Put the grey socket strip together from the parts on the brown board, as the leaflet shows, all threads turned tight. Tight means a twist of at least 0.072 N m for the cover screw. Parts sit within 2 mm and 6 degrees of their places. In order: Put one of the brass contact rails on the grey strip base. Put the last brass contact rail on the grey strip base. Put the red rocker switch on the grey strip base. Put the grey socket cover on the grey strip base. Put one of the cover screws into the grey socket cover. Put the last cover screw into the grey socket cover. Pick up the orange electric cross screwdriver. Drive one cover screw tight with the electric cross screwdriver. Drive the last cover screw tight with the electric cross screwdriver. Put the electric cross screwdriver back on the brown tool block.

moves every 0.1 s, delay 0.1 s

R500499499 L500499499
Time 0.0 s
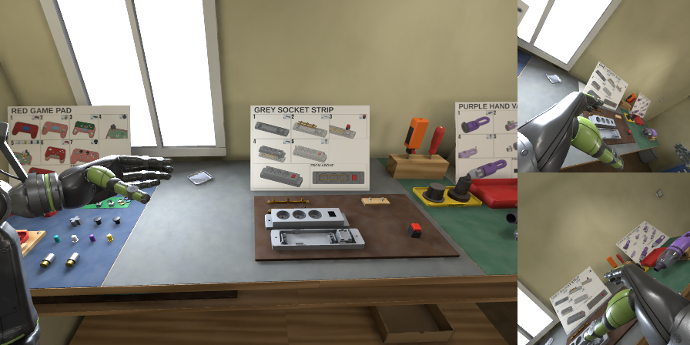C530 R604558324434517573571483568096t515488623i521606624m504606625r487607622l472604602e622602212 L458558345598518499500495400096t515512623i521394624m504394625r487393622l472396602e415618288 E522530

R500497499 L500497500
R500492500e500493500 L500492500e500493500
R500485500e500485500 L500485499e501486499
R500479500e500480500 L500479499e500480500
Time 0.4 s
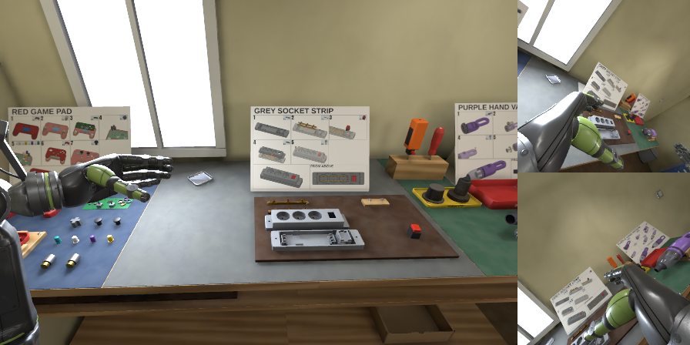C531 R604558324434517573571483568096t515488623i521606624m504606625r487607622l472604602e622602212 L458557345598518499500495400096t515512623i521394624m504394625r487393622l472396602e415618288 E522530

R500475499e501478502 L500474500e498476502
R500474499e501477501 L500474500e498476502
R500476499e501477501 L500476499e499478501
R500478499e500479500 L500478499e500479500
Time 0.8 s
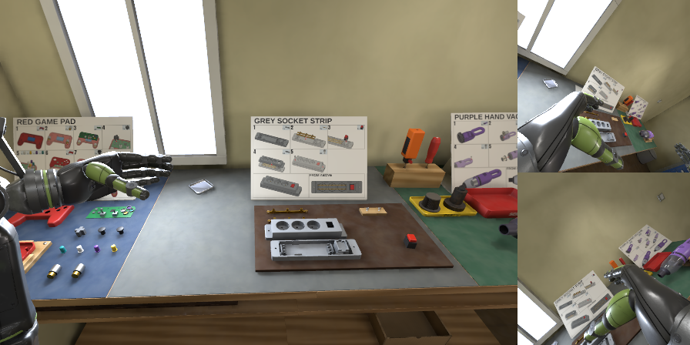C530 R604557323434517573571483568096t515488623i521606624m504606625r487607622l472604602e623603212 L458556345598518499500495400096t515512623i521394624m504394625r487393622l472396602e414618289 E522530

R500479499e500479500 L500479499e501480499
R500478500e500479500 L500478499e500479500
R499479500e500479500 L500479499e500480500
R500479499e500480500 L500479499e500480500
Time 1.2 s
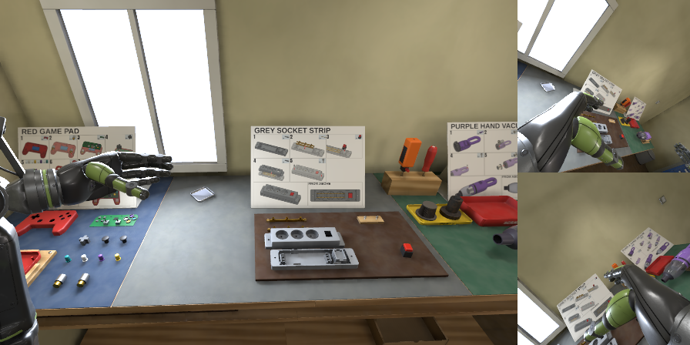C531 R604556324434517573571483568096t515488623i521606624m504606625r487607622l472604602e623603212 L458556345598518499500495400096t515512623i521394624m504394625r487393622l472396602e414618289 E522530

R500480499e499481499 L499481499e501481499
R500479499e499480499 L499480499e501480499
R499482499e499481498 L500482499e502481498
R500487499e498485497 L500487499e503486497
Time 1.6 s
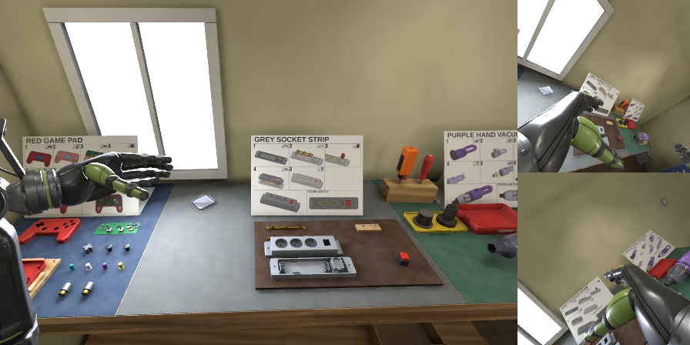C531 R604557324434517573571483568096t515488623i521606624m504606625r487607622l472604602e623602212 L458556345598518499500495400096t515512623i521394624m504394625r487393622l472396602e415617288 E522530

L500494499
hold
R499499498
hold
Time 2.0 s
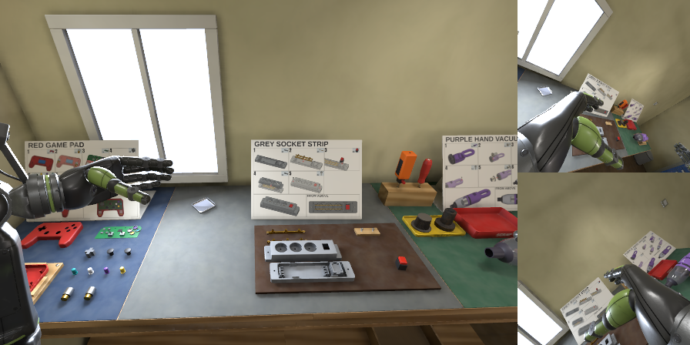C531 R604559324434517573571483568096t515488623i521606624m504606625r487607622l472604602e622602211 L458558345598518499500495400096t515512623i521394624m504394625r487393622l472396602e415618287 E522530

hold
hold
B503496503
B509490509
B516483516
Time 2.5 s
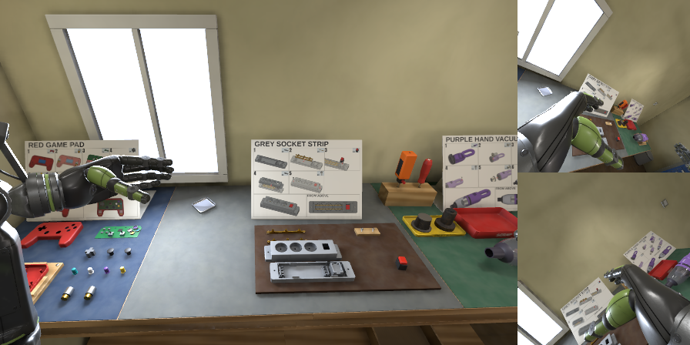C531 R603558324434517573571483568096t515488623i521606624m504606625r487607622l472604602e623602212 L458558345598518499500495400096t515512623i521394624m504394625r487393622l472396602e416618288 E522530

B522476522
B527469528
B532464533
B537460537
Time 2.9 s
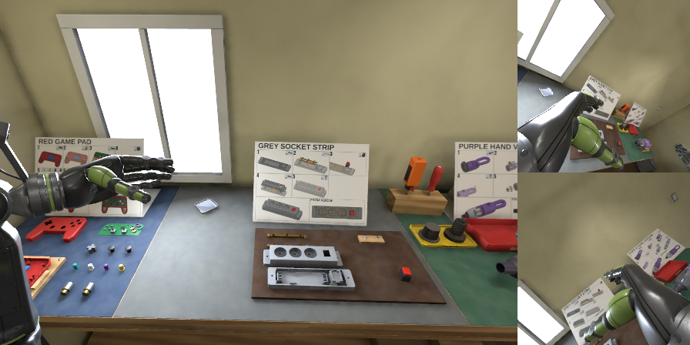C530 R604558323434517574571483568096t515488623i521606624m504606625r487607622l472604602e623602211 L458558345598518499500495400096t515512623i521394624m504394625r487393622l472396602e416618288 E522530

B541456541
B544452544
B546451546
B547450547
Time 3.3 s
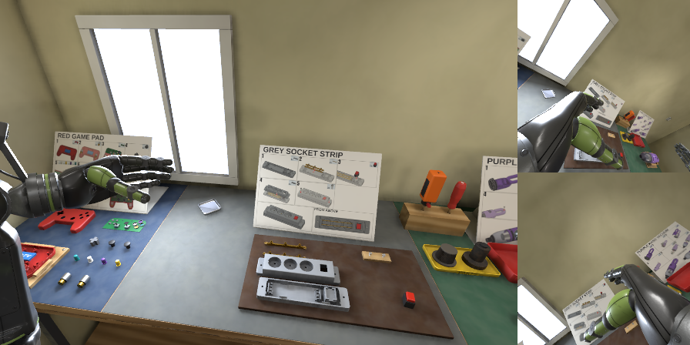C530 R604558324434517573571483568096t515488623i521606624m504606625r487607622l472604602e623602212 L458558345598518499500495400096t515512623i521394624m504394625r487393622l472396602e416618288 E522530

B547450547
B546450546
B543453544
L498499499 B541455542
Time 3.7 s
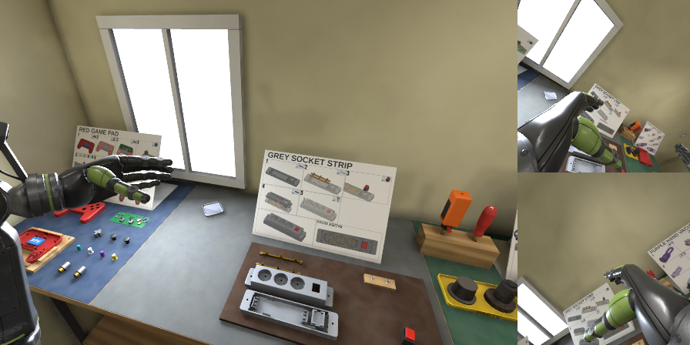C530 R603558324434517573571483568096t515488623i521606624m504606625r487607622l472604602e625602215 L458558345598518499500495400096t515512623i521394624m504394625r487393622l472396602e417618288 E522530

B538459538
B533464533
B527470528
B522476523
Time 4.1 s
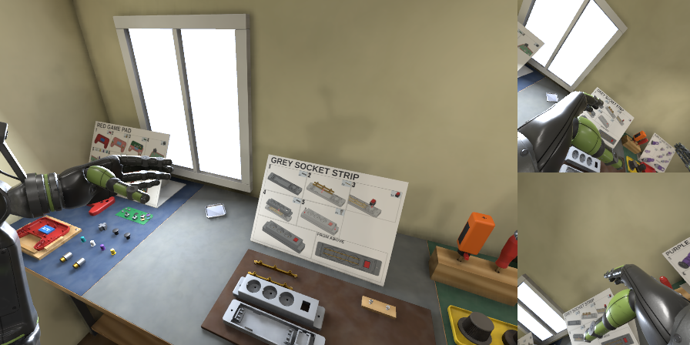C531 R603559323434517573571483568096t515488623i521606624m504606625r487607622l472604602e621602211 L458557345598518499500495400096t515512623i521394624m504394625r487393622l472396602e414618287 E522530

B516482517
B510489510
B504495503
hold
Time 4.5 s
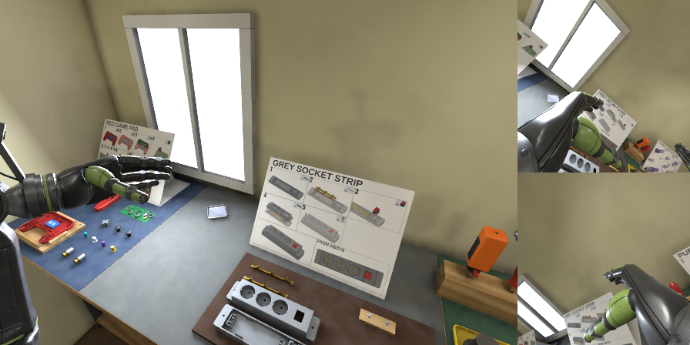C531 R603558323434517573571483568096t515488623i521606624m504606625r487607622l472604602e621602211 L457558345598518499500495400096t515512623i521394624m504394625r487393622l472396602e414618287 E522530

hold
hold
hold
hold
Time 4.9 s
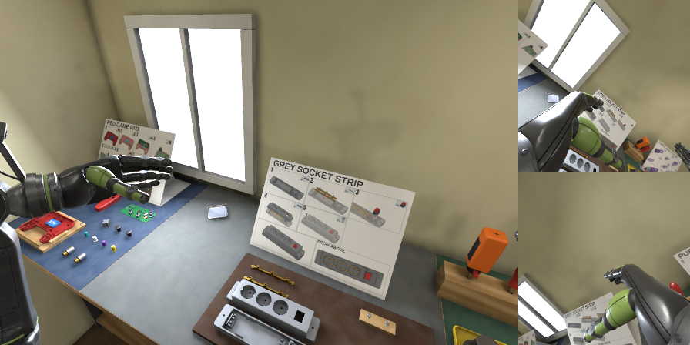C530 R604558323434517573571483568096t515488623i521606624m504606625r487607622l472604602e623602212 L458558345598518499500495400096t515512623i521394624m504394625r487393622l472396602e416618288 E522530

hold
hold
hold
E497503
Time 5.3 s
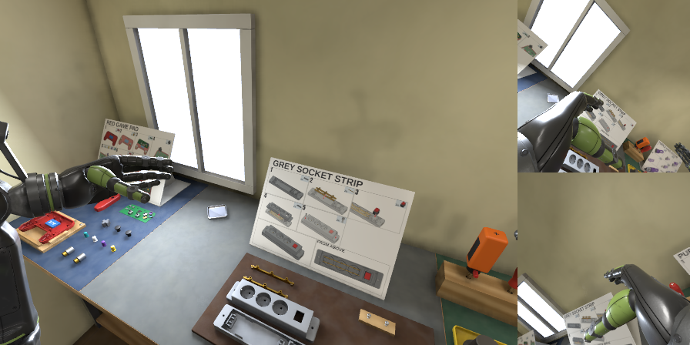C531 R603558323434517573571483568096t515488623i521606624m504606625r487607622l472604602e622602211 L458558345598518499500495400096t515512623i521394624m504394625r487393622l472396602e415618288 E522530

E482521
E459547
R500499499 E441567
L500499499 E440568
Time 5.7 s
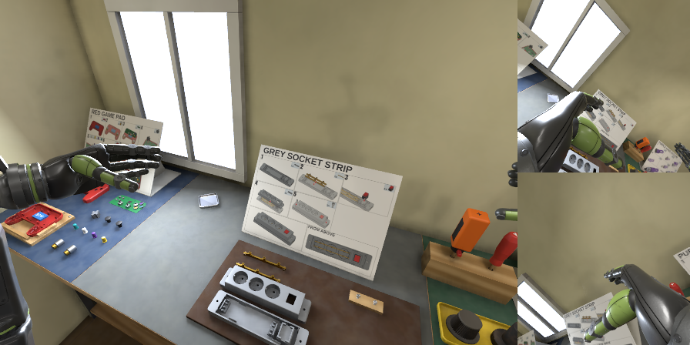C533 R600557328432517571569483571096t515488623i521606624m504606625r487607622l472604602e623601216 L453557344598518503504495400096t515512623i521394624m504394625r487393622l472396602e413617285 E520533

E458548
hold
hold
hold
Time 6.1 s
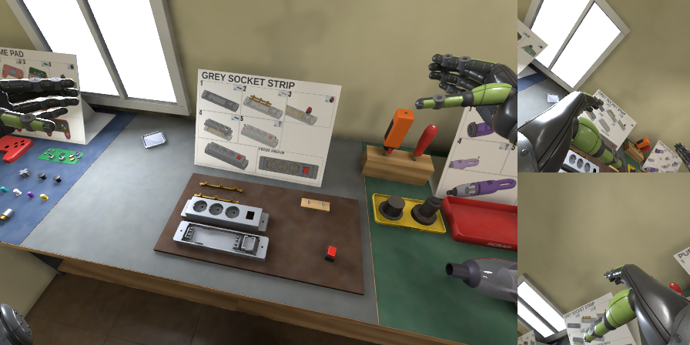C548 R574552350417517553551483584096t515488623i521606624m504606625r487607622l472604602e622596247 L428551332595518525527495404096t515512623i521394624m504394625r487393622l472396602e402612265 E506548

hold
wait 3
Li499500500m500507500r500502500
Li497500500m500533494r500520501l501508504
Li495500500m501556473r501552487l503537506
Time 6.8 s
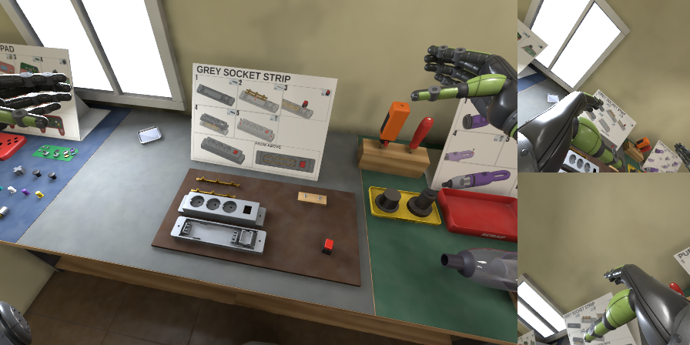C549 R573552351417517552550483585096t515488623i521606624m504606625r487607622l472604602e622596248 L427551331595518526528495404096t515512623i521394624m504395625r487393622l472396602e402611264 E506549

Li495500500m502552457r502563458l507561486
Lm502529460r502543447l507555457
Lm501509477r502515460l504527453
Lm501502491r501502486l501504471
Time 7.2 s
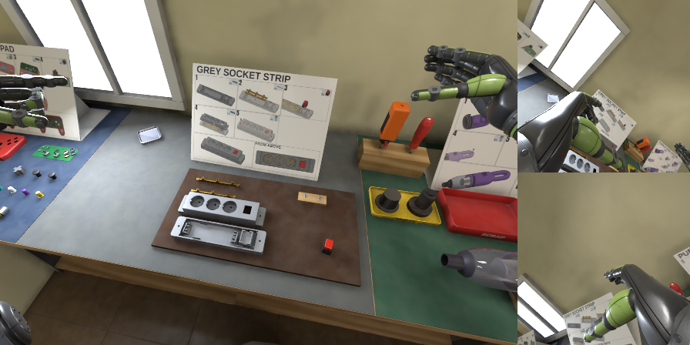C549 R573552351417517552550483585096t515488623i521606624m504606625r487607622l472604602e622596248 L427551331595518526528495404072t515512623i516395624m506455586r489459585l478457590e402611264 E506549

Lm500500495r500500498l500500493
Lm500500496r500500497l500500497
Lr500500498l500500498
Lr500500498
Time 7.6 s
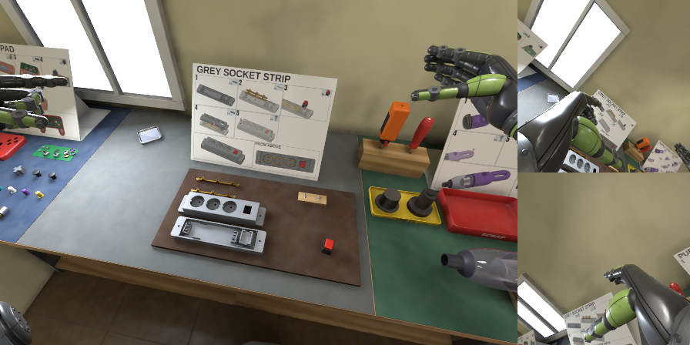C549 R573552351417517552550483585096t515488623i521606624m504606625r487607622l472604602e622596248 L427551331595518526528495404072t515512623i515395624m506457575r490460568l479461561e402611264 E506549

L501500499500500501500t500492502i500514502r500500498
L503502501499502503500t500488502i500517502
L506505504499504506500t500488501i500515501
L510509509498507511500t500489500i500511500
L513514512497509515500t500491500i500511500
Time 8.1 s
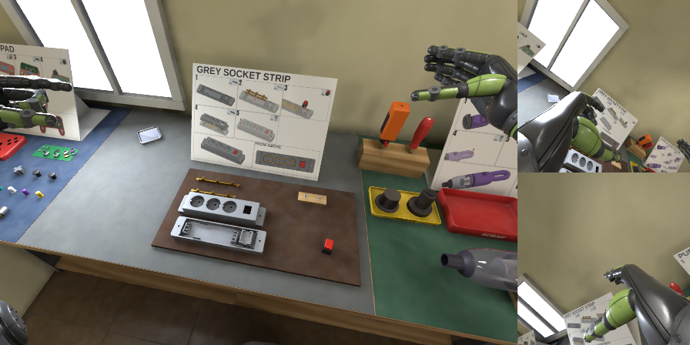C549 R573552351417517552550483585096t515488623i521606624m504606625r487607622l472604602e622596248 L429552332595523523525495403053t515501625i515411626m506457574r490460566l479461560e401610265 E506549

L515517514497510517500t500489500i500511500
L517518514498510518500t500490500i500511500
L518519514499510519500t500491500i500512500
L518519514500510519500t500491500i500513500
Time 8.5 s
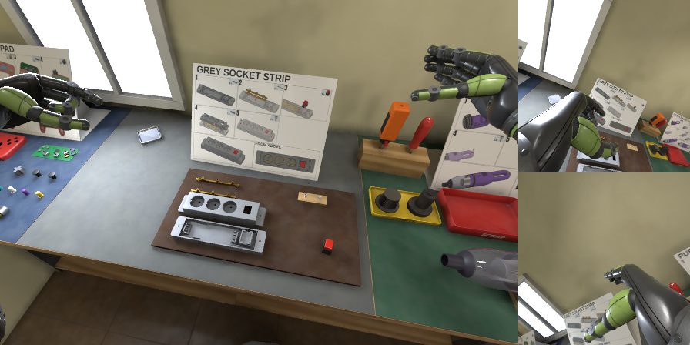C549 R573552351417517552550483585096t515488623i521606624m504606625r487607622l472604602e622596248 L435561338588546508512496401034t515489625i515423626m506457574r490460566l479461560e395603268 E506549

L517520514500510518500t500491500i500511500
L518521514501511518500t500490500
L518522514502510518500t500488500e503490517
L518523513503510518500t500498499i500504499e506493518
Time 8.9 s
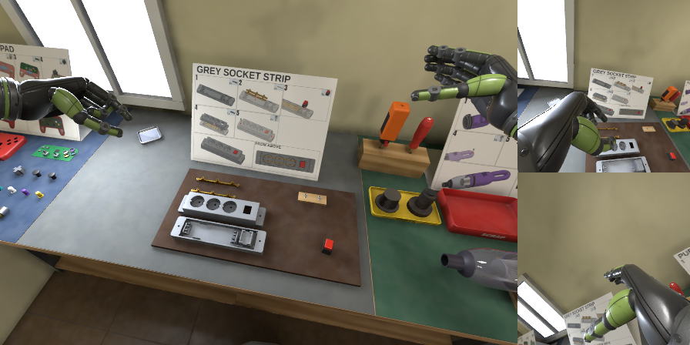C549 R573552350417517552550483585096t515488623i521606624m504606625r487607622l472604602e622596248 L442572344572569495497496400017t515479625i515437626m506457574r490460566l479461560e392596274 E506549

L519524513503510518500t501490497i502511496m500500498r500499499l500500499
L519525513503510518500t500497500i500501500m500499500r500499500l501500500
L519525513504510518500t500490498i501506498m500500499r500500499l500500499
L519527512505510518500t501485496i502511496m500500497r500500497l500500498
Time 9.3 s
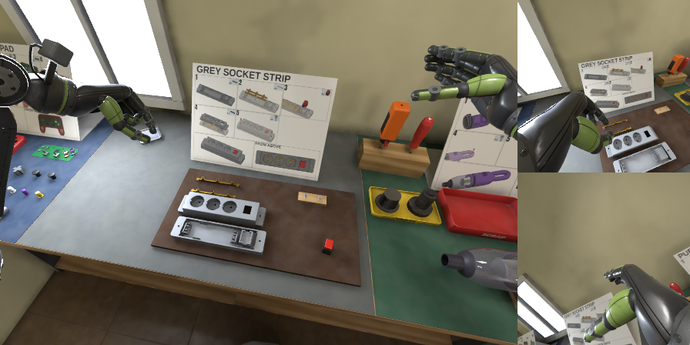C549 R573552350417517552550483585096t515488623i521606624m504606625r487607622l472604602e622596248 L448583350549586488482497402004t516469623i517445624m506457573r490460565l479461559e395593282 E506549

L518528512506510517500t499500501i499496501m500500499r500501500l500500499
L518529512507510517500m500500502r500500501l500500501
L519529512508510517500m500500502
L519530512508511516500m500500502
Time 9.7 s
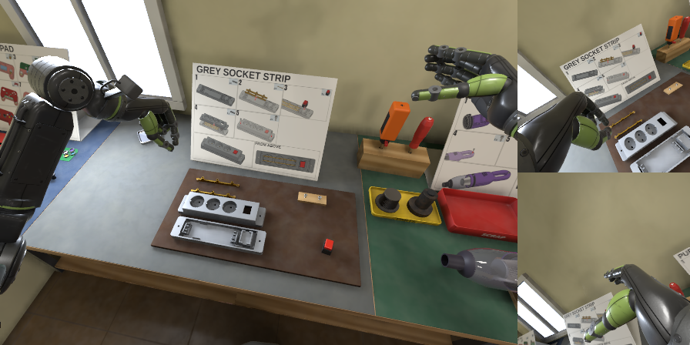C549 R573552350417517552550483585096t515488623i521606624m504606625r487607622l472604602e622596248 L455597356523597490468498405001t515465624i516443625m506456572r490460565l479461558e400593287 E506549

L518531512508510516500r500500501
L518533511509510516500
L518533511510510516500
L518534511511510515500
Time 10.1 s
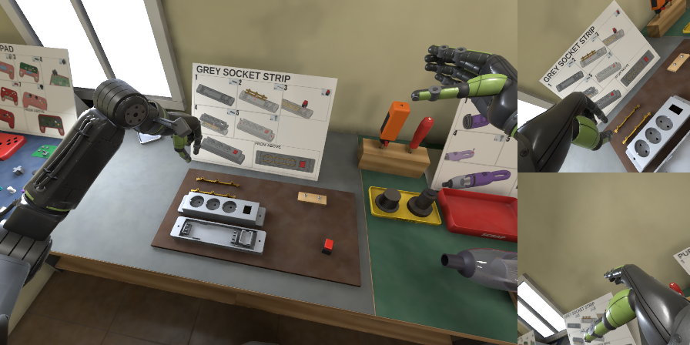C549 R573552350417517552550483585096t515488623i521606624m504606625r487607622l472604602e622596248 L461609362500600498455498411006t515468625i515439625m506456574r490460566l478461559e406596291 E506549

L518535511511511514500
L518537510511511514500
L517536510512510514500
L515533509511508512500
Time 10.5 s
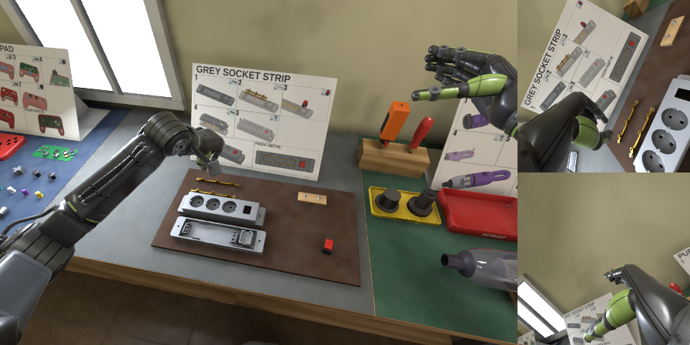C549 R573552350417517552550483585096t515488623i521606624m504606625r487607622l472604602e622596248 L469627369476596517440499420006t515468625i515439625m506456574r490460566l478461559e412600292 E506549

L510524506508506508500
L505514503505504504500
L502505501
L500501499501500500500
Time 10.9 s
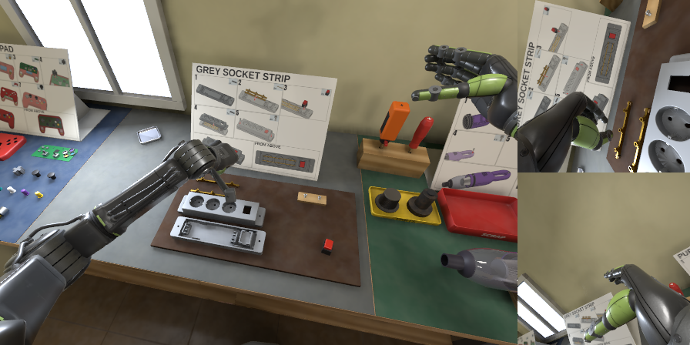C549 R573552350417517552550483585096t515488623i521606624m504606625r487607622l472604602e622596248 L473638372466589531432500427006t515468625i515439625m506456574r490460566l478461559e417604291 E506549

L499499499
hold
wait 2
L498498499
hold
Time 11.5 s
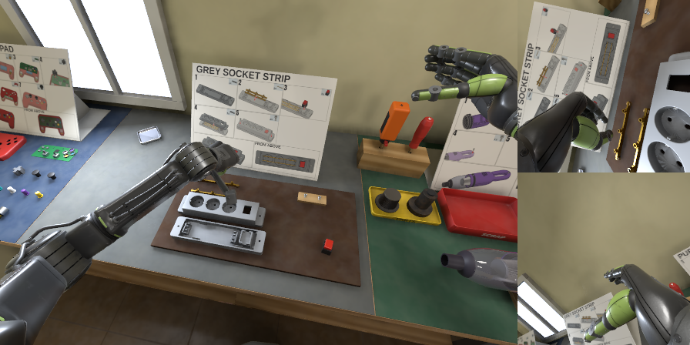C549 R573552350417517552550483585096t515488623i521606624m504606625r487607622l472604602e622596248 L474638373466588532432500427006t515468625i515439625m506456574r490460566l478461559e417604291 E506549

hold
L497503499
L494507499
L493510499
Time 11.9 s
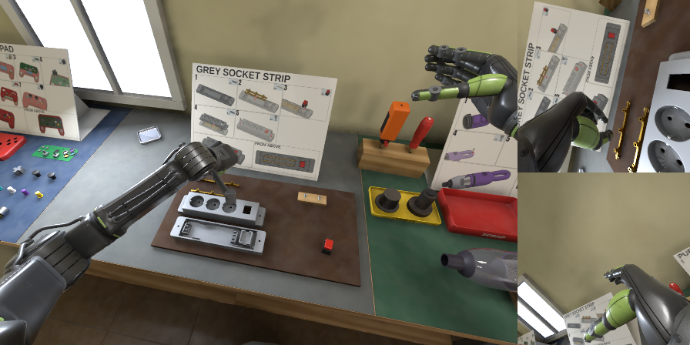C549 R573552350417517552550483585096t515488623i521606624m504606625r487607622l472604602e622596248 L473639373466588532432500427006t515468625i515439625m506456574r490460566l478461559e416604290 E506549

L494509499
L496505499
hold
hold
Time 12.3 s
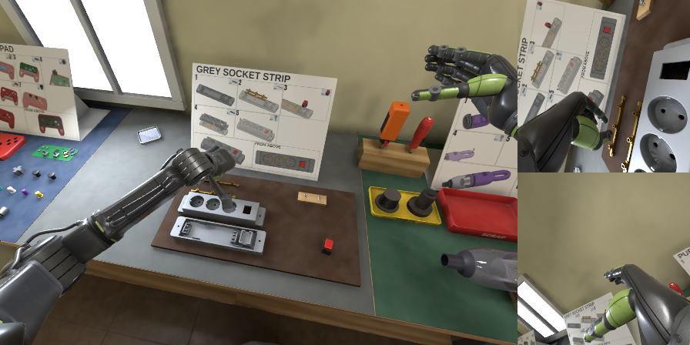C549 R573552350417517552550483585096t515488623i521606624m504606625r487607622l472604602e622596248 L471642372466588532432500427006t515468625i515439625m506456574r490460566l478461559e415605289 E506549

hold
L499504499
L499509499
L500511499
L500510499
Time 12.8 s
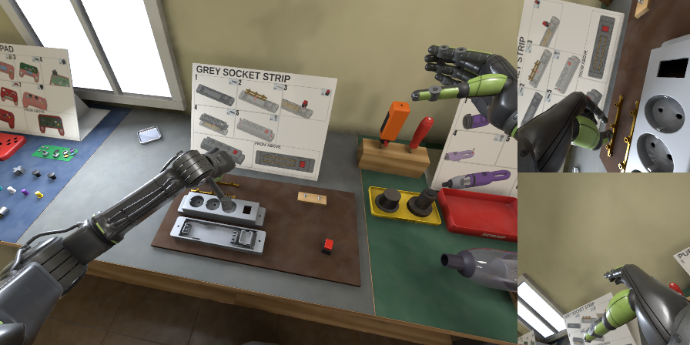C549 R573552350417517552550483585096t515488623i521606624m504606625r487607622l472604602e622596248 L471644373466588532432500427006t515468625i515439625m506456574r490460566l478461559e415606288 E506549

L500506499
L500502499
hold
hold
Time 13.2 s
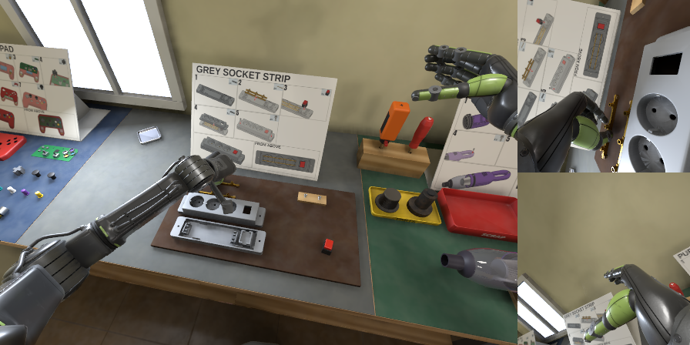C549 R573552350417517552550483585096t515488623i521606624m504606625r487607622l472604602e622596248 L471648373466588532432500427006t515468625i515439625m506456574r490460566l478461559e416607288 E506549

Lt500494499i500505500
Lt501494499i501504499m500500499r500500499
Lt500495500i500504500m499500500r499500500
Lt501496499i501503499m500500499r500500499
Lt501493498i501506498m500500497r500500498l501499498
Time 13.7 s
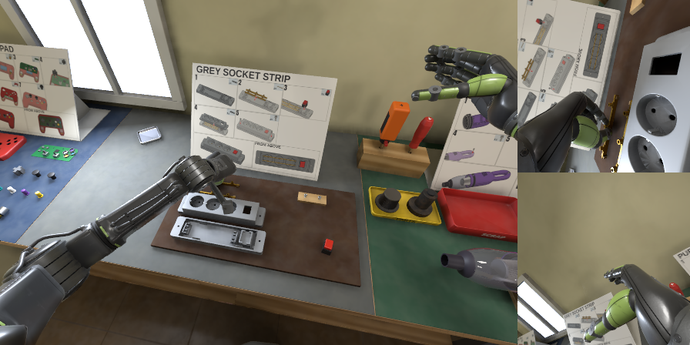C549 R573552350417517552550483585096t515488623i521606624m504606625r487607622l472604602e622596248 L471648372466588532432500427000t515464625i516443625m506456574r490460566l478461559e416607288 E506549

Lt501495498i501504498r500500497
Lt500496499i500503499m500500497r500500497l501500497
Lm500500497r500500497l500500498
Lm500500497l500500498
Lr500499498l500499498
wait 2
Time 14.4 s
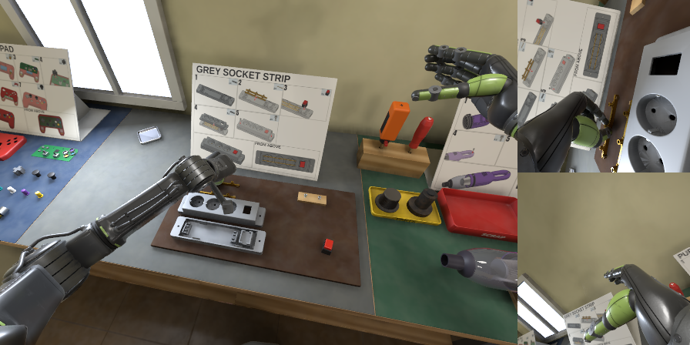C549 R573552350417517552550483585096t515488623i521606624m504606625r487607622l472604602e622596248 L471648373466588532432500427000t515463624i516444625m506456568r490459561l479460555e416607288 E506549

L499498500
L499496500m500500499r500499499
L499491499
L499487499t500495498
L499488499i501504499m500500499
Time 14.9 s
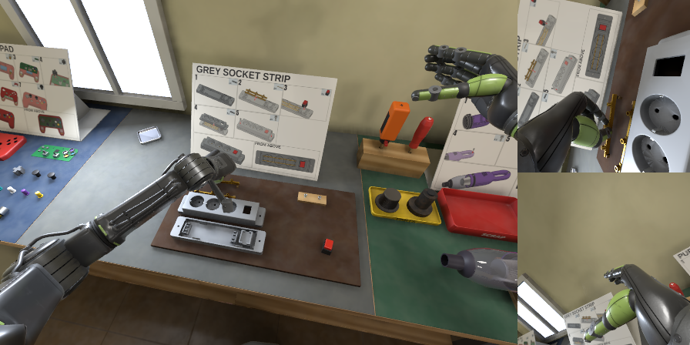C549 R573552350417517552550483585096t515488623i521606624m504606625r487607622l472604602e622596248 L471646373466588532432500427000t515463624i516444625m506456568r490459560l479460555e416606288 E506549

L499490499t499496499i500503499
L499494499
hold
hold
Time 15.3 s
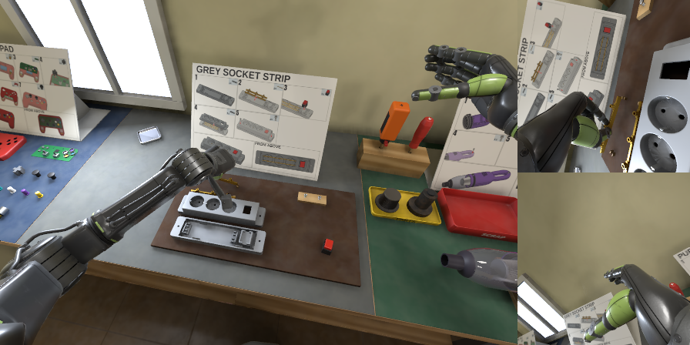C549 R573552350417517552550483585096t515488623i521606624m504606625r487607622l472604602e622596248 L471642372466588532432500427000t514463624i516445625m506456567r490458560l479460555e415605289 E506549

L499495491500499500500
L499490481501498500500
L499485466502496499500t502497499m500500501
L499482454502494498500t502496499
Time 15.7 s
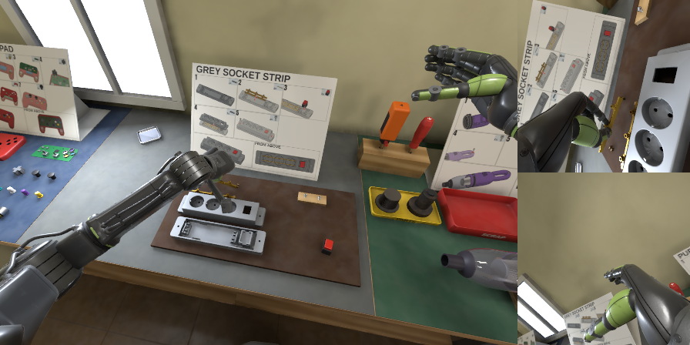C549 R573552350417517552550483585096t515488623i521606624m504606625r487607622l472604602e622596247 L471640367465588532434501425000t514463624i516444625m506456567r490458560l479460555e414606287 E506549

L499485447503493498500
L499491446503493498500t501495499i501504499m500500499
L499502449503493498500t501494498i501505498m500500498r500500499l500500499
L500512454502493498500t501493498i501506498m500500497r500499498l500499498
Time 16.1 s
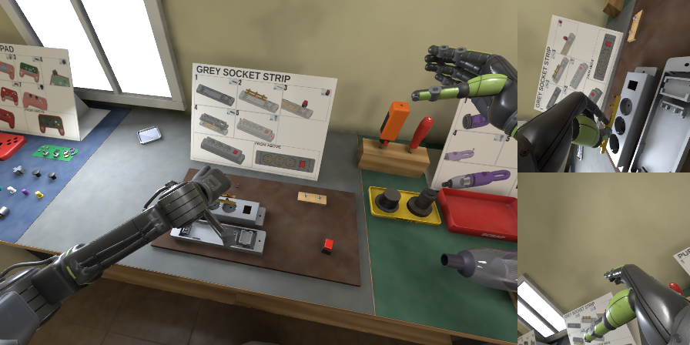C549 R573552350417517552550483585096t515488623i521606624m504606625r487607622l472604602e622596248 L471635345465588533441507420000t515463624i516444625m506456568r490458560l479460554e408610277 E506549

L500516465501495499500i501507498m500500497
L500514479501497500500t501491497i501508498r499499498l500499498
L500508490t501493498i501506498m500499498r499499498
Lt500496499i500503499m500500499r500500499
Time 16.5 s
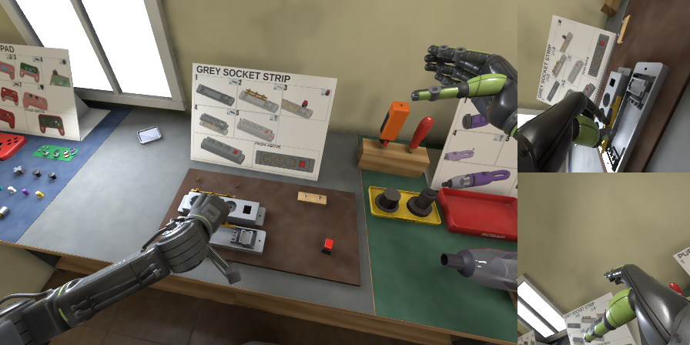C549 R573552351417517552550483585096t515488623i521606624m504606625r487607622l472604602e622596248 L471641333464587533446510416000t515462624i516445625m506456565r490458558l478459552e407614266 E506549

L499500499t500497499i500502499m500500501r500501501l501501501
Lm500501503r500501502l501501502
Lr500501503
L500502499t501497499m500500502l500500502
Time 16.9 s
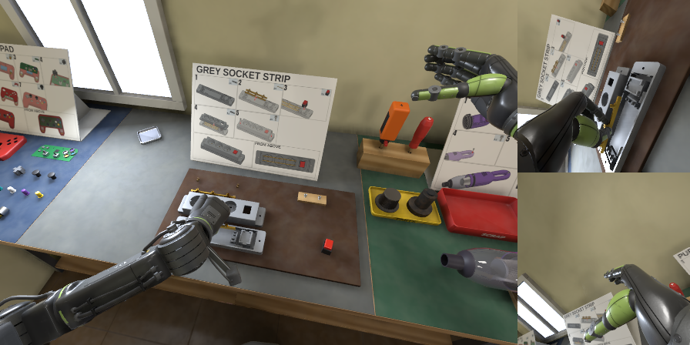C549 R573552351417517552550483585096t515488623i521606624m504606625r487607622l472604602e622596248 L471641332464587533446509416000t515463624i516444625m506456566r490458558l479459553e407615265 E506549

L501504499e500499501
L501506499
L500506499
L499505498
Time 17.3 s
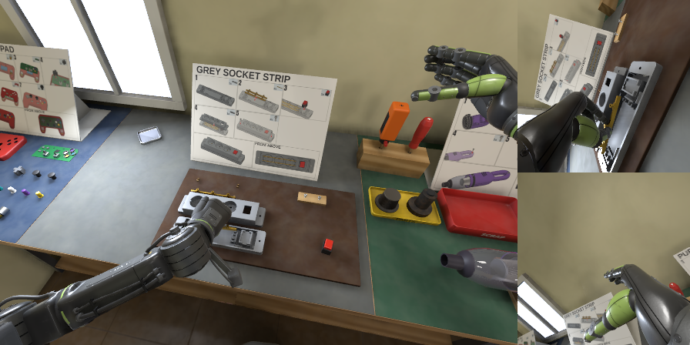C549 R573552350417517552550483585096t515488623i521606624m504606625r487607622l472604602e622596248 L472644332464587533446509416000t515463624i516444625m507456567r490459560l478459555e407615265 E506549

L498502498501501499500
hold
L498500499501501500500
L499501499501501502500
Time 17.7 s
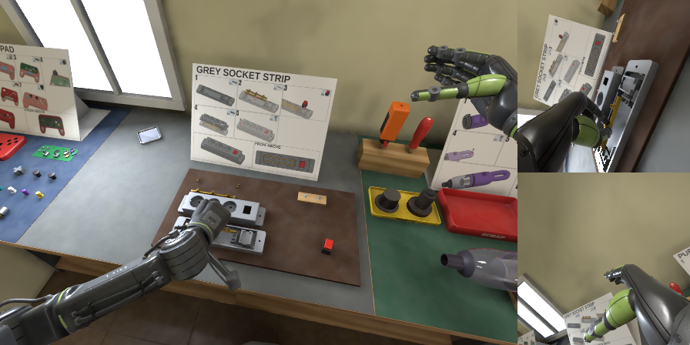C549 R573552350417517552550483585096t515488623i521606624m504606625r487607622l472604602e622596248 L472645332465587534445510417000t515463624i516444625m507456567r490459560l478459555e406615264 E506549

L500503499501501503500
L500502499501500503500
L500502499500500503500
hold
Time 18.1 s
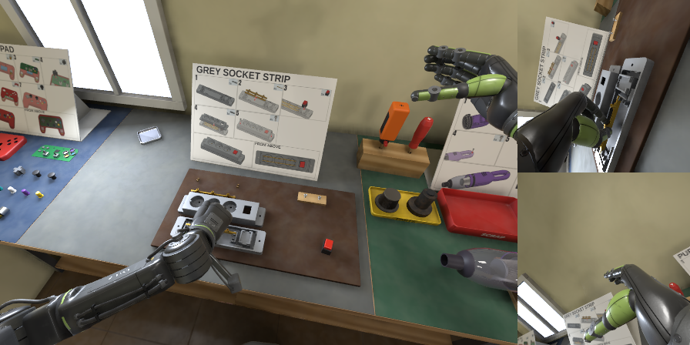C549 R573552351417517552550483585096t515488623i521606624m504606625r487607622l472604602e622596248 L471646332462585535444509417000t515463624i516444625m507456567r490459560l478459555e407615264 E506549

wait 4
L500500499
hold
hold
L499500499
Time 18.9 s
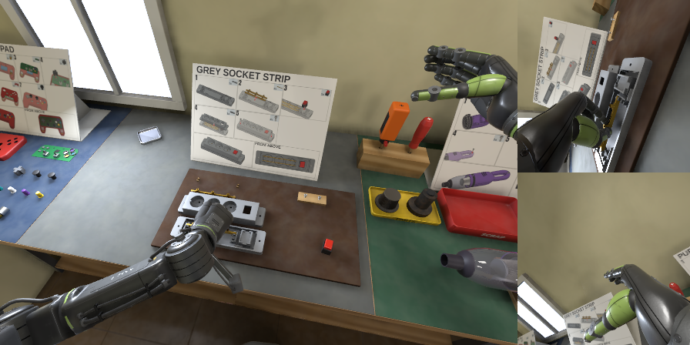C549 R573552351417517552550483585096t515488623i521606624m504606625r487607622l472604602e622596248 L472647332461585535444508418000t515463624i516444625m507456567r490459560l478459555e408615264 E506549

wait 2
Lt500499500i500501500
Lt500501500i500499500
Lt500502500i500498500
hold
L499497499
L499495500m500500501r500500501l500500501
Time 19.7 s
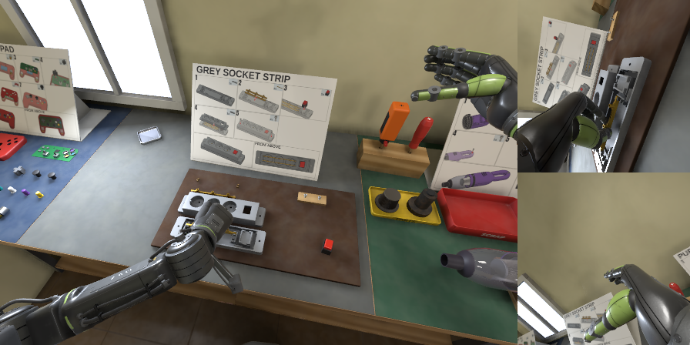C549 R573552351417517552550483585096t515488623i521606624m504606625r487607622l472604602e622596248 L472647332461585535444508417000t515464624i516442625m507456567r490459560l478459555e407615264 E506549

L499489501t500501500m500501503r500500502l500500502
L499482503499501498500i499499500m500501504
L497478511495503494500m500501504r500500502l500500502
L495478520490505490500i500499500m500501503r500500502
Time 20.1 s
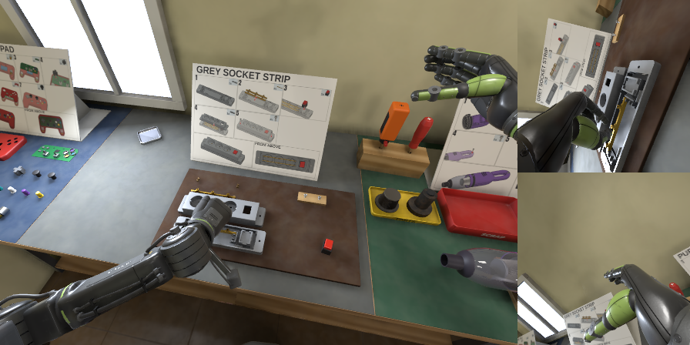C549 R573552351417517552550483585096t515488623i521606624m504606625r487607622l472604602e622596248 L472642333463587534443508418001t515465624i516442625m507457570r490459562l478459556e407615266 E506549

L494483529486507486500m500500502r500500502
L494489534483509483500m500500502r500500502l500500501
L493495536482509482500
L493501537481509482500
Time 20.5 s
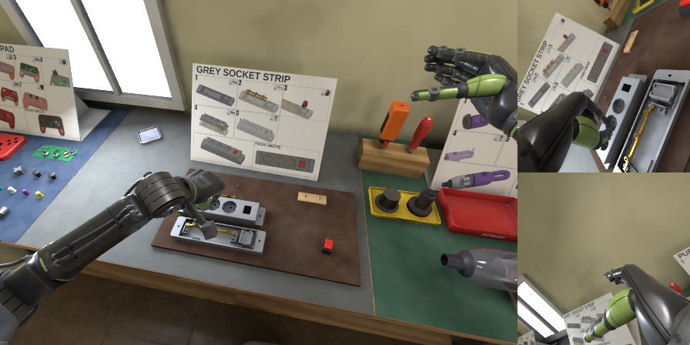C549 R573552351417517552550483585096t515488623i521606624m504606625r487607622l472604602e622596248 L470636343482597519437504422002t515465624i516441625m507457573r490459564l478459558e402606275 E506549

L494509536481508483500r500501501l501501501
L495514533483507485500
L497514524488506488500r500501501
L498511515492504492500
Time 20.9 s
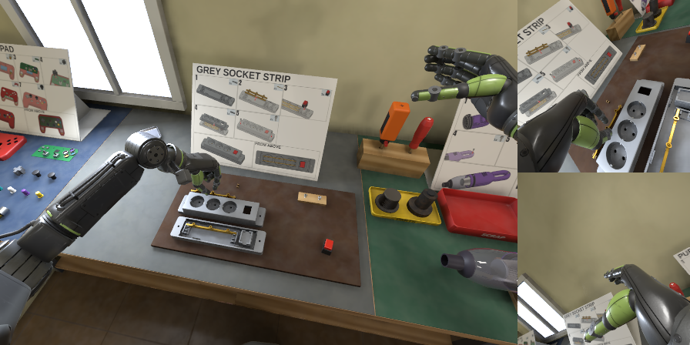C549 R573552350417517552550483585096t515488623i521606624m504606625r487607622l472604602e622596248 L469640359509599490428499430002t515465624i516441625m507457574r490460566l479460559e405601285 E506549

L498506506l500501501
hold
hold
L500500499500500500500
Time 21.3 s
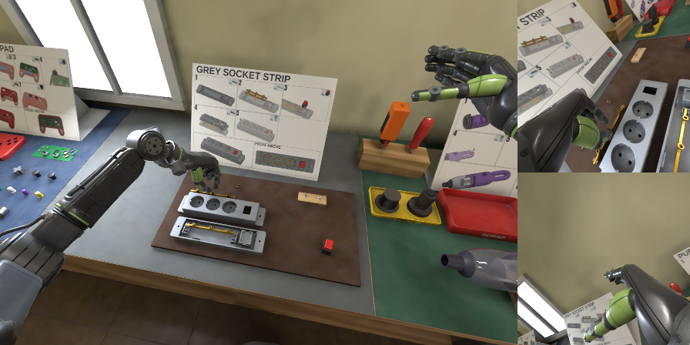C549 R573552350417517552550483585096t515488623i521606624m504606625r487607622l472604602e622596247 L468642362514598485427500432002t515465624i516441625m507457574r490460566l478461560e408601288 E506549

hold
hold
L499504499
L499508499
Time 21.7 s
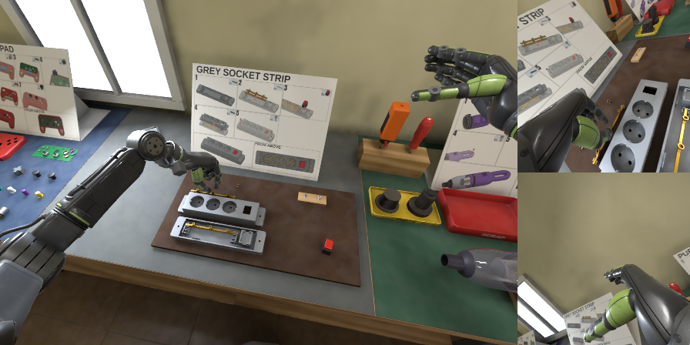C549 R573552350417517552550483585096t515488623i521606624m504606625r487607622l472604602e622596247 L468643362514598484427500432002t515465624i516441625m507457574r490460566l478461560e409601288 E506549

L499510499
L499509500
L500506500
L500503499
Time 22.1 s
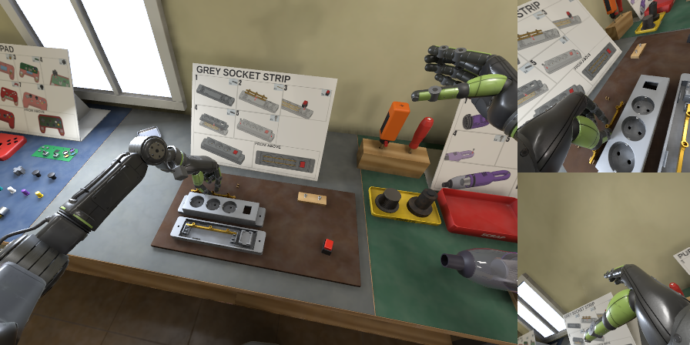C549 R573552350417517552550483585096t515488623i521606624m504606625r487607622l472604602e622596248 L468647362514598484427500432001t515465624i516441625m507457574r490460566l478461560e409602288 E506549

hold
L499500499t501501500
Lt500501500i500503500
Lt500496499i500503499l501500499
Lt501492498i501507498m500500497r500500497l501500497
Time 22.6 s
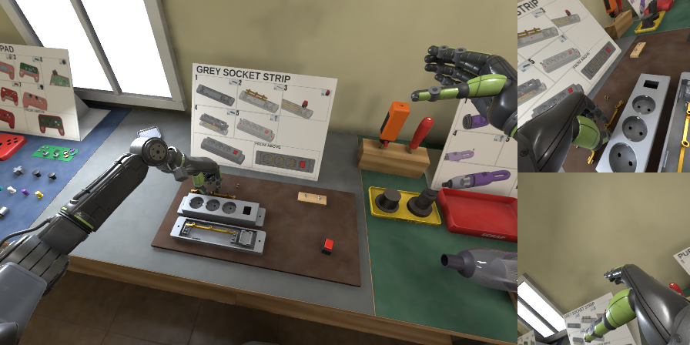C549 R573552350417517552550483585096t515488623i521606624m504606625r487607622l472604602e622596248 L468647362514598484427500432002t515466624i516442625m507457574r490460566l478461560e410602288 E506549

Lt501490497i501507497
Lt500493498i501505498m500500497r500500497
L500499499m500500497r500500497l501500497
Lm500500497
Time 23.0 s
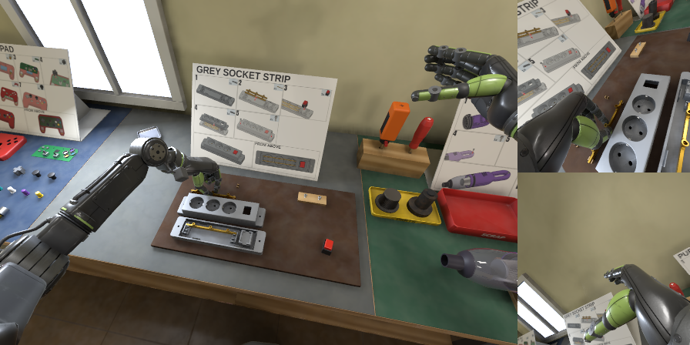C549 R573552350417517552550483585096t515488623i521606624m504606625r487607622l472604602e622596248 L468648362514598484427500432000t516463623i516444624m507457571r490460563l479461557e410602288 E506549

Lm500500497r500500497
Lm500500497r500500497l500500498
hold
Lm500500497r500499497l500499498
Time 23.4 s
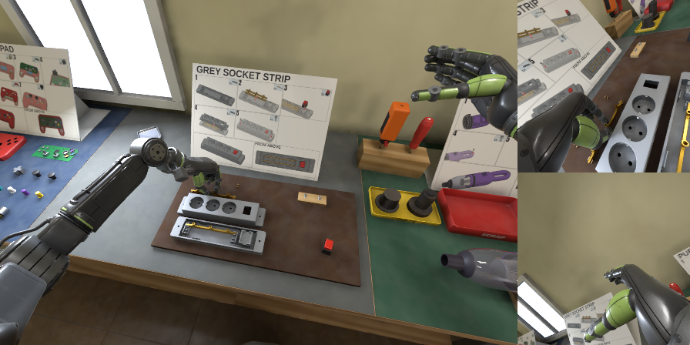C549 R573552350417517552550483585096t515488623i521606624m504606625r487607622l472604602e622596248 L468648362514598484427500432000t516463624i516444624m507457567r490460559l479461554e410602287 E506549

hold
L500498499
Lm500499498r499499499l500499499
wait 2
L500497499m500499499r500498499l500499499
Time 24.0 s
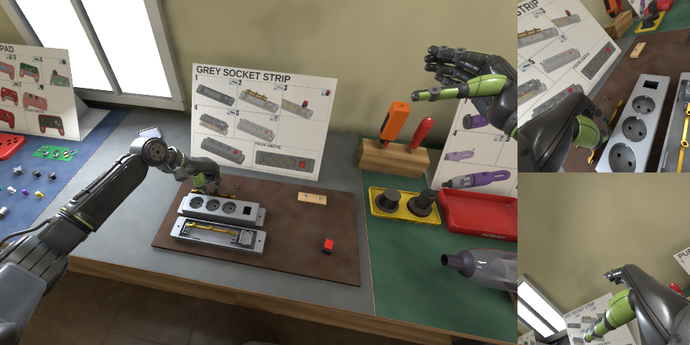C549 R573552350417517552550483585096t515488623i521606624m504606625r487607622l472604602e622596248 L468647362514598484427500432000t516463624i516444624m507456564r490459557l479459552e410602287 E506549

L500495499
L499491500t499496499i501503499
L499488500t498499500i500501500m500501501r500500501l500500501
L500488499m500501503r500501502l501501502
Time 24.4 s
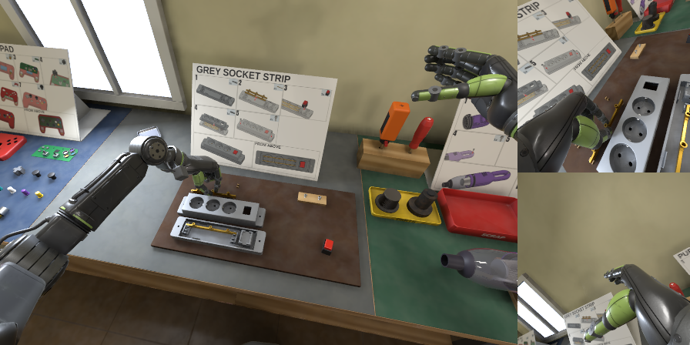C549 R573552350417517552550483585096t515488623i521606624m504606625r487607622l472604602e622596247 L468646362514598484427500432000t516463624i516444624m507455563r490457556l478458551e409602288 E506549

L500490499t499498499m500501504r500501503l501501503
Lt500497499
L499497499r500500502
Li500502499l500500501
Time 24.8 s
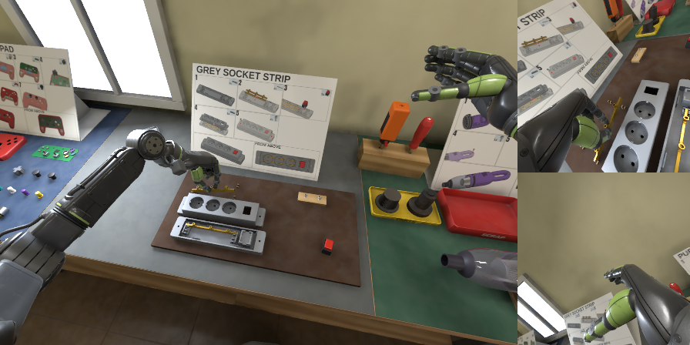C549 R573552350417517552550483585096t515488623i521606624m504606625r487607622l472604602e622596248 L468642362514598485427500432000t515464624i516443625m507456566r490458559l479459553e409601288 E506549

hold
L500499499m499500501
L500495498
L500490497
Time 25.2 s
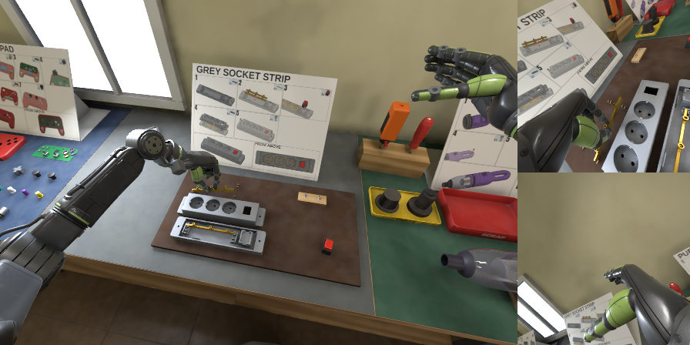C549 R573552350417517552550483585096t515488623i521606624m504606625r487607622l472604602e622596247 L468642362514598484427500432000t515463624i516443624m507456567r490458560l478460554e409601288 E506549

L500482490502500501500
L500477480504499503500
L501480469506498504500i500503500
L502486460508498505500t501496499m500500499
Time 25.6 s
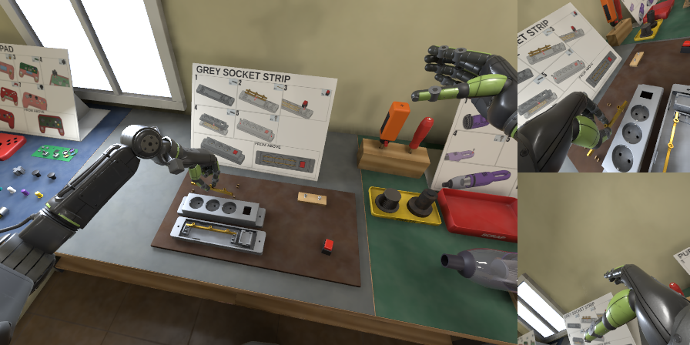C549 R573552350417517552550483585096t515488623i521606624m504606625r487607622l472604602e622596247 L468635358512598487427500432000t515463624i516444624m506456568r490458560l478459554e404599286 E506549

L502495454509499505500t501495499i501505499r500500499l500500499
L502504453509498505500t501494499i501505498m500500498r500500498l500500498
L503513456508498505500t501494498i501506497m500500497r500499497l500499498
L503517462507499505500t501493498i501507498l500499498
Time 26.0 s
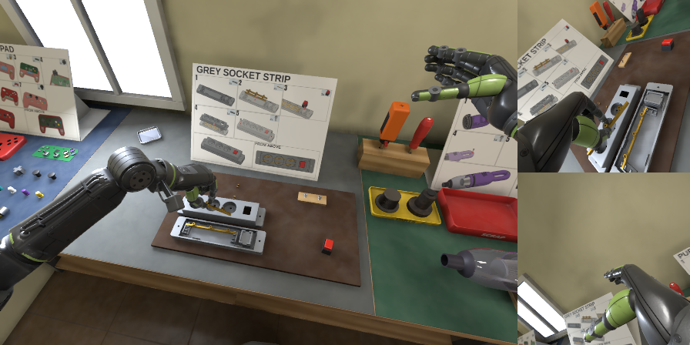C549 R573552350417517552550483585096t515488623i521606624m504606625r487607622l472604602e622596248 L469633340504600501429503430000t515462624i516444625m506456567r490458559l478459554e394599274 E506549

L502515472505499504500i501506498m500499498r500499498
L501511483503499502500i501507498m500499498
L501506492i501506498
Lt501497499i500503499m501500500
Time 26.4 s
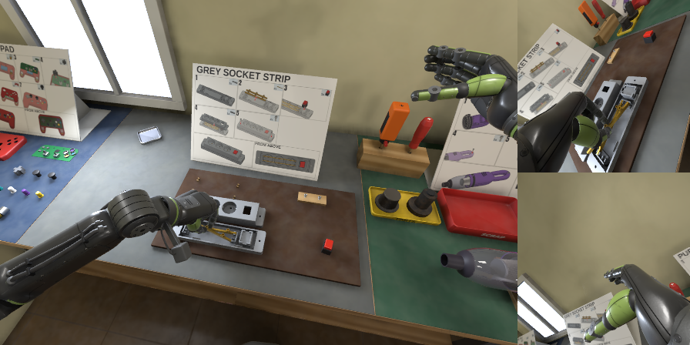C549 R573552351417517552550483585096t515488623i521606624m504606625r487607622l472604602e622596248 L470640328498600509430505429000t515462624i517445625m506455564r490457557l478459552e392602264 E506549

Li500502499m500501502r500501501l501500501
Lm500501503r500501502l501501502
L499498498m500501503r500501503
L497495495500501497500l500501502
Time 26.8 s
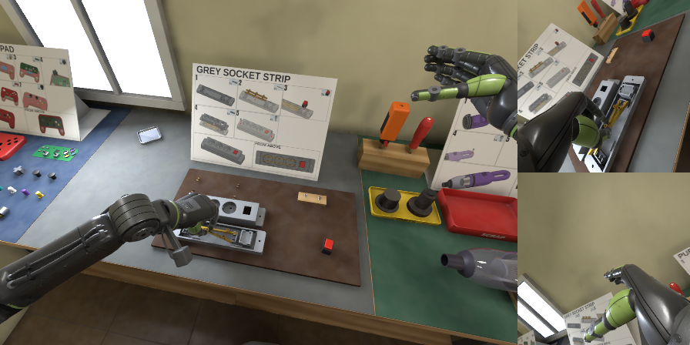C549 R573552351417517552550483585096t515488623i521606624m504606625r487607622l472604602e622596248 L470641327498600509430505429000t515463624i516444625m506456565r490458558l478459552e392602264 E506549

L495492492499502495500
L495491490499501494500
L496491490499501493500
L497494494
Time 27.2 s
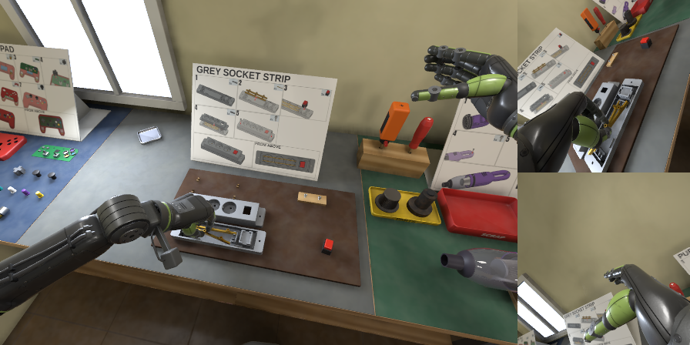C549 R573552350417517552550483585096t515488623i521606624m504606625r487607622l472604602e622596248 L469638325504600508429509430000t515462624i516444625m507456567r490458560l478460554e388598261 E506549

hold
hold
hold
L499497497500500499500
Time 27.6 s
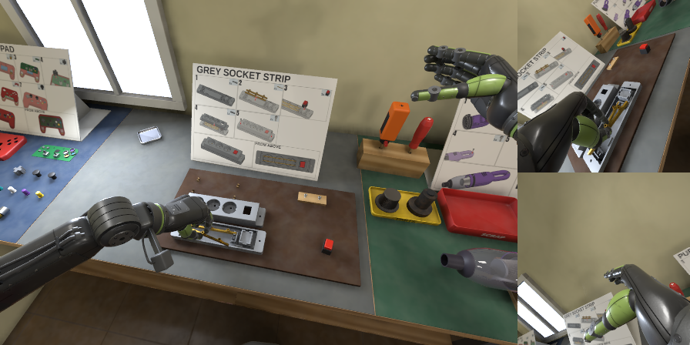C549 R573552351417517552550483585096t515488623i521606624m504606625r487607622l472604602e622596248 L469637323508599507429511430000t515462624i516444625m507456567r490458560l478460554e386596260 E506549

L498494494499500498500
L496491492499501496500
L496491490499501495500
L496492491499500496500
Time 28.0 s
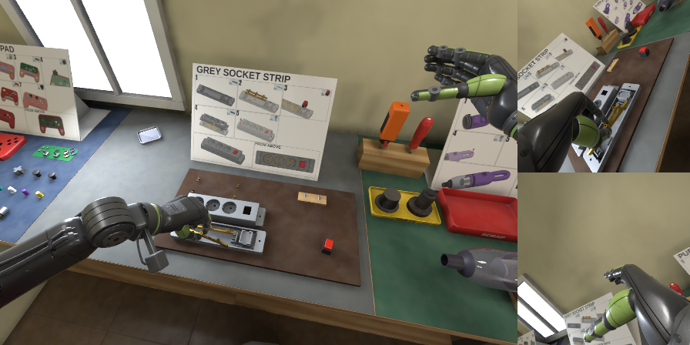C549 R573552350417517552550483585096t515488623i521606624m504606625r487607622l472604602e622596248 L468635322512599506429513431000t515462624i516444625m507456567r490458560l478460554e383593258 E506549

L497494494500500497500t501498500m500500501
hold
L500498498
hold
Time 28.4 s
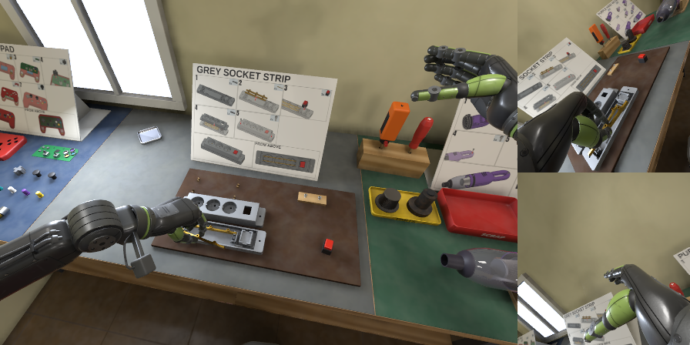C549 R573552351417517552550483585096t515488623i521606624m504606625r487607622l472604602e622596248 L467633319516599506430515431000t515463624i516444625m507456567r490458560l478460554e381589256 E506549

hold
L495497497498502495500
L491495494497504491500
L488494493497504489500t501496499
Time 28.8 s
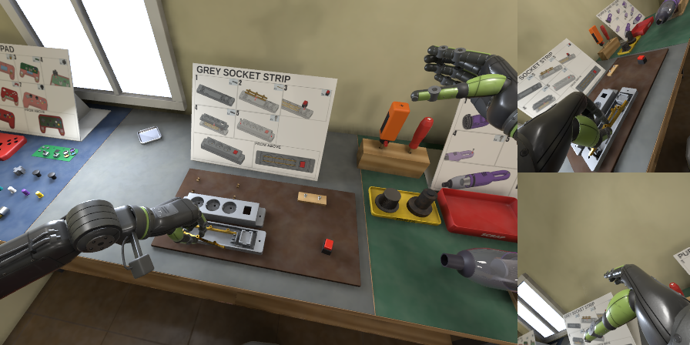C549 R573552351417517552550483585096t515488623i521606624m504606625r487607622l472604602e622596248 L467632318519598504429517431000t515463624i516444625m507456567r490458560l478460554e379587255 E506549

L489495493497503489500t501497499i500502500
L493496496498501493500
hold
Lt501497499i500504499
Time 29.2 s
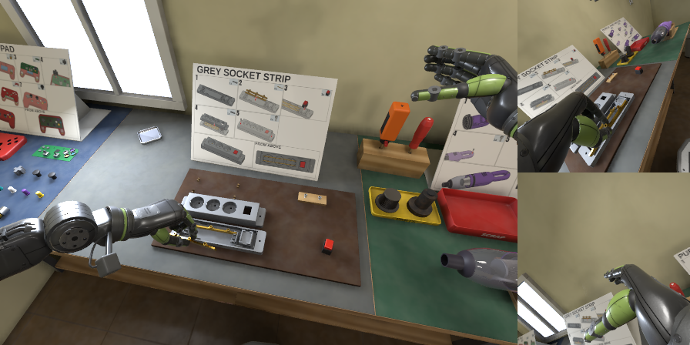C549 R573552351417517552550483585096t515488623i521606624m504606625r487607622l472604602e622596248 L463630316532595500429524433000t515462624i516444625m507456567r490458560l478460554e374575253 E506549

hold
hold
L499497497500500499500
L498495494499500498500
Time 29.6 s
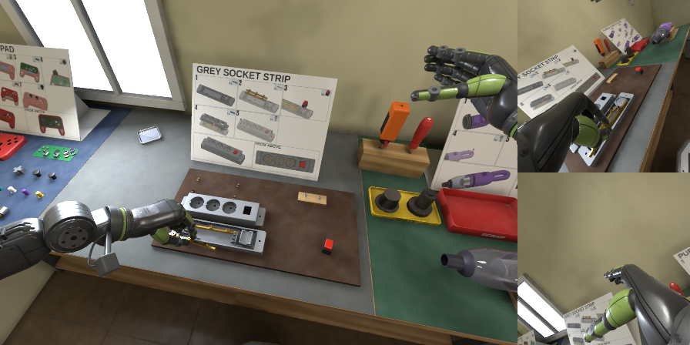C549 R573552351417517552550483585096t515488623i521606624m504606625r487607622l472604602e622596248 L463630316533595499430524433000t516463624i516444625m507456567r490458560l478460554e374575253 E506549

L497493491499500497500
L496492490499501496500
L496492491500501497500
L497494493500500498500
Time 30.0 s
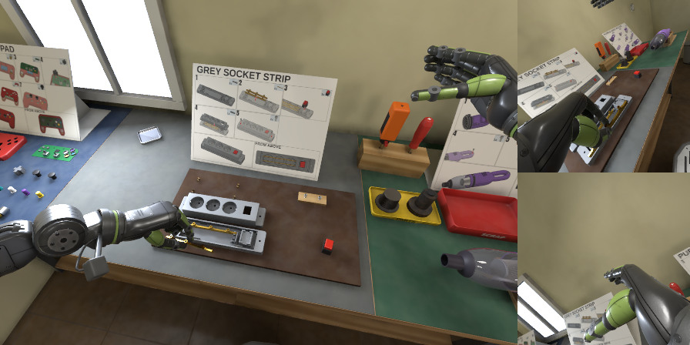C549 R573552351417517552550483585096t515488623i521606624m504606625r487607622l472604602e622596248 L462628313537593498430526433000t516463624i516444625m507456567r490458560l478460554e372568253 E506549

L499496496
L500498498500500499500
L500499499
hold
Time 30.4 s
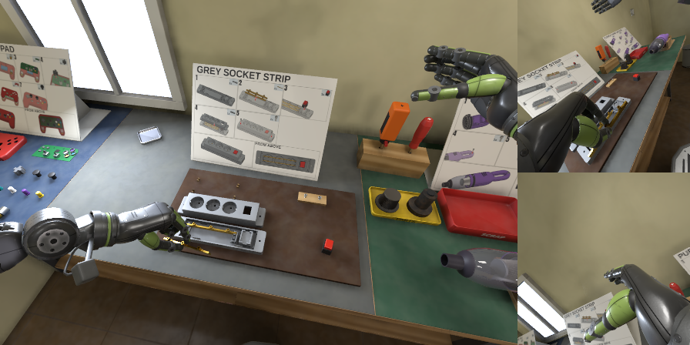C549 R573552351417517552550483585096t515488623i521606624m504606625r487607622l472604602e622596248 L461626312539592498431528433000t516463624i516444625m507456567r490458560l478460554e371563252 E506549

L499499499
L496499497498501497500
L493498496497502495500
L491497496498502494500
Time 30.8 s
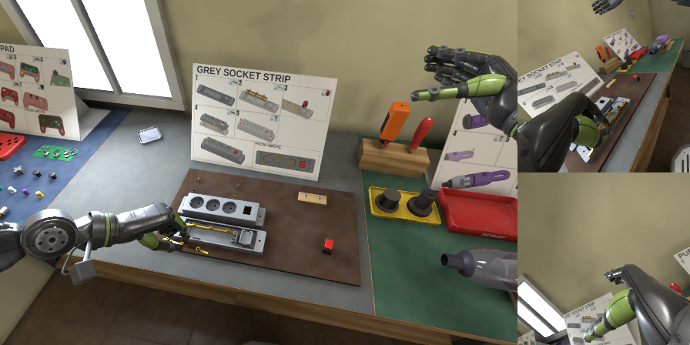C549 R573552351417517552550483585096t515488623i521606624m504606625r487607622l472604602e622596248 L461626312539592498431528433000t516463624i516444625m507456567r490458560l478460554e371562252 E506549

L490496496498502493500
L491496497497502493500
L494497498498501495500
L498498499
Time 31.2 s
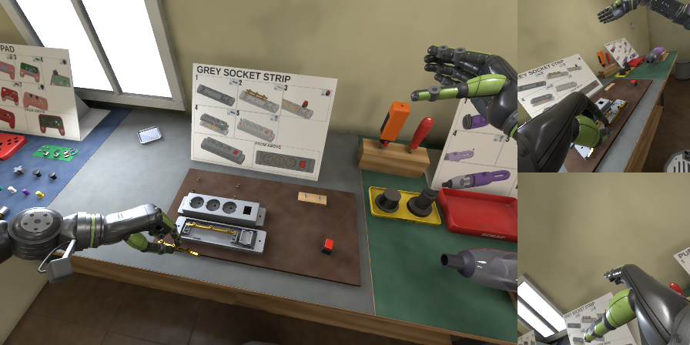C549 R573552351417517552550483585096t515488623i521606624m504606625r487607622l472604602e622596248 L457625310548587492432532434000t516463624i516444625m507456567r490458560l478460554e371556252 E506549

hold
hold
hold
hold
hold
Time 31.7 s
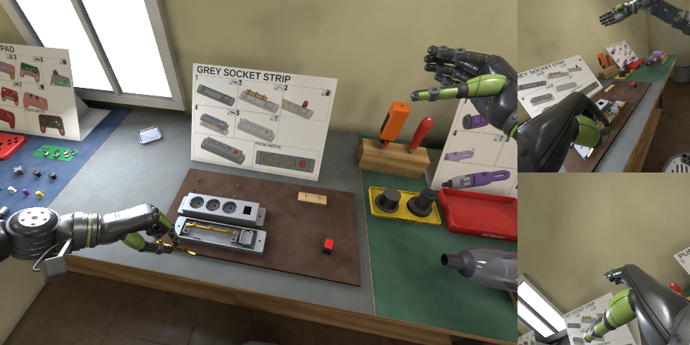C549 R573552351417517552550483585096t515488623i521606624m504606625r487607622l472604602e622596248 L457625310550586492432533434000t516463624i516444625m507456567r490458560l478460554e371555253 E506549

L501499499
hold
hold
L501499499
hold
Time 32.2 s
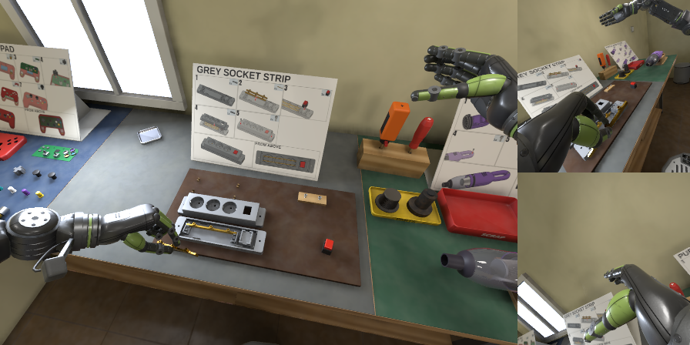C549 R573552351417517552550483585096t515488623i521606624m504606625r487607622l472604602e622596248 L457625310550586491433533434000t516463624i516444625m507456567r490458560l478460554e371555252 E506549

hold
L500499499500501500500e500499501
Le501500501
L501499499
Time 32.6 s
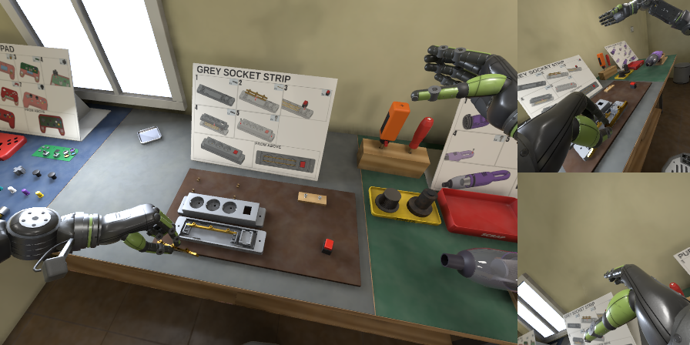C549 R573551351417517553550483585096t515488623i521606624m504606625r487607622l472604602e622596248 L457624310550586491432533434000t516463624i516444625m507456567r490458560l478460554e371555252 E506549

hold
hold
L500499499
hold
Le501500500
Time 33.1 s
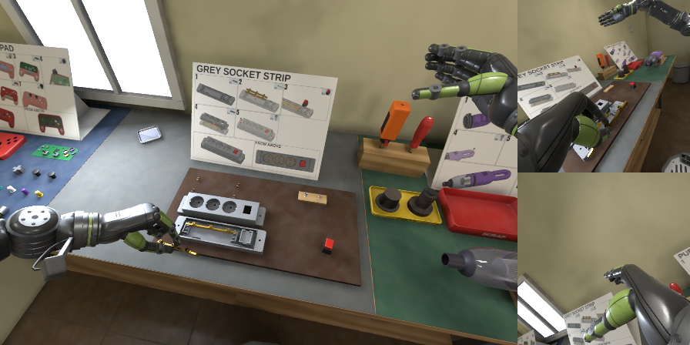C549 R573551351417517552550483585096t515488623i521606624m504606625r487607622l472604602e622595248 L457624310550586491432533434000t516463624i516444625m507456567r490458560l478460554e371555252 E506549

Le501500500
Lt500497500i501504499r500500501e501500500
hold
Re500500501 L498496495500501499500e500494498
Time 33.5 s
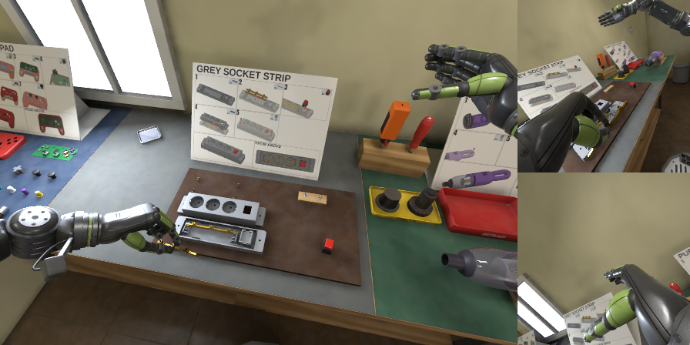C549 R573551351417517552550483585096t515488623i521606624m504606625r487607622l472604602e622595248 L457624310550586491432533434000t516463624i516444625m507456567r490458560l478460554e371556252 E506549

Re499500500 L495493491500501497500t500495499e499491493
L492489489500500495500e499489488
Re499501501 L490488486499500494500e497492480
L490488487499499494500t501497499i500503499m500500501l501500501e498494480
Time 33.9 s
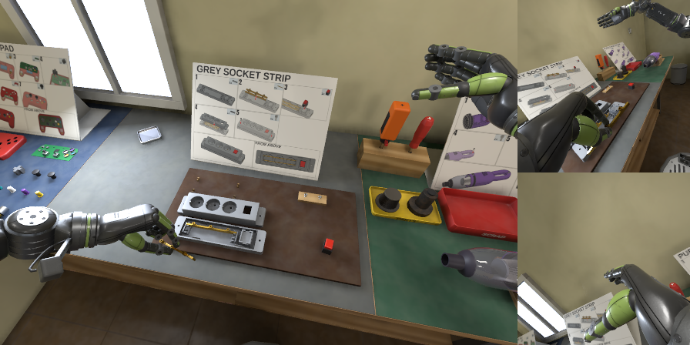C549 R573551351417517552550483585096t515488623i521606624m504606625r487607622l472604602e622596248 L456623309551586491432533435000t515463625i517445625m507456567r490458561l478460554e371554252 E506549

Li500502499m500500502r500501501e498497483
Lt501498499r500501502l501500502
Li500501500m500500502
Lm499500502r500500502l500501502
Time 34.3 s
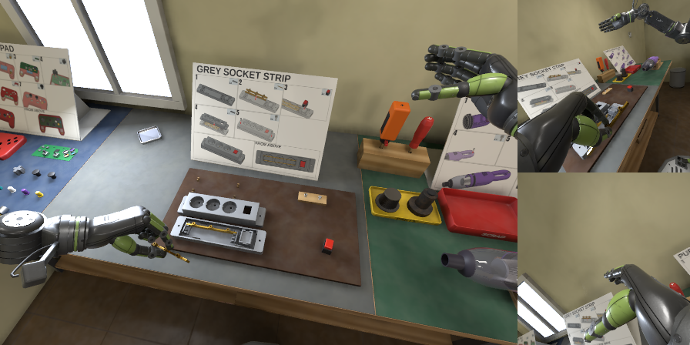C549 R573551351417517552550483585096t515488623i521606624m504606625r487607622l472604602e622596248 L454621306554583491434536434000t515463625i516444625m507456569r490459562l479460555e370552248 E506549

Lt500497499i500504499
Li500503499
Lt500498500
hold
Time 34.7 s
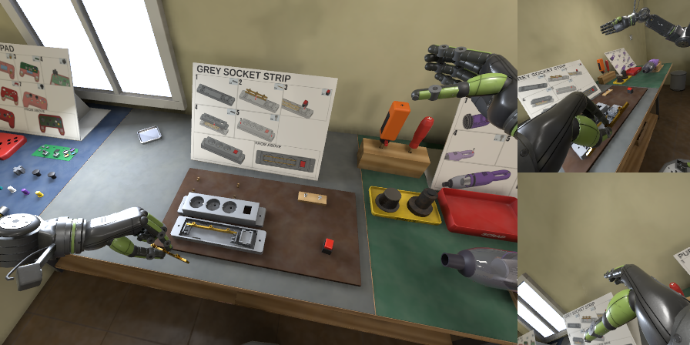C549 R573551351417517552550483585096t515488623i521606624m504606625r487607622l472604602e622596249 L454620306556582491435537433000t515463624i516444626m506456571r490459563l479461557e370552247 E506549

L501499499499501500500i500501500
L501500500498503502500m500500501
L502501502495506504500t501498499r500500501l500500501
L504503505492508507500
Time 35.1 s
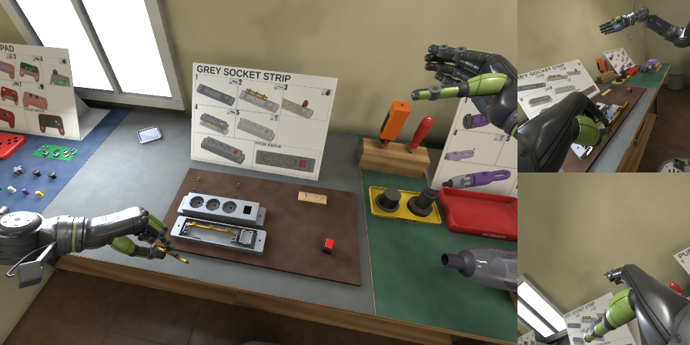C549 R573551351417517552550483585096t515488623i521606624m504606625r487607622l472604602e622596249 L454621306555583488433535434000t515463625i516443626m506456571r490459563l479461557e370553249 E506549

L506504507491509511500m500500501
L507505510491508514500t500499500
L509506512492506516500
L511507513495502517500
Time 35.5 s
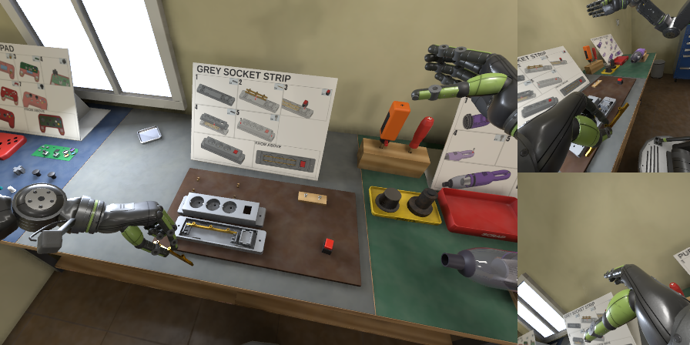C549 R573551351417517552550483585096t515488623i521606624m504606625r487607622l472604602e622596248 L456623308540587471421516440000t515463624i516443626m506456572r490459564l479461558e372557259 E506549

L512507514498499517500
L513508514500496516500
L513509515503493515500m500500501
L514510516507491513500
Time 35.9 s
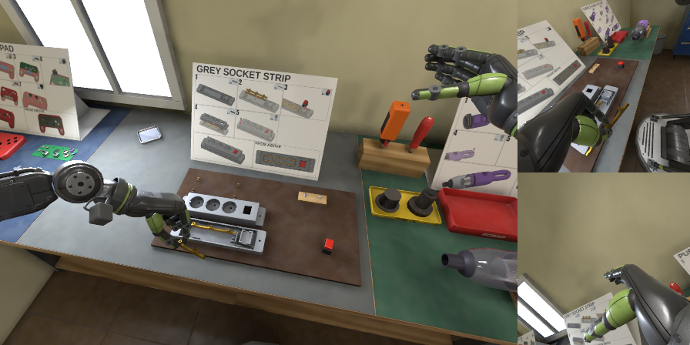C549 R573551350417517552550483585096t515488623i521606624m504606625r487607622l472604602e622596248 L460627314518592466420493440000t515463625i516444626m506456572r490459564l479461558e377559272 E506549

L514511515510489510500r500500501
L513512515513487506500
L512513514515486502500
L511513512516485498500
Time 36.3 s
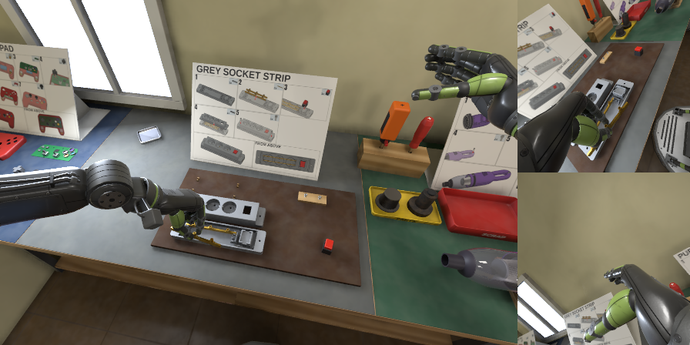C549 R573551350417517552550483585096t515488623i521606624m504606625r487607622l472604602e622596248 L465633322507598480432490427000t515463625i516444626m506456573r490459565l479461558e381562281 E506549

L509511509515487496500
L506508506512491496500
L503505503507494497500
hold
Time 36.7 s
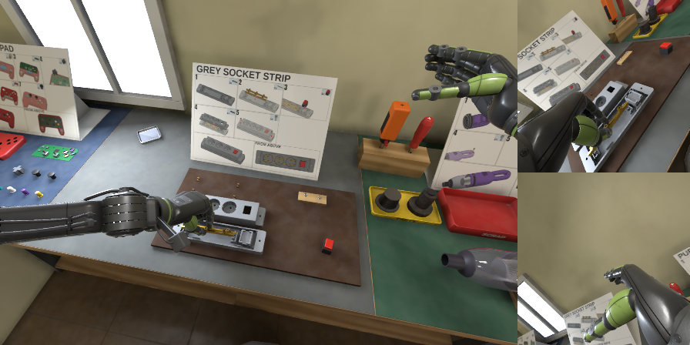C549 R573551350417517552550483585096t515488623i521606624m504606625r487607622l472604602e622596248 L470638327512599502446508416000t515463625i516444626m506456573r490459565l479461558e383569280 E506549

hold
L500499499501500500500
hold
hold
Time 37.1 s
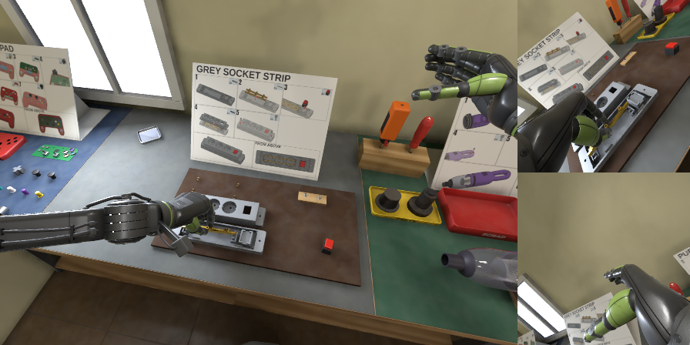C549 R573551350417517552550483585096t515488623i521606624m504606625r487607622l472604602e622596248 L470639328513599504448511415000t515463625i516444626m506456573r490459565l479461558e383571280 E506549

L499504499
L498509499
L499510499
L499508500
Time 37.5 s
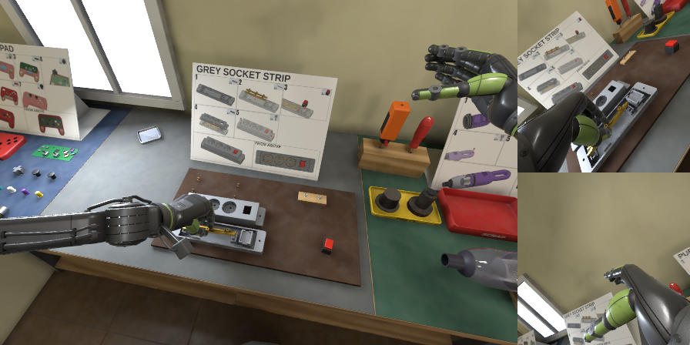C549 R573551350417517552550483585096t515488623i521606624m504606625r487607622l472604602e622596248 L470641328513599505448511415000t515463625i516444626m506456573r490459565l479461558e383572280 E506549

L499505499500501500500
L499502499
L499501498500502501500
L499501498500502502500
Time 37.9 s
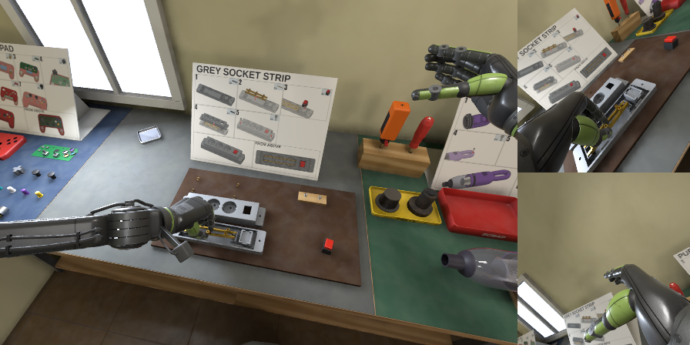C549 R573551350417517552550483585096t515488623i521606624m504606625r487607622l472604602e622596248 L469643328513599504448511415000t515463625i516444626m506456573r490459565l479461558e383573280 E506549

L500501499500501502500
L500501499501500503500
L500502499501500503500
L501502499501500503500
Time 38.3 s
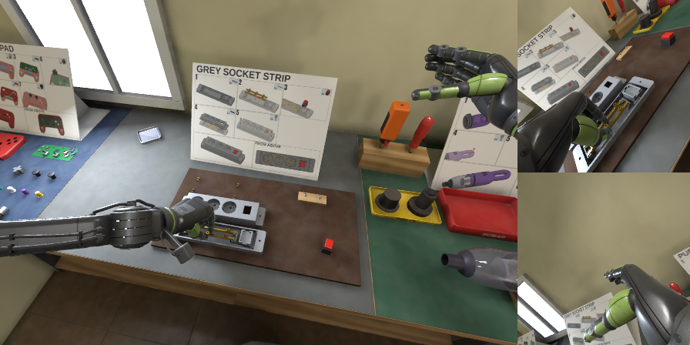C549 R573551350417517552550483585096t515488623i521606624m504606625r487607622l472604602e622596248 L469644327510599505446509416000t515463625i516444626m506456573r490459565l479461558e384573280 E506549

hold
hold
hold
Lt500499500i500501500
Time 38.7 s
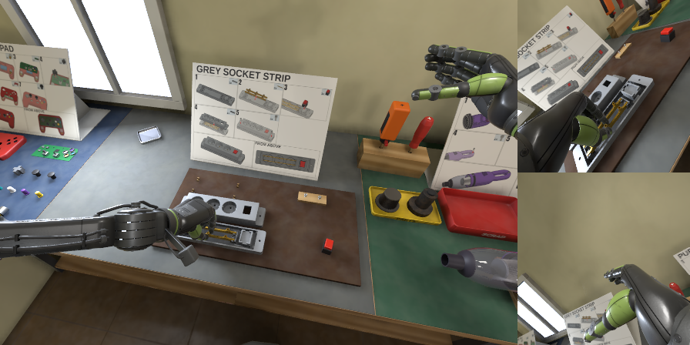C549 R573551350417517552550483585096t515488623i521606624m504606625r487607622l472604602e622596248 L469645327507600505445508417000t515463625i516444626m506456573r490459565l479461558e384574281 E506549

Lt500501500i500501500
Lt500502500i500498500
Lt500504500i500496500
hold
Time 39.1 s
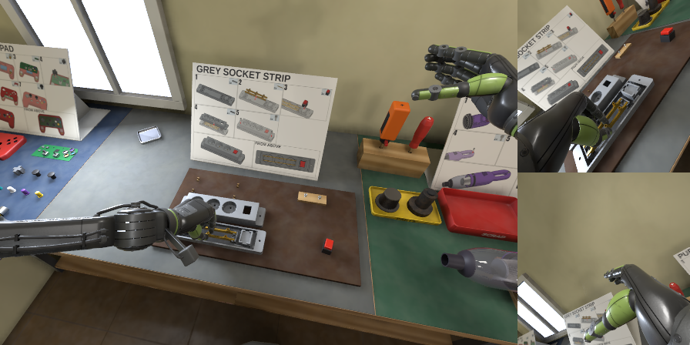C549 R573551350417517552550483585096t515488623i521606624m504606625r487607622l472604602e622596248 L469645327507600505445508417000t515463625i516443626m506456573r490459565l479461558e384574281 E506549

hold
Li499498500
Lt500504501i499498500
Lt500505501
L499499499i499497500
L499497499t501506501
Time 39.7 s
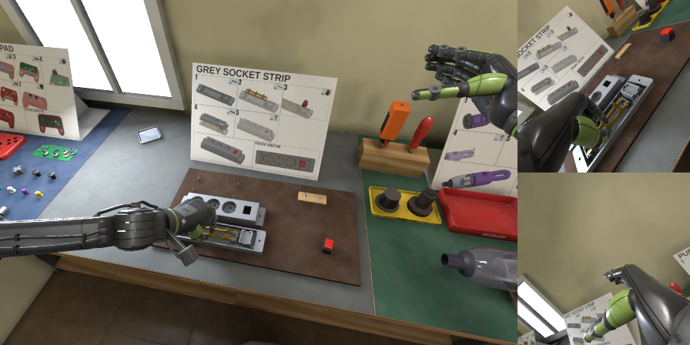C549 R573551350417517552550483585096t515488623i521606624m504606625r487607622l472604602e622596248 L469645327507600505445508417000t515464624i516441625m506456574r490459565l479461558e384574281 E506549

L499496498
L501490498t501506501i499497501
L505483498499500499500i499497501
L516478498497499496500t500513500i499487500
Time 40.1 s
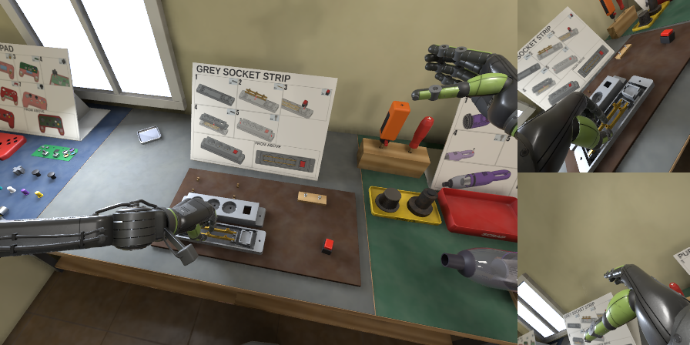C549 R573551350417517552550483585096t515488623i521606624m504606625r487607622l472604602e622596248 L470643327507600505446508417006t515468625i515439626m506456574r490459565l479461558e384573281 E506549

L530478497494498493500i500487499l500500501e511498518
L542481496492497490500m500500501e520504525
L549485496491496488500t500503499i500496500r500501501e525511526
L551490495490496487500e528516524
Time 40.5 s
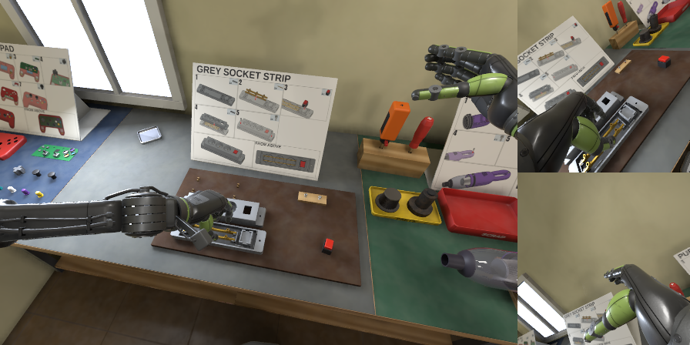C549 R573551350417517553550483585096t515488623i521606624m504606625r487607622l472604602e622596248 L482635326517599498449507414024t515480625i515427625m506456574r490459565l478461559e389573288 E506549

L553494494490496486500e531520522
L552498494491496486500
L553502494491496486500
L552506495491496486500
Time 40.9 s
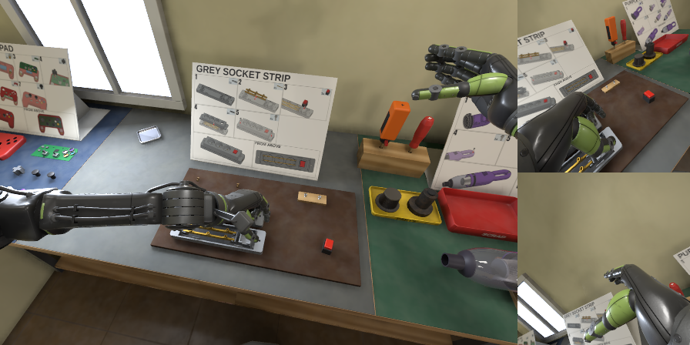C549 R573551350417517552550483585096t515488623i521606624m504606625r487607622l472604602e622596248 L505632324536592485455504411025t515481624i515425626m506456574r491460566l478461559e402581297 E506549

L551509495492496486500e536530504
L550512495492496486500e536531500
L548514495493496486500e536533495
L538514495495496489500e530529492
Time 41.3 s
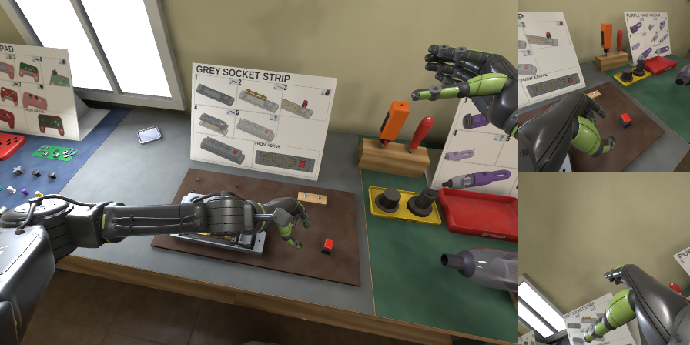C549 R573551350417517553550483585096t515488623i521606624m504606625r487607622l472604602e621596248 L529636322555580476461500408025t515481624i515426626m506456574r491460566l478461559e417594300 E506549

L526510496497497492500
L513506498498498495500
L504502499
hold
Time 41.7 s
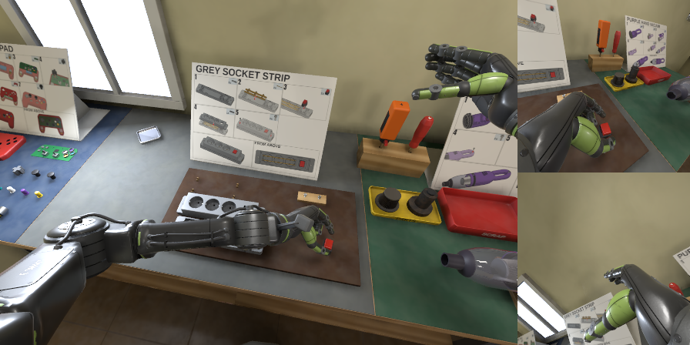C549 R573551350417517552550483585096t515488623i521606624m504606625r487607622l472604602e621596248 L542640320566571474464499407025t515481624i515426626m506456574r491460566l478461559e427603297 E506549

hold
hold
hold
L499504499
L499509500t500494500i500507500
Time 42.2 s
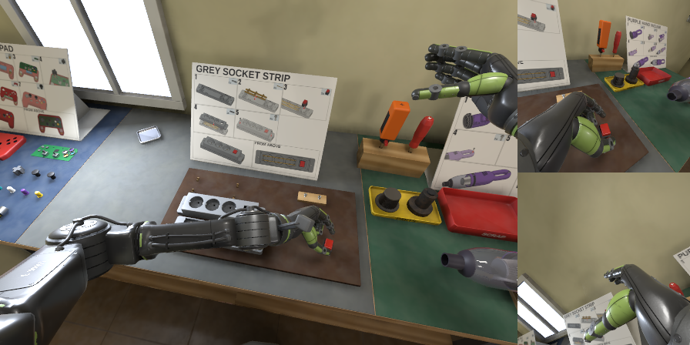C549 R573551350417517552550483585096t515488623i521606624m504606625r487607622l472604602e621596248 L543640321566571474465499407025t515481624i515426626m506456574r491460566l478461559e427604297 E506549

L499513500t500497500i500503499
L499514500t501491499i501509498m500500498r500499498l501500499
L499510499t500496500i500506500m501500500r499500500l501500500
L499504499i500502500m500501500
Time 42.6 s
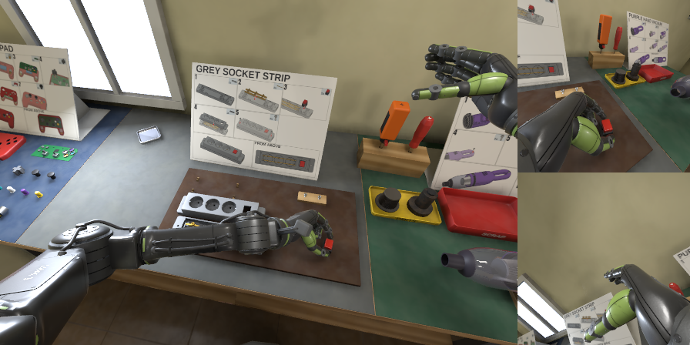C549 R573551350417517552550483585096t515488623i521606624m504606625r487607622l472604602e621596248 L543646321566571474464499407018t515476624i516431625m506456574r491460566l479461559e428606295 E506549

Lt499501500i499499500m500500501r500500501l500500501
Lt500493498i501506498m500500499r500500499l500500499
L499500499t501486496i502513496m500500497r500500497l500500497
Lt501482495i502517495
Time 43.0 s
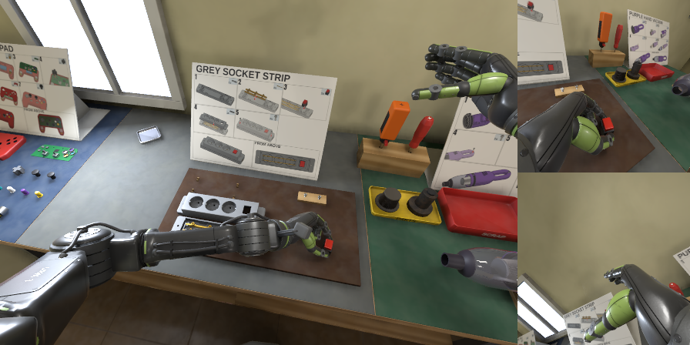C549 R573551350417517552550483585096t515488623i521606624m504606625r487607622l472604602e621596248 L543647321566571474464499407014t515474624i515433625m506457574r490460566l479461559e428607295 E506549

Lm500500497r500500497
Li502517495m500500497r500500497l501499498
Lt501483495m500500497l501499498
Lm500500497r500500497l501499498
L498499500m500500497r500499497l500500498
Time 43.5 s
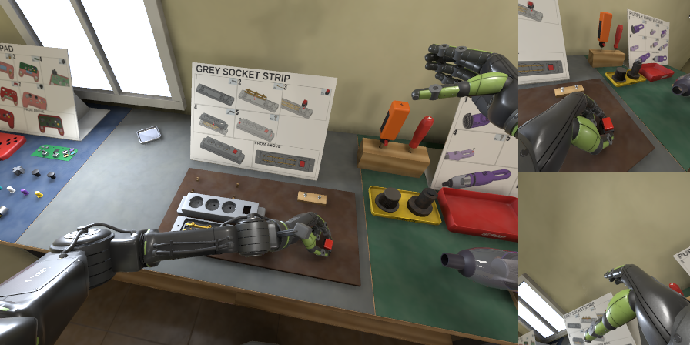C549 R573551350417517552550483585096t515488623i521606624m504606625r487607622l472604602e621596248 L543647321566571474464499407012t515472623i515435624m507457569r490460561l479460555e428607294 E506549

hold
Lm500500497r500499497l500500498
hold
hold
L498496499t502483495m500499498r500499499l500499499
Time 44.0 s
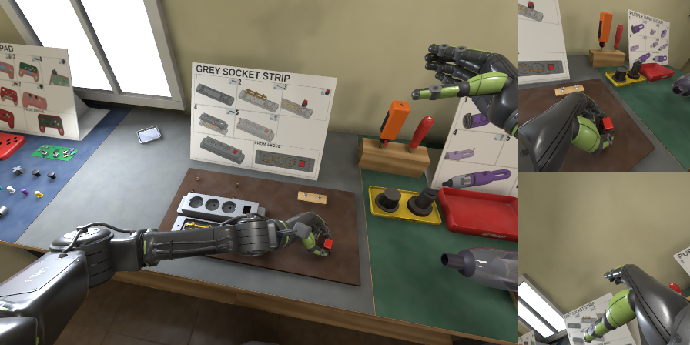C549 R573551350417517552550483585096t515488623i521606624m504606625r487607622l472604602e621596248 L542647321566571474464499407012t515472624i515435624m507456565r490459557l479460552e428606294 E506549

L496491499
L487485501499499499500
L477481502498498499500r499499499l500499499
L465482503497497498500e467484498
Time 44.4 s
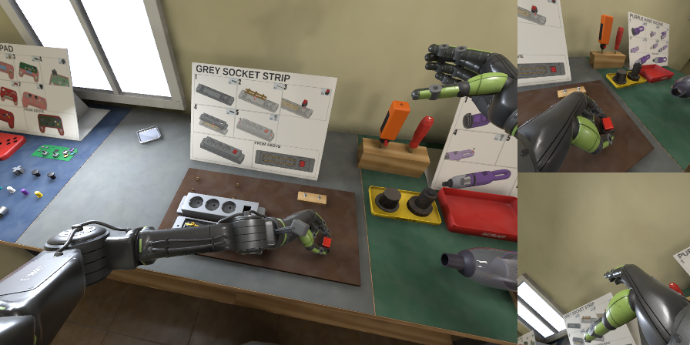C549 R573551350417517552550483585096t515488623i521606624m504606625r487607622l472604602e621596248 L540644321566570474465499406012t515472624i515435624m507456563r490458557l478459551e425605295 E506549

L455484503497496498500e459481493
L451488504496495497500e457480488
L450491504496495497500
L450496504496495497500
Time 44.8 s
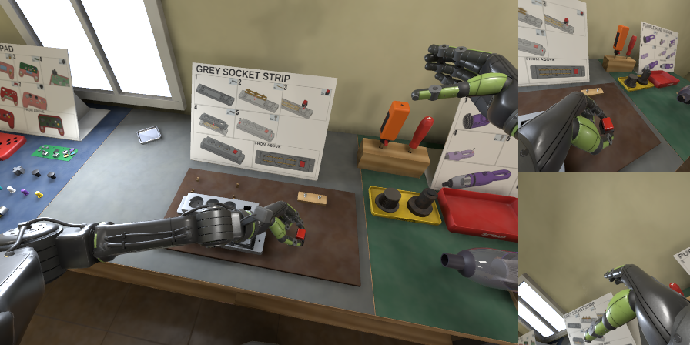C549 R573551350417517552550483585096t515488623i521606624m504606625r487607622l472604602e621596248 L525638323569568475470496405012t515472624i515435624m507455563r490458556l478458551e409598291 E506549

L450500504496495497500
L452504504496496497500
L456506504496496497500
L466506503497497498500
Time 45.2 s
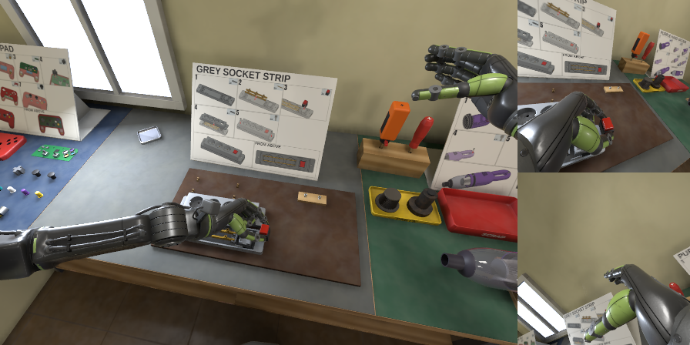C549 R573551350417517552550483585096t515488623i521606624m504606625r487607622l472604602e622596248 L502637325575562477478491403012t515472624i515435624m507455563r490458556l478458551e393589283 E506549

L479505501498498499500
L491502500
hold
R500499499
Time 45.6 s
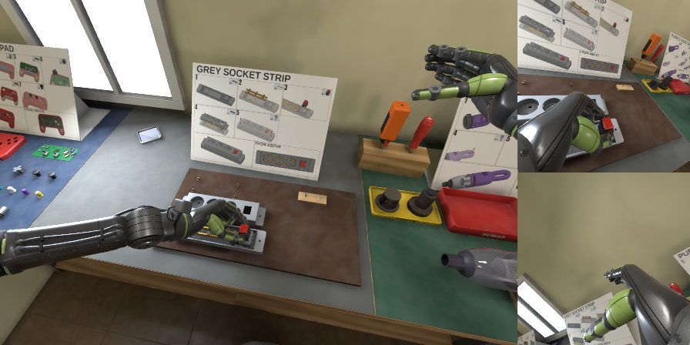C549 R573551350417517552550483585096t515488623i521606624m504606625r487607622l472604602e622596248 L491639326577560478482488402012t515472624i515435624m507455563r490458556l478458551e387584279 E506549

hold
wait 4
L501499499
hold
L500499499
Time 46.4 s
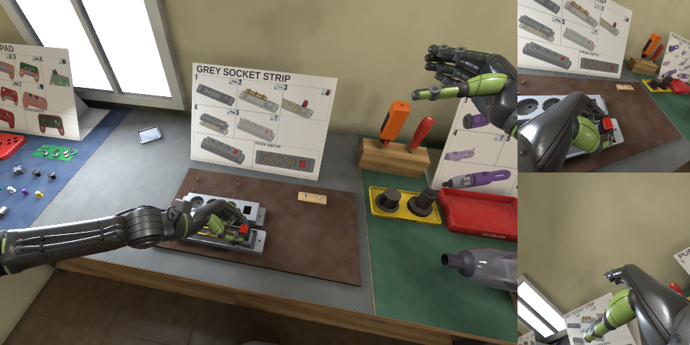C549 R573551350417517552550483585096t515488623i521606624m504606625r487607622l472604602e622596248 L492639326577560478482488402012t515472624i515435624m507455563r490458556l478458551e387584279 E506549

hold
L499499499500500499500
L500501499500500498500
L500503499500499498500
L501503499
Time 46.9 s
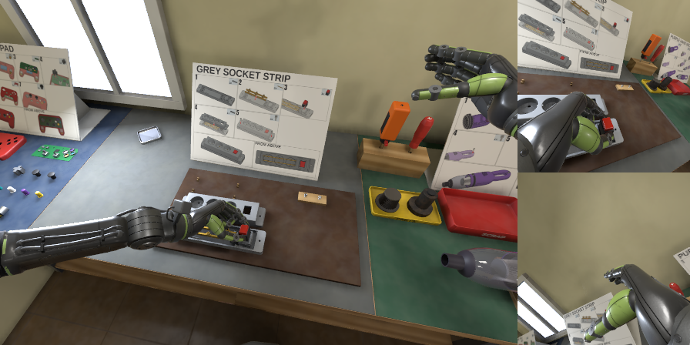C549 R573551350417517552550483585096t515488623i521606624m504606625r487607622l472604602e622596248 L492640326578559478482488402012t515472624i515435624m507455563r490458556l478458551e387584279 E506549

L500502500
L498501501
L498500502501500500500
hold
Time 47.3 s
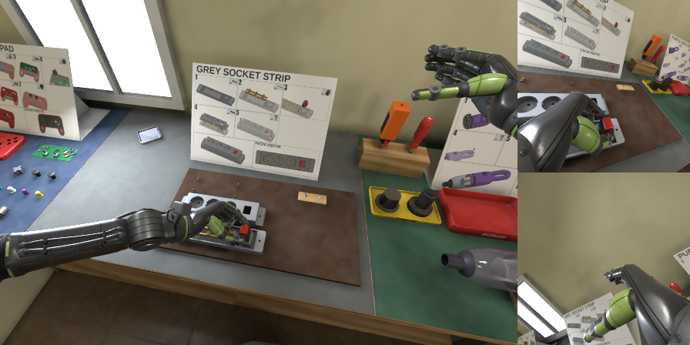C549 R573551350417517552550483585096t515488623i521606624m504606625r487607622l472604602e622596248 L492641327579558479482488402012t515472624i515435624m507455563r490458556l478458551e388585278 E506549

L500500499503500503500
L500501498507500506500
L501501497509500507500
L501502497508500506500
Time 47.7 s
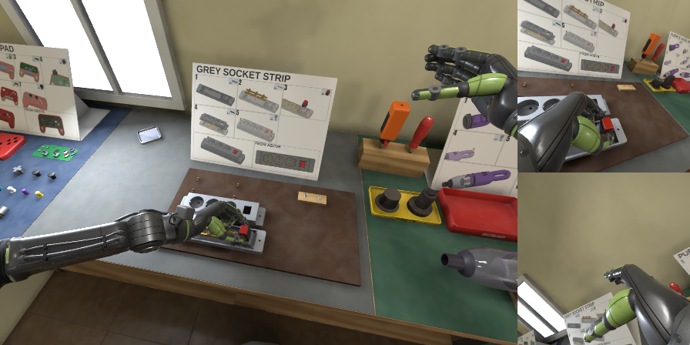C549 R573551351417517552550483585096t515488623i521606624m504606625r487607622l472604602e622596248 L492641327576563482482493402012t516472624i515435624m507455563r490458556l478458551e388587277 E506549

L501502498506499505500
hold
hold
hold
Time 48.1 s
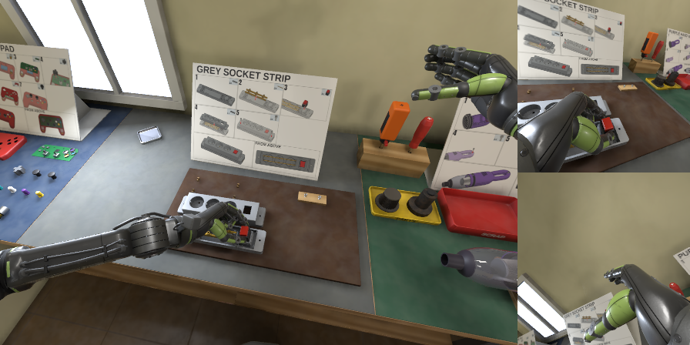C549 R573551351417517552550483585096t515488623i521606624m504606625r487607622l472604602e622596249 L492641326571569488483500401012t516473624i516435624m507455563r490458556l478458551e388591274 E506549

L500500499
L500498499498501500500
L500495500494502499500
L499493500491503497500
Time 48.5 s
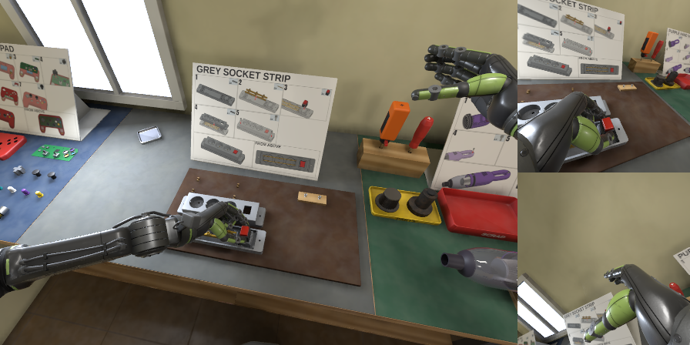C549 R573551351417517552550483585096t515488623i521606624m504606625r487607622l472604602e622596248 L492641326571568486482498402012t516472624i516435624m507455563r490458556l478458551e388590275 E506549

L499493500491504497500e499477519
L499495500493503497500e500479517
hold
L499498500499500500500
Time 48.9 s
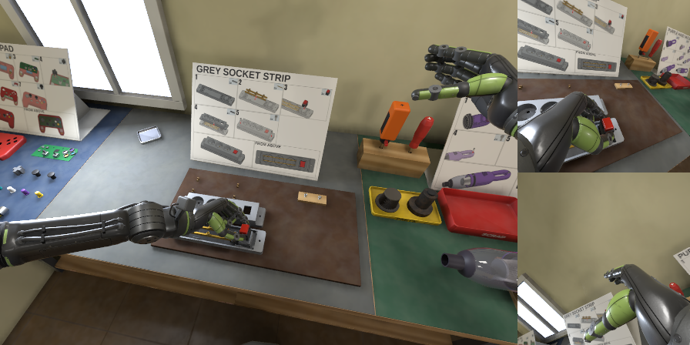C549 R573551350417517552550483585096t515488623i521606624m504606625r487607622l472604602e622596248 L492638326574563475478488403012t516472624i515435624m507455563r490458556l478458551e388582281 E506549

hold
L500499499t500482495m500499500r500499500
hold
L500502499499499498500
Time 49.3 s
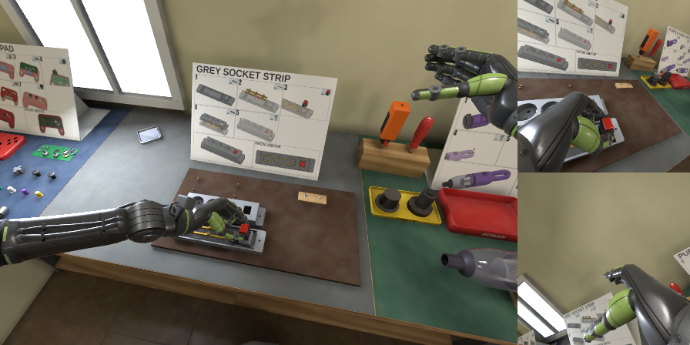C549 R573551350417517552550483585096t515488623i521606624m504606625r487607622l472604602e622596248 L492639326574563475478487403013t515472624i515435624m507455563r490457556l478458551e388581282 E506549

L500504499499498497500
L500504499500498497500
L500504499
L499502500
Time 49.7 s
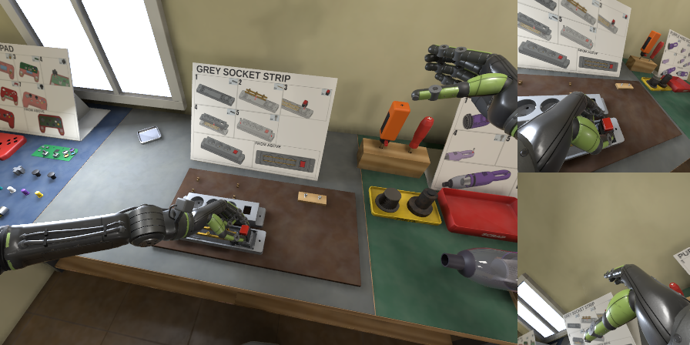C549 R573551350417517552550483585096t515488623i521606624m504606625r487607622l472604602e622596248 L492640326576560476480487403013t515472624i515435625m507455563r490457556l478458551e388583281 E506549

L498500502
L498500502
L499500500502500502500
L500501498505500504500
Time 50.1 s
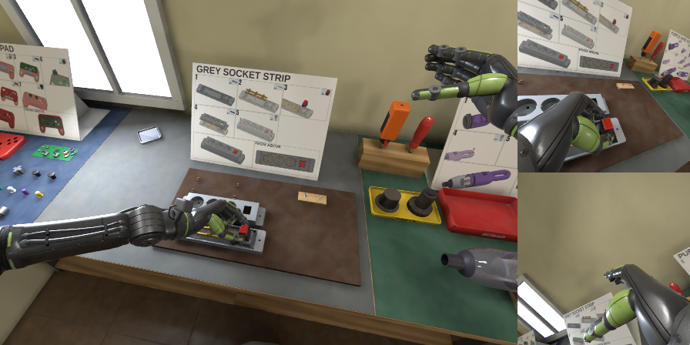C549 R573551350417517552550483585096t515488623i521606624m504606625r487607622l472604602e622596248 L491641327576560477480487403013t515472624i515435624m507455563r490457556l478458551e388583281 E506549

L501501498507500506500
L501501498508499507500
L501501498508499506500
L500501498505500504500
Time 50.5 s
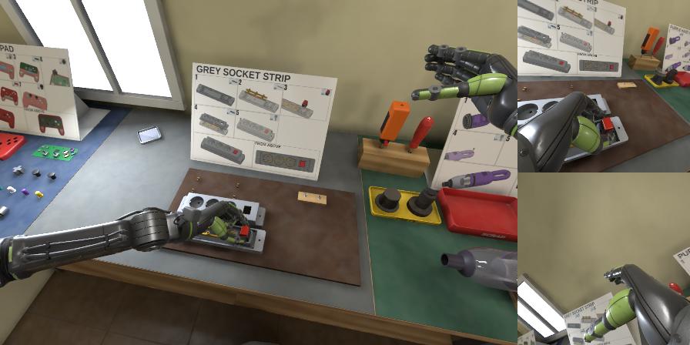C549 R573551351417517552550483585096t515488623i521606624m504606625r487607622l472604602e622596248 L492642327570569483481496402013t516472624i515435624m507455563r490457556l478458551e388588278 E506549

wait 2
Lt501487497i502512497
Lt500495499i501504499
L499499499t500501500i500499500
Lt499503500i499497500
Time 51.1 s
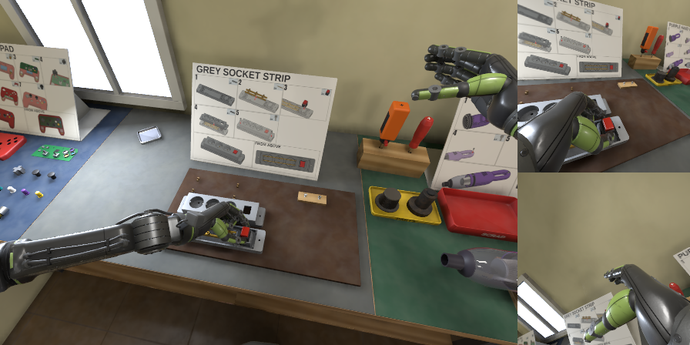C549 R573551351417517552550483585096t515488623i521606624m504606625r487607622l472604602e622596248 L492642327569571485481498402014t516473624i516435625m507455563r490457556l478458551e389589277 E506549

hold
Li500498500
Lt500501500i500499500
Lt500502500i500498500m500501505r500501502l500501501
L500498499m500501506r500502506l501502505
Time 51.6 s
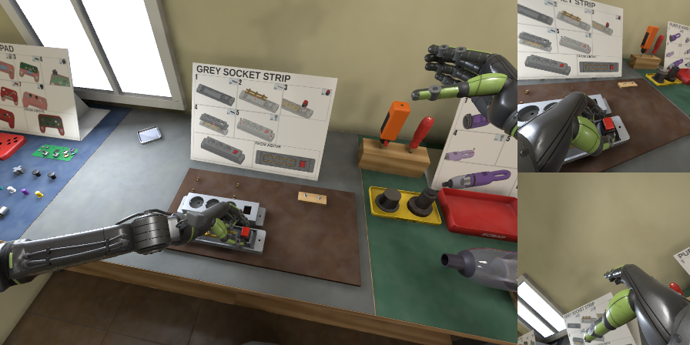C549 R573551351417517552550483585096t515488623i521606624m504606625r487607622l472604602e622596248 L492642326569571485481498402018t515476624i515431625m507455563r490457556l478458551e389589277 E506549

L500497499i500498500m500500506r500501504l500502504
L500494499m500500506r500503504l501502506
L499486499m500500502r500501505
L499478499m500500502l501500504
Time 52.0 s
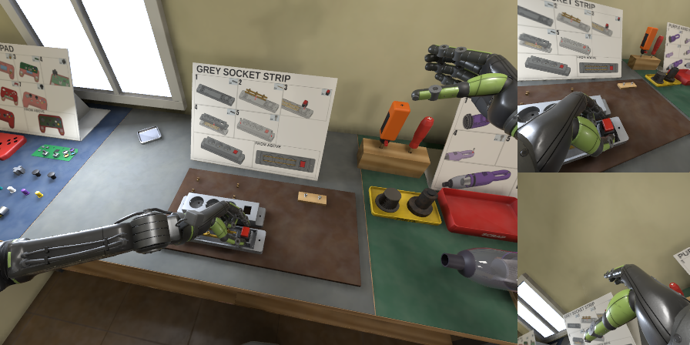C549 R573551350417517552550483585096t515488623i521606624m504606625r487607622l472604602e622596248 L492641326569571485481498402020t515477624i515429625m507455570r490459561l478460555e389589277 E506549

L500476499m500500502l501500502
L500478499r500500502
L500487499
L500495500m500501501
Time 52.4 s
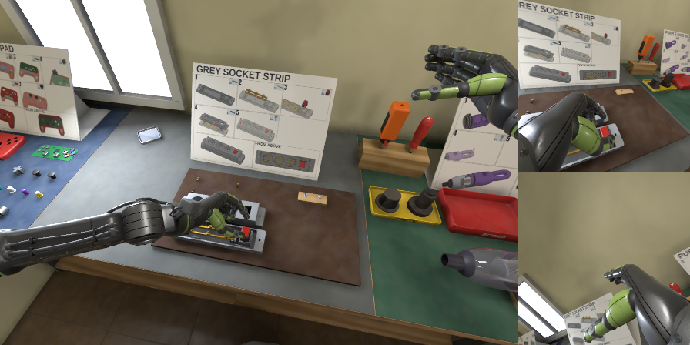C549 R573551350417517552550483585096t515488623i521606624m504606625r487607622l472604602e622596248 L492631326569571485481498402020t515478624i515429625m507456573r490460566l479461559e387584278 E506549

L500499499
hold
Li500499501
Lt500504501i500494502m499500505
Lt499514502i500483502m498495523
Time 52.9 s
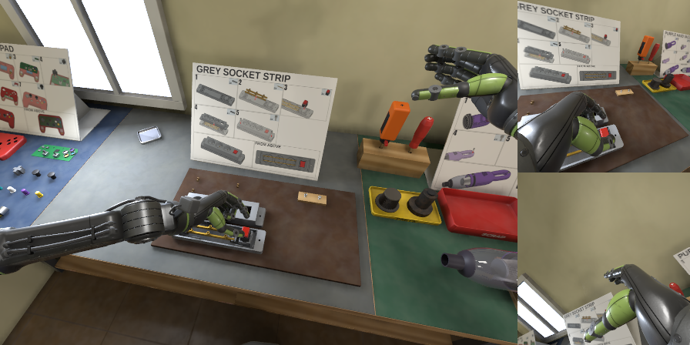C549 R573551350417517552550483585096t515488623i521606624m504606625r487607622l472604602e622596248 L492631326569571485481498402020t515478624i515428625m507457574r490460566l479461559e387584278 E506549

Lt500525501i506474500m497475543
Lt500529498i506475498m500451545
Lt501522497m501443528
Li504491498m501464509
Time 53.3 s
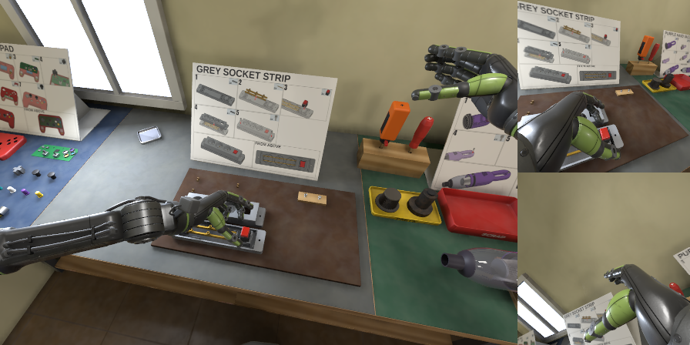C549 R573551350417517552550483585096t515488623i521606624m504606625r487607622l472604602e622596248 L492631326569571485481498402078t515504625i521400626m505424623r490460566l479461559e387584278 E506549

Lt500505499m501480500
hold
hold
L496498505501500502500t500494501i500505501m500506499
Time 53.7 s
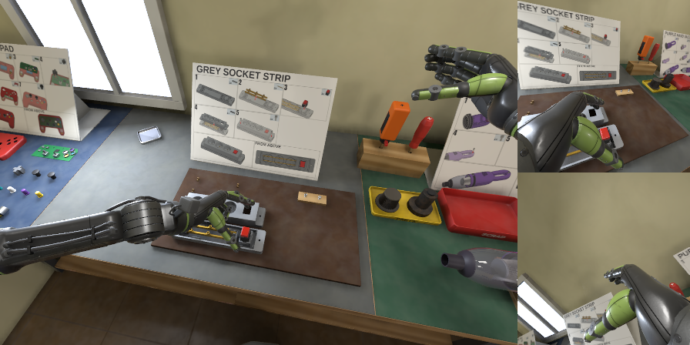C549 R573551350417517552550483585096t515488623i521606624m504606625r487607622l472604602e622596248 L492631326569571485481498402096t515513623i524394624m506395626r490460566l479461559e387584278 E506549

L491498512501500506500t500488501i500512501m500512499
L483499522501500511500t500486501i500514501m500512500
L476502531501501515500t500494500i500505500m500506500
L473506535501501516500t500496500i500504500m500505501
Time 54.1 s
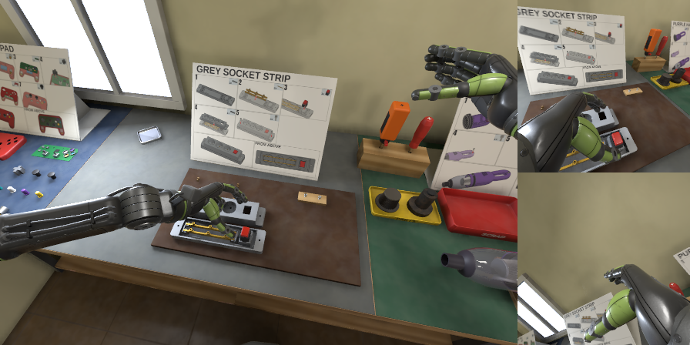C549 R573551351417517552550483585096t515488623i521606624m504606625r487607622l472604602e622596248 L486631334560579486481497402079t515500624i524407626m506406625r490460566l479461559e387580281 E506549

L475511533501500515500t500494500m500504500r500500499
L481511524501500512500t500498500m500502500r500499500e507493513
L488508515501500508500
L494503507500500504500
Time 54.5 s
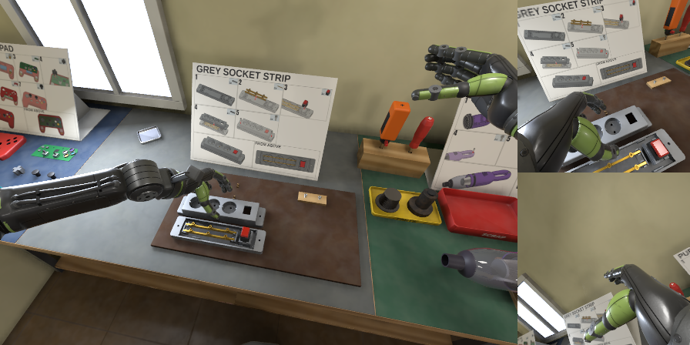C549 R573551350417517552550483585096t515488623i521606624m504606625r487607622l472604602e622596248 L476636346543589486481494402072t515496624i524409626m506409625r490460566l479461559e389575287 E506549

hold
hold
hold
L500505499501500500500
L500512499t500493500i500505500m500506500
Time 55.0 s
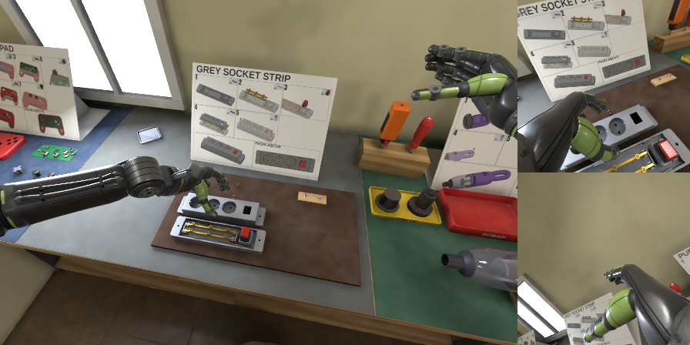C549 R573551350417517552550483585096t515488623i521606624m504606625r487607622l472604602e622596248 L475637347541590486481493402073t515497624i524409626m506409625r490459566l479461559e390575288 E506549

L499517498501499500500t500487500i500511500m500512500
L499517499i500511500m501512500
L500512499t500498500i500501500m500501500
L500505499t500490499i500502499m500503499r500500498l500500499
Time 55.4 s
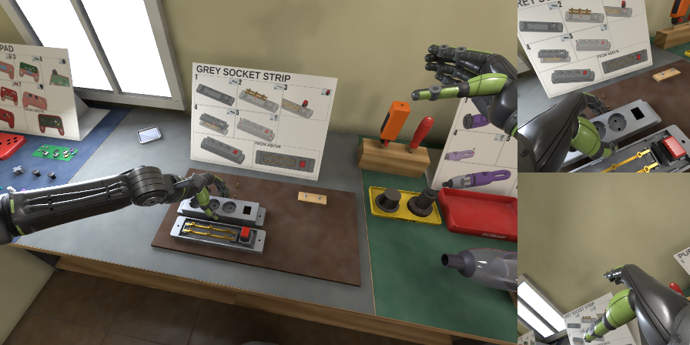C549 R573551350417517552550483585096t515488623i521606624m504606625r487607622l472604602e622596248 L475643347541590487482495402055t515488624i524418626m506418625r490459566l479461559e391578287 E506549

L500503499t501479497i499507499m500507498r500500497l500500497
Lt501474496i499512499m500512498
Lr500500497
Lt501473495i499513499m499514498r500500497l501499497
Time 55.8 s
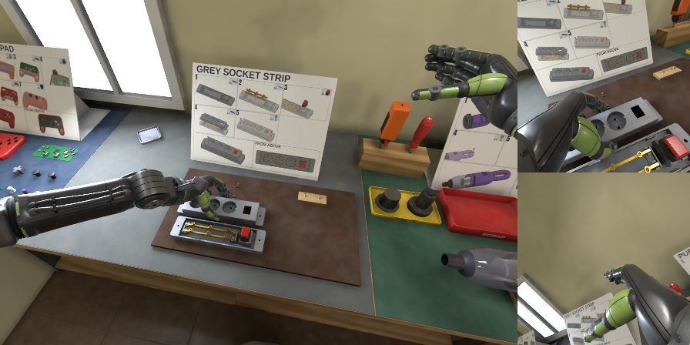C549 R573551350417517552550483585096t515488623i521606624m504606625r487607622l472604602e622596248 L475645347541590487482495402053t515486624i523418625m506418625r490459563l479461557e391579288 E506549

hold
Lr500500497
Lr500499497l500500498
L499497499
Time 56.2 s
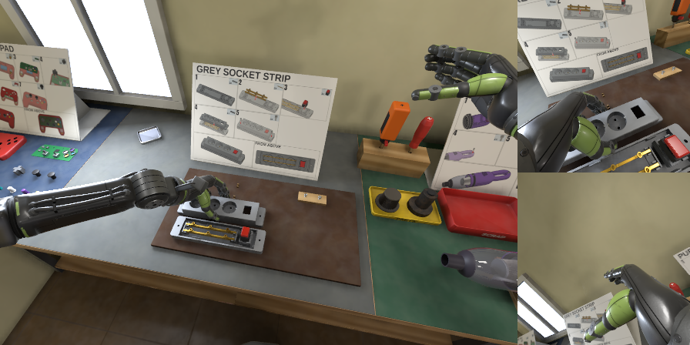C549 R573551351417517552550483585096t515488623i521606624m504606625r487607622l472604602e622596248 L475645348541590488482495402053t515487624i523419625m506419625r490459560l479460554e391579288 E506549

L499492498t502474495m500512498r500499497l500499498
L499483496
L500474492t502476496i500511499r500499498
L500469484m500512497l500499499
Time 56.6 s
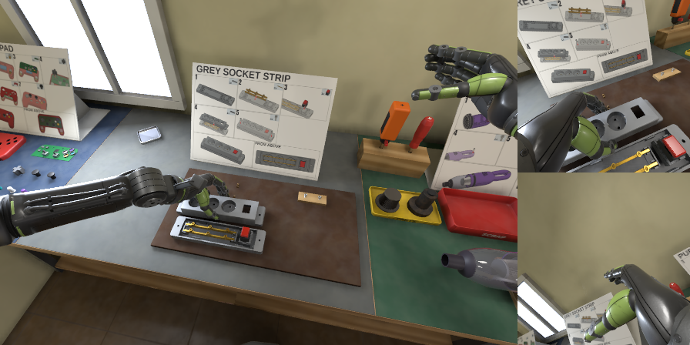C549 R573551350417517552550483585096t515488623i521606624m504606625r487607622l472604602e622596248 L475642347541590487482495402053t515486624i523419625m506419625r490458557l479459552e390578287 E506549

L499469477t502477496r499499499
L499479470501501500500m500511497e488489488
L499490467e489492487
L499499473
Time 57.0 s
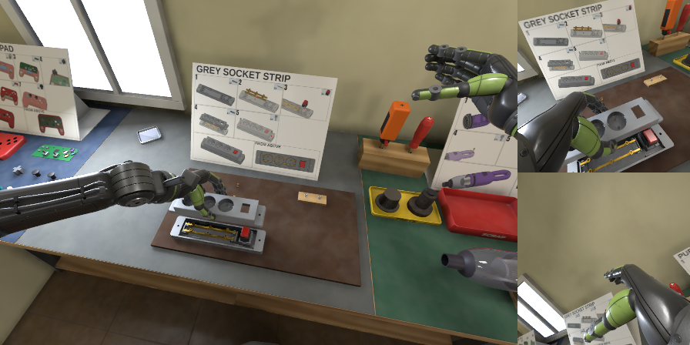C549 R573551350417517552550483585096t515488623i521606624m504606625r487607622l472604602e622596248 L475630338541590488482495402053t515487624i524419625m506419625r490457556l478458551e385573283 E506549

L500502482
L500502491
hold
hold
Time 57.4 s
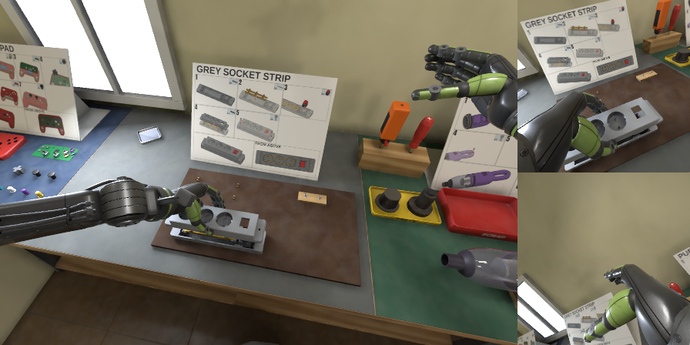C549 R573551351417517552550483585096t515488623i521606624m504606625r487607622l472604602e622596248 L475631330541590488481495402053t515487624i524419625m507419625r490457556l478458551e383572279 E506549

hold
L500505499
L500511498
L500514498
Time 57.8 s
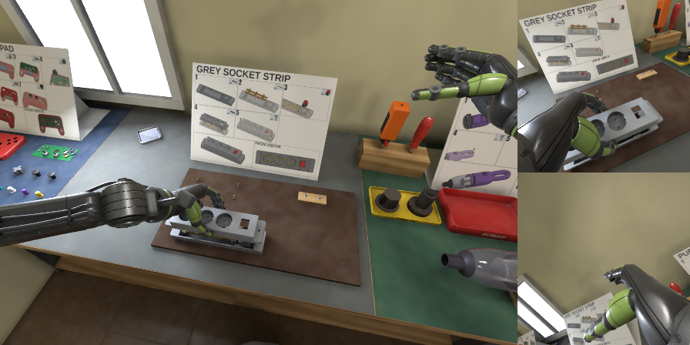C549 R573551350417517552550483585096t515488623i521606624m504606625r487607622l472604602e622596248 L475633329541590488481495402053t515487624i524419625m507419625r490457556l478458551e383573279 E506549

L500514499
L500512499
L500507499
L500504499
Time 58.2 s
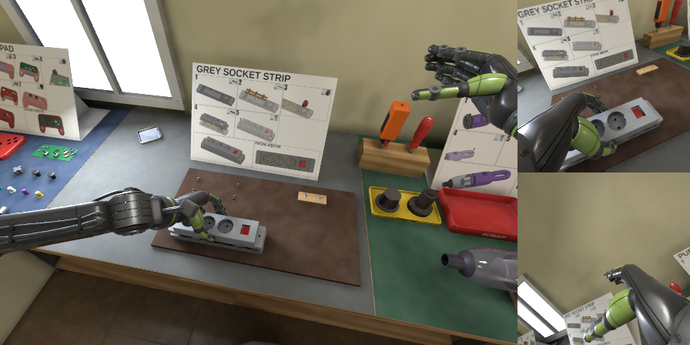C549 R573551350417517552550483585096t515488623i521606624m504606625r487607622l472604602e622596248 L475638329541590488481495402053t515487624i524419625m507419625r490457556l478458551e384576279 E506549

L500503499
L500503499
L500502499
L500502499
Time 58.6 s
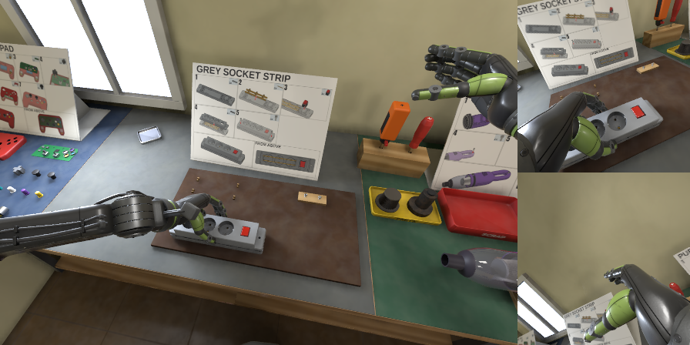C549 R573551350417517552550483585096t515488623i521606624m504606625r487607622l472604602e622596248 L475641329541590488481495402053t515487624i524419625m507419625r490457556l478458551e384577279 E506549

L500502499t503478496i499510499m499511498
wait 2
Lt501489499i499505500m500506499
Lt499500500i501500500m501500500
Lt500502500i500498500m500498500
Lt500504500i500496500m500496500
Lt500508500i500492500m500492500r500501502l500501501
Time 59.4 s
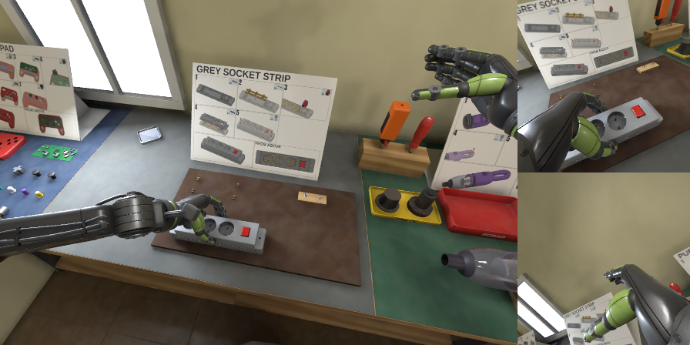C549 R573551351417517552550483585096t515488623i521606624m504606625r487607622l472604602e622596248 L475641329541590488481495402056t516488624i524417625m507417625r490457556l478458551e384577279 E506549

Li500493500m500493500r501503503l501503503
Lt499505500i500497500m500497500r500502506l501502505
Lt499501500r500501504l500501503
Lr500500503l500500502
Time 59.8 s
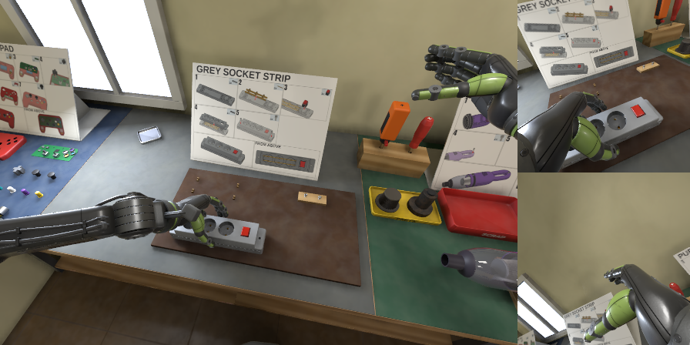C549 R573551350417517552550483585096t515488623i521606624m504606625r487607622l472604602e622596248 L475641329541590488481495402071t516496624i524410626m507410625r490460559l479461554e384577279 E506549

L500498499r500500502l500500502
L499497499r500500502
L499496499r500500502
L500490499r500500502l501500502
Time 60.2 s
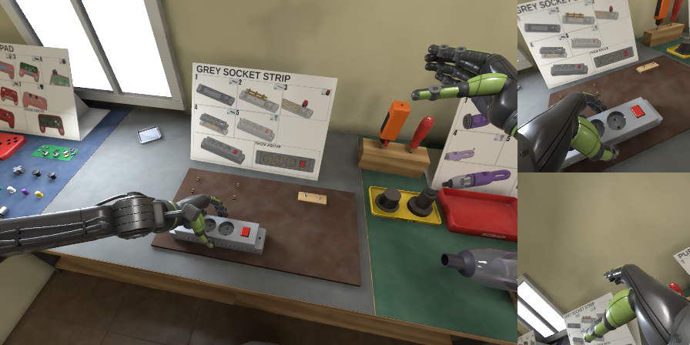C549 R573551350417517552550483585096t515488623i521606624m504606625r487607622l472604602e622596248 L475641329541590488481495402070t515495624i524411626m507411625r490460563l478461557e384577279 E506549

L500480499r500500502
L499474499r500500502
L499475499l500500501
L500482500l500500501
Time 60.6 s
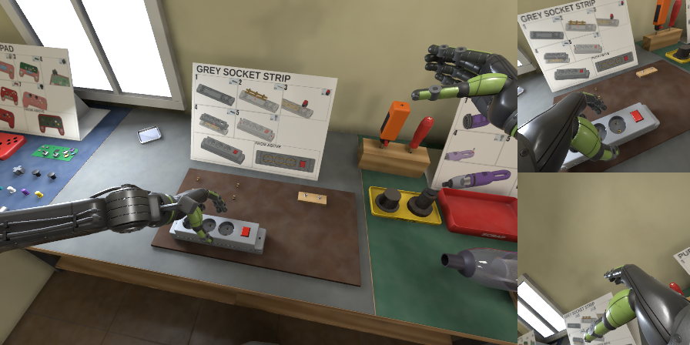C549 R573551350417517552550483585096t515488623i521606624m504606625r487607622l472604602e622596248 L475634329541590488481495402070t515495624i524411626m507411625r490460565l479461559e383574279 E506549

L500491499
hold
hold
hold
Li499500500m500501500
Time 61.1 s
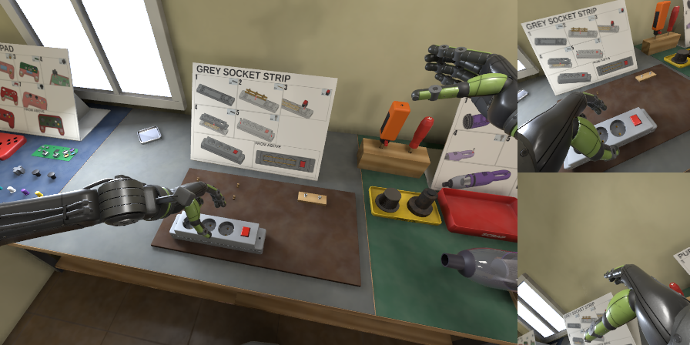C549 R573551351417517552550483585096t515488623i521606624m504606625r487607622l472604602e622596248 L475629329541590488481495402070t515495624i524411626m507411625r490460566l479461559e382572279 E506549

Lt500504500i497495500m499513496
Lt500510500i495489500m498534481
Lt500514499i494489499m499540463
Lt500513499i494489498m501531459
Lm501513471
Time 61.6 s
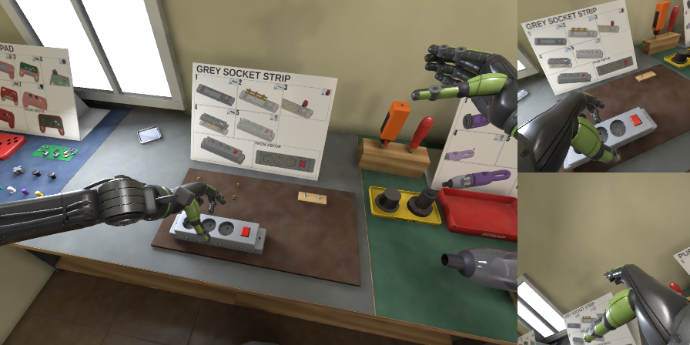C549 R573551350417517552550483585096t515488623i521606624m504606625r487607622l472604602e622596248 L475629329541590488481495402068t515505624i519401626m505444607r490460566l479461559e382572279 E506549

hold
Lm500501494
Lm500500496
L502499500500501500500t500485501i499511501
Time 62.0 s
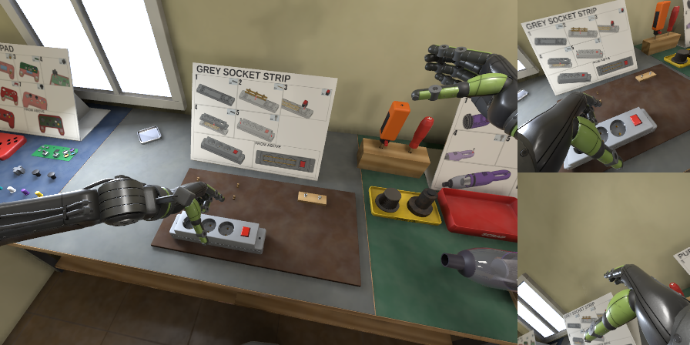C549 R573551350417517552550483585096t515488623i521606624m504606625r487607622l472604602e622596248 L475629329541590488481495402072t515512623i515394624m506457577r490460566l479461559e382572279 E506549

L505498502t501484501i500511502
L509498504501502502500t500486498i500513501
L514497506501504503500t500491493i500512491e513502518
L518497508501505504500t500489485i500511489e516502522
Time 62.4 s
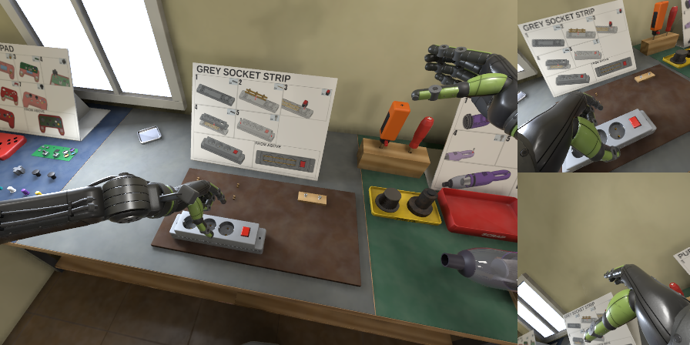C549 R573551351417517552550483585096t515488623i521606624m504606625r487607622l472604602e622596248 L477629330540591487479495402051t515497624i515406626m506456575r490460566l479461559e384573281 E506549

L521497509502505504500t501490485i501511483e518505522
L521498509502504504500t501489489i501510489e519506521
L520498509502505504500t501488495i501511494e520504521
L520499509502505504500t501490498i501510499e520503520
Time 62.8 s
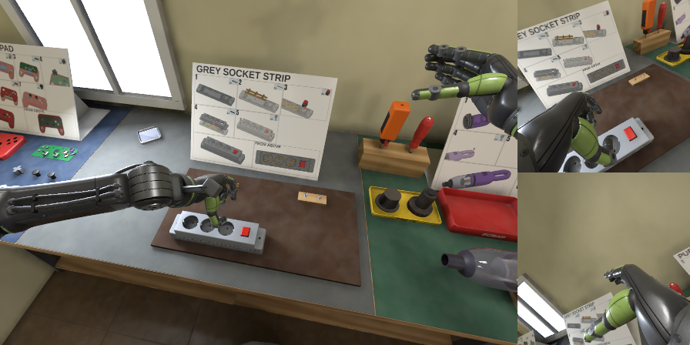C549 R573551350417517552550483585096t515488623i521606624m504606625r487607622l472604602e622596248 L485629334533593487473496404030t516484608i516423609m506456575r490460566l479461559e391575290 E506549

L521499509502505504500t501490499i501511500
L521500509502505503500i501505500
L520501509502505503500i501505500
L520502509502505504500t500503500i501503499
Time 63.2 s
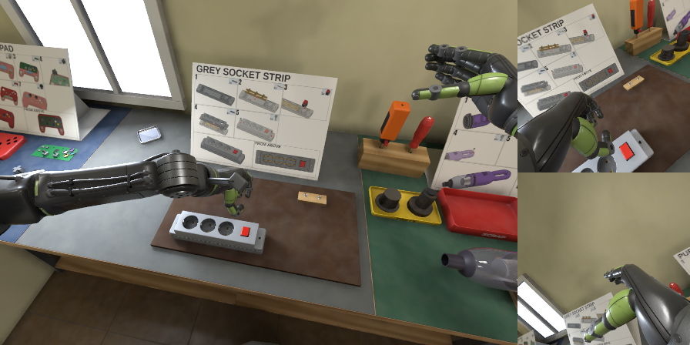C549 R573551350417517552550483585096t515488623i521606624m504606625r487607622l472604602e622596248 L494629339527595486465496406012t517472606i517434608m506457574r490460566l479461559e400576299 E506549

L520503509502505504500t500502499i501508497m500500498r500500498l500500499
L520504509503505503500t500499500i500501500m501500500r500499500l501500500
L520504509503505503500t500499500i500501500r500500501l501500500
L521504509503505503500t500495499i500503499m500500499r500500499l500500499
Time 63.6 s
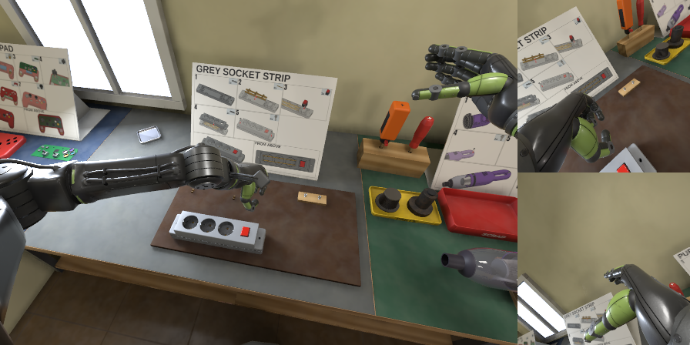C549 R573551350417517552550483585096t515488623i521606624m504606625r487607622l472604602e621596248 L503631343520597487458497409009t517472606i518440607m506457573r490460565l479461559e410577305 E506549

L520505509502505504500t500499500i499498500m500500501r500500501l500500501
L520506508503505504500
L520507508503504503500m500500501r500500501l500500501e524499510
L520507509503504503500i500499501
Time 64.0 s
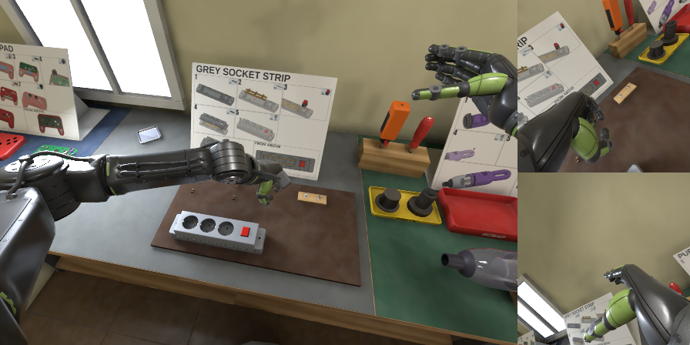C549 R573551350417517552550483585096t515488623i521606624m504606625r487607622l472604602e621596248 L512633348514598489451497413007t517469606i518438607m507457574r490460566l479461560e420578310 E506549

L520508509503505503500
L520509508503505503500
L519510509503505503500
L519510509503505503500
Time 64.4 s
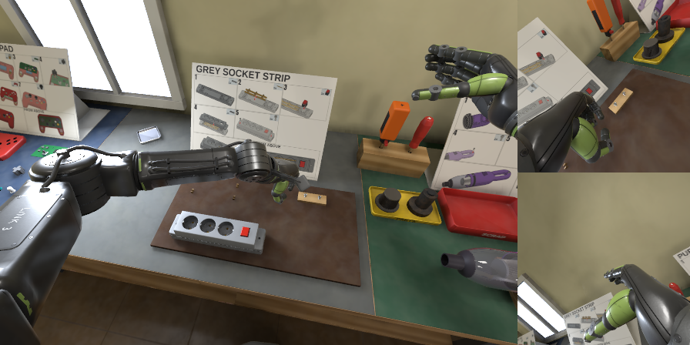C549 R573551350417517553550483585096t515488623i521606624m504606625r487607622l472604602e621596248 L520638352508599492446498416008t517470606i518437608m506457574r490460566l479461560e431578313 E506549

L520511508503505503500
L520511508503505502500
L519511508503505502500
L515510506503504502500
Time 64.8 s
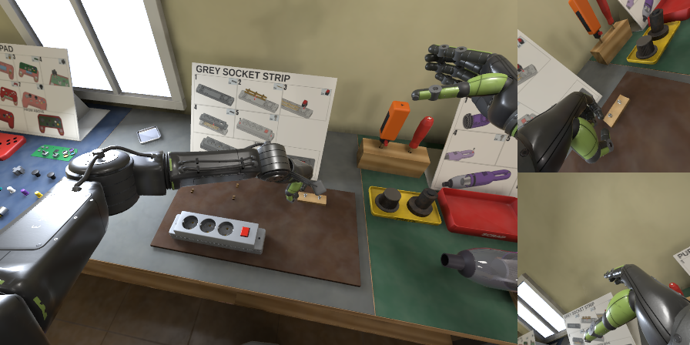C549 R573551350417517552550483585096t515488623i521606624m504606625r487607622l472604602e621596248 L529643357503600496439498421008t517470606i518437608m506457574r490460566l479461560e442580315 E506549

L510507504502502502500
L504503502502501501500
L501500500
hold
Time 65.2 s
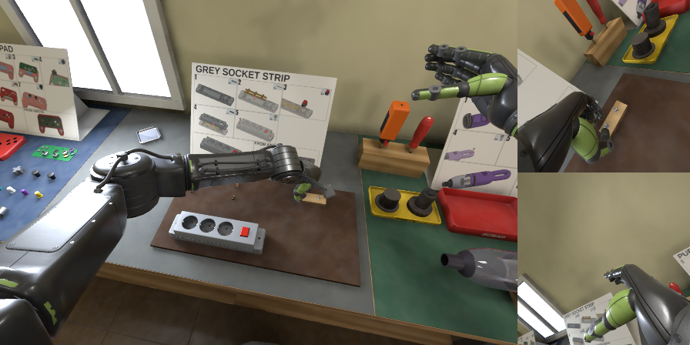C549 R573551350417517552550483585096t515488623i521606624m504606625r487607622l472604602e621596248 L534646359500600499436499423008t517470606i518437608m506457574r490460566l479461560e449581314 E506549

hold
hold
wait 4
L497498502499500500500
L496497503498500500500
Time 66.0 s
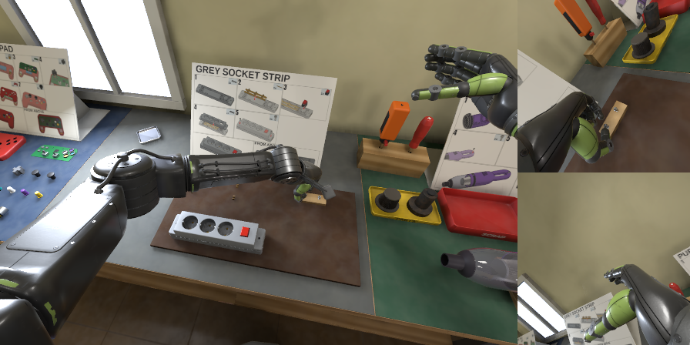C549 R573551350417517552550483585096t515488623i521606624m504606625r487607622l472604602e621596248 L534647359500600499436499423008t517470606i518437608m506457574r490460566l479461560e449581314 E506549

L497497502
hold
hold
L500503500
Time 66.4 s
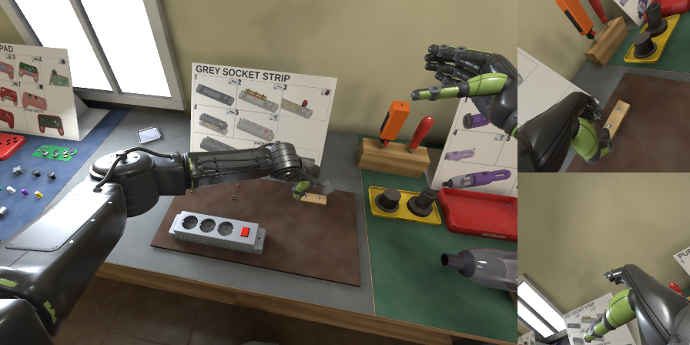C549 R573551350417517552550483585096t515488623i521606624m504606625r487607622l472604602e621596248 L533646361500600497436498423008t517470606i518437608m506457574r490460566l479461560e449580315 E506549

L500508500
L500509499
L500507499
L500504499
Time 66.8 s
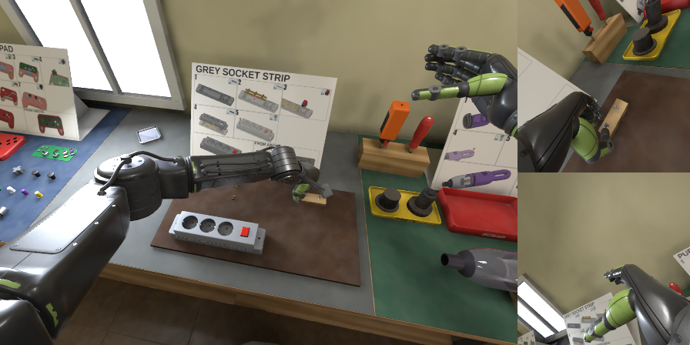C549 R573551350417517552550483585096t515488623i521606624m504606625r487607622l472604602e621596248 L534649361500600497436498423008t517470606i518437608m506457574r490460566l479461560e450582314 E506549

hold
L499500499
Lt500496501i500505500
hold
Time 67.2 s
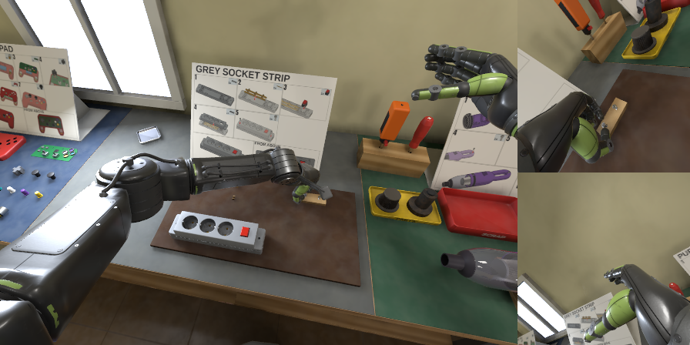C549 R573551350417517552550483585096t515488623i521606624m504606625r487607622l472604602e621596248 L534650361500600497436498423008t517470606i518437608m506457574r490460566l479461560e450583314 E506549

Lt500496500i500505500
Lt500497500i500503500
hold
Lt500498500
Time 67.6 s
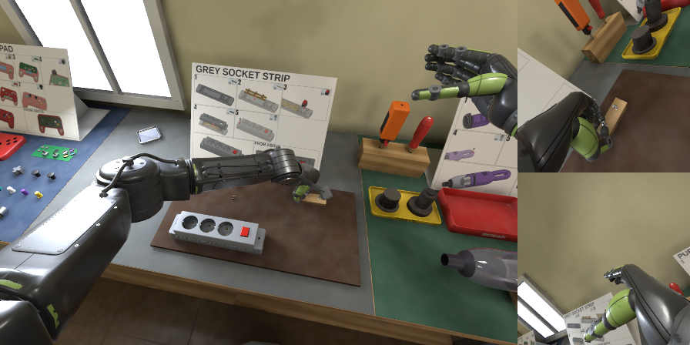C549 R573551350417517552550483585096t515488623i521606624m504606625r487607622l472604602e621596248 L534651361500600497436498423000t517465607i518442608m506457574r490460566l479461560e450583314 E506549

Lt500502499i500502499
Lt501501499i501503499m500500498r500500498l500500498
Lm500500497r500500497
Lt500499499m500500497l501500497
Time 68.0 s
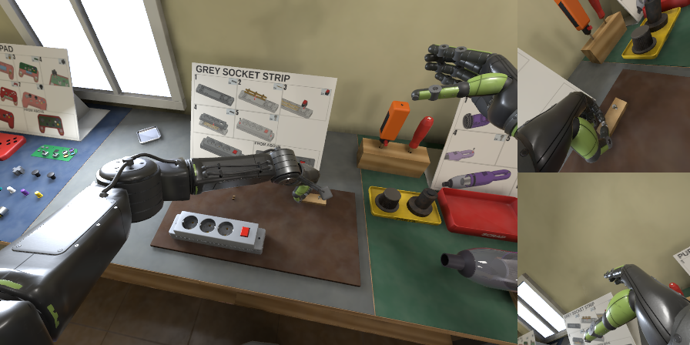C549 R573551350417517552550483585096t515488623i521606624m504606625r487607622l472604602e621596248 L534651361500600497436498423000t518466606i519444608m507457573r490460565l479461559e450583314 E506549

Lt500498499i500502499m500500497r500500497
Ll501499498
Li500502499m500499498r500499498
L499498499t500498500l500499499
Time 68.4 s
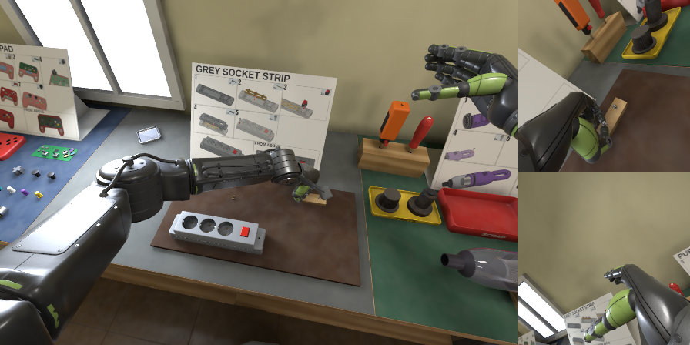C549 R573551350417517552550483585096t515488623i521606624m504606625r487607622l472604602e621596248 L534651361500600497436498423000t518465606i519445607m507457570r490460562l479460556e450583314 E506549

L499496499
L499493499m500500499l500500499
L499490499e500492503
L499488499
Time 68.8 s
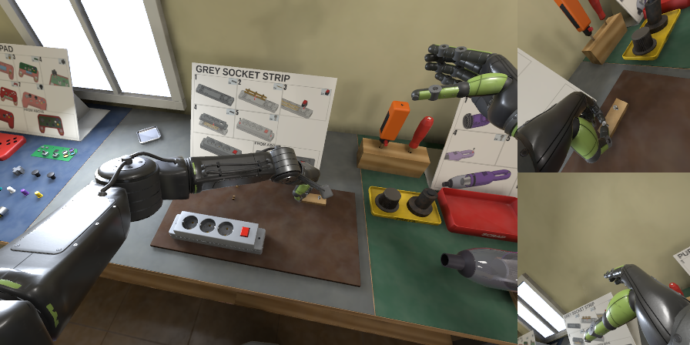C549 R573551350417517552550483585096t515488623i521606624m504606625r487607622l472604602e621596248 L534649361500600497436498423000t518465606i519445607m507456568r490459561l479460555e450582314 E506549

L499487499i500502500
L499490499m500500501
L499493500i500499500l500500501
Lt500499501i500497501m500499504r499499503l500500503
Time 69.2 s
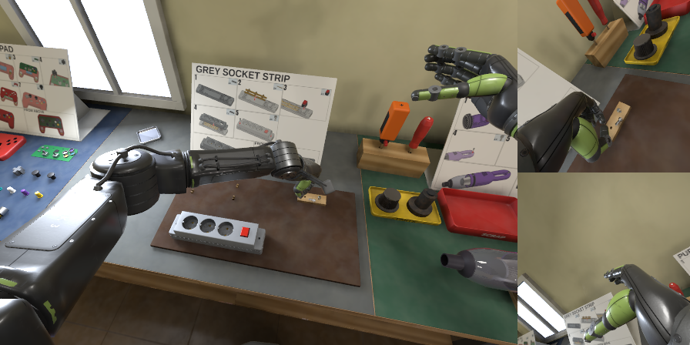C549 R573552350417517552550483585096t515488623i521606624m504606625r487607622l472604602e621596248 L534645361500600497436498423000t518464606i519446607m507456568r490459561l479460555e449580315 E506549

hold
Lm500500502
Lm500501503r500500502l500500502
hold
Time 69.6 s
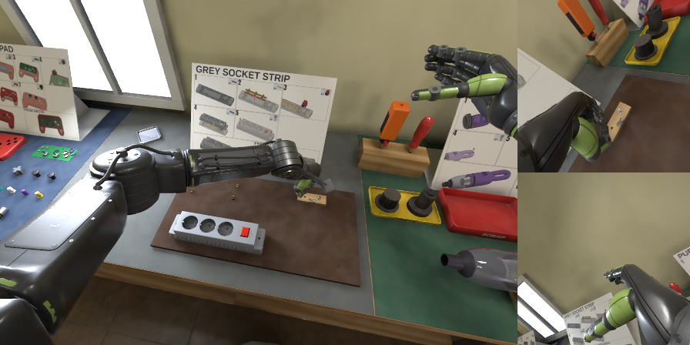C549 R573552350417517552550483585096t515488623i521606624m504606625r487607622l472604602e621596248 L534645361500600497436498423000t518463607i519443608m507456573r490458565l478460559e449579315 E506549

Ri499500500m500493500r500499500 Lr500501501
Ri497500500m500467494r500480501l501492504 Ll501501501
Ri495500500m501444473r501448487l503463506 Lr500501501
Ri495500500m502448456r502437457l507439486
Rm501471460r502457447l506445457
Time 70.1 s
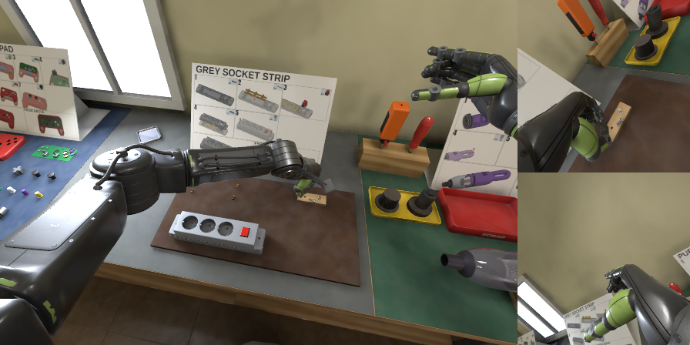C549 R573552350417517552550483585080t515488623i517605624m505561610r488569617l473581609e621596248 L534645361500600497436498423000t518463607i519443608m507457574r490459566l479461560e449579315 E506549

Rr502485460l505473453
Rm501497492r501498486
Rm501500495r500500498l500501491
Rr500500498l500500498
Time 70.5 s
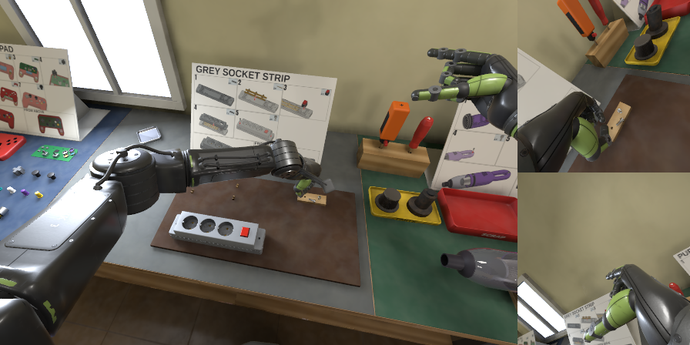C549 R573552350417517552550483585072t515488623i515605624m506543578r490540569l479539562e621596248 L534645361500600497436498423000t518463607i519443608m507457574r490460566l479461560e449579315 E506549

Rm500501497r500500498l500500499
Rr500500498l500500499
Rr500500498
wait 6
Rt500511501i500484500 L493495497500501500500
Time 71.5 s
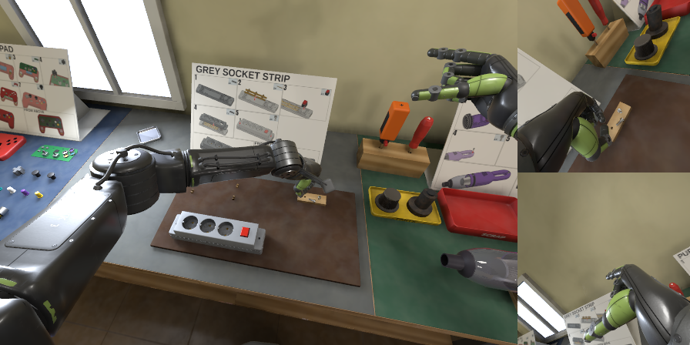C549 R573552350417517552550483585072t515488623i515605624m506544574r490540566l479539560e621596248 L534645361500600497436498423000t518463607i519443608m507457574r490460566l479461560e449579315 E506549

Rt500512501i500483498 L487490495499502498500
Rt500513501i500485495 L476483493498503496500
Rt500509497i501486483 L466478491497504495500
Rt500511491i501488486 L458474489496505493500
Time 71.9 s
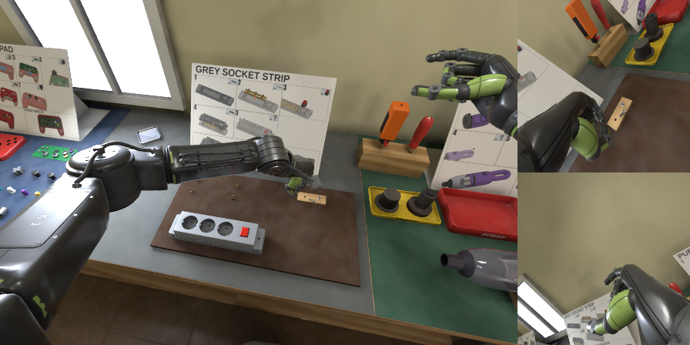C549 R573552350417517552550483585049t515501624i515587621m506544574r490540566l479539560e621596248 L527640359503600495433499425000t518463607i519443608m507456574r490460566l479461560e441578315 E506549

Rt501513483i501490490 L455471487495506492500e446485491
Rt501510485i501491497 L453471487495506493500
Rt501511490i502488499 L453472487494506493500
Rt501510497i501492500 L453473486494506493500
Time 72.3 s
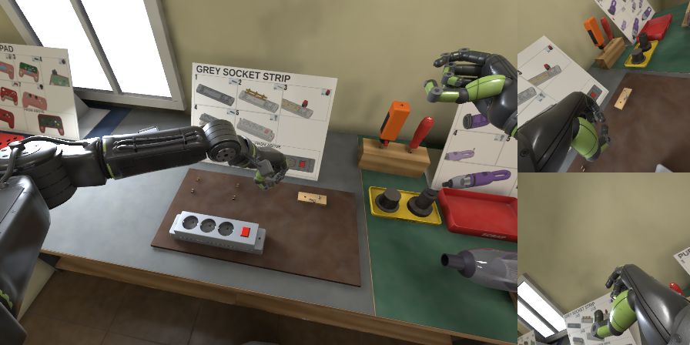C549 R573551350417517552550483585027t516516608i517572608m506544574r490540566l479539560e622596248 L508628353514598488428502431000t518463607i519443608m507456574r490460566l479461560e419572311 E506549

Rt501511499i501495500 L453474486494506493500
Rt501509500i500497500 L452475487494506493500
Rt500507500i500498500 L451476487493506492500
Rt499496499i500497499 L451477486493507492500
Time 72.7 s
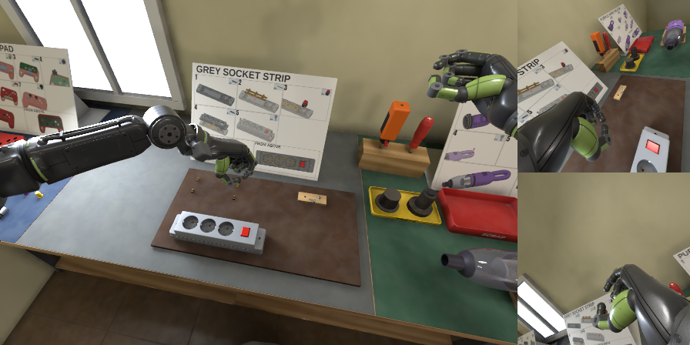C549 R573551350417517552550483585011t518528607i518564608m506544574r490540566l479539560e622596248 L489617347523595479423505437000t518463607i519443608m507456574r490460566l479461560e400568301 E506549

Rt500501498i501492497m500500498r500501498l500500498 L451478485493507493500
Rt500501500i499500500m500499500r500501500l501500500 L451479486493507493500
Rt501503501i500502501m500500501 L450480486492507493500
Rt500499500i499502501m500500501r500500501l500500501 L450481486492506493500e483492478
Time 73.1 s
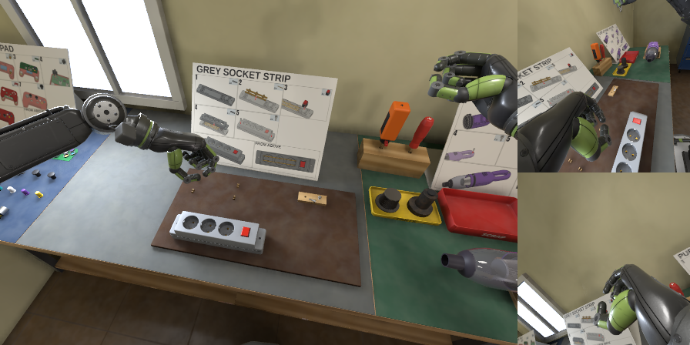C549 R573551350417517552550483585008t517529606i518561607m506543573r490541566l479539559e622596248 L468607341531589468418508444000t518463607i519443608m507456574r490460566l479461560e387566288 E506549

Rt500501500i500502501 L450482486492506493500e486491481
Ri500501500 L450483486492507493500e489493483
L449484486492507493500
L449485486491507494500
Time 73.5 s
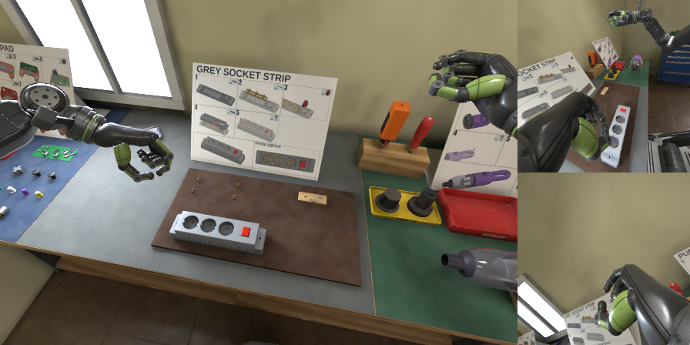C549 R573551350417517552550483585008t517530606i518563608m506544574r490541566l478539560e622596248 L447599334537582456414512450000t518463607i519443608m507456574r490460566l479461560e380563278 E506549

L450487486491507494500
L453488486492506494500
L458490487493506495500
L469493490494505496500
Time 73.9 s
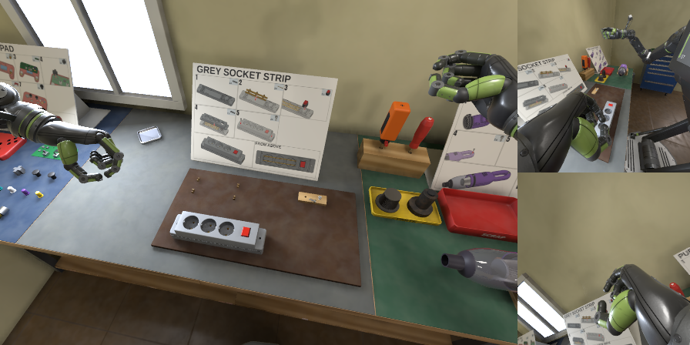C549 R573552350417517552550483585008t517531606i518564608m506544574r490541566l478539560e622596248 L426594328540573444411515456000t518463607i519443608m507456574r490460566l479461560e378562274 E506549

L482496494496503498500
L492498497
L498499499499501500500
hold
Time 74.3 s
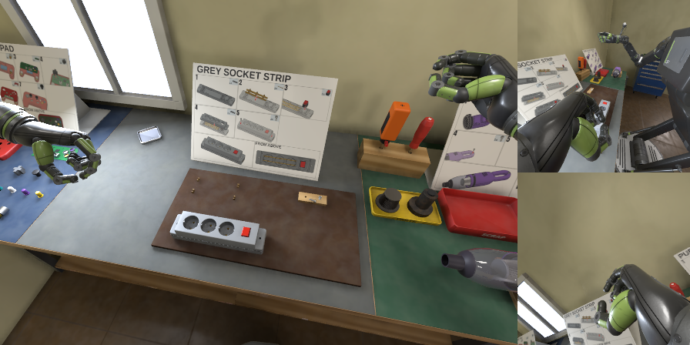C549 R573552350417517552550483585008t517531606i518564608m506544574r490541566l478539560e622596248 L419592326540569439410516459000t518463607i519443608m507456574r490460566l479461560e378562274 E506549

L501499499
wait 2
R501499498 L501499499
R501498497 L502499498
hold
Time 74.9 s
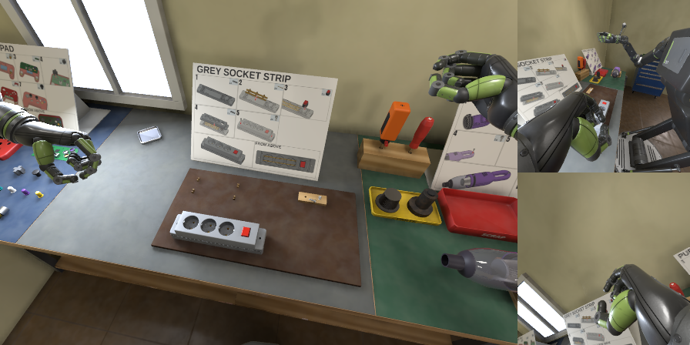C549 R573551350417517552550483585008t517531606i518564608m506544574r490541566l478539560e622596248 L419592326539569439410515459000t518463607i519443608m507456574r490460566l479461560e378562274 E506549

hold
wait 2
R498498498501499502500
R494496497501497504500
R489493496502495507500e500500502
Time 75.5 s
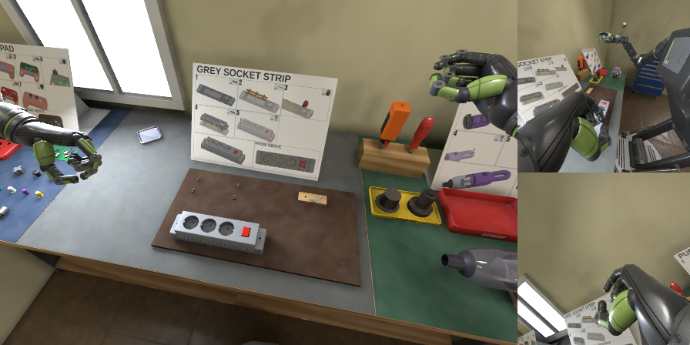C549 R573551350416516552550483585008t517531606i518564608m506544574r490541566l478539560e622596248 L420592325539569439410515459000t518463607i519443608m507456574r490460566l479461560e378562274 E506549

R485490495503493510500e500500502
R482488492503492513500e498502503
R480485490503490516500e497503503
R478482489503488519500e497503504
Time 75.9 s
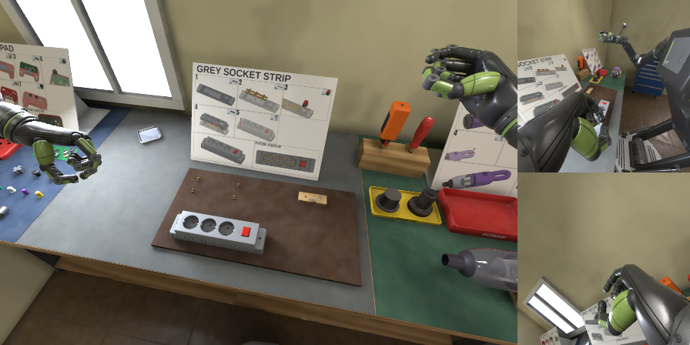C549 R566546348410502544544486589008t517531606i518564608m506544574r490541566l478539560e621596249 L420592325539569439410515459000t518463607i519443608m507456574r490460566l479461560e378562274 E506549

R479479488503487523500e497502504
R482478486502487526500e496503504
R486477485502486529500e496504504
R491476486501485532500e495504505 L501499499
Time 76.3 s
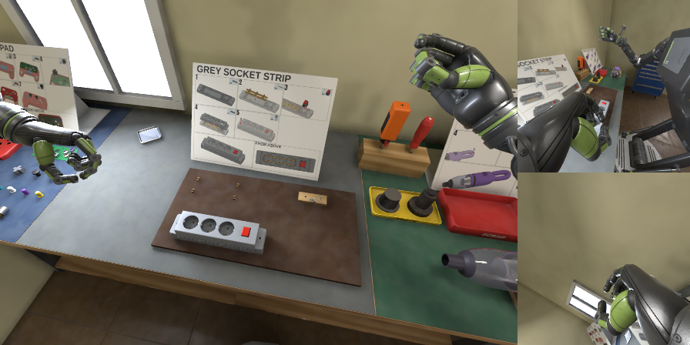C549 R557537342408470527529495595008t517531606i518564608m506544574r490541566l478539560e620598250 L420592325539569439410515459000t518463607i519443608m507456574r490460566l479461560e378562274 E506549

R497477488498486535500e494504506
R503480491496487538500e494505506
R510485495494487540500e493506507
R516492502491488541500e493506507
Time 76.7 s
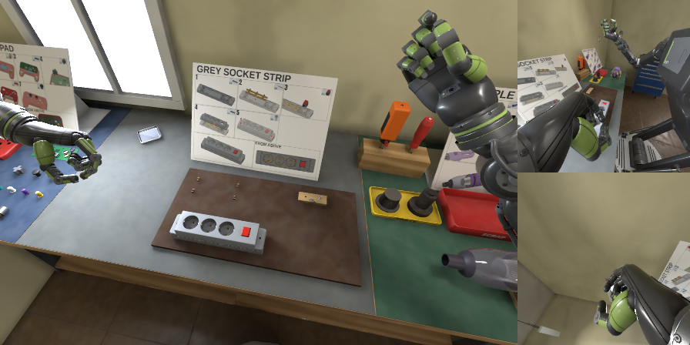C549 R556526337432427510508507599008t517531606i518564608m506544574r490541566l478539560e618599252 L420592326539569439410515459000t518463607i519443608m507456574r490460566l479461560e378562274 E506549

R520502507489489542500e492506507
R524513513486491544500e492505507
R526527521481491547500e492505508
R526542529476490551500e491504511
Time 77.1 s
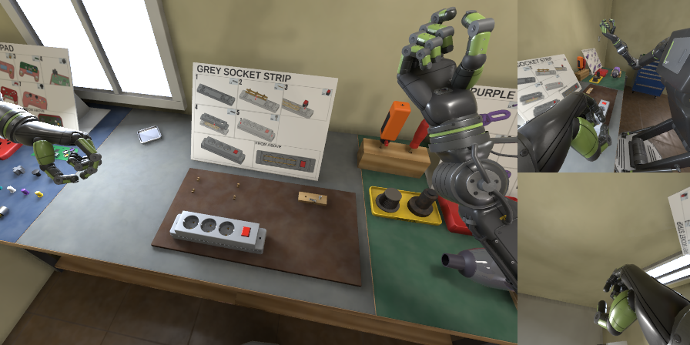C549 R566526341487403518483520596008t517531606i518564608m506544574r490541566l478539560e615602255 L420592326539569439410515459000t518463607i519443608m507456574r490460566l479461560e378562274 E506549

R523556535473489555500e491503513
R516564536473489557500e491501515
R508569534474490557500e491499516
R500570527476493556500e492498516
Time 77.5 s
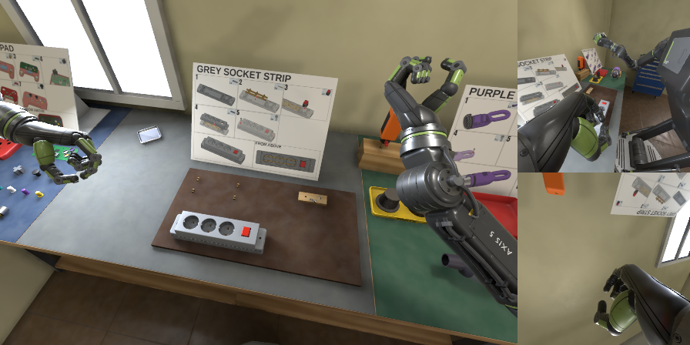C549 R578550357552434555448526581008t517531606i518564608m506544574r490541566l478539560e611603260 L420592326539569439410515459000t518463607i519443608m507456574r490460566l479461560e378562274 E506549

R493569519476497554500e493497516
R486567511476500552500e493496516
R481563502476504549500e493496516
R477558495476508545500e492496515
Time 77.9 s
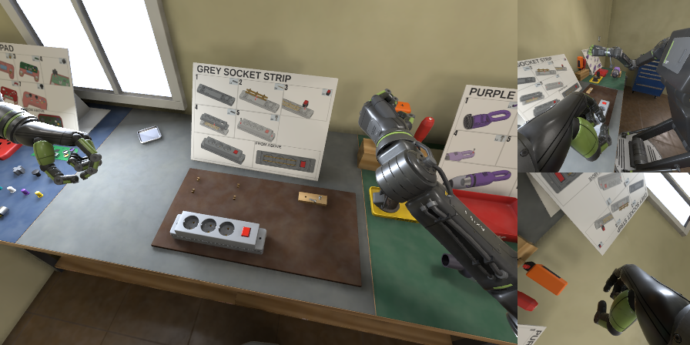C549 R576584367572511568431502573008t517531606i518564608m506544574r490541566l478539560e608602267 L420592325539569439410515459000t518463607i519443608m507456574r490460566l479461560e378562274 E506549

R475552489476510540500e492495515
R474544485477512536500e493494514
R477535484479514532500e494495513
R479525486482514529500e494495512
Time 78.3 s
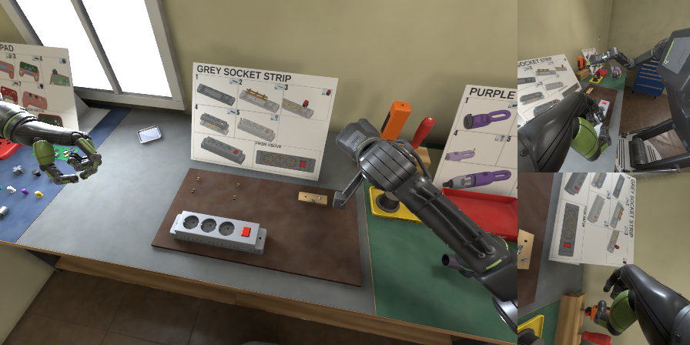C549 R565610362555572543447490584008t517531606i518564608m506544574r490541566l478539560e605600273 L420592325539569439410515459000t518463607i519443608m507456574r490460566l479461560e378562274 E506549

R481518489484514525500e495495511
R484511493487514522500e495494510
R486504497491514519500e496494509
R489501499493512517500e497495507
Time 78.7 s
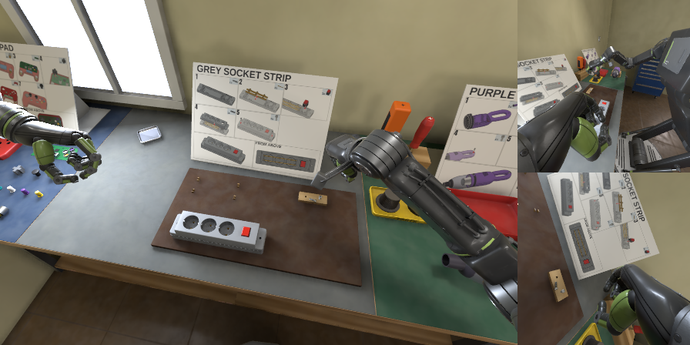C549 R555620357528595514469495595008t517531606i518564608m506544574r490541566l478539560e603598277 L420592325539569439410515459000t518463607i519443608m507456574r490460566l479461560e378562274 E506549

R492499501495511515500e497496506
R494497502496509512500e498497505
R495497502497507510500e498497505
R496497501498505507500e498498503
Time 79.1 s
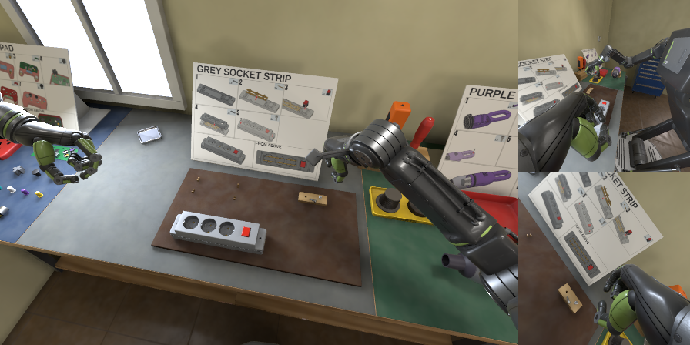C549 R550620357508600502487499599008t517531606i518564608m506544574r490541566l478539560e602596280 L420592325539569439410515459000t518463607i519443608m507456574r490460566l479461560e378562274 E506549

R498498500499504504500e498499502
hold
R501499499
hold
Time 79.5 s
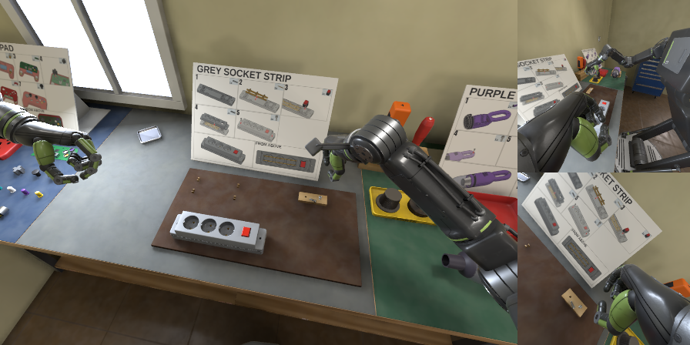C549 R548620357501600500493500600008t517531606i518564608m506544574r490541566l478539560e601596281 L420592325539569439410515459000t518463607i519443608m507456574r490460566l479461560e378562274 E506549

hold
R501500499
R501505499
R501512499500500501500
R501523499
R502532499
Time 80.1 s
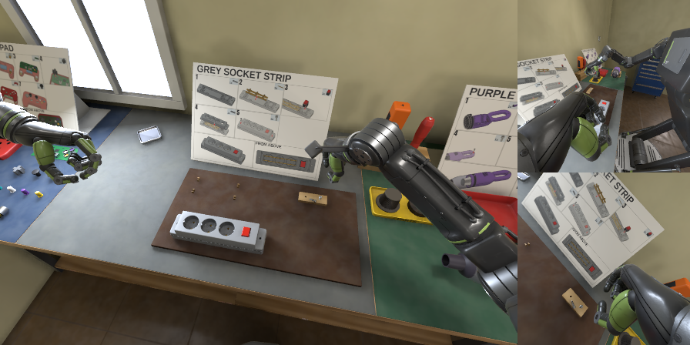C549 R548623357500600500492500600008t517531606i518564608m506544574r490541566l478539560e601597280 L420592325539569439410515459000t518463607i519443608m507456574r490460566l479461560e378562274 E506549

R501537499
R501536500
R501527500
R501517499
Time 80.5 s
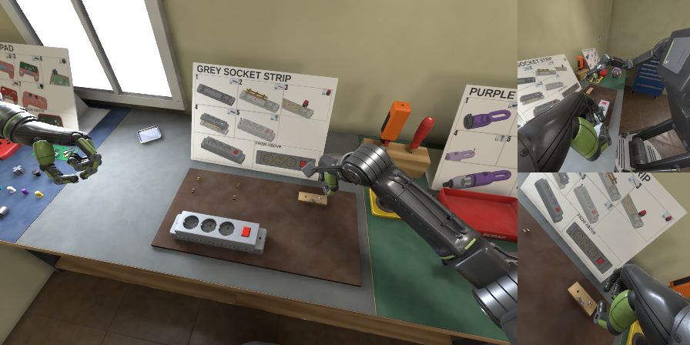C549 R549638357500600500492500600008t517531606i518564608m506544574r490541566l478539560e600602275 L420592325539569439410515459000t518463607i519443608m507456574r490460566l479461560e378562274 E506549

R501508499
hold
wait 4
R501498499
hold
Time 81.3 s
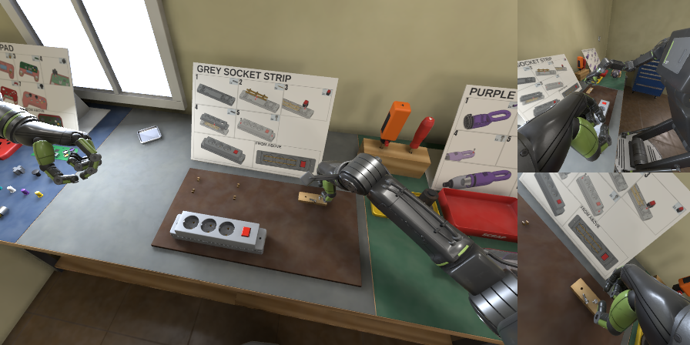C549 R549643358500600500492500600008t517531606i518564608m506544574r490541566l478539560e599604274 L420592325539569439410515459000t518463607i519443608m507456574r490460566l479461560e378562274 E506549

hold
hold
R501503499
R501508499
R501514498
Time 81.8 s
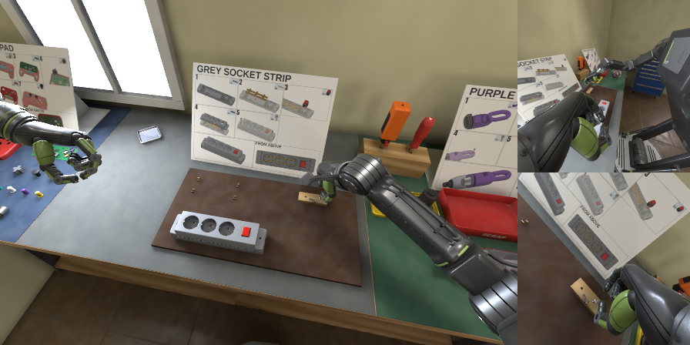C549 R549644358500600500492500600008t517531606i518564608m506544574r490541566l478539560e599604274 L420592325539569439410515459000t518463607i519443608m507456574r490460566l479461560e378562274 E506549

R501516498
R501513498
R501508499
R501505499
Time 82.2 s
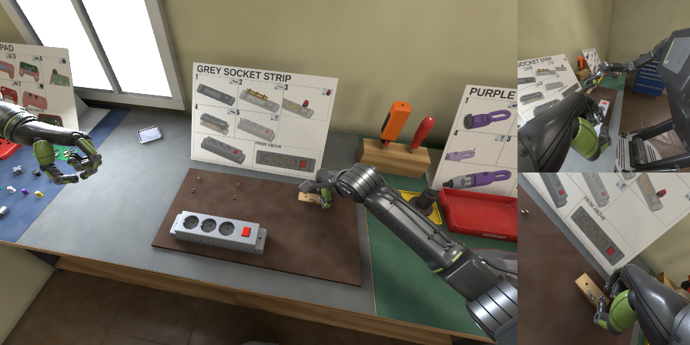C549 R549649357500600500492500600008t517531606i518564608m506544574r490541566l478539560e598606272 L420592325539569439410515459000t518463607i519443608m507456574r490460566l479461560e378562274 E506549

hold
hold
hold
Rt500505500i500495500
hold
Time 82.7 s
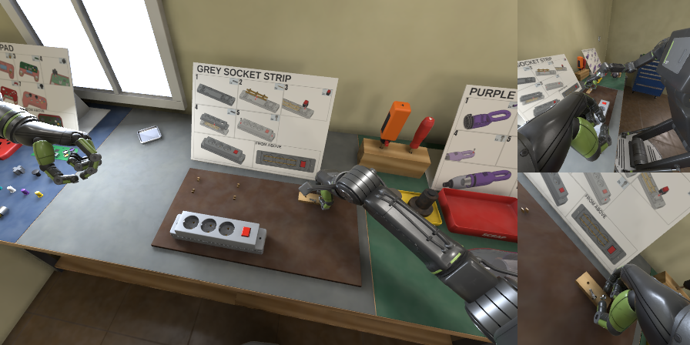C549 R549651357500600500492500600008t517531606i518564608m506544574r490541566l478539560e598606272 L420592325539569439410515459000t518463607i519443608m507456574r490460566l479461560e378562274 E506549

hold
Ri500497500
Rt500501500
Rt500497500i500499500
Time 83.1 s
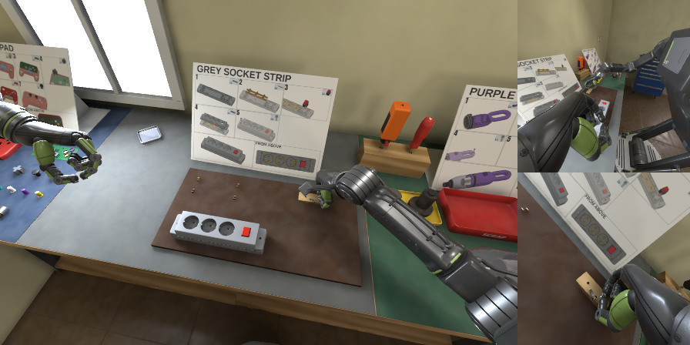C549 R549651357500600500492500600000t517536606i518559608m506543574r490541566l478539560e598606272 L420592325539569439410515459000t518463607i519443608m507456574r490460566l479461560e378562274 E506549

Rt500500499i500497499m500500499r500500498l501500499
Rm500500497r500500497l501500497
Rm500500497r500500497
Rt500501499i500498499m500500497r500500497
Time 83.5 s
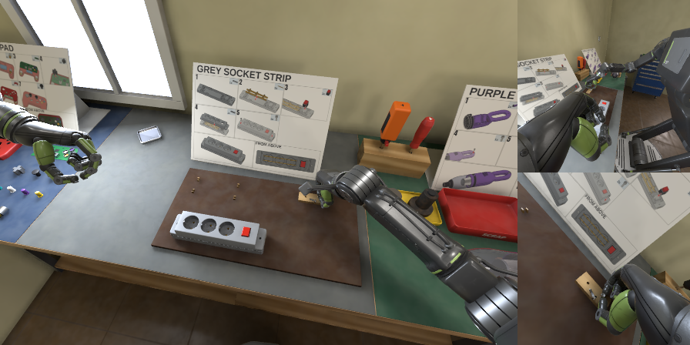C549 R549651357500600500492500600000t517535606i519556607m506543572r490541564l479539558e598606272 L420592325539569439410515459000t518463607i519443608m507456574r490460566l479461560e378562274 E506549

Rm500500497l500501498
Rt500502500r500501498
hold
R501498499
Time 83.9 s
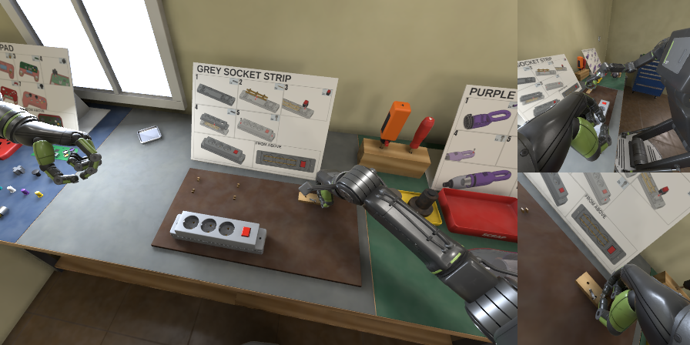C549 R549651357500600500492500600000t517536606i519555607m506543569r490541562l479540556e598606272 L420592325539569439410515459000t518463607i519443608m507456574r490460566l479461560e378562274 E506549

R501496499i500498500
R501492499
R501489499
R500488499i500501500
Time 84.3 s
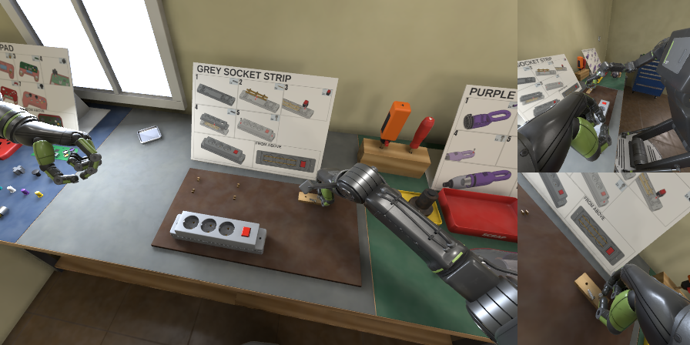C549 R549649357500600500492500600000t517537606i519554607m507543568r490541561l479540555e598606272 L420592325539569439410515459000t518463607i519443608m507456574r490460566l479461560e378562274 E506549

R500488499t500500501i499503501m500501504r499501503l500500503e503494504
R501491499
Rr500500502
Ri500501500m500500502r500500501l500500501
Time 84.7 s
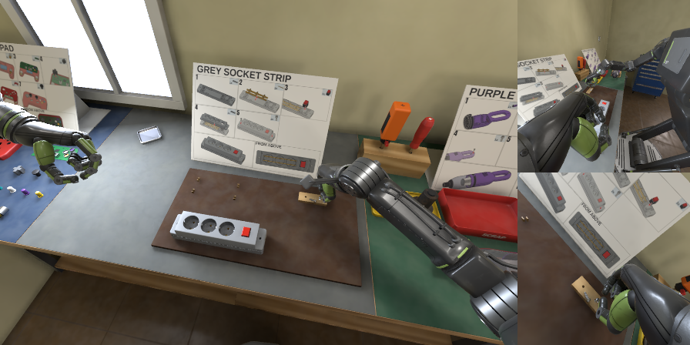C549 R549645357500600500492500600000t517537607i518557608m507544572r490542564l479540558e600604274 L420592325539569439410515459000t518463607i519443608m507456574r490460566l479461560e378562274 E506549

Rm500500502r500499501l500499501
hold
Rt500494500i499506500r500499501
R501500499r500499501
R501501499
R501502498
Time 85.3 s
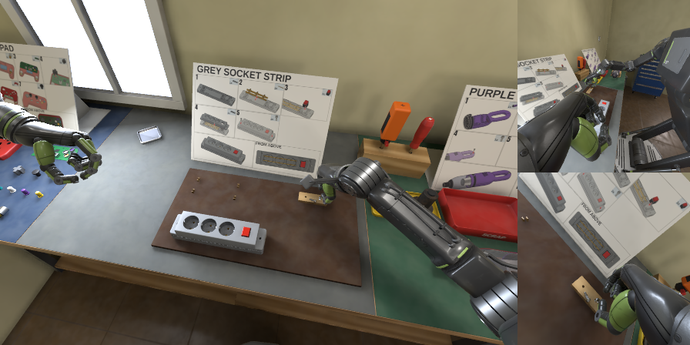C549 R549645357500600500492500600005t517533607i518562608m507544574r490541565l478539559e600604273 L420592325539569439410515459000t518463607i519443608m507456574r490460566l479461560e378562274 E506549

R501503498
R501503498
R501504499
R501507499
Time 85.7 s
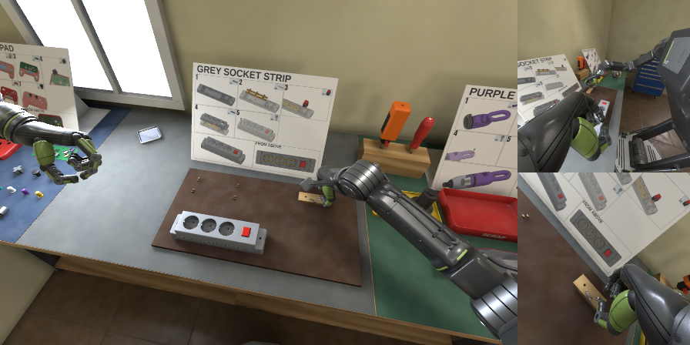C549 R549647357500600500492500600008t517531607i518563608m507544574r490540566l478539559e600605273 L420592325539569439410515459000t518463607i519443608m507456574r490460566l479461560e378562274 E506549

R500507499
R500506499
R501503499
R501502499
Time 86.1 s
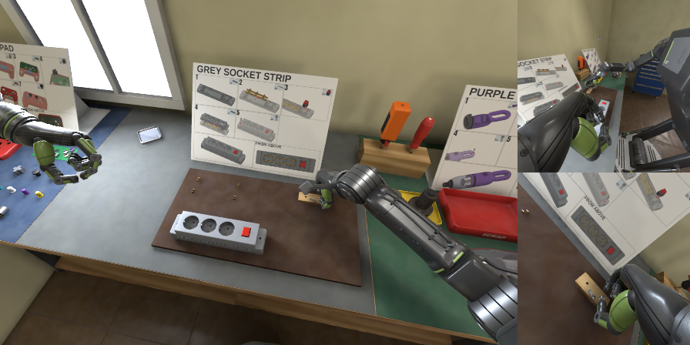C549 R549650357500600500492500600008t517531607i518563608m507544574r490540566l478539559e599606272 L420592325539569439410515459000t518463607i519443608m507456574r490460566l479461560e378562274 E506549

hold
hold
Rt500505500i501495500
hold
Ri501494500
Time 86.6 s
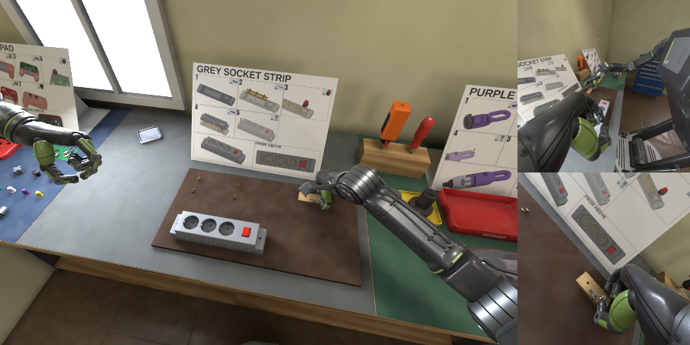C549 R549650357500600500492500600007t517532607i518563608m507544574r490540566l478539559e599606272 L420592325539569439410515459000t518463607i519443608m507456574r490460566l479461560e378562274 E506549

hold
hold
Rt500497499i500498499
Rt500499498i500497498m500499498r500500498l501500499
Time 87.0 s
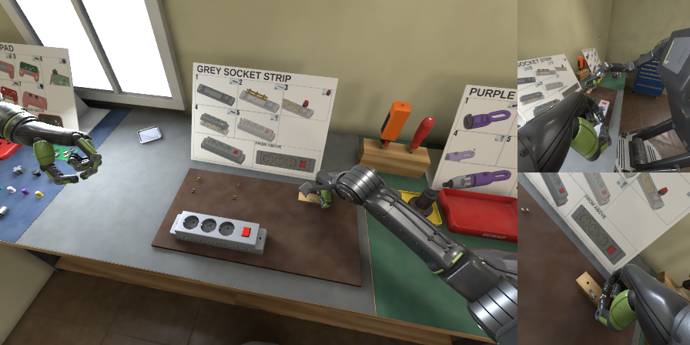C549 R549650357500600500492500600000t517536607i519558608m507544574r490540566l478539559e599606272 L420592325539569439410515459000t518463607i519443608m507456574r490460566l479461560e378562274 E506549

Rm500500497r500500497l501500497
Rt500502499i500498499m500500497
Rm500500497r500500497
Rr500501498l500501498
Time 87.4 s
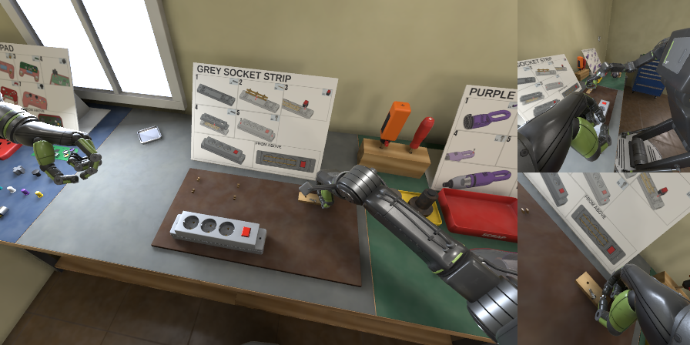C549 R549650357500600500492500600001t517534605i519555607m507544571r490540563l479539557e599606272 L420592325539569439410515459000t518463607i519443608m507456574r490460566l479461560e378562274 E506549

Ri500498500m500500498
Rr500501499
R501498499
R501497499t500502500i500497499
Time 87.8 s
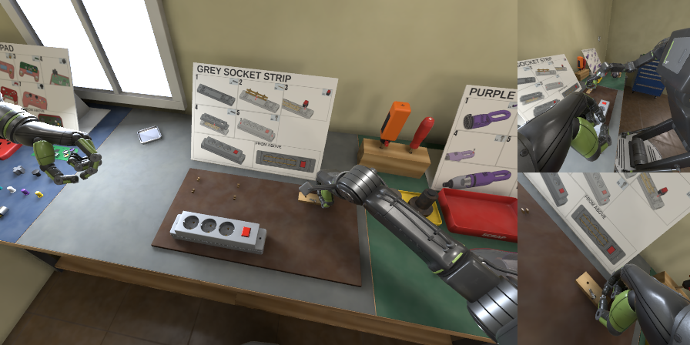C549 R549650357500600500492500600000t517535606i519555608m507544569r490541561l478540555e599606272 L420592325539569439410515459000t518463607i519443608m507456574r490460566l479461560e378562274 E506549

R501496500
R501495500t500501500i500498499l501500501
R500494499m500500501r500500501
Ri500499500m500500502
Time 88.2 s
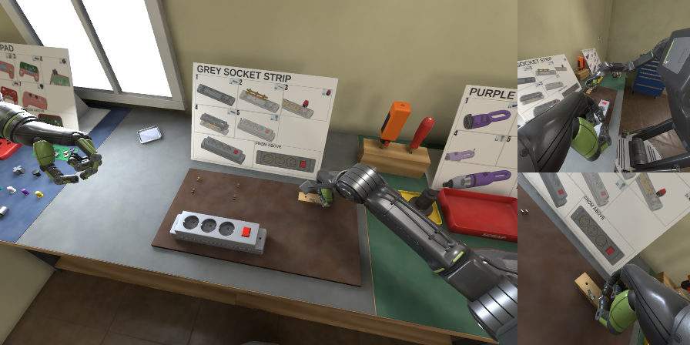C549 R549650357500600500492500600000t517534606i519555608m507544569r490541561l478540555e599605273 L420592325539569439410515459000t518463607i519443608m507456574r490460566l479461560e378562274 E506549

Rr500500502l500499502
Rt501501500m499500502
Ri500499499r500500502
Rm500500502l500500501
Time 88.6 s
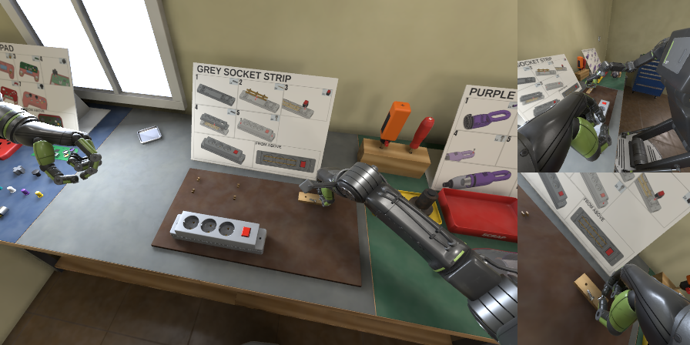C549 R549648357500600500492500600000t517534606i519555608m507544570r490541563l479540557e599605273 L420592325539569439410515459000t518463607i519443608m507456574r490460566l479461560e378562274 E506549

Rt500501499
hold
hold
hold
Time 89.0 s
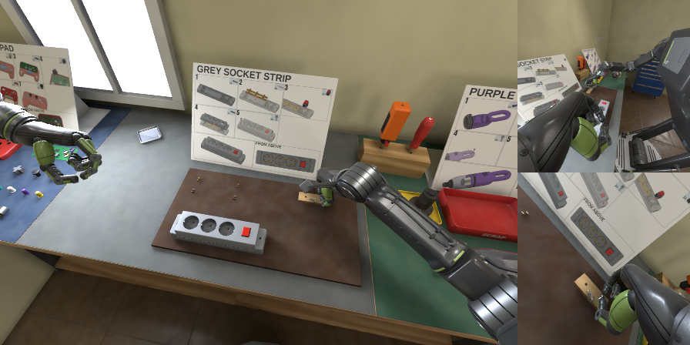C549 R549648357500600500492500600000t518534606i519555608m507544572r490541564l478539558e599605273 L420592325539569439410515459000t518463607i519443608m507456574r490460566l479461560e378562274 E506549

Rr500499501
Rm500500501
Rl501500501
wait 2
Rt500501499
Rt500502499i500497499m500500499r500501498l500500499
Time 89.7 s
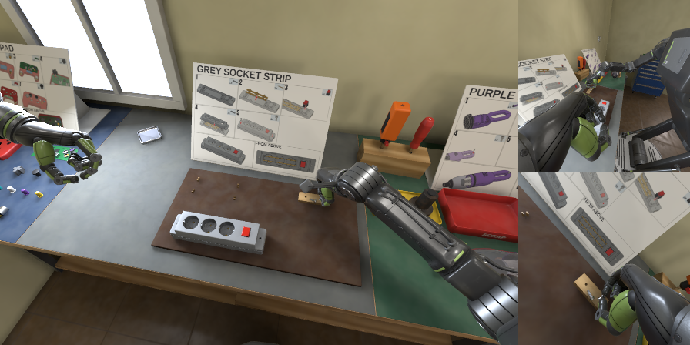C549 R549648357500600500492500600000t518534606i519555608m507544573r490540565l479539559e599605273 L420592325539569439410515459000t518463607i519443608m507456574r490460566l479461560e378562274 E506549

Rm500500497l500500498
Rt500503499r500500497
Rm500500497r500500497l500500498
Rl500501498
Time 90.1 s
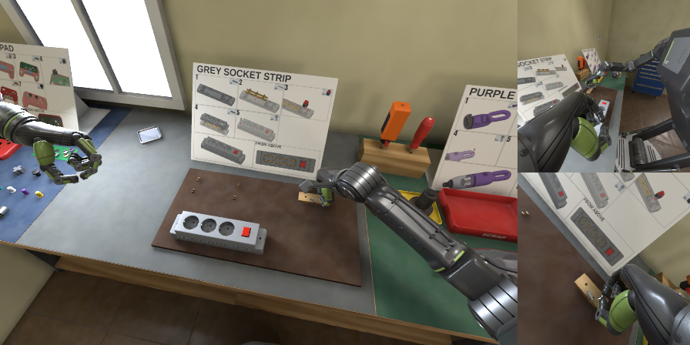C549 R549648357500600500492500600000t517535606i519555608m507544570r490540563l479539557e599605273 L420592325539569439410515459000t518463607i519443608m507456574r490460566l479461560e378562274 E506549

Rr500501498
hold
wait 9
R501498499
R501496499
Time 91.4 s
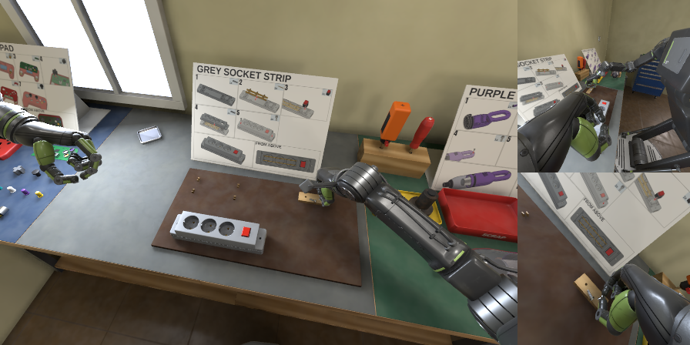C549 R549648357500600500492500600000t517535606i519555608m507544569r490541561l479540555e599605273 L420592325539569439410515459000t518463607i519443608m507456574r490460566l479461560e378562274 E506549

R501492499
R500488498500500501500
R494483493500501502500
R485480486500503502500
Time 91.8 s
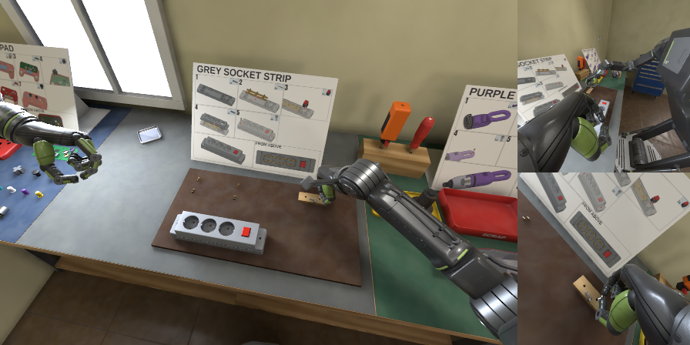C549 R549645357499600500493500600000t517535606i519555608m507544569r490541561l479540555e600605273 L420592325539569439410515459000t518463607i519443608m507456574r490460566l479461560e378562274 E506549

R475480477500505503500
R467481471500507504500
R463484467499508505500
R461489466499508505500e479513501
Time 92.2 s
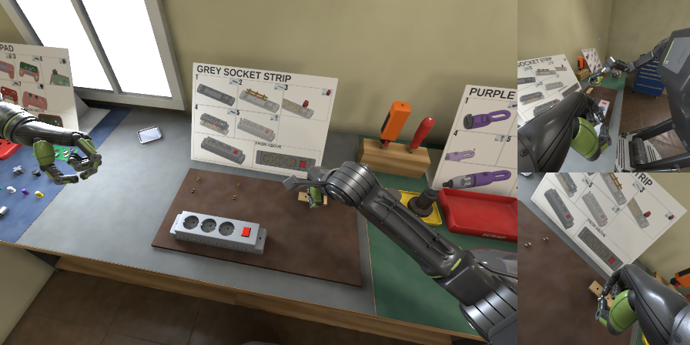C549 R536637347494600501501499600000t517535606i519555608m507544569r490541561l479540555e596607273 L420592325539569439410515459000t518463607i519443608m507456574r490460566l479461560e378562274 E506549

R460493466500508505500e476514500
R461497466500508505500
R462502467500507505500
R465507469500506504500
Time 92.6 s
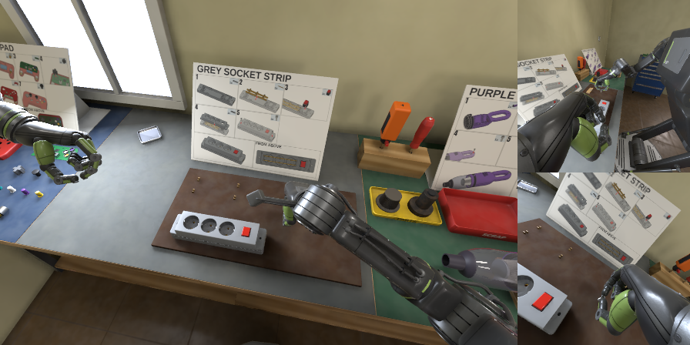C549 R519634332486599502513500599000t517535606i519555608m507544569r490541561l479540555e586613272 L420592325539569439410515459000t518463607i519443608m507456574r490460566l479461560e378562274 E506549

R474511477500505503500
R483514487500503502500
R492512494
R498508498
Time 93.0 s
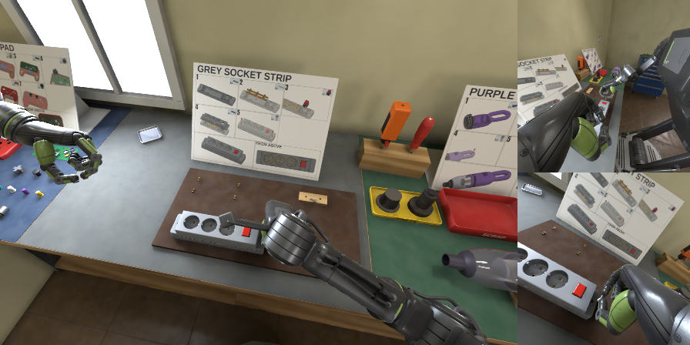C549 R508640324483598503520500598000t517535606i519555608m507544569r490541561l479540555e577619268 L420592326539569439410515459000t518463607i519443608m507456574r490460566l479461560e379562274 E506549

hold
R501501499
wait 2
R500500499
R499501500
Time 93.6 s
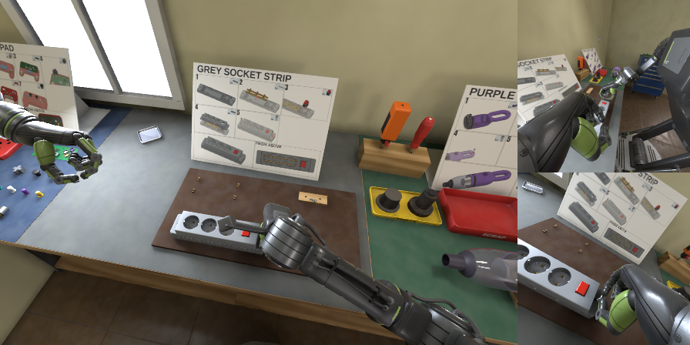C549 R508641324483598503519500598000t517535606i519555608m507544569r490541561l479540555e577620267 L420592326539569439410516459000t518463607i519443608m507456574r490460566l479461560e379562274 E506549

R498501500
R498501500
R499501499
R500502499
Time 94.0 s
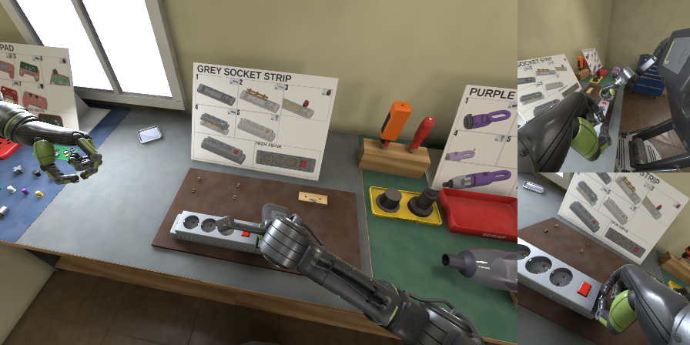C549 R507642325483598503519500598000t517535606i519555608m507544569r490541561l479540555e576620267 L420592326539569439410515459000t518463607i519443608m507456574r490460566l479461560e379562274 E506549

R501502499
R501502499
R501502499
R500502499
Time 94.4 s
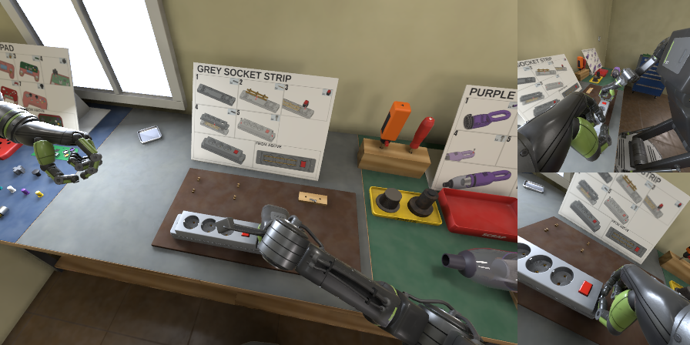C549 R507643325483598503519500598000t517535606i519555608m507544569r490541561l479540555e576620266 L420592326539569439410515459000t518463607i519443608m507456574r490460566l479461560e379562274 E506549

hold
hold
hold
Rt500501500i500498499 Lt500507500i499493500
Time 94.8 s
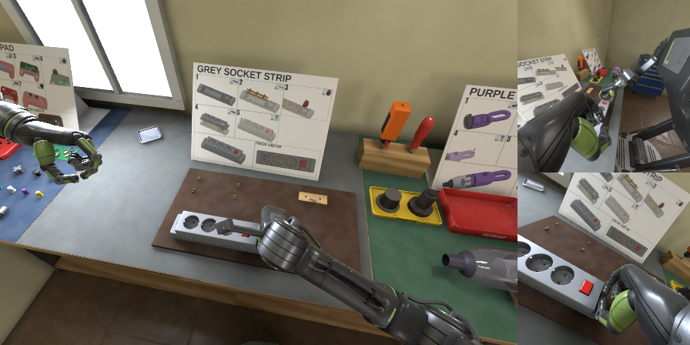C549 R506644325483598503519500598000t517535606i519555608m507544569r490541561l479540555e576621266 L420592326539569439410515459000t518463607i519443608m507456574r490460566l479461560e379562274 E506549

Rt500500499i500499500
Rt500498500i500502500
Rt500496500i499505500
Rt500495501
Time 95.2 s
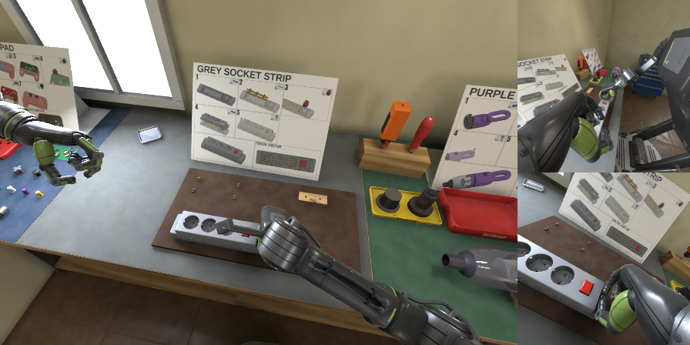C549 R506644325483598503519500598000t517534606i519555609m507544569r490541561l479540555e576621266 L420592326539569439410515459007t518469607i518437608m507456574r490460566l479461560e379562274 E506549

Rt500498500i499506500m500500501r500500501l500500501
Rt500501500m500500502r500500502l500500502
hold
Rm499500504r500500502l500500502
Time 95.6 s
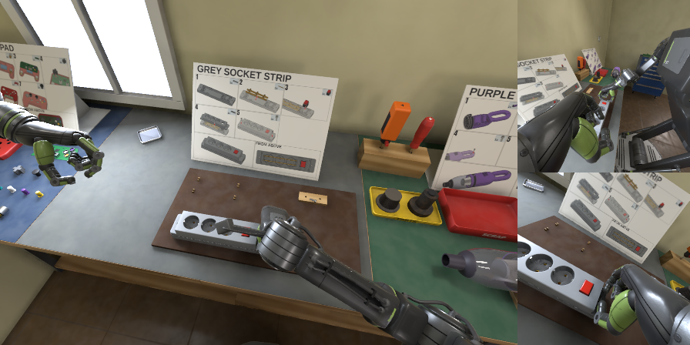C549 R506644325483598503519500598007t517531606i518562608m507543570r490541562l478540556e576621266 L420592326539569439410515459008t518469607i518437608m507456574r490460566l479461560e379562274 E506549

Rr500500502
R502499499 L504499500501499500500
Ri500499499r500500502l500499501 L510500501503498501500
Rm500500501 L521502502506496503500
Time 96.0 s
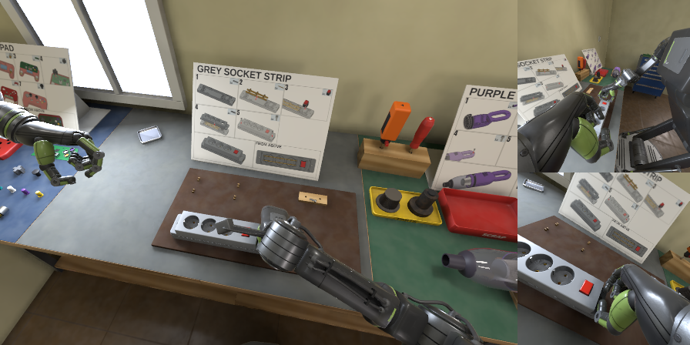C549 R507644325483598503519500598006t517532606i518563608m506543573r490541564l478540558e576620266 L421592326540569439410516459008t518470607i518437608m507456574r490460566l479461560e379562274 E506549

R502498499r500499501 L533505505509493504500
R504493498r500499501l501500501 L543507507512491505500e496494493
R505486498l501500501 L550509509514489506500
R508478500501502501500e503495509 L553511510515488506500
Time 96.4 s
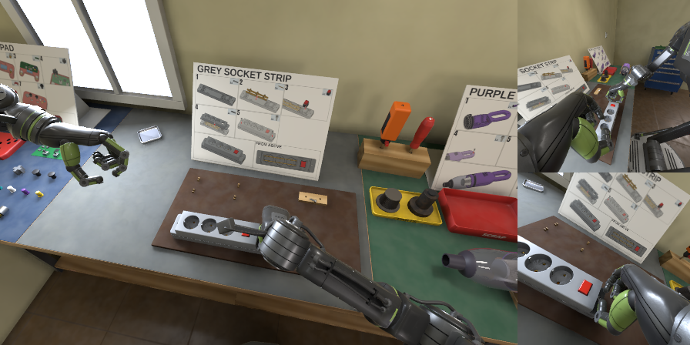C549 R507643324483598503519500598006t517532606i518562608m506543574r490540565l478539559e577620266 L434595329540578452413516453008t518470607i518436608m507456574r490460566l479461560e377560271 E506549

R513471502501503502500 L554513510514488507500
R523468505502506504500 L553514509514488507500
R534470508503509506500 L553515509514488507500
R541474510505512507500 L551515509513489507500
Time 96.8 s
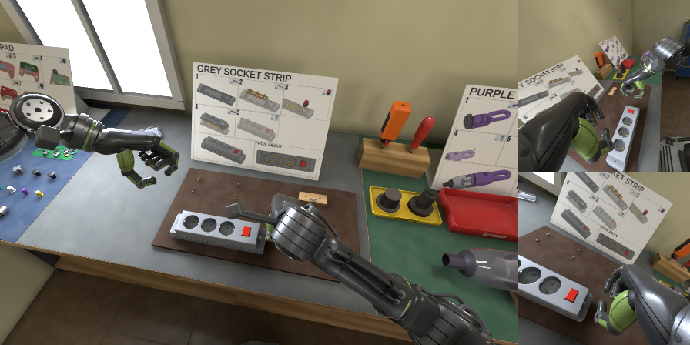C549 R513632326480598506525499597006t517532606i518562608m506543574r490540566l479539560e580618269 L455602335537589475420517442008t518470607i518436608m507456574r490460566l479461560e378561272 E506549

R542477511505512507500 L549514509512490507500e514502526
R541480511505512507500 L546514508512490507500e517500529
R541481512506513507500 L544515507511490507500e522508531
R541482511506513507500 L543516507511491507500
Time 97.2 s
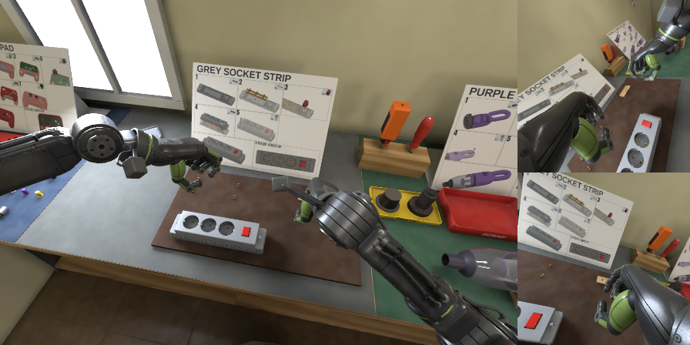C549 R528623331472595516539496592006t517532606i518562608m506543574r490540566l479539560e589616265 L473608339530595493427518434008t518470607i518436608m507456574r490460566l479461560e383563283 E506549

R544482512507513507500e524493486 L545519509511490508500
R548482513509514507500e525492484 L549520510511489509500
R551483513509516507500e522494482 L552522511511488509500
R551484514509516506500 L552523511511488509500
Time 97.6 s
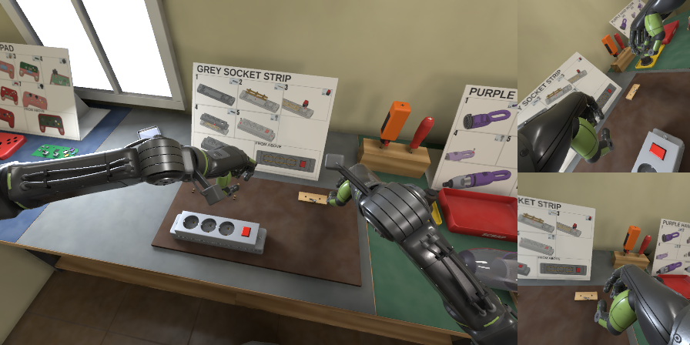C549 R549614338467588534560492580006t517532606i518562608m506543574r490540566l479539560e600614258 L494618344516598513434520427008t518470607i518436608m507456574r490460566l479461560e398573298 E506549

R551485514510516505500 L551525510511488510500
R551487514511516505500 L550526509510488511500
R550489514511516504500e510497484 L549527509510489511500e574521513
R550490514511516504500e507498487 L549528509509489511500e576516506
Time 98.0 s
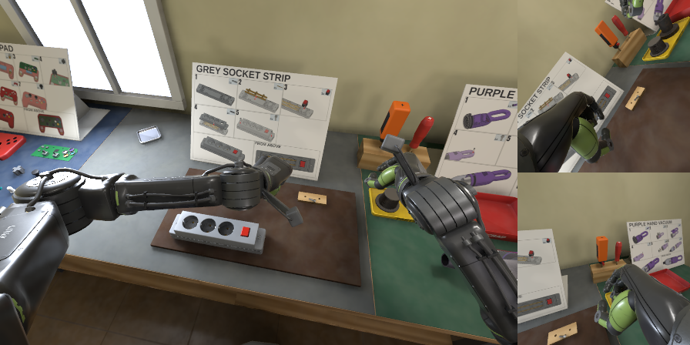C549 R571607345469579553578488562006t517532606i518562608m506543574r490540566l479539560e606612250 L515629350498596528444522420008t518470607i518436608m507456574r490460566l479461560e426586308 E506549

R550492514512516503500e503500490 L546527509509490510500e573513498
R549494515512517502500e499503493 L541526508508491510500e569510492
R546494514512516501500e496504497 L530520506506493508500
R542496513511514501500e495504500 L519512503504495505500
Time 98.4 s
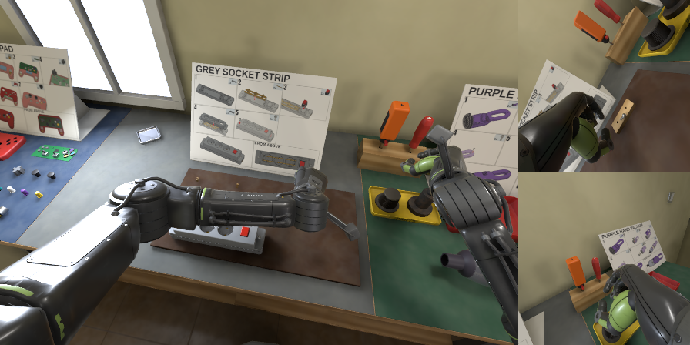C549 R593604352481567572591483539006t517532606i518562608m506543574r490540566l479539560e607612246 L534641355478590538452524416008t518470607i518436608m507456574r490460566l479461560e457592309 E506549

R531497510508511500500e495504502 L508506501
R519498506505508500500e495503503 L502501500
R509498503503504500500 L499499500501500500500
hold
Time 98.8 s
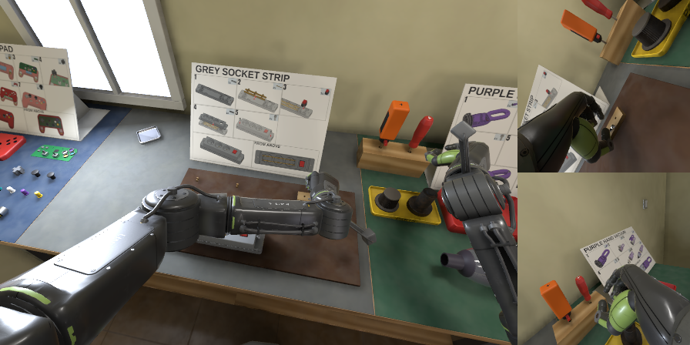C549 R607603357492558581595481523006t517532606i518562608m506543574r490540566l479539560e605613246 L539645356473588540454524414008t518470607i518436608m507456574r490460566l479461560e466593306 E506549

hold
hold
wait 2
R497498499 L498499500
R497498499 L497499500
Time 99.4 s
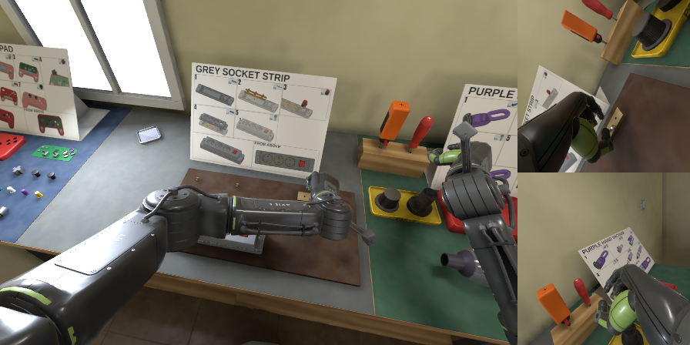C549 R609603358494557582596481520006t517532606i518562608m506543574r490540566l479539560e605613246 L539645356473587540454525415008t518470607i518436608m507456574r490460566l479461560e466593306 E506549

hold
hold
hold
L499502500500499500500
L499505500499499501500
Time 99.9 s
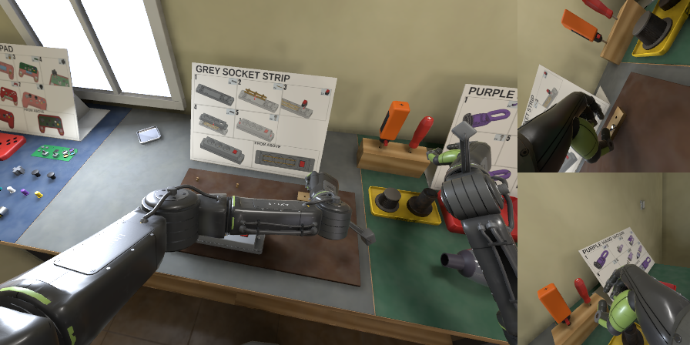C549 R609602358494557582596481520006t517532606i518562608m506543574r490540566l479539560e605614246 L539645357473587540454525415008t518470607i518436608m507456574r490460566l479461560e466593306 E506549

L499508500
L499510500500499500500
L499508500
L499504499
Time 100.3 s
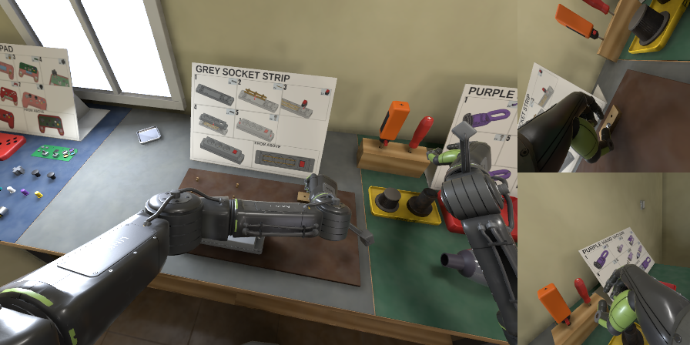C549 R609602358494557582596481520006t517532606i518562608m506543574r490540566l479539560e605614246 L538649357471587539455524414008t518470607i518436608m507456574r490460566l479461560e467594305 E506549

hold
L499500499
hold
hold
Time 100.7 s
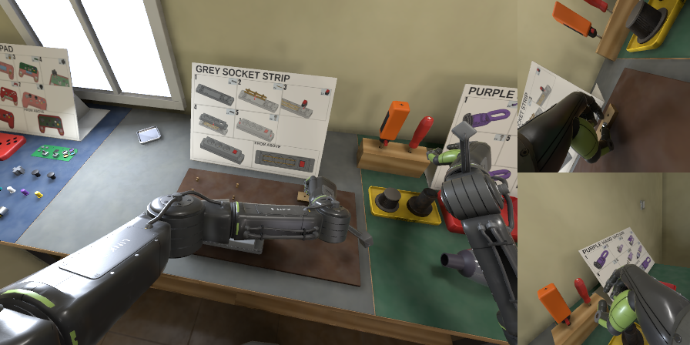C549 R609602358494557582596481520006t517532606i518562608m506543574r490540566l479539560e605614246 L538650357471587539456524414008t518470607i518436608m507456574r490460566l479461560e468595304 E506549

hold
L498499500
Lt500495500i501506500
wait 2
L499499499i500506500
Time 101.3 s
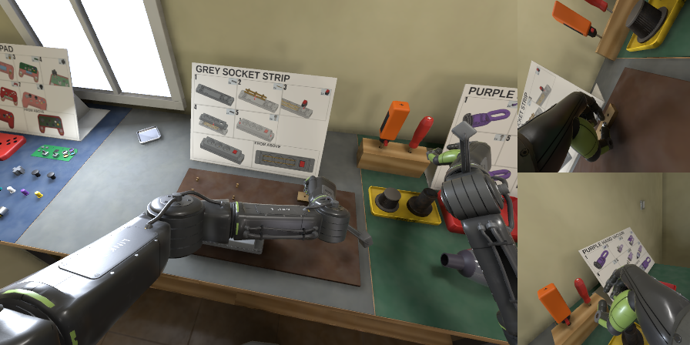C549 R609602358494557582596481520006t517532606i518562608m506543574r490540566l479539560e605614246 L538650357471587539456524414003t518466607i519441608m507456574r490460566l479461560e468595304 E506549

Lt500503500i500505500
Li500503499
Lt500500498m500500499r500500499l500500499
Li500501498m500500497r500500497l500500498
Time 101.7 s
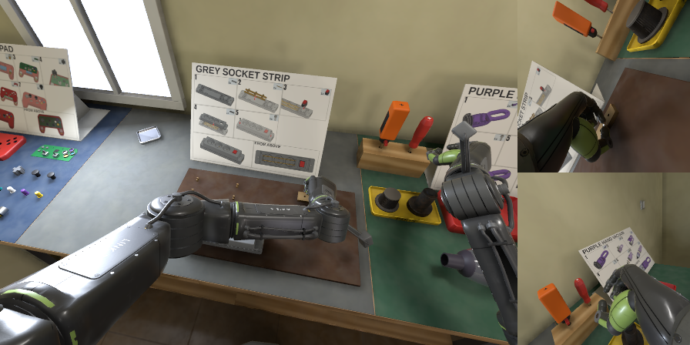C549 R609602358494557582596481520006t517532606i518562608m506543574r490540566l479539560e605614246 L538650357471587539456524414002t518467607i519445609m507456574r490460566l479461560e468595304 E506549

Lt500497499i500502499l500500497
Lm500500497r500500497
Lm500500497r500500497l501499498
Lt500498500i500502499r500499498l500499498
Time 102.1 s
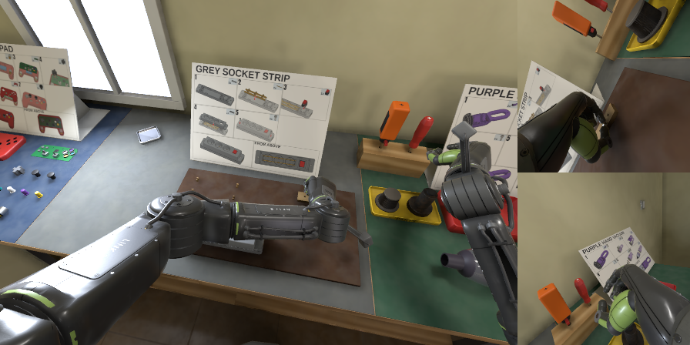C549 R609602358494557582596481520006t517532606i518562608m506543574r490540566l479539560e605614246 L538650357471587539456524414000t518466606i519446607m507456571r490460563l479461557e468595304 E506549

Li500503499r500499498
hold
L499498499
L499497499
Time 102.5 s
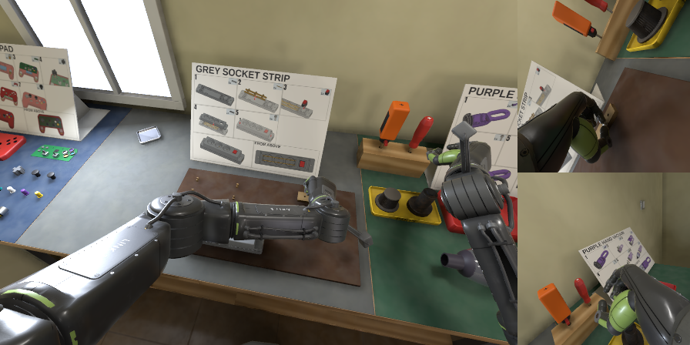C549 R609602358494557582596481520006t517532606i518562608m506543574r490540566l479539560e605614246 L538650357471587539456524414000t517466606i519446608m507456569r490459561l478460555e468595304 E506549

L499495500
L499492500
L499488499t500497499
L499485499i500501500
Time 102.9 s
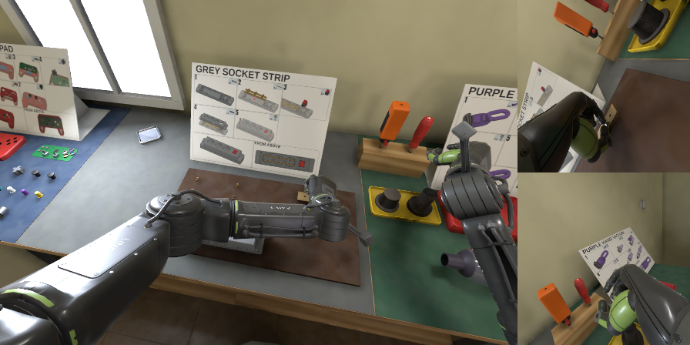C549 R609602358494557582596481520006t517532606i518562608m506543574r490540566l479539560e605614246 L538649357471587539456524414000t518464606i519448607m507456569r490459561l478460555e467595305 E506549

L498487499i500501500
L499490499t500496501i500501501m499500506r500501505l501501504
hold
L499497499t500496501
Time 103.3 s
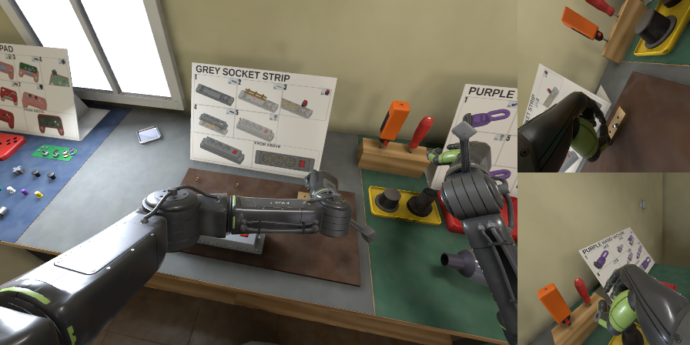C549 R609602358494557582596481520006t517532606i518562608m506543574r490540566l479539560e605614246 L538644357471587539455524414000t517462606i519449607m507457570r490459562l478460556e466593306 E506549

Lt500500499
Lt501498498i501503498m500500498r500500499l500500499
Lm500500497r500500497l500500498
Lm500500497l500500497
Lm500500498
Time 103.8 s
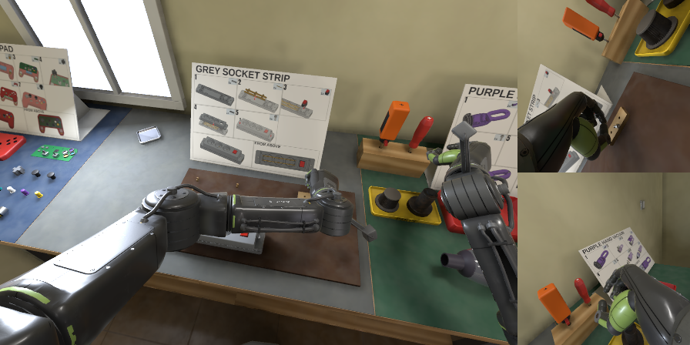C549 R609602358494557582596481520006t517532606i518562608m506543574r490540566l479539560e605614246 L538643357471587539456524414000t518460606i520449608m506457572r490460564l479461558e466593306 E506549

L499499499500502500500t500500499i500500499l501500500
L499500499500505500500t500504500i499494500m500500502r500500502l501500502
L500501499500509500500t500508500i498489500m500500503l500500502
L500501498500512499500t500508501i499489500r500500502l500500502
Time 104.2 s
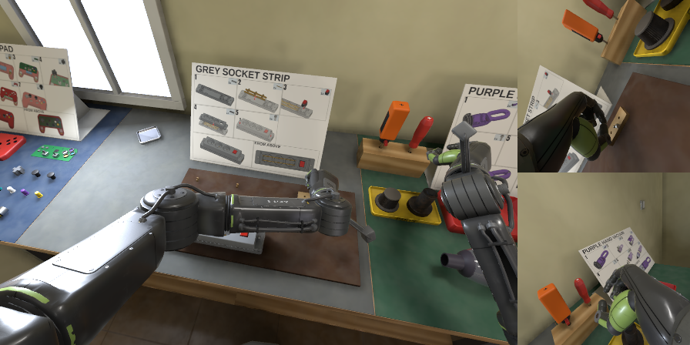C549 R609602358494557582596481520006t517532606i518562608m506543574r490540566l479539560e605614246 L538644357472587540453524415000t518461606i520448607m506457571r490460563l479461557e465593307 E506549

L500501498500514499500i499493501m500500502r500500502
L500502499500514499500
L500502499499514500500i499500500l500500501
L500502499499514500500
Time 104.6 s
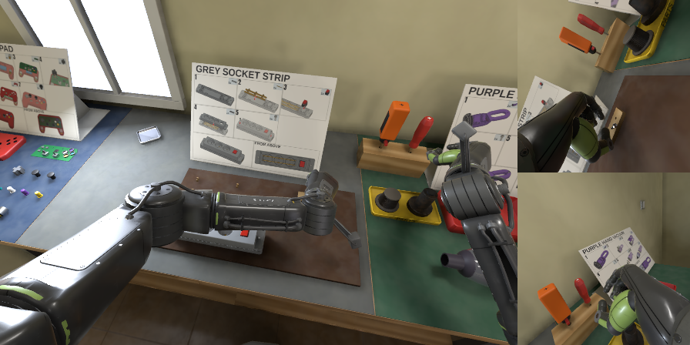C549 R609602358494557582596481520006t517532606i518562608m506543574r490540566l479539560e605614246 L539645357481588544437524426007t518469607i518437608m506457574r490460566l479461559e458593308 E506549

L500503499500512499500
L499505498500509499500
L499506498500506499500
L499507499e500500500
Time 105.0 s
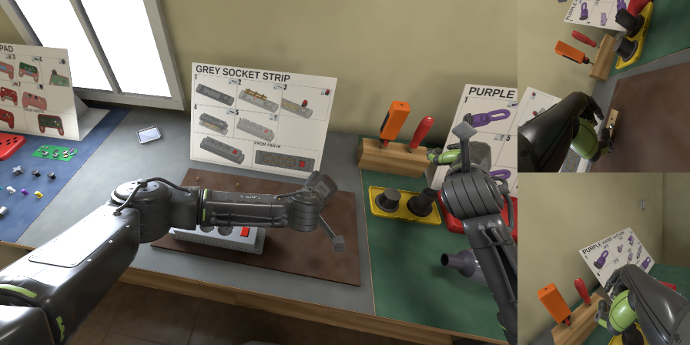C549 R609602358494557582596481520006t517532606i518562608m506543574r490540566l479539560e605614246 L540646357489588546426523437007t518469607i518437608m506457574r490460566l478461560e453592309 E506549

L499507500
L500504500500500500500
hold
hold
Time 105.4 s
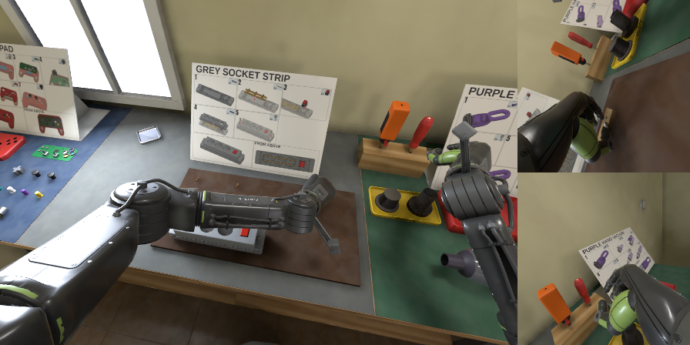C549 R609603358494557582596481520006t517532606i518562608m506543574r490540566l479539560e605614246 L540650357491588546424524440007t518469607i518437608m506457574r490460566l478461560e453592309 E506549

L499499499
hold
L499499499
hold
L499500499
hold
L499500499500499500500
L498500499
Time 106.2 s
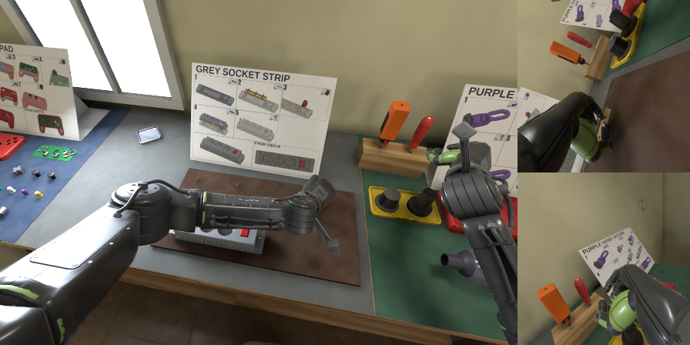C549 R609603358494557582596481520006t517532606i518562608m506543574r490540566l479539560e605614246 L540651357491588546424524440007t518469607i518437608m506457574r490460566l478461560e453593309 E506549

hold
L499500500
Lt500495500i501505500
hold
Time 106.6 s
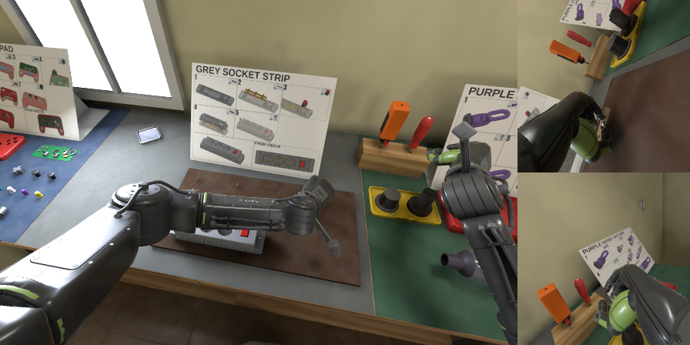C549 R609603358494557582596481520006t517532606i518562608m506543574r490540566l479539560e605614246 L540651357490588546424523439007t518469607i518437608m506457574r490460566l478461560e453593308 E506549

hold
Lt499501499i500505500
Lt500500498i500501499m500500499r500500499l501500499
Lm500500498r500500498l501500498
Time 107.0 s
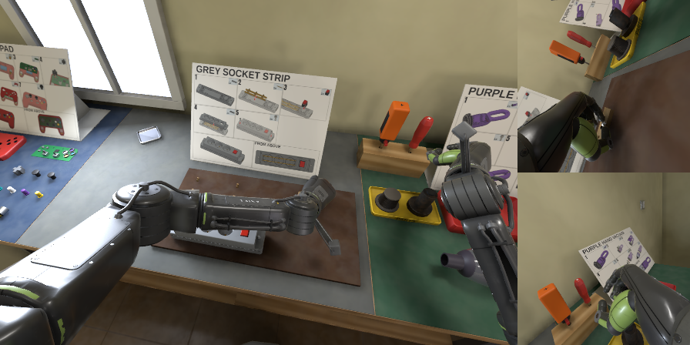C549 R609603358494557582596481520006t517532606i518562608m506543574r490540566l479539560e605614246 L540651357490588546424524439003t518467607i519441608m506457574r490460566l478461560e453593309 E506549

Lt500498499i500500499m500500497
L498499499r500499498l500499498
Lm500500498r500499498
hold
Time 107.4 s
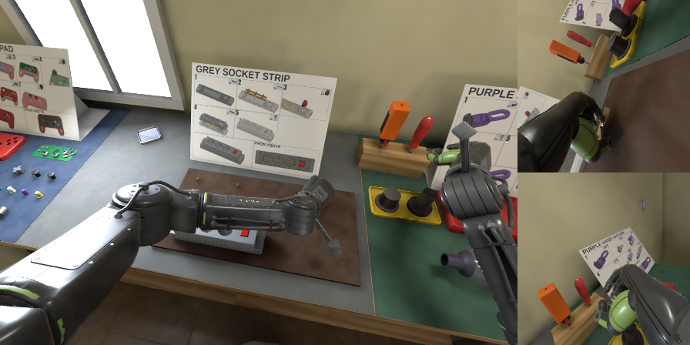C549 R609603358494557582596481520006t517532606i518562608m506543574r490540566l479539560e605614246 L540651357490588546424523439002t518467606i519442607m506457572r490460564l479461558e453593308 E506549

hold
Lt500499500l500500499
Li500501500m500500499r500500499
Lm500500498
L499499501t499498499i500502500r500500498l500500499
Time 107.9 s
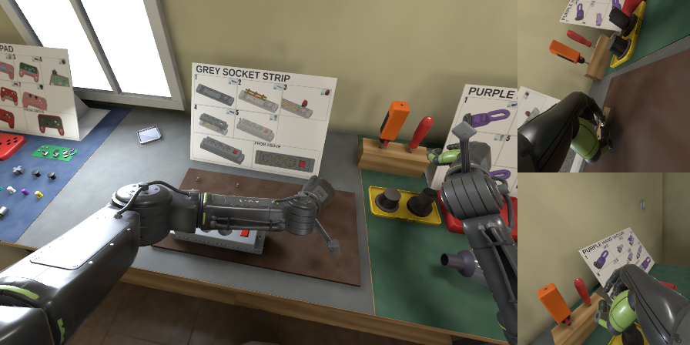C549 R609603358494557582596481520006t517532606i518562608m506543574r490540566l479539560e605614246 L540651357490588546424523439002t518466606i519442607m506457571r490459563l479460556e453593309 E506549

hold
hold
L499498500
hold
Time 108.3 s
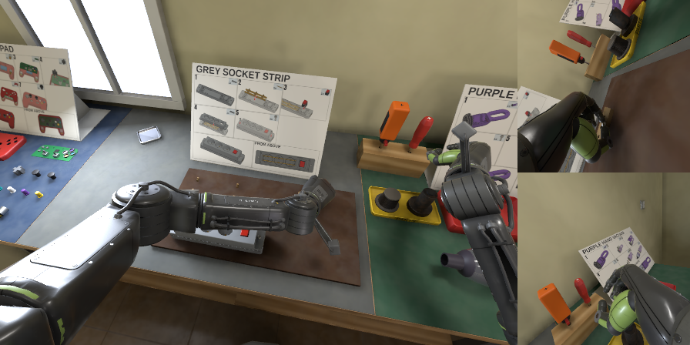C549 R609603358494557582596481520006t517532606i518562608m506543574r490540566l479539560e605614246 L540651357490588546424523439001t518466606i519444607m506457569r490459561l478460555e453593309 E506549

L499497500t500498499i500501500
L499497499
L499496499
L499495499i500502499
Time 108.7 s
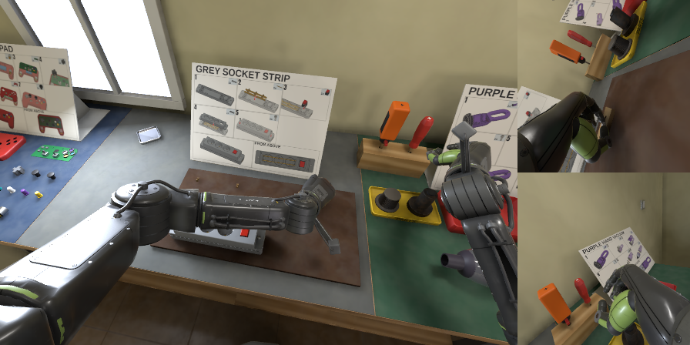C549 R609603358494557582596481520006t517532606i518562608m506543574r490540566l479539560e605614246 L539650357490588546424523439000t518465605i519444607m506457569r490459561l478460555e453593308 E506549

hold
hold
Lt500498500
hold
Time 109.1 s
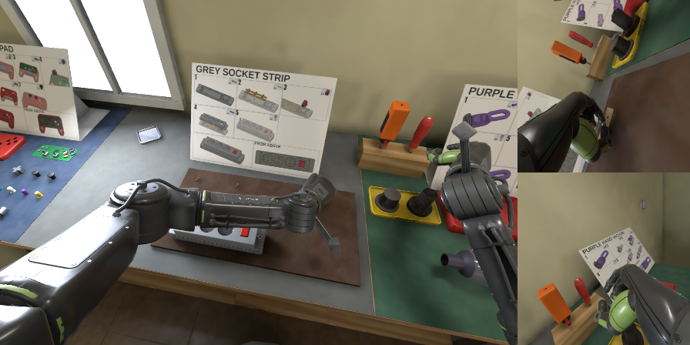C549 R609603358494557582596481520006t517532606i518562608m506543574r490540566l479539560e605614246 L539649357490588546424523439000t518465605i519444607m506457569r490459561l478460555e453592309 E506549

hold
L499497499
L499495499
L499493499
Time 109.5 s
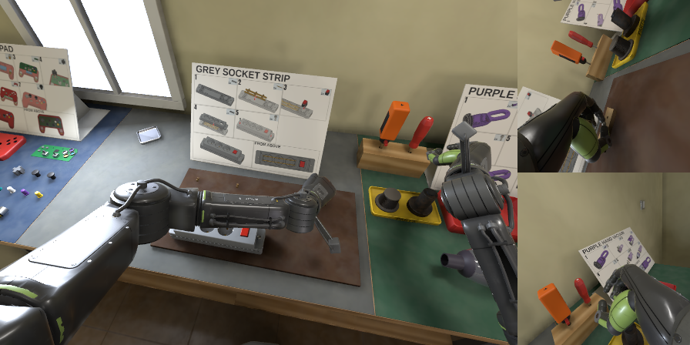C549 R609603358494557582596481520006t517532606i518562608m506543574r490540566l479539560e605614246 L540649357490588546424523439000t518465606i519444607m506457569r490459561l478460555e453592309 E506549

L499491499
L499490499
L499491500
L499492500
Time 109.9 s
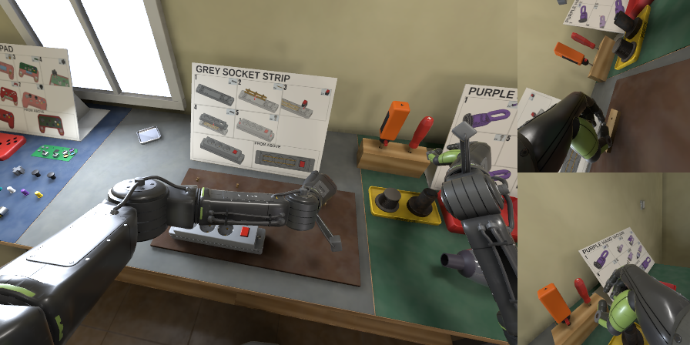C549 R609603358494557582596481520006t517532606i518562608m506543574r490540566l479539560e605614246 L540647357490588546424523439000t518465606i519444607m506457569r490459561l478460555e452591310 E506549

L499493499
L499496499
hold
hold
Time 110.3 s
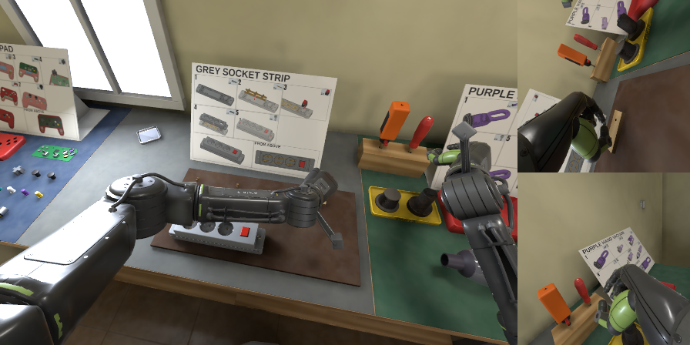C549 R609603358494557582596481520006t517532606i518562608m506543574r490540566l479539560e605614246 L540644357490588546424523439000t518465606i519444607m506457569r490459561l478460555e452590310 E506549

L495497499497501499500
L489495499495501497500
L480492499491501495500t500499500e475490505
L473490498487502494500r500500501l501500500e467485506
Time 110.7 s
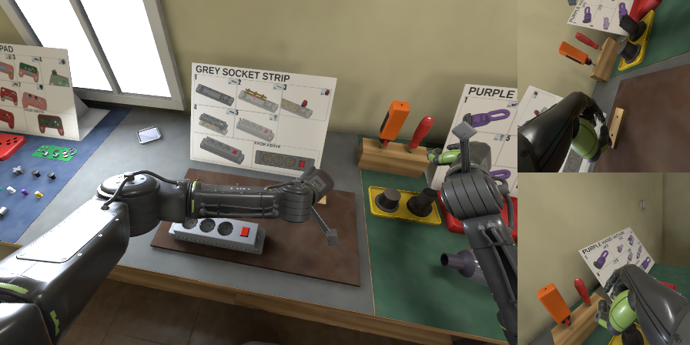C549 R609603358494557582596481520006t517532606i518562608m506543574r490540566l479539560e605614246 L538643357492590543424523439000t518465606i519444607m506457569r490459561l478460555e449589311 E506549

L469488500485503493500i500501500e462483504
L469488501485503492500m500500501e463482502
L468488502484502492500l500500501
L467489502484501493500
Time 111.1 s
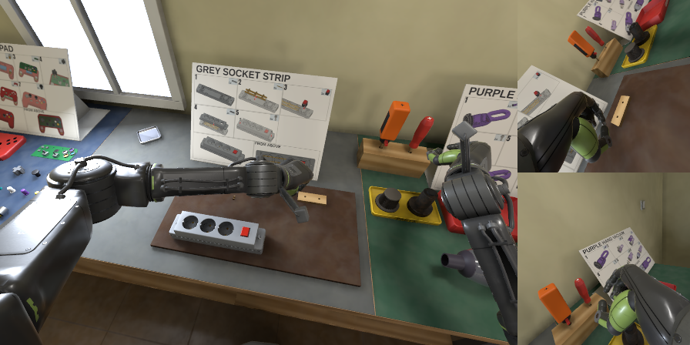C549 R609602358494557582596481520006t517532606i518562608m506543574r490540566l479539560e605613246 L525638356505598521425517437000t518465606i519444607m506457569r490459562l479460555e433582312 E506549

L466490503483499493500
L466491504483499494500
L465491505484498493500
L464492505484496493500
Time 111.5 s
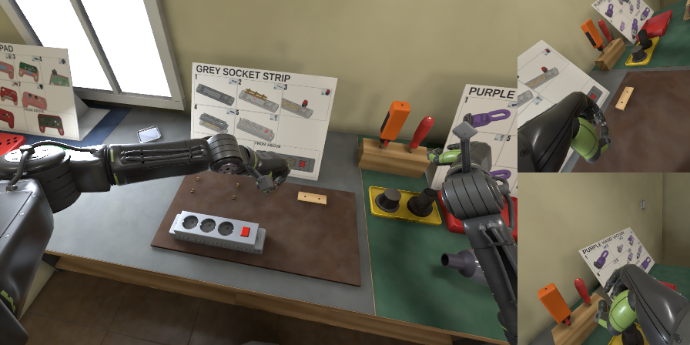C549 R609602358494557582596481520006t517532606i518562608m506543574r490540566l479539560e605613246 L511634357516599497427509432000t518465606i519444607m506457569r490459562l478460556e420574311 E506549

L463494504484494492500
L464495502485494492500
L463497500486492492500
L463498498488491492500
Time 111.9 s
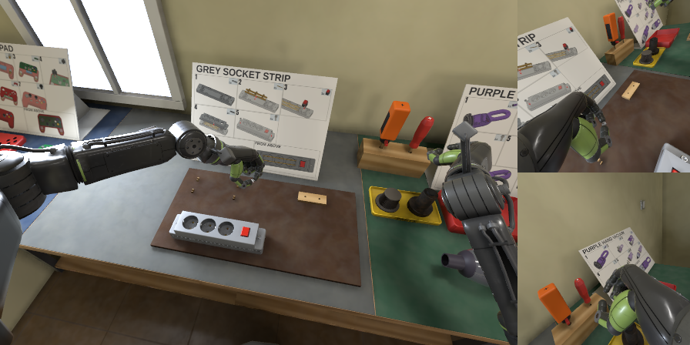C549 R609602358494557582596481520006t517532606i518562608m506543574r490540566l479539560e606613246 L497632358527594479433503426000t518465606i519444607m506457569r490459562l478460556e409572306 E506549

L462500496489490491500
L463500493489489490500
L462500490490489490500e473502474
L462500487492488490500e473500472
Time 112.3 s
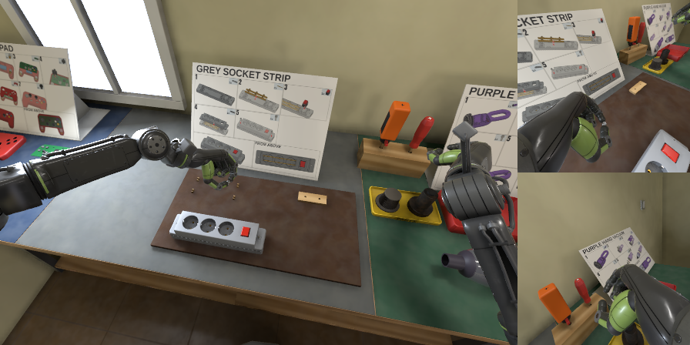C549 R609602358494557582596481520006t517532606i518562608m506543574r490540566l479539560e606613246 L480631355546583469447497415000t518465606i519444607m506457569r490459562l478460556e398575297 E506549

L463501483493488490500e473501468
L463503480493488489500e474501465
L464506477494487489500
L465508474495487489500
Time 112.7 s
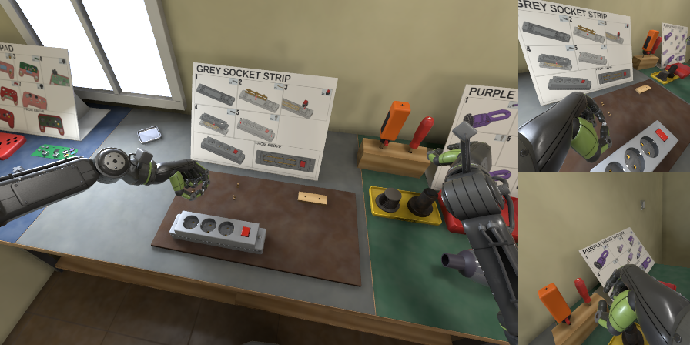C549 R609602358494557582596480520006t517532606i518562608m506543574r490540566l479539560e606613246 L465632348564571471463495407000t518465606i519444607m506457569r490459562l478460556e386575283 E506549

L467511472496488489500
L470513473496489489500
L477511479497491492500
L486507486498494495500
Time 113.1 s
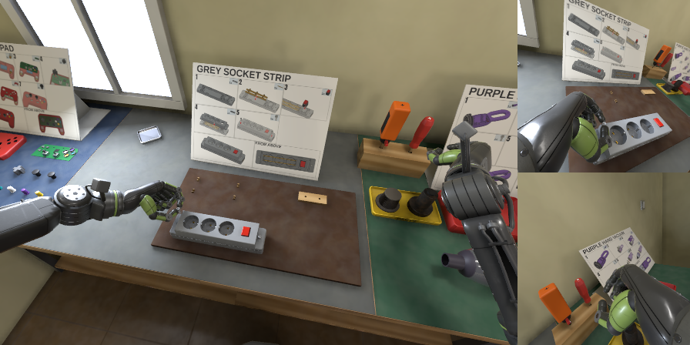C549 R610602358494557582596480520006t517532606i518562608m506543574r490540566l479539560e606613246 L451637337578559480480494402000t518465606i519444607m506457569r490459562l478460556e378575266 E506549

L495503493
L499500497500500499500
hold
hold
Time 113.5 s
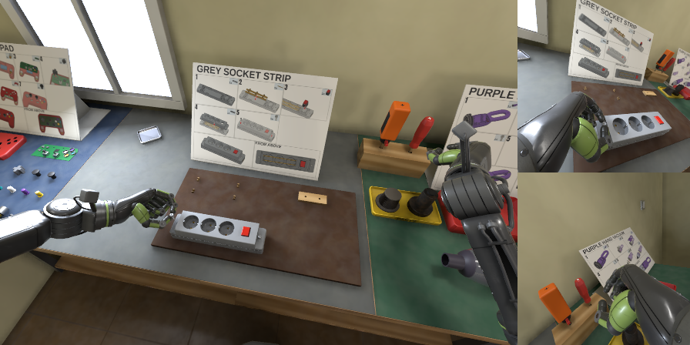C549 R610602358494557582596480520006t517532606i518562608m506543574r490540566l479539560e606613246 L449638335581557482483494402000t518465606i519444607m506457569r490459562l478460556e376575262 E506549

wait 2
L502499499
hold
L502499498
hold
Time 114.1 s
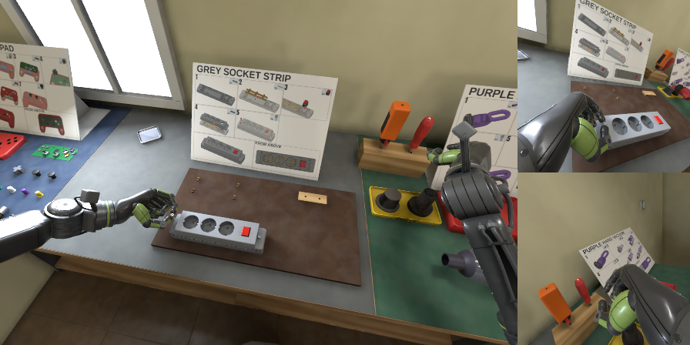C549 R610602358494557582596480520006t517532606i518562608m506543574r490540566l479539560e606614246 L449638335581556482482494402000t518465606i519444607m506457569r490459562l478460556e376575262 E506549

hold
hold
L501501499e501505498
L501503499e502508497
L502506498
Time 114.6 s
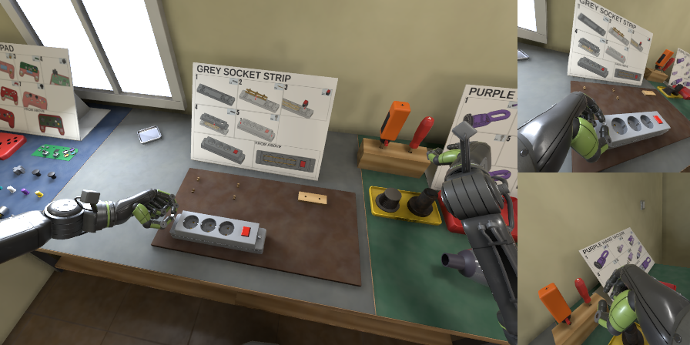C549 R610602358494557582596480520006t517532606i518562608m506543574r490540566l479539560e606613246 L450638335581556482482494402000t518465606i519444607m506457569r490459562l478460556e376575261 E506549

L502506498
L502505499
L501503499
Le501505497
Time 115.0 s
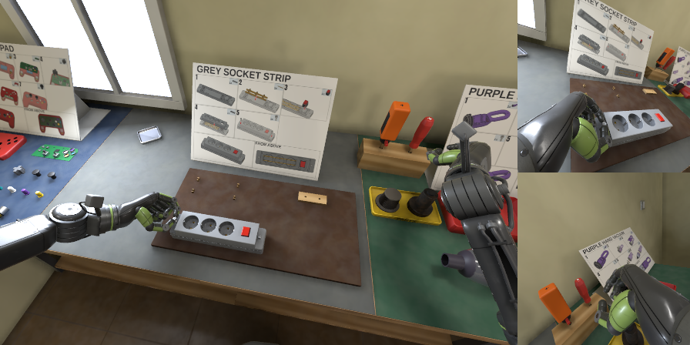C549 R610602358494557582596480520006t517532606i518562608m506543574r490540566l479539560e606614246 L450641334581556482482494402000t518465606i519444607m506457569r490459562l478460556e377578261 E506549

hold
hold
hold
hold
hold
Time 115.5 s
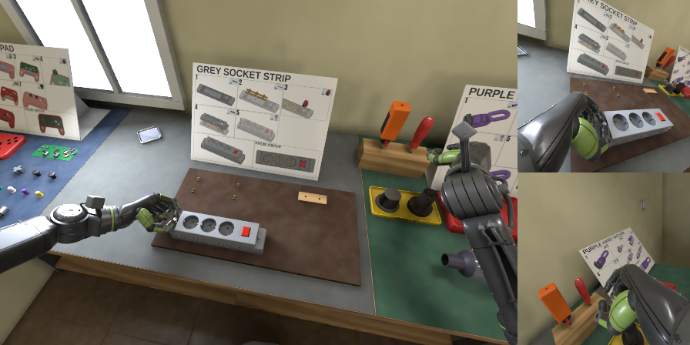C549 R610602358494557582596480520006t517532606i518562608m506543574r490540566l479539560e606614246 L450642334581556482482494402000t518465606i519444607m506457569r490459562l478460556e377580260 E506549

L500499500
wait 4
L501500499
hold
L500500498e501505497
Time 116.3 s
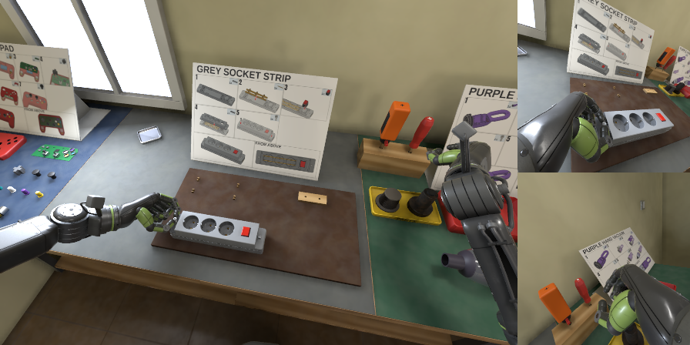C549 R610602358494557582596480520006t517532606i518562608m506543574r490540566l479539560e606614246 L450642335581556482482494402000t518465606i519444607m506457569r490459562l478460556e378580260 E506549

L500501498
hold
L500501500
L500502500
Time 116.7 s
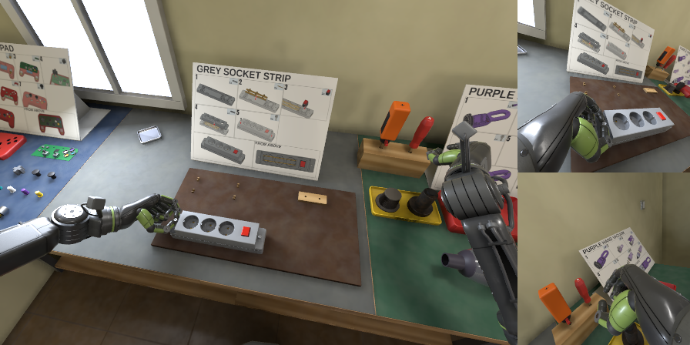C549 R610602358494557582596480520006t517532606i518562608m506543574r490540566l479539560e606614246 L450643334581556482482494402000t518465606i519444607m506457569r490459562l478460556e378581259 E506549

L501502499
L501501499
hold
hold
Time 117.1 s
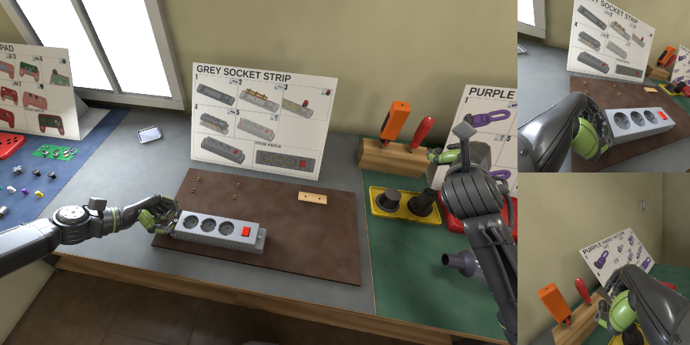C549 R610602358494557582596480520006t517532606i518562608m506543574r490540566l479539560e606613246 L451644334581556482482494402000t518465606i519444607m506457569r490459562l478460556e378582259 E506549

hold
Rt500499501i500501502m500500501
Rt501493508i499509511m500501511r500499505l500499501
Rt501479517i498525518m499510532r499502527l501497513
Rt501465516i501536514m498538547r497527550l499509538
Rt499467509i503529505m498560538r496554550l493541547
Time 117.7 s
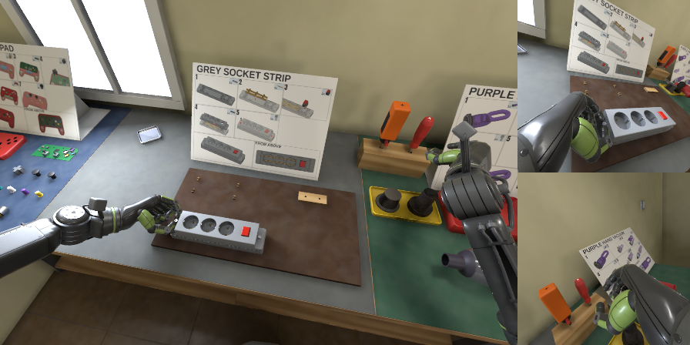C549 R610602358494557582596480520019t518524615i516573620m506543587r491538574l479538563e606613246 L451644334581556482482494402000t518465606i519444607m506457569r490459562l478460556e378582260 E506549

Rt498477501m499553519r497563528l491562530
Rt497490499i503508499m500527504r500543506l494552507
Rt498495499m500510500r501517498l499527495
Rr501507499l501510496
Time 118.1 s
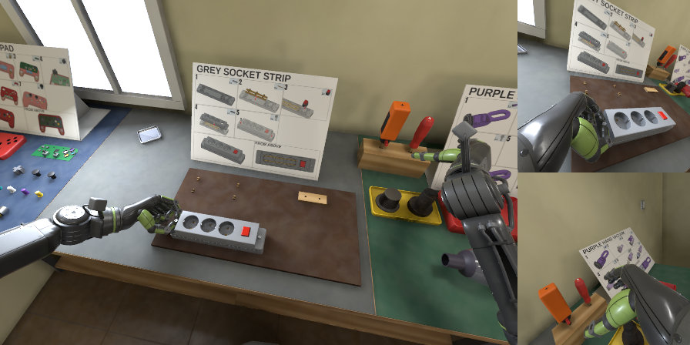C549 R610602358494557582596480520096t516490624i520603625m504603626r487600623l471592608e606613246 L451644334581556482482494402000t518465606i519444607m506457569r490459562l478460556e378582260 E506549

Rm500503499l500506497
R499499501501501501500t500512501i500489501m500489499r500489500l500492503
R497499504502503502500t500511501i500488501r500488500l500491504 L500499499t501500500i500501500
R494499510503505503500t500514501i500487500m500488500r500490499l500493504 Lt500502500i500498500
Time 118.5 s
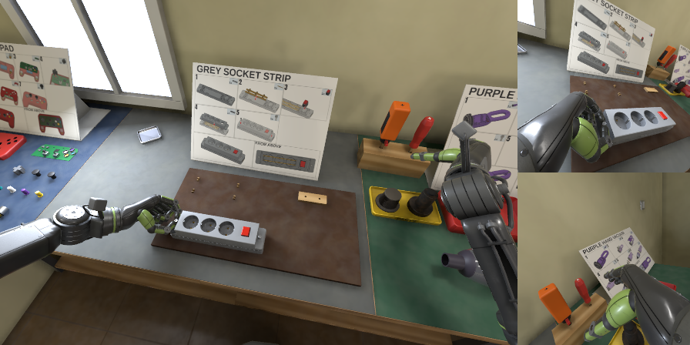C549 R609602358494556583596481520096t515491624i521603625m504604625r488604622l472601604e605614247 L451644334581556482482494402000t518465606i519444607m506457569r490459562l478460556e378582260 E506549

R490499517505509504500t500511500i500490500m500488500r500490499l501493503 Lt500504500i500496500e501504497
R486500523507512506500t500504500i500499500m500498500r500494500l501496502
R484503525509513506500t500503500i500496500m500496500 L499499499t500501500i500496500m500500501r500500501l500500501
R484505525509513506500t500502500i500499500m500499500r500497500l500498500 Li499498500m500500503r500500502l500500502
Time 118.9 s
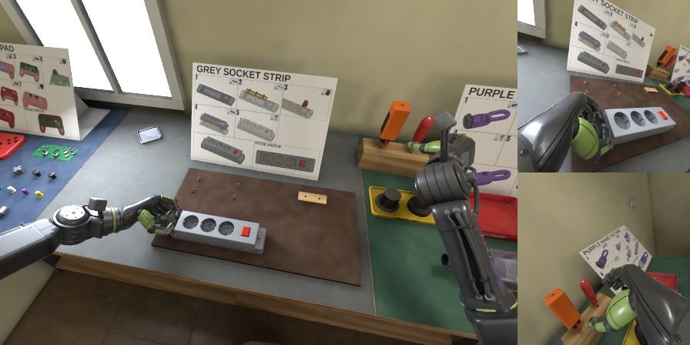C549 R605602366501550587599486506067t515506625i521588626m504589625r488589621l473590609e595618256 L451644334581556482482494402004t518468606i519441608m506457570r490459562l478460556e379583259 E506549

R483508525509513505500t500505500i500497500m500498500e465501528 L498497499500499500500m500500504l500501502
R484510525510513505500t500501500i501500500e468497527 L498492499r500500502l500500502
R485513524510512505500t500503500i500498500m500498500e476493526 L498485499t500501500r500500502
R487512520508510504500i500499500m500499500e485490523 L499477499501499501500l501500501
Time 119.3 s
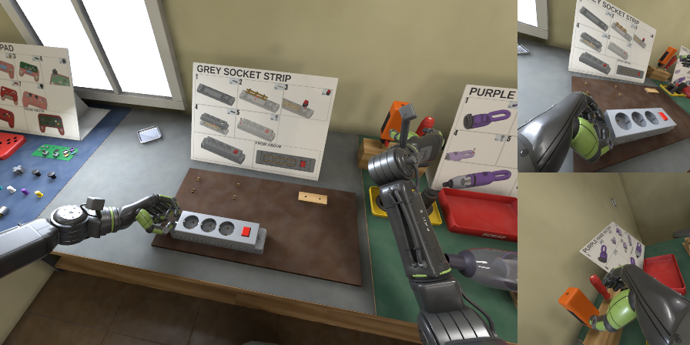C549 R599606377515538591599495485064t515509625i521587626m504588625r488586621l474585610e580618268 L450643334581556483483494402005t518467606i518438608m506457573r490459564l478461558e378582258 E506549

R492508513505507502500t500504500m500499500 L501470498503495503500
R496504506503503501500t500499500m500499500 L503472496505493504500
L505481495505492504500
L506488495505492503500
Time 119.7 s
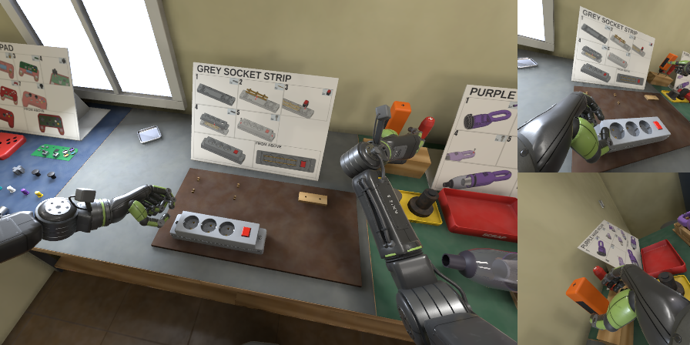C549 R595609384524531592597500475060t515511625i521586626m504587625r488586621l474584610e574615275 L450632334579560490489497401006t518468606i518438608m506457573r490459565l479461559e374572256 E506549

L507490496505493504500
L507491496504494504500
L506490498504494502500
L505493497503495503500
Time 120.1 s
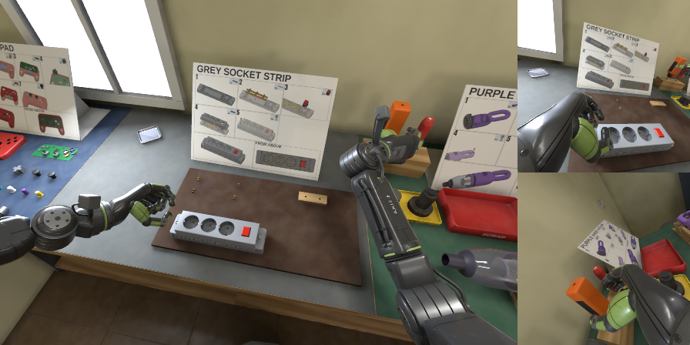C549 R595610384524531592597500475062t515509625i521586626m504586625r488586621l474584610e574615275 L452628333576565503500504400006t518468606i518438608m506457573r490459565l479461559e373564257 E506549

R501499499 L503497497502496503500
hold
hold
hold
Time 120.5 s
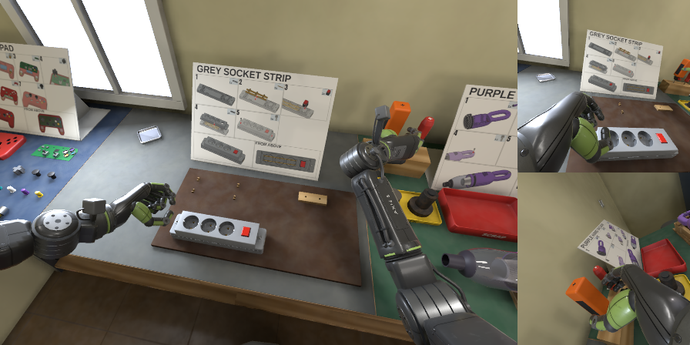C549 R595610384524531592597500475062t515509625i521586626m504586625r488586621l474584610e574615275 L452627333574567510507507400006t518468606i518438608m506457573r490459565l479461559e372561258 E506549

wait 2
R502499499
R503499498
R503500498
hold
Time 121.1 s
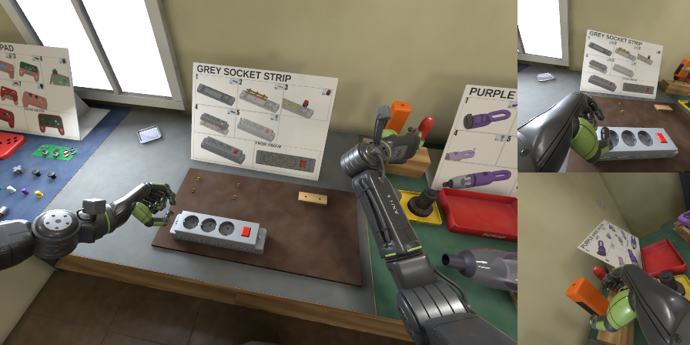C549 R595610384524531592597500475062t515509625i521586626m504586625r488586621l474584610e574615275 L452627333574566510506507400006t518468606i518438608m506457573r490459565l479461559e373561258 E506549

hold
R503500503
R505502508499501500500
R506502514
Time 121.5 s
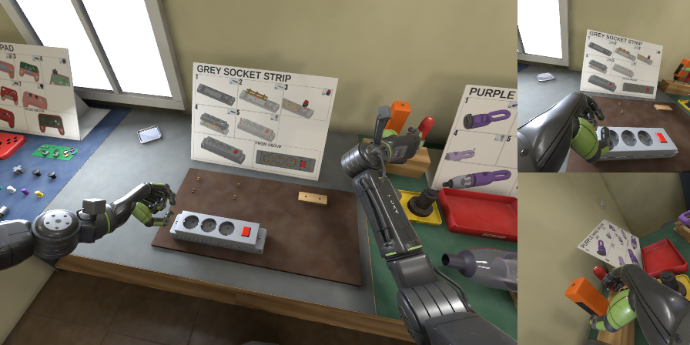C549 R596610385524531592597500475062t515509625i521586626m504586625r488586621l474584610e574615275 L452627333574566510506507400006t518468606i518438608m506457573r490459565l479461559e373561258 E506549

R507502518t500505500i500495500m500494500r500494500l499501499
R507501519t500511500i500489500m500488500r500488500l499495499
R505500516t500511500i500489500m500488500r500488500
R503499509t500511500i500488500m500488500r500488500
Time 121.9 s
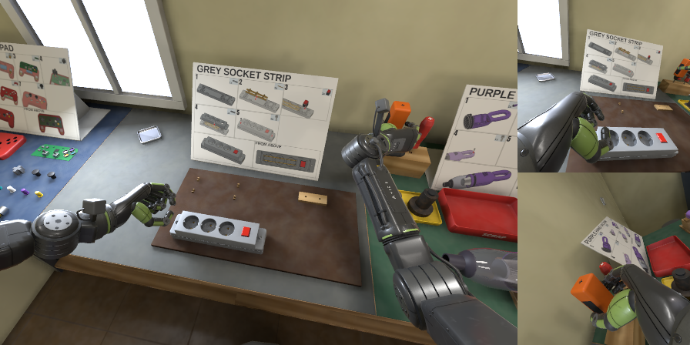C549 R598612392525532592597500474053t515513625i521581626m504581625r488581622l473583611e573611281 L452627333574566510506507400006t518468606i518438608m506457573r490459565l479461559e373561258 E506549

R502498503t500509500i500494500m500495500r500495500l499494499
Rt500498500m500500499r500501500l500491499
Rt501513497i500494498m500498498r500498500l500491500
Rt502526493i500488497m500494498r500497499 L500499499
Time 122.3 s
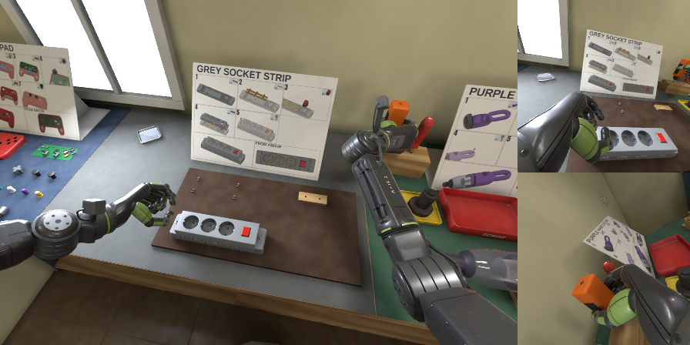C549 R599612395525532592597500474040t515518625i521572626m504573625r488573622l472572609e573609284 L452627333574566510506507400006t518468606i518438608m506457573r490459565l479461559e372561258 E506549

Rt503535488i500483495m500491498r500495499
Rt503533489m500491498r500495499
Rt503533489i499481495m500489497l500498500
Ri499480495
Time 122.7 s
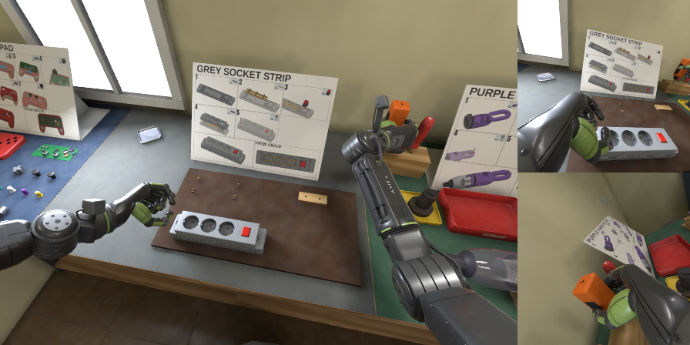C549 R599612395525532592597499474036t515521624i521572625m504573625r487573622l472569610e573609283 L452627333574566510506507400006t518468606i518438608m506457573r490459565l479461559e372561258 E506549

Rr501494499
Rt503532489i500481495
Rt503531490i500482495m501490498
R501498499t503530491r500495499
Rt502529491i499483496
Rt502528492i499484496
Rt502527492m500491497
R500498499 Lt503498501i499496503m500500502
Lt524487502i497477510m499498517r500501507l500500501
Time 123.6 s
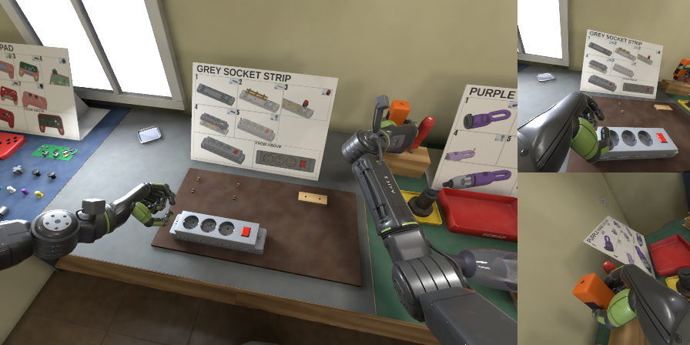C549 R599611395525532592597499474036t515521624i521572626m504572625r487573622l472567610e572609283 L452627333574566510506507400006t518468606i518438608m506457573r490459565l479461559e372560258 E506549

Rm501491498 Lt541470495i500450508m497474544r498494532l499500516
Lt543454482i506432492m496422545r494453554l492480540
Lt523446470i507443481m499394510r489409534l483438538
Lt499454470i508472485m501416485r490405501l482422513
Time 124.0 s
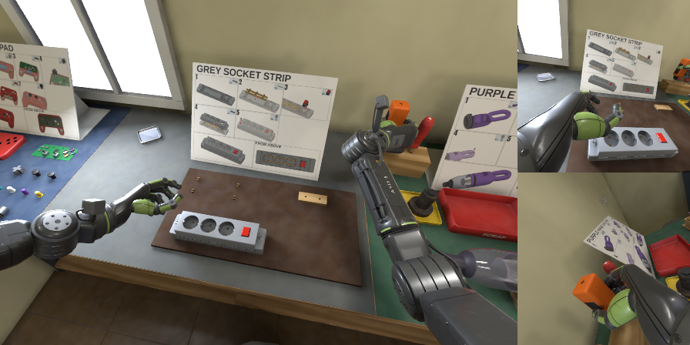C549 R599611395525532592597499474036t515521624i521572626m504572625r487573622l472567610e572609283 L452627333574566510506507400025t564434599i519378613m503410626r485439613l477454589e372560258 E506549

Lt488471479i506491492r499443483l486441490
Lt491488491i503502502m501492493r502485491l497480490
Lt497505504i495522517m499520513r503507505l499496496
Lt495522512i491554527m499568520r503543516l502520510
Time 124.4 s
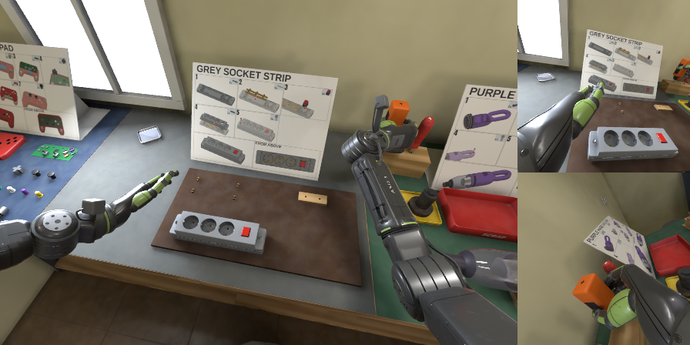C549 R599611395525532592597499474036t515521624i521572626m504572625r487573622l472567610e572609283 L452627333574566510506507400027t558397574i526362603m504349605r481363605l460385593e372560258 E506549

Lt484537513i492579521m501599489r506585496l510555507
Lt472546503i498569507m502581459r507585461l516573478
Lt471539496i500542497m504541452r507553451l514555462
Lt481522494r503515466l509522465
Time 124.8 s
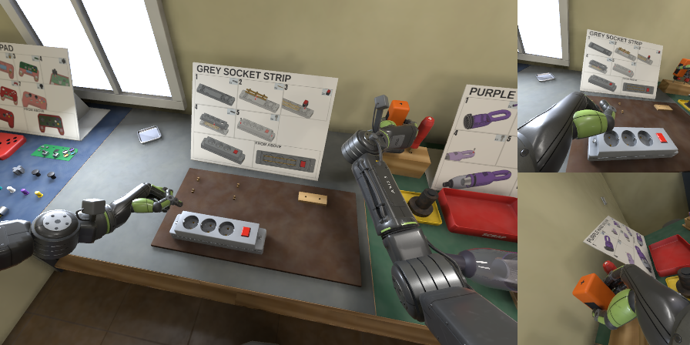C549 R599611395525532592597499474036t515521624i521572626m504572625r487573622l472567610e572609283 L452627333574566510506507400000t537438586i517444627m505452591r489455591l471453588e372560258 E506549

Lt490510497i500504499m500502491l504502482
Lt496502497m500501497r500500494
R501497499t503526493 L502498498t498502499r500499495l500500496
R501495499 L503498497501499501500t499501499
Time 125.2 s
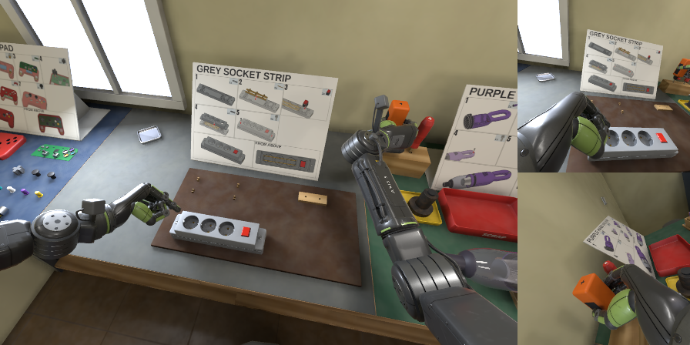C549 R599611395525532592597499474036t515521624i521572626m504572625r487573622l472567610e572609283 L452627333574567510506507400000t523455582i517451625m506456575r490460570l478461561e372560257 E506549

R501490498i500485497 L506498496502497501500t499501498l500500499
R501483498 L510496495504495502500t499500499
R501476499 L513497493505493503500t499500499e501502507
R501469499t503525493i500486496m500492498 L514497493505492503500
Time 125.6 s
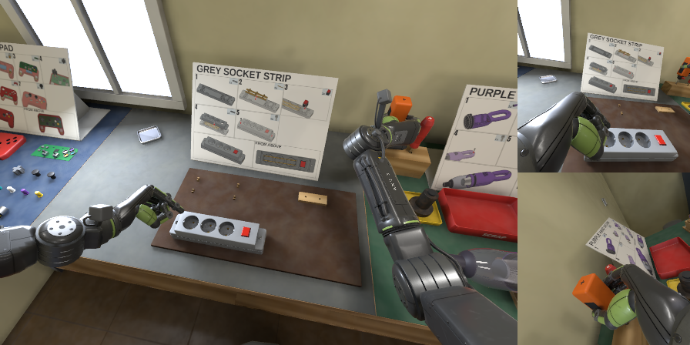C549 R599607395525532592597499474036t515520624i521572626m504572626r487573622l472567610e573608284 L455626331572568516512511401000t522456580i517452625m506457574r490459566l478461560e373561258 E506549

R498464497500498501500 L515497493505492503500
R492463494500496500500t503524494e507495503 L516498491505492504500
R483468489501492500500t503525493e516498497 L516498491505492504500
R471478484501487500500t503527492i499485496e515505490 L516500492504492503500
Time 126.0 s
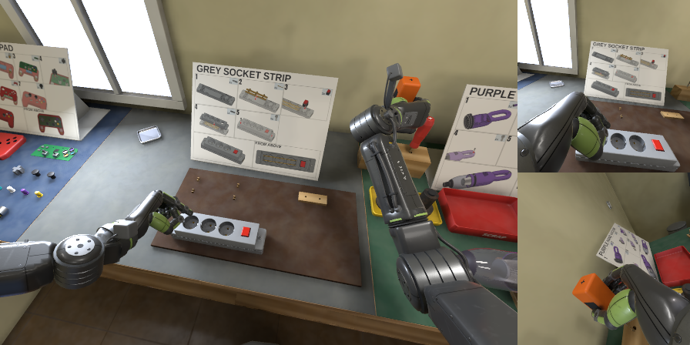C549 R596592394521532593598500478036t516520625i521571625m504572625r487572622l472567610e574606285 L461626329565570530522520405000t521456580i517452625m506457574r490459566l478461560e374564262 E506549

R462486480500483500500t502528492e510512484 L516501492504492503500
R457490478500480500500e506514482 L516501493505492504500
R455492477500479500500t502529491i500484496m500492497 L515502493505492504500
R454493477501479500500 L516503493504492504500
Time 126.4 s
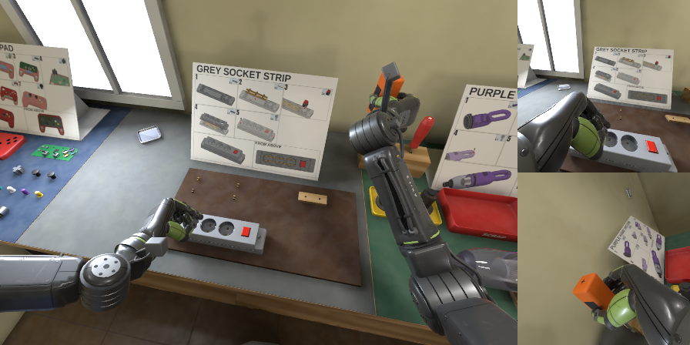C549 R581587387500532595600500500036t516520624i520571625m504572625r487572622l472567610e579610279 L466627327558571540531526409000t521456580i517452625m506457574r490459566l478461560e378572269 E506549

R453493477501479501500 L516505492504491505500
R454494478500479501500 L515506493504492505500
R454495478500479500500t501530491 L512508494503493504500
R454496478501479500500r501495499 L509510495502495502500
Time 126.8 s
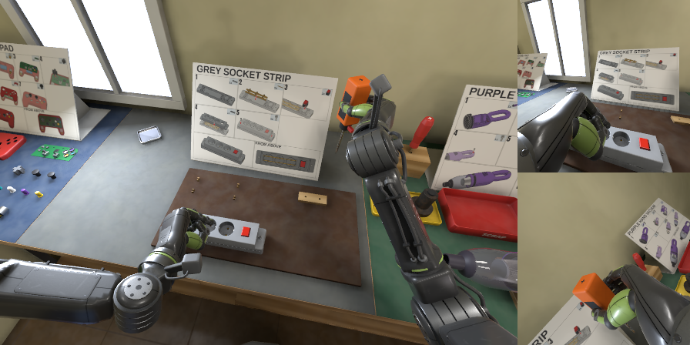C549 R557584376467531589594501535036t516521624i521572625m503572625r487572622l472567610e580615273 L473630325546572551540535415000t521456580i517452625m506457574r490459566l478461560e387585277 E506549

R453496478501479500500t501529491e505503493 L506510496502497501500
R453497479500479500500e506501496 L503509498
R453498479500479501500e504500497 L502505499
R453499479500479501500e503500499
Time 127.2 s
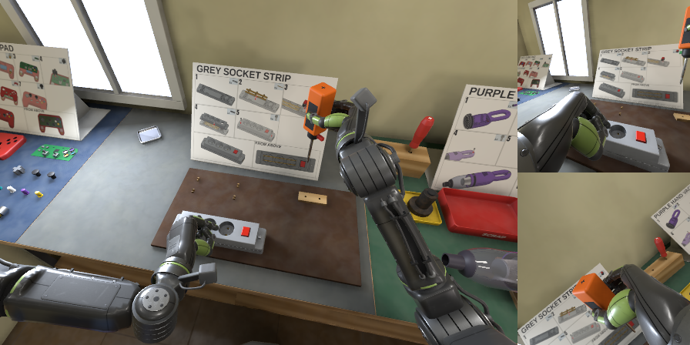C549 R535584367441531575579500562036t516520624i521571625m503572625r488572622l472567610e581617270 L475634324543572555542537417000t521456580i517452625m506457574r490459566l478461560e392592279 E506549

R453499479501479500500e503499501 L500499499
R453500479501479500500e502498503
R453500479500479500500e500496505
R453501480500479500500e499495507
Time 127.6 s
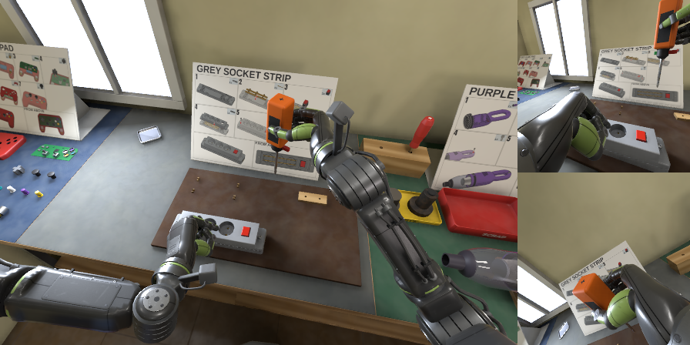C549 R516584359423531556559500581036t516520624i521571625m503572625r488572622l472567610e582617270 L475634324543572555542537417000t521456580i517452625m506457574r490459566l478461560e392592279 E506549

R453501480500479501500e498495509
R453503480500479501500e496494511
R453503480500479500500e494493514 L501499499
R452504480500479500500e493491516
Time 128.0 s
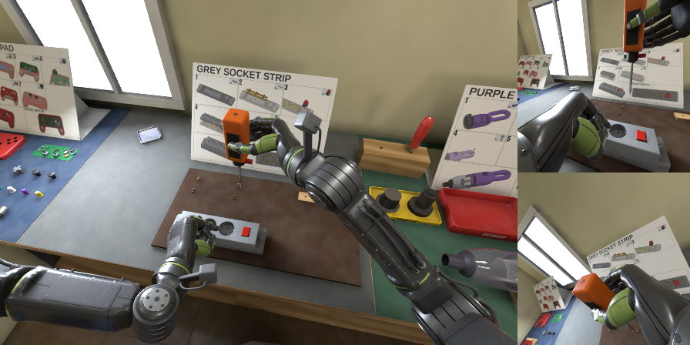C549 R491586348408531526527501596036t516520624i521571625m503572625r488572622l472567610e580615273 L475635324543572555542537417000t521456580i517452625m506457574r490459566l478461560e393592279 E506549

R452505481500479500500e492488519
R452506481500480501500t501528492m501492498e493484522
R454507481500481501500
R455508482500481500500
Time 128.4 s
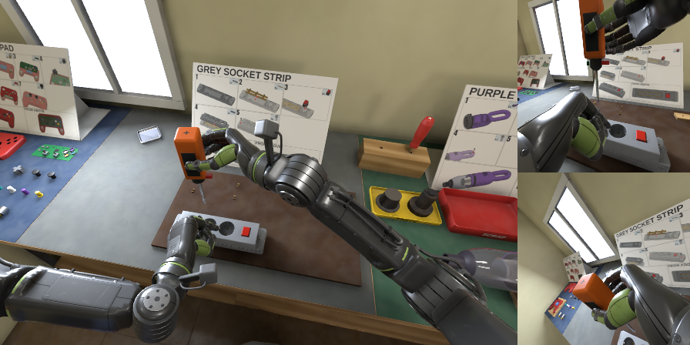C549 R472589340405530500500501600036t516520624i521571625m504572625r488572622l472567610e577610281 L475634324543572555542537417000t521456580i517452625m506457574r490459566l478461560e393592279 E506549

R462510485500484500500
R473512490500489500500
R484512494501493500500
R494508497
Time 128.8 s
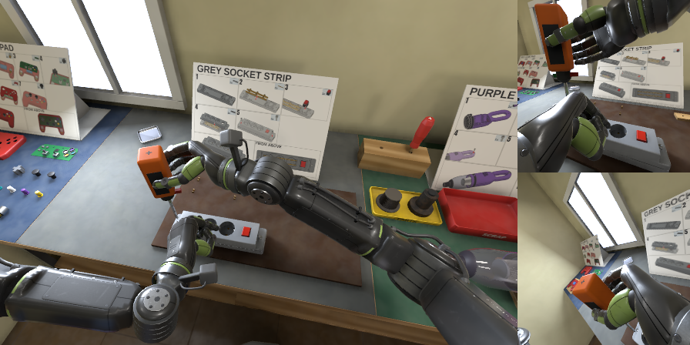C549 R455595332408530476476501597036t516520624i521571625m504572625r488572622l472567610e572605288 L475634324543572555542537417000t521456580i517452625m506457574r490459566l478461560e393592279 E506549

R500504499
R501501499
hold
hold
hold
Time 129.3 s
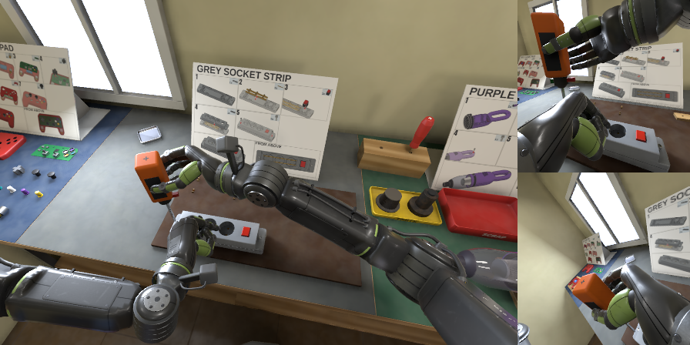C549 R454597332408530475474500597036t516520624i521571625m504572625r488572622l472567610e571604288 L475634324543572555542537417000t521456580i517452625m506457574r490459566l478461560e393592279 E506549

hold
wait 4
R500500503 L501500499
R498503506 L500502499
R498505506 L500505498
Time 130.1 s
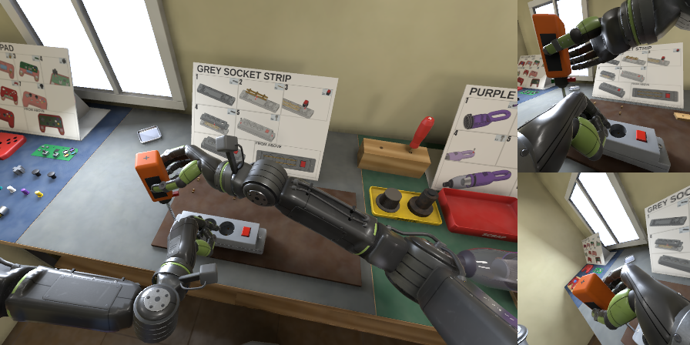C549 R454597333408530475474500597036t516520624i521571625m504572625r488572622l472567610e570604289 L475635324543572555542537417000t521456580i517452625m506457574r490459566l478461560e393592279 E506549

R499507505500500500500 L499507498
R500507502 L500507498
R501505499 L500505499
L501504499
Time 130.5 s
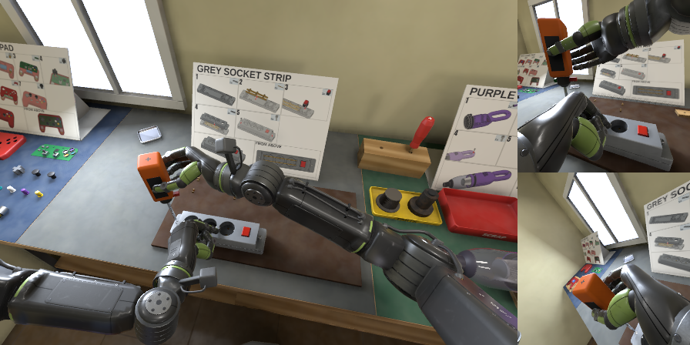C549 R453601335408530475474501597036t516520624i521571625m504572625r488572622l472567610e570604289 L475638324543572555542537417000t521456580i517452625m506457574r490459566l478461560e393593278 E506549

R501500499
L501502498
L501503499
hold
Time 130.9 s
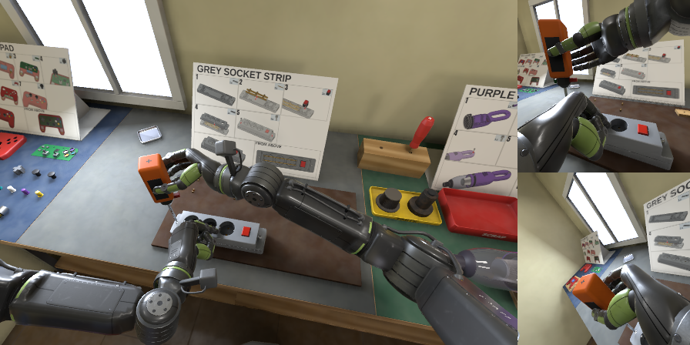C549 R453602335408530475474500597036t516520624i521571625m504572625r488572622l472567610e569604289 L475638324543571555542538418000t521456580i517452625m506457574r490459566l478461560e393593278 E506549

L501503499499500501500
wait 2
R502498500
hold
R502498500
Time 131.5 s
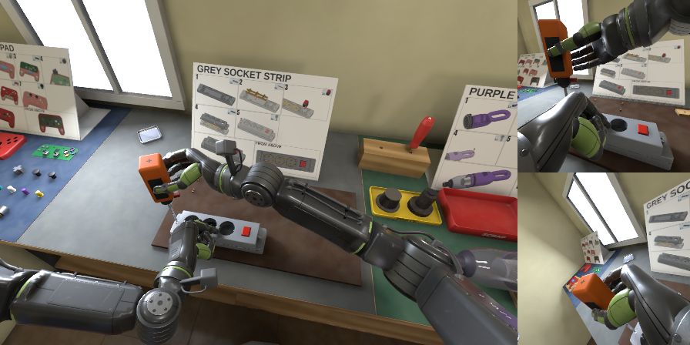C549 R453602336408530475474500597036t516520624i521571625m504572625r488572622l472567610e569604289 L475638324543572555542538418000t521456580i517452625m506457574r490459566l478461560e393593278 E506549

hold
hold
Li499501500
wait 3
R501499498t500527492i500485496
R501500498
R502502499 Li499499500
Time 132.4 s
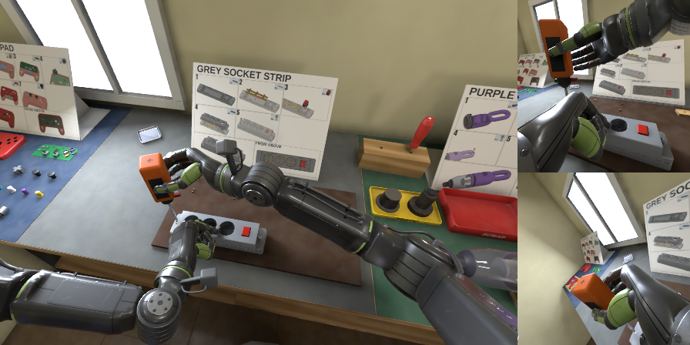C549 R453602336408530475474500597036t515520624i521571625m504572625r488572622l472567610e570604289 L475638324543572555542538418000t521456580i517453624m506457574r490459566l478461560e393593278 E506549

R501503499
R501503499t501529492i499485496
R501505499
R501506499 L500502498
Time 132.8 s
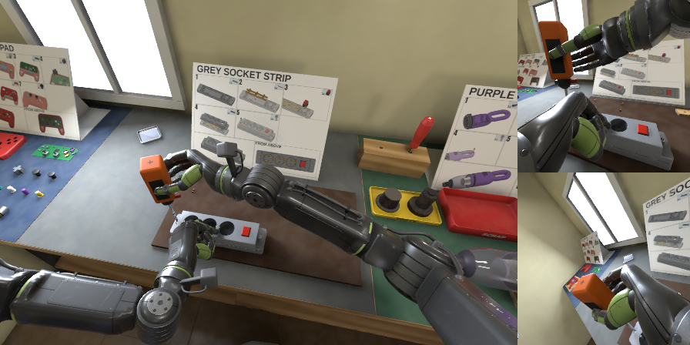C549 R453603336408530475474500597036t515520624i521571625m504572625r488572622l472567610e570604289 L475639324543572555542538418000t521456580i517453624m506457574r490459566l478461560e393594278 E506549

R501507499
R501508499499500499500
hold
L500503498
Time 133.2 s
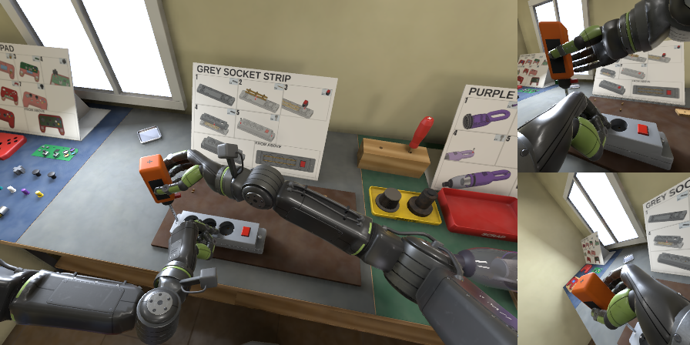C549 R453603336408529475474499597036t517520624i521572625m504572625r488572622l472567610e569604289 L475639324543572555542538418000t521456580i517453624m506457574r490459566l478461560e393593278 E506549

L500504499i499498501
hold
L500505498
R501507499 L501506499
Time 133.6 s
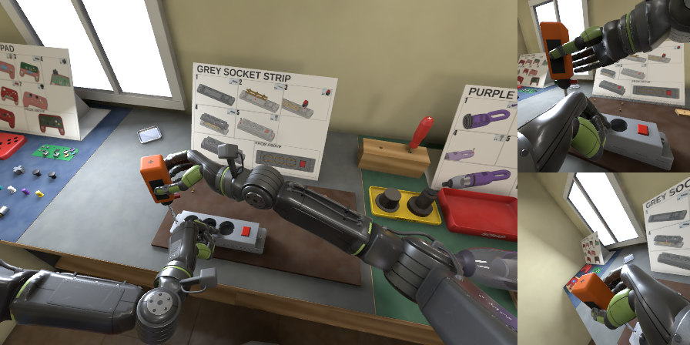C549 R453603336408529475474499597036t517521624i521572625m504572625r488572622l472567610e570604289 L475639324543571555542538418000t521456580i517453624m506457574r490459566l478461560e393593278 E506549

Rt498529491i499484496
R501507499 L500506499
hold
hold
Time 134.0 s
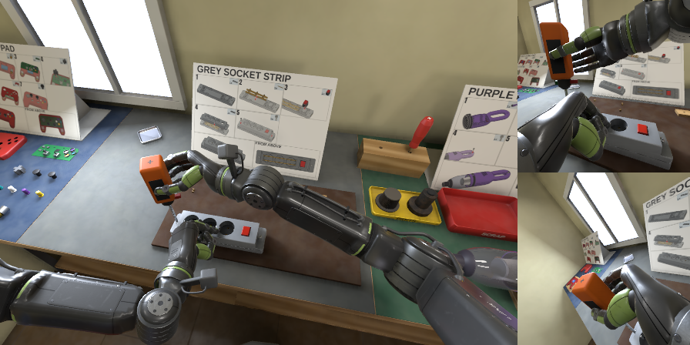C549 R453603336408529475474499597036t517521624i521572625m504572625r488572622l472567610e570604289 L475639324543571555542538418000t521456580i517451625m506457574r490459566l478461560e393594279 E506549

hold
hold
hold
R501507500
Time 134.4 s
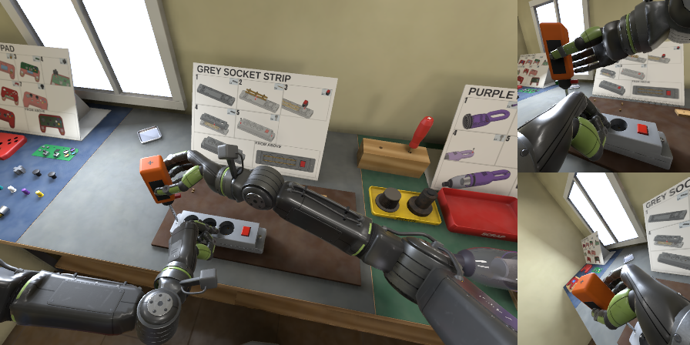C549 R453603336408529475474499597036t516521624i521572625m504572625r488572622l472567610e569604289 L475639324543571555542538418000t521456580i517451625m506457574r490459566l478461560e393594278 E506549

R501507500
hold
hold
Li499500500
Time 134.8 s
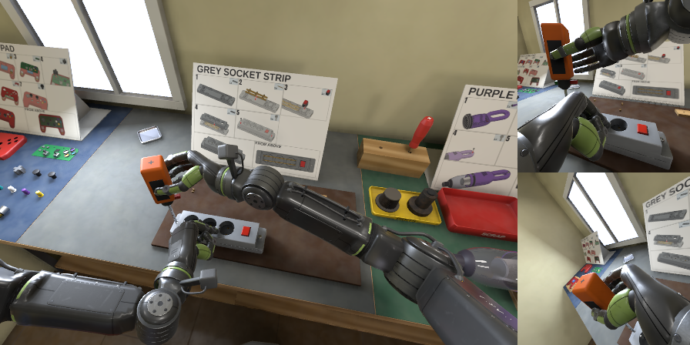C549 R453604336408529475474500597036t516521624i521572625m504572625r488572622l472567610e569604289 L475639324543571555542538418000t521456580i517451625m506457574r490459566l478461560e393594278 E506549

R501507499
Li500500499
Li500501499
R501507500t497529491i500483496r500495498
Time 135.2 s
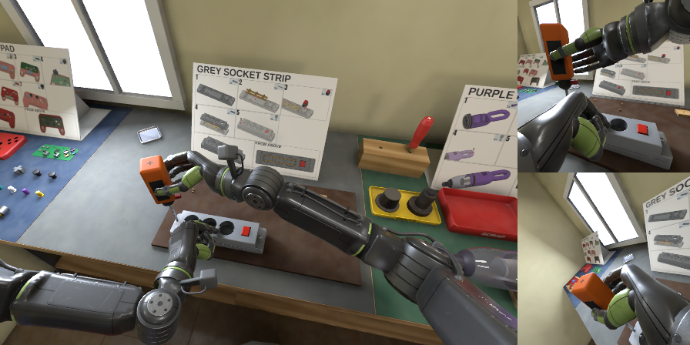C549 R453604336408529475474499597036t516521624i521572625m504572625r488572622l472567610e569605289 L475639324543571555542538418000t521456580i517451625m506457574r490459566l478461560e393594278 E506549

hold
Li500502499
Li500503499
hold
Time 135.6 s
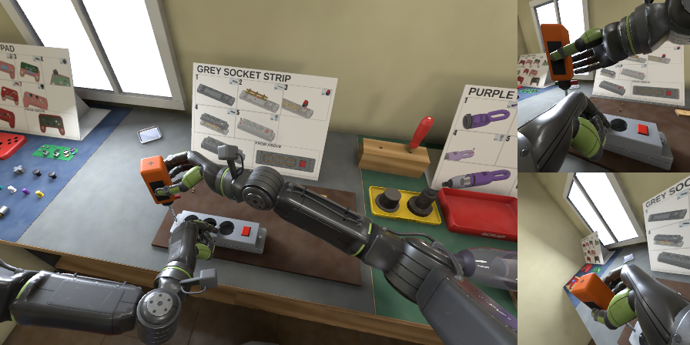C549 R453604336408529475474500597036t516521624i522572625m504572625r488572621l472567610e570605289 L475638324543571556543538418000t521456580i517450624m506457574r490459566l478461560e393594278 E506549

Ri499484496r500496499
Li500503499
Li500504499
hold
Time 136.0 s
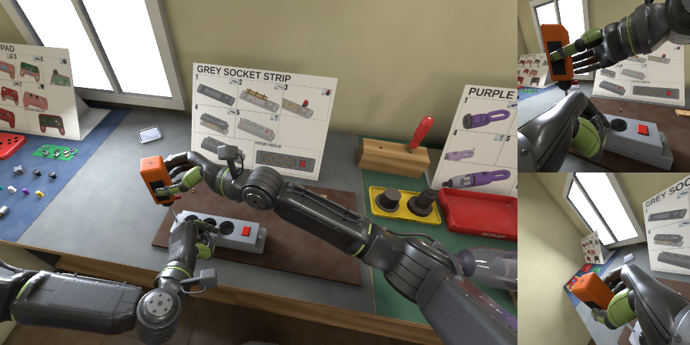C549 R453604336408529475474500597036t516521624i522572626m504572625r488572621l472567610e570605289 L475638324543571556543538418000t521456580i517451624m506457574r490459566l478461560e393594278 E506549

R501507500
Rt497528492 Li500504499
Li500505498
Li500504499
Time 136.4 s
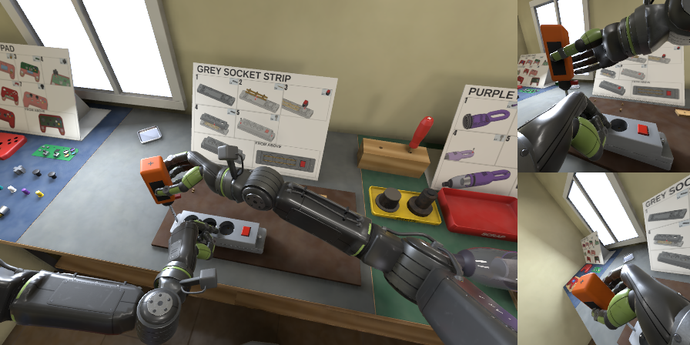C549 R453604336408529475474500597036t516521624i522572626m504572625r488573621l472567610e569605289 L475638324543571556543538418000t521456580i517452625m506457574r490459566l478461560e393594278 E506549

Li500502499
hold
Li500503499
Li500502499
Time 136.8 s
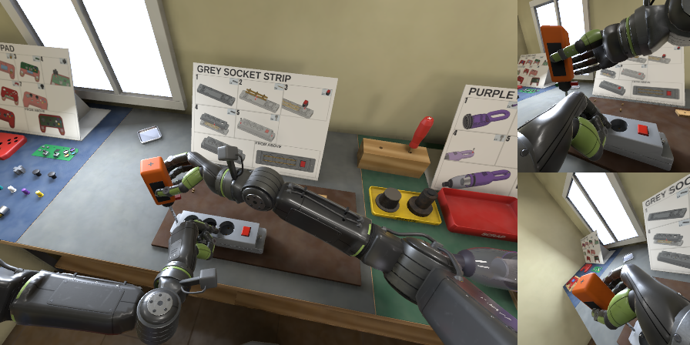C549 R453604336408529475474500597036t516521624i522572626m504572625r488572621l472567610e570605289 L475638324543571556543538418000t521456580i517452625m506457574r490459566l478461560e393594278 E506549

hold
Li500503499
Li500501500
hold
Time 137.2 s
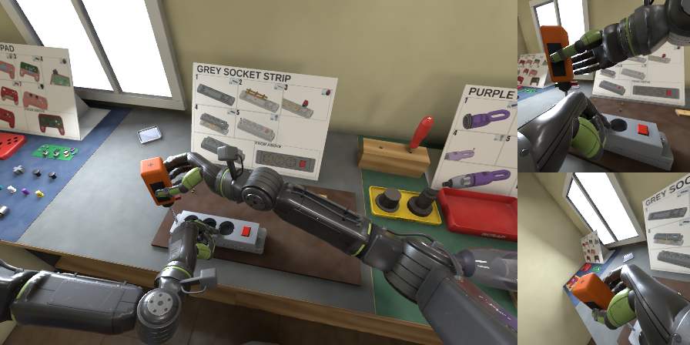C549 R453605336408529475474500596036t515521624i522572626m504572625r488573621l472567610e570604289 L475639324543571556543538418000t521456580i517453624m506457574r490459566l478461560e393594278 E506549

Li500502499
hold
hold
Rt499528492i499482495m500490497 Li500504499
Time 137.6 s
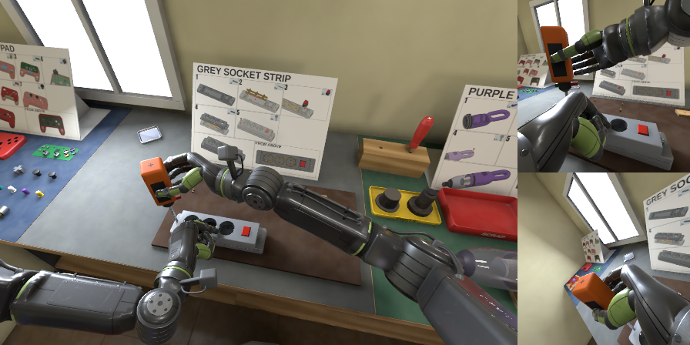C549 R453605336408529474473500596036t515521624i522572626m504573626r488574621l472567610e570604290 L475638324543571556543538418000t521456580i517452625m506457574r490459566l478461560e393594278 E506549

hold
Rt500529491m500489497
hold
Li500503499
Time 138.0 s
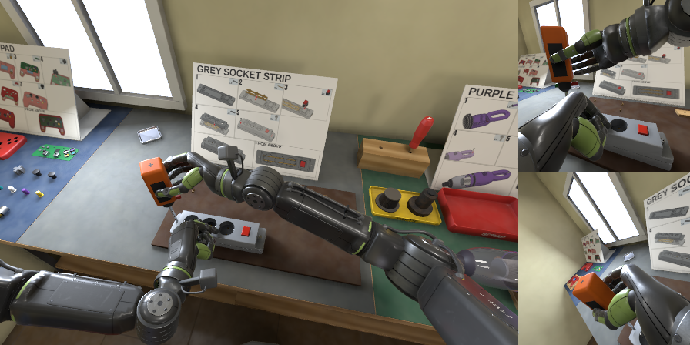C549 R453605335408529474473500596036t514521624i522572626m504573626r488574622l472567610e570604290 L475638324543571556543538418000t521456580i517452625m506457574r490459566l478461560e393594278 E506549

hold
Rt501530491i499481495m500488496
hold
hold
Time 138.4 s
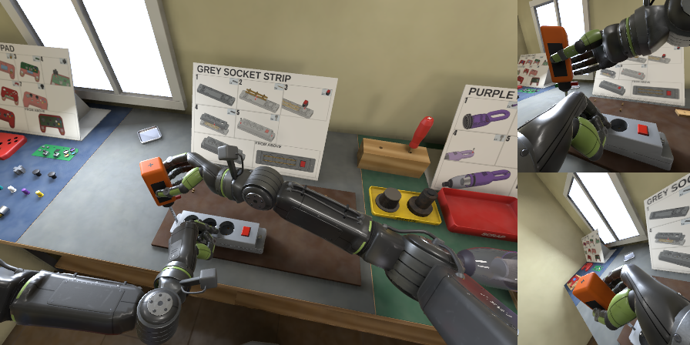C549 R453605335408529474472500596036t514522624i522572626m504573626r488574622l472567610e570604290 L475639324543571556543538418000t521456580i517452625m506457574r490459566l478461560e393594278 E506549

R502503501
R502501501e500501499
R502499502500501499500e501497502
R501498502500499499500
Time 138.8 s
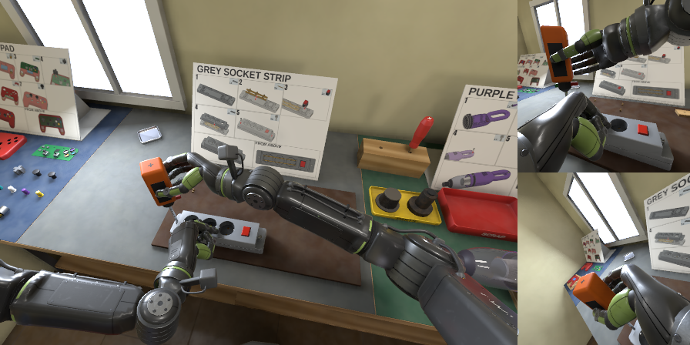C549 R453604335408530474473501596036t514522624i522572626m504573626r488574622l472567610e570603290 L475639324543571556543538418000t521456580i517452624m506457574r490459566l478461560e393594278 E506549

R501497501500495500500
R501496501500493500500t502529492i499482495
R502495502501495500500
R501494501501497500500t503528492i499483495m501490496
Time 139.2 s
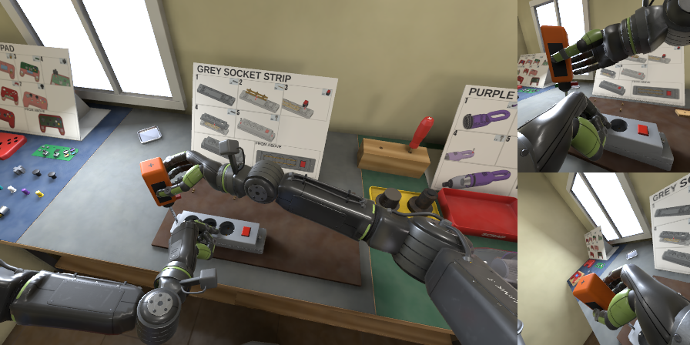C549 R453604335411530467466502594036t514521624i521572626m504573626r487574621l472567610e572596295 L475639324543571556543538418000t521456580i517453624m506457574r490459566l478461560e393594278 E506549

R501494501501497501500t503528493i499484496m501491497
R501494500500497501500t503528492 Li500501500
R501498500500497500500
R501498500500496500500e497498502
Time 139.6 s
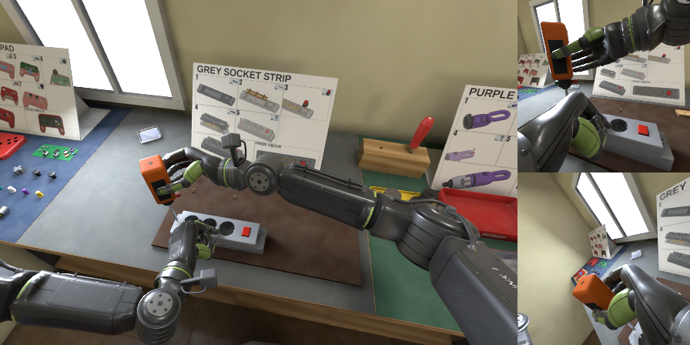C549 R453603336412530463461501592036t514520624i520571625m504572625r487573621l472567610e573592297 L475639324543571556543538418000t521456580i517453624m506457574r490459566l478461560e393594278 E506549

R500498500500496500500
R501498500501497500500
R501498500500497500500
R501498499500497500500 Li499500500
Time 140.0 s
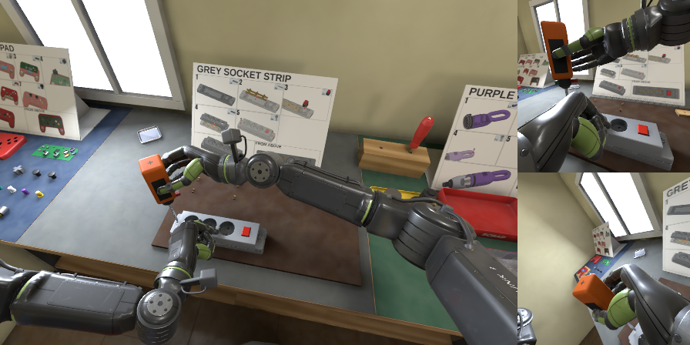C549 R453602336414530458456501590036t514520624i520571625m504572625r487573621l472567610e571592297 L475639324543571555543538418000t521456580i517453624m506457574r490459566l478461560e393594278 E506549

hold
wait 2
R501498500
Rt504529492r500496499
R501496499
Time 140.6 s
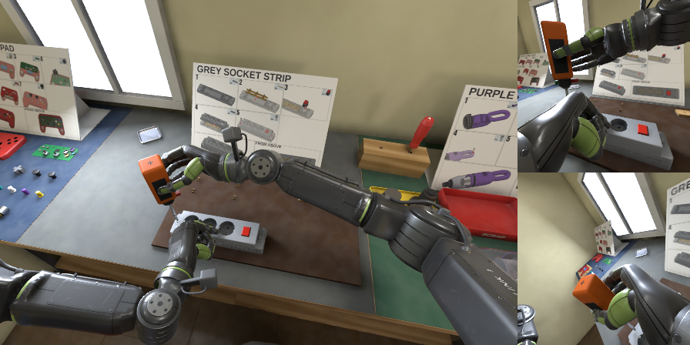C549 R453602336415530456454501589036t514520624i520571625m504572625r487573621l472567610e570593297 L475639324543571555542538418000t521456580i517452625m506457574r490459566l478461560e393594278 E506549

R501493499
R505487501
R512480502500501500500
R524478505500503500500
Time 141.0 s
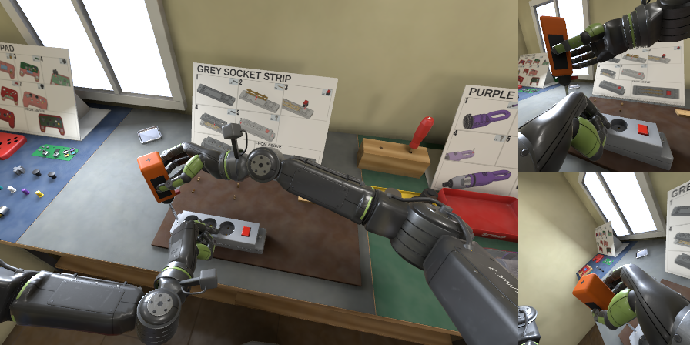C549 R453600336415530456454501589036t515520624i520571626m504572625r487572621l472567610e571592298 L475639324543571555542538418000t521456580i517452625m506457574r490459566l478461560e393594278 E506549

R539480507500504500500e535486498
R550484507500505500500e543487492
R554487503500506500500
R555492495500506500500
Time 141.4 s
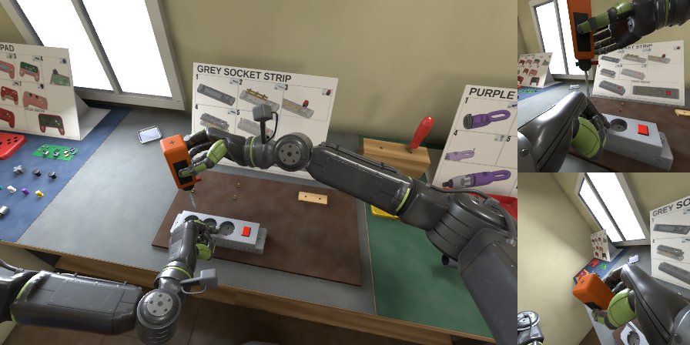C549 R468592339413530461459501591036t515520624i520571626m504572625r487572621l472567610e585585297 L475639324543571555542538418000t521456580i517452625m506457574r490459566l478461560e393594278 E506549

R554496487500506500500
R552501480500506500500
R548505474500505500500
R541511473500504500500e538497463 Li500501499
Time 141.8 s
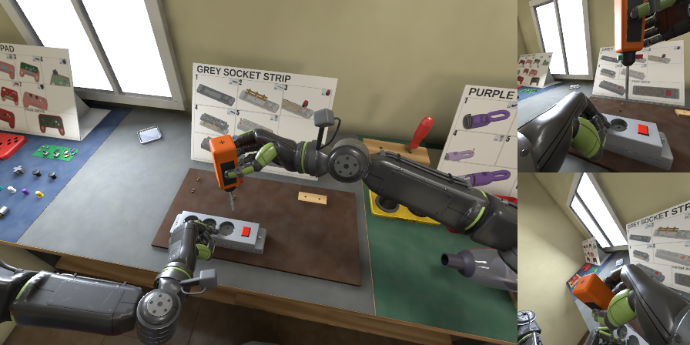C549 R491590335410531470469501595036t515520624i520571626m504572625r487572621l472567610e606583286 L474639324543571555542538418000t521456580i517452625m506457574r490459566l478461560e393594278 E506549

R531515477500503500500e527499469
R519516485500502500500e516503477 Li500502499
R509512493e506505488 Li500504499
R502507498e501504496 Li500503499e503500504
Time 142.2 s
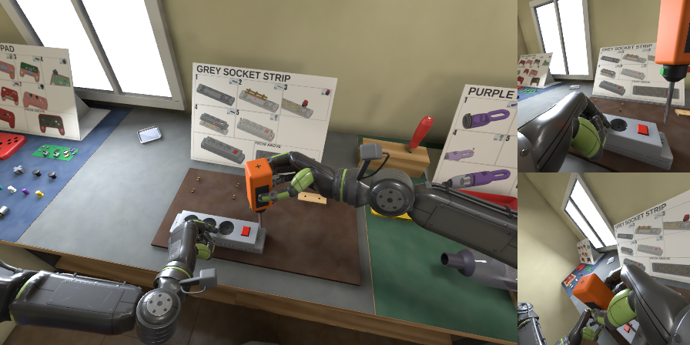C549 R506596326408531475474500597036t515520624i520571626m504572625r487572621l472567610e618582272 L474639324543571556542538418000t521456580i517451625m506457574r490459566l478461560e392594278 E506549

Li501505498
R499500500 Li500503499
hold
hold
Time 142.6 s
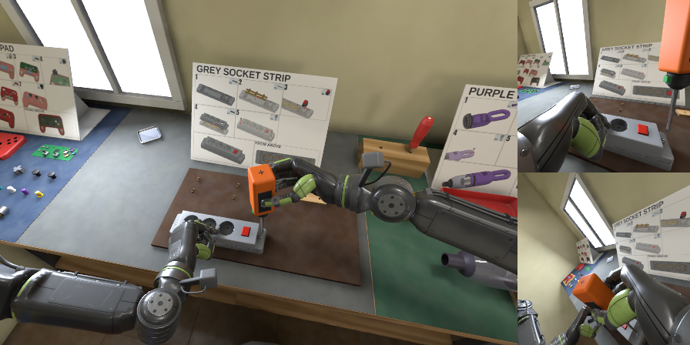C549 R506598326408531475474500597036t515520624i520571626m504572625r487572621l472567610e619583271 L474639324543571556543538418000t521456580i517453624m506457574r490459566l478461560e393593279 E506549

hold
Li500502499
R500499500
R499499500 Li500501499
R499499500 Li500502499
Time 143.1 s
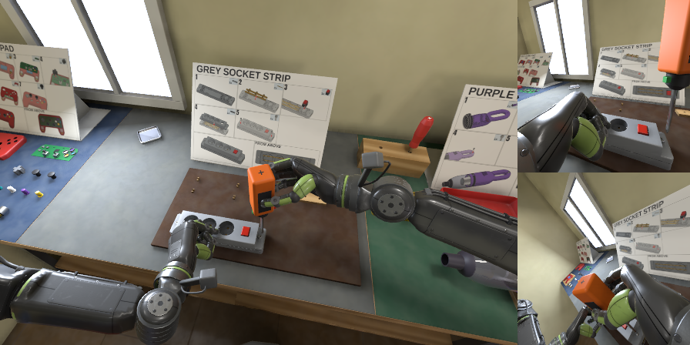C549 R506598326408531475474500597036t515520624i520571626m504572625r487572621l472567610e619583271 L474639324543571556543538418000t521456580i517453624m506457574r490459566l478461560e393593279 E506549

L500506498
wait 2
R499500499
R498502499t502528492i500484496r501497500 Li500501499
R498503499
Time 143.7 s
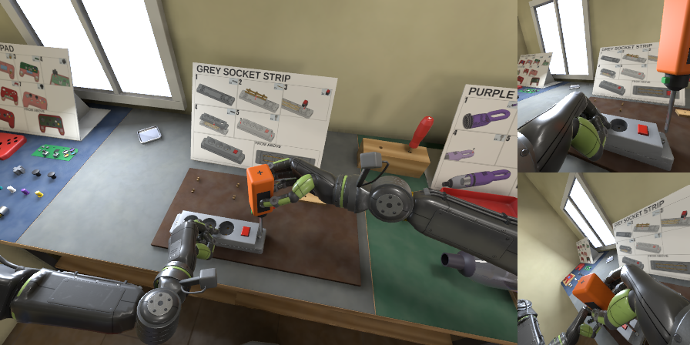C549 R506599326408531475474500597036t515520624i520571626m504572625r487572621l472567610e618584271 L474639324543571556543538418000t521456580i517453624m506457574r490459566l478461560e393593279 E506549

R498504499 Li500500499
R499504499
R500502499
R500500499
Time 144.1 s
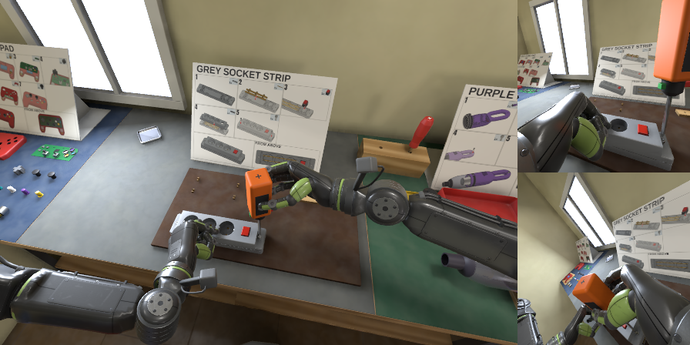C549 R505601326408531475474501597036t515520624i520571626m504572625r488572621l472567610e618585271 L474639324543571556543538418000t521456580i517453624m506457574r490459566l478461560e393593279 E506549

hold
Li499499500
hold
Li499498500
Li499498500
R501498499 Li499497500
Li499497500
R501498499 Li499496501
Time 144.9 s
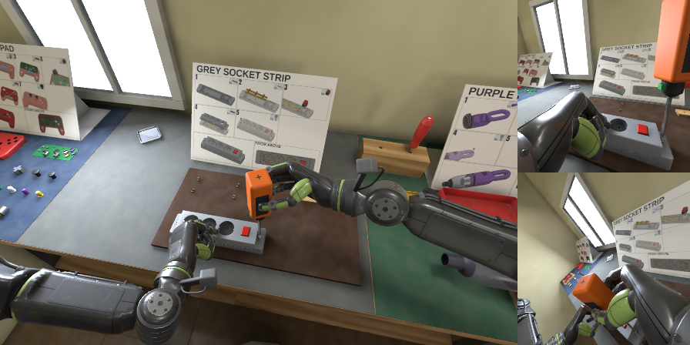C549 R505601326408531475474500597036t515520624i520571626m504572625r488572621l472567610e618585271 L474639324543571555542538418000t521456580i517453624m506457574r490459566l478461560e393593279 E506549

Li499495501
hold
Li498495501
Li498494501
R500499500
R500500500 Li498494501
R500501500 Li498494501
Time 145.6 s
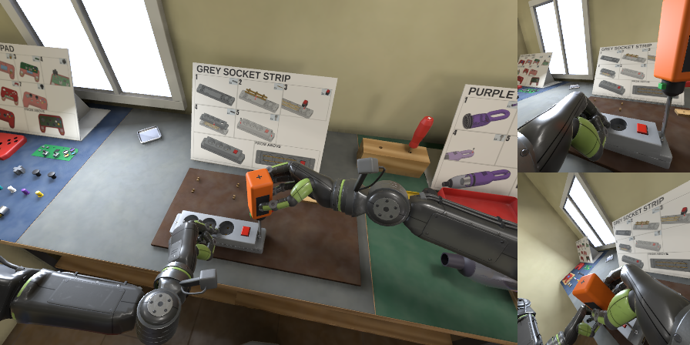C549 R505601326408531475474500597036t515520624i520571626m504572625r488572621l472567610e618585271 L475639324543571555542538418000t521456580i517451625m506457574r490459566l478461560e393593279 E506549

R500502500 Li498494501
R500503501 Li498493501
R500503501 Li498493501
R500503500
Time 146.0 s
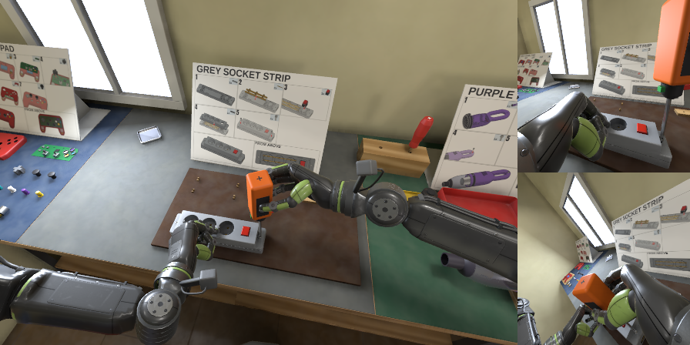C549 R505602326408531475474500597036t515520624i520571626m504572625r488572621l472567610e618586271 L475639324543571555542538418000t521456580i517451625m506457574r490459566l478461560e393593279 E506549

R500504500 Li498493501
R500505500 Li498493501
R500506499 Li498493501
R499506499 Li498493501
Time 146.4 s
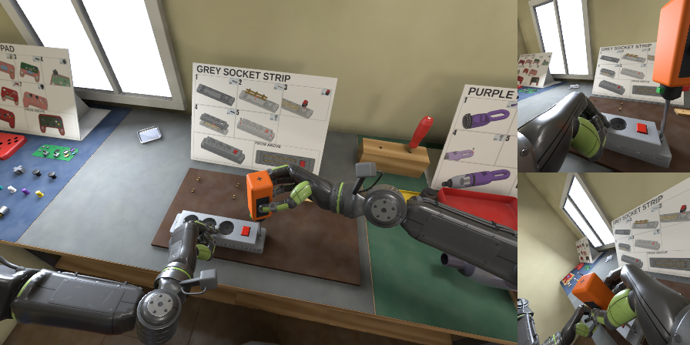C549 R505603326408530475474500597036t517520624i521571626m505572625r488572621l472567610e617587271 L475639324543571555542538418000t521456580i517450625m506457574r490459566l478461560e393593279 E506549

Li498493501
Li498493501
Li498493501
Li498493501
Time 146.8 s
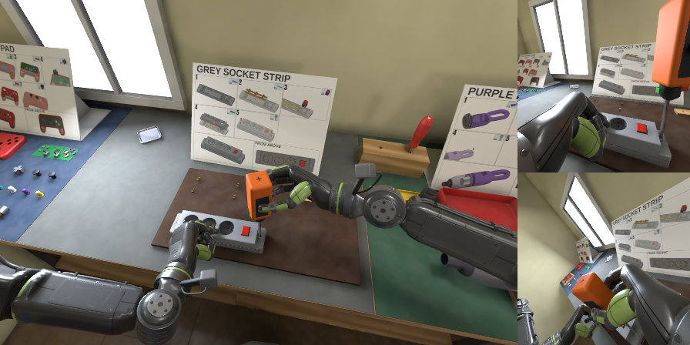C549 R505604326408530476474499597036t517520624i521571626m505572625r488572621l472567610e617588271 L475639324543571555542538418000t521456580i517450625m506457574r490459566l478461560e393593279 E506549

Rt499528492i500484496m499492498 Li498493501
Li498493501
Li498493501
R500505499 Li498493501
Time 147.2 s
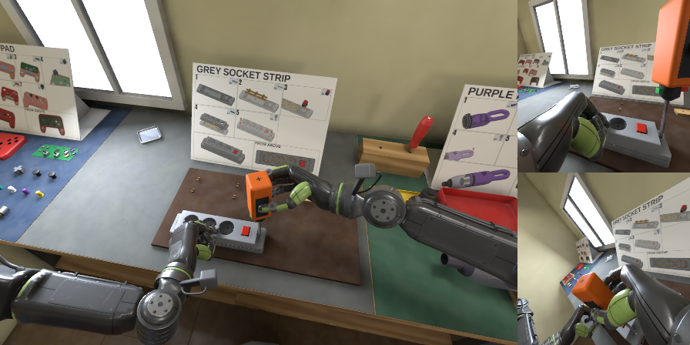C549 R505604326408530476474499597036t517520624i522571626m504572625r488572621l472567610e617588271 L475639324543571555542538418000t521456580i517450625m506457574r490459566l478461560e393593279 E506549

Li498493501
Li498493501
Li498493501
R500506500 Li498493501
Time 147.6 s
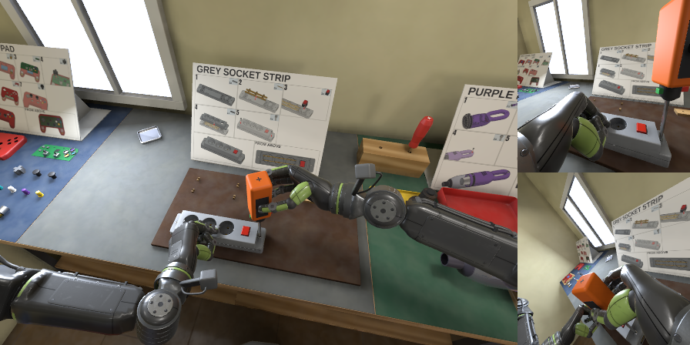C549 R505604326408530476474499597036t517520624i522571626m504572625r488572621l472567610e617588271 L475639324543571555542538418000t521456580i517450625m506457574r490459566l478461560e393593279 E506549

Rt498527492 Li498493501
R500505499 Li498493501
Li498493501
Li498493501
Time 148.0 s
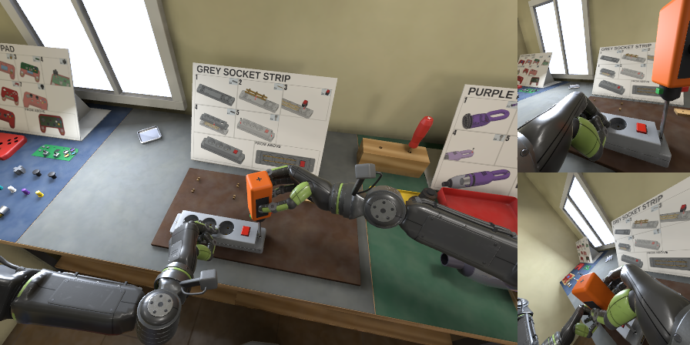C549 R505604326408530476474499597036t517520624i522571626m504572625r488572621l472567610e617588271 L475639324543571555542538418000t521456580i517449625m506457574r490459566l478461560e393593280 E506549

Li498493501
Li498493501
hold
R500505499
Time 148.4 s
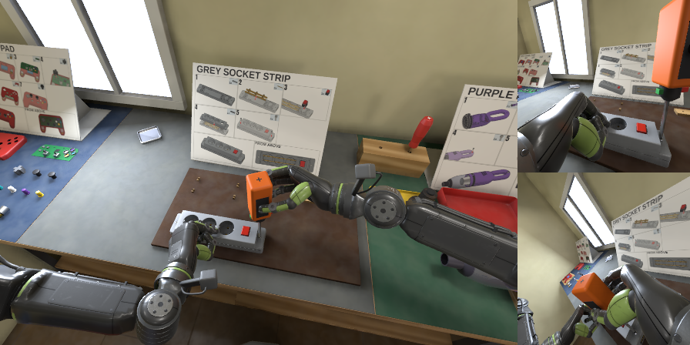C549 R505604326408530476474500597036t517520624i522571626m504572625r488572621l472567610e617588271 L475639324543571555542538418000t521456580i517449625m506457574r490459566l478461560e393593279 E506549

hold
hold
hold
R500506500t497528492m501492498
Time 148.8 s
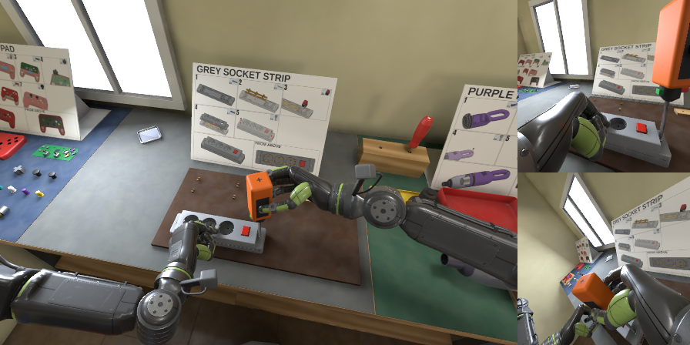C549 R505604326408530476474500597036t517520624i522571626m504572625r488572621l472567610e617588271 L475639324543571555542538418000t521456580i517449625m506457574r490459566l478461560e393593279 E506549

hold
hold
hold
hold
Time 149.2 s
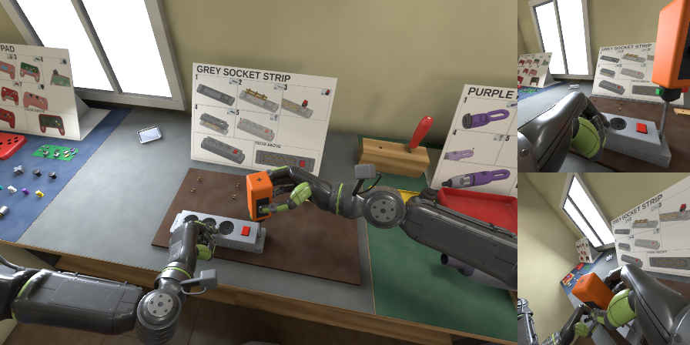C549 R505604326408530475474500597036t517520624i522571626m505572625r488572621l472567610e617588270 L475639324543571555542538418000t521456580i517449625m506457574r490459566l478461560e393593280 E506549

hold
hold
hold
hold
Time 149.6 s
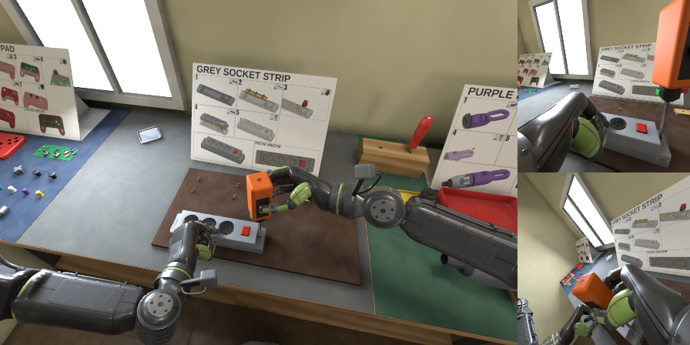C549 R505604326408530475474500597036t517520624i522571626m505572625r488572621l472567610e617588270 L475639324543571555542538418000t521456580i517449625m506457574r490459566l478461560e393593280 E506549

hold
hold
R499505499
hold
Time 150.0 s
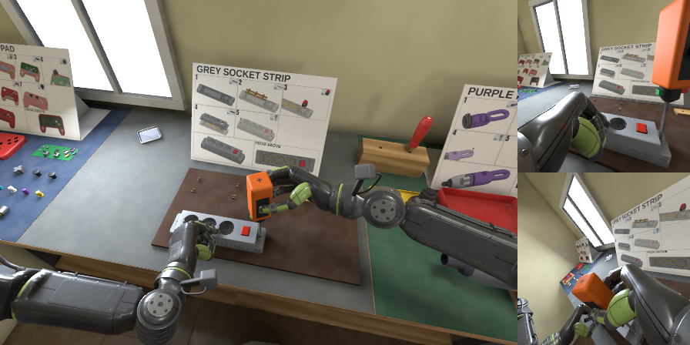C549 R505604326408530475474500597036t516520624i522571626m505572625r488572621l472567610e617588270 L475639324543571555542538418000t521456580i517449625m506457574r490459566l478461560e393593280 E506549

hold
R500505500
hold
hold
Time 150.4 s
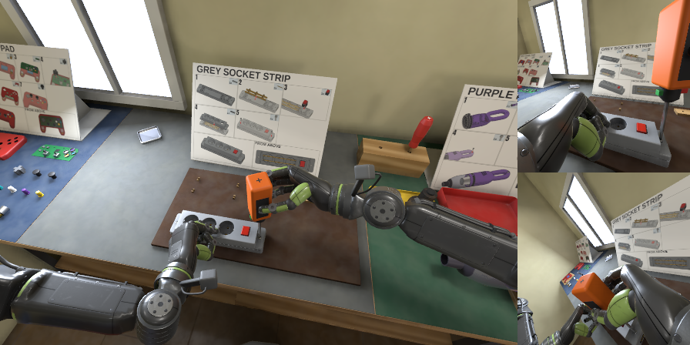C549 R505605326408530475474500597036t516520624i522571626m505572625r488572621l472567610e617588270 L475639324543571555542538418000t521456580i517449625m506457574r490459566l478461560e393593280 E506549

hold
hold
Ri499482495m500490497r500495499
hold
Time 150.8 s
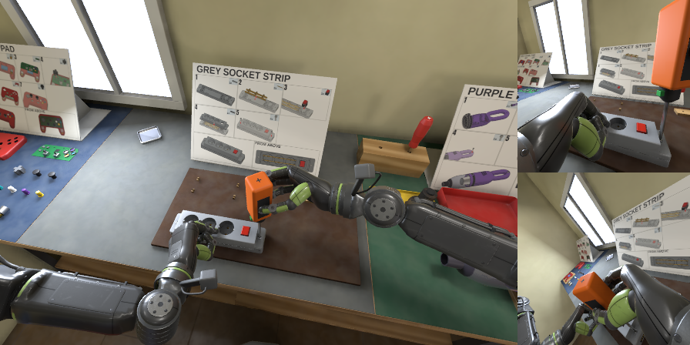C549 R505604326408530474473500596036t515522624i522572626m505574626r488575622l472567610e616588270 L475639324543571555542538418000t521456580i517449625m506457574r490459566l478461560e393593280 E506549

Rt500528492i498480494m500488496r500493498 Li498494501
hold
R501504501
R501502501t501529492i499480494
R500501502500501499500
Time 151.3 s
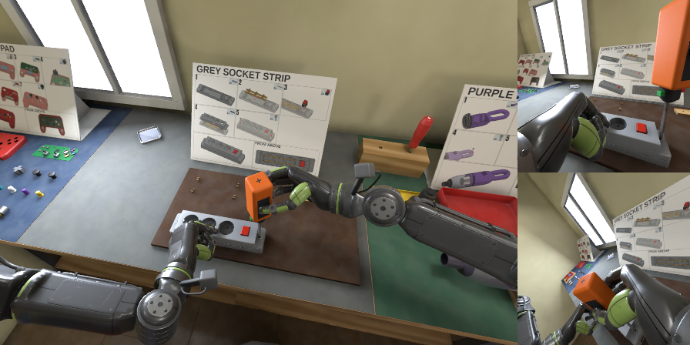C549 R505604325409530473472500596036t514522624i521572626m505574626r488575622l472567610e616589270 L475639324543571555542538418000t521456580i517449625m506457574r490459566l478461560e393593279 E506549

R500499503500498499500
R500498503500495500500
R500497503501493500500
R500496502501494500500
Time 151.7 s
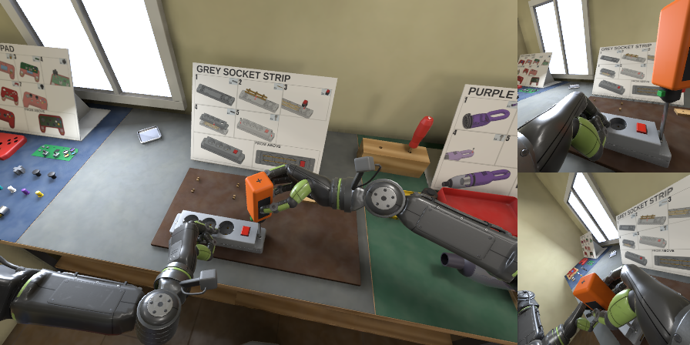C549 R505604326411531466465501594036t513521624i521572626m504573626r487574622l472567610e615590271 L475639324543571555542538418000t521456580i517450625m506457574r490459566l478461560e393593279 E506549

R500495501501496501500
R499494501501497501500t503529492i500483495r501495499
R499494501501498501500
R500496500501497500500 Li499495501
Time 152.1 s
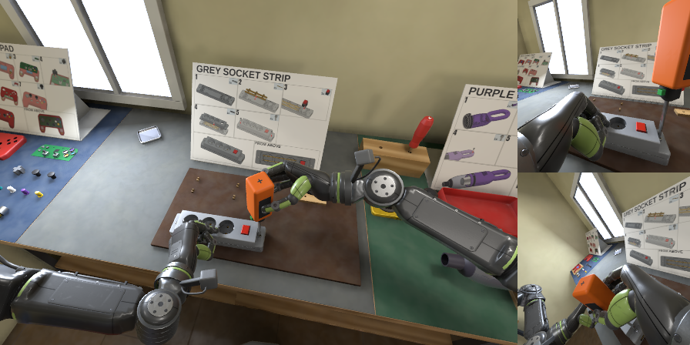C549 R505602326413530460459500591036t513520624i521571625m504572626r488573621l472567610e612593271 L475639324543571555542538418000t521456580i517449625m506457574r490459566l478461560e393593279 E506549

R500500499500497500500t504528492i500485496m500491497r500496499
R499499500500497500500
R499498500500496500500 Li499496500
R499498500500496500500i499485496
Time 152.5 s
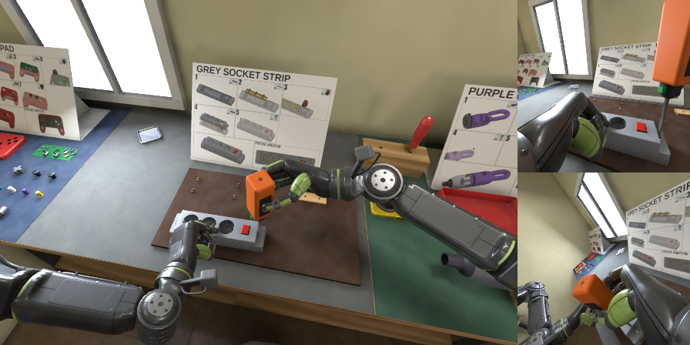C549 R505602326415531456454500589036t514520624i521571625m504572625r488573621l472567610e611593273 L475639324543571555542538418000t521456580i517449626m506457574r490459566l478461560e393593279 E506549

R500499500500497500500
R500499500
hold
hold
hold
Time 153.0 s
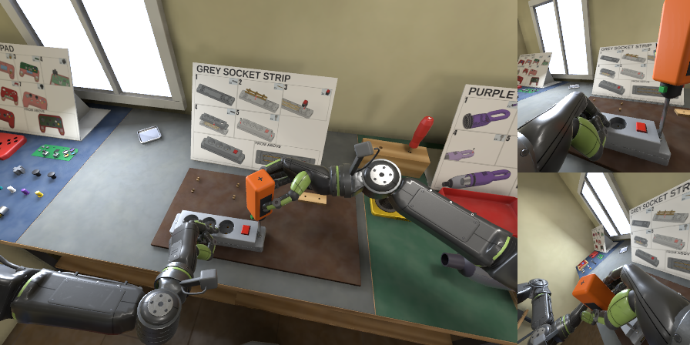C549 R505602326417530453451500587036t514520624i521571625m504572625r487573621l472567610e610594274 L475639324543571555542538418000t521456580i517449625m506457574r490459566l478461560e393593279 E506549

R500495500 L499503499
R500491500 L498500499
R504485502500503500500e507488502 L496493500i499497500
R510481505500506500500t504529492 L494486501499501500500
R521480511500512500500 L489480503499503498500i499500500
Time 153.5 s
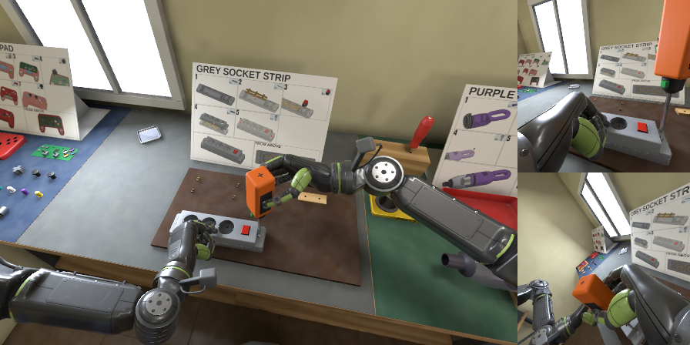C549 R506599326416530455453500588036t514520624i521571625m504572625r487573621l472567610e611591274 L474638324543572554542537417000t521456580i517449625m506457574r490459566l478461560e392592278 E506549

R529483517500517500500 L483479505498504497500i500502500
R535485521500521500500 L477479507497506497500
R535488522500522500500 L475481508497507497500i500502499
R531490520500520500500 L476484507497506497500i500501500
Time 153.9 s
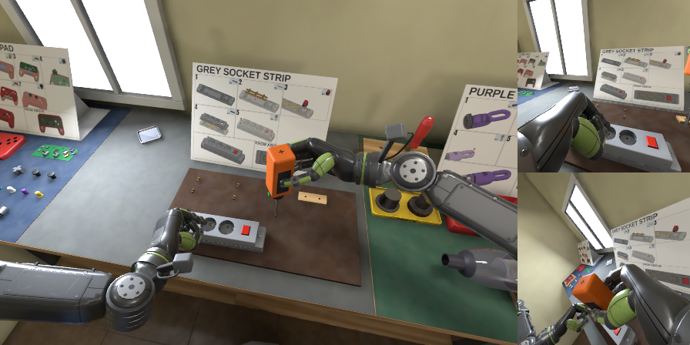C549 R517592334408531476475500597036t515520624i521571625m504571625r488572621l472567610e620583268 L467630326548572549539533414000t521456580i517451625m506457574r490459566l478461560e383580274 E506549

R525492516500517500500 L480488506497505498500
R522492514500515500500 L482490505497505498500
R523492514500515500500e505501489 L480490506498505498500
R526493516500516500500 L477490507497506498500
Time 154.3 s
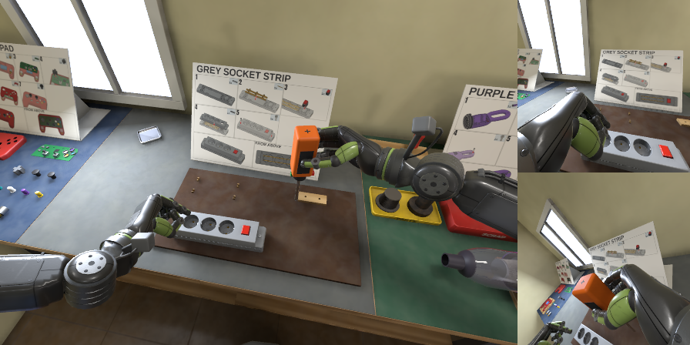C549 R529589343405531501501500600036t515520624i521571625m504571625r488572621l472567610e627573264 L458624329555572542533527410000t521456580i517452625m506457574r490459566l478461560e375567264 E506549

R529494519500519501500 L476491508496506497500
R532492522500521501500 L472492509496507497500
R535493524500523500500 L470493509496508497500
R537494525500525500500 L470494509496508497500
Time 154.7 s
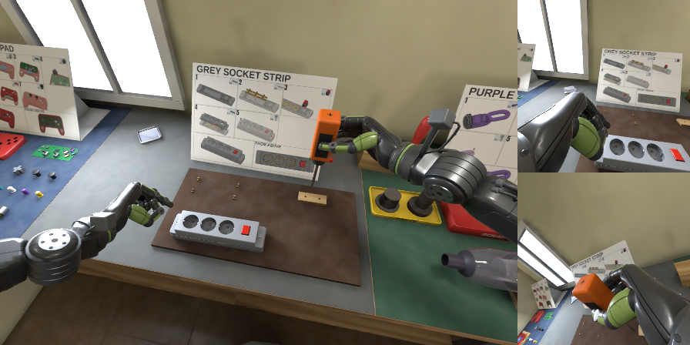C549 R541586353409531527528500596036t515520624i521571625m504571625r488572621l472567610e626582258 L448620332562571533526521406000t521456580i517452625m506457574r490459566l478461560e371557254 E506549

R536495525500525500500 L474496508496506497500
R536496525500525500500 L481498506497504498500
R535498525501524501500e483520509 L489499503498503499500
R535499525501524501500 L495499500
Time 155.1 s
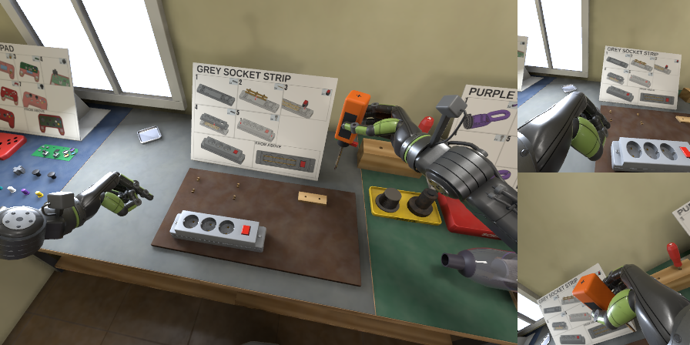C549 R557584365424531558560500580036t515520624i521571625m504571625r488572621l472567610e621592258 L437619336568570523518515403000t521456580i517452625m506457574r490459566l478461560e370552249 E506549

R535499526500525500500
R534501526500525500500
R533502526500524500500e475512522
R534503526500524500500e475508524
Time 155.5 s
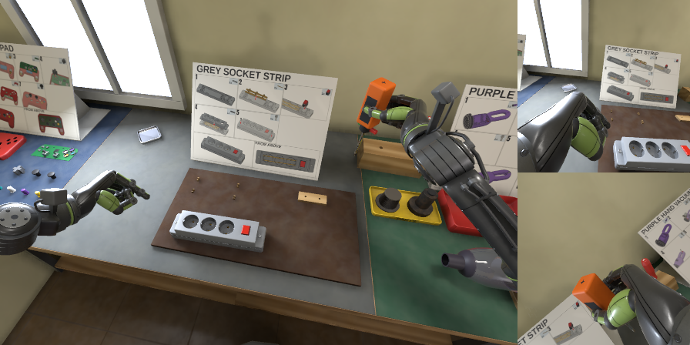C549 R574585377449530581585499553036t515520624i521571625m504571625r488572621l472567610e612599264 L435618336568570522517514402000t521456580i517452625m506457574r490459566l478461560e370552248 E506549

R534503526500524500500e473505527
R532505526500524500500e471502528
R530507525500523500500e472498528
R524510520500518500500
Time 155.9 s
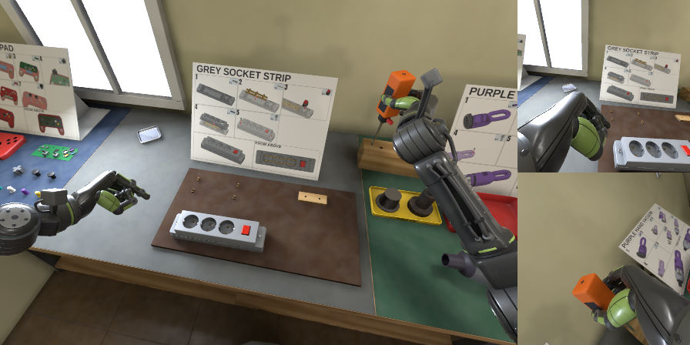C549 R588586388476530593597499525036t516520624i521571625m504571625r488572621l472567610e602602274 L436618336568570522517514402000t521456580i517452625m506457574r490459566l478461560e370552248 E506549

R517511514500513500500
R508510506499507500500
R502507501
R501503499500501500500
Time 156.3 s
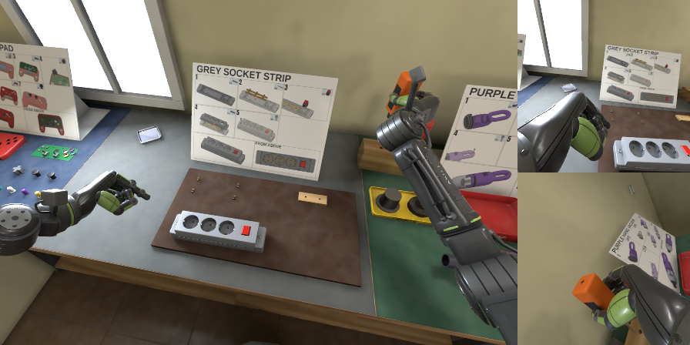C549 R598592396500530595600499501036t516520624i521571625m504571625r488572621l472567610e594601280 L436619336568570522517514402000t521456580i517452625m506457574r490459566l478461560e370552248 E506549

hold
hold
hold
hold
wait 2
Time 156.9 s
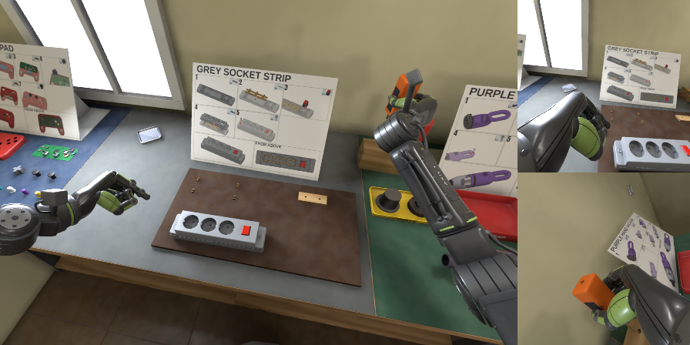C549 R598593396500530595600499500036t516520624i521571625m504571625r488572621l472567610e594602281 L436619336568570522517514402000t521456580i517452625m506457574r490459566l478461560e370552248 E506549

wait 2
R503499496
R505500494
R505501494
R504502495
R503502497
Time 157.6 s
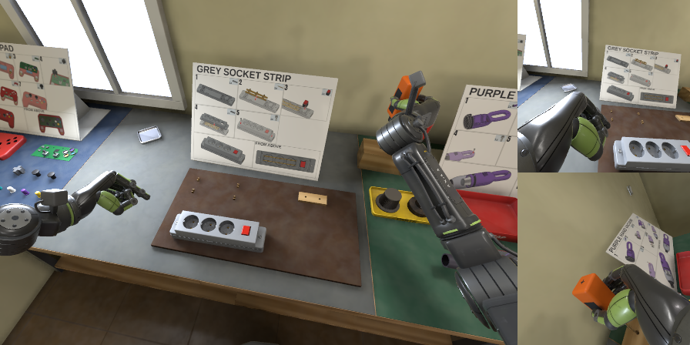C549 R599594395500530595600499500036t516520624i521571625m504571625r488572621l472567610e595602279 L436619336568570522517514402000t521456580i517452625m506457574r490459566l478461560e370552248 E506549

hold
hold
hold
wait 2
R501498497
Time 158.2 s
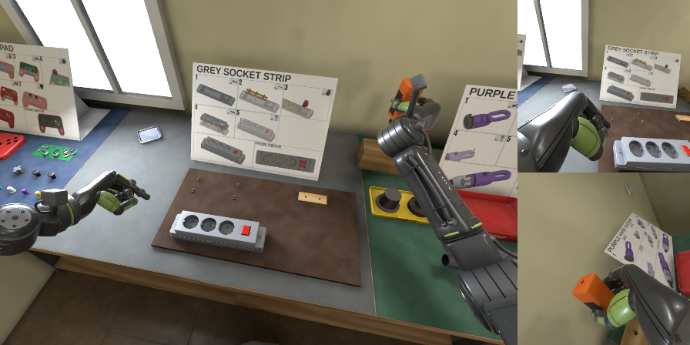C549 R600595394500530595600499500036t516520624i521571625m504571625r488572621l472567610e595603279 L436619336568570522517514402000t521456580i517452625m506457574r490459566l478461560e370552248 E506549

hold
hold
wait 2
R501499500
hold
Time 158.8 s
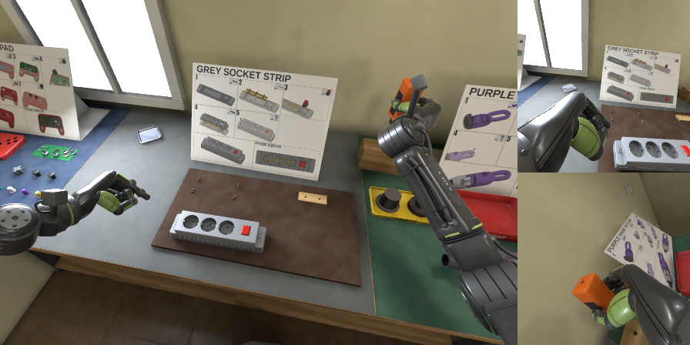C549 R600595394500530595600499500036t516520624i521571625m504571625r488572621l472567610e595603278 L436619336568570522517514402000t521456580i517452625m506457574r490459566l478461560e370552248 E506549

R500498500
R500498499
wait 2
R501499498
R501501498
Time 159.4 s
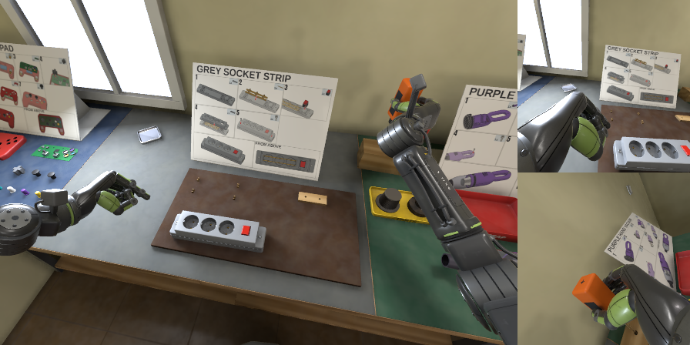C549 R600595394500530595600499500036t516520624i521571625m504571625r488572621l472567610e595603279 L436619336568570522517514402000t521456580i517452625m506457574r490459566l478461560e370552248 E506549

R501503499
R500505499
R500505498
R500504498
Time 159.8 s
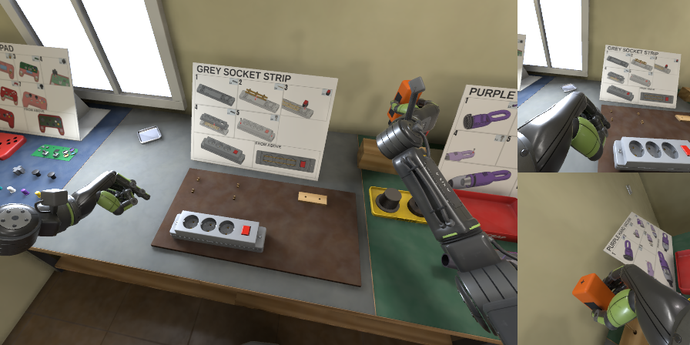C549 R600597394501530595600499500036t516520624i521571625m504571625r488572621l472567610e595603278 L436619336568570522517514402000t521456580i517452625m506457574r490459566l478461560e370552248 E506549

R501502499
hold
Rt502529492i500484496r500498500
hold
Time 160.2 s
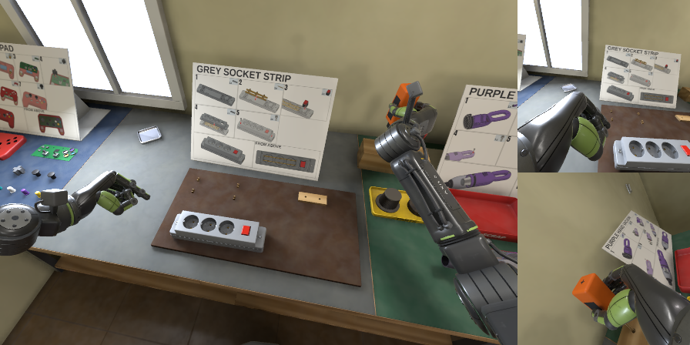C549 R600598394500530595600499500036t516520624i521571625m504571625r488572621l472567610e594604278 L436619336568570522517514402000t521456580i517452625m506457574r490459566l478461560e370552248 E506549

R501499498
R501508499
R501518499500499500500e500503497
R501525500499499500500e500504497
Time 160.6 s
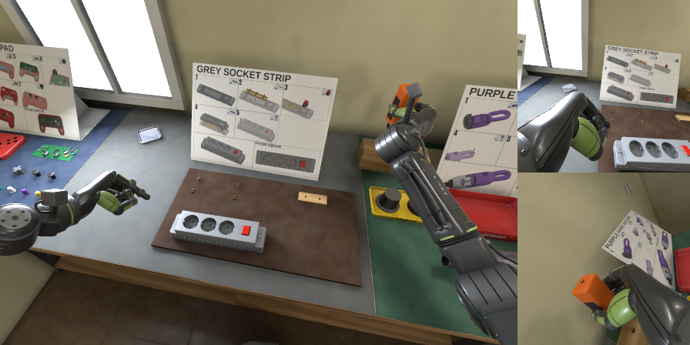C549 R600600394500530595600499500036t515520624i521571625m504571625r487572621l472567610e594604278 L436619336568570522517514402000t521456580i517452625m506457574r490459566l478461560e370552248 E506549

R502526500e497505497
R501520499
R501511498 L500499499
hold
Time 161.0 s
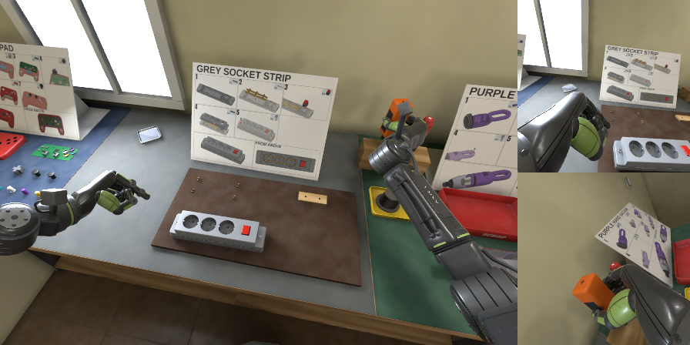C549 R600610395500531595600499501036t515520624i521571625m504571625r487572621l472567610e593606276 L436618336568570522517514402000t521456580i517452625m506457574r490459566l478461560e370552248 E506549

R501500498
hold
R501499499
R501500499t501522495i499488497m500494498
Rt500508499i500496499m500498499r500499500
Rt500499500i500501500m500501500r500501500l500501500
Rt500497500i500503500m500503500r500504500l500504500
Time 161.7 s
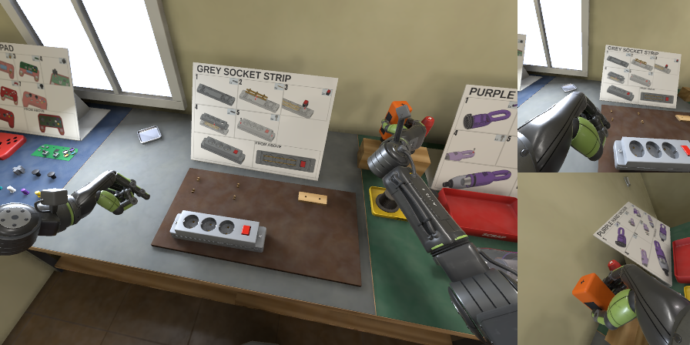C549 R600612395500531595600499501038t516519625i521571625m504572625r487572621l472567610e593607276 L436618336568570522517514402000t521456580i517452625m506457574r490459566l478461560e370552248 E506549

Rt500495500i500505500m500505500r500506500l500506500
Rt500487499i500515500m500515500r500513500l499519500
Rt499490500i500512500m500511500l500517500
Rt499494500r500507500
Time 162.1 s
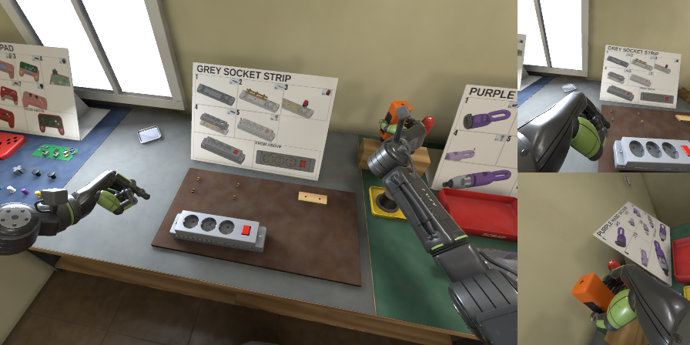C549 R600612395500531595600499501056t516510624i521582626m504582625r487582622l472581610e593607276 L436618336568570522517514402000t521456580i517452625m506457574r490459566l478461560e370552248 E506549

Ri500501500l501504499
Rt500501500
hold
R501498495
R501497489
R501496479
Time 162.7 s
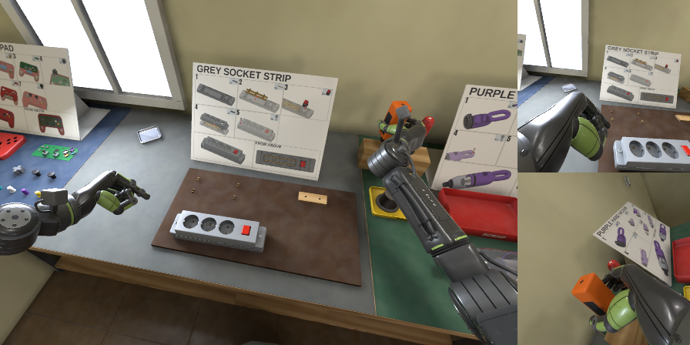C549 R600612394500531595600499501063t515508624i521585626m504585625r487586622l473588609e593607275 L436618336568570522517514402000t521456580i517452625m506457574r490459566l478461560e370552248 E506549

R501494472t500494500i500506500m500507500r500507500l500506498
R502488466t500490500i500511500m500511500r500511500l500509497e519504476
R502481463e522500476
R501472466m500505500l500503499
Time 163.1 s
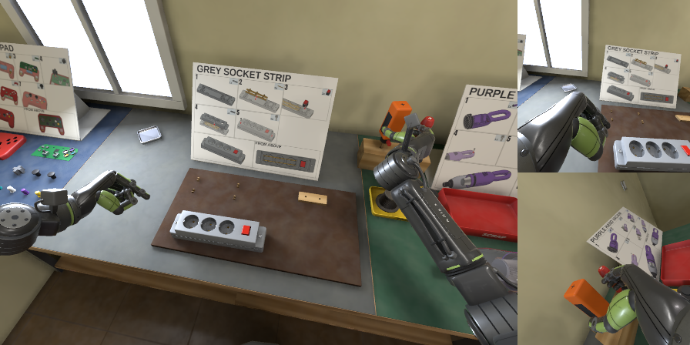C549 R600609383500531595600499501073t515503625i521591626m504591625r487592622l473593608e599609267 L436618336568570522517514402000t521456580i517452625m506457574r490459566l478461560e370552248 E506549

R501466471l500501500
R501471480
R501480488
R501489495
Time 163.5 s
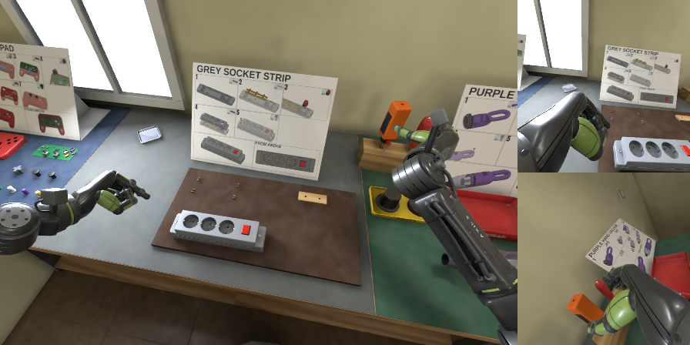C549 R600597371500531595600499501084t515497624i521596626m504596625r487597622l473596606e605608261 L436618336568570522517514402000t521456580i517452625m506457574r490459566l478461560e370552249 E506549

hold
hold
hold
hold
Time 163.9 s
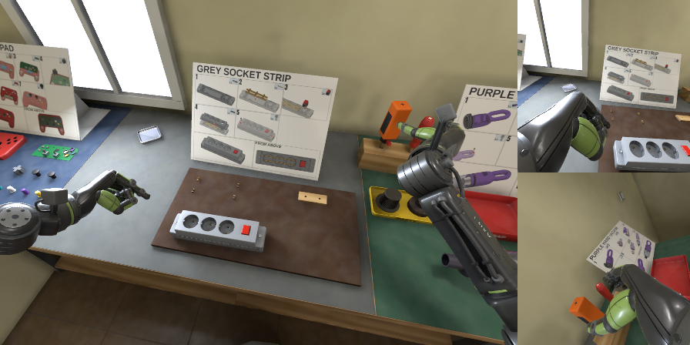C549 R601594370500531595600499501084t515497624i521596626m504596625r487597622l473596607e606608260 L436618336568570522517514402000t521456580i517452625m506457574r490459566l478461560e370552248 E506549

hold
hold
hold
hold
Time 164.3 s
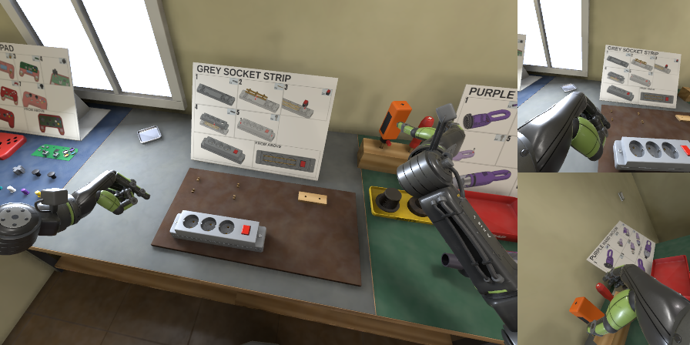C549 R601594370500531595600499501084t515497624i521596626m504596625r487597622l473596607e606608261 L436618336568570522517514402000t521456580i517452625m506457574r490459566l478461560e370552248 E506549

hold
hold
hold
hold
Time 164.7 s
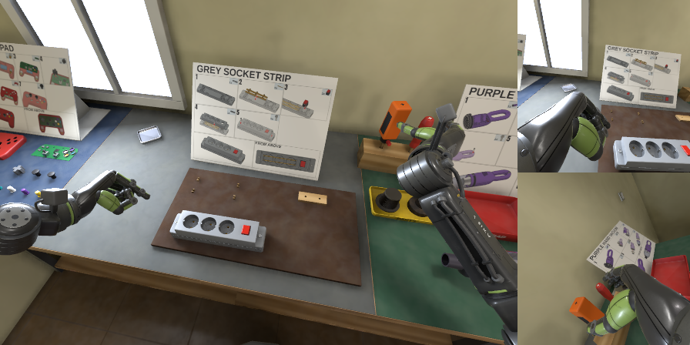C549 R601594370500531595600499501084t515497624i521596626m504596625r487597622l473596607e606608261 L436618336568570522517514402000t521456580i517452625m506457574r490459566l478461560e370552248 E506549

done
